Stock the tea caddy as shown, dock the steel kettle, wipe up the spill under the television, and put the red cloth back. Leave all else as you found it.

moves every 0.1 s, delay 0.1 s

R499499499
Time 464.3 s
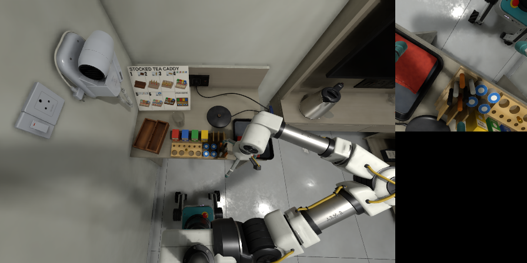C569 R544692289500600500400500498175t500404700i583548700m417548700e626612255

B499505500
B497518499
B495534498
B493546497
B492550497
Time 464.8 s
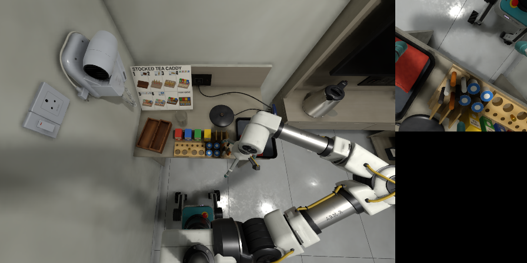C569 R541692288499600500400499498175t500404700i583548700m417548700e623611256

B493545497
B495532497
B497515499
hold
hold
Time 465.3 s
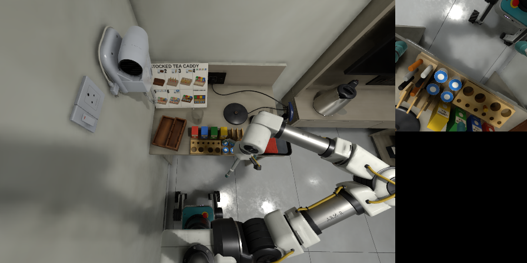C569 R547691289501600500400501498175t500404700i583548700m417548700e631612255

hold
hold
hold
hold
hold
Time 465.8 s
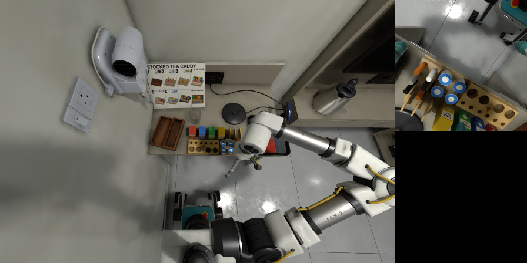C569 R544692289500600500400500498175t500404700i583548700m417548700e626612254

hold
hold
R500494505500494500500t500501500i499500500m501500500e502507502
R501491511501488499500t500507500i494497500m506497500e501510506
R501494518501483499500t500512500i490494500m510494500e500511509
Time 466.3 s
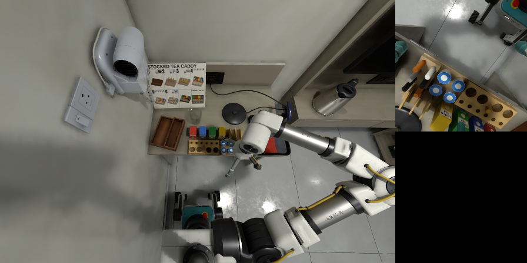C569 R545691290500600500400500495175t500405700i582548700m418548700e626612255

R502502521501479498500t500511500i490494500m510494500
R503507524501477498500t500511500i491494500m509494500
R503509526501476498500t500511500i491494500m509494500
R504509528502476498500t500511500i491495500m509495500
R506509531502476498500t500511500i490495500m510495500
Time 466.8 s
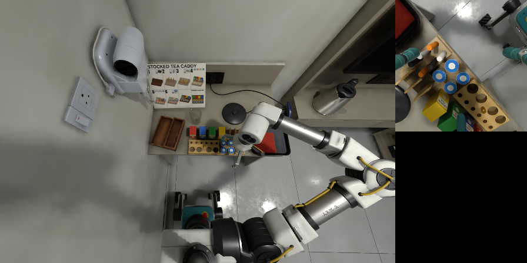C569 R546693299502600501406502465138t500425700i566537700m434537700e625616260

R508508536502476498500t500511500i490495500m510495500
R510506540502476498500t500511500i490495500m510495500e496505509
R511504539502476498500t500511500i490494500m510494500
R511501533502476498500t500511500i490494500m510494500
R510498525502475498500t500511500i490494500m510494500
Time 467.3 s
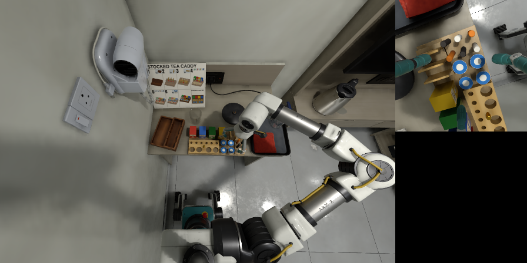C569 R550696315504600504424505435101t500444700i550529700m451529700e623618264

R508497519502475498500t500512500i490494500m510494500
R507496514501476498500t500512500i490494500m510494500
R506496511501476498500t500512500i490494500m510494500
R506495509501476498500t500512500i489494500m511494500
R505495508502476499500t500513500i489494500m511494500
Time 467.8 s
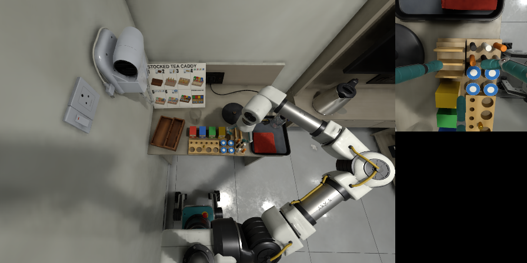C569 R554695323504600506452508413063t500463700i533519700m467519700e622619265

R505495507502476499500t500513500i489494500m511494500e504502495
R505495507502476498500t500513500i489493500m511493500
R506495507501476498500t500506500i489493500m511493500
R506495507501476498500t500506500i495497500m505497500
R506496507501476498500t500502499i498499499m502499499
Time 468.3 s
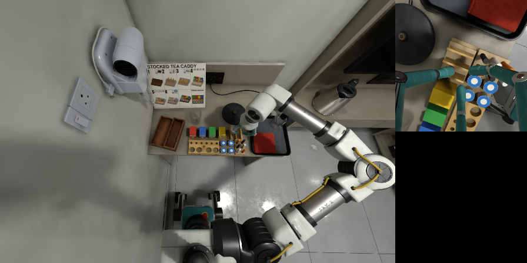C569 R557693326503599510485510402024t500481700i516509700m484509700e623620264

R505498507501476498500t500509498i492496497m508496497
R505500507502476498500t500501500i498499500m502499500
R506503508502475498500
R506507508501475499500
R506511507501476499500
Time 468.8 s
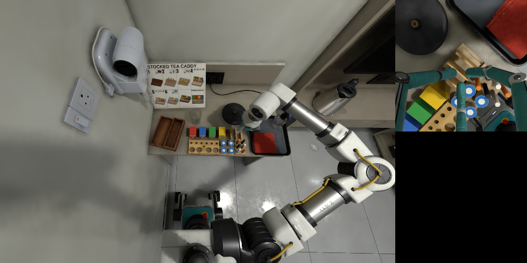C569 R559694330502599512520512403017t500485699i513508699m487508699e625622263

R505519506501478498500e505510498
R504526505501481498500e503511500
R502530504501486499500e503510500
R501531502e503513501
R501522500501496500500
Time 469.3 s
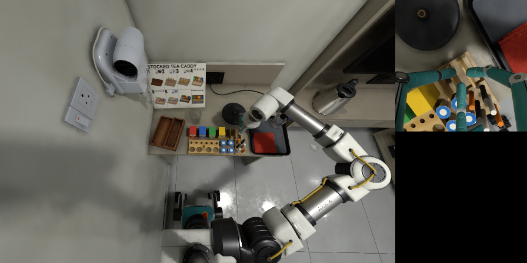C569 R561704333500599513546512412017t500485700i513508700m487508700e626626263

hold
hold
hold
hold
hold
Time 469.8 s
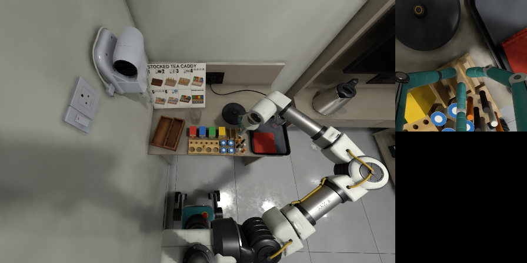C569 R561708333500599514548512413017t500485700i513508700m487508700e627628263

hold
R497497499
hold
hold
hold
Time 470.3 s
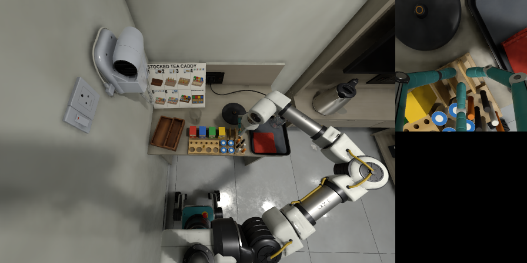C569 R561708333500599514548512413017t500485700i513508700m487508700e627628263

hold
R500505499
R500512499500501499500
R500516499
R499516499t500503500i498498500m502498500
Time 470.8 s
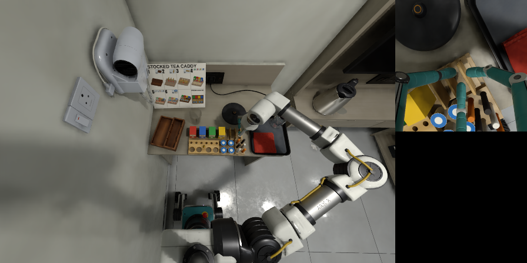C569 R561710333500599514548512413017t500485700i513508700m487508700e627629264

R499511499t500505500i496497500m504497500
R499506499t500505500i496497500m504497500
Rt500505500i495498500m505498500
Rt500505500i499500500m505498500
Rt500506500m505498500
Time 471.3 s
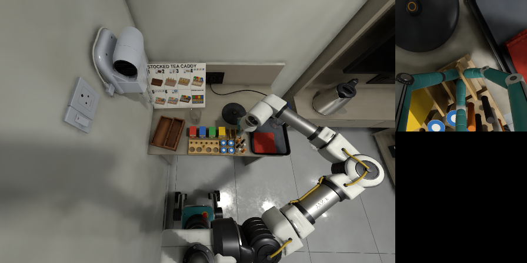C569 R561714333501599514548512413007t500491700i510505700m492504700e627630264

Rt500506500m500500499
Rt500507497i486492495m509495496
Rt500514493i476486489m519489490
R500492499t500513493m519489491
R499479499t500514494i477487490m519489491
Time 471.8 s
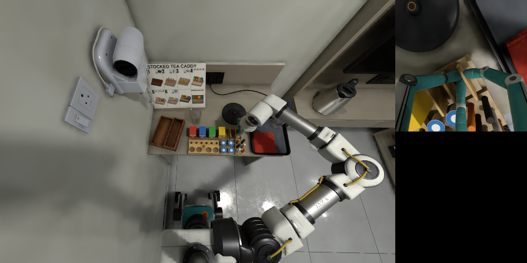C569 R561714333501599514548512413001t500495699i509505700m496502698e627630264

R497466499500499500500i476487489m519489491
R493457498500498500500t500515494m520489491e498485498
R483458496501494499500
R469462493503489497500t500516493i476486489m521489490
R454472490504484495500t500517493
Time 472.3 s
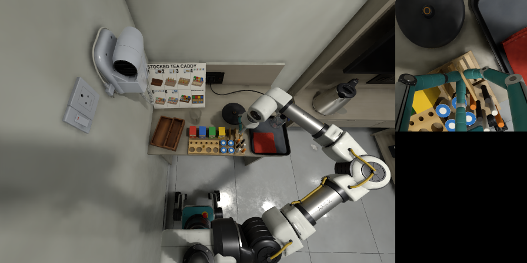C569 R558700333500599515551512415000t500495699i508505700m496502698e626626264

R444483489505481494500i475486488m522488489
R437493488506478494500t500518493i474485488e470482528
R435497487506477495500t500518492i474485487m523487488e466483529
R434499486506477495500i473485487e462482529
R434499486506477495500t500519492m524487488
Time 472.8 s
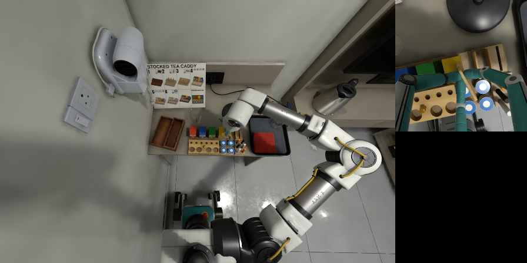C569 R535695329503597523574513434000t500496698i508505700m496502698e614617274

R434500487506477495500
R434499487507477495500i472484486m525486487
R434499486507477495500t500520492i471483486e452487526
R435499486506476494500t500520491i471483485m526486486e449485523
R435499486506476494500
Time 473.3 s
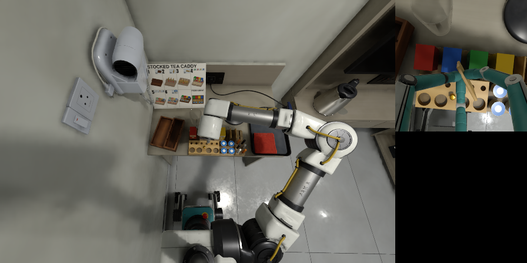C569 R508694324502595533592511463000t500496698i508505700m496502698e595610285

R435500486506476495500
R435500487507477495500
R435499487507477495500
R435499487507477495500e445495511
R435500487506476495500e443495507
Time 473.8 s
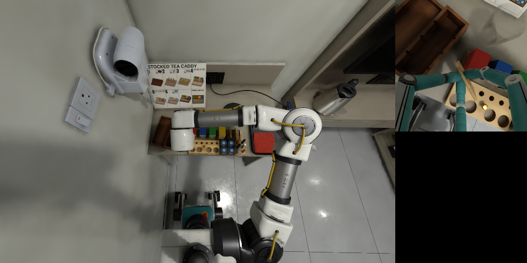C569 R481695320497591541600504497000t500496698i508505700m496502698e571605294

R441503488506478495500e450499506
R450509490505482496500e456503505
R464516493504487497500
R478521496502492499500
R489520497
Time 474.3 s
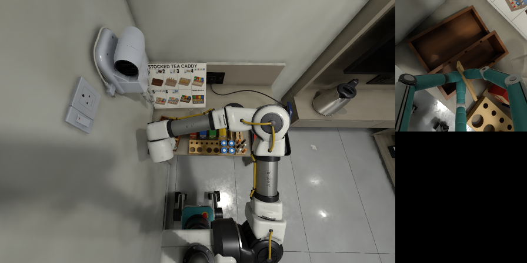C569 R460698316492589546597497523000t500496698i508505700m496502698e550604296

R496513498
hold
hold
hold
hold
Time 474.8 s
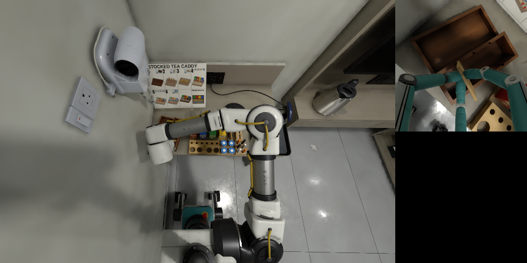C569 R459702316490588546597497525000t500496698i508505700m496502698e547607298

hold
R497500498500499496500
R495501498500498492500
R495503498
R497504498
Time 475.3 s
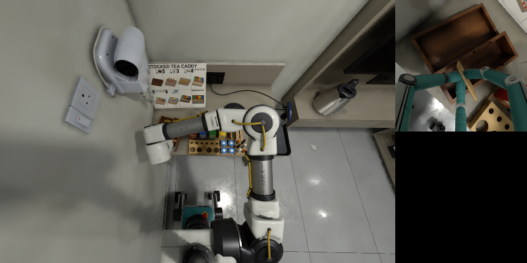C569 R458703316494589546596493527000t500496698i508505700m496502698e545607297

hold
R500502498501500499500
R500501497500500498500
R500501498500500497500
R498501499499500494500
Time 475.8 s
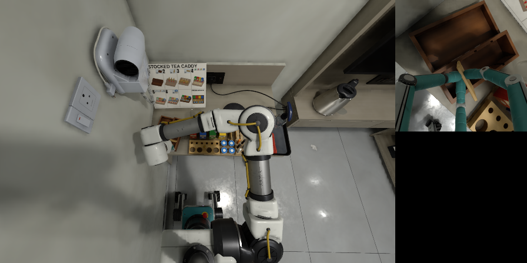C569 R459704315497589546596490527000t500496698i508505700m496502698e542607297

R496501500498500492500
R495501500496500493500
R495500500495500497500
R498498501493500501500
R499497502490500503500
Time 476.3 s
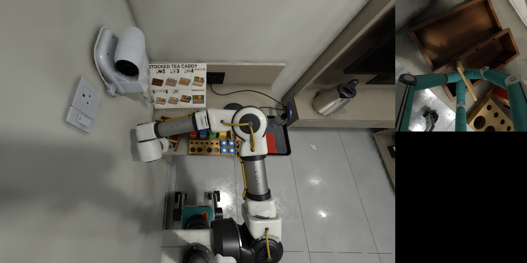C569 R458705315503591542595484528000t500496698i508505700m496502698e538608297

R501496505487500505500
R502497509483500506500
R503498513481500506500
R504500515481500505500
R503502513484500504500
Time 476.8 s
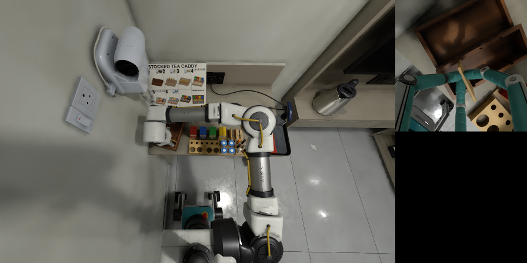C569 R458704317497598521595497530000t500496698i508506699m496502698e547615301

R502504510489500503500
hold
R500504502
hold
hold
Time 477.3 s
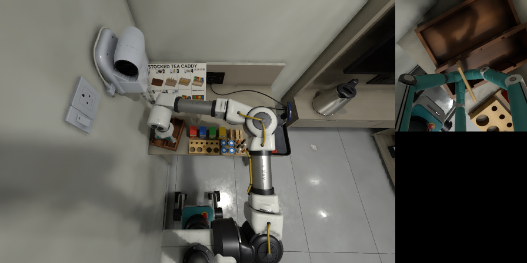C569 R459704320493599509595504530000t500496698i508506699m495501698e551622304

hold
R499501497505500499500
R498499494510499498500
R498498491516499498500
R498498489519499497500e489472490
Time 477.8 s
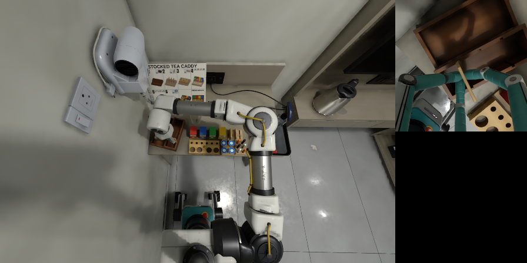C569 R458704319494599515595501530000t500496698i508506699m495501698e551621303

R498498488521499497500
R497498487522499497500
R497499487522498497500
R498500489521499498500
R499499492514499498500
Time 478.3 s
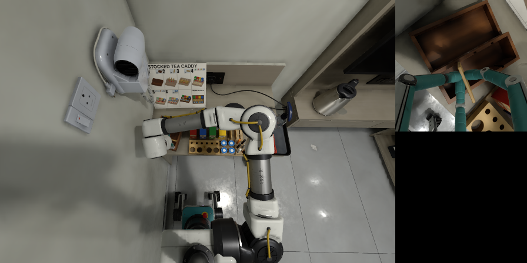C569 R458703317497590543595488530000t500496698i507506699m495501698e544609298

R499499495
R500499498503500499500
hold
hold
R499499499
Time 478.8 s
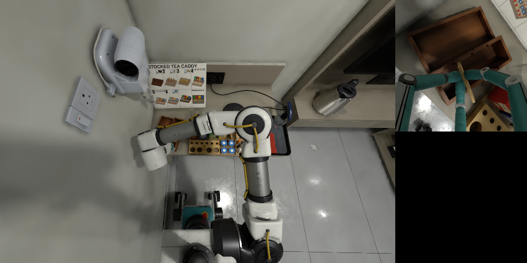C569 R458703316498585552594484529000t500496698i507506699m495501698e539604296

hold
hold
hold
hold
R499500499
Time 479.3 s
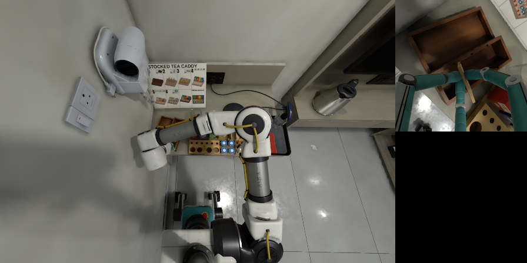C569 R458703316498585552594484529000t500496698i507506699m495501698e539604296

hold
hold
R500500499498496501500
R500501499496493502500
R501502499
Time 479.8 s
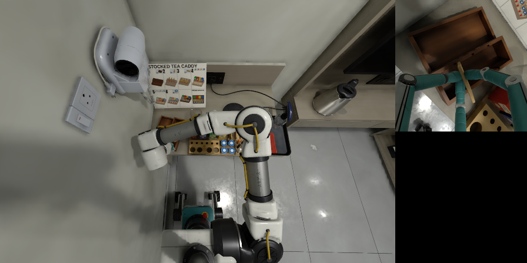C569 R458703316497586551594485532000t500496698i507506699m495501698e540605296

R500504499498496502500
R499503498
R500502497
R500501497499500499500
R500501498499500497500
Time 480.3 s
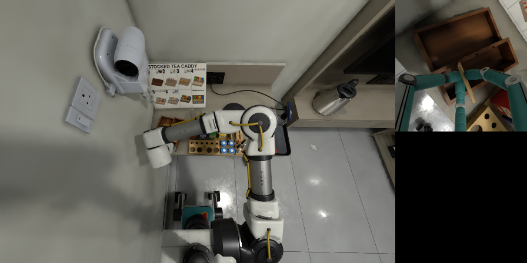C569 R458705315492587549592488536000t500496698i507506699m495501698e544607297

R498502500498500494500
R496503501498500492500
R496502500496500493500
R497500500495500496500
R499498500493500500500
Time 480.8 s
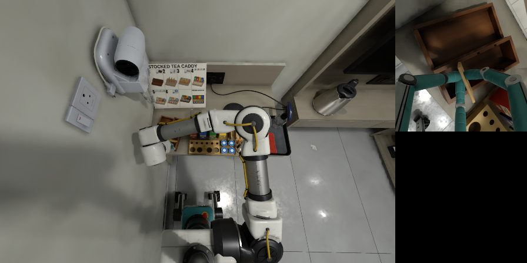C569 R458706315499589545591482537000t500496698i507506699m495501698e540607297

R500497502490500503500
R501497505486500505500
R502497509483500506500
R502498512481500506500
R503499513481500506500
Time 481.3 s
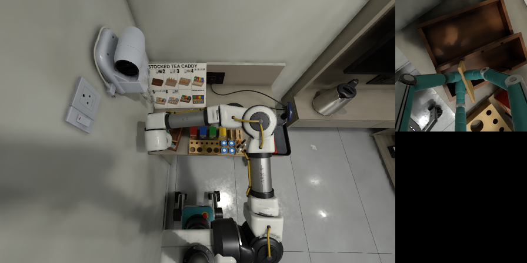C569 R458706316495596529592493539000t500496698i507506699m496501698e547613300

R502501512484500504500
R502502509489500503500
R500501505
hold
hold
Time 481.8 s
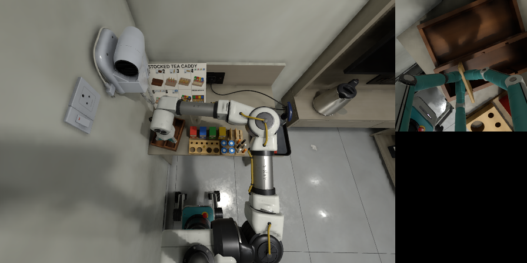C569 R459706319490599511592505539000t500496698i507506699m495501698e553622303

hold
R499505500499500500500e499503501
R499510500
R499513500498499500500
R499514500498499500500
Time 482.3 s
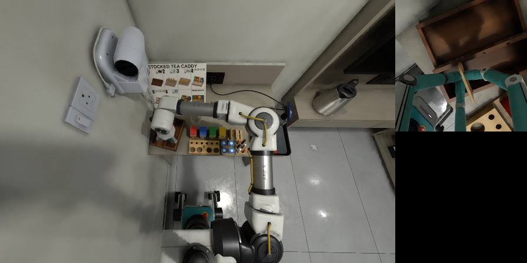C569 R459708319490599510592505539000t500496698i507506699m495501698e553623304

R499514500497499500500
R499514500t500515494i479486490m520490491
R499510499t500505498i493495497m507496497
R499505499t500499500i501500500m499500500
Rt500499500i501501500m499501500
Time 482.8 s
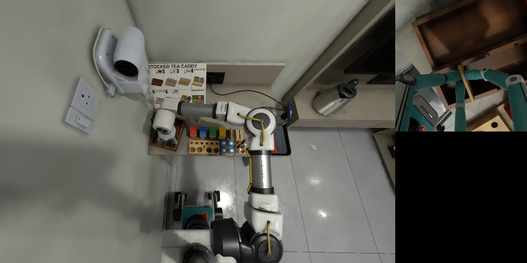C569 R459714319490599507591506540001t500495698i508507700m495501699e553627304

Rt500499500i501501500m499501500
R499498499t500498500i501501500m499501500
R499497499t500494500i504502500m495503500
R499493499t500493500i505501499m494504500
R501489499i503500500m495504501
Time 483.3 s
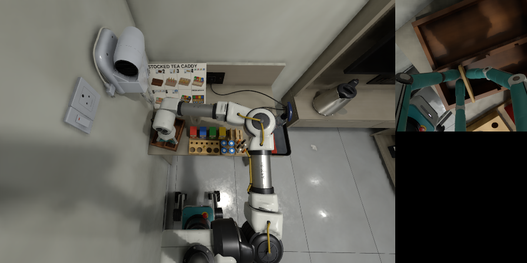C569 R458714319490599507591506540012t500489699i512509700m490504699e553627305

R507482500500503500500t500497501i500499500
R516477500500507500500i499499500
R530480502500513500500m500501500
R541487503500519501500
R550494504499522501500e546494491
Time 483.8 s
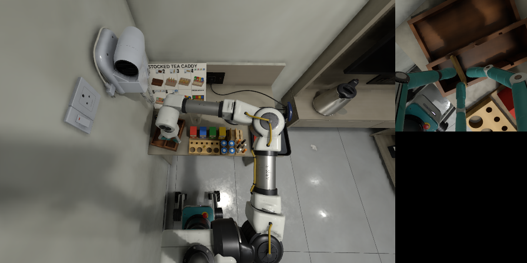C569 R465707320490599508595507532018t500485700i513508699m487507700e558623303

R552497504499524501500e548492488
R553497503499524501500e547493486
R553497503500524500500e546496485
R553497504500524500500e547500484
R553497504500524500500e546500482
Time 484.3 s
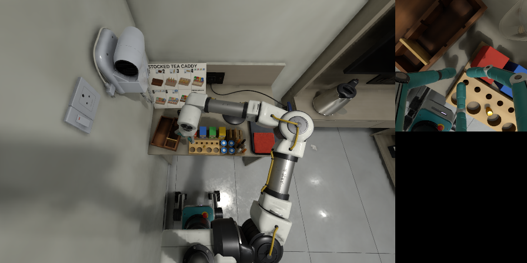C569 R487706323492599511600509498018t500485700i513508699m487508700e577620299

R552497504499524501500e544499480
R552496505500524501500
R552497504500524501500
R553497504500524500500
R553497504499524500500
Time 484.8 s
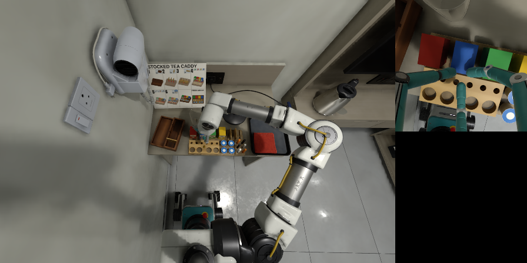C569 R509705325494599513593511464018t500485700i513508699m487508700e596619290

R553497504499524500500
R552497504499524501500
R552497504500524501500e534506472
R552497504500524500500e532506472
R553497504500524500500e529505472
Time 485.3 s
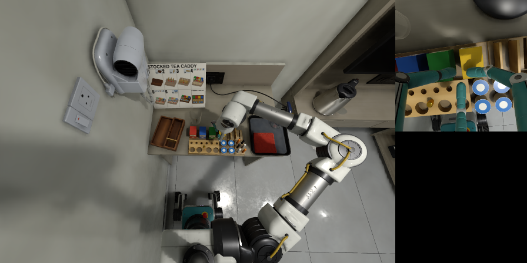C569 R531704327497599514575512435018t500485700i513508699m487508700e611622279

R552497505500524501500e529508471
R550498505500523501500e527509472
R539506503500518500500
R525515501500512500500
R512515501
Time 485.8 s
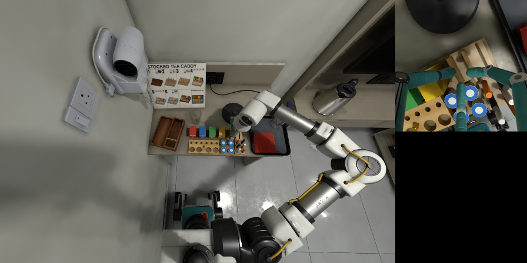C569 R551705330500599514551512415018t500485700i513508699m487508700e622624268

hold
hold
hold
hold
R499505499
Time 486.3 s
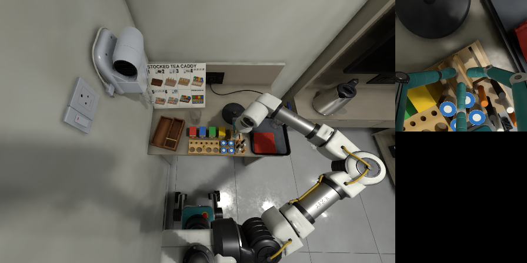C569 R553708330500599514548512413018t500485700i513508699m487508700e624626266

R500511499
R500515500
R499514500t500503500i498498500m503498500
R499510499t500505500i496497500m505497500
Rt500505500
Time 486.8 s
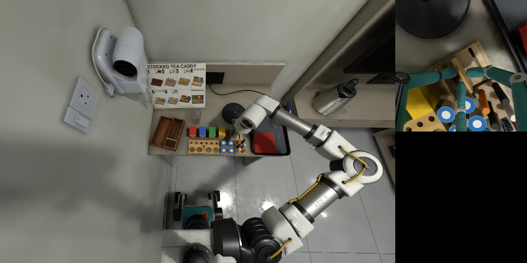C569 R554713330500599514548512413014t500487700i512507699m488507700e624628267

Rt500505500i496498500m505497500
Rt500505500i496498500m505497500
Rt500502500i500500499m505497500
Rt500502499i497498499m502499499
Rt500509496i487492495m511495495
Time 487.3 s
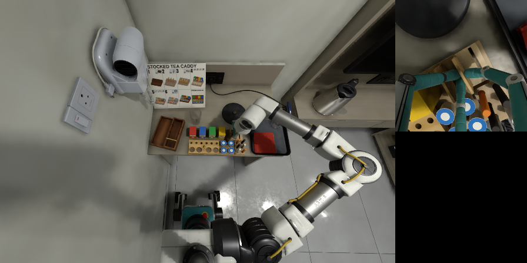C569 R554714330500599514548512413005t500492700i510506700m494503700e624629267

Rt500517492i476486489m520490489
Rt500521490i471483485m527486485
Rt500520492m526486486
R499498500t500519492i473483486
hold
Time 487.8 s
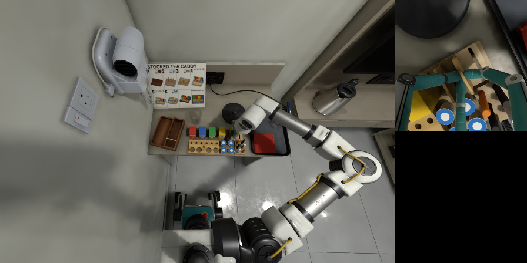C569 R554714330500599514548512413000t500495698i508505699m496502698e624629267

hold
hold
R499485499
R498472499500499499500
R495460499500498499500e498485497
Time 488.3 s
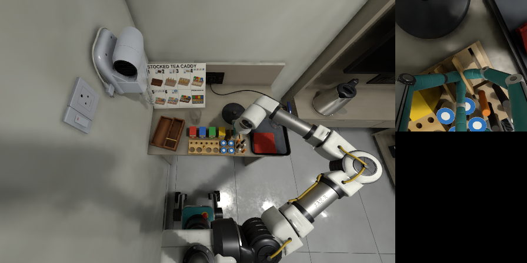C569 R554712330500599514548512413000t500495698i508505699m496502698e624628267

R489457498501496499500e495482499
R478460497502492498500
R466467496503487496500
R454478496505482495500
R447488496505479494500
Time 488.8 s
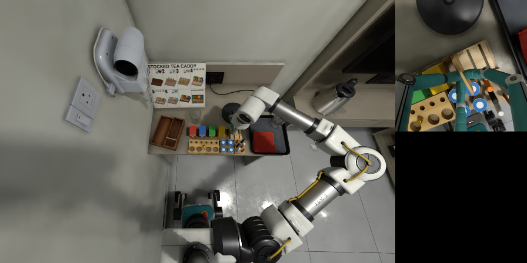C569 R546698331502599517557513419000t500495698i508505699m496502698e620622270

R444495495506477494500e466484527
R443498495506477495500e465485526
R443499495507477495500
R443498495507477495500
R443499495507477495500
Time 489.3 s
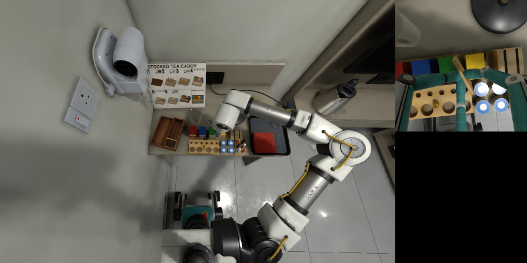C569 R524695329503596526581513443000t500495698i508505699m496502698e606614280

R443499495506477495500e458489522
R444500495506477494500e456490521
R444499495506477494500e457491519
R444499495507477495500e457494517
R444499495506477495500
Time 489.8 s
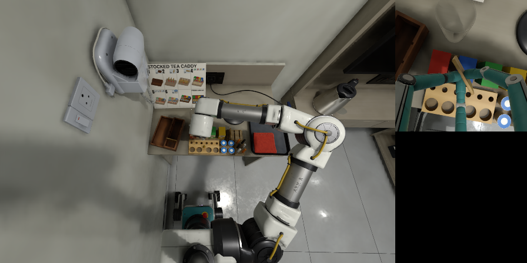C569 R501695328501594535596509474000t500495698i508505699m496502698e588608289

R444499496507477495500
R444499496507477495500
R444499495507477495500
R445501495506477495500e456500509
R451506496505480495500e460502508
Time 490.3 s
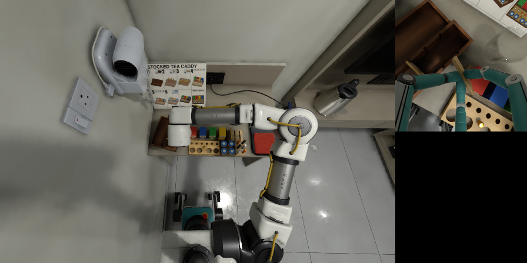C569 R478694326495590543600502507000t500495698i508505699m496502698e569605294

R460513496504484496500e468504507
R474519497503489498500e478509507
R485522498502493499500e488512507
R494517499
hold
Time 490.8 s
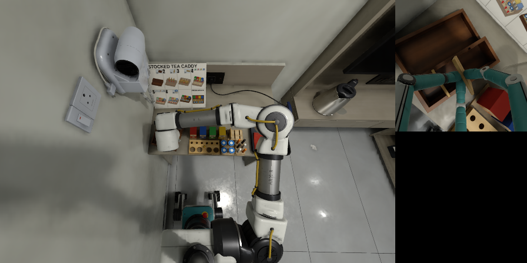C569 R465701326491588546597497526000t500495698i508505699m496502698e555607298

hold
R499499498
R499500499
hold
hold
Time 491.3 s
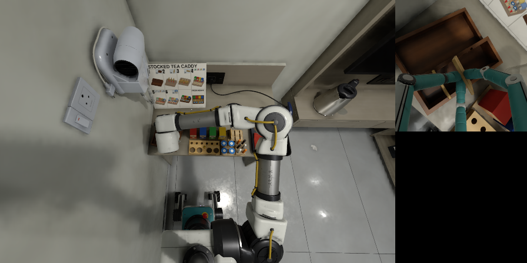C569 R464702326490588546596497526000t500495698i508505699m496502698e555608298

hold
R499501498500500498500
R498503498500500497500
R498505498
R498505499
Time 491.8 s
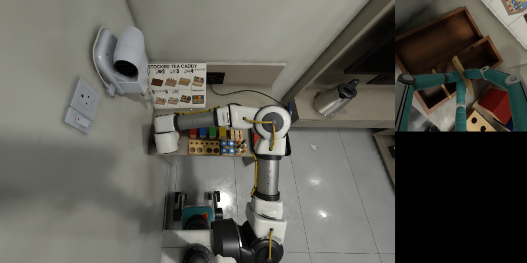C569 R464703325492589546596495526000t500495698i508505699m496502698e554608298

R500504499
R500502498
R500501497500500499500
R500500498500500497500
R498500499499500494500
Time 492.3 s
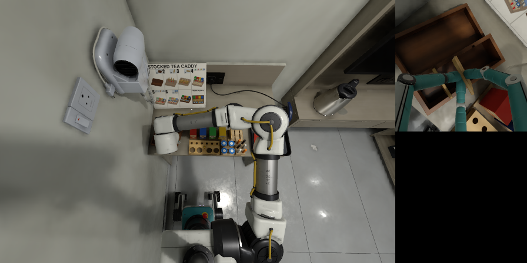C569 R464705325493589546596494526000t500495698i508505699m496502698e553609298

R496500500498500492500
R495500500496500493500
R496499500495500496500
R498498500493500500500
R499497501490500503500
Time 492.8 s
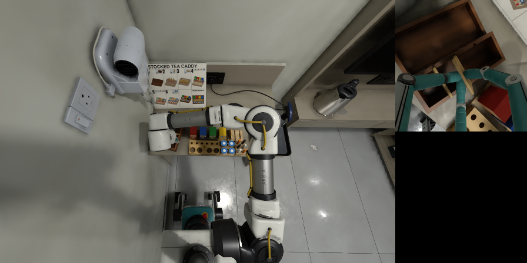C569 R464705325500591542595487527000t500495698i508505699m496502698e548610298

R501497505486500505500
R502497509483500506500
R503498513481500506500
R503500514481500506500
R503502513484500505500
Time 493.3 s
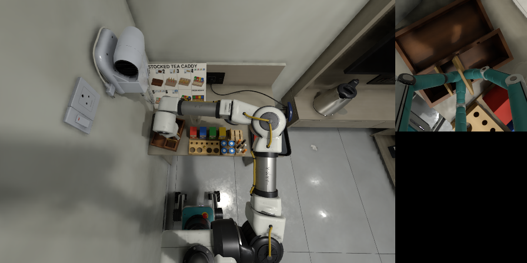C569 R464704327494598521596500528000t500495698i508505699m496502698e555617301

R502504510489500503500
hold
hold
hold
R499504500
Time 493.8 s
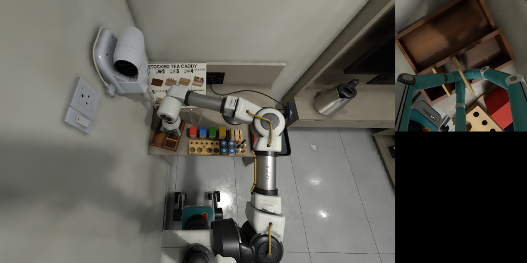C569 R465704330490599509596507528000t500496698i508505699m496501698e558624304

hold
hold
R499502496505500499500
R499501493511500499500
R499500490517500499500
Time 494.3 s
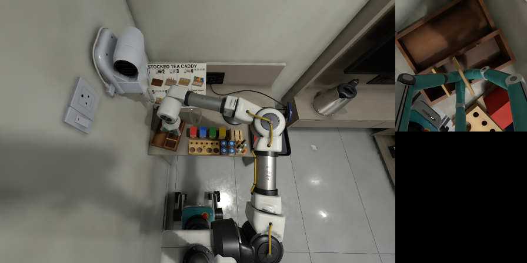C569 R465704329490599511596506528000t500496698i508505699m496501698e558623303

R499500489520500500500e499474491
R499500489522500500500
R499499488522500500500
R498499488521500499500
R498499489520500499500
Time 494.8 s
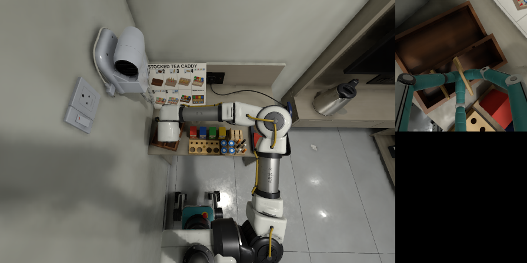C569 R465704328490592539596498528000t500496698i508506699m496501698e557613300

R498499492514500500500
R499499495508500500500
hold
hold
hold
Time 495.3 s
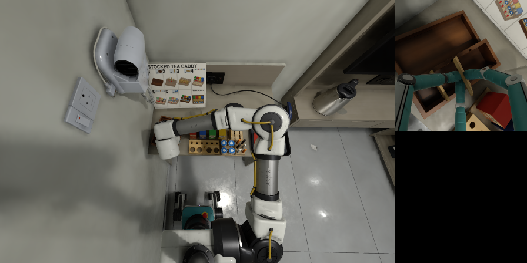C569 R465704327491585553596494528000t500496698i508506699m496501698e552607298

hold
hold
R499500499
hold
hold
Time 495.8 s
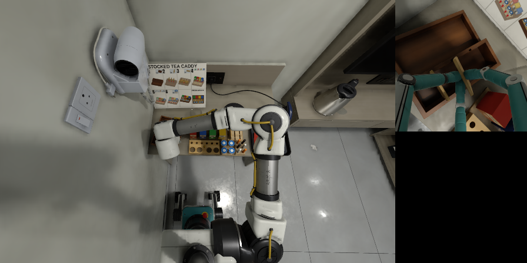C569 R465704326491585553596493528000t500496698i508506699m496501698e552607298

R500502499498498499500
R500504500496496498500
R500505500
R500505500497498499500
R500504498
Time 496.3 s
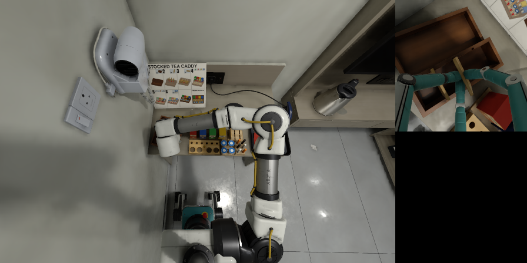C569 R465706326490586549595493531000t500495698i508505699m496501698e553609298

R501503498
R502503498500500498500i473484487
R502502499499500497500
R500503500499500494500
R498503501497500492500
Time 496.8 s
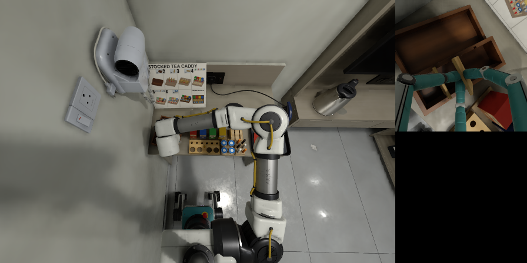C569 R465706326492587548594492532000t500495698i508504699m496501698e553609299

R498503501496500493500
R499502500495501496500i473485487
R500501501493501500500
R500500502490500502500
R502500505486500504500
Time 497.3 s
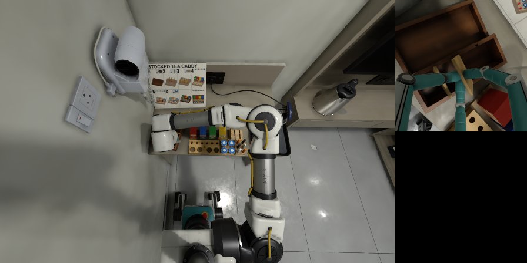C569 R465707326497590542594488532000t500495698i508505699m496501698e550610300

R503499509483500505500
R504501512481500506500
R504502514480500506500
R504505513484500505500
R503507511488500503500
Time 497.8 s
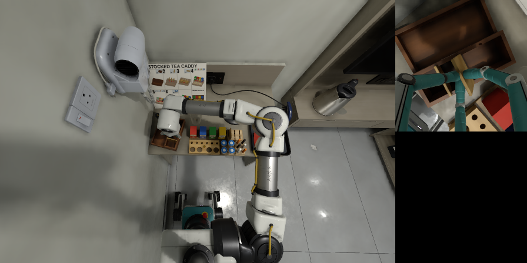C569 R465706329490598519594503533000t500495698i508504698m496501698e558619303

R502508507t500520492
R501509504
hold
hold
hold
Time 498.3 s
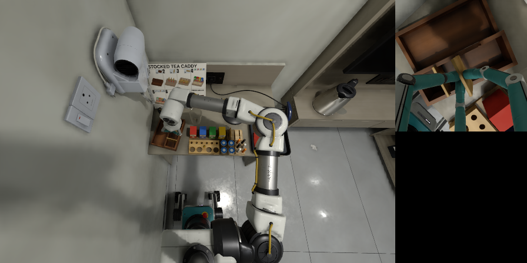C569 R465706330487598512594508533000t500495698i508504698m496501698e560624304

R500503499502501499500
R500499497505501500500e502491497
R499498493510501500500
R499498489514501501500
R499498487517501502500
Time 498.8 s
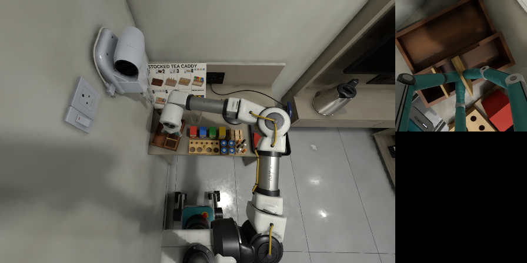C569 R465706329487597519594506532000t500495698i508504699m496501698e561621302

R499497487517501502500
R499497491512501501500
hold
R499499498
R499500499501500500500
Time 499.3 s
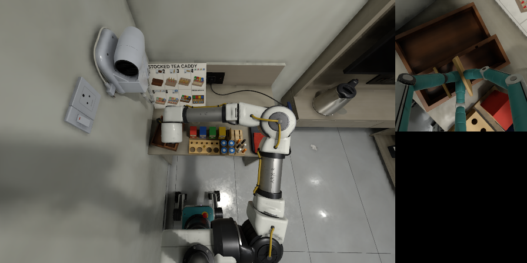C569 R465705327486592536595502532000t500495698i508505699m496501698e560613300

hold
hold
hold
R498500498505499498500
R497501496509499496500
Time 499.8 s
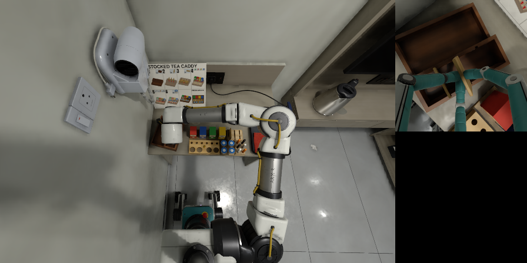C569 R465705327486592537595502532000t500495698i508505699m496501698e560613300

R497502496
R498503497505500498500
R500503498
R501502498
R501501497500500499500
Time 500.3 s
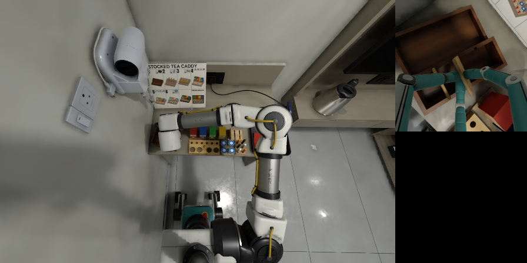C569 R465706327489589544594496533000t500495698i508505699m496501698e556611299

R500500498500500497500
R498501499499500494500
R495501500498500492500
R495500500496500493500
R497499500495500496500
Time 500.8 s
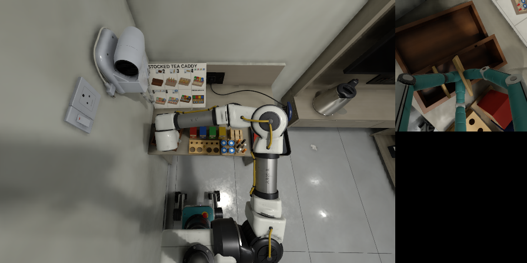C569 R465707326494590543594490533000t500495698i508505699m496501698e553610299

R498498500492500500500
R499497501490500503500
R500497504487500505500
R502497508483500506500
R503498511481500506500
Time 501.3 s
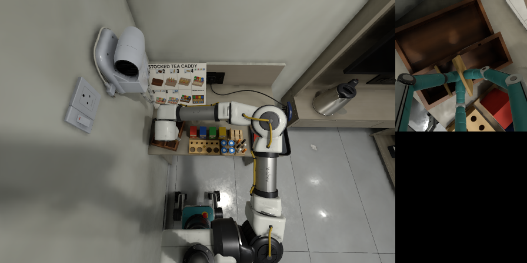C569 R464706327493595530594496534000t500495698i508505699m496501698e554614301

R503500513480500506500
R502502512484500505500
R502503510489500503500
hold
hold
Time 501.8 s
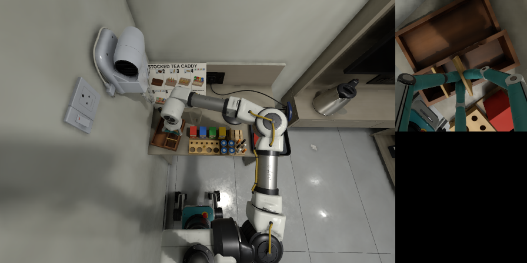C569 R465707330487599508594510533000t500495698i508505699m496501698e561625303

hold
hold
hold
hold
R499504499e500500500
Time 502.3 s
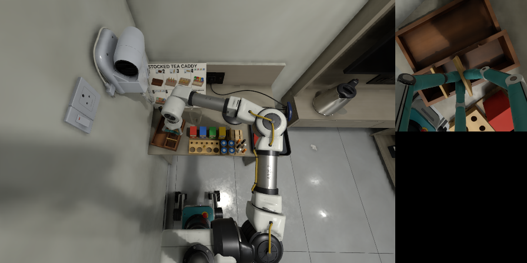C569 R465707330486599507594511533000t500495698i508505699m496501698e561626304

R499509499500499500500
R499513499
R499515499499499499500
R499515499
R499514499500499499500t500515494i480487490m519490490
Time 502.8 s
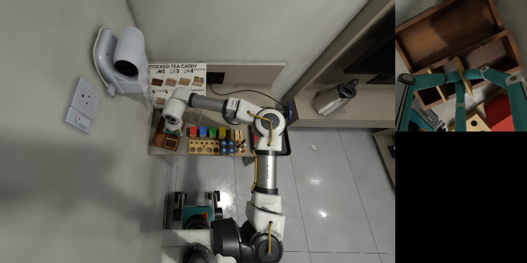C569 R465712330487599506594510534000t500495698i508505699m496501698e560627304

R500510499t500505498i493496497m507496497
R500506499t500499500i501500500m499500500
Rt500499500i501500500m499501500
R500499499t500498500i501501500m499501500
Rt500498500i501501500m499501500
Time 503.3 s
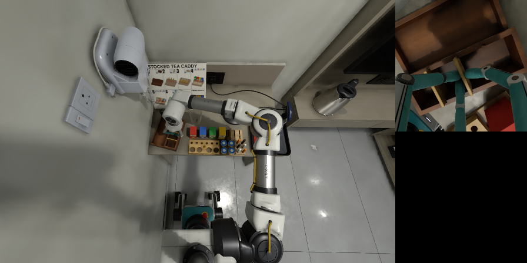C569 R465715330487599506593510534004t500493698i510506699m494502699e560629305

R499496499t500495500i504502500m495503500
R499493499t500494501i504502500m493505500
R500488500t500495501i502501500
R503478500500502500500t500497501i499499500
R509470499500505500500i499499500
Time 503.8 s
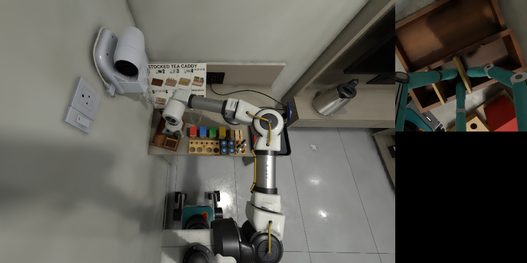C569 R466713330487599506593510534018t500486699i514509699m487507699e560628304

R521471498500511500500
R533479498499517500500t500499500
R542488499499521500500
R545495499499523500500
R546497498500523500500e538493487
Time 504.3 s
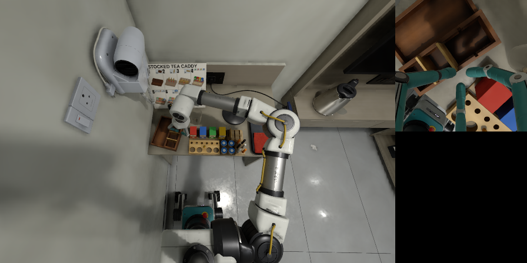C569 R477704330488599508598511515018t500484699i513508699m486507699e569623301

R545498498500523500500e538494486
R545498498499523500500e537495485
R545499498499523500500e537497484
R545499499499523500500e536498483
R545498498500523500500e535499482
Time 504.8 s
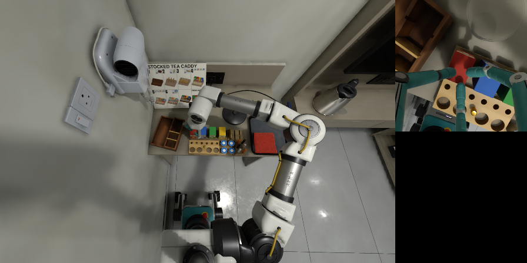C569 R496704330491599511598511482018t500484699i513508699m486507699e585620295

R545498498500524500500e535500481
R545498498499524500500e534500480
R545499499499524500500e534501479
R545498499499523500500e532500478
R545498499500523500500
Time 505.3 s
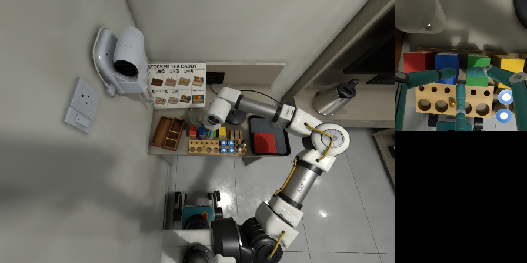C569 R515704330494599513586512450018t500484699i513508699m486507699e600619287

R545498499500523500500
R545498498500523500500
R546499499499523500500
R545499499499523500500
R543500499499522500500
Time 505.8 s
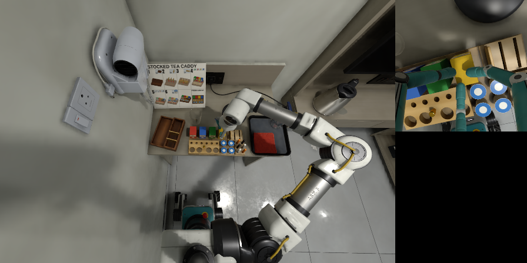C569 R535703330497599514565513425018t500484699i513508699m486507699e612620277

R534508499500518499500e518508484
R522515499500512499500e511508491
R510515499e505506497
Re503505499
hold
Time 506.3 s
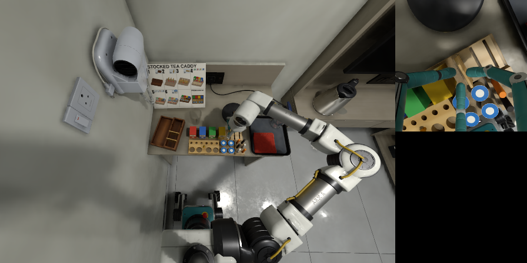C569 R546708330500599514548512413018t500484699i513508699m486507699e619623271

hold
R499499499500500500500
hold
hold
hold
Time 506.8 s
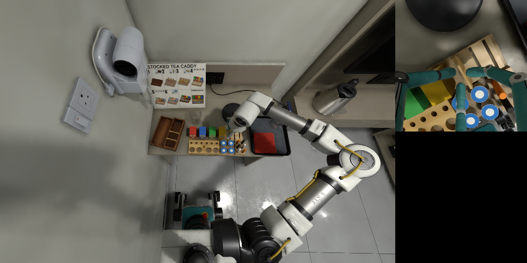C569 R546708330501599514548512413018t500484699i513508699m486507699e619623271

R499498499
hold
hold
R499504499
R499510499
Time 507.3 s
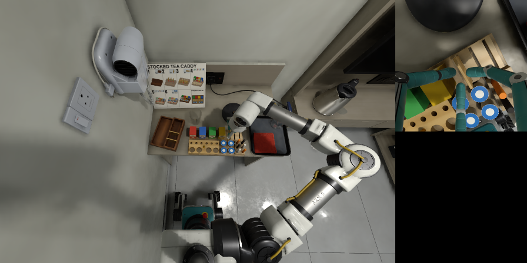C569 R546708330500599514548512413018t500484699i513508699m486507699e619623271

R499514499
R499514499t500502500i498499500m501500500
R499509499t500505500i496498500m503499500
R499505499i496498500
Rt500505500i496498500m503498500
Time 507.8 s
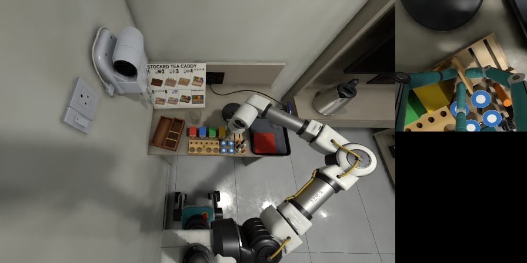C569 R546713330501599514548512413013t500488699i511506699m488507699e619625272

Rt500505500i496498500m503498500
Rt500499500i501500500m503498501
Rt500499500m503498501
Rm504498501
Ri499500500m505498500
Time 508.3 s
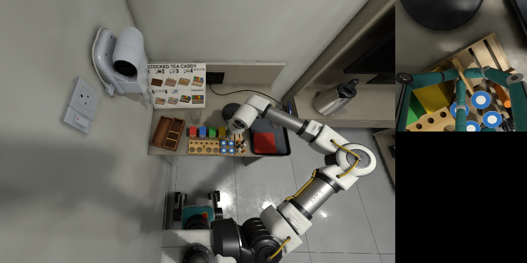C569 R546714330501599514548512413008t500490700i511506700m492504700e619625272

R499492499t500502500i498499500m503499499
R499480499t500510496i488493495m512494494e502492495
R499466500t500517493i478487490m521489489
R498458499t500520491i472484486m526486486
R494455499501497499500
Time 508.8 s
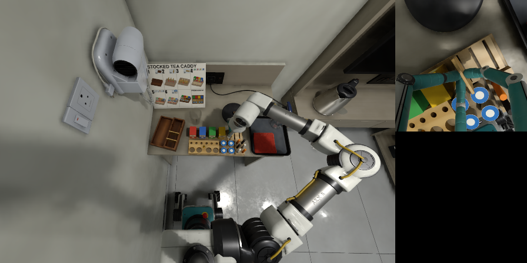C569 R546707330500599514548512413001t500494698i509505699m496501699e619623271

R489456500502493498500
R481461500503488497500
R474470500504483495500e485482508
R469481500505479494500
R467489501506478494500
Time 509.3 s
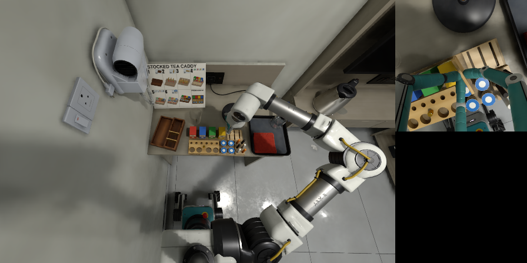C569 R540692331502598518561513421000t500495697i509504699m496501699e616616272

R467495501506477494500
R467498501506477495500
R467498500507477495500
R467499500507477495500
R467499500507477495500e481493511
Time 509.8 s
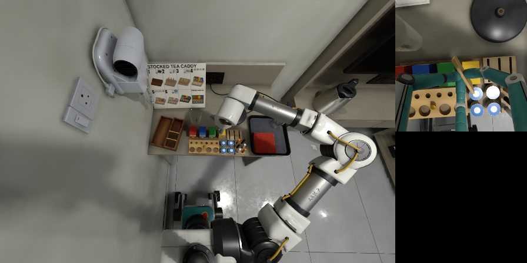C569 R527690332502596527584513447000t500495697i509504699m496501699e607612278

R467499501506477495500
R468499501506477494500
R468499500507477494500
R468499500507477495500
R468499501507477495500
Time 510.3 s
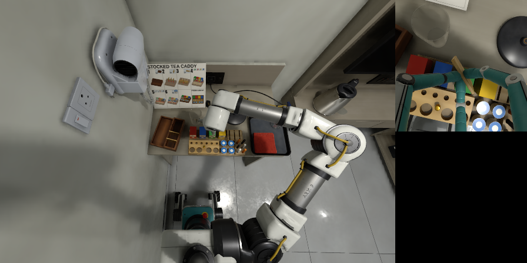C569 R514690333500593536597509478000t500495697i509504699m496501699e599608282

R467500501506477495500
R466500501506478494500
R461502501506478494500e476496512
R455504502506478495500
R447508503505481496500
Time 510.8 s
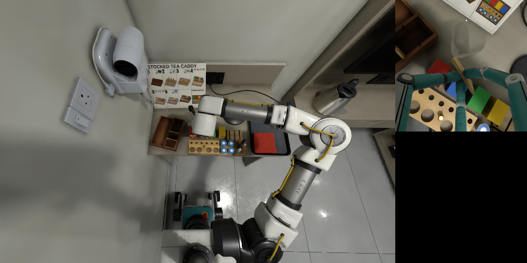C569 R499690335494590543599501511000t500495697i509504699m496501699e590607287

R440514504504487497500
R436518505503493498500
R435520505e438508521
R445520504
R461522502500499501500
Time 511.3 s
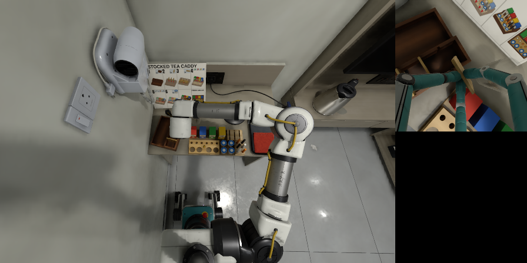C569 R475697338491588546597496526000t500495697i509504699m496501699e569608296

R479518501
R491511500
hold
hold
hold
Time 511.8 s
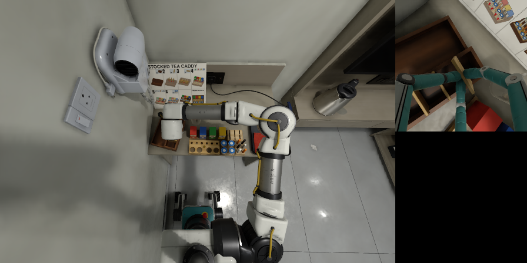C569 R467703338490588546596497526000t500495697i509504699m496501699e559612299

hold
R499502498500502499500
R499504497500503499500
R498505497500503499500
R498505498
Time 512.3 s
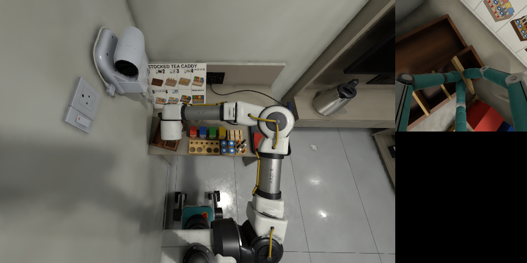C569 R468704338492588546597497524000t500495697i509504699m496501699e558612299

R499503498
R500502498
R500500498499500499500
R500500498499500497500
R498501499498500494500
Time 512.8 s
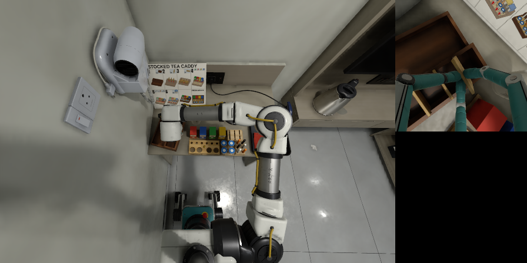C569 R468705337493589545597496523000t500495697i509504699m496501699e557612300

R496501500498500492500
R495500501496500493500
R496500500495500496500i473486487
R498498500493500500500
R500497501491500503500
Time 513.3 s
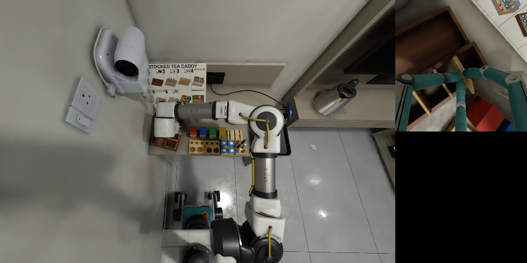C569 R467706337500591541597489524000t500495697i509504699m496501699e552613300

R501497505487500505500
R502497509483500506500
R503498512481500506500
R503499513480500506500
R503501512484500504500
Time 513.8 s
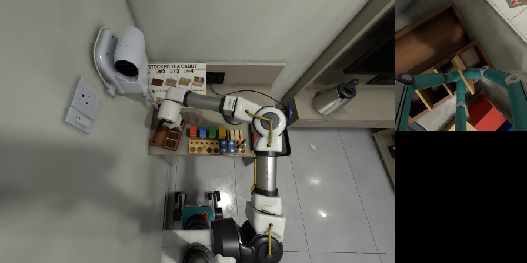C569 R468705339494598521597501525000t500495697i509504699m496502699e557620302

R501502509489500503500
R500501505
R500500502
hold
hold
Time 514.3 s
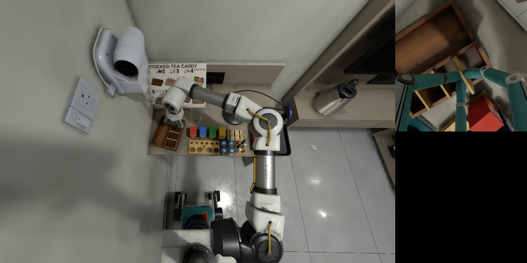C569 R468706341490599508597508524000t500495697i509504699m496501699e558626304

hold
R499504499
R499509499
R499513499499500500500
R499514499
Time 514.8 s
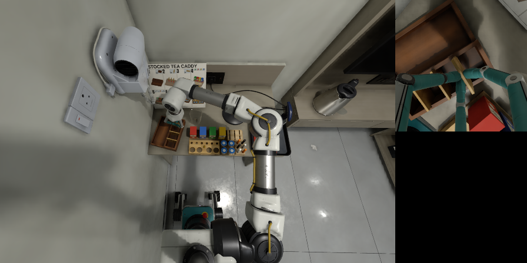C569 R468708341490599508597508524000t500495697i509504699m496501699e558627304

R500514499
R500514499t500517493i474486487
R500510499t500511495i481490491m517491491
R499506499t500499499i494497497m502500497
R499501499t500491502i503503500m492506501
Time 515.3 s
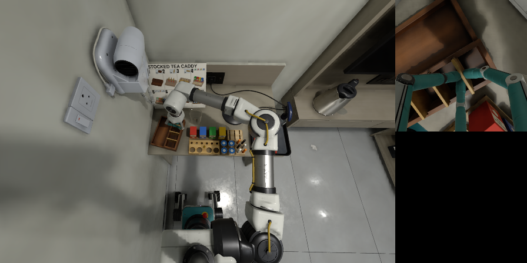C569 R468714341490599507597508524000t500494697i509504699m496501698e558630305

R499499499t500491503i504504501m491506502
R499497499t500492502i504504501m491507502
R499496499i503501501m496503501
R499493499t500499500i501500500m499501500
R500489498t500501500m501499500
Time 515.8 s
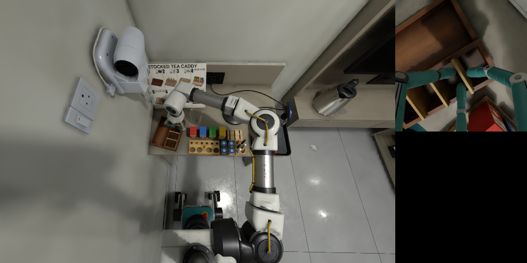C569 R468714341490599507597508524020t500484700i514508700m486509700e558631305

R505482495499503499500t500501500e502491498
R512477491497507498500t500499500m499500500e507486496
R521479484494512497500t500499500m499500500
R529486478492517496500
R534492474491520496500
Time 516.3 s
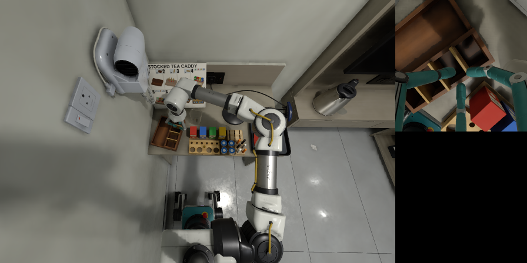C569 R473707338493600504599507515020t500483700i514508700m486508700e561626304

R537494472491521496500
R537495471491521496500
R538496471490521495500
R537496472490521495500
R537495472490521495500e529496490
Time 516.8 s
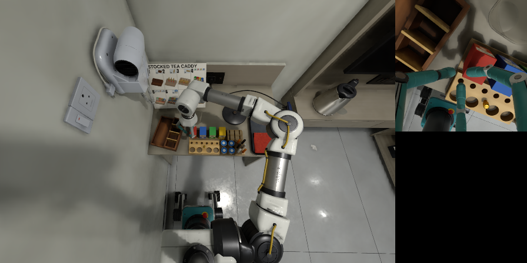C569 R489705326498600493599501484020t500484700i514508700m486508700e573624301

R538495472490521495500
R537496472490521495500
R535504474491520495500
R530512477492517496500
R521521484494512497500
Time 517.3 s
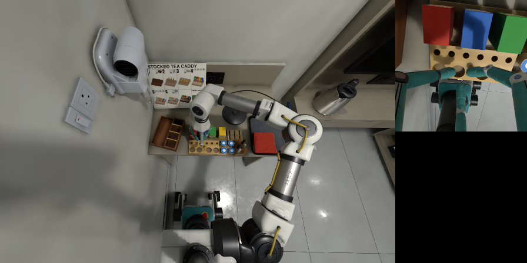C569 R504704314500598480590491456020t500484700i514508700m486508700e585623296

R512525490
R504520496498503499500
hold
hold
hold
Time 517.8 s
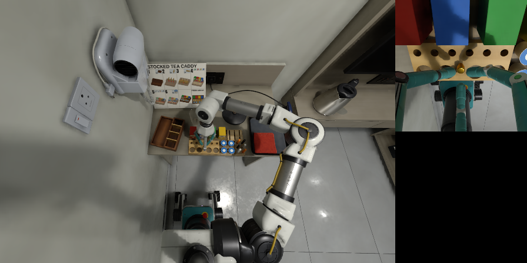C569 R508712311500597476585488450020t500484700i514508700m486508700e590627295

hold
R499505499
R499511498
R499515498
R499515499t500503500i498499500m503498500
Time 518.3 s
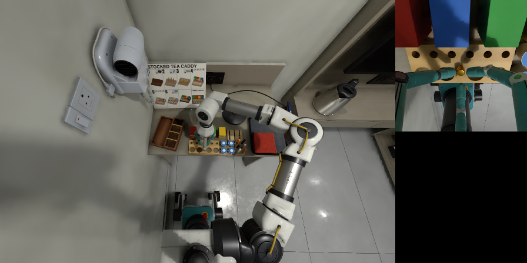C569 R508715311500597476585487450020t500484700i514508700m486508700e590628296

R499510499t500505500i496497500m505497500
Rt500505500i496497500m505497500
R499502499t500505500i496497500m505497500
Rt500505498i494497498m507497497
Rt500514494i482490492m519489491
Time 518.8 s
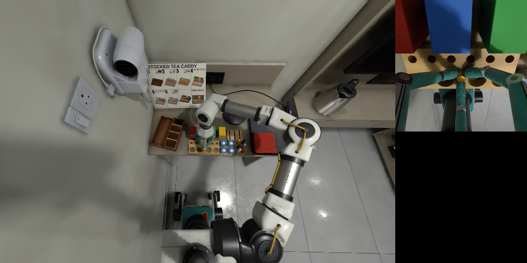C569 R508718311500597476585488450011t500488700i510506700m490506701e590630296

Rt500524489i470483484m530483483
Rt500526488i467480481m534480481
Rt500525489m534481481
R500492499i468480482
R500480499e501490497
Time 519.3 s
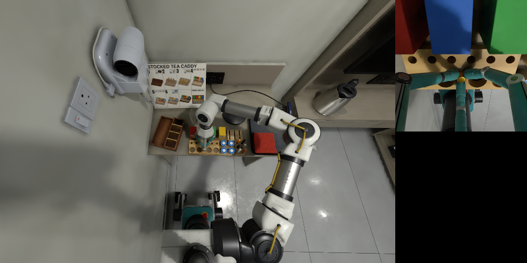C569 R508718311500597476585488450007t500491698i509506699m491505699e590630296

R499467499500501500500e501483495
R496458499500502500500
R492457499500507500500
R486462500500513499500
R481470500500519499500
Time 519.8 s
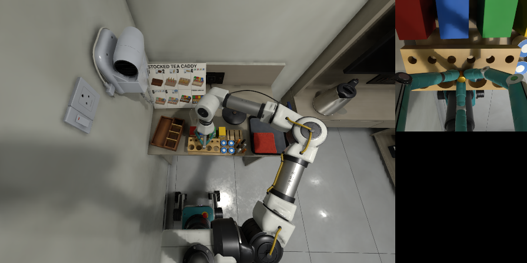C569 R507705311499597476583487446007t500491698i509506699m491505699e590624295

R477478500499522499500
R477486500499524499500
R476492500499524500500
R476495500500524500500
R476497499500524500500
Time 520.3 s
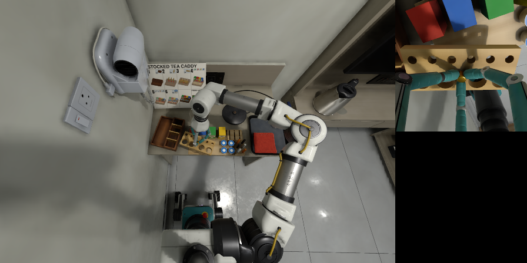C569 R498698311492597476562486423007t500491698i509506699m491505699e586620295

R477498499500524500500e491495502
R476499499499524500500e489493502
R476499499499524500500t500524490i468479482m534482481e490492501
R476499499499524500500e490495502
R477499500500524499500
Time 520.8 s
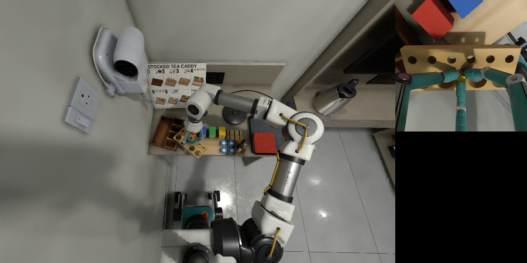C569 R488698312485597479531485406007t500491698i509505699m491505699e582617296

R476499499500524499500
R476499499500524500500
R476499499500523500500
R476499499500523500500
R476499499499524500500
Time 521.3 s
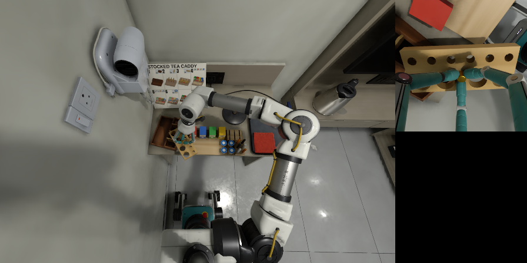C569 R478698312479597485498484401007t500491698i509505699m492505699e577614296

R476499498499524500500
R476499498499524500500
R476498499500524499500
R475498499500524499500e477486498
R475499500500524499500e476484497
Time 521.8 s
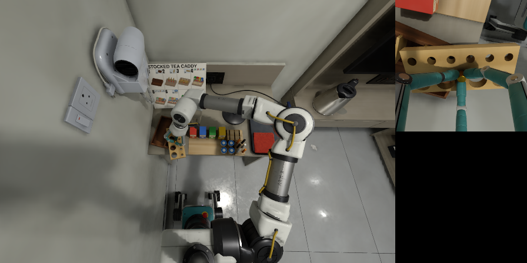C569 R468698313476597492464483408007t500491698i509505699m492505699e570609296

R474499502500524500500
R472499507500523500500
R469499516500522500500t500523491i467481482
R467499529500518500500
R466500543500512500500
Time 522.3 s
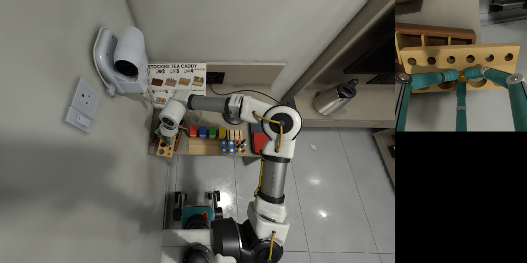C569 R457698317475597500436483425007t500491698i509505699m492505699e559603295

R470504549i466480481
R475511545500502500500
R482517534
R488521522
R493524513
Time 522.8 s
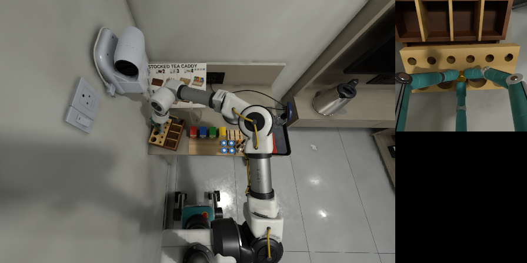C569 R446703334476597500431483430007t500490698i509505699m492505699e545611299

R496525506
R498521503
hold
hold
hold
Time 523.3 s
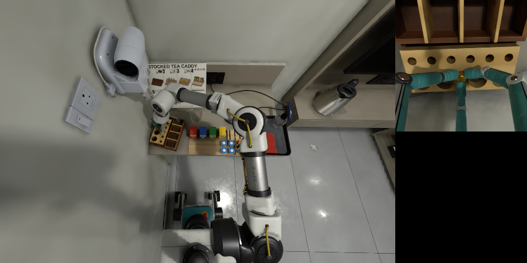C569 R445711337476597501431483430007t500490698i509505699m492505699e542617301

hold
R501500498498501496500
R502501497496502493500
R501502497496502493500
R501503498
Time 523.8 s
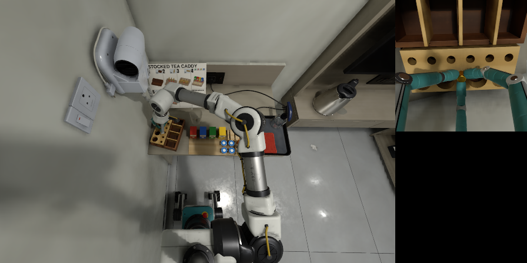C569 R446712336480598499429484431007t500490698i509505699m492505699e540617301

R501503500499501498500
R501504500
R500503501
R500503502
R500502501502500499500
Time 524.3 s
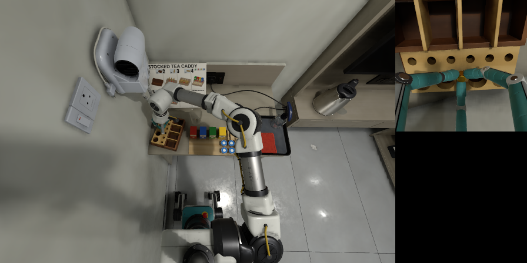C569 R447714337482598497428485432007t500490698i509505699m492505699e538619302

R499502498504500499500
R499503497504500499500
R498503497504500499500
hold
R499501498
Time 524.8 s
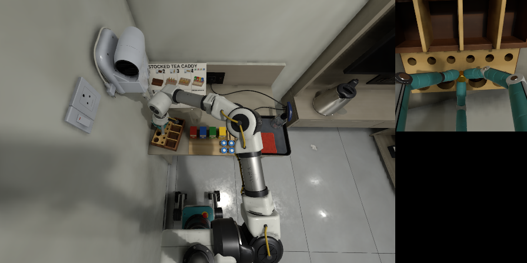C569 R446715337483599501428489432007t500490698i509505699m492505699e537618301

hold
hold
hold
hold
R499503499500500499500
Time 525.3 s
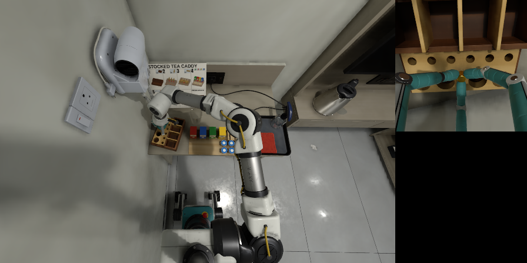C569 R447716337484599502428489432007t500490698i509505699m492505699e537617301

R498508499t500517493i474485486m526486487
R498509499t500506498i491495496m509495496
R499506499t500499500i501500500m499500500
R499501499t500499500i501501500m499501500
R499499499t500498500i501501500m499501500
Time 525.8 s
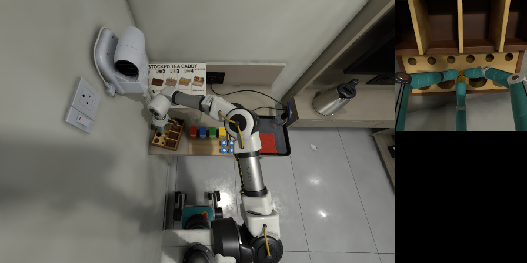C569 R446718337484599502428490432011t500489699i511506699m490506699e536619301

R499498499t500498500i501501500m499501500
R499496499t500497500i502501500m497501500
R499493499t500498500m498501500
R500488498i502501500m497501500
R502478495t500498500m498501500
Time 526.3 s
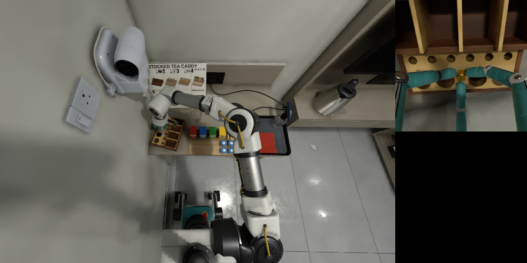C569 R446717337484599502428490432017t500485699i513508699m487508699e536618301

R506468489t500496501i503502500m497502500
R518468476t500491501i507504500m493504500e522473492
R532474466500499500500t500487500i512507500m488507500e538470490
R549482470500496502500t500484500i514508500m486508500e555475490
R562487482500494503500t500484500i514508500m486508500e568485491
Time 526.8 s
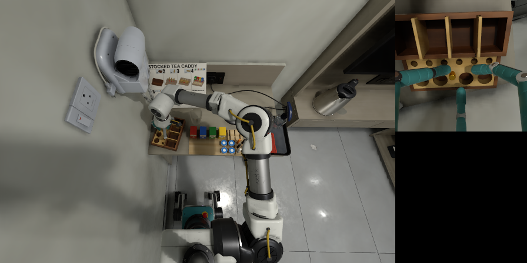C569 R453707329484599503428490431042t500473699i524514699m476514699e543609298

R570489496501492504500e576496491
R572490502501492505500m495503500
R573491505501491505500
R572492506501491504500
R572491507501491504500
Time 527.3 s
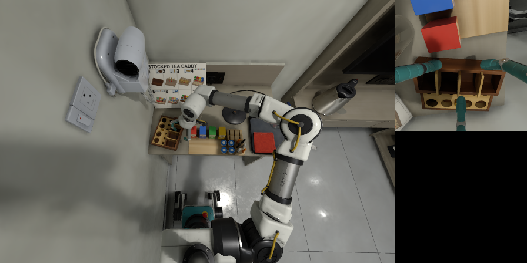C569 R482703329477597502437487423068t500459699i535520699m465520699e574606294

R571490506501491504500
R571491506501491504500
R567493506502492504500e558519469
R552503504501494503500
R533512502501496502500
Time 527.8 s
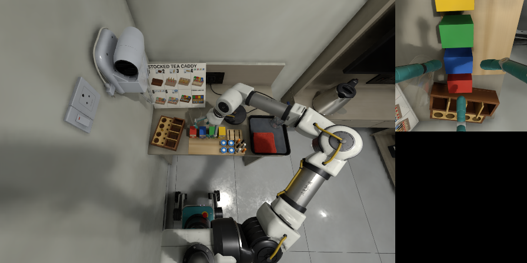C569 R510700331470595501448485416068t500459699i535520699m465520699e603613283

R515514501
hold
hold
hold
hold
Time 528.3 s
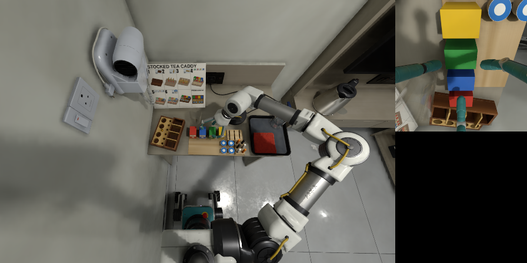C569 R516703331469595501450484415068t500459699i535520699m465520699e609617279

R500505499
R499510499
R499514499
R499514499t500503500i498499500m502499500
R499510499t500505500i496498500m504498500
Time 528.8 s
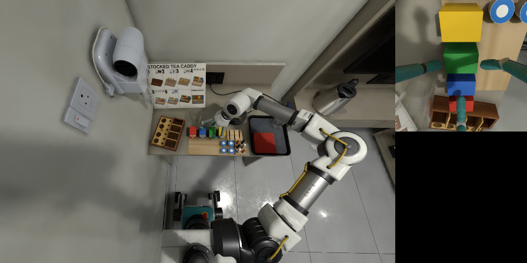C569 R516707332469595501450484415068t500460699i535520699m465520699e609618279

R499506499t500505500
Rt500505500i496497500m504497500
Rt500500501i496497500m504497500
Rt500501500i500499500m500499500
Rt500504499i496497499m503498499
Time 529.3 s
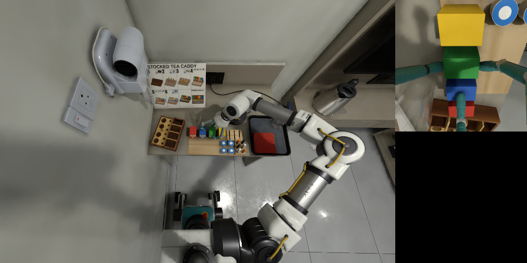C569 R516709332469595501450484415057t500464700i531518700m471517699e609619280

Ri497497499
Rt500505499i496496499m504498499
R499492499
R499479499m501500500
R499465499
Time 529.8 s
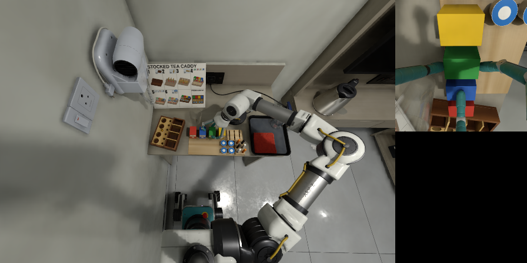C569 R516708331469595501450484415054t500466699i530519699m474515698e609619280

R499456499
R496454495500499499500e497481493
R491456488
R481464482500497499500
R470476478500492500500
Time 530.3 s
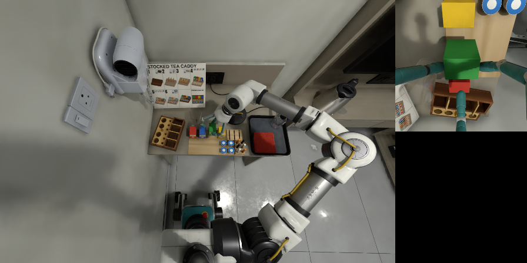C569 R514692330469595501451485414054t500466699i530519699m474515698e608613277

R464489484499486500500
R464496495499480500500
R467499506500477500500
R470501512500475500500
R471502515500475501500
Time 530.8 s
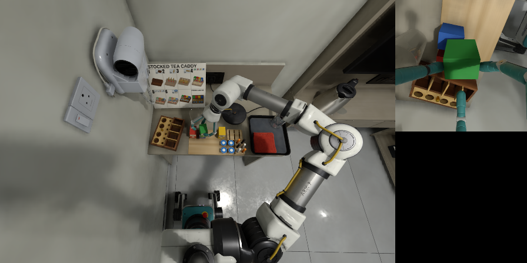C569 R501688327471595493472485405054t500466699i530519699m474515698e600611283

R471502515500475501500
R472502515500475501500
R471501515501475500500e459509523
R471501515501475500500
R471501515501476500500
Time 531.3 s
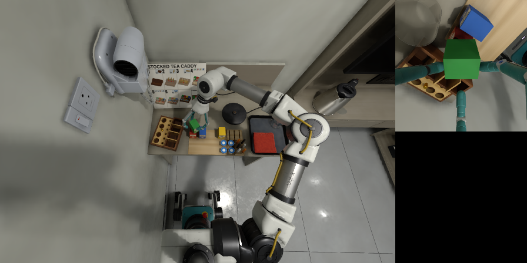C569 R490689332474595482508484402054t500466699i530519699m474515698e584615294

R471501514500476500500
R471501514500475500500
R471501514501475500500
R471502514501475500500
R471501514501475500500
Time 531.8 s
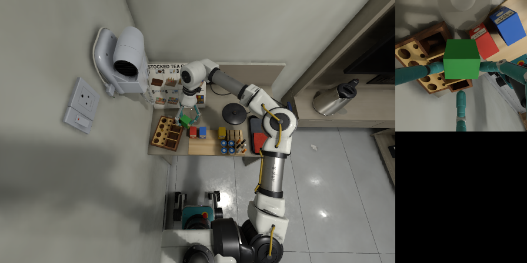C569 R480690338482595474542484411054t500466699i530519699m474515698e565619301

R471502514501475500500
R473505513501478500500i497494499
R477511510500482500500
R484513506500487500500
hold
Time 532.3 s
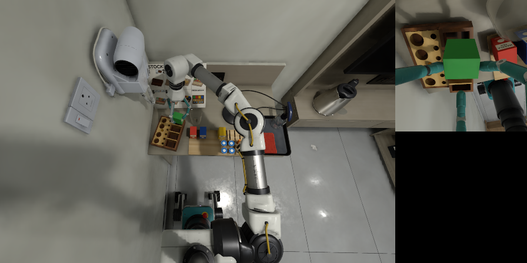C569 R470692344491595470568484429054t500466699i531518699m474515698e544625304

hold
hold
R499499499501500500500
hold
hold
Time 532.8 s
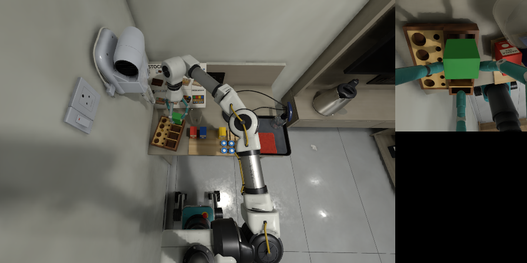C569 R469694344492595470571484432054t500466699i531518699m474515698e540627304

hold
R499502499500501499500
R499505499499501498500
R499508499
R499509498
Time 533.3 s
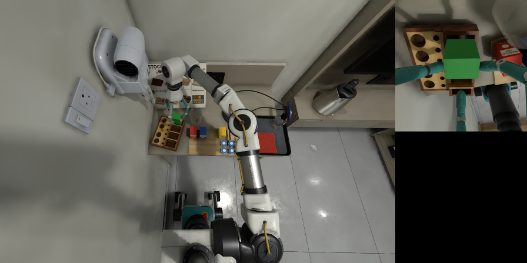C569 R469695344493595470571483431054t500466699i531518699m474515698e539627304

R499509497
R499508496
R499509496i496496499
R499509497
R499507498
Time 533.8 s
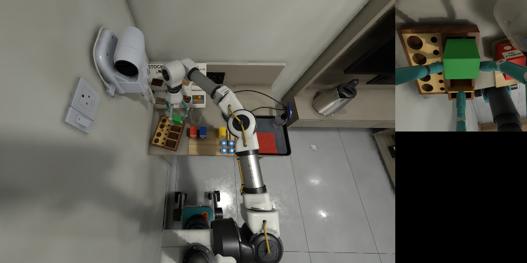C569 R469699343494595469570482431054t500466699i531518699m474515698e539629305

R499503499
hold
hold
hold
R499508499
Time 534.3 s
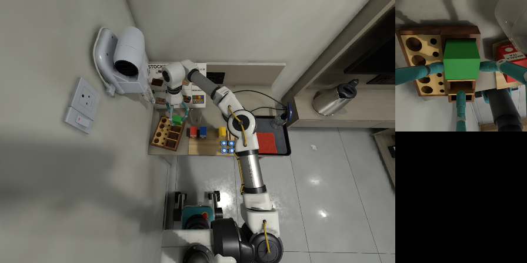C569 R468701344493595469570483431054t500466699i531518699m474515698e540630305

R500516499
R500522500
R500522500t500503499i497497499
R500515500t500501500i499499500
R499508499t500499500i501500500
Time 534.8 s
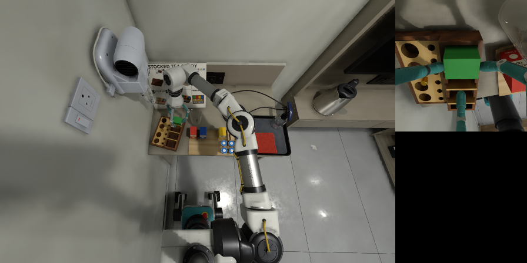C569 R469708344493595469570482431054t500466699i531519699m474515698e540633305

Rt500498500i501500500m499501500
R499499499t500498500i502501500m498501500
Rt500497500i502501500m497502500
R500496499t500496500i504502500m494504500
R500493498i503501500m493504501
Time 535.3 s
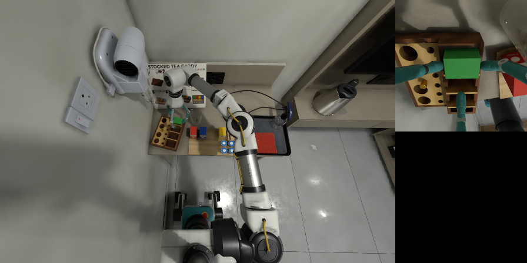C569 R469709344494595469570483431060t500462699i533520699m472516698e540635306

R500489498500501500500i501500500
R502483497500504500500
R504479496500509500500e511486498
R509480494501514500500m499500500e522485499
R512486492501519500500e532486498
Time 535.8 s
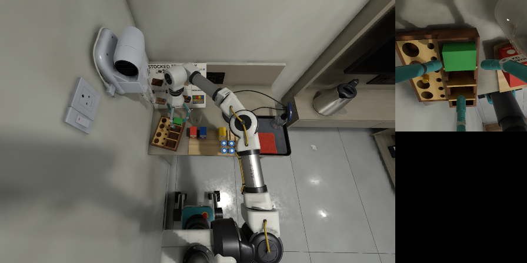C569 R469703343492595470566483427067t500460699i535521699m466520699e542632305

R513492491500522500500
R514495491500523500500
R514497490500523500500
R513496490500523500500
R513497490500523500500
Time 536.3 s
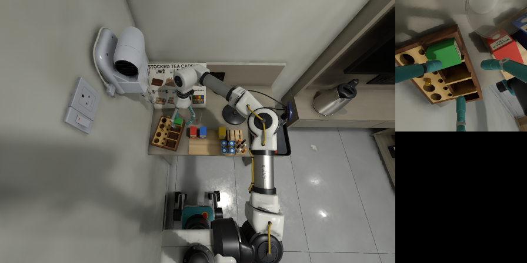C569 R475701341483595475541484410068t500460699i535521699m465520699e556626304

R513497490500523501500
R513497491500523501500
R514496490500523500500
R513497490500523500500
R513497490500523500500
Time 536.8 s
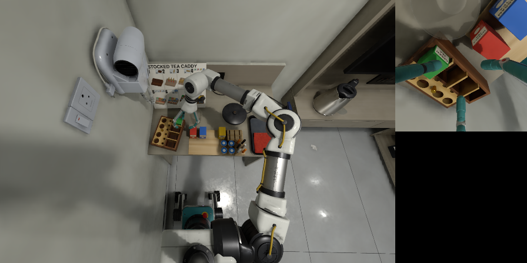C569 R480700338475595482509484402068t500460699i535521699m465520699e570622301

R513497490500523500500e527488487
R513497490500523500500
R513496490500523500500
R512497490500523500500
R512498491500523500500
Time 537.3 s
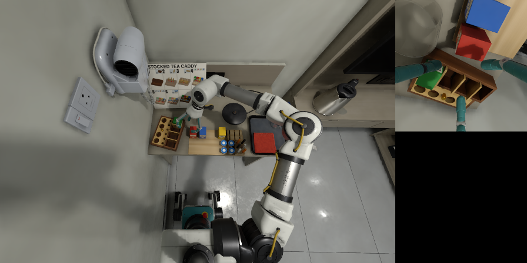C569 R485699335471595492476484404068t500460699i535521699m465520699e581616296

R512500491500522500500
R510507492500518500500
R507514494500513500500
R503514496500507500500
hold
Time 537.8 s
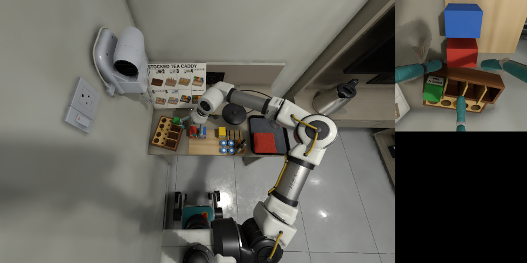C569 R489702333469595500451484414068t500460699i535521699m465520699e588613291

hold
hold
R499506498
R499511498
R499515498
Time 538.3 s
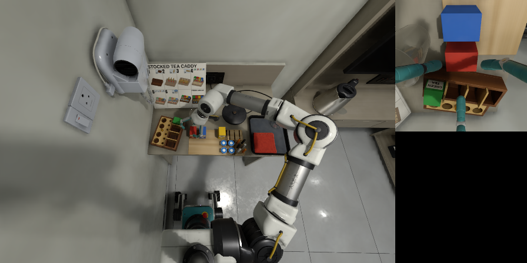C569 R489704332469595501450484415068t500460699i535521699m465520699e588613291

R499514499t500502500i498498500m502499500
R499510499t500505500i496497500m504498500
R499506499m504498500
Rt500504500i496498500m504498500
Rt500499500i496498500m504498500
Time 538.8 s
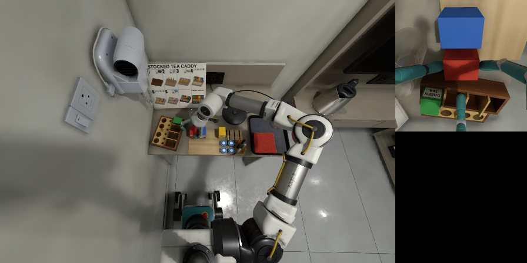C569 R489709332469595501450484415060t500464699i532518699m469518699e588616292

Rt500502500
Rt500504499i497497499m503498499
Rt500506499i497497499m503498499
Ri497496499
R499492499t500504500
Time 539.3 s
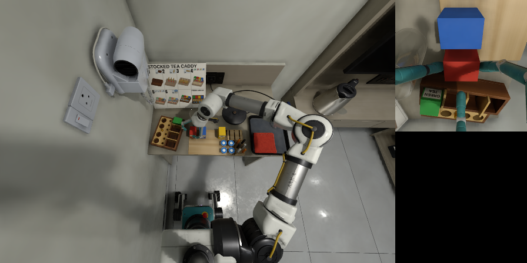C569 R489709332469595501450484415054t500465699i530519699m474515699e588616293

R499480499
R499467499500499500500e502487493
R497459500500497500500
R495459500500492501500
R490464502499486501500
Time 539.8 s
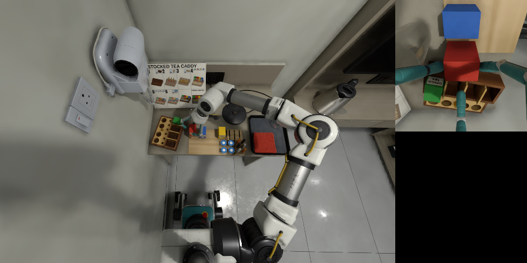C569 R489700333469595500452484414054t500466699i530519699m474515699e588612291

R488472503499481502500
R486480504498478502500
R485487503498477502500
R484492503498477503500
R484496503498477503500
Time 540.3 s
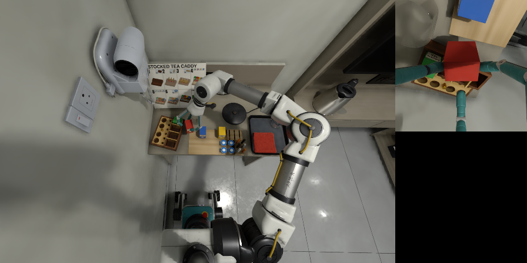C569 R484690334468594489478481404054t500466699i530519699m474515699e584614294

R484498503498477503500
R484499503499477502500i497494499
R484499504499477502500
R484499503499477502500
R484500503499476503500
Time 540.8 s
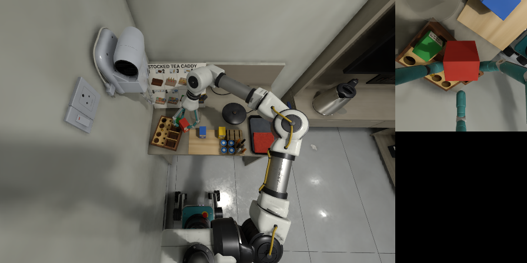C569 R478689334471593476512478403054t500465699i531518699m474515699e574620300

R484501503499476503500
R483500503498477502500
R483500503498477502500
R483500503498477502500
R483500503499477502500
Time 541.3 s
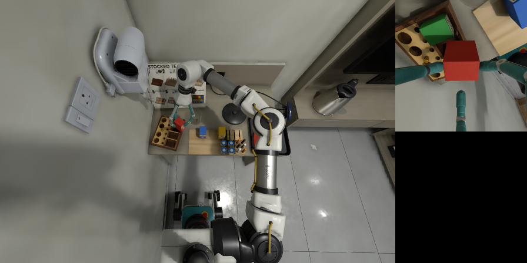C569 R472690335478591464544477413054t500465699i531518699m474515699e560625304

R484500503499477502500
R485504501499478502500
R487510501499482502500
R490512500499487501500
hold
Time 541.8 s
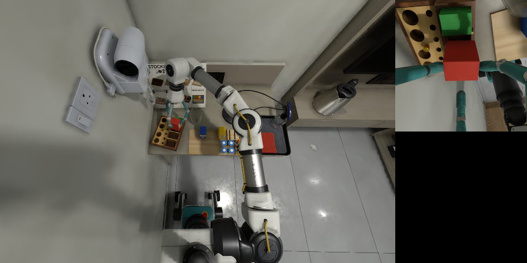C569 R467692336487589457569477431054t500465699i531518699m474515699e544630305

R497504499500497500500
R499500499
hold
hold
R499501500499500500500
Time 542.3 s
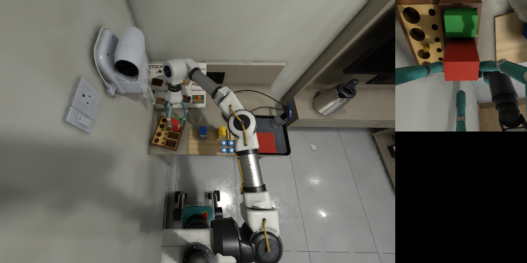C569 R467694336488589456572477434054t500465699i531518699m474515699e540632306

R499504500498501500500
R499506500497501500500
R499506500
R500504501
R500503501501500499500
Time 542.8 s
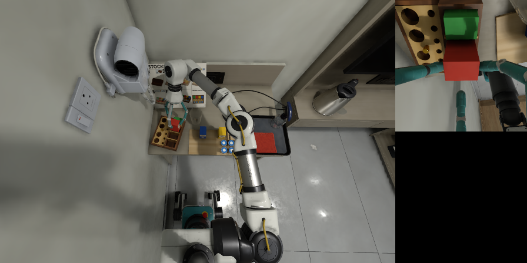C569 R466696337488588454571475434054t500465699i531518699m474515699e539634306

R499504498505500498500
R498507492509500497500e512486499
R497510488512500497500
R497511486512500497500
R497509490
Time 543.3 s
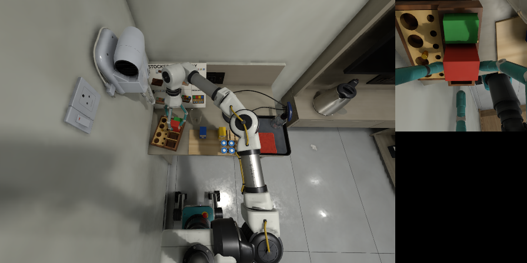C569 R466699335491592462571479432054t500465699i531518699m474515699e542631305

R498504494505500499500
R499501498502500500500
hold
R499499499
hold
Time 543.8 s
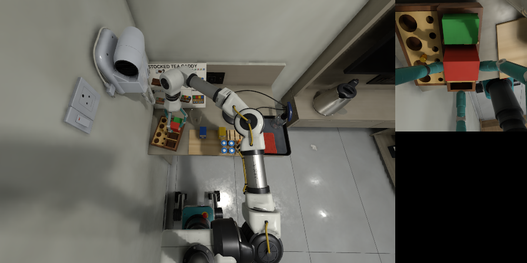C569 R466701334492594468570483431054t500465699i531518699m474515699e545627305

R499504498
R499512498
R499519499
R499522499
R500518499t500502500i498498500
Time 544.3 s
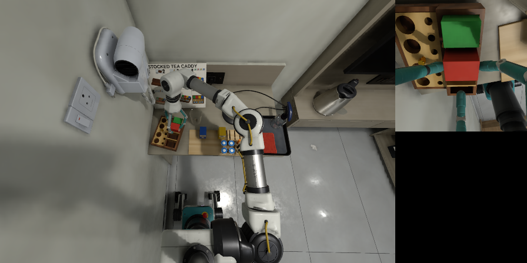C569 R466705334492594468570483431054t500465699i531518699m474515699e545629305

R500512499t500501500i500500501
Rt500499500i501500500m499501500
R499501499t500498500i501500500m498501500
R499498499t500497500i502501499m497502500
R499497499t500497500i503501500m497502500
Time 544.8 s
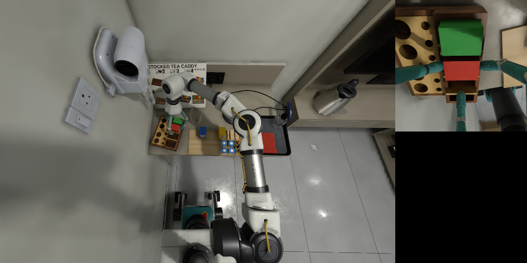C569 R466709334492594468570483431057t500463700i532519700m473516699e545632306

R499494499t500496500i504502500m493504501
R499491499i502501500
R503486498501499500500
R511479498502496501500m498501500
R524478497504492503500
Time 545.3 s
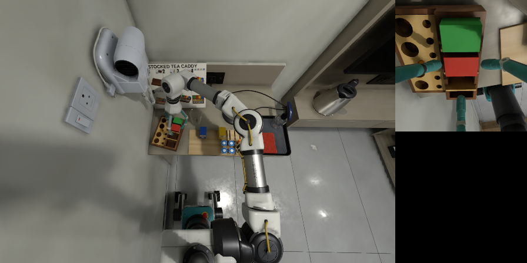C569 R467706334492594468571483432068t500459699i536521700m466520699e545631305

R539483495507487504500
R551490495510484505500
R557494494511482506500
R559494494511481506500e567490484
R559495493511480506500
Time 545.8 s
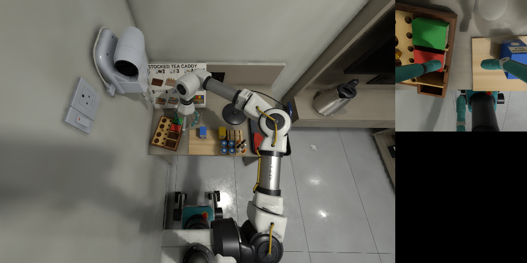C569 R484701333491597478584496446069t500459699i536521700m465520699e565624303

R559496494511480506500
R559496494511481506500
R560496494511481506500
R560496494511481506500
R559496494511481506500e561510463
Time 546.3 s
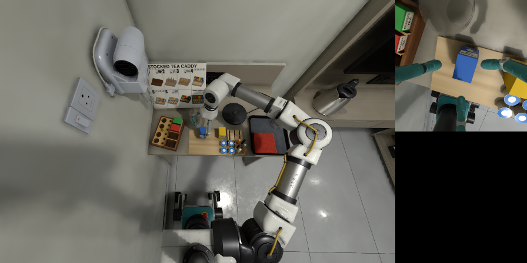C569 R509700332486599491595511472069t500459699i536521700m465520699e592623293

R559497495511481506500e559512459
R549502495509484505500
R534512496506489503500
R518516497503493501500
R507512499
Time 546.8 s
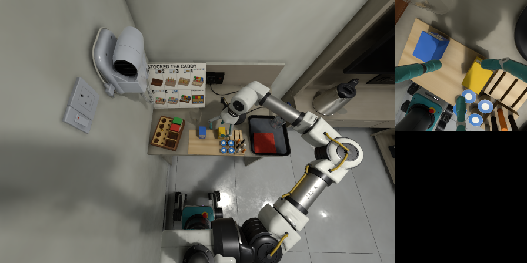C569 R528701331479598500598521496069t500459699i536521700m465520699e614628279

hold
hold
hold
R499505500
R499511500
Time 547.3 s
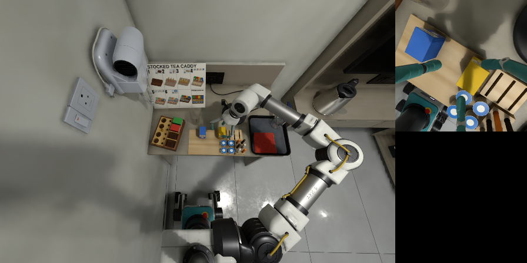C569 R530704331479598500598521498069t500459699i536521700m465520699e616630277

R499515500
R499515499t500503500i498499500m502499500
R499510499t500505500i496498500m504498500
R499505499t500505500
Rt500505500i496497500m504498500
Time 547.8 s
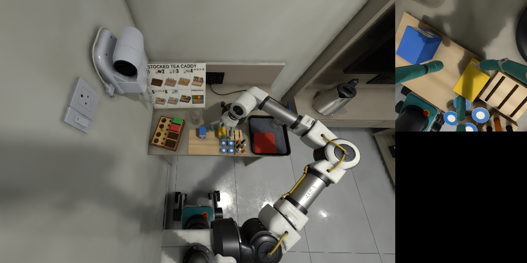C569 R530709331479598500598521498062t500463700i533519700m467519699e616632278

Rt500505500i496497500m504498500
Ri496498500m501500500
Rt500502499i496498499m504498499
Rt500501499i496499499m505498499
Ri496499499
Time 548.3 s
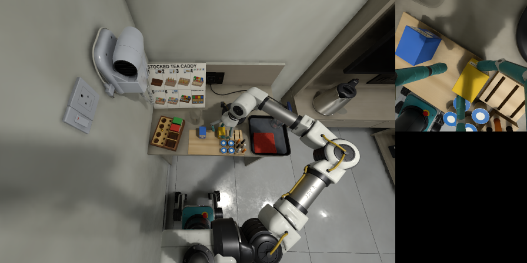C569 R530710332479598500598521498055t500469699i531516699m469517699e616632278

hold
R499492499
R499480499
R498468499
R497460499500499500500e499486497
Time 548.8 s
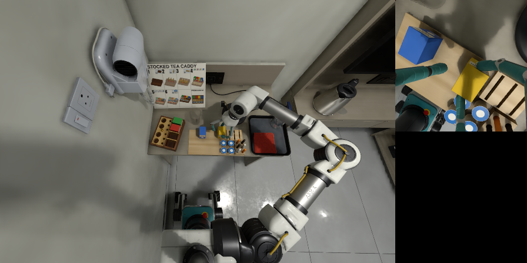C569 R530706331479598500598521498054t500469699i531516699m469517699e616632278

R491458498500495500500e494484501
R483460498500490501500e487483507
R474467497499486501500e482488513
R466476497498482502500e476492519
R461486496498479502500
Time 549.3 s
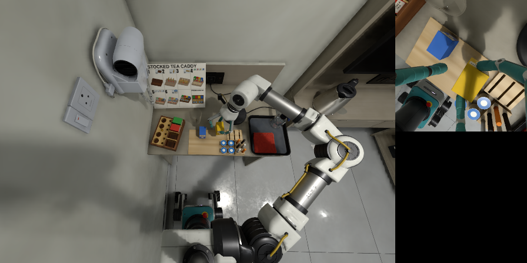C569 R524691331478598497597522509054t500469699i531516699m469517699e612625279

R458492496498477502500
R458496495498477503500
R458498496498477503500
R458498496498477503500
R458498496499477503500
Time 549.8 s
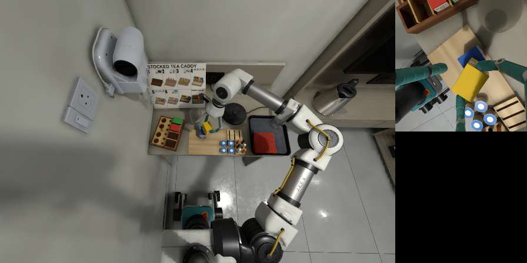C569 R507688329477597487589526539054t500469699i531516699m469517699e600625289

R457498495499477503500
R457499495498477502500e460504520
R457499495498477502500
R457499496498477502500
R457498496499477503500
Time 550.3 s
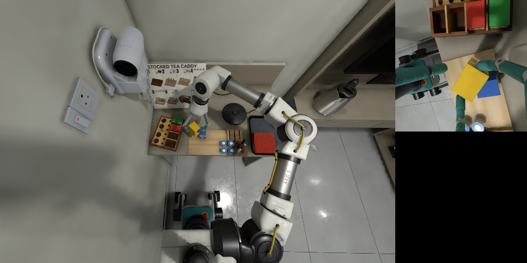C569 R490688326480595477570530565054t500469699i531516699m469517699e583626298

R457498496499477503500
R457498495498477503500
R457499495498477502500
R457500495498477502500
R459503495499478502500e449506505
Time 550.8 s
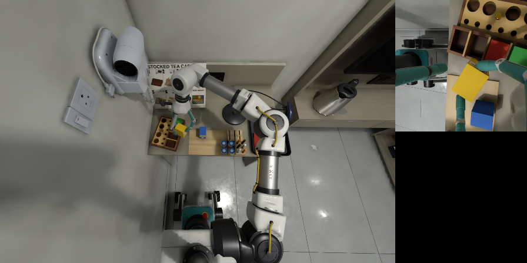C569 R473688324486594468544535583054t500469699i531516699m469517699e563628304

R466509495499482502500e459508503
R477515497500488502500
R487516498500493501500
R495511499
hold
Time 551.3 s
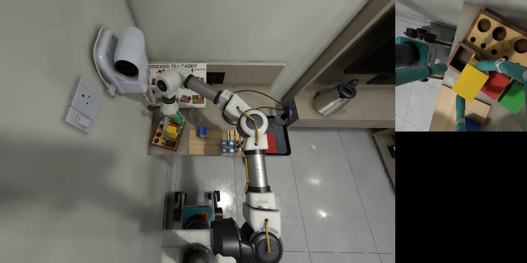C569 R463693324491593465525537590054t500469699i531516699m469517699e548632306

hold
hold
R499502501498501500500
R500504502497502501500
R500506502
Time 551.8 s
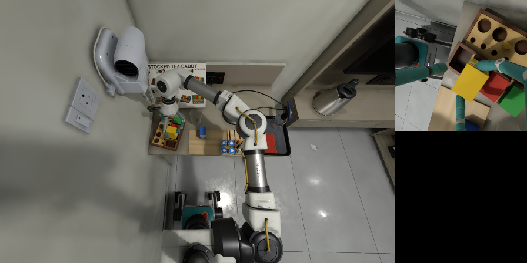C569 R463694324491593464525537589054t500469699i531516699m469517699e548633306

R500506502
R500504502
R499504502501500499500
R499505498505500498500
R497507492509500497500
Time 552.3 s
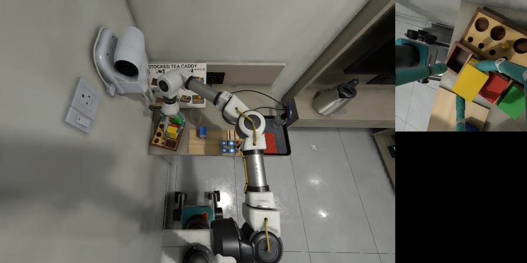C569 R463696325490592463526539589054t500469699i531516699m469517699e548635306

R497510488512500497500
R497512487512499497500
R497510491
R498505495504500499500
hold
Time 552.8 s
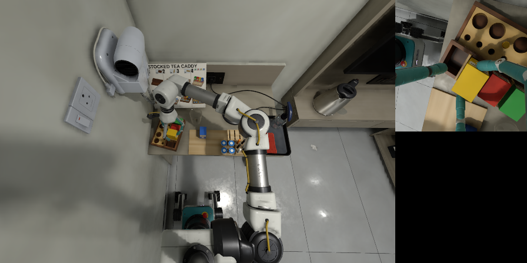C569 R463701322494597476526525593054t500469699i531516699m469517699e550632306

hold
hold
R499507499
R499516499
R499522499
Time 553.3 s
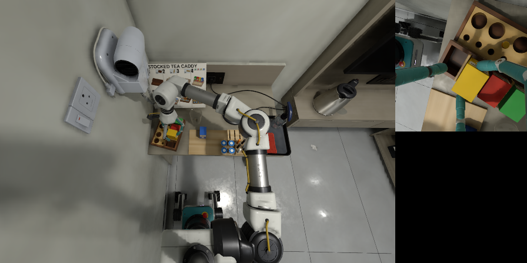C569 R463702322494597476527524593054t500469699i531516699m469517699e550632306

R500522499
R500515499t500498501i498500500m502500500
R500509498t500493501i502503500m499502500
R499503498t500491501i504504500m496503500
R499499499t500493500i504504500m496503500
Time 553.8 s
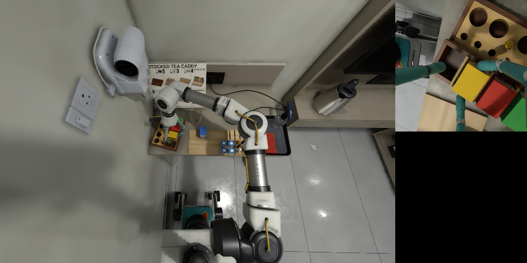C569 R463710322494597476527525593060t500464700i532518699m468518699e550636306

R499497499i503502500
R499496499
R499493499
R500489499
R504483500500504500500e506490498
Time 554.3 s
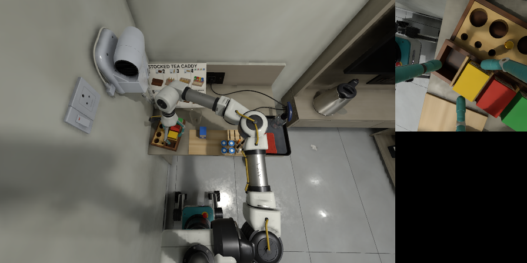C569 R463708322494597476527524593068t500459699i535521699m465520699e550636306

R509478501499508501500
R516481502499514501500
R521487504498519502500
R524493504498522502500
R525495505498523503500
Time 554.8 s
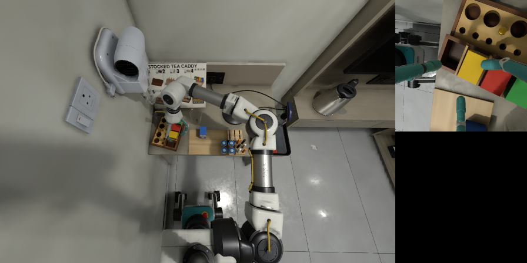C569 R468702323488597477541526587069t500459699i535521699m465520699e557632306

R525496504498523503500
R525496504498523503500
R526497504498523503500
R525496504498523502500
R525496504498523502500
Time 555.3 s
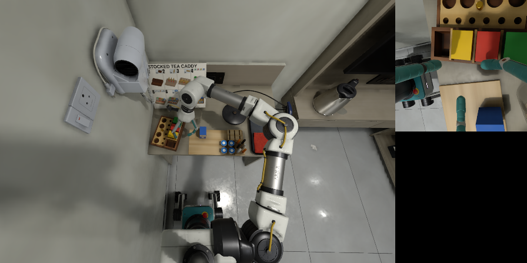C569 R478701326477595480566531568069t500459699i535521699m465520699e574633303

R525496504498523502500e535498487
R525497504498523503500
R525497504498523503500
R525497503498523503500
R525496503498523503500
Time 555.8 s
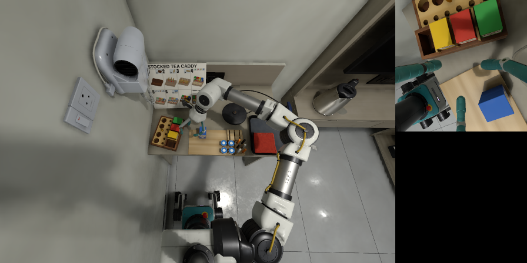C569 R488699328467594487584535542069t500459699i535521699m465520699e589632297

R525496503498523502500
R525496504498523502500
R524497504498522502500
R524499503499522503500
R519507502499518502500e523503484
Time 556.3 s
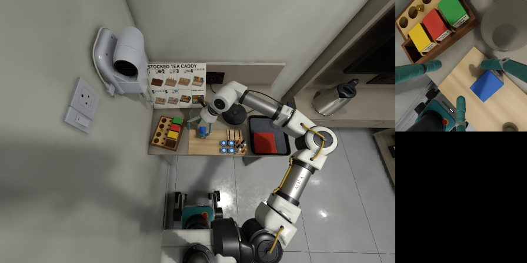C569 R498698331461592496591539512069t500459699i535521699m465520699e602632290

R513515501499513501500e516505489
R506514500
R502508500500503500500
hold
hold
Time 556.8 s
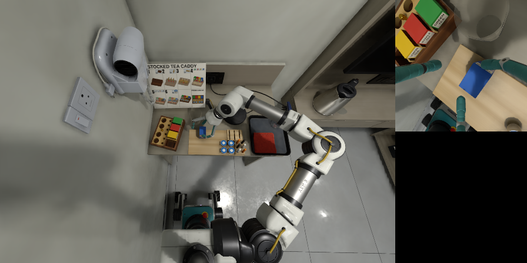C569 R502703332459591501591541498069t500459699i535521699m465520699e608633286

hold
R499505499
R500511499
R500515499
R500515499t500503500i498498500m503499500
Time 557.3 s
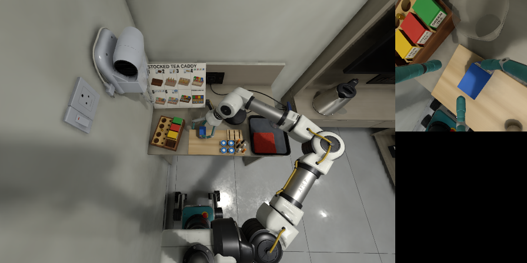C569 R502705332459591501591541498069t500459699i535521699m465520699e608634286

R499511499t500505500i496497500m504498500
Rt500505500m504498500
Rt500505500i496498500m504497500
Rt500505500i496498500m504497500
Ri499500500m500501500
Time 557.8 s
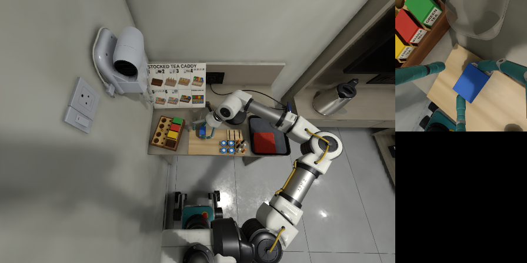C569 R502709332459591502591541498058t500466700i531518700m469517700e608636286

Rt500502499i495498499m505498499
hold
R499499499t500502499i494497499m507497499
R498494499500498500500t500502500
R495484498500493500500
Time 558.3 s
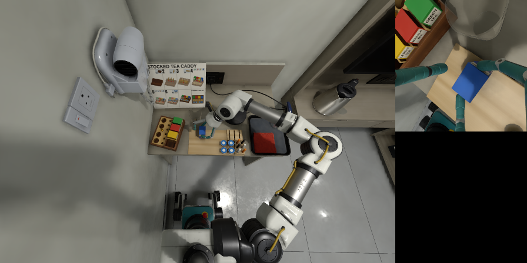C569 R502709332459591501591541498053t500470698i531516699m469516699e608636286

R492478497500488500500
R489479496500483500500
R487484495500479500500
R485487494500477500500
R485488494500477500500e478500515
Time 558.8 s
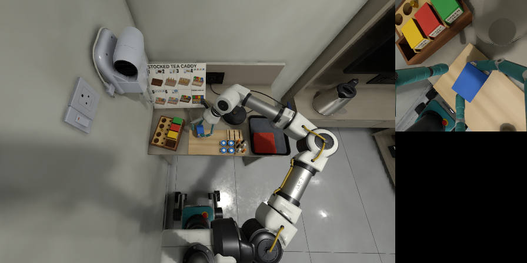C569 R499702331460591493590541517052t500471699i531515699m470516699e605635288

R485488494500477500500e478499514
R485489494500477500500e477499514
R485489494500476500500
R485489495500476500500
R484489495500476500500
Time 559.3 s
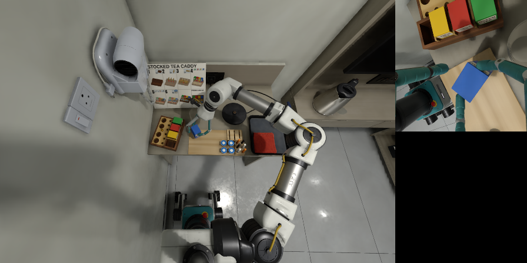C569 R493698328464591480579541546052t500471699i531515699m470516699e595634294

R484489494500477500500
R484489493500477500500
R484489493500477499500
R484489494500477499500
R482489493500477499500
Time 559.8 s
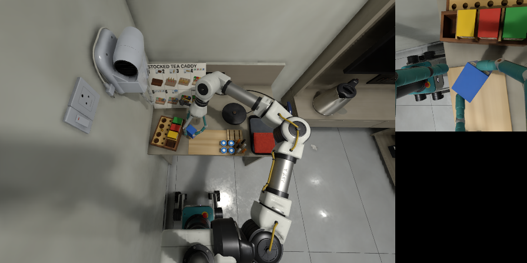C569 R488694325473591469559541569052t500471699i531515699m470516699e584634300

R481488492500477500500
R477489490500476500500e463494509
R472489488500477500500
R463491483500480500500
R452493477500485500500
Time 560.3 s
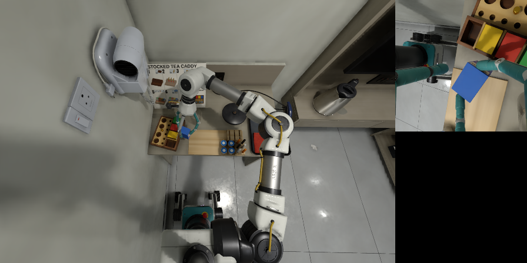C569 R480689321485591462533541585052t500471699i531515699m470516699e569632304

R447497474500491500500
R449501475
R460508479
R474515486
R486516492
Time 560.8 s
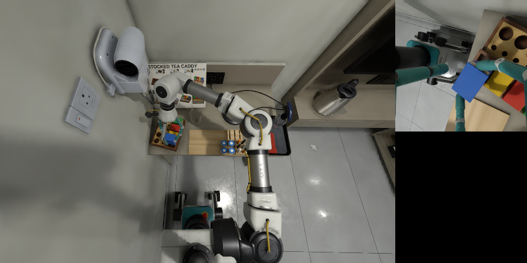C569 R462690312490591460524541588052t500471699i531515699m470516699e552632306

R494511497
hold
R499501499
hold
hold
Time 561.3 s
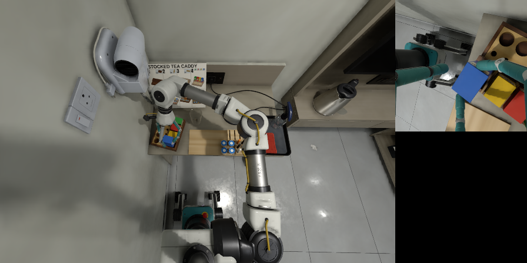C569 R459694311489591460524541588052t500471699i531515699m470516699e550634306

hold
R500502499501500500500e501499500
R501506500501499501500e503501500
R501509500
R501510501
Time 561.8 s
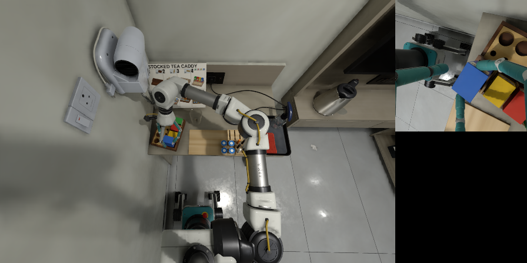C569 R460695311489591461523541588052t500471699i531515699m470516699e550634306

R500509501
R500508502
R500509501
R499509500
R499507499
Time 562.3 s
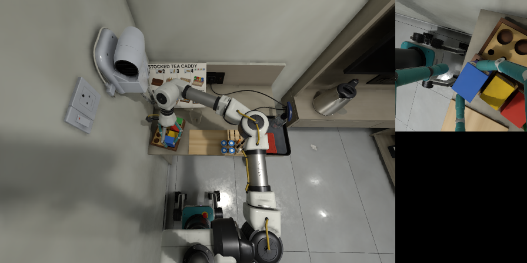C569 R460699312489591461523541588052t500471699i531515699m470516699e551636307

hold
hold
hold
R499508499
R499516498
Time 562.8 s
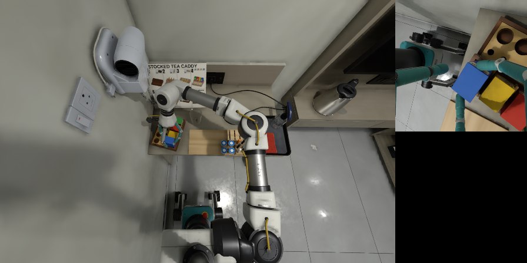C569 R460701312489591461523541588052t500471699i531515699m470516699e551637307

R499522498
R499522498
R500515498t500497500i497500499m503500499
R500508499t500492501i501503500m499503500
Rt500489501i504505500m496504500
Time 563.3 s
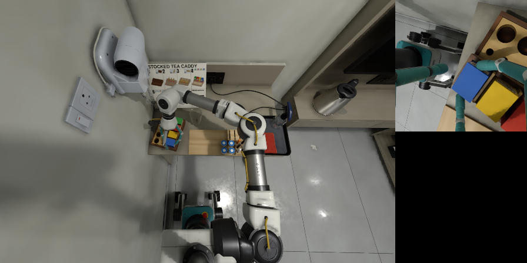C569 R460709311489591461523541588054t500469699i531516699m469516699e551641307

R499499499i504504500m495504500
hold
R499496499
R499493499
R500489499501501500500
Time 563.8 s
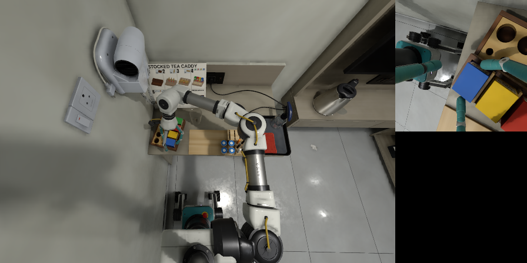C569 R460709311489591461523541588068t500460700i535520699m464521699e551641307

R507482498501504500500
R516478497502508500500t500503500i498499500m502499500
R530480495502514500500t500509500i493496500m507496500
R541487494503519499500t500512500i490494500m510494500e559487490
R548493493503522499500t500512500i490494500m510494500
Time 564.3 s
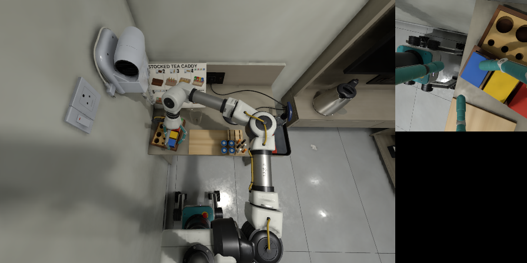C569 R466702311485592464532539586058t500466700i531518699m469518699e559637306

R550495492504523500500t500513500i490494500m510494500
R550496492504524500500t500513500i490494500m510494500
R550496492504524500500t500506500i490494500m510494500
R550496492504524499500t500504500i496498500m504498500e562493470
R550497492503524499500i497498500m504498500e559493467
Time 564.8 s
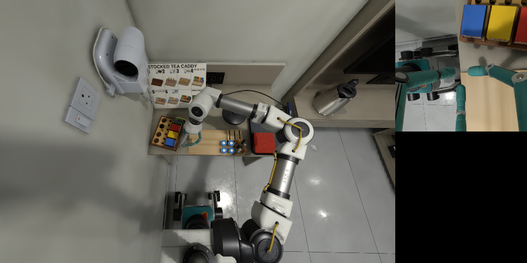C569 R486700309474594477560534573021t500483700i515508699m485509699e586633299

R550497492504524499500t500505499i497498499m504498499
R549497492504523500500t500501500i499499500m502499500
R549496492504523500500t500499500
R549496492504523500500
R549496491503524499500
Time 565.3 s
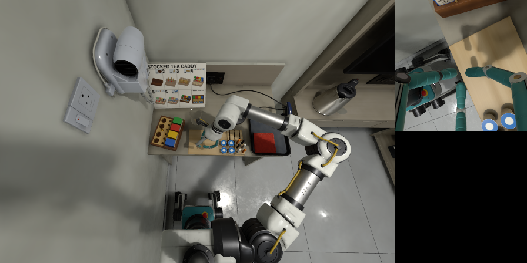C569 R506700308469595493581530550016t500486700i513507699m487507699e610631284

R549497492504524499500e543503452
R548497492504524499500e540502450
R548496492504524499500
R548496492504524499500
R548497492504524499500
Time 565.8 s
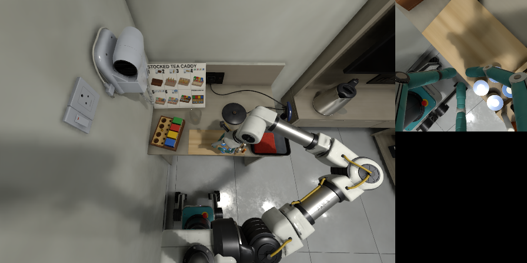C569 R527698306470595509594528521017t500485700i513507699m487507699e628632264

R547497492504523499500
R547497492504524499500
R547496492504524499500
R546498493504523499500
R536507494503518499500
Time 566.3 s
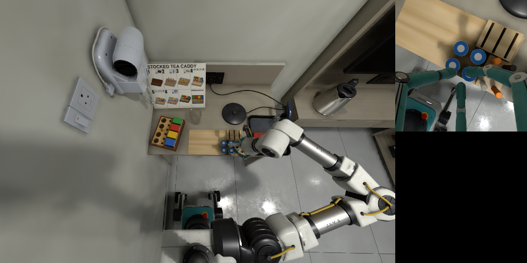C569 R548697304476594524596527490017t500485700i513507699m487507699e639638242

R524515496502512499500
R511515497
R504509498500503500500
hold
hold
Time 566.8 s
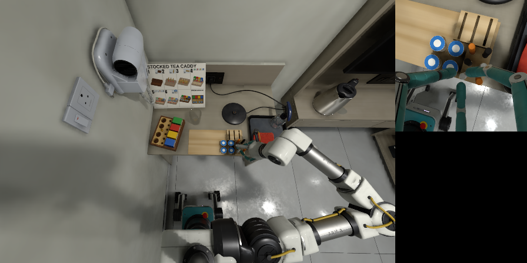C569 R556702303480593530593528477017t500485700i513507699m487507699e642644231

hold
R499504500
R499510500
R499514500
R499514499t500503500i498499500m502499500
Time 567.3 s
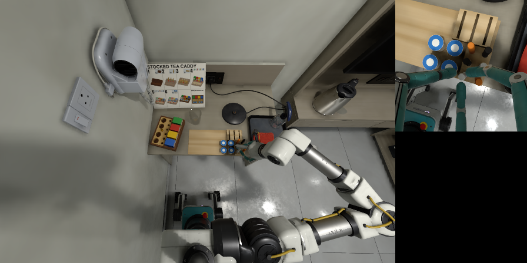C569 R556704304480593529593528476017t500485700i513507699m487507699e642644231

R499510499t500505500i496498500m504498500
R499505499t500505500m504498500
Rt500505500i496498500m504498500
Rt500503499i497498499m503498499
Rt500507497i491495496m508495496
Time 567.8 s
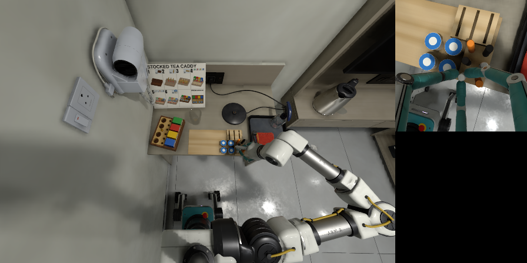C569 R556708304480593529593528476009t500490700i511506700m490506700e643645231

Rt500510495i486492494m513493494
Rt500511496
Rt500510496
R498492499
R498480499
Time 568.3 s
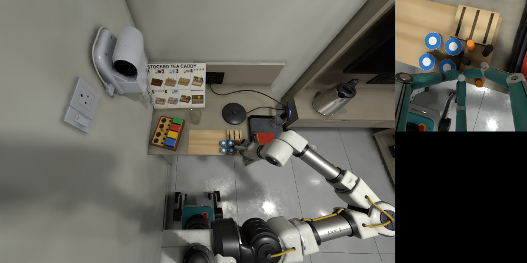C569 R556708304480593529593528476007t500491699i510505699m491505698e642645231

R493471502500499499500t500509497
R482469507e494482523
R469474514500498499500e488475538
R458482519500498499500e481472550
R452488522500497499500e474471556
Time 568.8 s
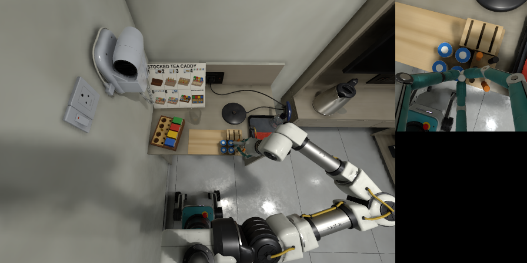C569 R550698307480594529594527478007t500491699i510505699m492505699e640640239

R448490523500497499500
R447490524500497499500
R447491523
R447492524500497499500
R447492524
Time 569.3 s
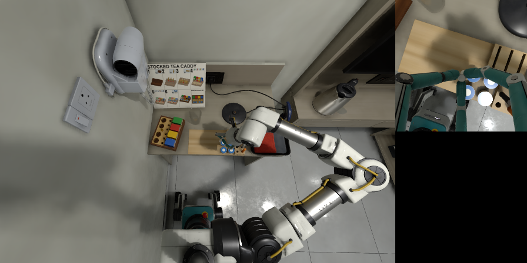C569 R529694317481594527595525481007t500491699i510505699m492505699e627628263

R447491524500497500500e457483542
R447491524500497500500i486492494
R447491524500497500500
R448492524500497499500
R448492524500497499500
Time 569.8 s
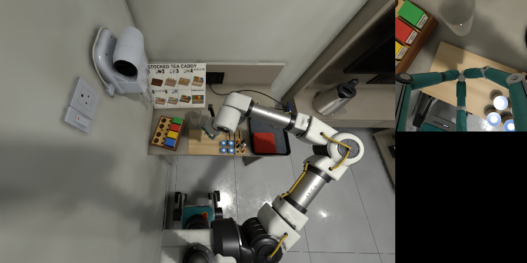C569 R508691327481595526596524485007t500491699i510505699m492505699e608620281

R448492524500497499500
R447492524e451494526
R448492524e452496523
R450493525502500501500e454496519
R453494525503501502500
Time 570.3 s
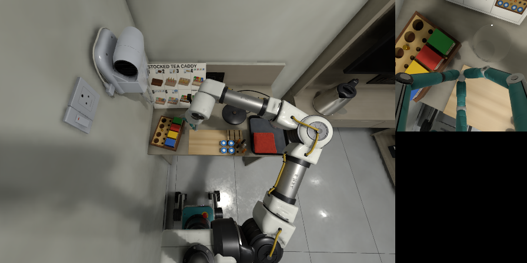C569 R487688337481595524597522488007t500491699i510505699m492505699e587617293

R456496525503503503500
R459498524504504503500
R461501525504505504500
R462504524504506504500
R465509520503506503500
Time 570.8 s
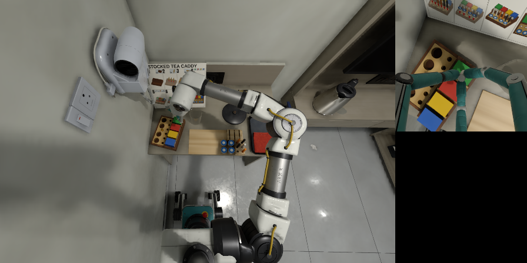C569 R470688349479593529595526484007t500491699i510505699m492505699e570617300

R470515515501506502500
R475520509500504501500
R481523504498503499500
R486524500497502498500
R489525497496501498500
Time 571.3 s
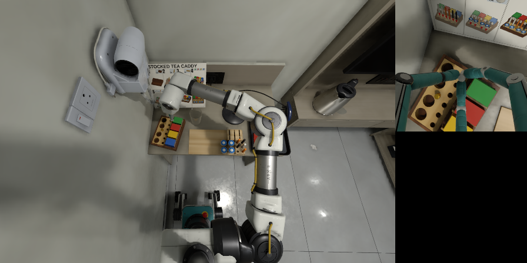C569 R459696355480593530594527477007t500491699i510505699m492505699e558621303

R493520496
R496513497498500499500i485493493
hold
hold
hold
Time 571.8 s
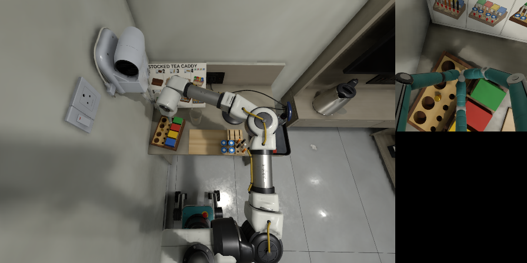C569 R457702354482595527594525476007t500491699i509506698m491505699e554625305

hold
R500501499501500498500
R501503499502500496500i486492494m512495495
R501506499
R500508499
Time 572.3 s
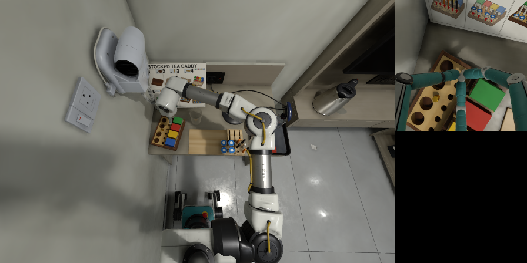C569 R457703354484595528594523476007t500491699i509506698m491505699e553625305

hold
hold
hold
R500498499
R500493499
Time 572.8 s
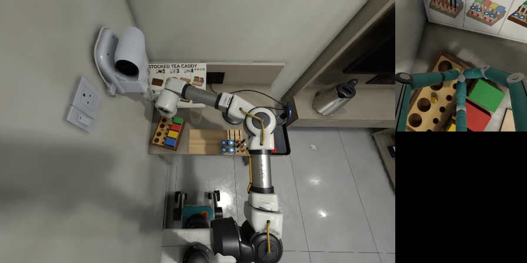C569 R457704354485595528595522476007t500491699i510505698m492505698e552625305

R500492500
Rt500507498i488494495m510496497
Rt500505498i490495496m507497498
Rm508497498
hold
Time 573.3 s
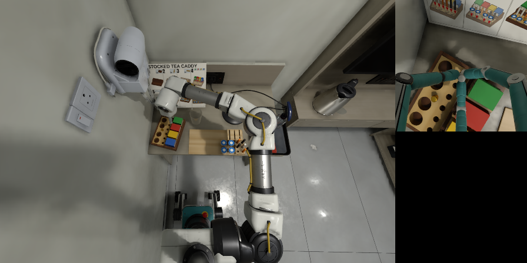C569 R458702354485595528595522476008t500491699i509506698m491506699e552625305

hold
R499501498500500499500
R499503498500500498500
R499506498
R498508498e496502501
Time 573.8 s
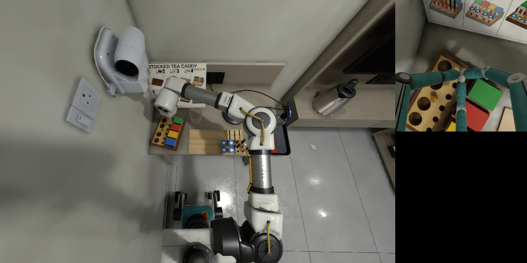C569 R458703354486595528595521476008t500491699i509506698m491506699e552625305

R499506498
Ri489494496m509496497
Rt500507498i488494495m510496496
Rt500509498i486494495m511495496
Rt501510497m512495496
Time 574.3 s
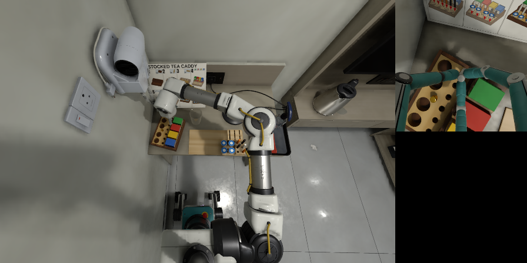C569 R458704353486595528595521476007t500490699i510504698m492505698e551624304

hold
R500500500
R500495500
R500492499
hold
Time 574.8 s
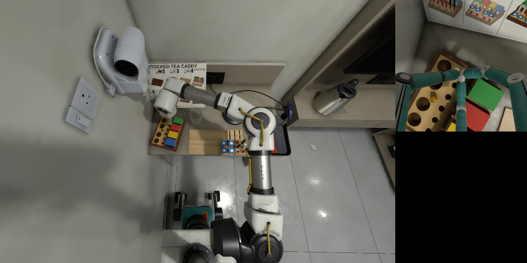C569 R458703353487595528595520476007t500491699i510506698m492505699e551623304

Rt501508497i486492494m513494495
hold
hold
R499500499
R499503499
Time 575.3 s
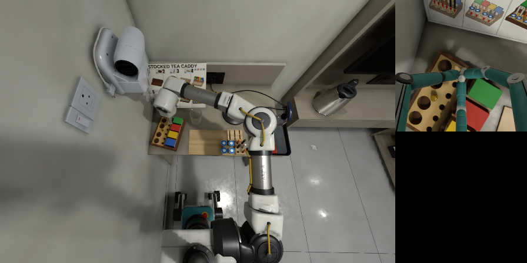C569 R458702353487595528595520476007t500491699i510505698m492505699e551623304

R499506499
R499508499
R499506499
hold
hold
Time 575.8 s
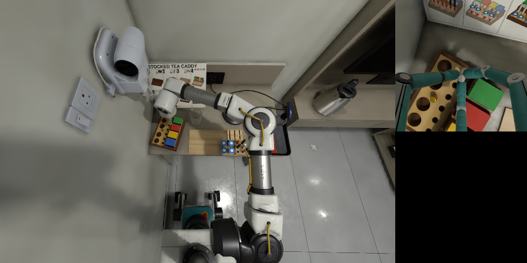C569 R458704353486595528595521476007t500491699i510505698m492505699e551624304

R500498499
R500493499
R500492499t501509497i486494495m512494495
Rt501507498i488495496m509495496
Rt501505499i490496497m507496497
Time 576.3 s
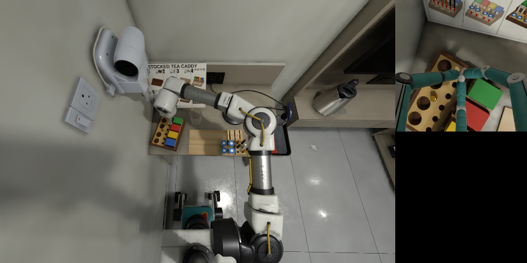C569 R458702353487595528595520476007t500491699i510505698m492505699e551623304

R499498499i489495496
hold
Rt501506498
hold
hold
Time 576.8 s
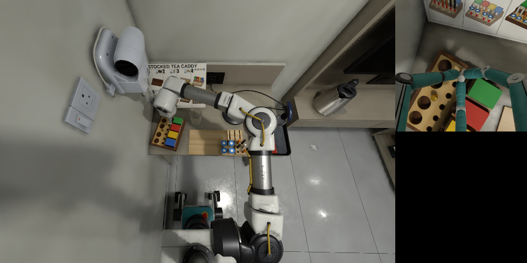C569 R458702353487595528595520476008t500490699i509505698m491505699e551623304

R499501500
R498503501
R498507501
R499508500
R499506499
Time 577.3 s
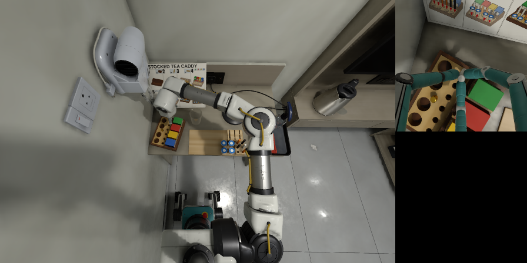C569 R458703353487595528595520476008t500490699i509506698m491505699e551623304

R500504499i489494496m509497497
Rt501508498i488493496m511496497
Rt501509497i487493495m512496496
Ri486493495
Rt501510496
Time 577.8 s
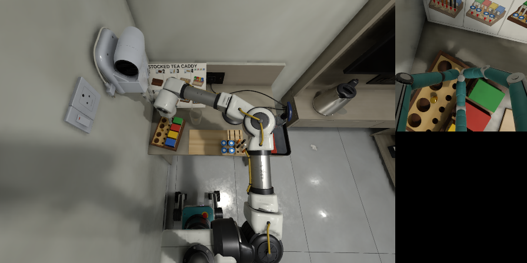C569 R457704353486595528595521476007t500490699i510504698m492505698e551624304

R500500499t501510496i486494495m512495496
R500495499t501509497
R500492499
hold
hold
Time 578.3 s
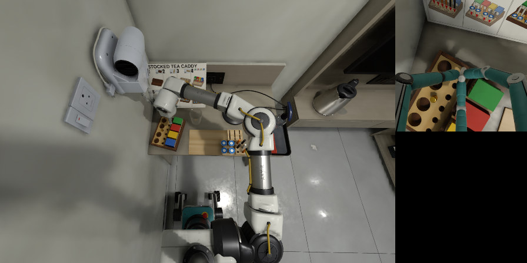C569 R458703353487595528595520476007t500491699i510505698m492505699e551623304

R499497499
hold
hold
hold
R498499497495500499500
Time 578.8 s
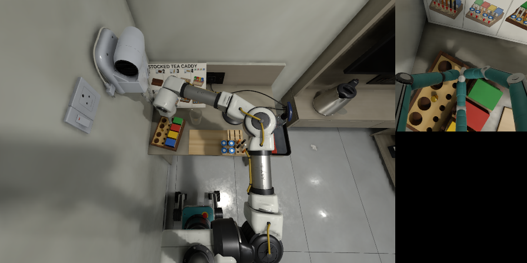C569 R458702353487595528595520476007t500491699i510505698m492505699e551623304

R496499495491500499500
R496499495491500499500
hold
hold
hold
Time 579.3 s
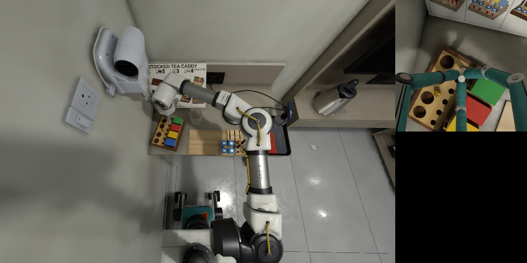C569 R457702351488597520595517475007t500491699i509505698m492505699e549625304

hold
R499501499
R500503500
R500507500
R499508500
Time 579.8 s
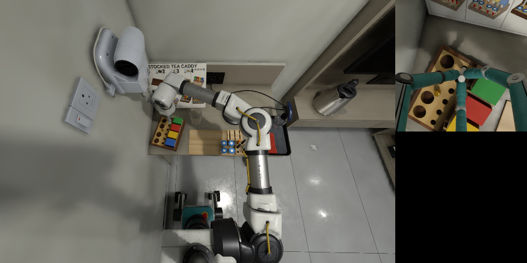C569 R457703351488597519595517475007t500491699i509505698m492505699e549625304

R499506499
hold
hold
hold
R499506499
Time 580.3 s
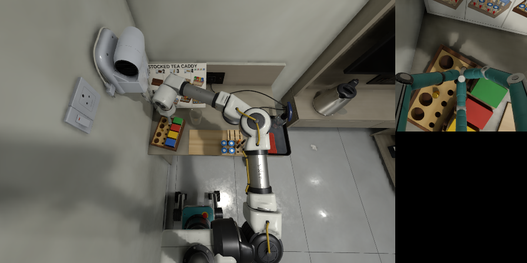C569 R457705352488597519595517475007t500491699i509505698m492505699e549626305

R499511499t501506498i490494496m509496496
R499511499t500502499i497498499m503499499
Rt500499500i501500500m499500500
Rt500499500i501501500m499501500
R499499499t500498500i501501500m498501500
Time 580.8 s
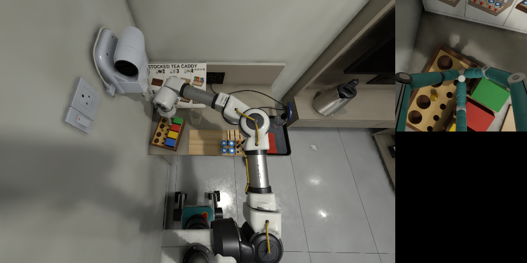C569 R457708352488597519595517475010t500489699i511506699m490506699e549628305

R499498499t500498500i501501500m498501500
R499496499t500497500i502502500m497502500
R500493499t500496500
R501489499m498501500
R507483496m498501500
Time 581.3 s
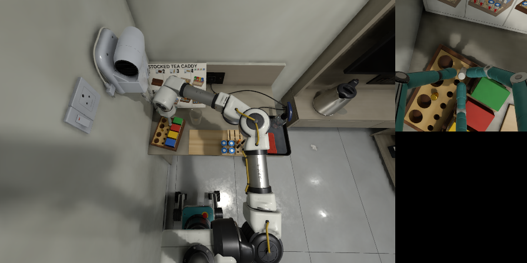C569 R457707352488597519595517475018t500485699i513508699m487508699e549628305

R516477492499500500500t500501501i499499501m500500501
R532480485t500503499i497498499m504497499
R547487479498500501500t500501500i500500501m501499500
R557494474497500501500e562495490
R561496472496500501500i501500501e565499487
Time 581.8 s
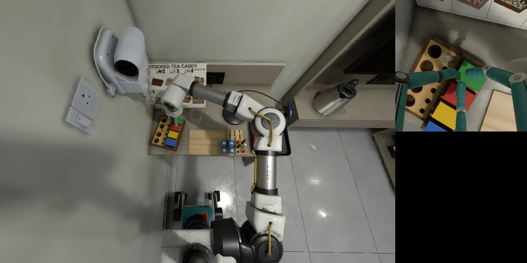C569 R469700347487597518595518475015t500486699i513507699m488507699e559624303

R561497471496500501500e565500483
R561497471496499501500e564503480
R561497472496499501500e562505477
R561497472496500501500e561505473
R561497472496500501500e559508470
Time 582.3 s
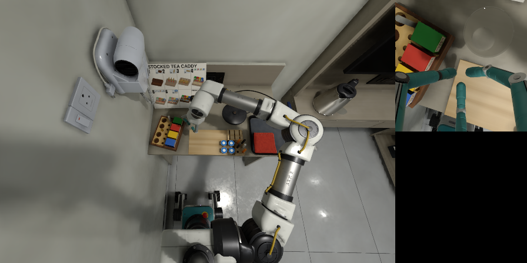C569 R494699335484598514595519474017t500485699i513507700m487507699e586623296

R561497471496500501500
R561496471496500501500
R561496471496500500500
R561497472496499500500
R561497472496499500500e549514453
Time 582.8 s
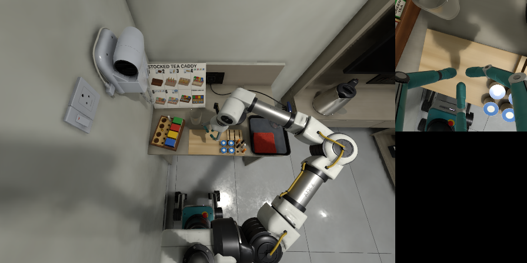C569 R519699324482598509594520473017t500485699i513507700m487507699e610627282

R560497472496499501500e547514449
R560496472496500501500
R560497472496500501500
R561496472496500501500
R559497472
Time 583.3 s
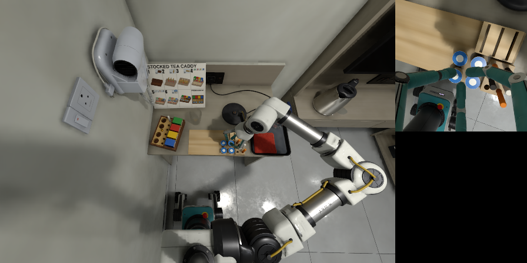C569 R545697312480598504594520473017t500485699i513507700m487507699e630633260

R555499474497500501500
R541508480
R526515487498500500500
R511514494
hold
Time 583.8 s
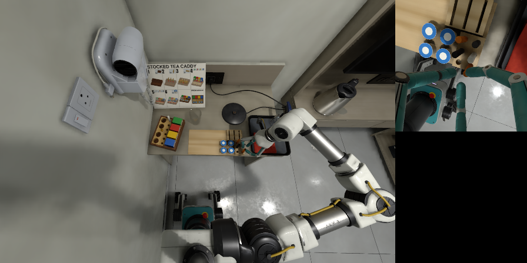C569 R563700304479598501594521472017t500485699i513507700m487507699e639641241

R500502499
hold
hold
R499499499
R499502499
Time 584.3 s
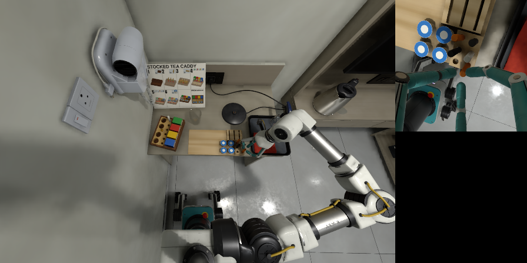C569 R563702304479598501594520472017t500485699i513507700m487507699e640642240

R499508499
R499513499
R499515499
R499512499t500504500i495497500m504498500
R499508499
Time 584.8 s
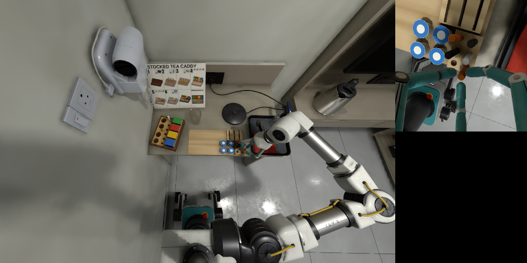C569 R563706304479598501594520472016t500485699i513507700m487507699e640643240

Rt500504500i495497500m504498500
Rt500501500i498499499m501500500
Rt500505498i493497497m506497498
Rt500509496i489494495m511494495
Rt500511496i486492494m514492494
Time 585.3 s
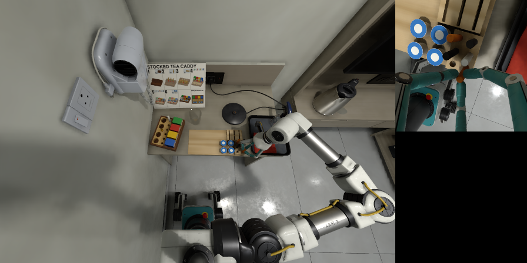C569 R563708304479598501594520472008t500489699i508505699m490506699e640643239

hold
R499497499t500509497
R499486499i487493495e500494499
R498473499
R494462501
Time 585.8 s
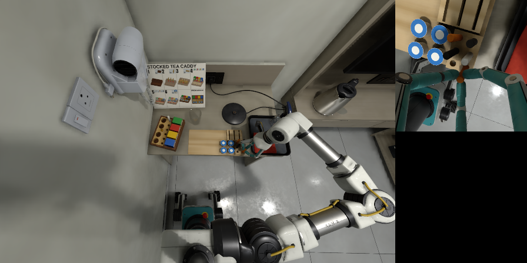C569 R563706304479598501594520472007t500490699i508504699m491506699e640643239

R487459503
R472463508499501499500
R457470512499503499500
R443480516500504499500
R435487518500504500500e470476551
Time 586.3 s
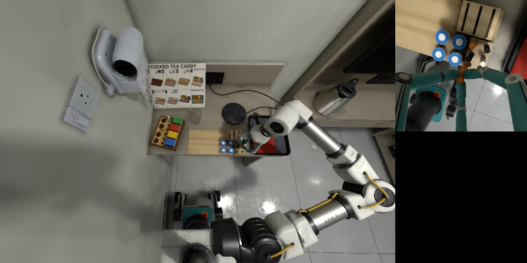C569 R554692307480598501594519470007t500490698i508504699m491506699e636637248

R432492519500504500500
R431494520500505500500
R431494520500505500500
R431494520501505500500m513491494e452482548
R431494520501505500500e449481544
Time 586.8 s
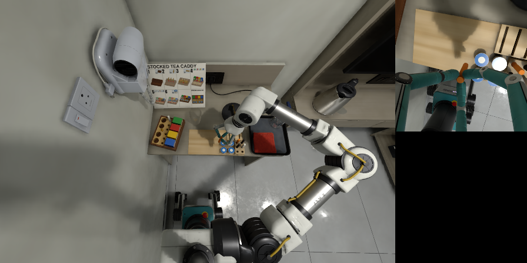C569 R526689316481598501592518464007t500490698i508504699m491506699e620627271

R431495520501505500500
R431494520501504500500
R431495519501504501500
R431494519501504501500
R431495519500505501500e440491527
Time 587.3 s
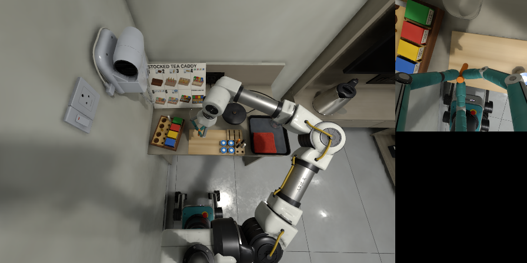C569 R499687325481598503589518459007t500490699i508504699m490505699e597619289

R431495520500505500500
R431495520501505500500
R431494520501505500500
R433496519501505500500
R441503516
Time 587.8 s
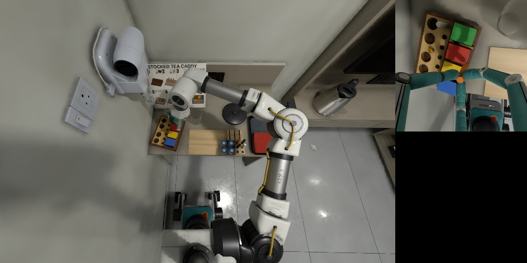C569 R471685333482598504586517453007t500490699i508504699m490505699e570616299

R451511513501503500500
R466518509
R478522506501502501500
R488525503
R493527501
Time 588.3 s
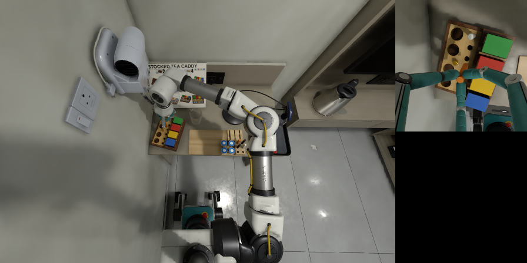C569 R455691338483598504584517449007t500490699i508504699m490505699e551619302

R497527500
R499526499i487494495m514492494
R499518499
hold
hold
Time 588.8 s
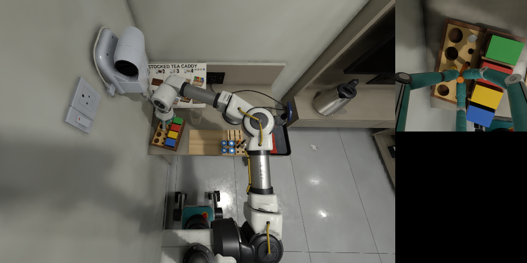C569 R454701338482598505584518449007t500490698i508504699m491505699e550624304

hold
hold
R501501499
R502503499
R502507499
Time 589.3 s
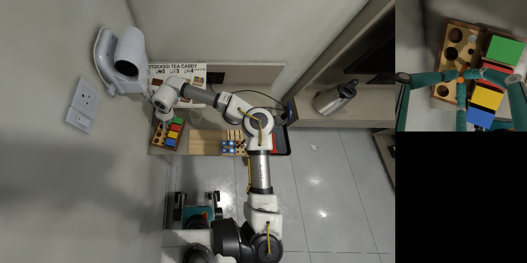C569 R454702338482598505584518449007t500490698i508504699m491505699e550625304

R501508499
R500506499
R499503499
hold
hold
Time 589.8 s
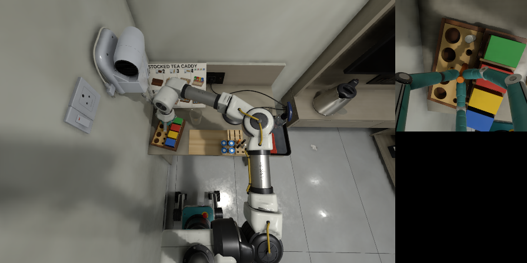C569 R454704338482598505584518449007t500490698i508504699m491505699e551626304

hold
R499505499e498500500
R499510499t500506498i490496497m511493496e498504501
R499510499t500502499i497499499m504498499
R499506499t500499500i501500500m499500500
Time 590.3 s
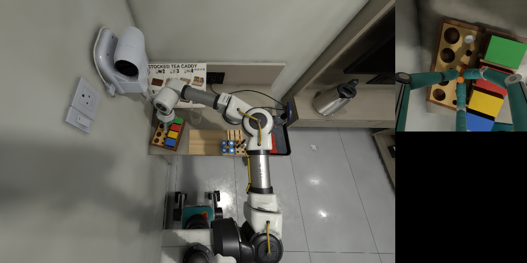C569 R454707339482598505584518449007t500490699i508505699m490506699e551626305

Rt500499500i501500500m499501500
Rt500498500i501501500m498501500
R499498499t500498500i502501500
R499496499t500497500i503502500m498501500
R499493499i504503500m498501500
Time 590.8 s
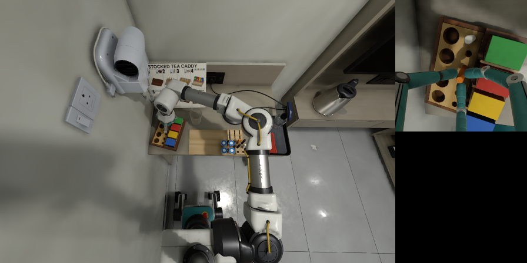C569 R454708339482598505584518449013t500487699i511506699m488507699e551627305

R501489498t500498501m498501500
R509482496t500498501i502501500
R520477493501501500500t500501500i499499500m501500500
R537480489501503500500t500504498i494496498m506497498
R553487485502504501500t500501500i499499500m501499500
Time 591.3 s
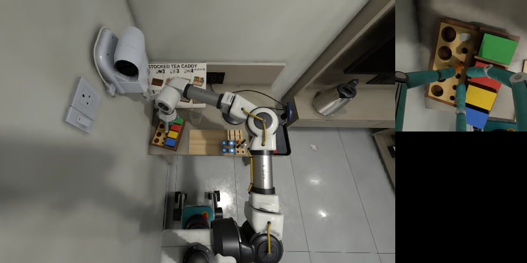C569 R458702337482598506584518449018t500485699i513508699m487508699e554624304

R564494482502505501500
R568496480502505501500
R569497479501505500500e569496477
R569497480501505500500e567498473
R569497480501504500500e568501468
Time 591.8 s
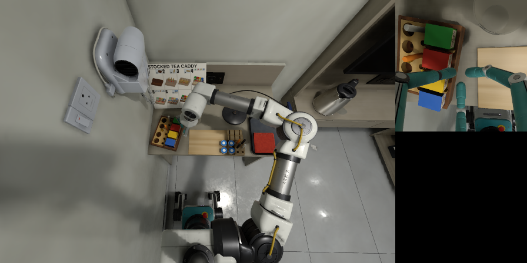C569 R484699330481598510580522444016t500485699i512507699m487507699e580620297

R568497480501504501500e566504464
R568497480501505500500
R568497480501505500500
R568497480501505500500
R569497480502505500500
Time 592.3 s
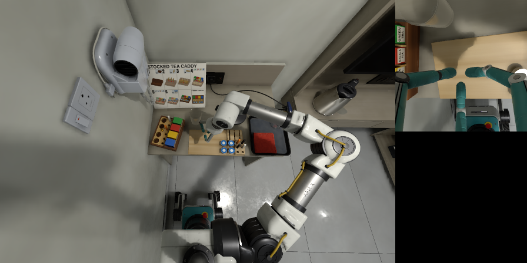C569 R513698323480597514575524439016t500485699i512507699m487507699e607621282

R569497480502505500500e556519442
R569496480502505501500e552520437
R568496480501504501500
R568497480501504500500
R567497481501505500500
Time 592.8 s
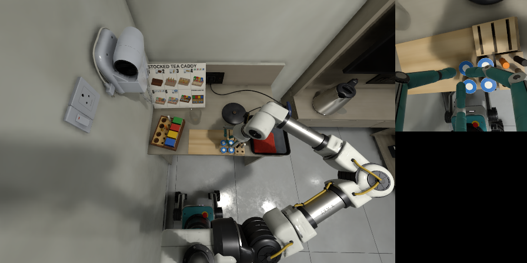C569 R542698316479596518570528435016t500485699i513507699m487507699e630629259

R563499481502505500500
R548507485
R530516490
R514515495500501499500
R505509498
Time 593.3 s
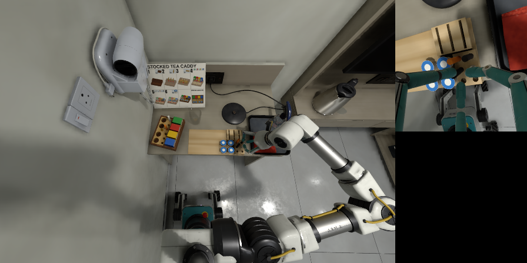C569 R563701311479595521567530432016t500485699i513507699m487507699e641641235

hold
hold
hold
R499505499
R498511499
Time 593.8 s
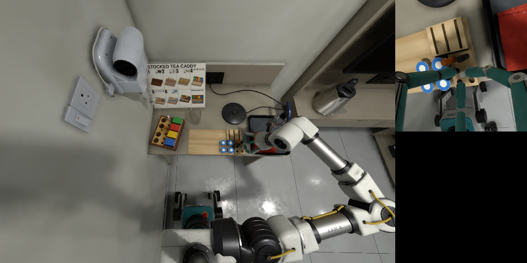C569 R564702311480596521567529431016t500485699i513507699m487507699e642643234

R499515499
R499514499t500503500i498499500m502499500
R499509499t500505500i496498500m504498500
R499505499t500505500i496498500m504498500
Rt500505500i496498500m504498500
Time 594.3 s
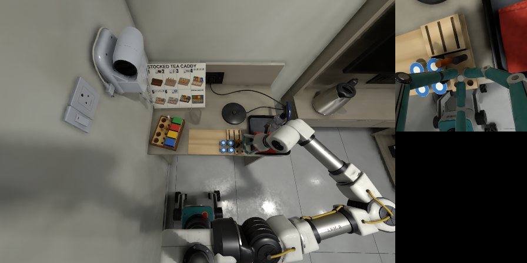C569 R564708311480596521567529431011t500488700i510506700m490506699e642644234

Rt500503499i496498499m504498499
Rt500506497i491495496m509495496
Rt500510496i486492494m514492494
Rt500511496
Rt500510496
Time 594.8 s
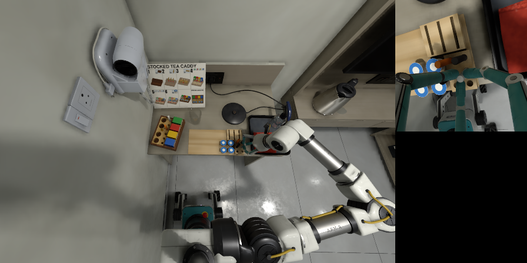C569 R564708311480596521567529431007t500490699i509504699m491505699e642644234

R499492499
R499480500m513494494
R498467500m514493494
R498459499
R496455499
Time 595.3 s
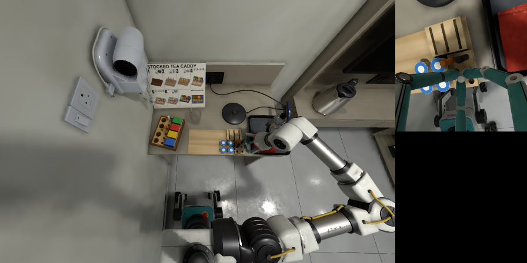C569 R564702311480596521567529431007t500491698i509505699m491505699e642643234

R492455500499499500500
R481459502499497500500
R466467504500495500500i486493494
R451478506500493500500
R440489507500491499500
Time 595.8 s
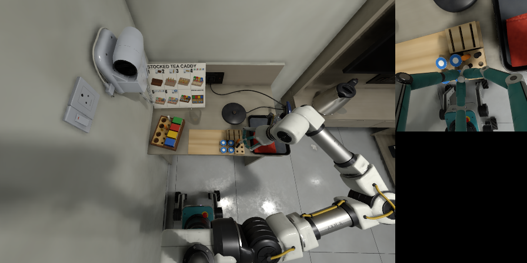C569 R557686312479596520569529434007t500491698i509505699m491505699e639637241

R433497508500490499500
R431502508500489500500
R430503508500489500500
R430503508500489500500
R430503508500490500500
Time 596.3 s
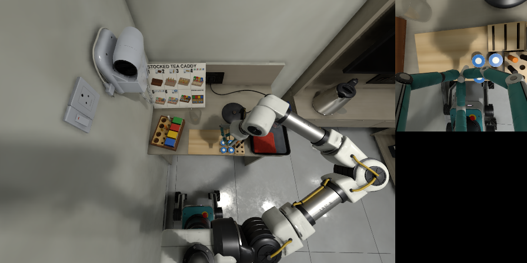C569 R530685315478596516578528444007t500491698i509505699m491505699e627628263

R430503508500490500500
R430504508500490500500e449467537
R430504508500489500500t500508498i485494494m514494495e445468534
R431503509500489500500e444474531
R431503509500489500500
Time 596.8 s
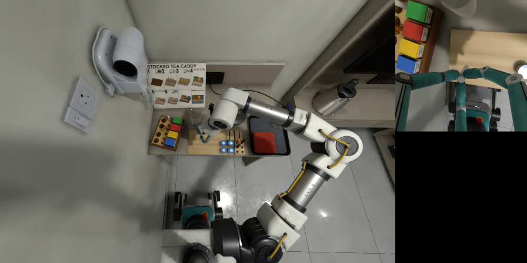C569 R501687318477596512586526457007t500491699i509505699m491505699e605617283

R431503510500490501500
R430503509501490501500
R433503514501491501500
R438502524501492500500
R446501537501494500500e445509519
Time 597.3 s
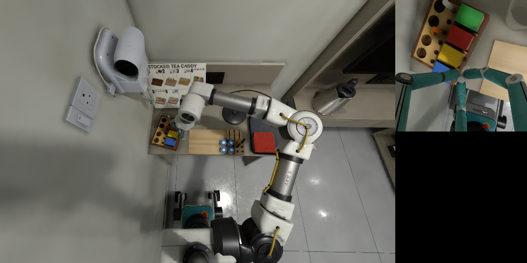C569 R473689324475597508592526470007t500491699i509505699m491505699e580616297

R455501548502497500500e450510515
R466505549
R475511542502500501500
R483518530
R489523520501500501500
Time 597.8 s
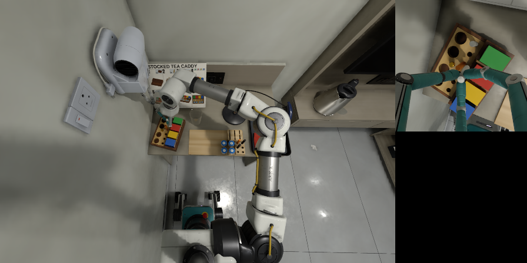C569 R458691341475597508593526474007t500491699i509505699m491505699e560619302

R494524512
R496525506500500500500
R498520503
R499513500
R499505499
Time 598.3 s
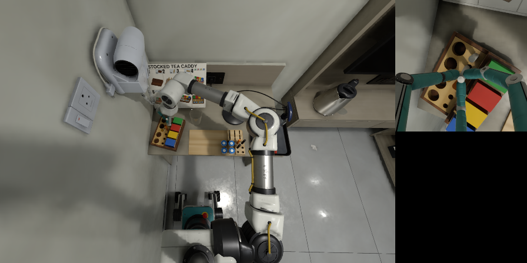C569 R455701345475597508593526474007t500491699i509505699m491505699e555626304

hold
hold
hold
R500501498500500499500
R501503498499500498500
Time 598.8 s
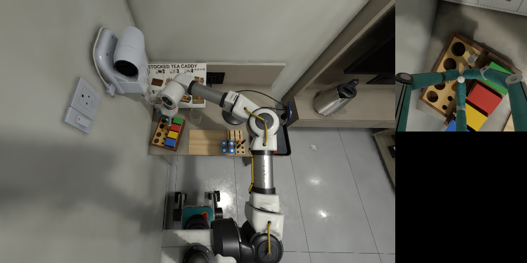C569 R455702345475596508593526474007t500491699i509505699m491505699e556626304

R501506498
R500508499
R499506499
hold
hold
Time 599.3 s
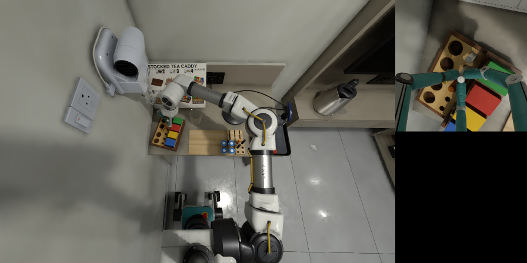C569 R456704345476597507593525473007t500491699i509505699m491505699e555627305

hold
R499505499
R499510499t500506498i489495496m511495496
R499511499t500502500i496498499m504498499
Rt500499500i501500500m499500500
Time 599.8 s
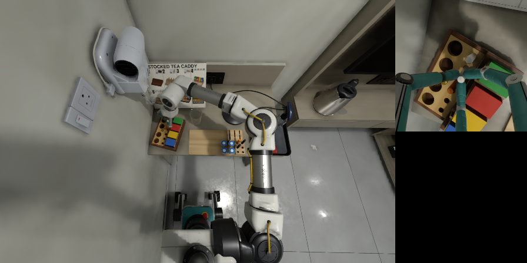C569 R456707345476597507593524473007t500491699i509505699m491505699e555628305

Rt500499500i501501500m499501500
R499499499t500498500i501501500m499501500
R499498499t500498500i502501500m498501500
R499496499t500497500i503502500m497502500
R499493499t500497500m498501500
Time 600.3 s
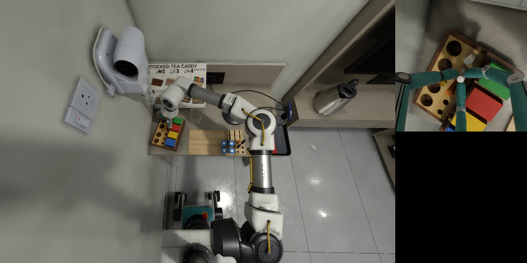C569 R456708345477597507593524473014t500488699i511507700m488507700e555629305

R500489498
R507483496500501500500t500498500
R517477493499503500500t500501500i499499500m501500500
R534480487499505500500t500501500e534487493
R549487483498507500500e547488490
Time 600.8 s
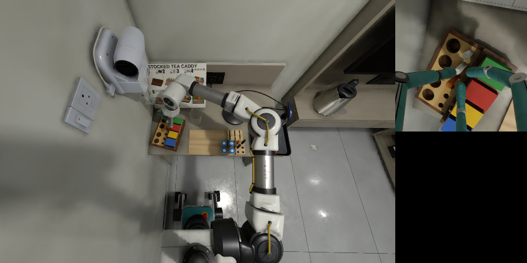C569 R459702344477597507593525472017t500485699i513508700m487508700e557627304

R559494479497508500500
R563496477496509500500
R563497477496509499500
R563496476496509499500
R563497476496509499500e557500474
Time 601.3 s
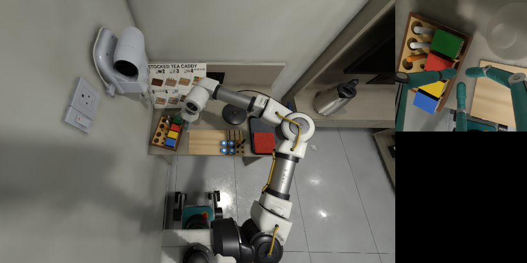C569 R484700336477597506588524460016t500486699i512507700m487508700e580623298

R563497477496509499500e556501471
R563497477496509499500e555503468
R563497477495509499500e554506465
R563496477495509499500
R563496476496509499500
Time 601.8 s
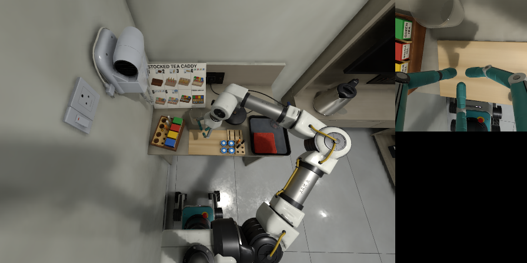C569 R510699327478597504582521447016t500486699i512507700m487508700e604623286

R563497476496509499500
R563498477496509500500
R564497477496509499500e543515452
R563496477496509499500e540514449
R562496477496509499500
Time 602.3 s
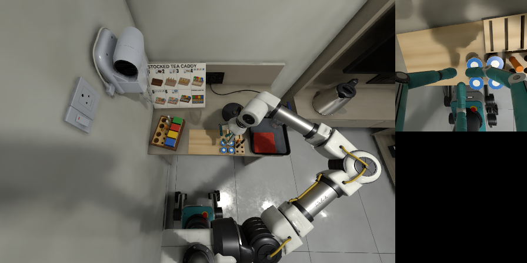C569 R537698318478598502574518436016t500486699i512507700m487508700e624628268

R557498479497508499500
R543508483497506499500
R526516489498504499500
R512515495
hold
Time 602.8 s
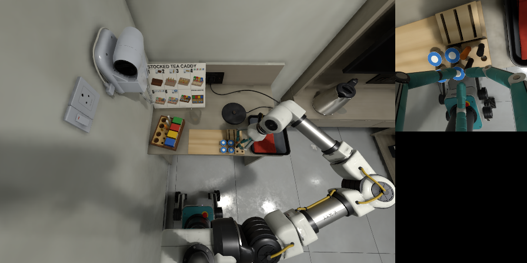C569 R556701311479598501568515428016t500486699i512507700m487508700e635635251

hold
hold
R499499499
hold
R499502499
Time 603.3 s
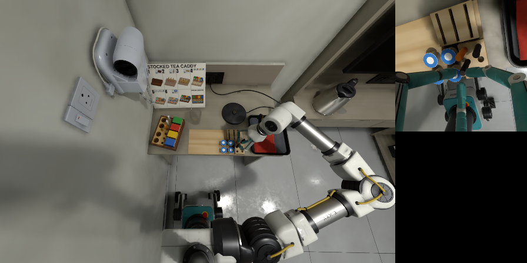C569 R556702311479598500568515428016t500486699i512507700m487508700e636636250

R499508499
R499513499
R499515499
R499512499t500505500i495497500m504497500
R499507499
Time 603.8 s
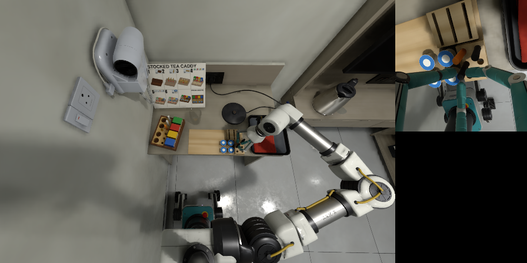C569 R556707311479598500568514428016t500486699i512507700m487508700e636637250

R499503499t500505500i495497500m504497500
Rt500502499i497498499m503498499
Rt500506497i492496496m509496496
Rt500510496i487493494m514493494
Rt500511496i487493494m514492494
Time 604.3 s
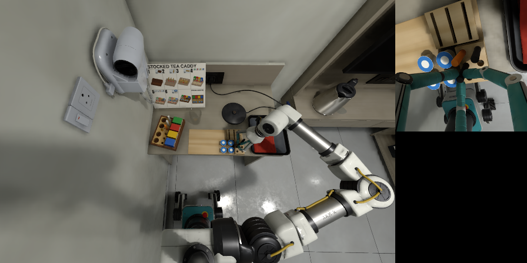C569 R556708311479598500568515428008t500490699i508505699m490505699e636638250

hold
R499497499
R499486499
R497473499m514492494
R489463500500499500500e496486506
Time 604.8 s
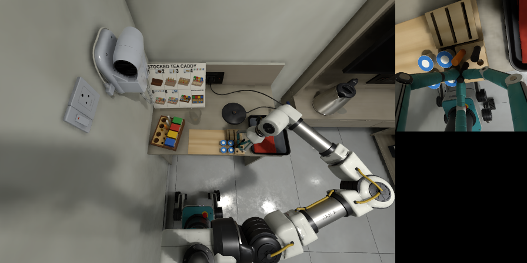C569 R557706311479598500568514428007t500490699i508505699m490505699e636638250

R478462502e490481514
R461470505500497500500e481478530
R445479507500496500500e473478541
R434486507500495500500e465477549
R429491508500495500500e460479550
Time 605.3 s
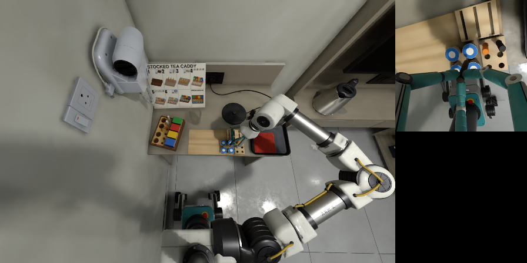C569 R543694313479598500570514430007t500490699i508505699m490505699e630630258

R428491508500495500500e456478548
R428491508501496500500e452482547
R428492507501495500500e450485544
R428492508501495500500e447486541
R428492507500495500500e443486538
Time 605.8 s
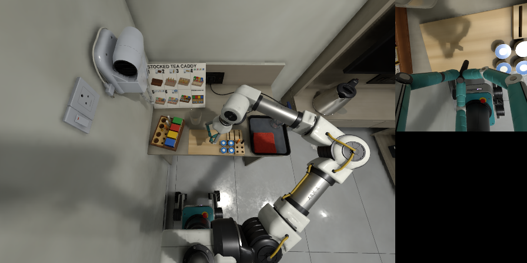C569 R514691316481598498575514436007t500490699i508505699m490505699e611620278

R428492508500495500500
R428491508501495500500
R429492508501495501500
R429492508501496501500
R429492507500496501500e436495520
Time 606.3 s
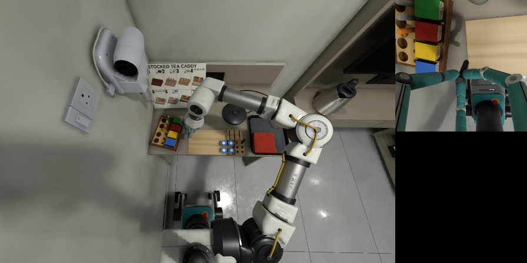C569 R485688320481598497580513441007t500490699i508505699m490505699e586615293

R429492507501495500500e433497517
R430494508501495500500e432500514
R437501507501496500500
R447509505501497500500
R463517503501498501500
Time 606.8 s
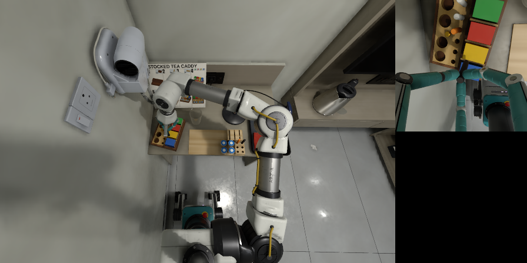C569 R458686323482598495584512446007t500490699i508505699m490505699e558613300

R476521502501498501500
R488525501
R494527500
R497527499
R498526498
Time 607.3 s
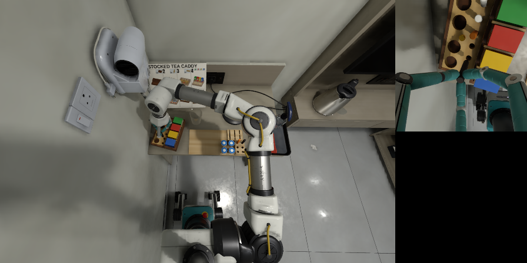C569 R450696324482598495585513448007t500490699i508505699m490505699e549619302

R499518499
hold
hold
hold
R499499499
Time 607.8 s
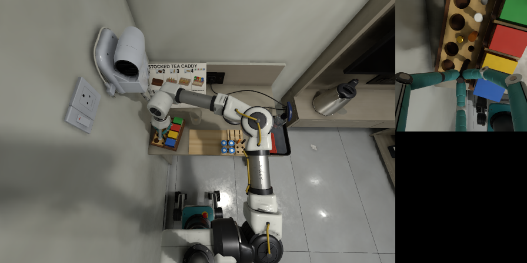C569 R450702324482598496585514448007t500490699i508505699m490505699e549622304

hold
hold
R500501499
R501503498
R501506498
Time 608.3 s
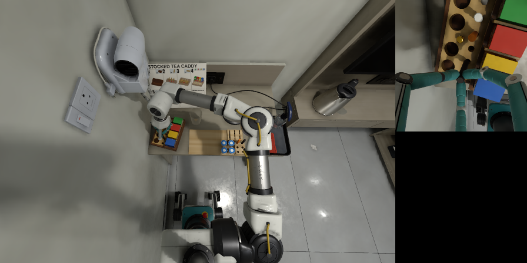C569 R450702324482598496585514448007t500490699i508505699m490505699e549622304

R500507499
R500506499
hold
Ri488494496m515492494
R499499499
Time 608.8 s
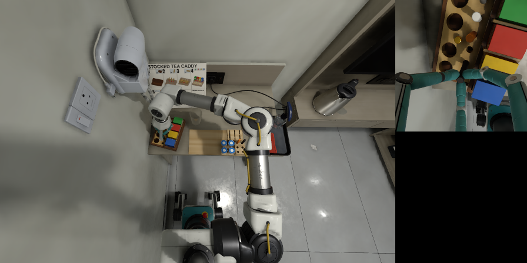C569 R450705324481598496585514448007t500490699i508505699m490505699e549623304

hold
hold
R499505499
R499510499t500507498i490495496m511493495
R499511499t500502500i497498499m504498499
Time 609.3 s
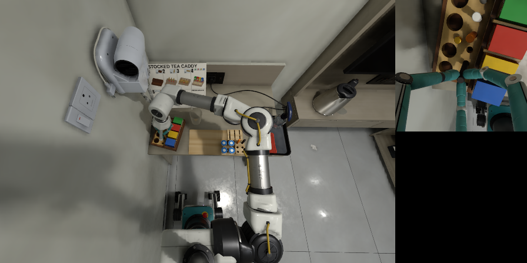C569 R450705324482598496585514448007t500491699i508505699m491506699e549624304

R499507499t500499500i501500500m499500500
Rt500499500i501501500m499501500
R499499499t500498500i502501500m499501500
R499498499t500498500i502501500m498501500
R499496499t500497500i503502500m497502500
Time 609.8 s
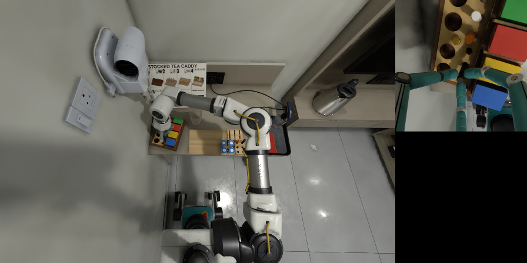C569 R450708324482598496585514448012t500488699i510506700m489507700e549625304

R499492499i503502500
R501489499500501500500t500498500i503502500
R507482499499503500500t500498500e508490497
R516478498499507500500t500500501i499499499m501499499
R530481497498513500500t500505499i493496498m507496498
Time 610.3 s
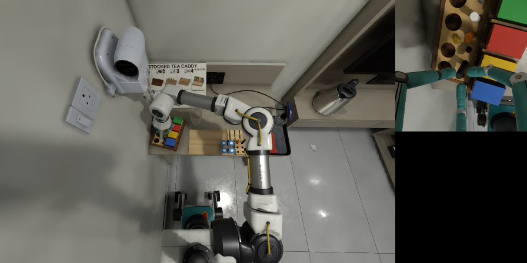C569 R451704324481598495584513447020t500484699i514508700m486508700e550623304

R543488496497518500500t500501500i499499500m501499500
R552494495496521500500
R555496495496522499500
R555497495495523499500
R555498495495523499500e551495484
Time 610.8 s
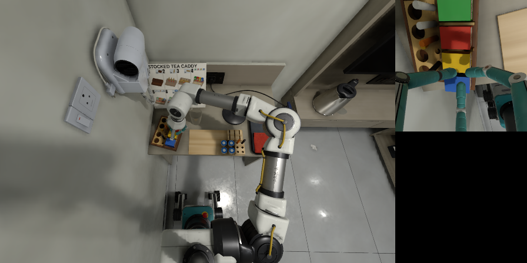C569 R470700323480598497566511426016t500485699i513507699m488507699e567618301

R555498495495523499500
R555497495496522499500
R554497495496523499500
R554497495496523499500
R555498495495523499500
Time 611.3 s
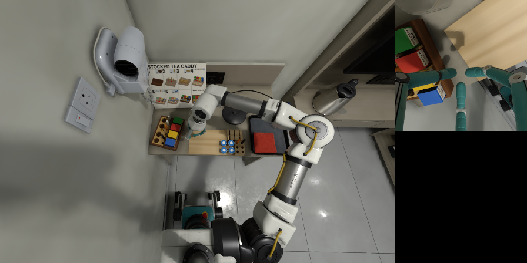C569 R493699322479598498538506408016t500485699i513507699m487507699e588616293

R555497495495523499500e545502472
R555497495496522499500e545503470
R555497495496522499500e543505468
R555497495496523499500e542506466
R555497496496523500500e540508464
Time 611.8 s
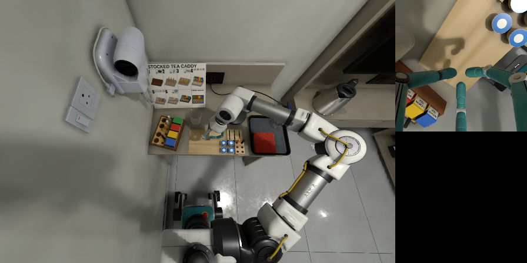C569 R516699320479598498506500400016t500485699i513507699m487507699e607617281

R554497495496523499500
R554497495495523499500
R554497495495523499500
R554497495496523499500
R554498495496522499500e528515464
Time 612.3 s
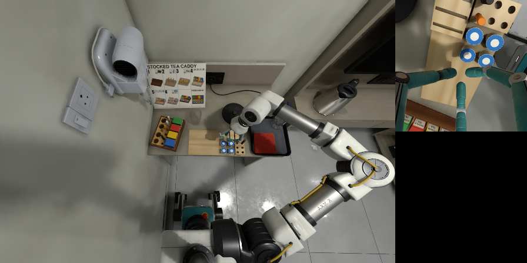C569 R539697318479598500473494404016t500485699i513507699m487507699e623620265

R552500496496521499500e525516466
R540507496497516499500e519513473
R525515497498511500500
R511514498
hold
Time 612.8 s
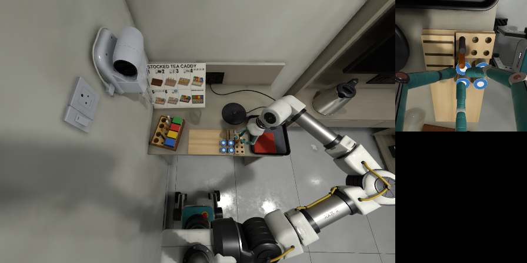C569 R556701318479598501451490414016t500485699i513507699m487507699e632627253

R500502499500501499500
hold
hold
hold
R499504499
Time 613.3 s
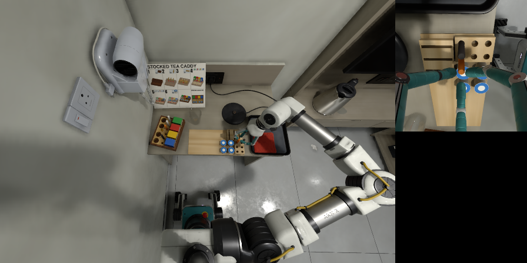C569 R556702318479598501449490414016t500485699i513507699m487507699e633628252

R499510499
R499515499
R499515499t500502500i498499500m502499500
R499510499t500505500i496498500m504498500
R499505499
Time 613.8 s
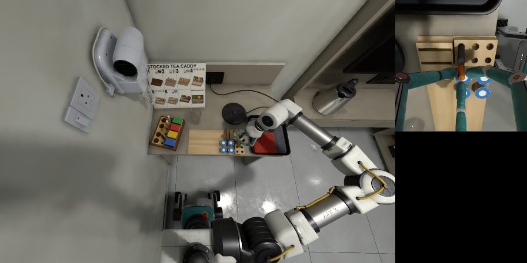C569 R556707318479598500449490414014t500487699i512507699m488507699e633629253

Rt500505500i496498500m504498500
Rt500502499i497498499m503498499
Rt500505497i492495496m508495496
Rt500509496i487492494m514492494
Rt500510496i487492494
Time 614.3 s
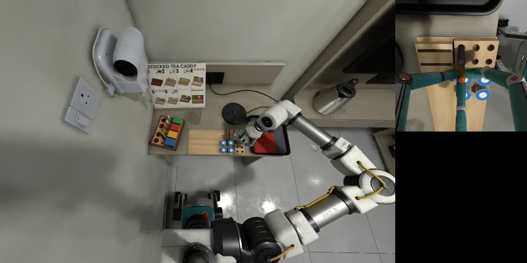C569 R557708318479598501449490414008t500490699i509505699m491505699e633629253

hold
R499492499
R499480499t500509497
R494468500
R486461501
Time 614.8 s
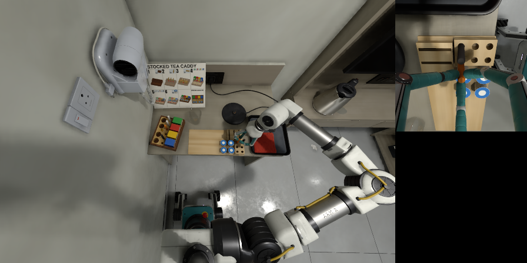C569 R556705317479598500449490414007t500491698i509505699m491505699e633629253

R471465503500502500500e484479517
R453474505500503500500e476473527
R439483507500504499500
R432488508500504499500
R429490507500505500500
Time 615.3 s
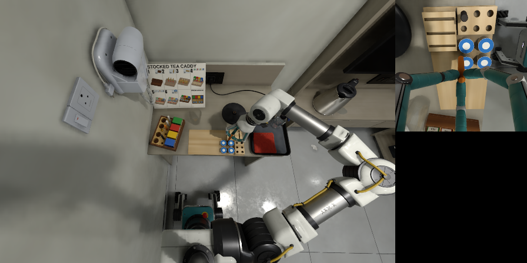C569 R541693320480598501446490416007t500491698i509505699m491505699e625619260

R429492507500505500500
R429492507500505501500e452480538
R429492508500505500500
R429492508500505500500
R429492508500505500500
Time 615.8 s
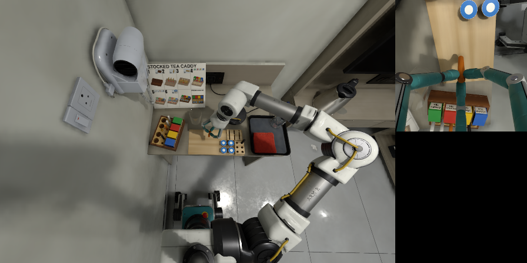C569 R512690323481598502441490420007t500491698i509505699m491505699e606609278

R430492508501505501500
R430491507501505501500m514494495e443489524
R430491507501505500500e439489521
R429492508500505500500e437492519
R429492508500505500500
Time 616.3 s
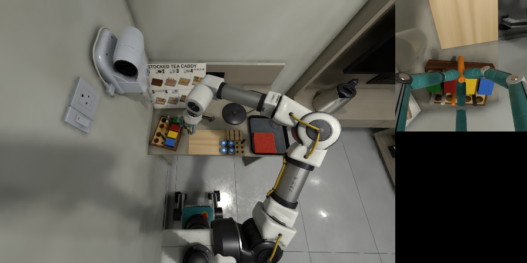C569 R483687327482598503435490425007t500491698i509505699m492505699e581603289

R429493508500505500500
R434497507501505500500
R443505505501504501500
R457513504501503501500
R472519503
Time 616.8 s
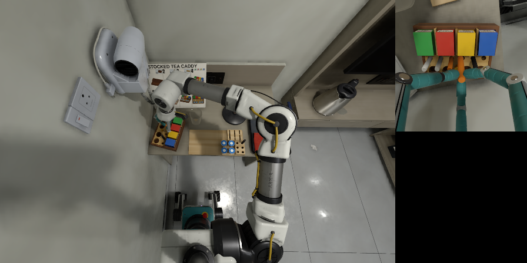C569 R457686330483598504430491429007t500491698i509505699m492505699e555602295

R484523501
R491526500
R495527499
R498527499
R499522499
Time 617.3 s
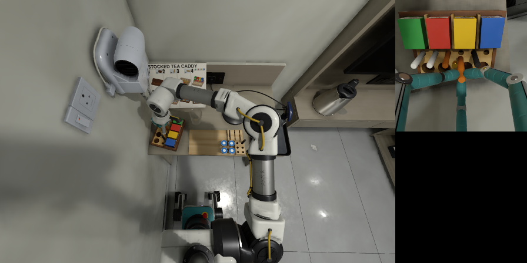C569 R452697331482598505429490430007t500491698i509505699m492505699e547607297

hold
hold
Rt500508498i486493495m513493494
hold
R499500499
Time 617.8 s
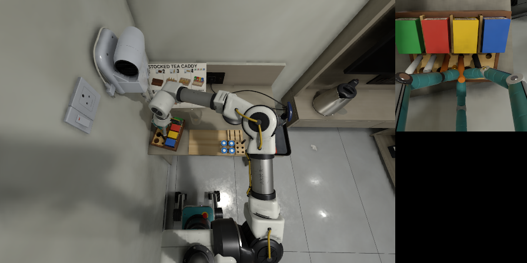C569 R452701331482598505429490430007t500490699i509505699m492505699e547609299

hold
hold
R500501499500500499500
R501502498
R501506498
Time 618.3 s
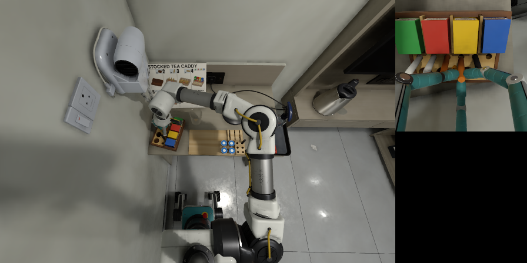C569 R452702331482598505429491430007t500490699i509505699m492505699e547610299

R500507499500500499500
R500506499
R499503499
hold
hold
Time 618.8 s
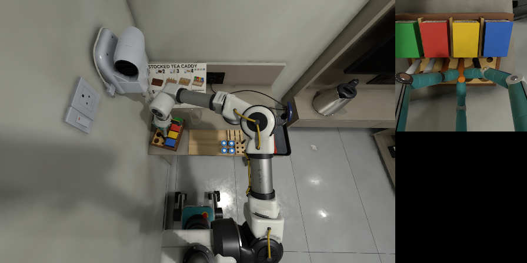C569 R452704331483598505429491430007t500490699i509505699m492505699e546610299

R499505499
R499510499t500506498i490494496m510495496
R499511499t500502499i496498499m503498499
Rt500499500i501500500m499500500
Rt500499500i501501500m499501500
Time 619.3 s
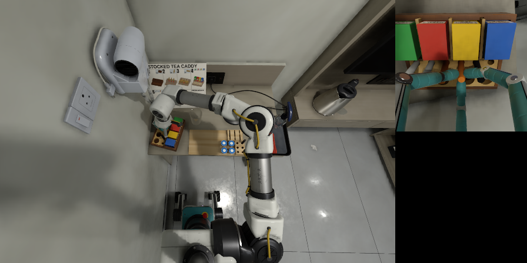C569 R452707331483598505429491430008t500489699i510505699m491505699e546612299

R499499499t500498500i501501500m499501500
R499498499t500498500i502501500m498501500
R499496499t500497500i503502500m497502500
R499493499t500497500
R501489499m498501500
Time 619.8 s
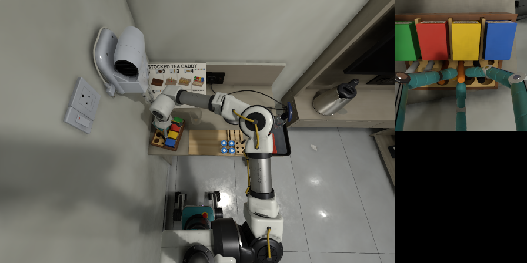C569 R452707331483598505429491430016t500486699i513507699m488507699e546612300

R508483498t500498500
R519478496501500499500i499500500
R538480493502500498500t500504499i494497498m505497498e532481490
R554486492502501497500t500501500i499499500m501500500
R565493490502501497500t500502500i497498499m503498500
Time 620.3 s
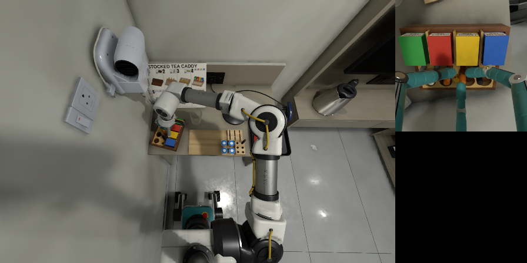C569 R460700330484599506429493430013t500486699i511506698m489506698e552607298

R569497489502501497500t500505499i493496498m507496498
R569497489503500496500t500500501i502501501m498501501
R569497488503500496500t500498501
R569497489503500496500
R569497489502500496500e556497474
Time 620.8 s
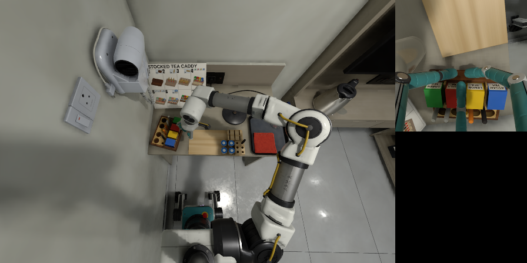C569 R489699326488599511428499430015t500486699i512507699m488507699e575601291

R569497489502500496500e555497470
R569496488502501496500e556502468
R569497488503501496500e559517470
R569497489503501496500
R569497489503500496500e558529466
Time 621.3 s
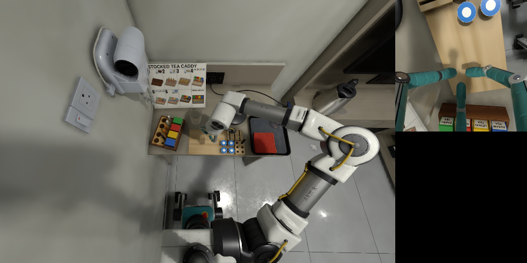C569 R518698323492599515428505431017t500486699i513507700m487508700e599601278

R569497489502500496500e557532462
R569497489502501496500e554534459
R569497490502501496500e552539456
R568497489503501496500e546540454
R564499489503500496500e540536453
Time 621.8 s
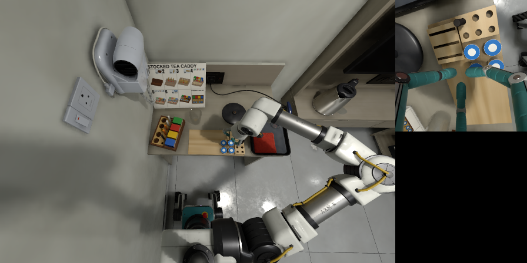C569 R547697319497598519428510432017t500486699i513507700m487508700e623614262

R548508492502500496500e528528465
R530515494
R513515497
hold
hold
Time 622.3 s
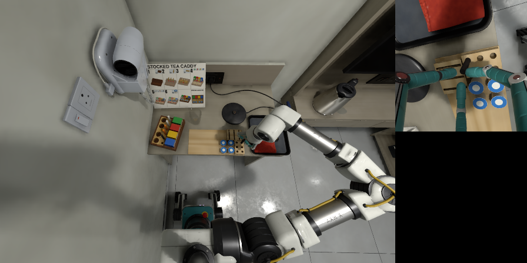C569 R563702317500598521428514432017t500486699i513507700m487508700e634626249

R499499499
hold
hold
R499505499
R499510499
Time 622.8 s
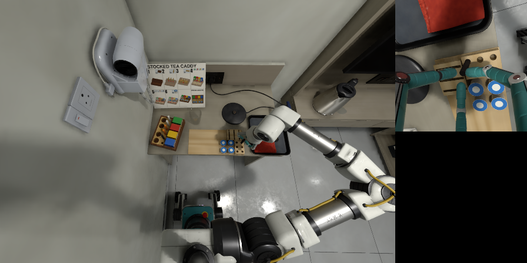C569 R563702317500598521428515432017t500486699i513507700m487508700e634626249

R499514499
R499514500t500503500i497499500m503498500
R499510499t500505500i495497500m504497500
R499506499t500505500m505497500
Rt500505500i495497500m505497500
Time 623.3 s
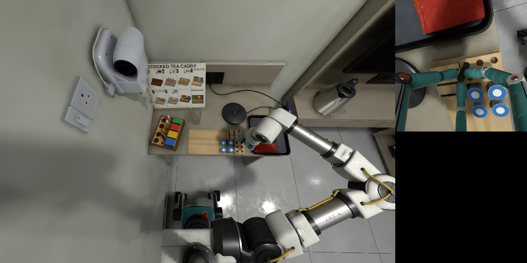C569 R563708317501598520428515432010t500489700i510506700m489506700e634628250

Rt500504499i495497498m505497498
Rt500507496i490495495m510494495
Rt500511495i486492493m515492493
hold
Ri487493495
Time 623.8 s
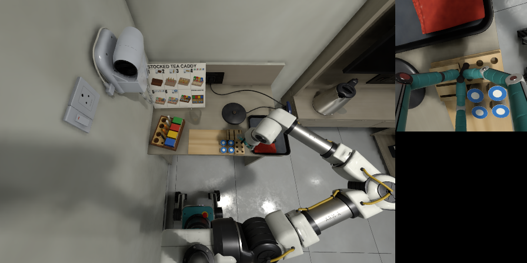C569 R564708317500598521428515432007t500490699i508505699m491505699e634628250

R499492499
R499480499m514492494
R494468499
R486462499e494485504
R471465500e485476516
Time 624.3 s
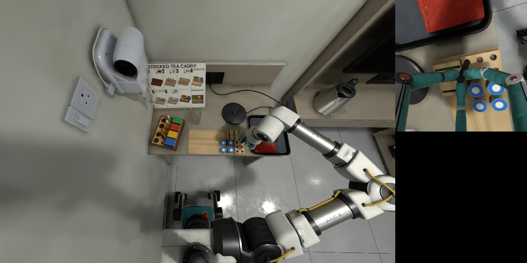C569 R563702317500598521428515432007t500490699i508505699m491505699e634627249

R454475500e475470529
R440483499e466468539
R432489498e458468544
R430491499e453470544
R429492499e450474543
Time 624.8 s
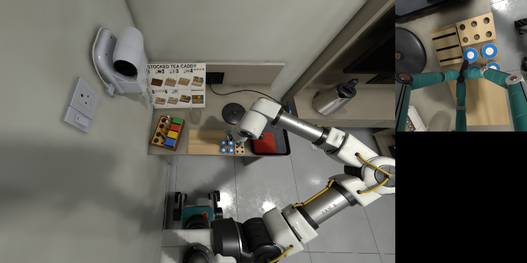C569 R542693317501598521428515432007t500491699i508505699m491505699e622614261

R429493499e446477541
R429493498499500501500e446479537
R429493498
R429492498
R429492499
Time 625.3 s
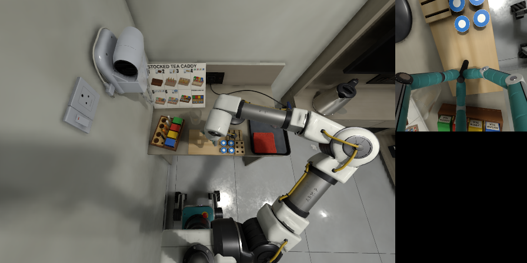C569 R514690317501598520428515432007t500491699i508505699m491505699e599602278

R429492499
R429492499e438490520
R430493499
R430493498500500501500
R430493498
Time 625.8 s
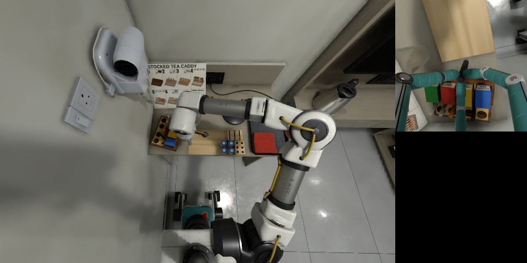C569 R485687317501598519428514432007t500491699i508505699m491505699e572597288

R429493498
R429493499
R435498499
R444506499
R458515499
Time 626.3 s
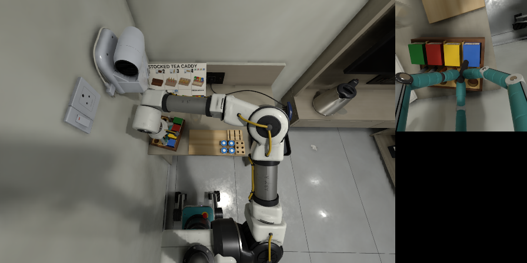C569 R457685317501598519428514432007t500491699i508505699m491505699e546597292

R472520499
R484524499
R492526499
R496527499
R498527498e494511505
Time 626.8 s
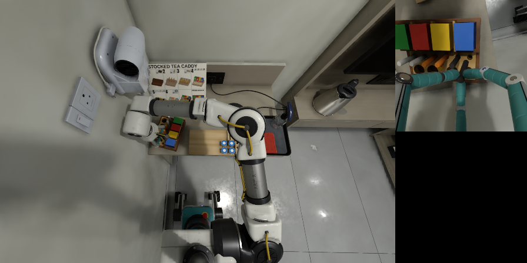C569 R448694317500598519428514432007t500491699i508505699m491505699e534602293

R499522498t500509497i487494495
hold
R499505499
hold
hold
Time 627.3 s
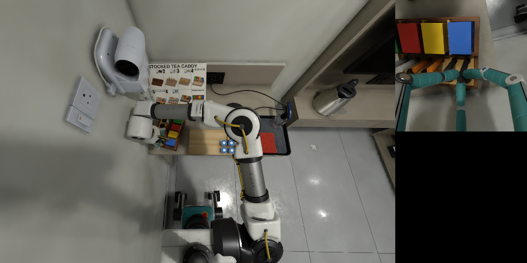C569 R447702317500598519428514432007t500490699i508505699m491505699e533605295

hold
R499500498
R499502496
R499505496
R500507497
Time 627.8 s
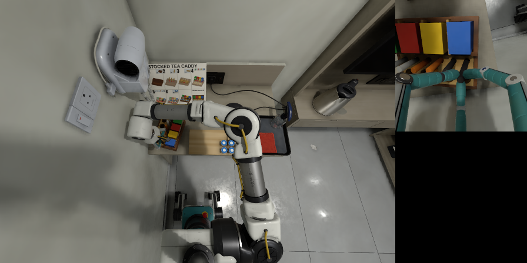C569 R447702316500598519428514432007t500490699i508505699m491505699e532605295

R500506499
hold
hold
hold
R499505499m515492493
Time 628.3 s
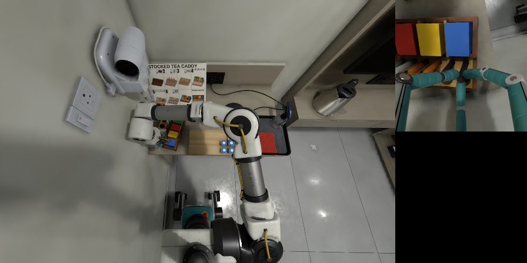C569 R447704316500598519428513432007t500490699i508505699m491505699e532606296

R499510499t500507498i490495496m512494495
R499511499t500502499i497498499m504498499
Rt500499500i501500500m499500500
Rt500499500i501501500m499501500
R499499499t500498500i501501500m498501500
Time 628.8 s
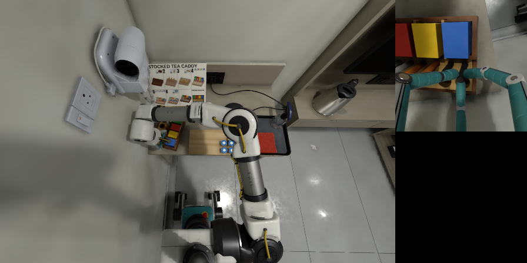C569 R447708316500598519428514432010t500489699i510505699m489506700e532608296

R499498499t500498500i502501500m498501500
R499496499t500497500i503502500m497501500
R500493499t500497500i503502500m498501500
R501489499m499501500
R507483498501496499500
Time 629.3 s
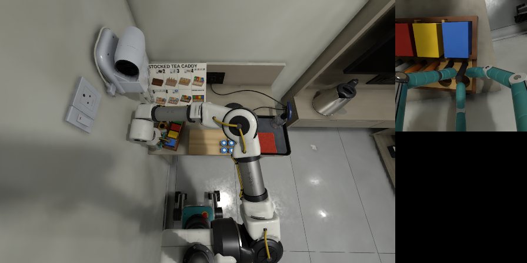C569 R447706316500598519428513432018t500485699i513508699m486507700e532607296

R514480497502492499500t500497501i503501500m498502500
R525484496504485499500t500491501i508504500m493504500
R534492495505481499500t500489500i509505500m491506500
R539499494506478499500i507504500m493504500
R541502493506477498500
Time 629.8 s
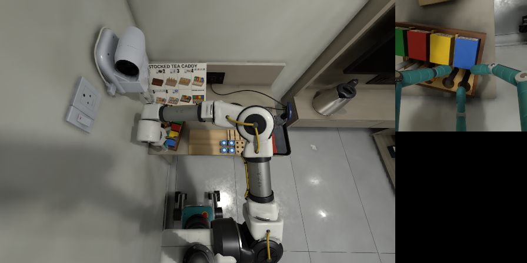C569 R456701316497597524441518422037t500474700i522512699m478513700e541603295

R542503493506476498500
R542503493506476498500
R542503493506476498500e550500494
R542503493506476498500e551502492
R542503493506476498500e554504490
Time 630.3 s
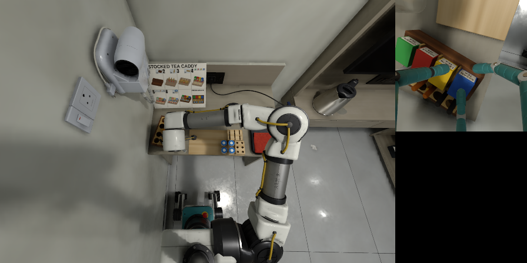C569 R473702313490595530471526408041t500473699i524513699m477513700e561601294

R542503494506476498500e555507488
R542503494506477498500e557510486
R541503494506477498500e559514484
R541503494506477498500e562515480
R541503494506476498500e562518476
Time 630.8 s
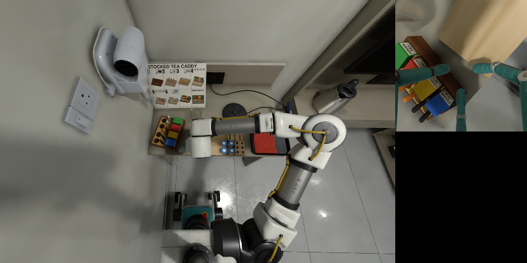C569 R490703311481592534504535406041t500473699i524513699m477513700e584603288

R542503494506476498500e562520471
R542503494506476498500
R542503494506476498500
R542503494506476498500
R541503495506476499500
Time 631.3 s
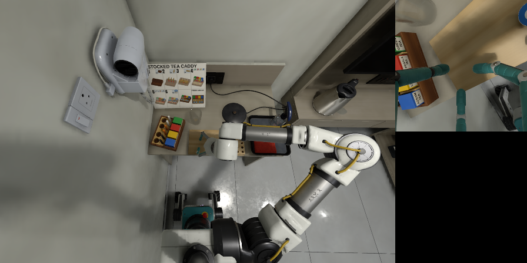C569 R507705310471590533536542417041t500473699i524513699m477513700e609611276

R541503495506477499500
R541504495506477498500e551539447
R541503495507476498500e543539445
R541503495507476498500e538540443
R540504496506477498500e532539446
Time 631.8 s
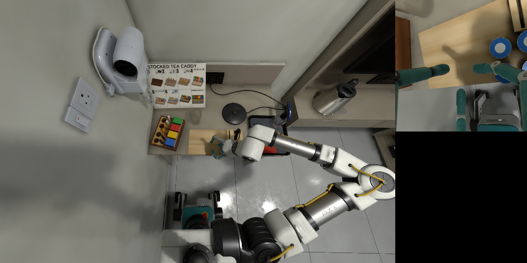C569 R524707308462588530562548438041t500473699i524513699m477513700e631627256

R532512497505481499500e522533458
R521519498503487499500
R510517498502493499500
hold
hold
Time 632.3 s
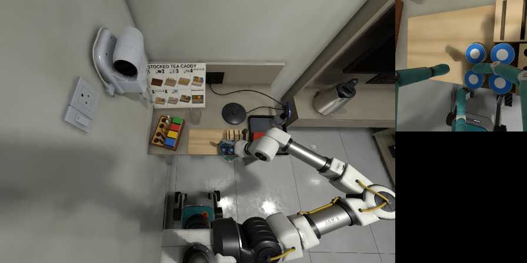C569 R534713307457587526574550455041t500473699i524513699m477513700e639639242

hold
hold
R500504499
R500510499
R500514499
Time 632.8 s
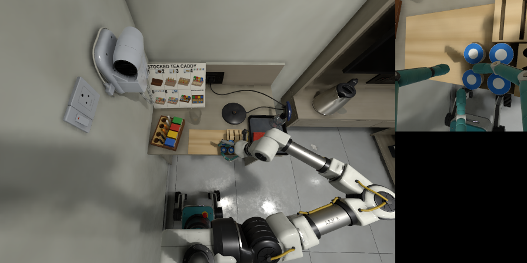C569 R534714307457587526574550455041t500473699i524513699m477513700e639639242

R499514500t500502500i498499500m503498500e501511500
R499510500t500504500i496498500m505497500
R499506500t500504500i496498500
R499502499t500504500i500501500m500501499
Rt500504501i501501500
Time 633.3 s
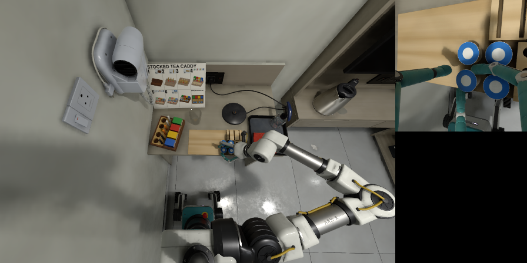C569 R534718307457587526574550455034t500477699i521512700m480511700e639641241

Rt500502499i495497498m506497498
Rt500501499i494496499m507496499
Rt500501499i494497499m507496499
hold
hold
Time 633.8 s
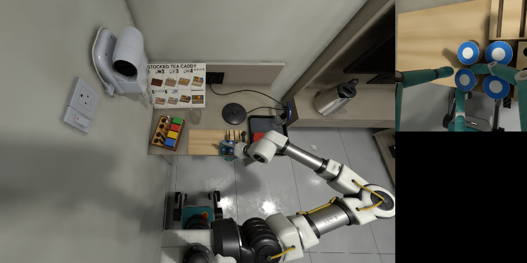C569 R534719307457587526574550455030t500481699i521510699m481509699e639641242

hold
hold
hold
hold
hold
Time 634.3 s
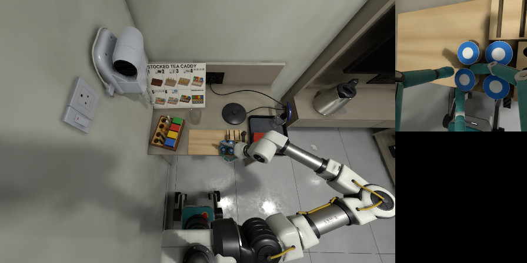C569 R534719307457587526574550455029t500481698i521510699m481509699e639641242

hold
hold
hold
hold
hold
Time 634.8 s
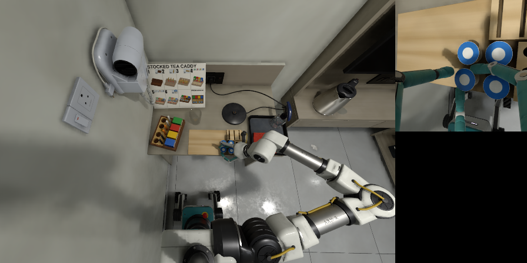C569 R534718307457587526574550455029t500481698i521510699m481509699e639641242

hold
hold
hold
hold
hold
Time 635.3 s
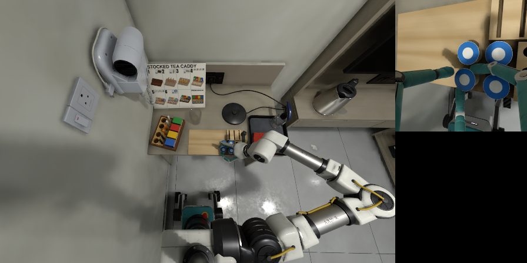C569 R534718307457587526574550455029t500481698i521510699m481509699e639641242

hold
hold
hold
hold
R498486498500499500500
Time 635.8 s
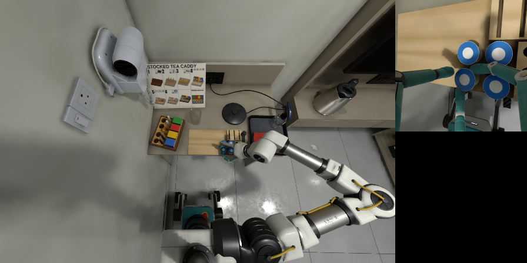C569 R534718307457587526574550455029t500481698i521510699m481509699e639641242

R497473497
R496461497
R496457496
R493455498
R489455500500500500500e497485505
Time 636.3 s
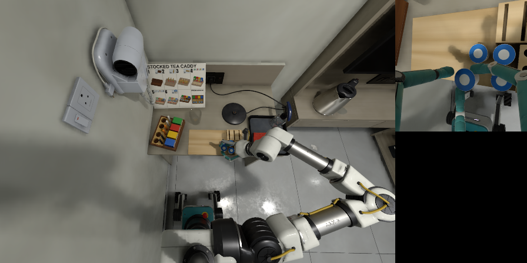C569 R533706306457587526574550456029t500481698i521510699m481509699e640640241

R482457505500501500500e491479515
R474460509e486474525
R462468517500502500500e476467539
R451475524500503500500e468464549
R442484529500504500500e459463556
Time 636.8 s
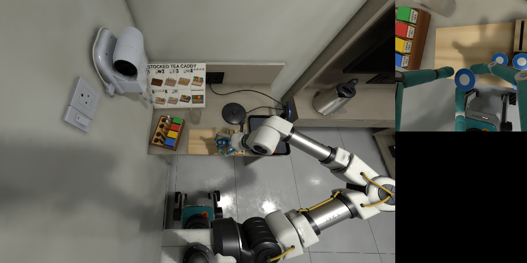C569 R524691311458587526574550454029t500481698i521510699m481509699e635630250

R439491532500505500500e452467557
R438495533501505500500e447470554
R438496533501505500500e447476550
R438497533501505501500e444481546
R437497533501505501500e443484542
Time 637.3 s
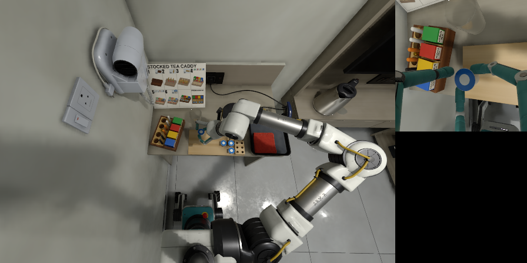C569 R500687324460587529571549449029t500481698i521510699m481509699e614614272

R438498533501505501500e439486538
R438497533501505500500
R439499532501504501500
R442501531500504501500
R451505527500503502500
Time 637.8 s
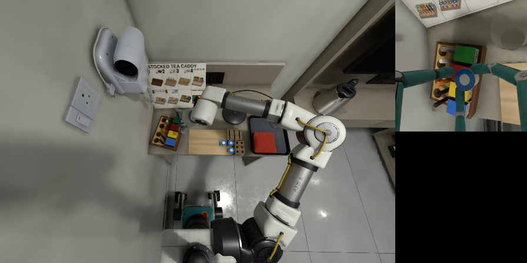C569 R475687339462587531567549445029t500481698i521510699m481509699e588608289

R460507523499501502500
R468510520499500503500
R472512518498499504500
R473515517498499504500
R474516517498498504500
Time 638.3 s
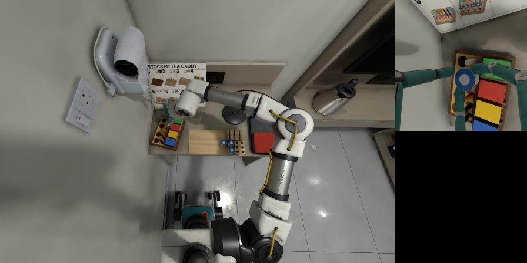C569 R459692348459587529565550443029t500481698i521510699m481509699e573613298

R476517515499497503500
R478516512501496502500
R481516506503495501500
R484515502505493500500e488509505
R487516499506493499500e490507504
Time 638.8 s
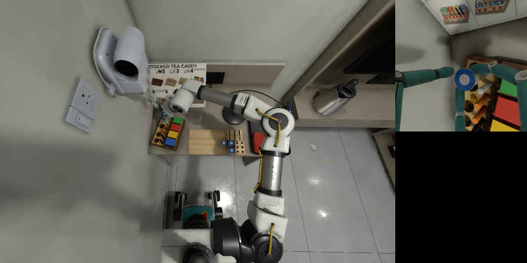C569 R450699353455585527566552446029t500481698i521510699m481509699e565622302

R489517499506495498500
R489520500503501497500
R490523503501506497500
R491524505499510497500
R492523505499510497500
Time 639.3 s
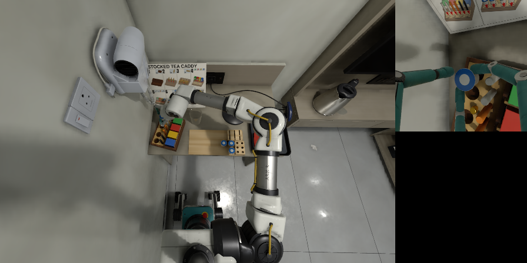C569 R446707354458585530569552449029t500481698i521510699m481509699e559623303

R495516503499508498500
hold
hold
hold
hold
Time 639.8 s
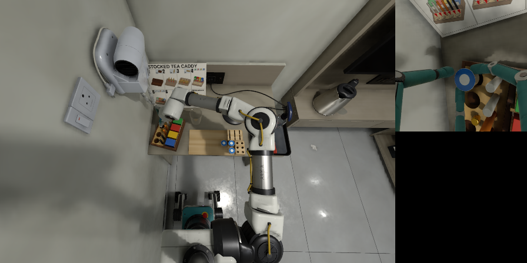C569 R445712355462586533565550443029t500481698i521510699m481509699e553623304

hold
hold
hold
hold
hold
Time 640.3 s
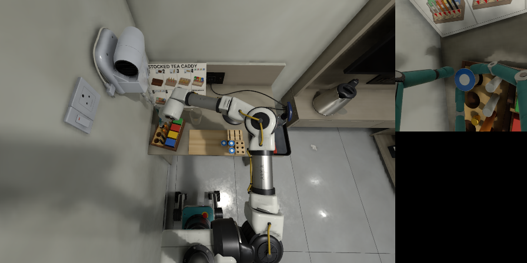C569 R445712355462586533565550443029t500481698i521510699m481509699e553623304

hold
hold
hold
hold
hold
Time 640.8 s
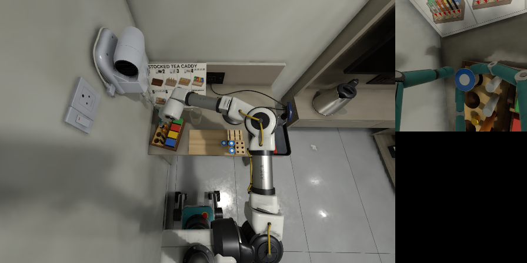C569 R445712355462586533565550443029t500481698i521510699m481509699e553623304

hold
hold
hold
hold
hold
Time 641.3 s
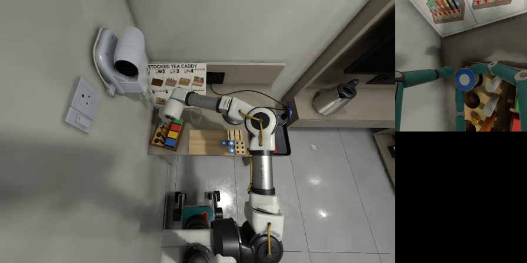C569 R445712355462586533565550443029t500481698i521510699m481509699e553623304

hold
hold
hold
hold
hold
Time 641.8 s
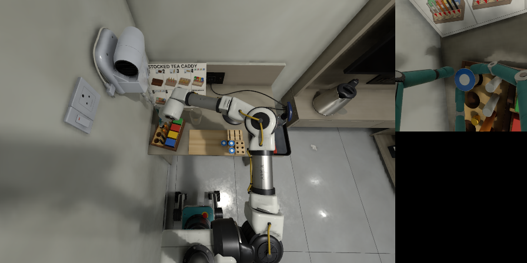C569 R445712355462586533565550443029t500481698i521510699m481509699e553623304

hold
hold
hold
hold
hold
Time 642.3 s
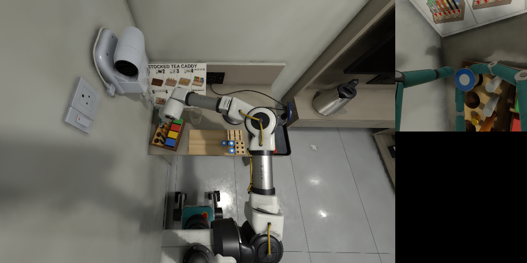C569 R445712355462586533565550443029t500481698i521510699m481509699e553623304

hold
hold
hold
hold
hold
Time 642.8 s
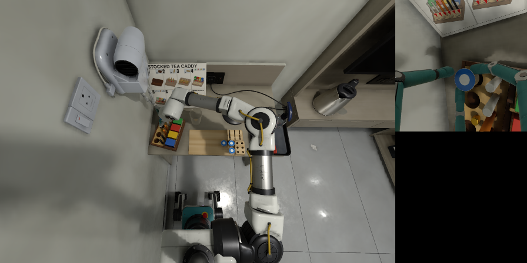C569 R445712355462586533565550443029t500481698i521510699m481509699e553623304

hold
hold
R500501498
R501503497
R501507497
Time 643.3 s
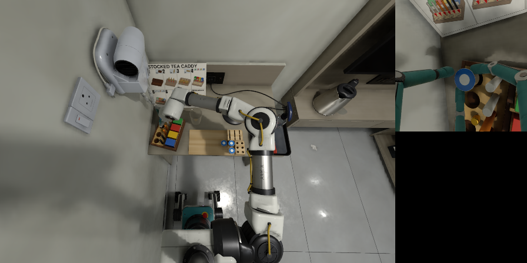C569 R445712355462586533565550443029t500481698i521510699m481509699e553623304

R500508498
hold
R499503499
hold
hold
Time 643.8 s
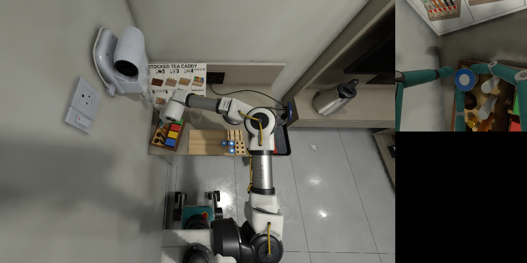C569 R445715355462587533565550443029t500481698i521510699m481509699e553624304

hold
hold
hold
hold
hold
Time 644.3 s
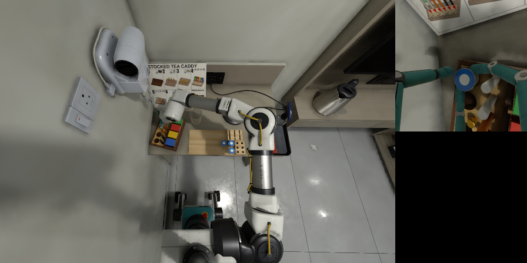C569 R445715355462586533565550443029t500481698i521510699m481509699e553624304

hold
hold
hold
hold
hold
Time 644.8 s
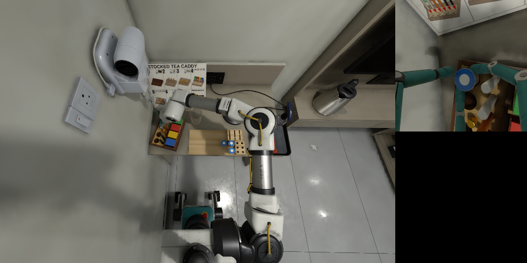C569 R445715355462586533565550443029t500481698i521510699m481509699e553624304

hold
hold
hold
hold
hold
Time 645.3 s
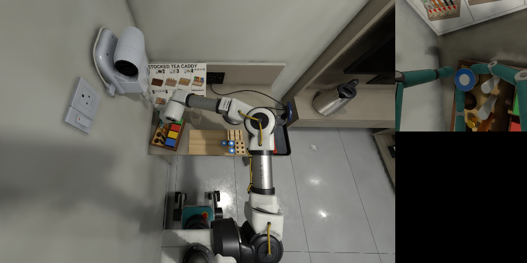C569 R445715355462586533565550443029t500481698i521510699m481509699e553624304

hold
hold
hold
hold
hold
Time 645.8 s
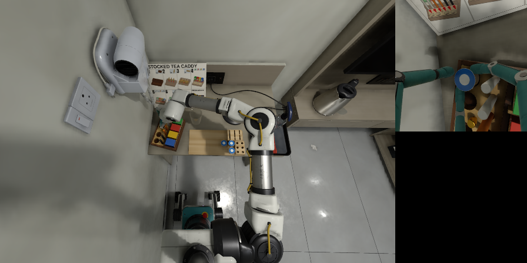C569 R445715355462586533565550443029t500481698i521510699m481509699e553624304

hold
hold
hold
hold
hold
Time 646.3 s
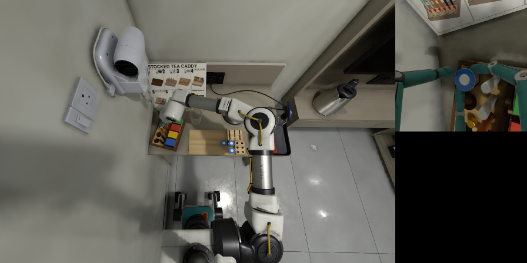C569 R445715355462586533565550443029t500481698i521510699m481509699e553624304

R499504499
R499509498
R499510498t500497500i497500499m503501499
Rt500493501i501502500m498503500
Rt500491501i504504500m494505500
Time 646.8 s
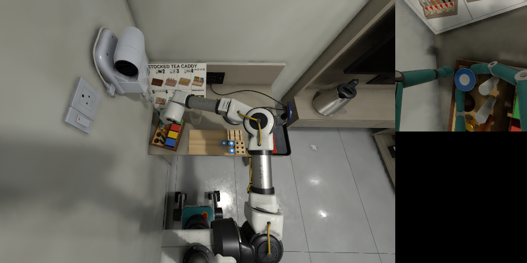C569 R445718355462586533565550443031t500479699i521511699m481509699e553625304

R500499499m494505500
R500500499i504504500
Ri503504501m497503501
Ri503504501
R500499499i503504501
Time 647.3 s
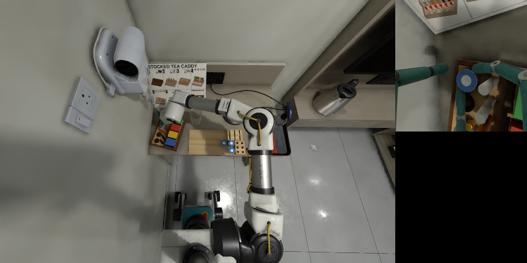C569 R445718355462586533565550443043t500471699i524513699m476513699e553626304

R500496499i503504501
R499491499i503504501m498503501
R497479500i503504501
R496467500i500501500m500499500
R501457497i499498500m501498500
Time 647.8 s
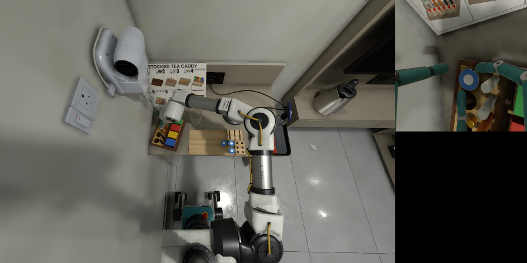C569 R445714355462586533565550443048t500471699i527517700m474516700e553625304

R512456491500499499500t500501500i497497500m502498500
R530468483499498498500t500503500i496496499m504498499e531479490
R547483476499497498500t500505499i495497498m505497498e547484488
R558496471498497498500t500500501i499499500m501500500
R563502469498497498500t500498501
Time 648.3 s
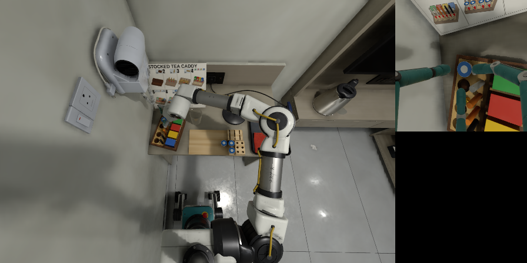C569 R456702350463587532567549444037t500475699i522513699m479512698e563616301

R563503468498497498500t500498500m498501501
R563503468498496497500
R563503468498496497500e560504475
R564504468498497497500e560505471
R564504468498497497500e560507467
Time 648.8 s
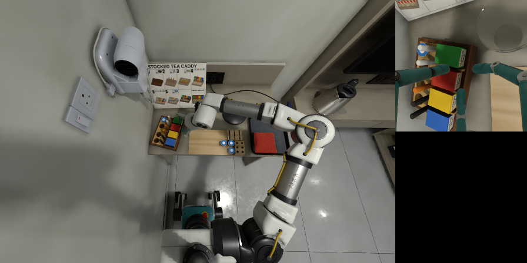C569 R482703337463589528571546447041t500473699i523513700m477513700e588615293

R563504468498497497500e559510464
R563503469498497497500e559514460
R563503468498497497500e558519456
R563504468498496497500e557521451
R563504468498496497500e553523447
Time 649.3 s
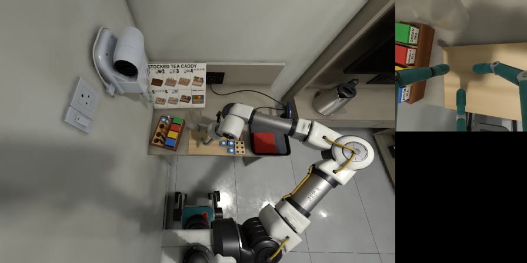C569 R509705324465590525574543449041t500473699i523513700m477513700e612618277

R562504468498497497500
R562503468498497497500
R562504469498497497500
R558505471498497498500
R544512477498498498500
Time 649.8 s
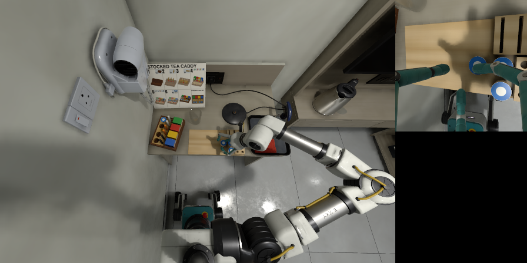C569 R535707311467592522578539452041t500473699i523513700m477513700e633630253

R527518485
R512517493
hold
hold
hold
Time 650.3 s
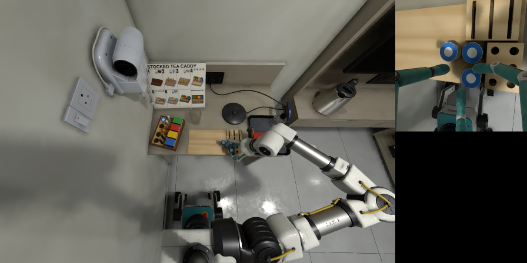C569 R545713307468593520579538452041t500473699i523513700m477513700e639639240

hold
R499505499500499500500
R500510499
R500514499
R499514499t500502500i497498500m503499500
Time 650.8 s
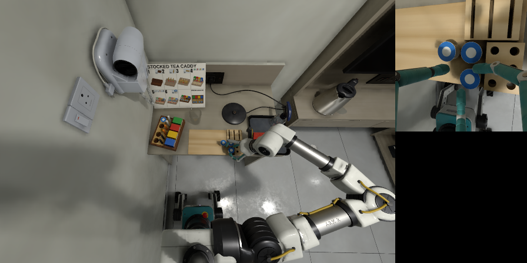C569 R545715307468593519580538453041t500473699i523513700m477513700e639639241

R499510499t500504500i495497500m504498500
R499506500t500504500i499500500m501500500
Rt500504501
Rt500504501m499501500
Rt500502499i493496498m506496498
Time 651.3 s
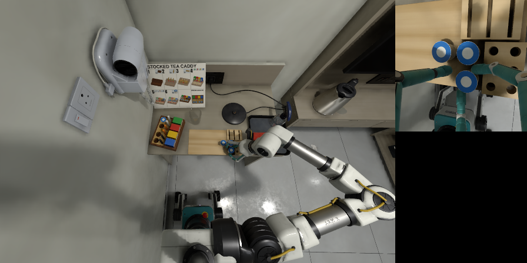C569 R545719307468593519580538453035t500478700i522512700m478513700e640640241

Rt500502498i492495498m507496498
Rt500501500i500500501m500500501
Rt500504500i497499499m504499499
Rm504499499
Rt500503499i495498498m505498498
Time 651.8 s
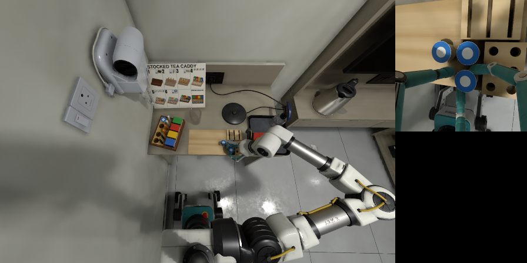C569 R545719307468593519580538453029t500483699i520510699m479511699e640640241

hold
Rt500501500m504499499
R497492499
R493479500
R481470502500501499500
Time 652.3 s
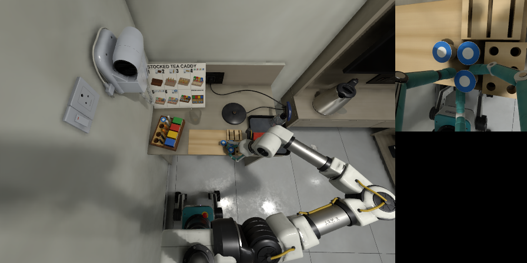C569 R545718307467593519580538453027t500485699i519509699m480510699e639640241

R463470505500502499500e485473533
R446475508500503500500e472465550
R435481510500503500500e461461560
R430484511500504500500e454461562
R428486510500504500500
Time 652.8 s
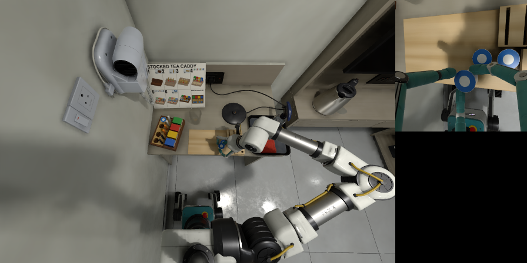C569 R527708310469593520578537450027t500485699i519509699m480510699e631629256

R427486510500504500500
R427486510501504501500
R428486510501504501500e437476545
R428487510501504501500e435476539
R428486511500504501500e432478534
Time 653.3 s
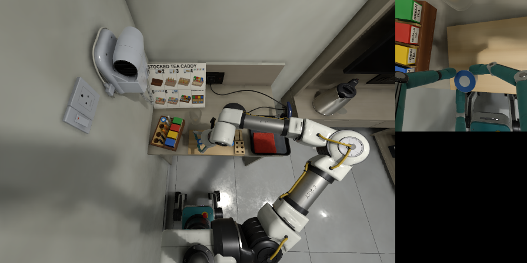C569 R498702315470593522575537445027t500485699i519509699m480510699e606615280

R428487511500503501500
R428486511500503501500
R428487510501504500500
R429487514501504500500
R431488520501503501500e435499515
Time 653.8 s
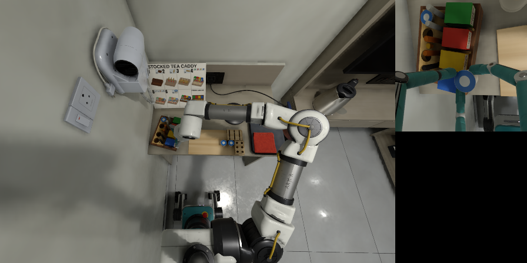C569 R469697320472593523572537441027t500485699i519509699m480510699e577607293

R439491532501502501500
R450494546
R461501552501501501500
R471509550
R479517539
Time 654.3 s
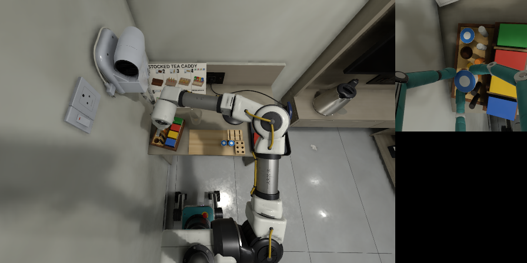C569 R447695336472593524571537439027t500485699i519509699m480510699e554609299

R486522526
R492525515
R495527508
R497528503
R498528501
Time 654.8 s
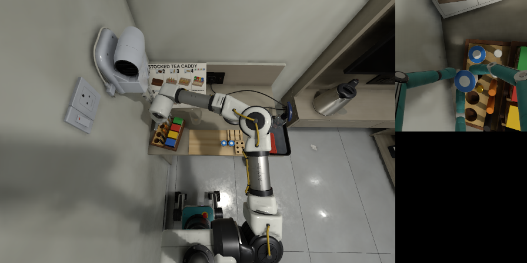C569 R442705346472593525570537439027t500485699i519509699m480510699e547619302

R499523499
hold
hold
hold
hold
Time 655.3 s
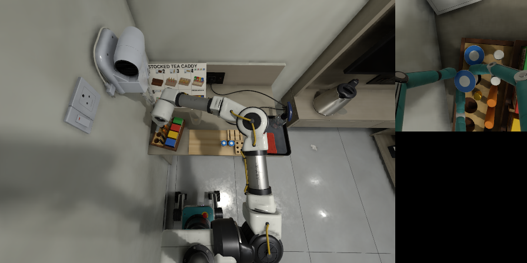C569 R442712346472593525570538439027t500485699i519509699m480510699e546623304

R500503498
R500506498
R500509498
R500509498
hold
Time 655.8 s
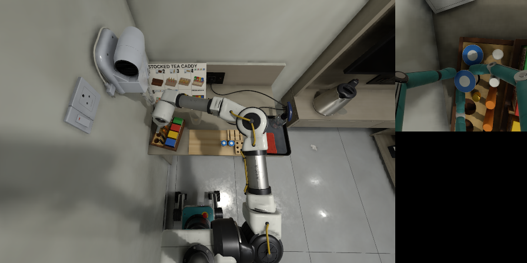C569 R442714346472593525570538440027t500485699i519509699m480510699e546623304

hold
hold
hold
R500505499
R500510499e497504501
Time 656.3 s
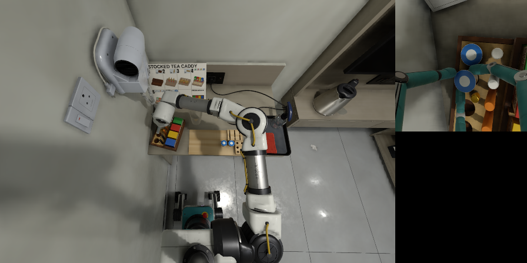C569 R443716345472593525570538440027t500485699i519509699m480510699e546624304

R500510499t500497500i498501500m502500500e497504501
R499506499t500491500i502503500m498502500e498504501
Rt500487501i505505501m496504501
R499500499i505505501m495504501
R499501499i505505501m495505501
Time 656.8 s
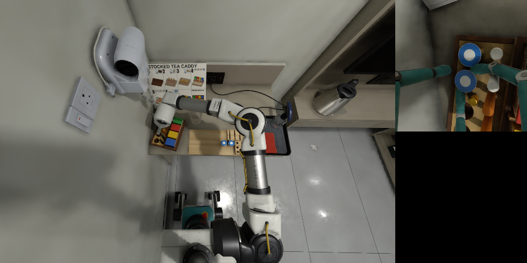C569 R443718346471593525570538440037t500474699i521511699m479511699e545625304

Ri506505501m495505501
R500501499m495505501
R500500499i505505501m495505501
R500497499i505505501m494505501
R500492499i505505501
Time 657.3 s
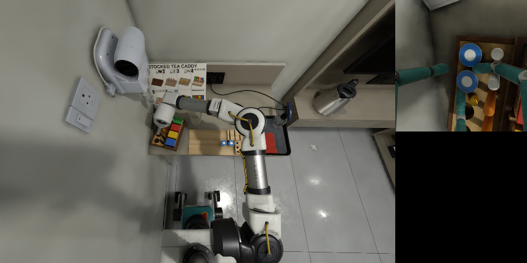C569 R442718346471593525570538440043t500471700i524513699m476513699e545625304

R498481499m496504501
R496468500i500501501m500501501
R500457498500504500500i497498500m503498500
R509456496500508500500t500501500i498497500m502497500
R523467491500515500500t500502500i497497499m503497499
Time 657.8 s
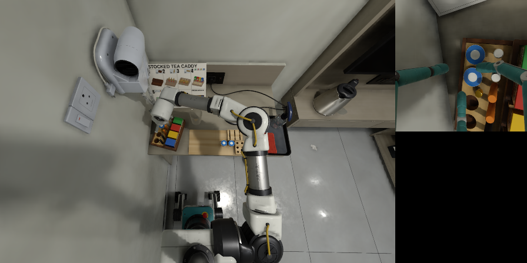C569 R443708345472593525569538438048t500471700i526516700m473516700e546621303

R535482487500519500500t500505499i495497498m505497498
R544495485500523499500t500502499i497498499m503498499
R547501484500524499500t500499500m501500500e523474487
R548502484500525499500i501500501e522474486
R548502483499525500500e522477486
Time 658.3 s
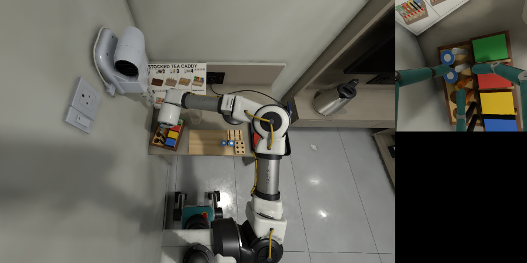C569 R459702341480592533548538421040t500474699i523513699m477514699e555609298

R548502483499524500500
R548503484499524499500
R548503484500524499500
R548502484500525499500
R548503484499525499500
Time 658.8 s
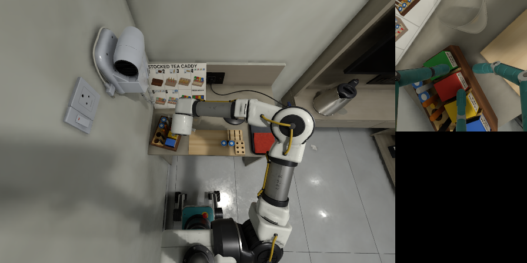C569 R480704335492592537518538409041t500473699i524513699m477514699e564599292

R548502485499525499500e518488488
R548503485499525499500e518489488
R548502485500525499500e518490488
R548503484500524499500e522496490
R548503485500524499500e529505494
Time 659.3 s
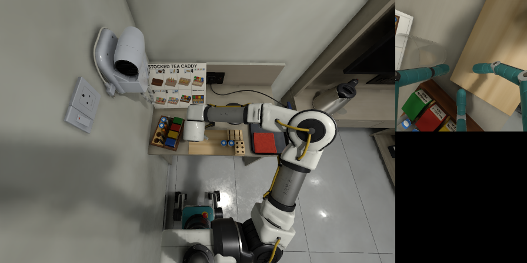C569 R501705329506593537485538409041t500473699i524513699m477514699e571594287

R547502485500524500500e532510495
R548502486500525500500e533514496
R548502485499525499500e535516496
R548503485499525499500e534515494
R548503486499524499500e537521494
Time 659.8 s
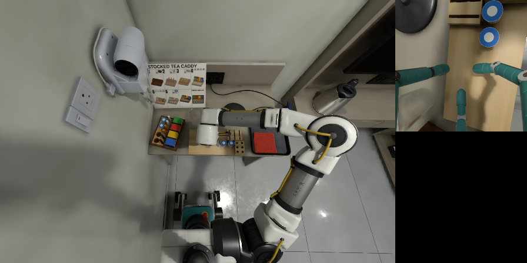C569 R522707323518593533454537419041t500473699i524513699m477514699e584596284

R546504487500523499500e535521493
R535511489500518499500e526519497
R523518492500513499500e512515502
R511516495
hold
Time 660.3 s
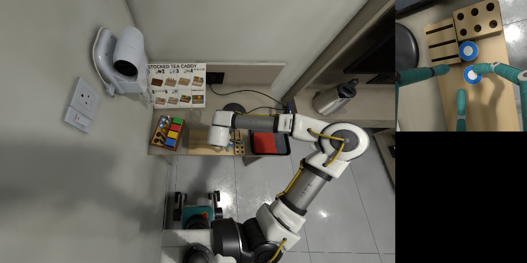C569 R538711318526593526434537434041t500473699i524513699m477514699e596603281

hold
hold
hold
R498505500
R498511500
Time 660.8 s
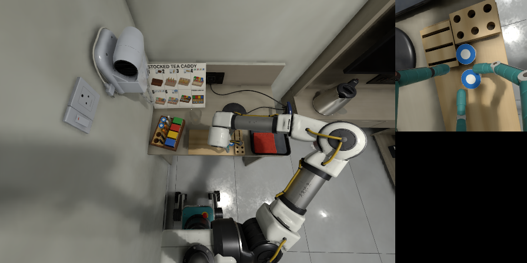C569 R539713318527593526433537435041t500473699i524513699m477514699e596604282

R498515499
R499515499t500502500i498499500m501499500e503517508
R499510499t500505500i496498500m503498500
R499506499i496498500
Rt500504500i495498500m503498500
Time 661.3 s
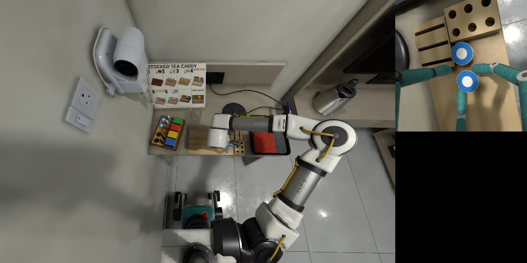C569 R538719319527593526434537435036t500477699i521512700m478513699e595608285

Rt500503500i496498500m503498500
Rt500501500i498499500m501500500
Rt500502499i496498498m504498499
hold
hold
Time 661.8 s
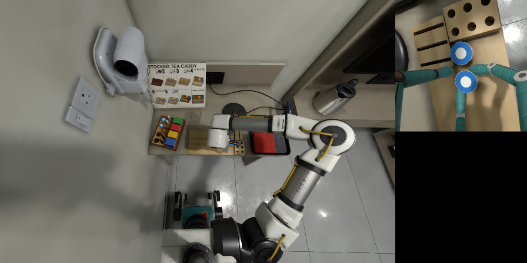C569 R538719319527593526434537435030t500481699i519510699m479511699e595609286

Rm504499499
hold
hold
hold
hold
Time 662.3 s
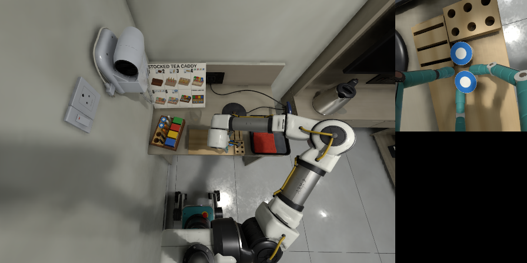C569 R538719319527593526434537435029t500482698i519509699m479511699e595609286

hold
hold
hold
hold
hold
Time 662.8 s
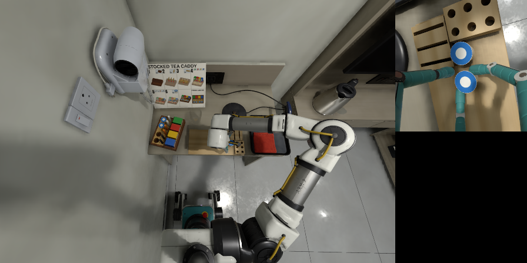C569 R538719319527593526433537435029t500482698i519509699m479511699e595609286

hold
hold
hold
hold
hold
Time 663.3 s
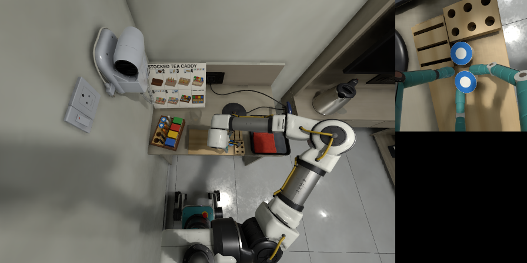C569 R538719319527593526433537435029t500481698i519509699m479511699e595609286

hold
hold
hold
hold
hold
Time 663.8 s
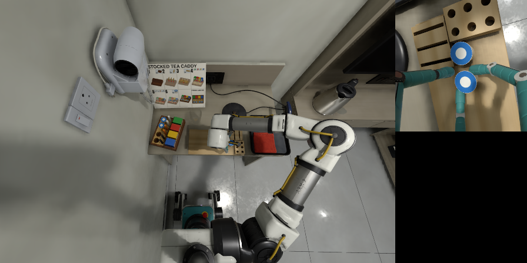C569 R538719319527593526434537435029t500482698i519509699m479511699e595609286

R493488500500498500500
R484478501500495500500
R467473504500488500500
R451476505500483500500e472488509
R441480507500479500500e464490513
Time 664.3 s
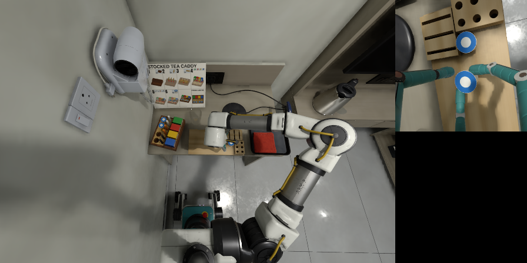C569 R532713320525593528439537430029t500481698i519509699m479511699e593607286

R436481508500478500500e463490513
R435480508501477500500
R435480508501477501500
R435481508500477501500
R436481508500477501500
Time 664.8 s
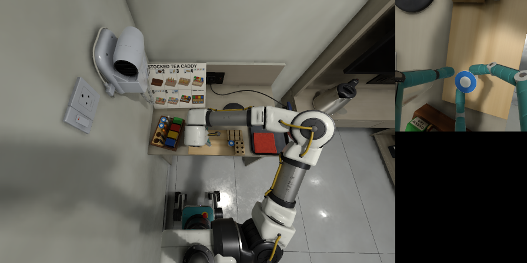C569 R506705323515593534464538415029t500482698i519509699m479511699e577602290

R436481509500476500500e467500509
R435481509501476500500e464500508
R435481509501477500500
R435483508500479501500
R434486509500484501500
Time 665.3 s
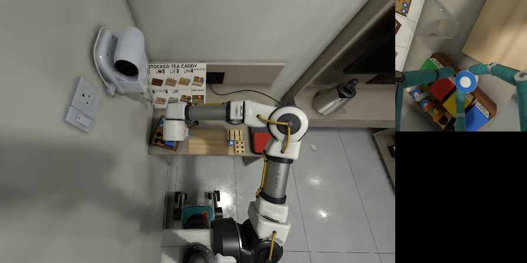C569 R478698328503593537494537407029t500482698i519509699m479511699e561602295

R433490509500488501500
R432495509
R434500508
R444509507e449514502
R457515506501499501500
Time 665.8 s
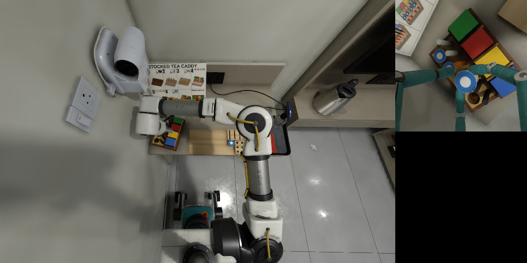C569 R451696332498593536506536407029t500482698i519509699m479511699e541607297

R471521504
R482523502
R490525500
R494526499
R497526499
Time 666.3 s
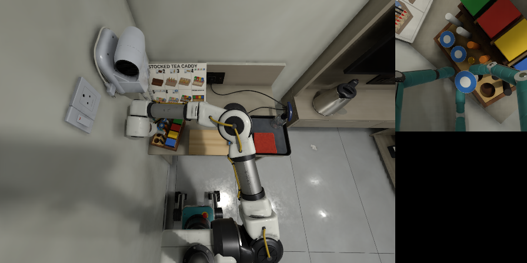C569 R441705333497593537507537407029t500482698i519509699m479511699e529612297

R499525499
R500517499
hold
R500502499
hold
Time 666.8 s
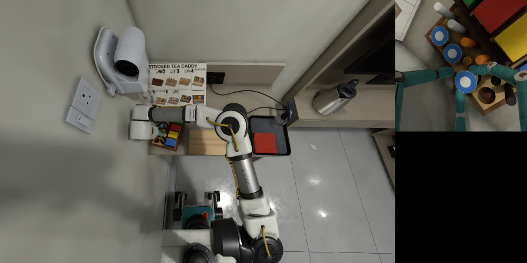C569 R441712333497593537507537407029t500482698i519509699m479511699e527616299

hold
hold
hold
hold
hold
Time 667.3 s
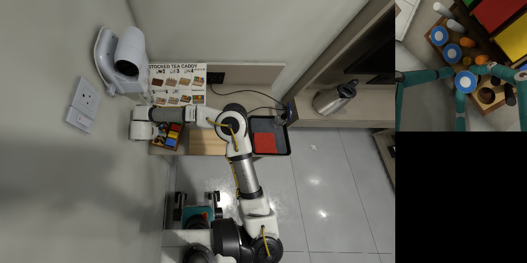C569 R441713333497593537507537407029t500482698i519509699m479511699e527617299

hold
hold
hold
hold
hold
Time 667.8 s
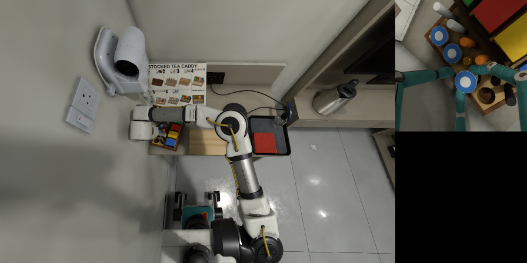C569 R441713333497593537507537407029t500482698i519509699m479511699e527616299

hold
hold
hold
hold
hold
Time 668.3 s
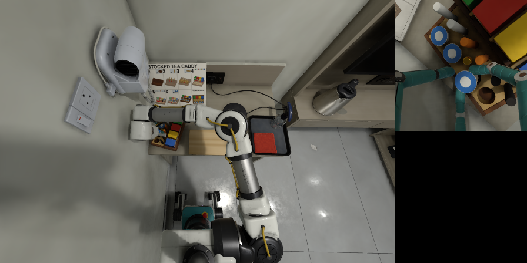C569 R441713333497593537507537407029t500482698i519509699m479511699e527616299

hold
hold
hold
hold
hold
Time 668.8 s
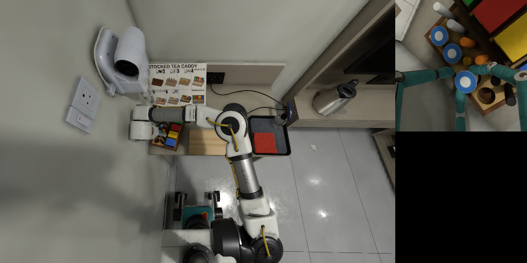C569 R441713333497593537507537407029t500482698i519509699m479511699e527616299

hold
hold
hold
hold
hold
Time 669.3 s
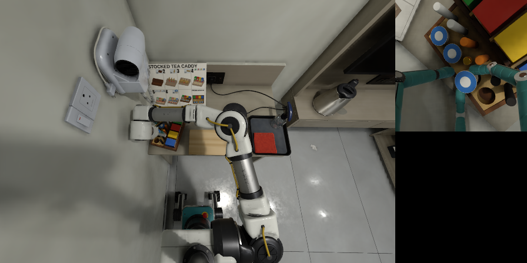C569 R441713333497593537507537407029t500482698i519509699m479511699e527616299

hold
hold
hold
hold
hold
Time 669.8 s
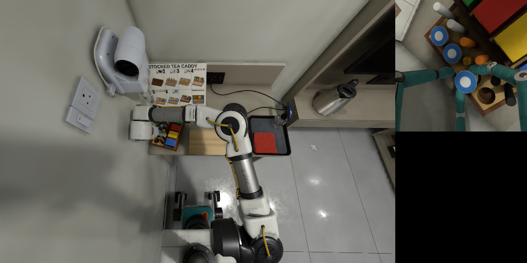C569 R441713333497593537507537407029t500482698i519509699m479511699e527616299

hold
hold
hold
hold
hold
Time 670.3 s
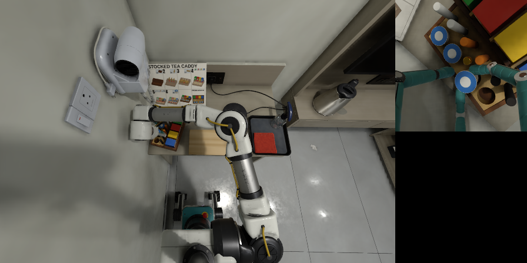C569 R441713333497593537507537407029t500482698i519509699m479511699e527616299

hold
hold
R498501498
R498503498
R498507498
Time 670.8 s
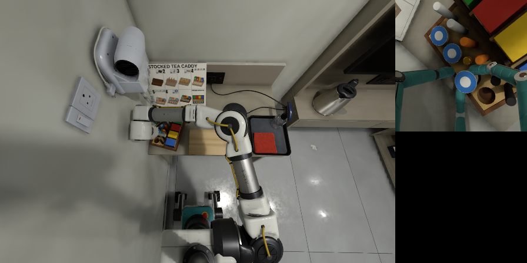C569 R441713333497593537507537407029t500482698i519509699m479511699e527617299

R499508498
hold
R499503499
hold
hold
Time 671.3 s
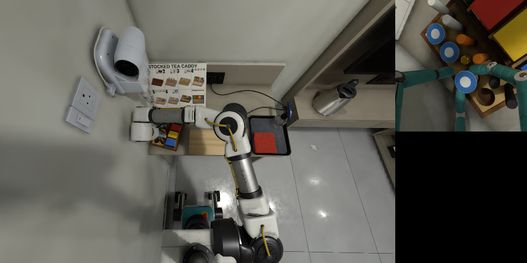C569 R440715333497593537507537407029t500482698i519509699m479511699e526618299

hold
hold
hold
hold
hold
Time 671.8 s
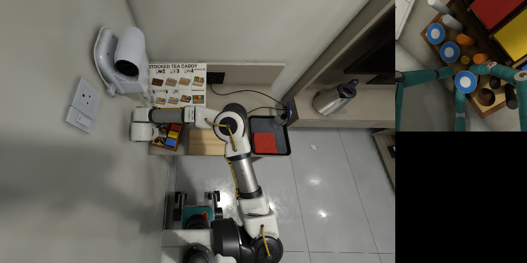C569 R440716333497593537507537407029t500482698i519509699m479511699e526618299

hold
hold
hold
hold
hold
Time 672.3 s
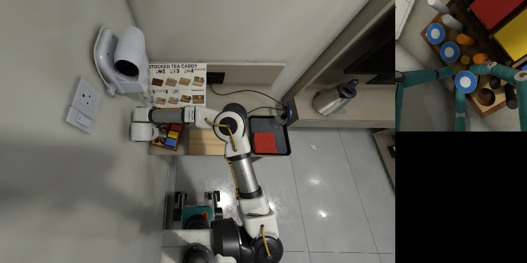C569 R440716333497593537507537407029t500482698i519509699m479511699e526618299

hold
hold
hold
hold
hold
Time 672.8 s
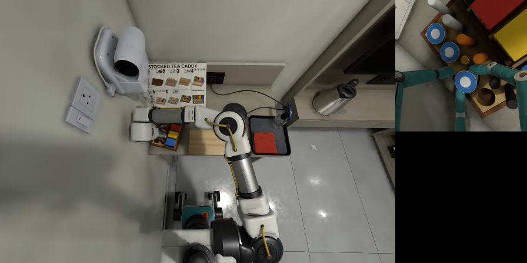C569 R440716333497593537507537407029t500482698i519509699m479511699e526618299

hold
hold
hold
hold
hold
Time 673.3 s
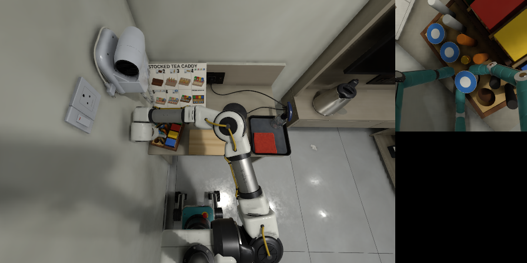C569 R440716333497593537507537407029t500482698i519509699m479511699e526618299

hold
hold
R500504499
R500509499
R500510499t500497501i499501500m502500500
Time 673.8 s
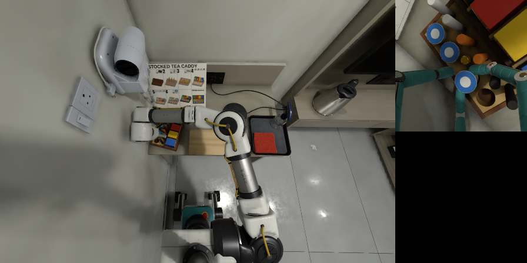C569 R440716333497593537507537407029t500482698i519509699m479511699e526618299

R500506499t500493501i503503500m499502500
Rt500491501i505505501m496504500
Rt500493500i505504500
Ri505504501m496504501
Rt500499500m496504501
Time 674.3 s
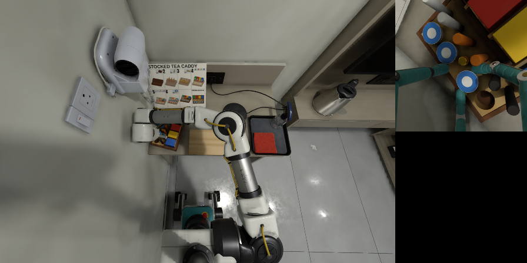C569 R441718333497593537507537407041t500472699i523512699m477512699e526619300

Ri504504501
R499499498m496504501
R499496498i504505501
R499491498m496504501
R500480499m498502501
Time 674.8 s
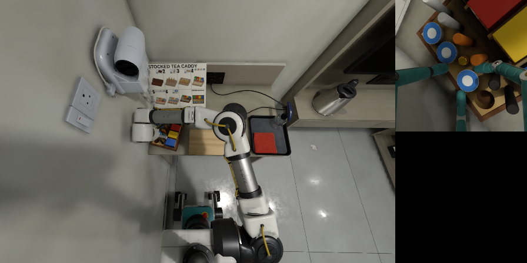C569 R440718333497593537507537407047t500471699i526515699m474516699e526619299

R501466500i500499500m501499500
R504455499500499500500i498498500m502498500
R511451497500496500500i498498500
R527458495500491500500
R545469492500486500500t500501500i498498500m502499500e560480500
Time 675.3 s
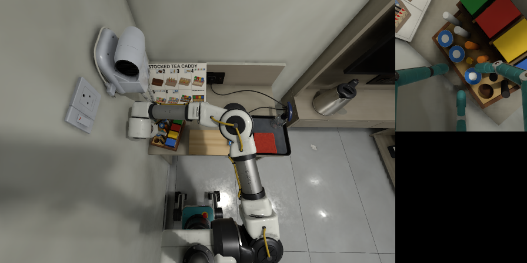C569 R443703333496593537509537408046t500471699i526515700m474515700e530613298

R560485491500481500500t500504500i495497499m505497499e575489502
R567496490500479500500t500501500i499499500m502499500e584497500
R570504489500477499500e586506497
R570506489500477499500e588512492
R570507488500477499500e589516486
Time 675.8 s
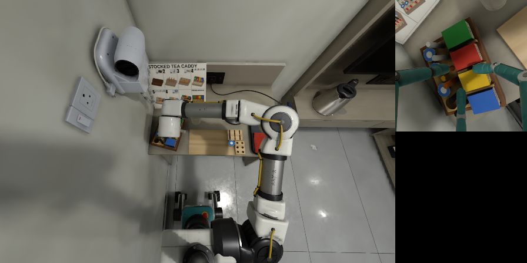C569 R467699329486592535534538414041t500473699i523514700m477513700e559608298

R570507488499477500500e588522480
R570508489499477500500
R569507489499477500500
R569507489500477499500
R569507489500477499500e574532455
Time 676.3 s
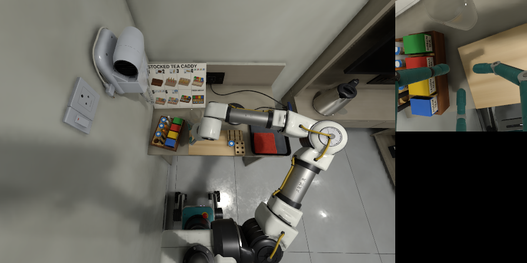C569 R495702324475592529560538430041t500473699i524514700m477514700e596616288

R569507490500477499500
R569507490500477500500
R569508490500477500500
R569507490500477500500
R568507490500478499500e540528444
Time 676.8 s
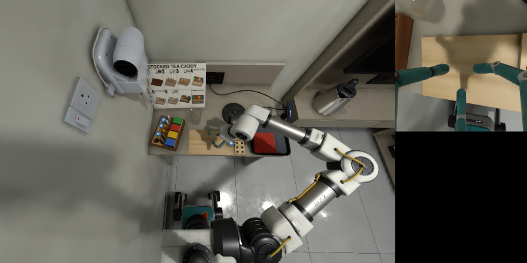C569 R524705320467592519580538453041t500473699i524514700m477514700e624630268

R563508491500479499500
R547514493500484499500
R529520495500489499500
R513517498
hold
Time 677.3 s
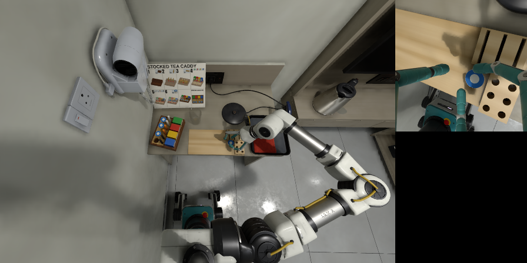C569 R544712318464593511589538474041t500473699i524514700m477514700e636640250

R500502499
R499500499500500500500
R499499499
hold
R499502499
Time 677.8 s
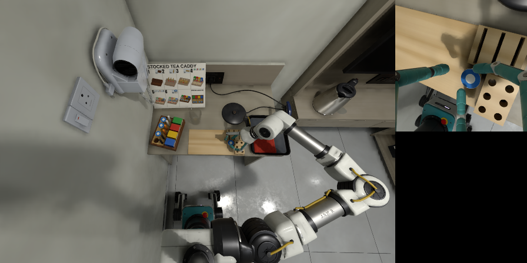C569 R545713317464593510589538475041t500473699i524514700m477514700e636641250

R499507499
R499512499
R499515499
R499512499t500505500i495497500m505497500
R499508499m501499500
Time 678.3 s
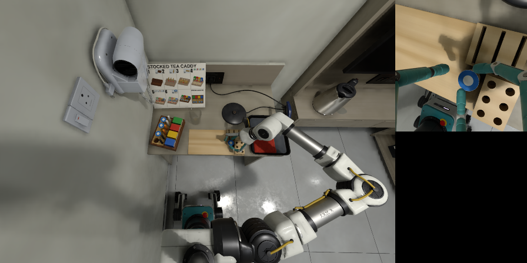C569 R545717317464593510589538475041t500473699i524514700m477513700e636643250

Rt500505500i499500500
Rt500501500i499500499m502499499
Rt500503499i494497498m507496498
hold
Ri495497499
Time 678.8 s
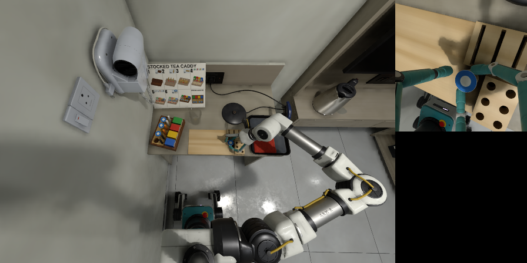C569 R545719317464593510589538475031t500480699i520511699m480510699e636643250

Rm505499499
hold
hold
hold
hold
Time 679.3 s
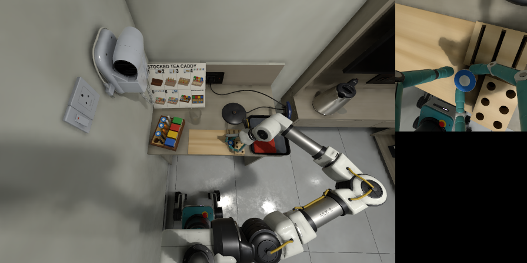C569 R545719317464593510589538474030t500480698i520510699m480510699e636643250

hold
hold
hold
hold
hold
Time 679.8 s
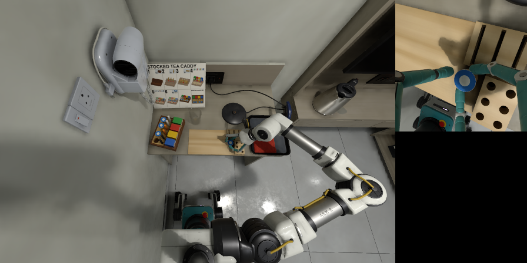C569 R545719317464593510589538474030t500480698i520510699m480510699e636643250

hold
hold
hold
hold
hold
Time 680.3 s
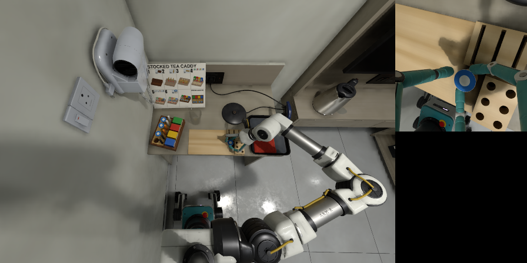C569 R545719317464593510589538474030t500480698i520510699m480510699e636643250

hold
hold
hold
hold
hold
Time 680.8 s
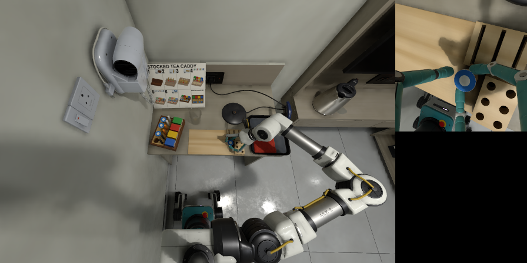C569 R545719317464593510589538474030t500480698i520510699m480510699e636643250

hold
R491488499500503500500
R480478500500506500500
R461474500500511500500e486483525
R444477501500516500500e476475539
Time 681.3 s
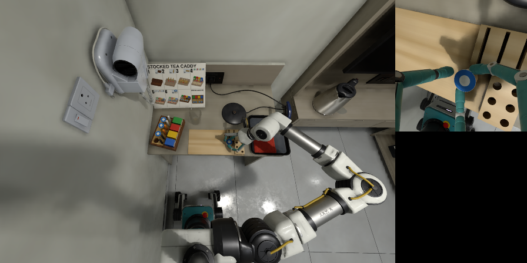C569 R541715318464593512588538471030t500481698i520510699m480510699e636642251

R433480501500520500500
R428481501500521500500
R427481501500522500500
R427482501500522500500e443466554
R427481501500522500500e436463550
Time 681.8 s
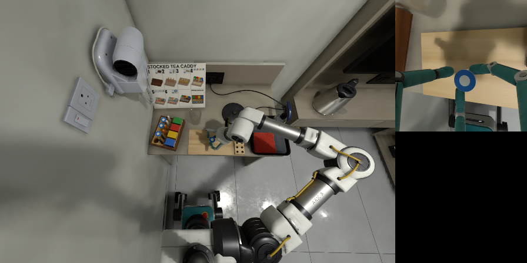C569 R514707319469593521577537448030t500481698i520510699m480510699e621630271

R427482501501522500500e428463546
R427481501501522500500e424464540
R426482502501522501500e421468534
R427482502500522501500e419471527
R427482501500521501500
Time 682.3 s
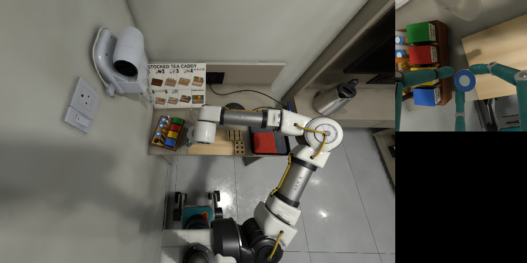C569 R485700321477593530557537426030t500481698i520510699m480510699e591614290

R426484501500518500500
R426488502501515500500
R426493503501510500500
R428497502e429502505
R436505502e438508504
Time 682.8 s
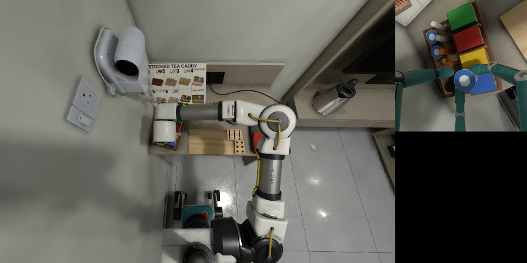C569 R456696323485593534539537416030t500481698i520510699m480510699e556607298

R446513502e448513503
R462519501e463515503
R475523500e476516504
R487525500e486514504
R493528499500500501500
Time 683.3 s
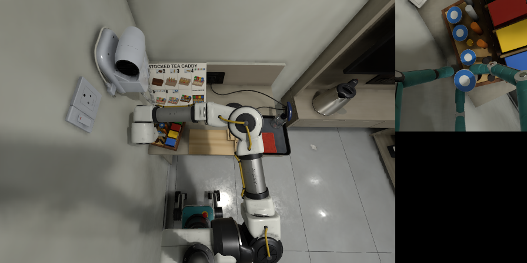C569 R438702324485593534538537415030t500481698i520510699m480510699e536611299

R497528500
R498526499
R499518498
hold
hold
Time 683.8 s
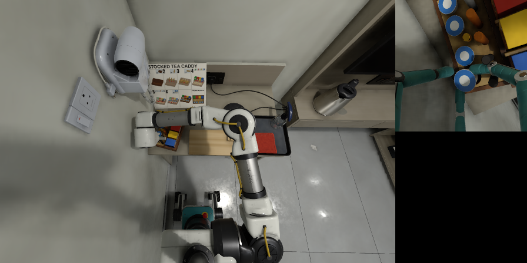C569 R437712323485593534538537415030t500481698i520510699m480510699e533615299

hold
hold
hold
hold
hold
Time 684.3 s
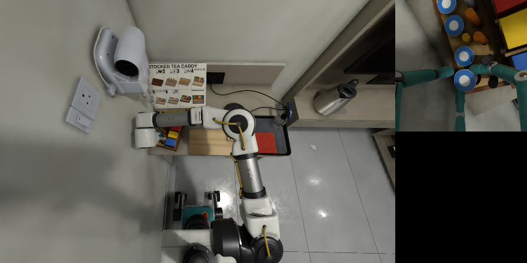C569 R437712323485593534538538415030t500481698i520510699m480510699e533616300

hold
hold
hold
hold
hold
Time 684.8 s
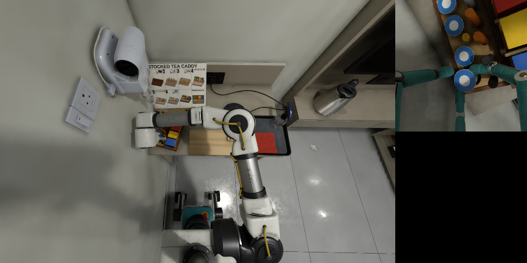C569 R437712323485593534538538415030t500481698i520510699m480510699e533616300

hold
hold
hold
hold
hold
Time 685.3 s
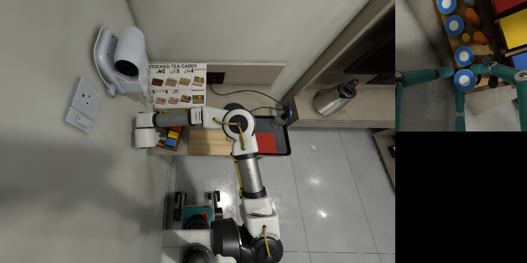C569 R437712323485593534538538415030t500481698i520510699m480510699e533616300

hold
hold
hold
hold
hold
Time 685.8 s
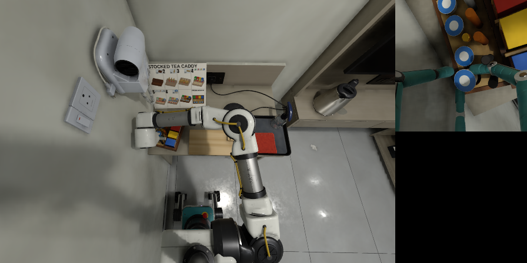C569 R437712323485593534538538415030t500481698i520510699m480510699e533616300

hold
hold
hold
hold
hold
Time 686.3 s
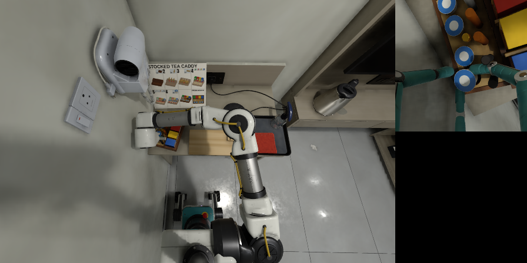C569 R437712323485593534538538415030t500481698i520510699m480510699e533616300

hold
hold
hold
hold
hold
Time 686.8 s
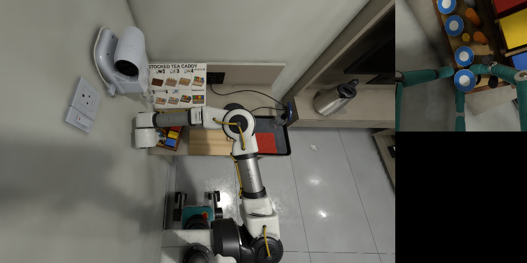C569 R437712323485593534538538415030t500481698i520510699m480510699e533616300

hold
hold
hold
hold
hold
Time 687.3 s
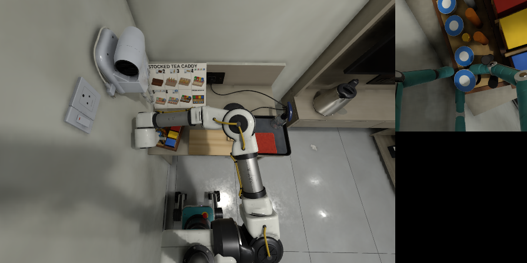C569 R437712323485593534538538415030t500481698i520510699m480510699e533616300

hold
hold
hold
hold
hold
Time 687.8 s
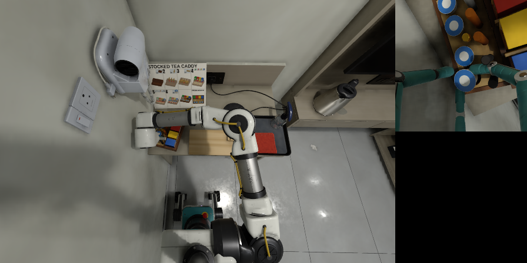C569 R437712323485593534538538415030t500481698i520510699m480510699e533616300

hold
hold
hold
hold
hold
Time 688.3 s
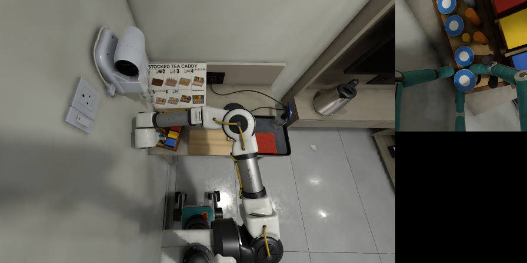C569 R437712323485593534538538415030t500481698i520510699m480510699e533616300

hold
hold
hold
hold
hold
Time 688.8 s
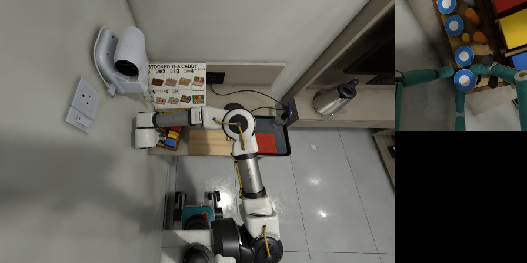C569 R437712323485593534538538415030t500481698i520510699m480510699e533616300

hold
hold
hold
hold
hold
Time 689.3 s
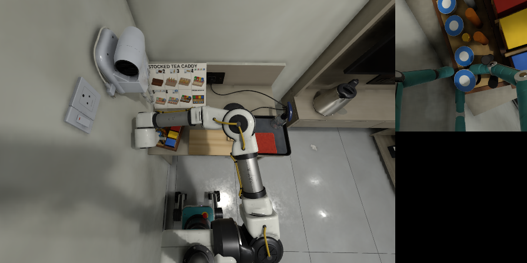C569 R437712323485593534538538415030t500481698i520510699m480510699e533616300

hold
hold
hold
hold
hold
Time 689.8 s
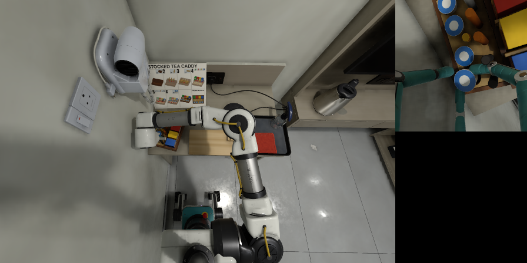C569 R437712323485593534538538415030t500481698i520510699m480510699e533616300

hold
hold
R499502498
R499505496
R499508496
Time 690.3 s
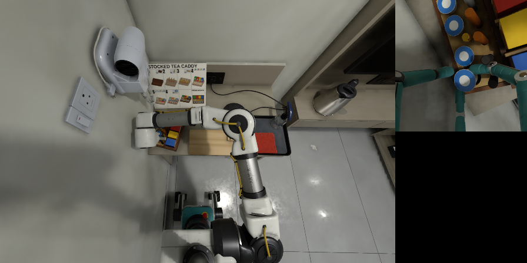C569 R437713323485593534538538415030t500481698i520510699m480510699e533616300

R500509497
R500507498
hold
hold
hold
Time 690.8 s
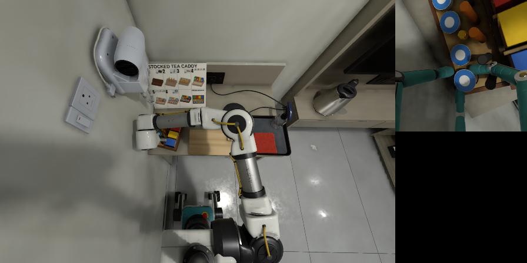C569 R437716322484593534538538415030t500481698i520510699m480510699e532617300

hold
hold
hold
hold
hold
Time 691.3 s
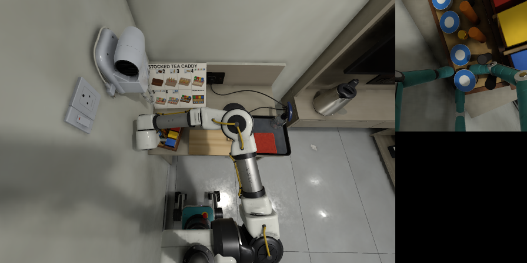C569 R437716322485593534538538415030t500481698i520510699m480510699e532617300

hold
hold
hold
hold
hold
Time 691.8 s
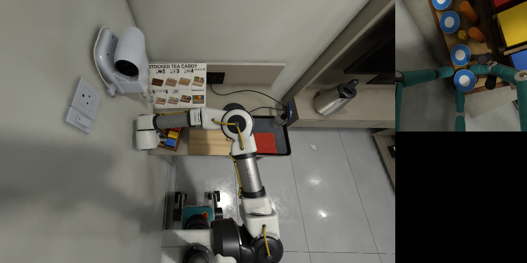C569 R437716322485593534538538415030t500481698i520510699m480510699e532617300

hold
hold
hold
hold
hold
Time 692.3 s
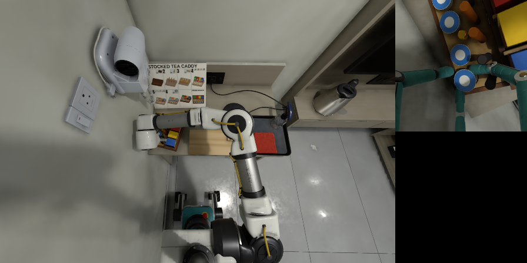C569 R437716322485593534538538415030t500481698i520510699m480510699e532617300

hold
hold
hold
hold
hold
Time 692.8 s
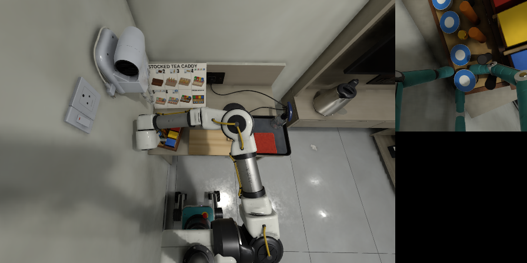C569 R437716322485593534538538415030t500481698i520510699m480510699e532617300

hold
hold
hold
R499505499
R499510499
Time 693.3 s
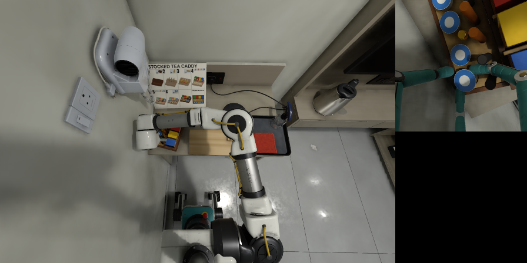C569 R437716322485593534538538415030t500481698i520510699m480510699e532617300

R499510499t500498500i498501499m503501499
Rt500494501i502503500m498503500
Rt500491501i504504500m495504500
Ri505505501m495504501
Ri505505501m495504501
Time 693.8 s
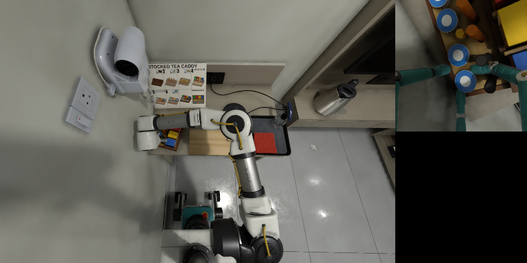C569 R437718322484593534538538415038t500473699i521511699m478512699e531619301

R500501499i505505501
Ri506506501m495504501
R500500499i506506502m494504501
R500497498i506506502m494505501
R500491498i506506502
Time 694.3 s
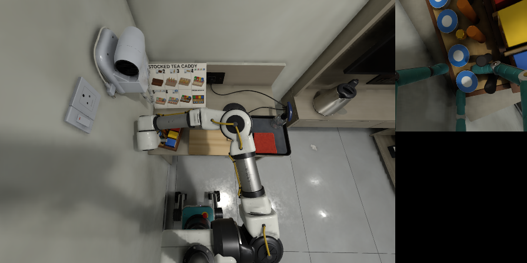C569 R437718323485593534538538415042t500471699i523513699m476513699e531619301

R501478498
R503463497i503503501m500500501
R507450495501499500500i499499500m503498500
R511443492502498500500t500495500i501499499m499500499
R519440488503497500500t500490500i505502499m494503499e529466488
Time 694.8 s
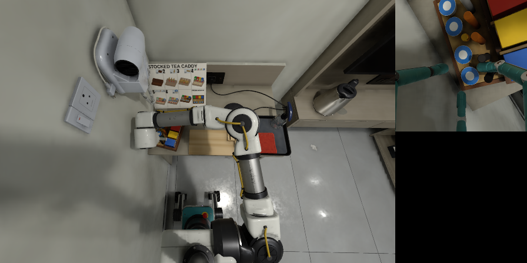C569 R439706321484593535538538416049t500471699i528518700m473516700e535614299

R526439484503497500500t500485500i511505499m488506500e537464486
R534441481504496500500t500484500i514507500m486508500
R541444481504496500500t500484500i515508500m485509500
R549450485504495500500t500484500i515509500m485509500
R555456491504495500500t500483500i515509500m485509500
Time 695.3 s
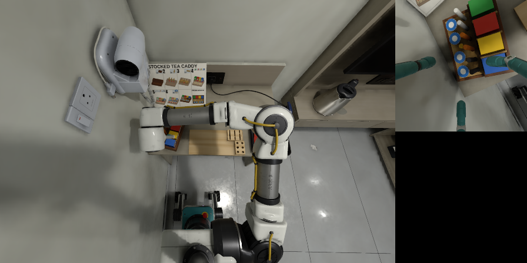C569 R452682316481590539542543420093t500447700i546526700m455526700e550599293

R561465498505495500500t500483500i514509500m485508500
R564473504505495500500t500484500i514508500m485508500e575500481
R567480509504495500500t500486500i513507500m487507500e577508479
R568485513504496500500e577515477
R569489515504496500500e576521474
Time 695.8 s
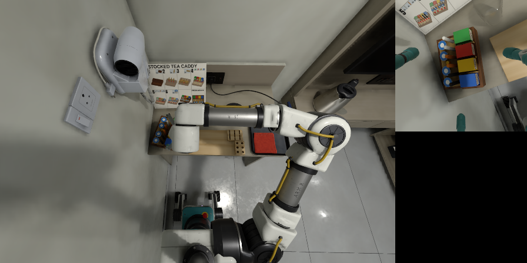C569 R477669317477587543547549427146t500420700i569540700m431540700e579596286

R569491517504496500500
R569492518504496500500
R568494518504496500500
R568496519504497500500e561536462
R568497520503497499500e556536460
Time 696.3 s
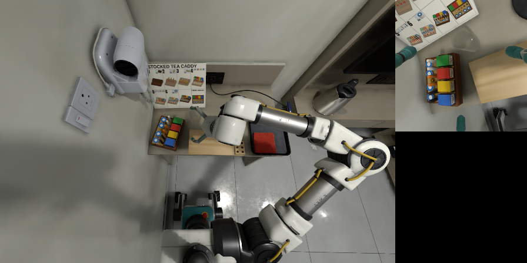C569 R506666325473584547551553433150t500418700i571541700m430540700e609607274

R568498520503497499500e550537459
R568498520503497500500e545539458
R568498521503497500500e540538458
R568497520503497500500e534536459
R568494519503497500500e528531460
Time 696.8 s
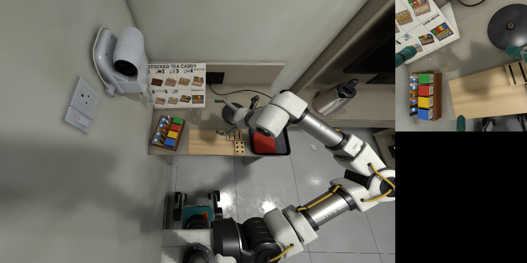C569 R534665334471582549554556438150t500418700i571541700m430540700e629622257

R567489517
R561485513502499500500
R551484510
R533488506
hold
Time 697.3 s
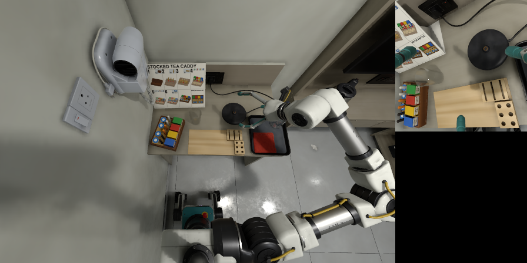C569 R559661341469581550555558441150t500418700i571541700m430540700e637632243

R504497500
hold
R499498499
hold
hold
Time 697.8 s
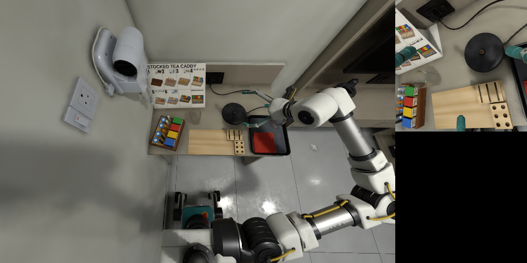C569 R562660341469581550555558440150t500418700i571541700m430540700e638633242

hold
B501497500
B502490500
B504481500
B506472501
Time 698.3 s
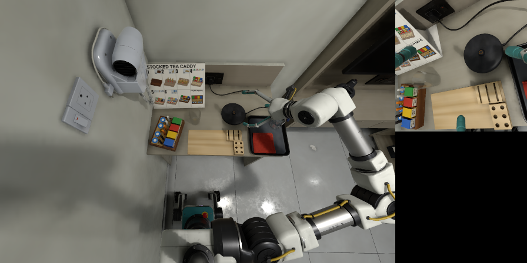C569 R563659341470581551556558441150t500418700i571541700m430540700e639633242

B508465501
B509459501
B510453500
B511448500
B512444501
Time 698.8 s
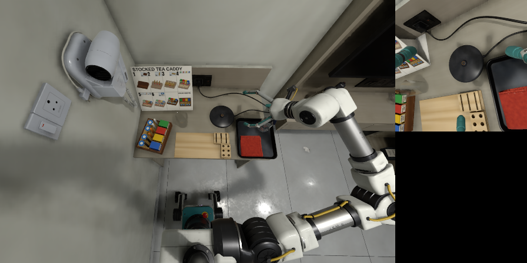C569 R564660341470581551555558440150t500418700i571541700m430540700e638633241

B513440501
B514436501
B514434501
B514433501
B515433501
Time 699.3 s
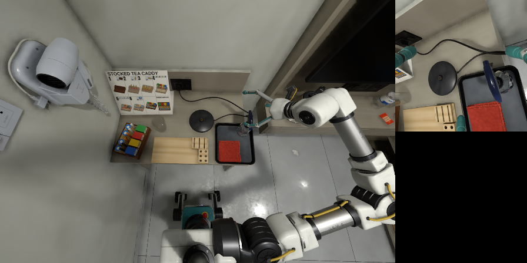C569 R563660341469581550555558440150t500418700i571541700m430540700e636633241

B515434501
B514437500
B513439500
B512443501
B511447501
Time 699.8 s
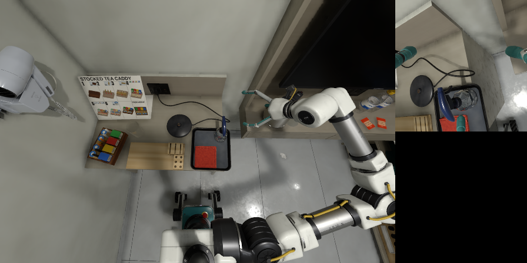C569 R562660341469581551555558440150t500418700i571541700m430540700e635633241

B510453501
B509459500
B508465500
B506472500
B504480501
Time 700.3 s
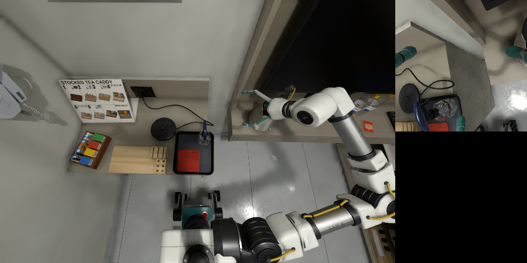C569 R561660341469581551555558440150t500418700i571541700m430540700e635632242

B502488500
hold
hold
hold
hold
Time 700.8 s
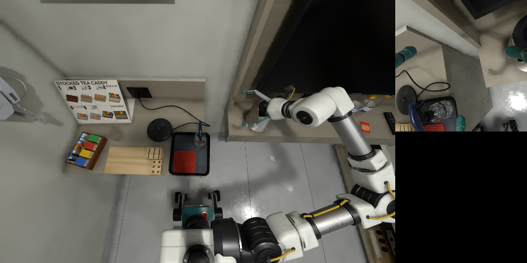C569 R560660341470581551556558441150t500418700i571541700m430540700e637632243

hold
hold
hold
hold
hold
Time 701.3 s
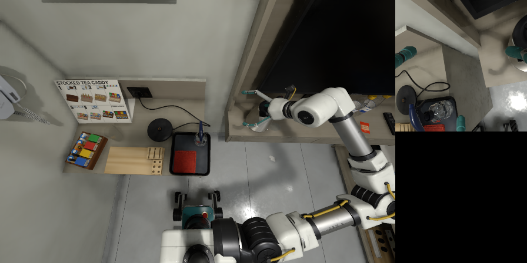C569 R562660341470581551555558440150t500418700i571541700m430540700e638633242

R501500499
R513507500
R527516500
R543525500
R553531499
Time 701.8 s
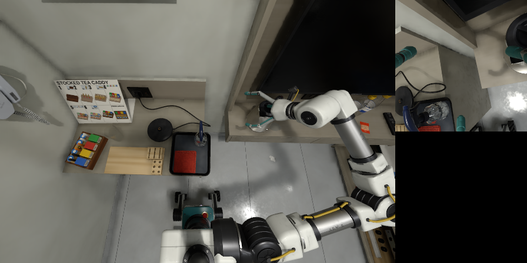C569 R567663342470581550555558440150t500418700i571541700m430540700e639635240

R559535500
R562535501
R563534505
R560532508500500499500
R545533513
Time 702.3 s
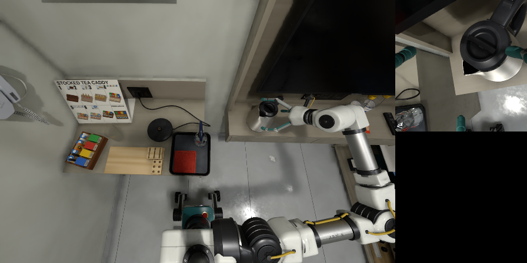C569 R592678343469581550555558440150t500418700i571541700m430540700e643645227

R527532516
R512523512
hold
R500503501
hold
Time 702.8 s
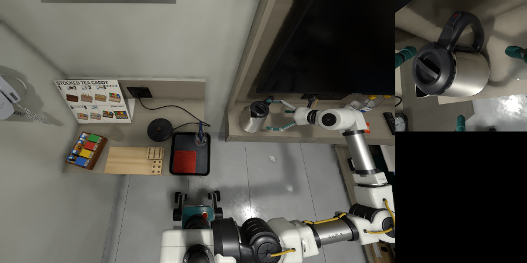C569 R602688348469581550556558441150t500418700i571541700m429541700e643647226

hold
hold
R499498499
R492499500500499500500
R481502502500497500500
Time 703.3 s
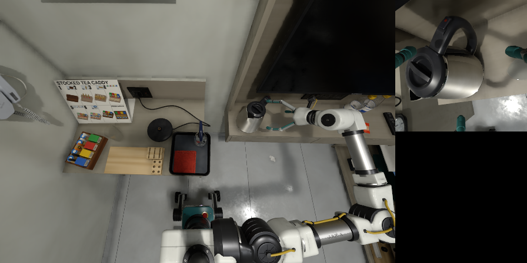C569 R602688348470581550556558440150t500418700i571541700m429541700e643647226

R468506504500496500500
R460508506501495500500
R460511508501495500500e497494519
R467514509501496500500e496494518
R475518511
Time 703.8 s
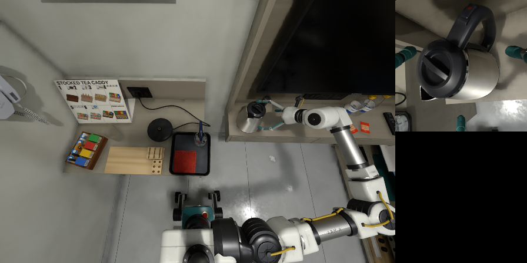C569 R589692351467581549559558444150t500418700i571541700m429541700e642646231

R482521512500499500500
R488518510
R493511506
hold
hold
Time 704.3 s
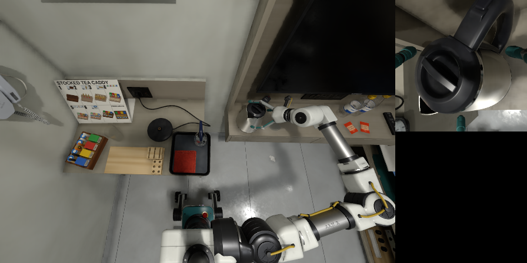C569 R583699355466581548560558445150t500418700i571541700m429541700e641645237

Rt500504500i497498500m504498500
R499498499
Rt500504500i497498500
Rt500504500i497499500m504498500
Rt500504500i497498500
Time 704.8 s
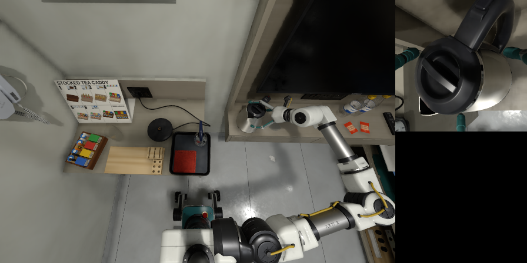C569 R583699355466581548560558445142t500423700i568539700m433539700e641645237

Rt500505500i497498500m504498500
Rt500500499i497498500m504498500
Rt500499500i496498500m504498500
Rm504498500
Ri496498500m504498500
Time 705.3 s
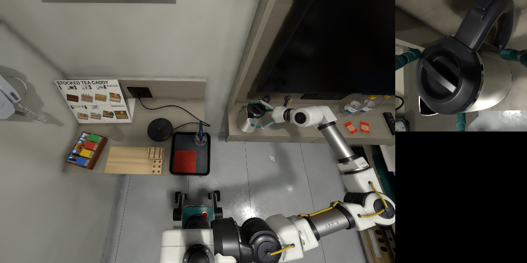C569 R583699355466581548560558445132t500425699i562536700m439535700e641645237

Ri496498500m504497500
Ri496498500m499500500
Ri496498500m499500500
Ri496498500
Ri496498500
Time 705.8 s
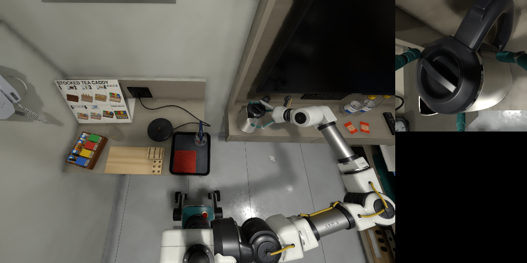C569 R583699355466581548560558445127t500425699i556533700m440535699e641645237

Ri496498500
Ri496498500
Ri496498500
Ri496498500
Ri496498500
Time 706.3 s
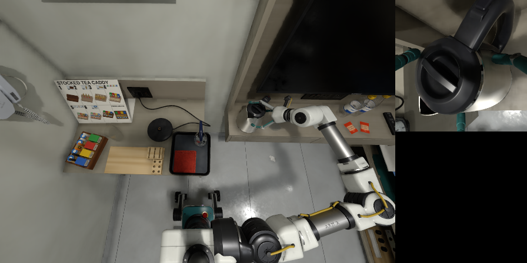C569 R583699355466581548560558445123t500425699i550529700m439535699e641645237

Ri496497500
Ri496497500
Rt500505501i495497500m506497501
Rt500509501i491495500m511494501
Rt500508501
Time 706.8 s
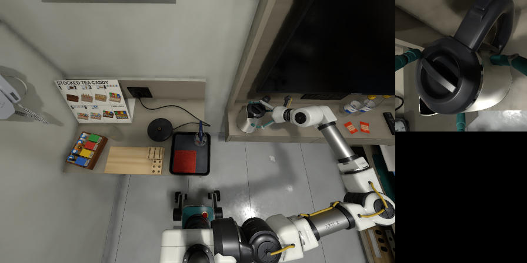C569 R583699355466581548560558445119t500426700i548528700m440534700e641645237

Ri490494499
hold
hold
R497499498500507500500
R496499497500515500500
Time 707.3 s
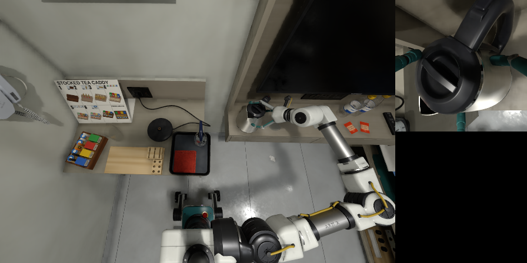C569 R583699355466581548560558445117t500427700i547527699m441534700e641645237

R494499497500521500500
R494499497500523499500i491497500
R494500498500524499500i492499500m506493500
R494500498500524500500
R494500498500524500500t500508501m504493501
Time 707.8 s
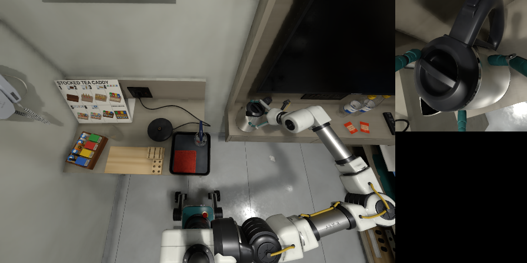C569 R582699355482581556542558430114t500426700i546525699m445534700e641644237

R494500498500524500500e494490516
R494500498499525500500m502494501e493488519
R494500499499525500500e492486521
R495501499499525500500
R495501499499525500500
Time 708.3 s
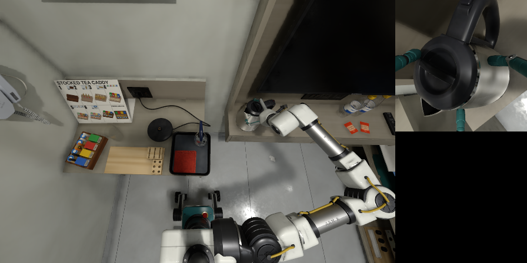C569 R581699355501581559516558420113t500426700i545525699m444531700e639640243

R494501499500524500500
R494501500500524500500i495498500m503497500
R495501500499525499500
R496501501499525500500i496496500m502499500e480486533
R496501501499525500500
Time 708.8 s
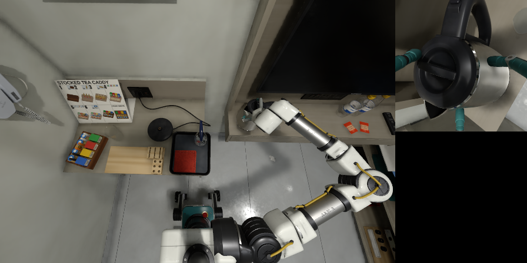C569 R581699355521580556489559420111t500427700i544525699m445529700e633635255

R496501501499523500500
R497501500499517500500
hold
hold
hold
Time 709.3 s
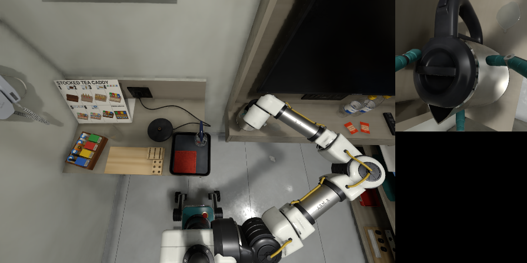C569 R581698355533580550470559425111t500427700i544523700m445530700e627630264

hold
Rt501506501i498499500
R500501498t500502500i499500500m501499500
Rt500499500i501500500m499500500
Rt500499500i501501500m499501500
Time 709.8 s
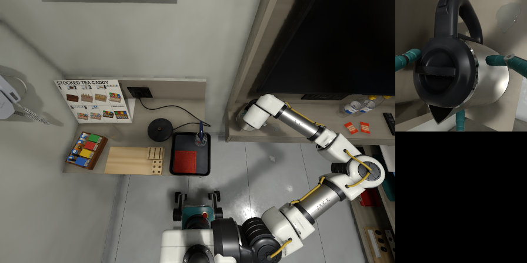C569 R581698355534580549469559425112t500426700i544523700m444530700e626629265

Rt500499500i502502500m498501500
R499498497t500498500i503502500m498502500
R496488491499500500500t500495500i506504500m494504500
R494478485499498502500t500489500i515510500m490507500
R500473479499495506500t500487500i521514500m488508500
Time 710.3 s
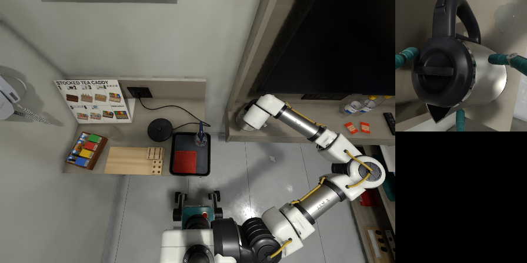C569 R580697353533581549469558425124t500420699i550527700m439534700e626629264

R510475477498491510500t500505500i508507499m502500499
R522486479498487513500t500512500i500501499m503499499
R530495484497485515500t500512500i496498500
R536504489498484517500m502499500
R539508492498484517500t500505500
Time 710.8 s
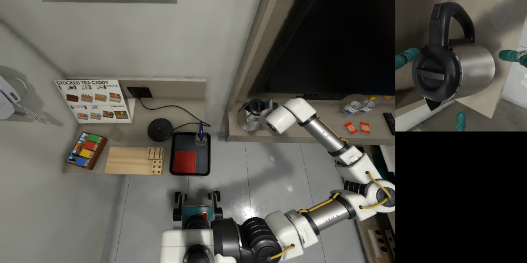C569 R586691346513586549473551418134t500425700i561535699m436537699e636634248

R540510493498484517500t500502500i498499500m503498500
R541511494498484517500t500507501i490494501m510494501
R544509495498484517500t500501500i499499500m502499500
R548508495498485517500t500501500i504502500m498502500
R547506495499485517500
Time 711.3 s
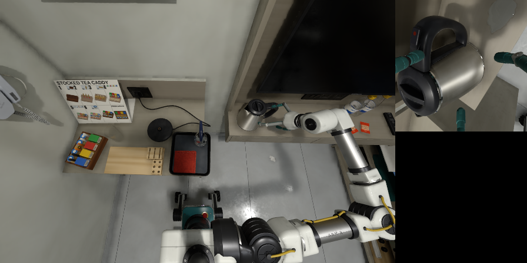C569 R600696343480587545481541411122t500429700i556533700m443533700e643646228

R545507495498485517500
R538505495498484517500m499500500
R532504495498484516500
R522505497499485515500
R513505499499487513500
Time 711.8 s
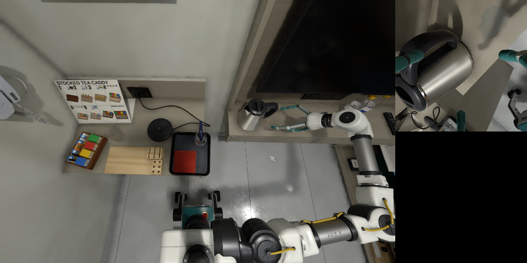C569 R615698340450580534492535406128t500429700i561535700m439535700e643649226

R506503500500492509500
R501501500500496505500
hold
hold
hold
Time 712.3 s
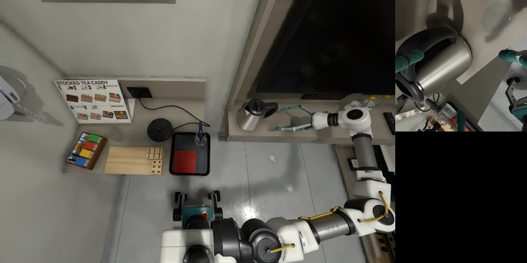C569 R617700340439574528497534406128t500429700i561535700m439535700e642649231

hold
hold
hold
hold
R500498498
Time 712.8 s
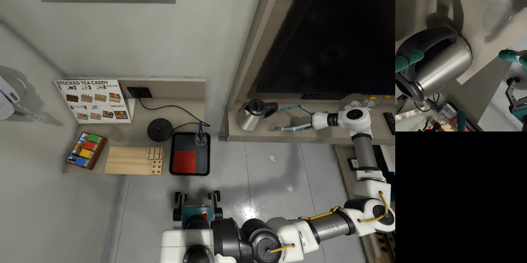C569 R617700340439574528497534406128t500430700i561535700m439535700e642649231

hold
hold
R499498499
hold
hold
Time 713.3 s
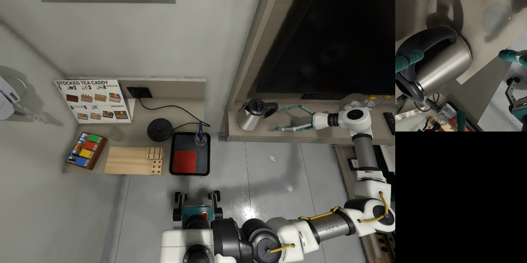C569 R617700340439574528497534406128t500429700i561535700m439535700e642649231

R503500503507498499500t500505500i496498500m505497500
R508503508514496499500t500510500i491495500m510495500
R512506514520494499500t500511500i490494500m510494500
R514506520522493499500t500511500i490494500m510494500
R515500528523493498500t500511500i490494500m510494500e498500513
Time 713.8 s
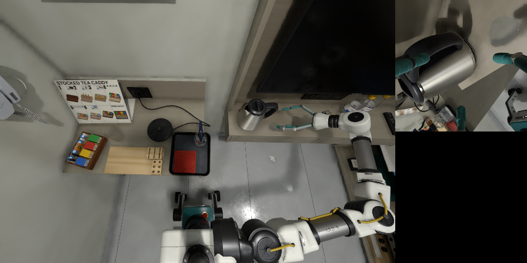C569 R620701344438570536502548412106t500441700i552530700m449529699e642650230

R513495533523494498500t500511500i490494500m510494500
R504496534519495498500t500512500i490494500m510494500
R495503530513497499500t500511500i490494500m509495500
R491505520t500505499i494497499m507496499
R493503509504500500500t500501500i499500500m501500500
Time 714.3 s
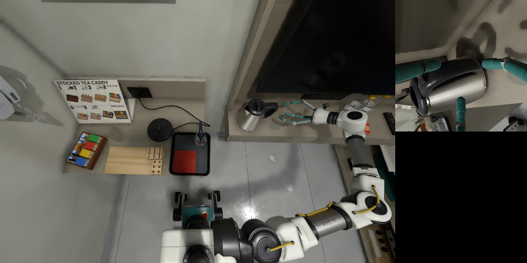C569 R622701358436560548510569428069t500459700i536520700m464520699e641650236

Rt500503500i497498500m503499500
Rt500510499i489494499m510494499
Rt500503500i497498500m503498500
Rt500497500i503501500m497501500
R494502503
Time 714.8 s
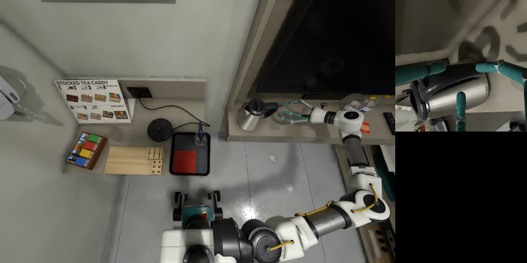C569 R622701360436559550510570430055t500465699i529517699m471517699e641650237

R486510509i503502500
R479516514
R476519516
R477518515
R478517514
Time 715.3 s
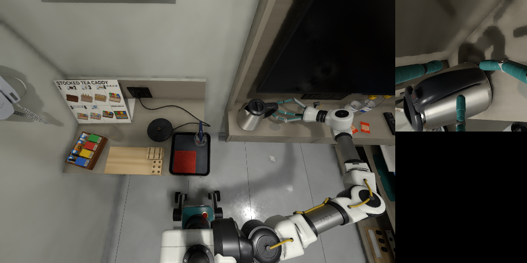C569 R615707364436559549510570429064t500461699i534519699m467519699e640651240

R483513511
R489507506
hold
hold
Rt500505500i495497500m504498500
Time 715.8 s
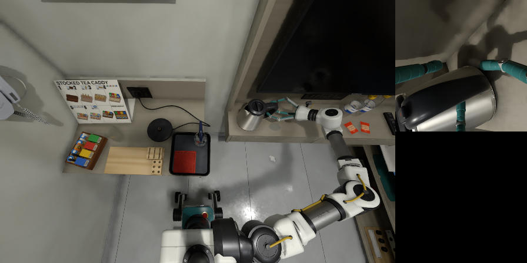C569 R611711368436559550510570430064t500461699i534519699m467519699e638653244

Rt500511500i491495500m509495500
Rt500512500i490494500m510495500
Rt500511500i490494500m510495500
Rt500503499i496498499m504498499
Rt500508498i489494497m510494497
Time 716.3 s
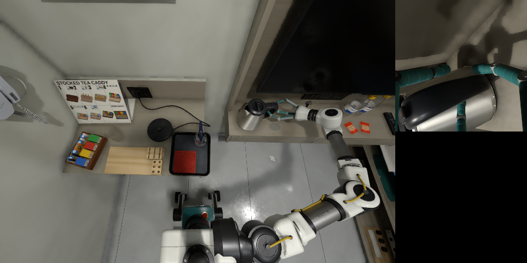C569 R611711368436559550510570430036t500476699i521512699m478513699e638653244

Rt500501501i499499501m502499501
Rt500504500i495497500m504497500
Rt500510497i488493496m511493497
Rt500499501i502501501m498501501
Rt500495502i506504502
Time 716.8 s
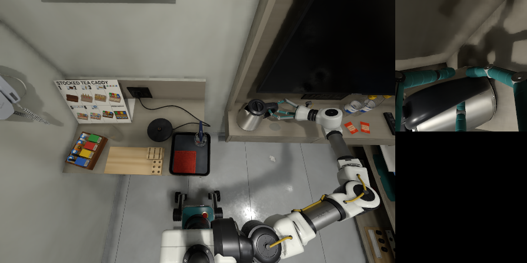C569 R611712368436559550510570430015t500486697i512506697m487506697e638653244

Ri508507502m492506502
Rt500498500i503503500m497502500
Ri501500500
Ri499499500m501499500
hold
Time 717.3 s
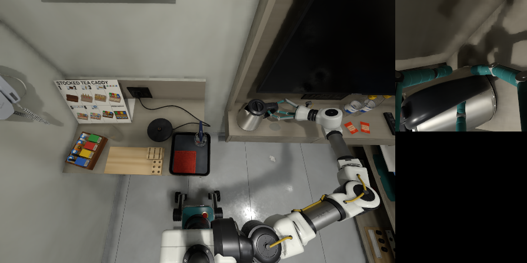C569 R611711368436559550510570430033t500478699i520512699m480512699e638653244

R499498497500501500500
R499498489500506500500
R500498479500511500500
R500498471500516499500
R499498467500518500500
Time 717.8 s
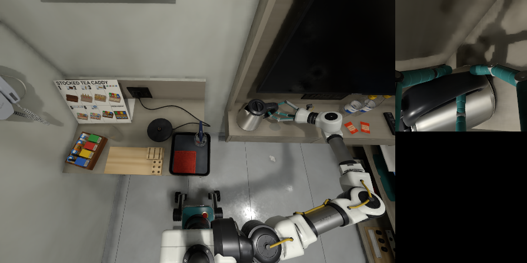C569 R611712364440559554504570429032t500477700i520511700m481511699e640652238

R496498466500518500500
R495497466500518500500
R493497466500518500500
R491498467500518500500i499501500
R490497469500518500500t500502500e500502460
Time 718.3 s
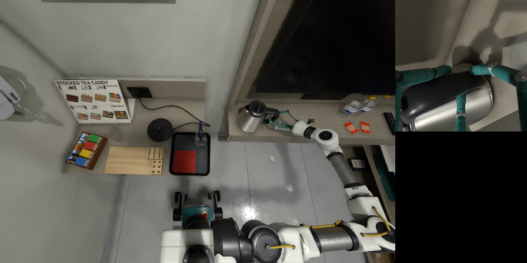C569 R611712352457559568485570430032t500477700i520511700m481511699e644652216

R490497472500516500500
R492497481500511501500
Ri500499500
R497498496
Rt500501499
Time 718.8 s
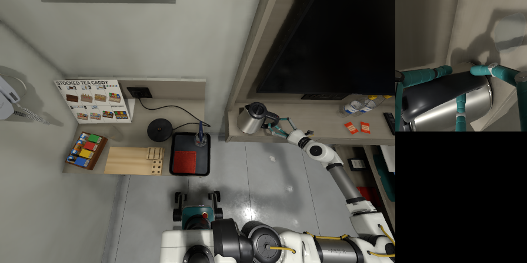C569 R610711344469559575473570434032t500478700i520512700m481511699e644652202

hold
hold
hold
R499497499t500494500i505503500m495503500
R499497498t500486500i510506500m490506500
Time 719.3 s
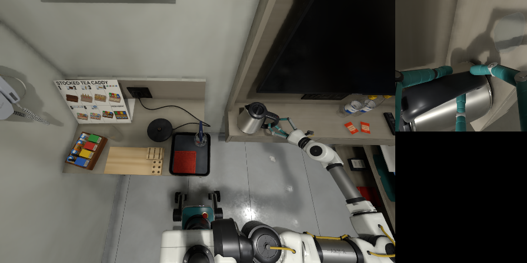C569 R610711344469559574473570434032t500478699i520511700m481511699e644652202

Rt500482500i514508500m486508500
R498498499t500486500i513507500m487508500
R498498499m492505500
hold
Ri501501500
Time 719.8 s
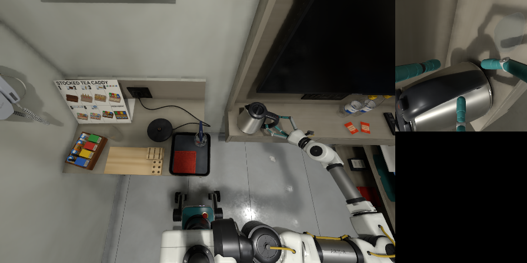C569 R610711344469559575473570434072t500458699i537521700m464521699e644652202

hold
hold
R500496498
R505490492
R511483485
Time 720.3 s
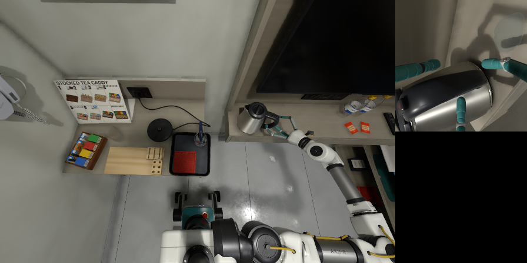C569 R610711344469559575473570434072t500457699i537521700m463521699e644652202

R515477479
R516474478500499500500
R511471484496495501500
R504471492491491503500t500497500i502502500m497501500
R496474502487488504500t500491500i507504500m492504500
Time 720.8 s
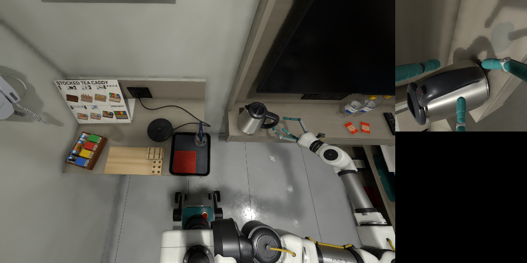C569 R616702337467560573474568432073t500457699i537521700m463521699e642652194

R493479508485486505500t500487500i512507500m488507500
R498488511485486505500t500484500i514508500m486508500
R505496512485485505500t500484500i515508500m485509500
R511501510485485505500t500487500i512507500m488507500
R513503507485485505500
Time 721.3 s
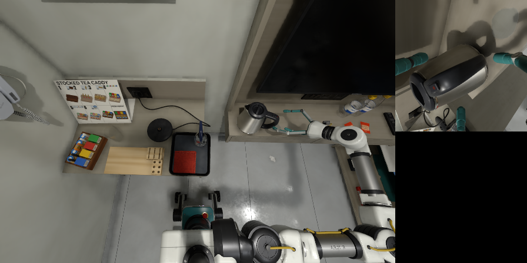C569 R615697339450570550485551415117t500435699i556532700m444532700e644650210

R509503504486487504500
R504503503487488503500
R500501502491492502500
hold
hold
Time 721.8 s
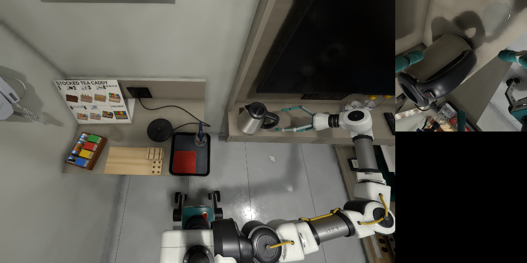C569 R617699339439574528498534406127t500430699i561535700m439535700e642650229

R499498498
hold
hold
R489499503
R479499507t500504500i499499500m502499500
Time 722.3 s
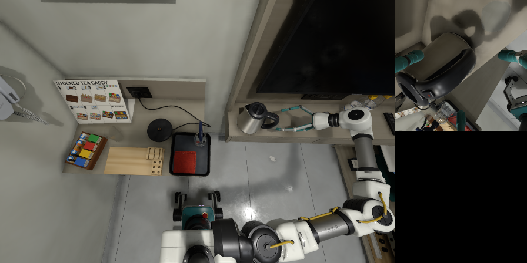C569 R617699339439574527499533406127t500430699i561535700m439535700e642650231

R471500510t500509500i494496500m507496500
R470500511t500513500i491494500m510494500e498496511
R472500510t500513500i490495500m510494500e497498510
R475500510t500513500i490495500m510494500e497498510
R483500506t500512500i490494500m510494500
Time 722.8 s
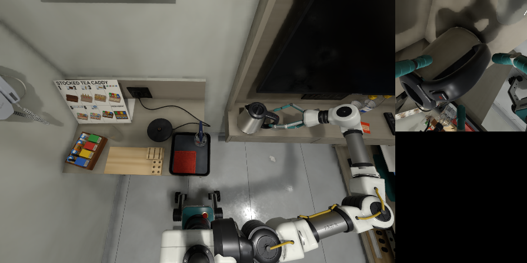C569 R606700344439574527499533406100t500446699i550529700m450528700e641650234

R490500503t500512500i490494500m510494500
Rt500512500i500500499m510494500
Rt500505500i501501500m504498500
Rt500505500m505498500
R499498499t500505500m505498500
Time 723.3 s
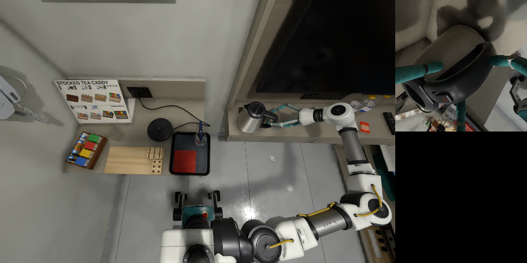C569 R603701346439575527499533406077t500462699i547527699m464521700e641650236

hold
Rt500505500m504497500
Rt500505500m504497500
Rt500505500m504497500
Rt500505500i500499500m505497500
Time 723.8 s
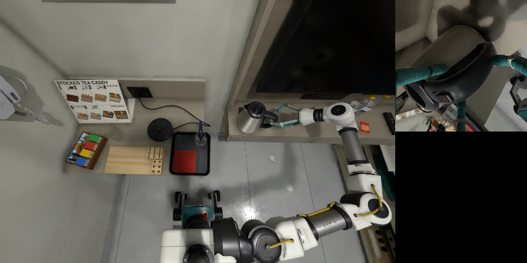C569 R603701346439574527499533406066t500471699i548528700m470517700e641650236

Rt500504500m505497500
Rt500504500m505497500
Rt500504500m505497500
Rt500504500m505497500
Rt500504500m505497500
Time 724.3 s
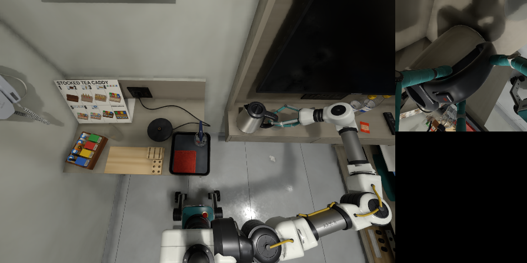C569 R603701346439574527499533406055t500478699i548527700m478512700e641650236

Rt500504500m505497500
Rt500504500m505497500
Rt500504500m505497500
Rt500504500m505497500
Rt500504500m505497500
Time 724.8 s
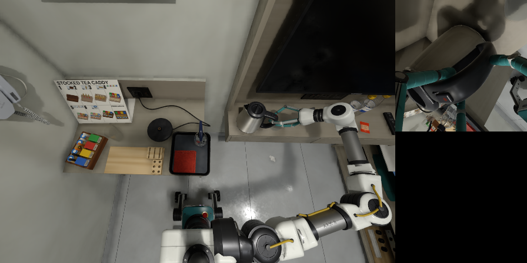C569 R603701346439574527499533406045t500484699i548527700m486508700e641650236

Rt500499500m505497500
Rm505497500
Rm501500500
Rt500506498i493497499m506497497
Rt500510497i489494499m509495495
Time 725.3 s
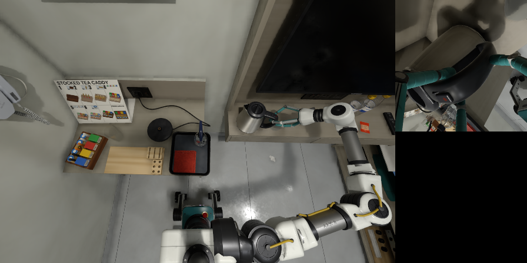C569 R603701346439574527499533406041t500484699i548527700m491505700e641650236

hold
Rt500508498i489493500m507494497
Rt500508498i487492500m508493497
Rt500509497i486491499m509492496
Ri486491499m510492496
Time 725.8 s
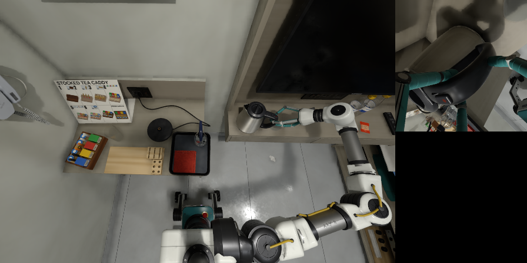C569 R603701345439575527499533406032t500489698i544526699m495504698e641650235

Ri485491499
Rt500510496i483490498m512491494
Rt500512496i481489498m514490494
hold
hold
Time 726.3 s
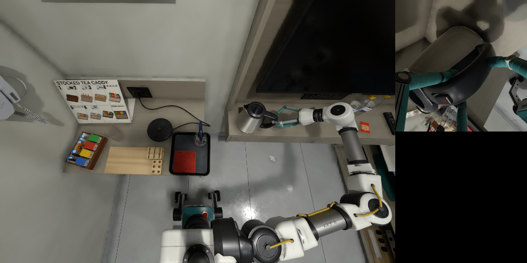C569 R603701345440575527499533406031t500490698i544525699m496504698e641650235

R499495498i481488497
Rt500506498i487491499m507493497
hold
Ri487492499m508492496
R499496499
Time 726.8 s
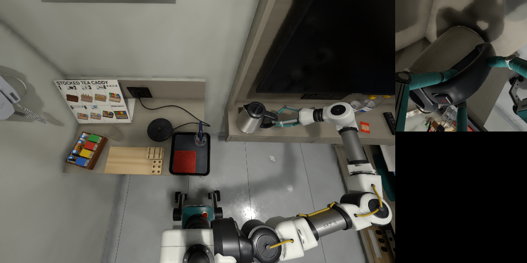C569 R603701345440575527499533406032t500490698i544525699m496504698e641650235

hold
hold
R498488498
R496478497
R493470495501501501500
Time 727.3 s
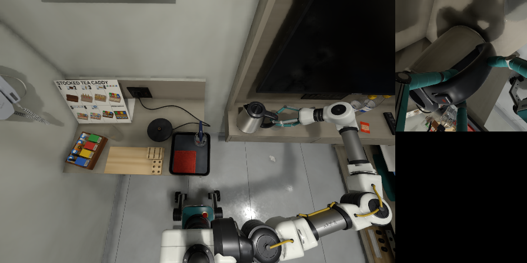C569 R603699345440575527499533406032t500489698i544526699m496504698e641650235

R489465492t500509497i485491499
R481459487t500510496i482490498m511491494
R471455482501501502500t500512495i480489497m513490493
R463450478i479488498m514489493
R458449475501501503500
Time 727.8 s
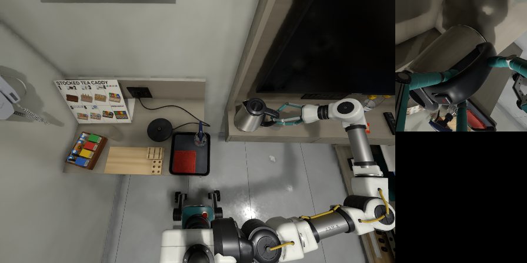C569 R596685341440575528498533406031t500490698i544525699m496504698e641648233

R457448474t500511496
R456448473501501502500
R455447473501501502500
R455447473500501502500
R455448473500501502500
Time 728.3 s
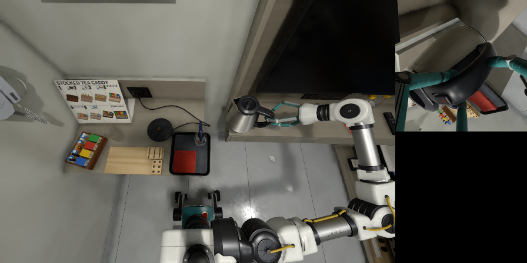C569 R579665331441575530495534406031t500490698i544525699m496504698e642646230

R455449474500502502500
R453450475501502502500
R451452476501502502500
R447455479501503502500m511490494
R443459481501503502500
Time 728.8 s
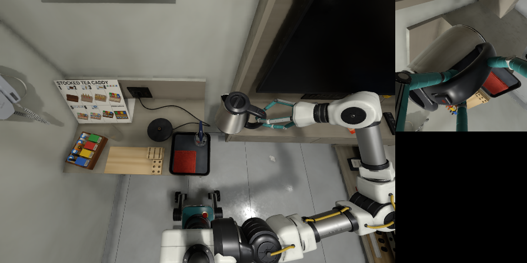C569 R560645322442575531492533406030t500491697i543526699m497503698e641641235

R439464484501504502500
R436469487501505502500
R434475491501505502500
R432480493501506502500e480463526
R430485496501506502500i481487497e477461524
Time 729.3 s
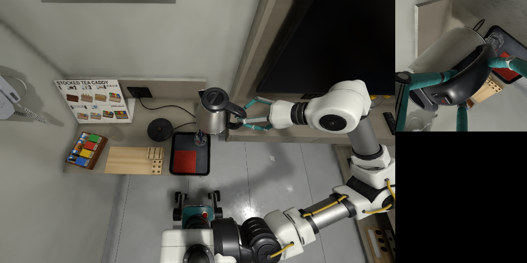C569 R535633317444575535486533407029t500491697i543526699m497503698e635632249

R429491496501506502500
R430502500501506502500
R432510504501505502500
R434516502501505502500
R437524503502504502500e468484529
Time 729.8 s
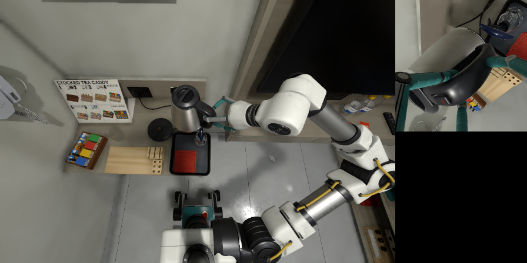C569 R506633318447575539478533408029t500491697i543524698m497503698e622616263

R441533505501503502500e467488528
R445539507501503502500
R448541507
R449543507502502502500
R450544508502502502500
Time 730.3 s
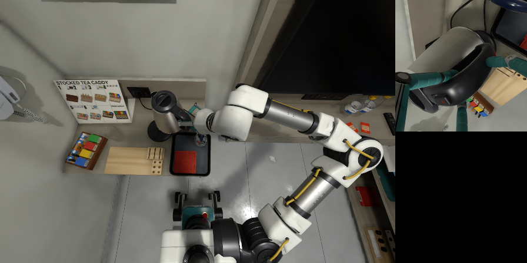C569 R483648320449575542474533409029t500491697i543524698m497503698e607609276

R450545508502502502500i481489498m510489495
R451544508502502502500e459504528
R455543507501502502500e457504525
R464540505
R474536503
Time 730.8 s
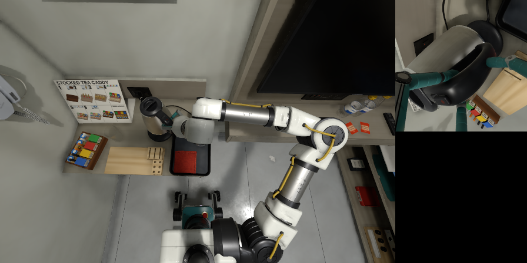C569 R463668325450575543471533410029t500491697i542525698m497503698e590609288

R485533501
R492528500
R496518499
R498508499502501501500
hold
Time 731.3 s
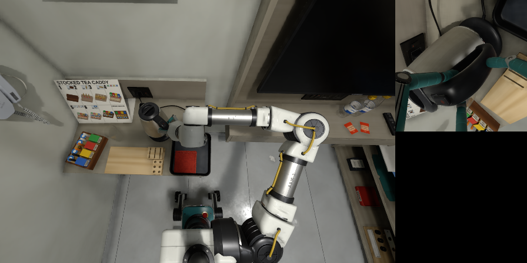C569 R458681326450575543471532410029t500491697i542525698m497503698e582613294

Ri483487497m511491494
hold
hold
hold
R500497498
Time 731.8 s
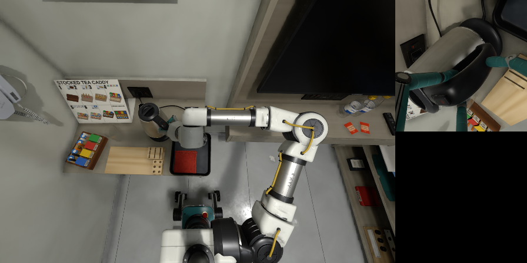C569 R458681326450575544470533410029t500491697i543524698m498503698e582613294

R500499498
hold
Ri481489498m509489494
hold
hold
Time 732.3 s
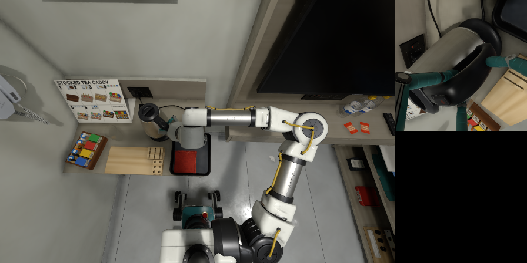C569 R458682326450575544470533410029t500491697i543524698m497503698e582614294

R504503495502500502500
R508508491503500503500
R510511491502500504500
R508511492e512507497
R504511495
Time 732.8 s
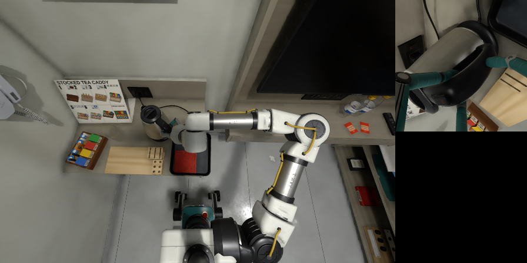C569 R461685324449573545469533411029t500491697i542524698m497503698e584615294

R501511497501500500500t500508497i486491499m507492496
R499507499t500503499i495497500m503497499
R499503499t500499500i501500500m499500500
Rt500499500i501500500m499500500
Rt500498500i501501500m498500500
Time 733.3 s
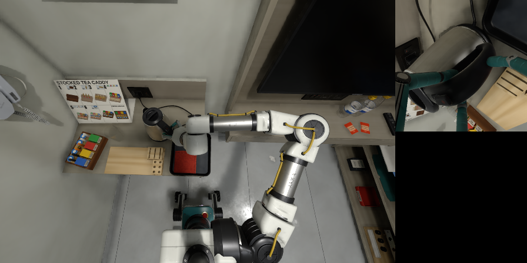C569 R461689323449573545469533411032t500489698i544525698m496504699e584616294

Rt500498499i501501500m498500499
Rt500492500i503502500m493502499
Rt500478501i509505501m480509500
Rt500473502i514509502m467516500
Rt500482501i509506501m474513500
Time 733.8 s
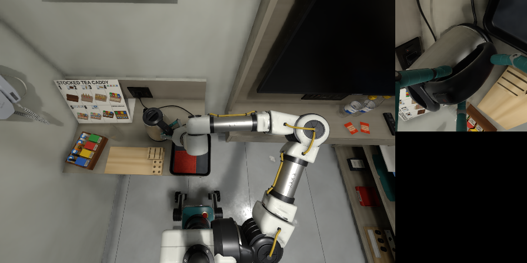C569 R461688323449573545469534411061t500471698i552530698m481511698e585616294

Ri502501501m489506501
Ri497498500m500500501
Ri496497500m503499501
Ri496498500
Ri496498500
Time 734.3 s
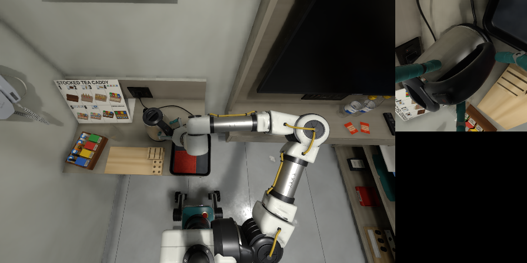C569 R461689323449573545469534411084t500459699i555532699m465520699e585616294

Ri496498500
Ri496498500
Ri496498500
Ri496497500
Ri496497500
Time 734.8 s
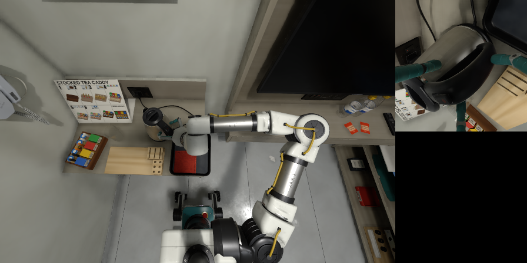C569 R461689323449573545469534411079t500459699i549529699m465520700e585616294

Ri496498500
Ri496498500
Ri496498500
Ri496498500
Ri496498500
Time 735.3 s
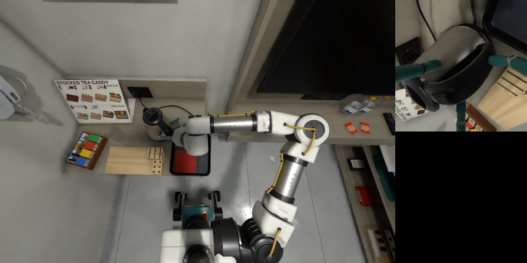C569 R461689323449573545469534411077t500459699i546526699m465520700e585616294

Ri495498500
hold
Ri495497500
Ri495497500
Ri494497500
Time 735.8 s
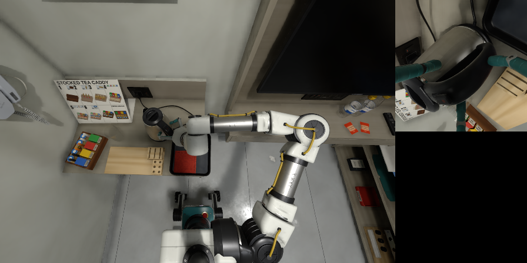C569 R461689323449573545469534411076t500459699i545526700m465520700e585616294

hold
Ri494497500
hold
hold
Ri494497499
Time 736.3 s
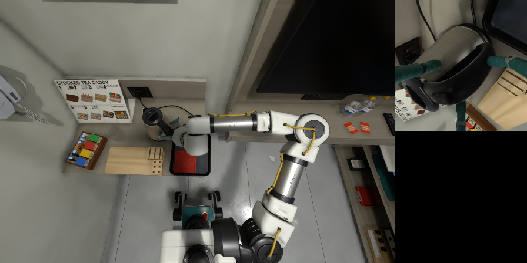C569 R461689323449573545469534411075t500459699i544525700m465520700e585616294

R499499499
hold
hold
hold
Ri497498500
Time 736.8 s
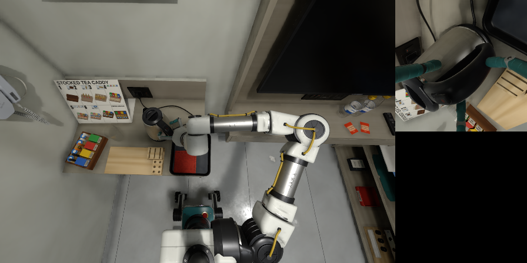C569 R461689323449573545469534411074t500459699i542525699m465520700e585616294

hold
hold
hold
Ri498498500
hold
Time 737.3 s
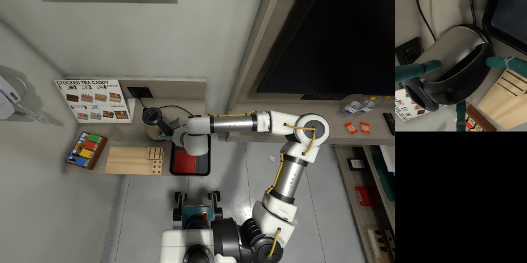C569 R461689323449573545469534411074t500459699i542525699m465520700e585616294

Ri498499500
hold
Ri498499501
hold
hold
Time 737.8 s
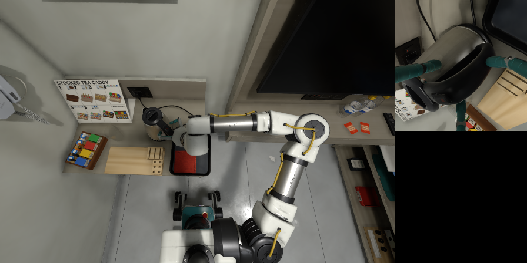C569 R461689323449573545469534411074t500459699i543525700m465520700e585616294

Ri498499500
Ri499499500
hold
hold
hold
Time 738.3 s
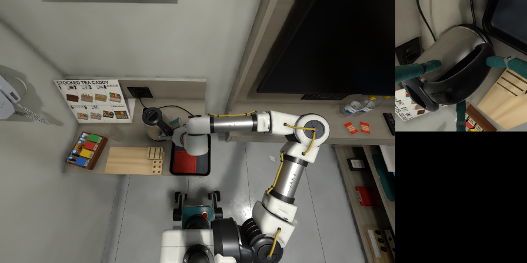C569 R461689323449573545469534411074t500459699i543525700m465520700e585616295

Ri499500499
R499500500
hold
hold
hold
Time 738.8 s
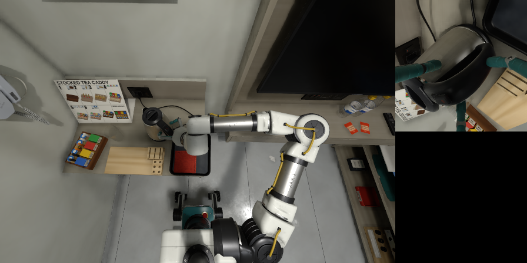C569 R461689323449573545469534411074t500459699i543525699m465520700e585616295

R507497491500499499500i500499500
R516495483500498499500
R522495475499496497500
R524496471499494496500t500502500i497499500m502499500
R524501468498491492500t500505500i492496500m504497500e523498487
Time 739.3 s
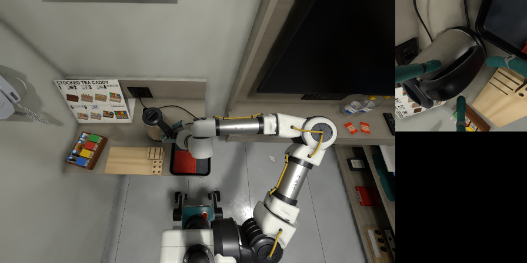C569 R467688318449574544472534410074t500459699i543525699m465520700e589616292

R523505466498487490500i489494500m504497500e521498487
R520509466498484487500t500504500i490494500m504498500
R517512467497483486500t500501500i500499500m502500500
R514514468497482486500t500506499i496497499m508496498
R511515470496482486500t500502500i498499500m502499500
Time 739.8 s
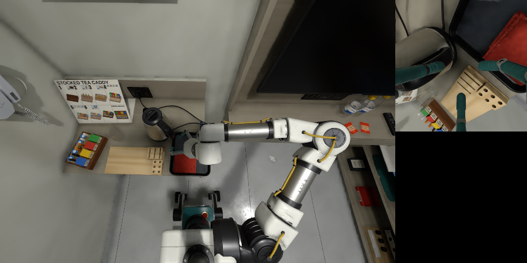C569 R476691304454583532496534406059t500465699i533519699m470517700e596614288

R510515471497481486500t500501501i496498501
R509516472497481486500t500501500i497499500m502499500
R508517477497482485500t500509498i490494498m510494497e490503508
R507516483497482485500t500500501i499500500m499500500e487503509
R504512493497482486500t500497501i502501501e485502509
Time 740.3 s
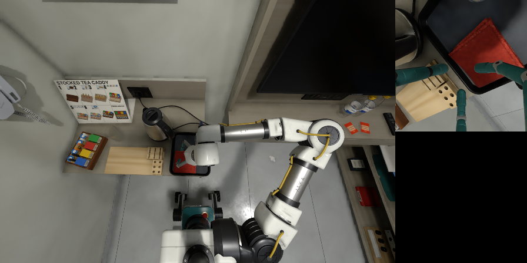C569 R481699292465592517527528408040t500473698i524514698m479512698e593615290

R501507502497482486500
R499504508497482486500
R497502511497482486500
R497502511497481486500
R497504511497482486500
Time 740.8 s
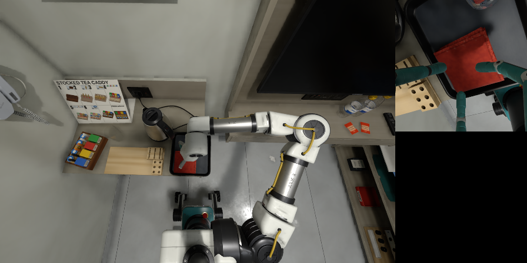C569 R483702293481598506554515418051t500468700i528516699m473516699e584616294

R497510511498482486500
R497517509498483487500
R497525506499487490500
R498528504
R499521501500497497500
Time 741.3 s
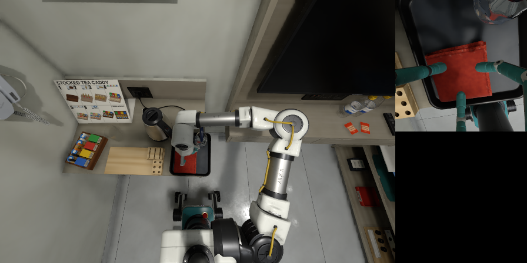C569 R483709296498600500574501432051t500468699i528516699m472516699e572618299

R500511500
hold
hold
hold
R496507490
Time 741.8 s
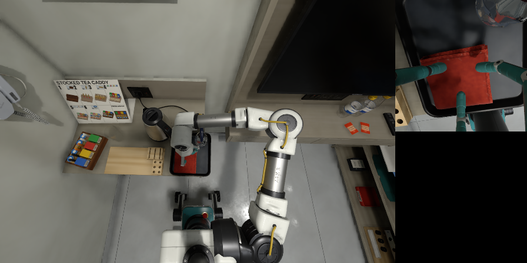C569 R484713297500600500575500434051t500468699i528516699m473516699e570621301

R493514481e491503503
R493519478
R494518482
R497517489
R498516494
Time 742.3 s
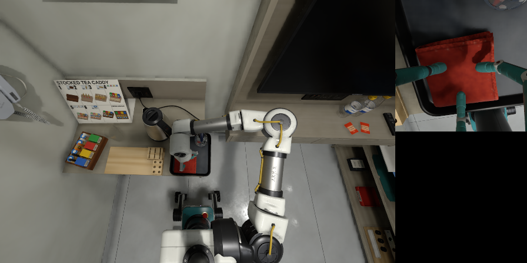C569 R482719291500600500575500434051t500468699i528516699m472516699e567622302

R499511497
hold
hold
hold
R499501500
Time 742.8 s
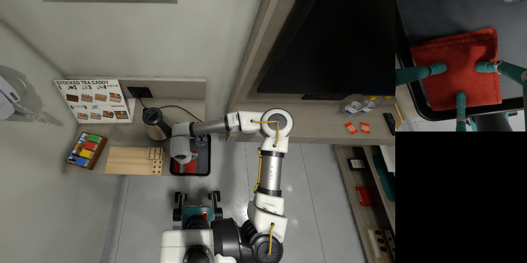C569 R482723290500600500575500434051t500468699i528516699m472516699e565624303

R499503500
hold
hold
Ri501500500
Rt500499500
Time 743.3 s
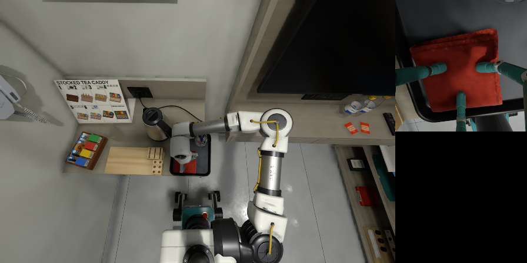C569 R482724290500600500575500434051t500468699i527516699m472516699e565624303

hold
hold
R499501499m499500501
R499502499t500502500i499499500m502499500
Rt500504500i497498500m504498500
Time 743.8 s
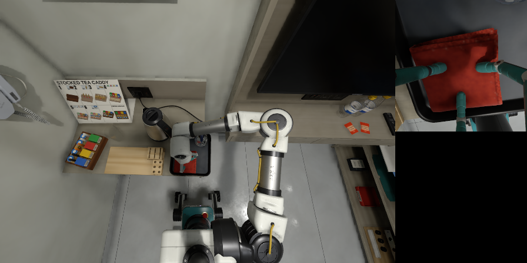C569 R482724290500600500575500434051t500468699i528516699m472516699e565625303

Rt500504500m504497500
Rt500504500i497498500m504497500
Rt500504500i497498500m504498500
Rt500504500i497498500m504498500
Rt500504500i497498500m504498500
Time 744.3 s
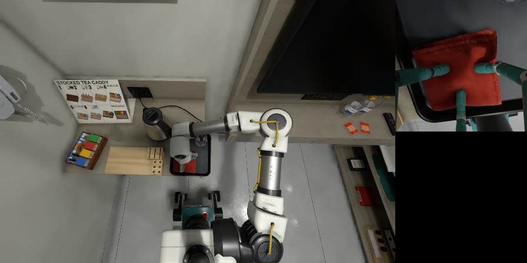C569 R481724290500600500575500434042t500473699i525515699m477514699e565625303

Rt500504500i497498500m504498500
Rt500504500i497498500m504498500
Rt500504500i497498500m504498500
Rt500505500i497498500m504497500
Rt500505500i497498500m504497500
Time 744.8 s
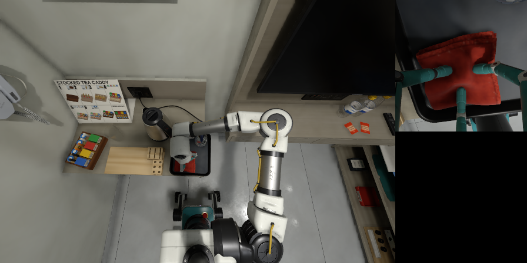C569 R481724290500600500575500434035t500478699i523513699m480512699e565625303

Rt500505500i497498500m504497500
Rt500505500i497498500m504497500
Rt500505500i496498500m505497500
R500502499t500505500
Rt500506500m505497500
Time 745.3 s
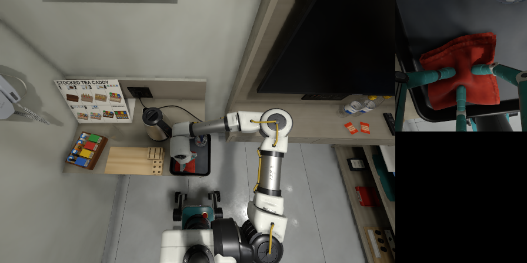C569 R481724290500600500575500434027t500484700i520512699m483510700e565625303

Rt500506499i496497500m506497499
Rt500507499m506496499
Rt500501499i496497500m506496499
Ri496497500
Ri495497500m501499500
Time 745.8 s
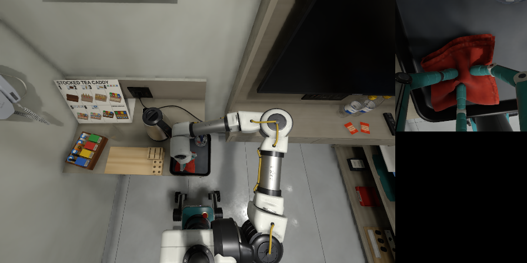C569 R481724290500600500575500434021t500487700i518511700m486508700e565625303

hold
Rt500500501i495497499
Ri495497499
Ri495497500
hold
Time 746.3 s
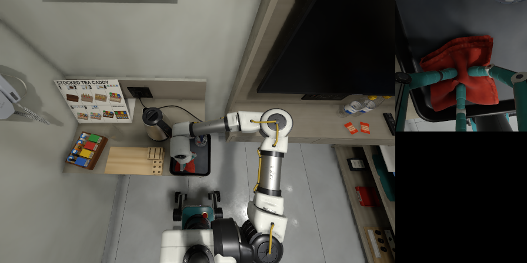C569 R481724290500600500575500434019t500486700i515509700m485508700e565625303

Rt500500499i495497499
Rt500503499i497498499m503499499
Rt500516494i481489492m519489492
Rt500530488i465479482m536480482
Rt500537482i456474473m544474473
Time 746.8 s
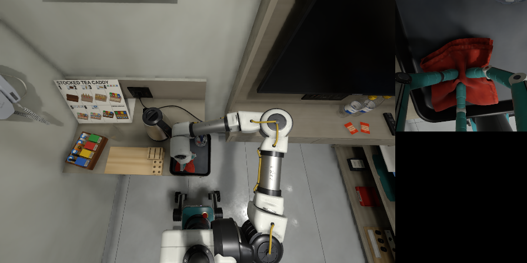C569 R481724290500600500575500434010t500490698i510506698m490506698e565625303

hold
Ri459475475
hold
hold
R502485499
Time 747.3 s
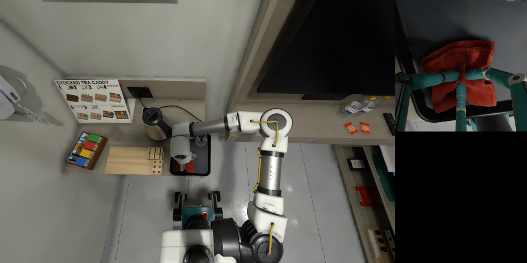C569 R481724290500600500575500434006t500492697i509506697m491505698e565625303

R506468500
R515454500501500500500
R526451501502500500500e536473482
R542459502503500500500
R556469503504500500500
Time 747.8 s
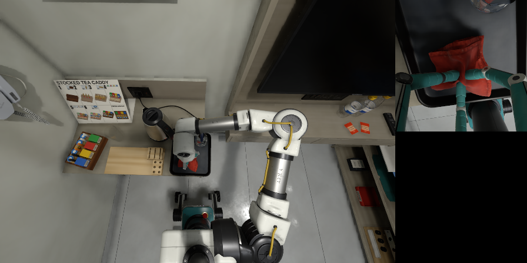C569 R488710291499600501575501434006t500492697i509506697m491505698e572618299

R566482504505500499500
R570491506505500499500
R570498510505500499500e570511461
R569502514504500499500e568515457
R568504519504500499500e564519454
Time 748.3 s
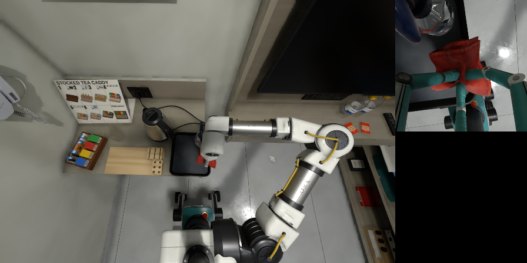C569 R515704294499600508575506434006t500492697i509506697m492505698e600616286

R566506524504500499500e559524453
R564508529505500499500e553526453
R562510532505500499500e545526455
R560511535505500499500e536524459
R559511537504500499500
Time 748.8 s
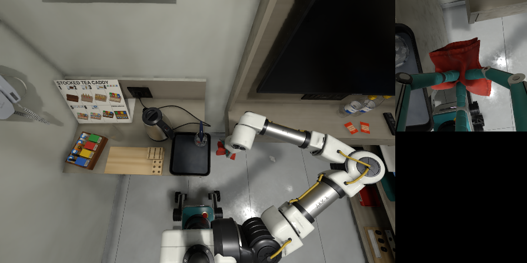C569 R542708307499599514575510435006t500492697i509506697m492504697e623625268

R559510539504500499500
R559509540504501499500
R558509541504501499500
R557508541504500499500
R557507543504500499500
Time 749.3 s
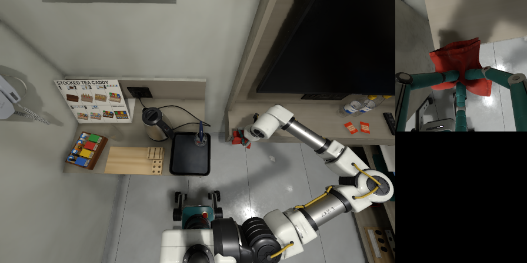C569 R566713324500598519575513435006t500492698i509506697m492504697e633635254

R556507543504500499500e507508488
R556508543504500499500e504506493
R555510542504500499500e502505497
R551515536504500499500
R545521529
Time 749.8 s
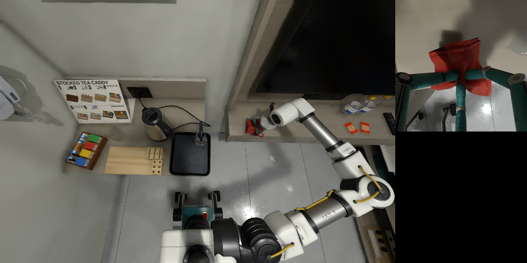C569 R590716342500597523575515436006t500492698i509506697m492504697e636638249

R536525520503501500500
R529527514
R523529508
R518528504
R511520501501500499500m540477475
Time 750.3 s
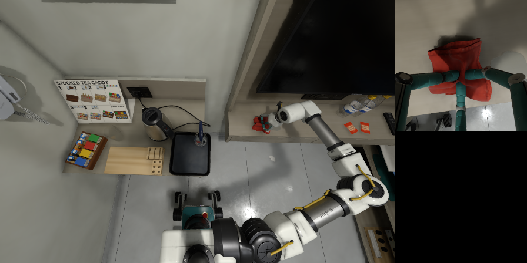C569 R604728350500597525575517436006t500492698i509506697m492504697e636642250

hold
R501503499
hold
hold
hold
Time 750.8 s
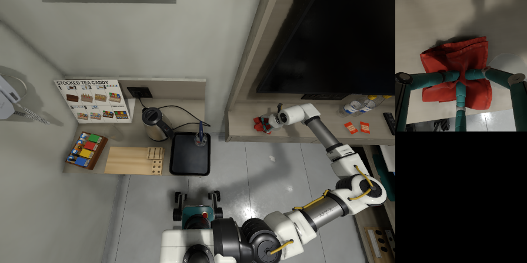C569 R606732351501597526575517436006t500492698i509506697m492504697e636644250

R508501498
R518501498
R526501498
R530501498
R531501497
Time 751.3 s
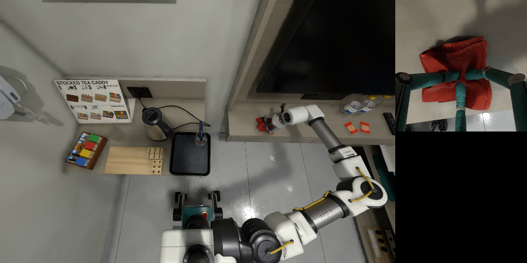C569 R612732351500597526575517436006t500492698i509506697m492504697e637644248

R532501497
R532501497
R532501498e502501494
R531501498e501500497
R532500498
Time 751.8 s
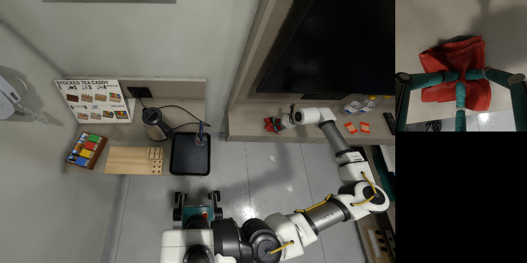C569 R625732350500597526575517436006t500492698i509506697m492504697e639646244

R532500497
R532501497
R531501497
R531501497
R529501493
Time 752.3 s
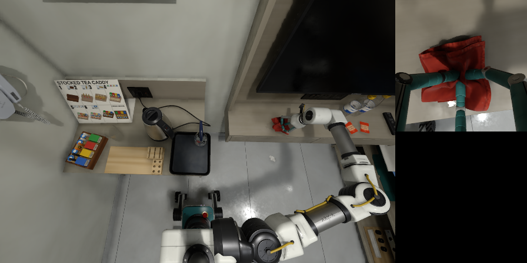C569 R637732350500597526575517436006t500492698i509506697m492504697e639646243

R524501488
R509500485
R494500485
R480500489
R472501494
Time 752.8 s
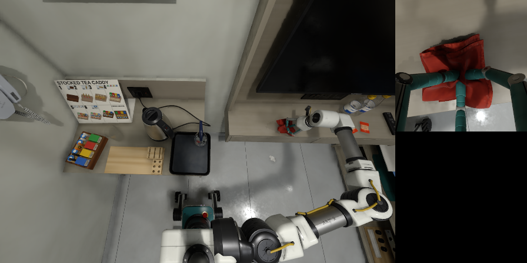C569 R642732347501596526575517436005t500492697i509506697m492504697e640647239

R467501498
R466500499
R465500499
R466500499
R466501500
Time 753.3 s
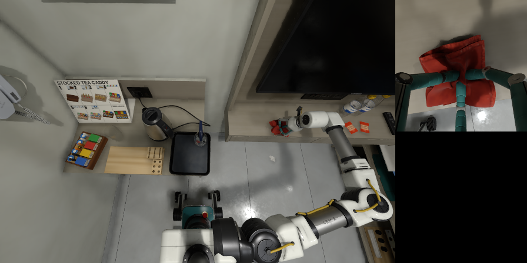C569 R630732346501596526575517436005t500492697i509506697m492504697e640647239

R466500500e497496510
R465500500e496495512
R466500499
R466501499
R466501499
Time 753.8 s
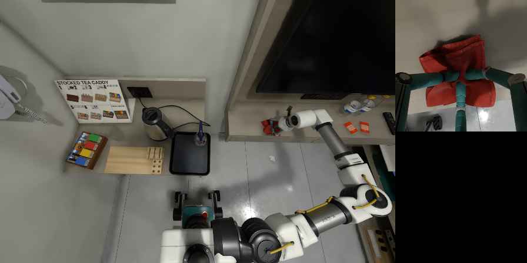C569 R617732347501597526575517436005t500492697i509506697m492504697e639646242

R467501500
R469500500
R478500499
R486500499
hold
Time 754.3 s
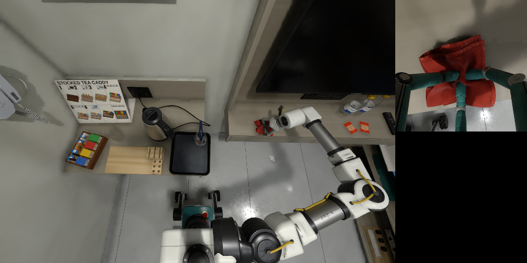C569 R607732347501597526575517436005t500492697i509506697m492504697e638645246

hold
hold
hold
R492487497
R486473495
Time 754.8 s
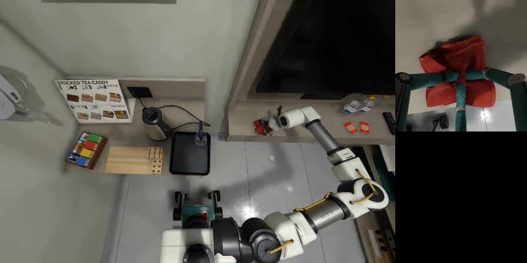C569 R606732347501597526575517436005t500492697i509506697m492504697e638645246

R478462491
R472459486499500500500e500490499
R463463477498500500500e499489500
R456469469497500500500e500491499
R450477461497500500500e499492500
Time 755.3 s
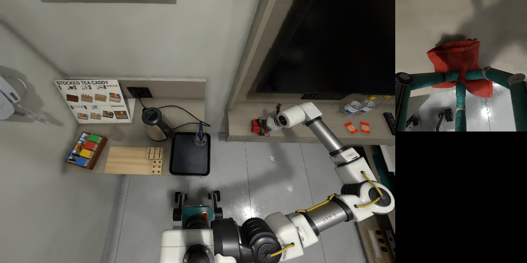C569 R595718341501597525575516436005t500492698i509506697m492504697e638641245

R448484456496500500500
R446488455496500501500
R446490454496500501500
R445491456496500500500
R444491457495500500500e490487520
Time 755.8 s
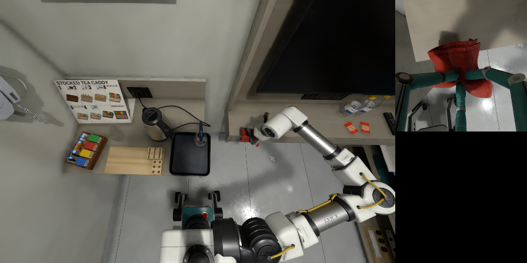C569 R574712323500598521575514435006t500492698i509506697m492504697e637638246

R443491459495500500500e487485525
R442491460495500501500e483483529
R441491461494500501500e477482535
R440491464494500501500e472479539
R438490466494500500500
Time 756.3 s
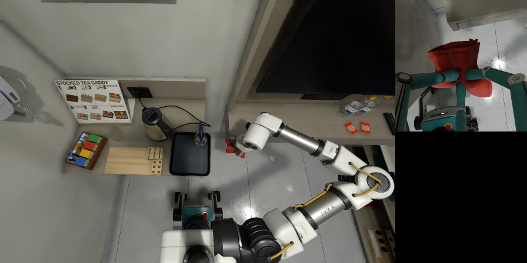C569 R550709306500599514575509434006t500492697i509506697m492504697e631631257

R437491469494500500500
R435491475494500501500
R433491480495500501500
R432491487495500501500e442482545
R430492493496500501500e438483542
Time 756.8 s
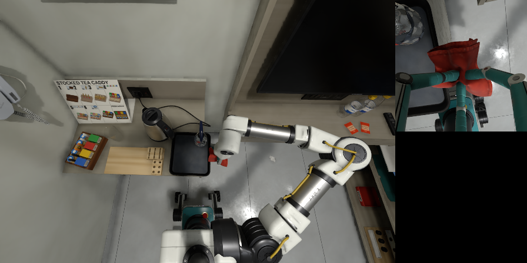C569 R524705295501600507575504434006t500492697i509506697m492504697e613621277

R430493499496500501500e436487538
R430496503
R434503507497500501500
R440511507
R453519506
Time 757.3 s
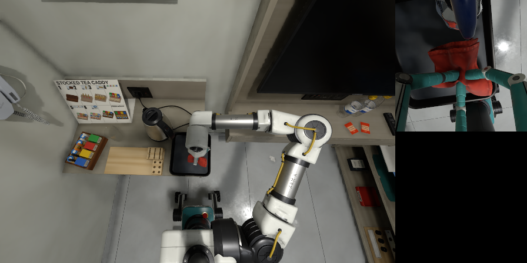C569 R496704295501600501575501433006t500492697i509506697m492504697e586616294

R466524504499500501500
R478527502
R485530501e485516509
R491532500
R494531500
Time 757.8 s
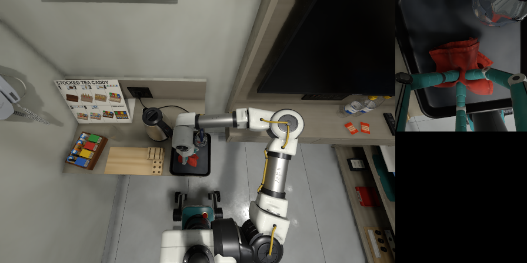C569 R485715297500600500575500433005t500492697i509506697m492504697e571621301

R497522500
hold
hold
hold
Rt500532484i460475476m539478476
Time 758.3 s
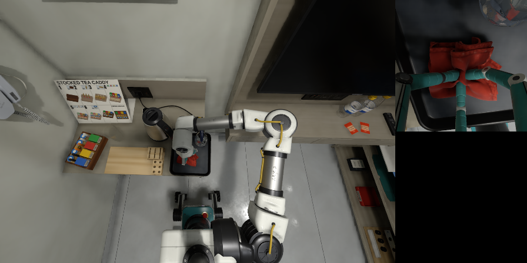C569 R484722297500600500575500433005t500492697i509507697m492504697e569625303

R500500499t500516492i476485487m523487487
R500499499t500483501i509504500m490506500
R499498499t500460502i533518502m467520502
R499497499t500456503i538521503m462523503
Rt500473501i532518501
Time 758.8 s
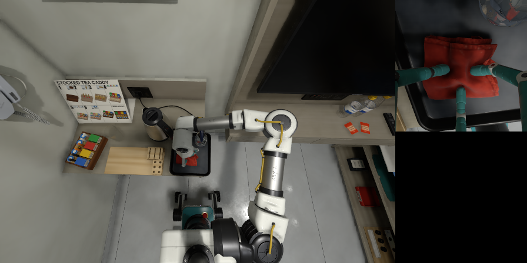C569 R484722297500600500575500433056t500462699i528517699m471517699e569625302

R499497499t500493500i518510499m491505500
R500497499t500501500i510506499m500500499
Rt500502500i499500500m502499500
R499495499t500496500i497499501m497502500
R499486499i496498501
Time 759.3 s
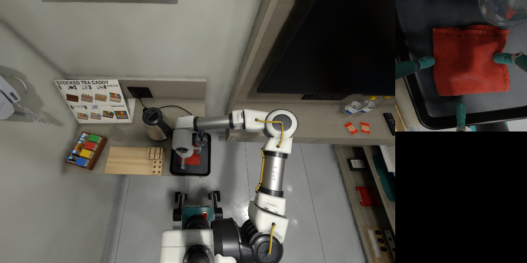C569 R484721297500600500575500433096t500448700i552530699m455526699e569625302

R499474499
R499461494i499499500
R499452488
R498451478e503472489
R498454470
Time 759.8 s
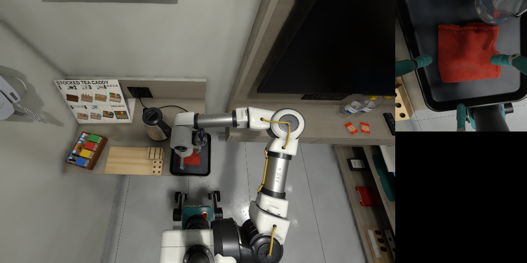C569 R483708295499600500575501433100t500443700i549528700m452528699e570619300

R499462469
R499471473
R499483483
R499491491
hold
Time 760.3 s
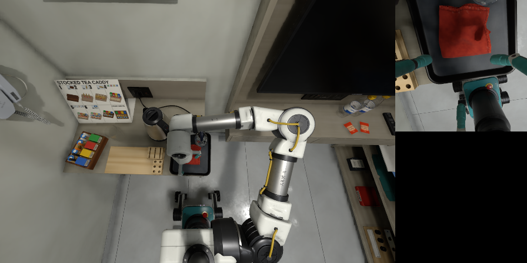C569 R483696286499600500575501433100t500443700i549528700m452528699e570610297

hold
hold
R500510506t500502500i498499500m503498500
R501522513t500508500i493496500m508496500
R503534519t500512500i490494500m511494500
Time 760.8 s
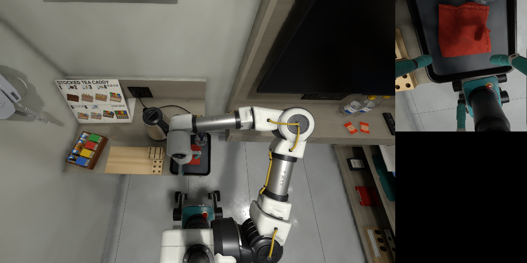C569 R483697286500600500575500433097t500445700i548528700m453527699e570610297

R504539523t500512500i490494500m510494500
R505542524t500512500i490494500m510494500
R504542523t500501500i499499500m501499500e504526508
R503540517t500511498i487492498m513492498e501522507
R501535510t500503500i498499500m502499500
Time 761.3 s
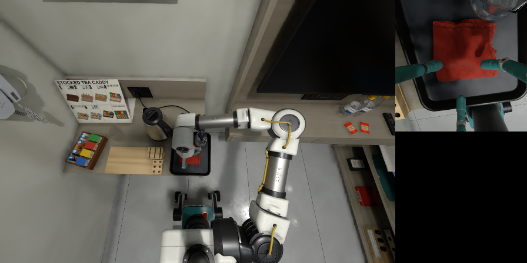C569 R485714295500600499575500433068t500460700i536520700m466520699e572620300

R500528504t500504500i496498500m502499500
R500521501
R500512500
R499506499t500503500i496498500m504498500
Rt500508498i491495498m509495498
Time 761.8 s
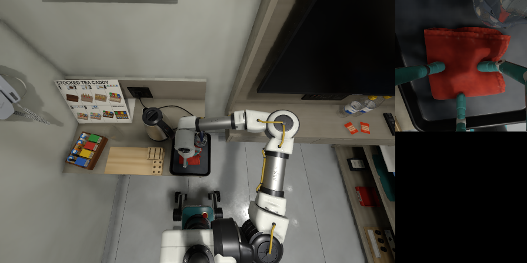C569 R486723297500600500575500433056t500465699i530517699m470517699e571626302

Rt500510498i488493498m512493498
Rt500506499i492495499m507496499
hold
Rt500501501i499499501m500500501
R498500496t500500501i501500501m499501501
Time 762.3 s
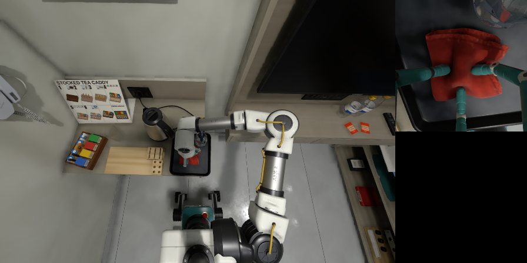C569 R486724297500600500575500433036t500474698i521512698m480511698e571626302

R494501491m498501501
R491501486
R488501482
R488500481i499501501
R488499482
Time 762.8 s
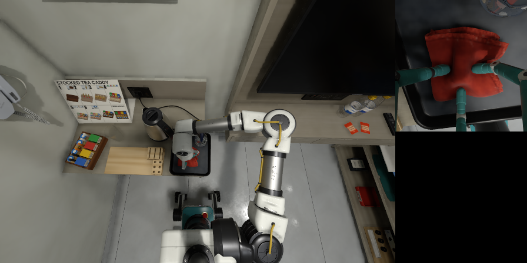C569 R483724293500600500575500433038t500474699i523512698m479512698e568625303

R490494485i499501501
R493487490
R497475494t500497501i501502501m496502501
R499461496t500486501i512507501m487507501e507479492
R499450493t500475501i522513501m477513501
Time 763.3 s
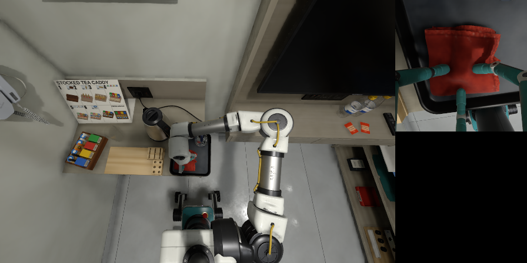C569 R481719289500600500575500433043t500472699i524514700m476514699e565623302

R498444485t500475500i523513500m477513500
R498447480
R499455479
R499468484
R499482490
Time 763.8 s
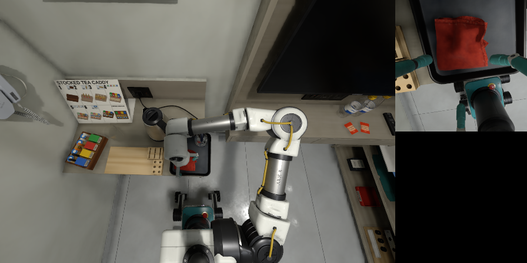C569 R480698283499600500575501433100t500444700i549528700m451528699e567612298

hold
hold
hold
hold
hold
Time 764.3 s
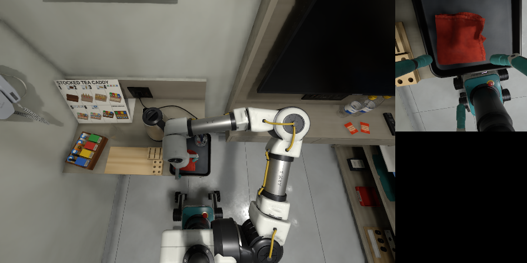C569 R480695282500600500575500433100t500444700i549528700m451528699e567610297

hold
hold
hold
hold
hold
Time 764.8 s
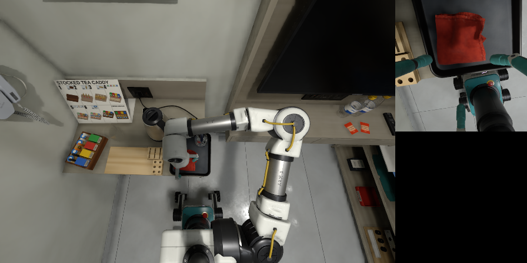C569 R480695282500600500575500433100t500444700i549528700m451528699e567610297

hold
hold
hold
hold
hold
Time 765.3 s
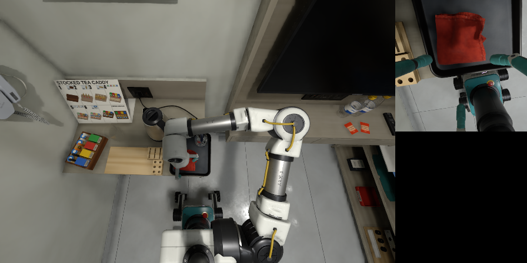C569 R480695282500600500575500433100t500444700i549528700m451528699e567610297

done
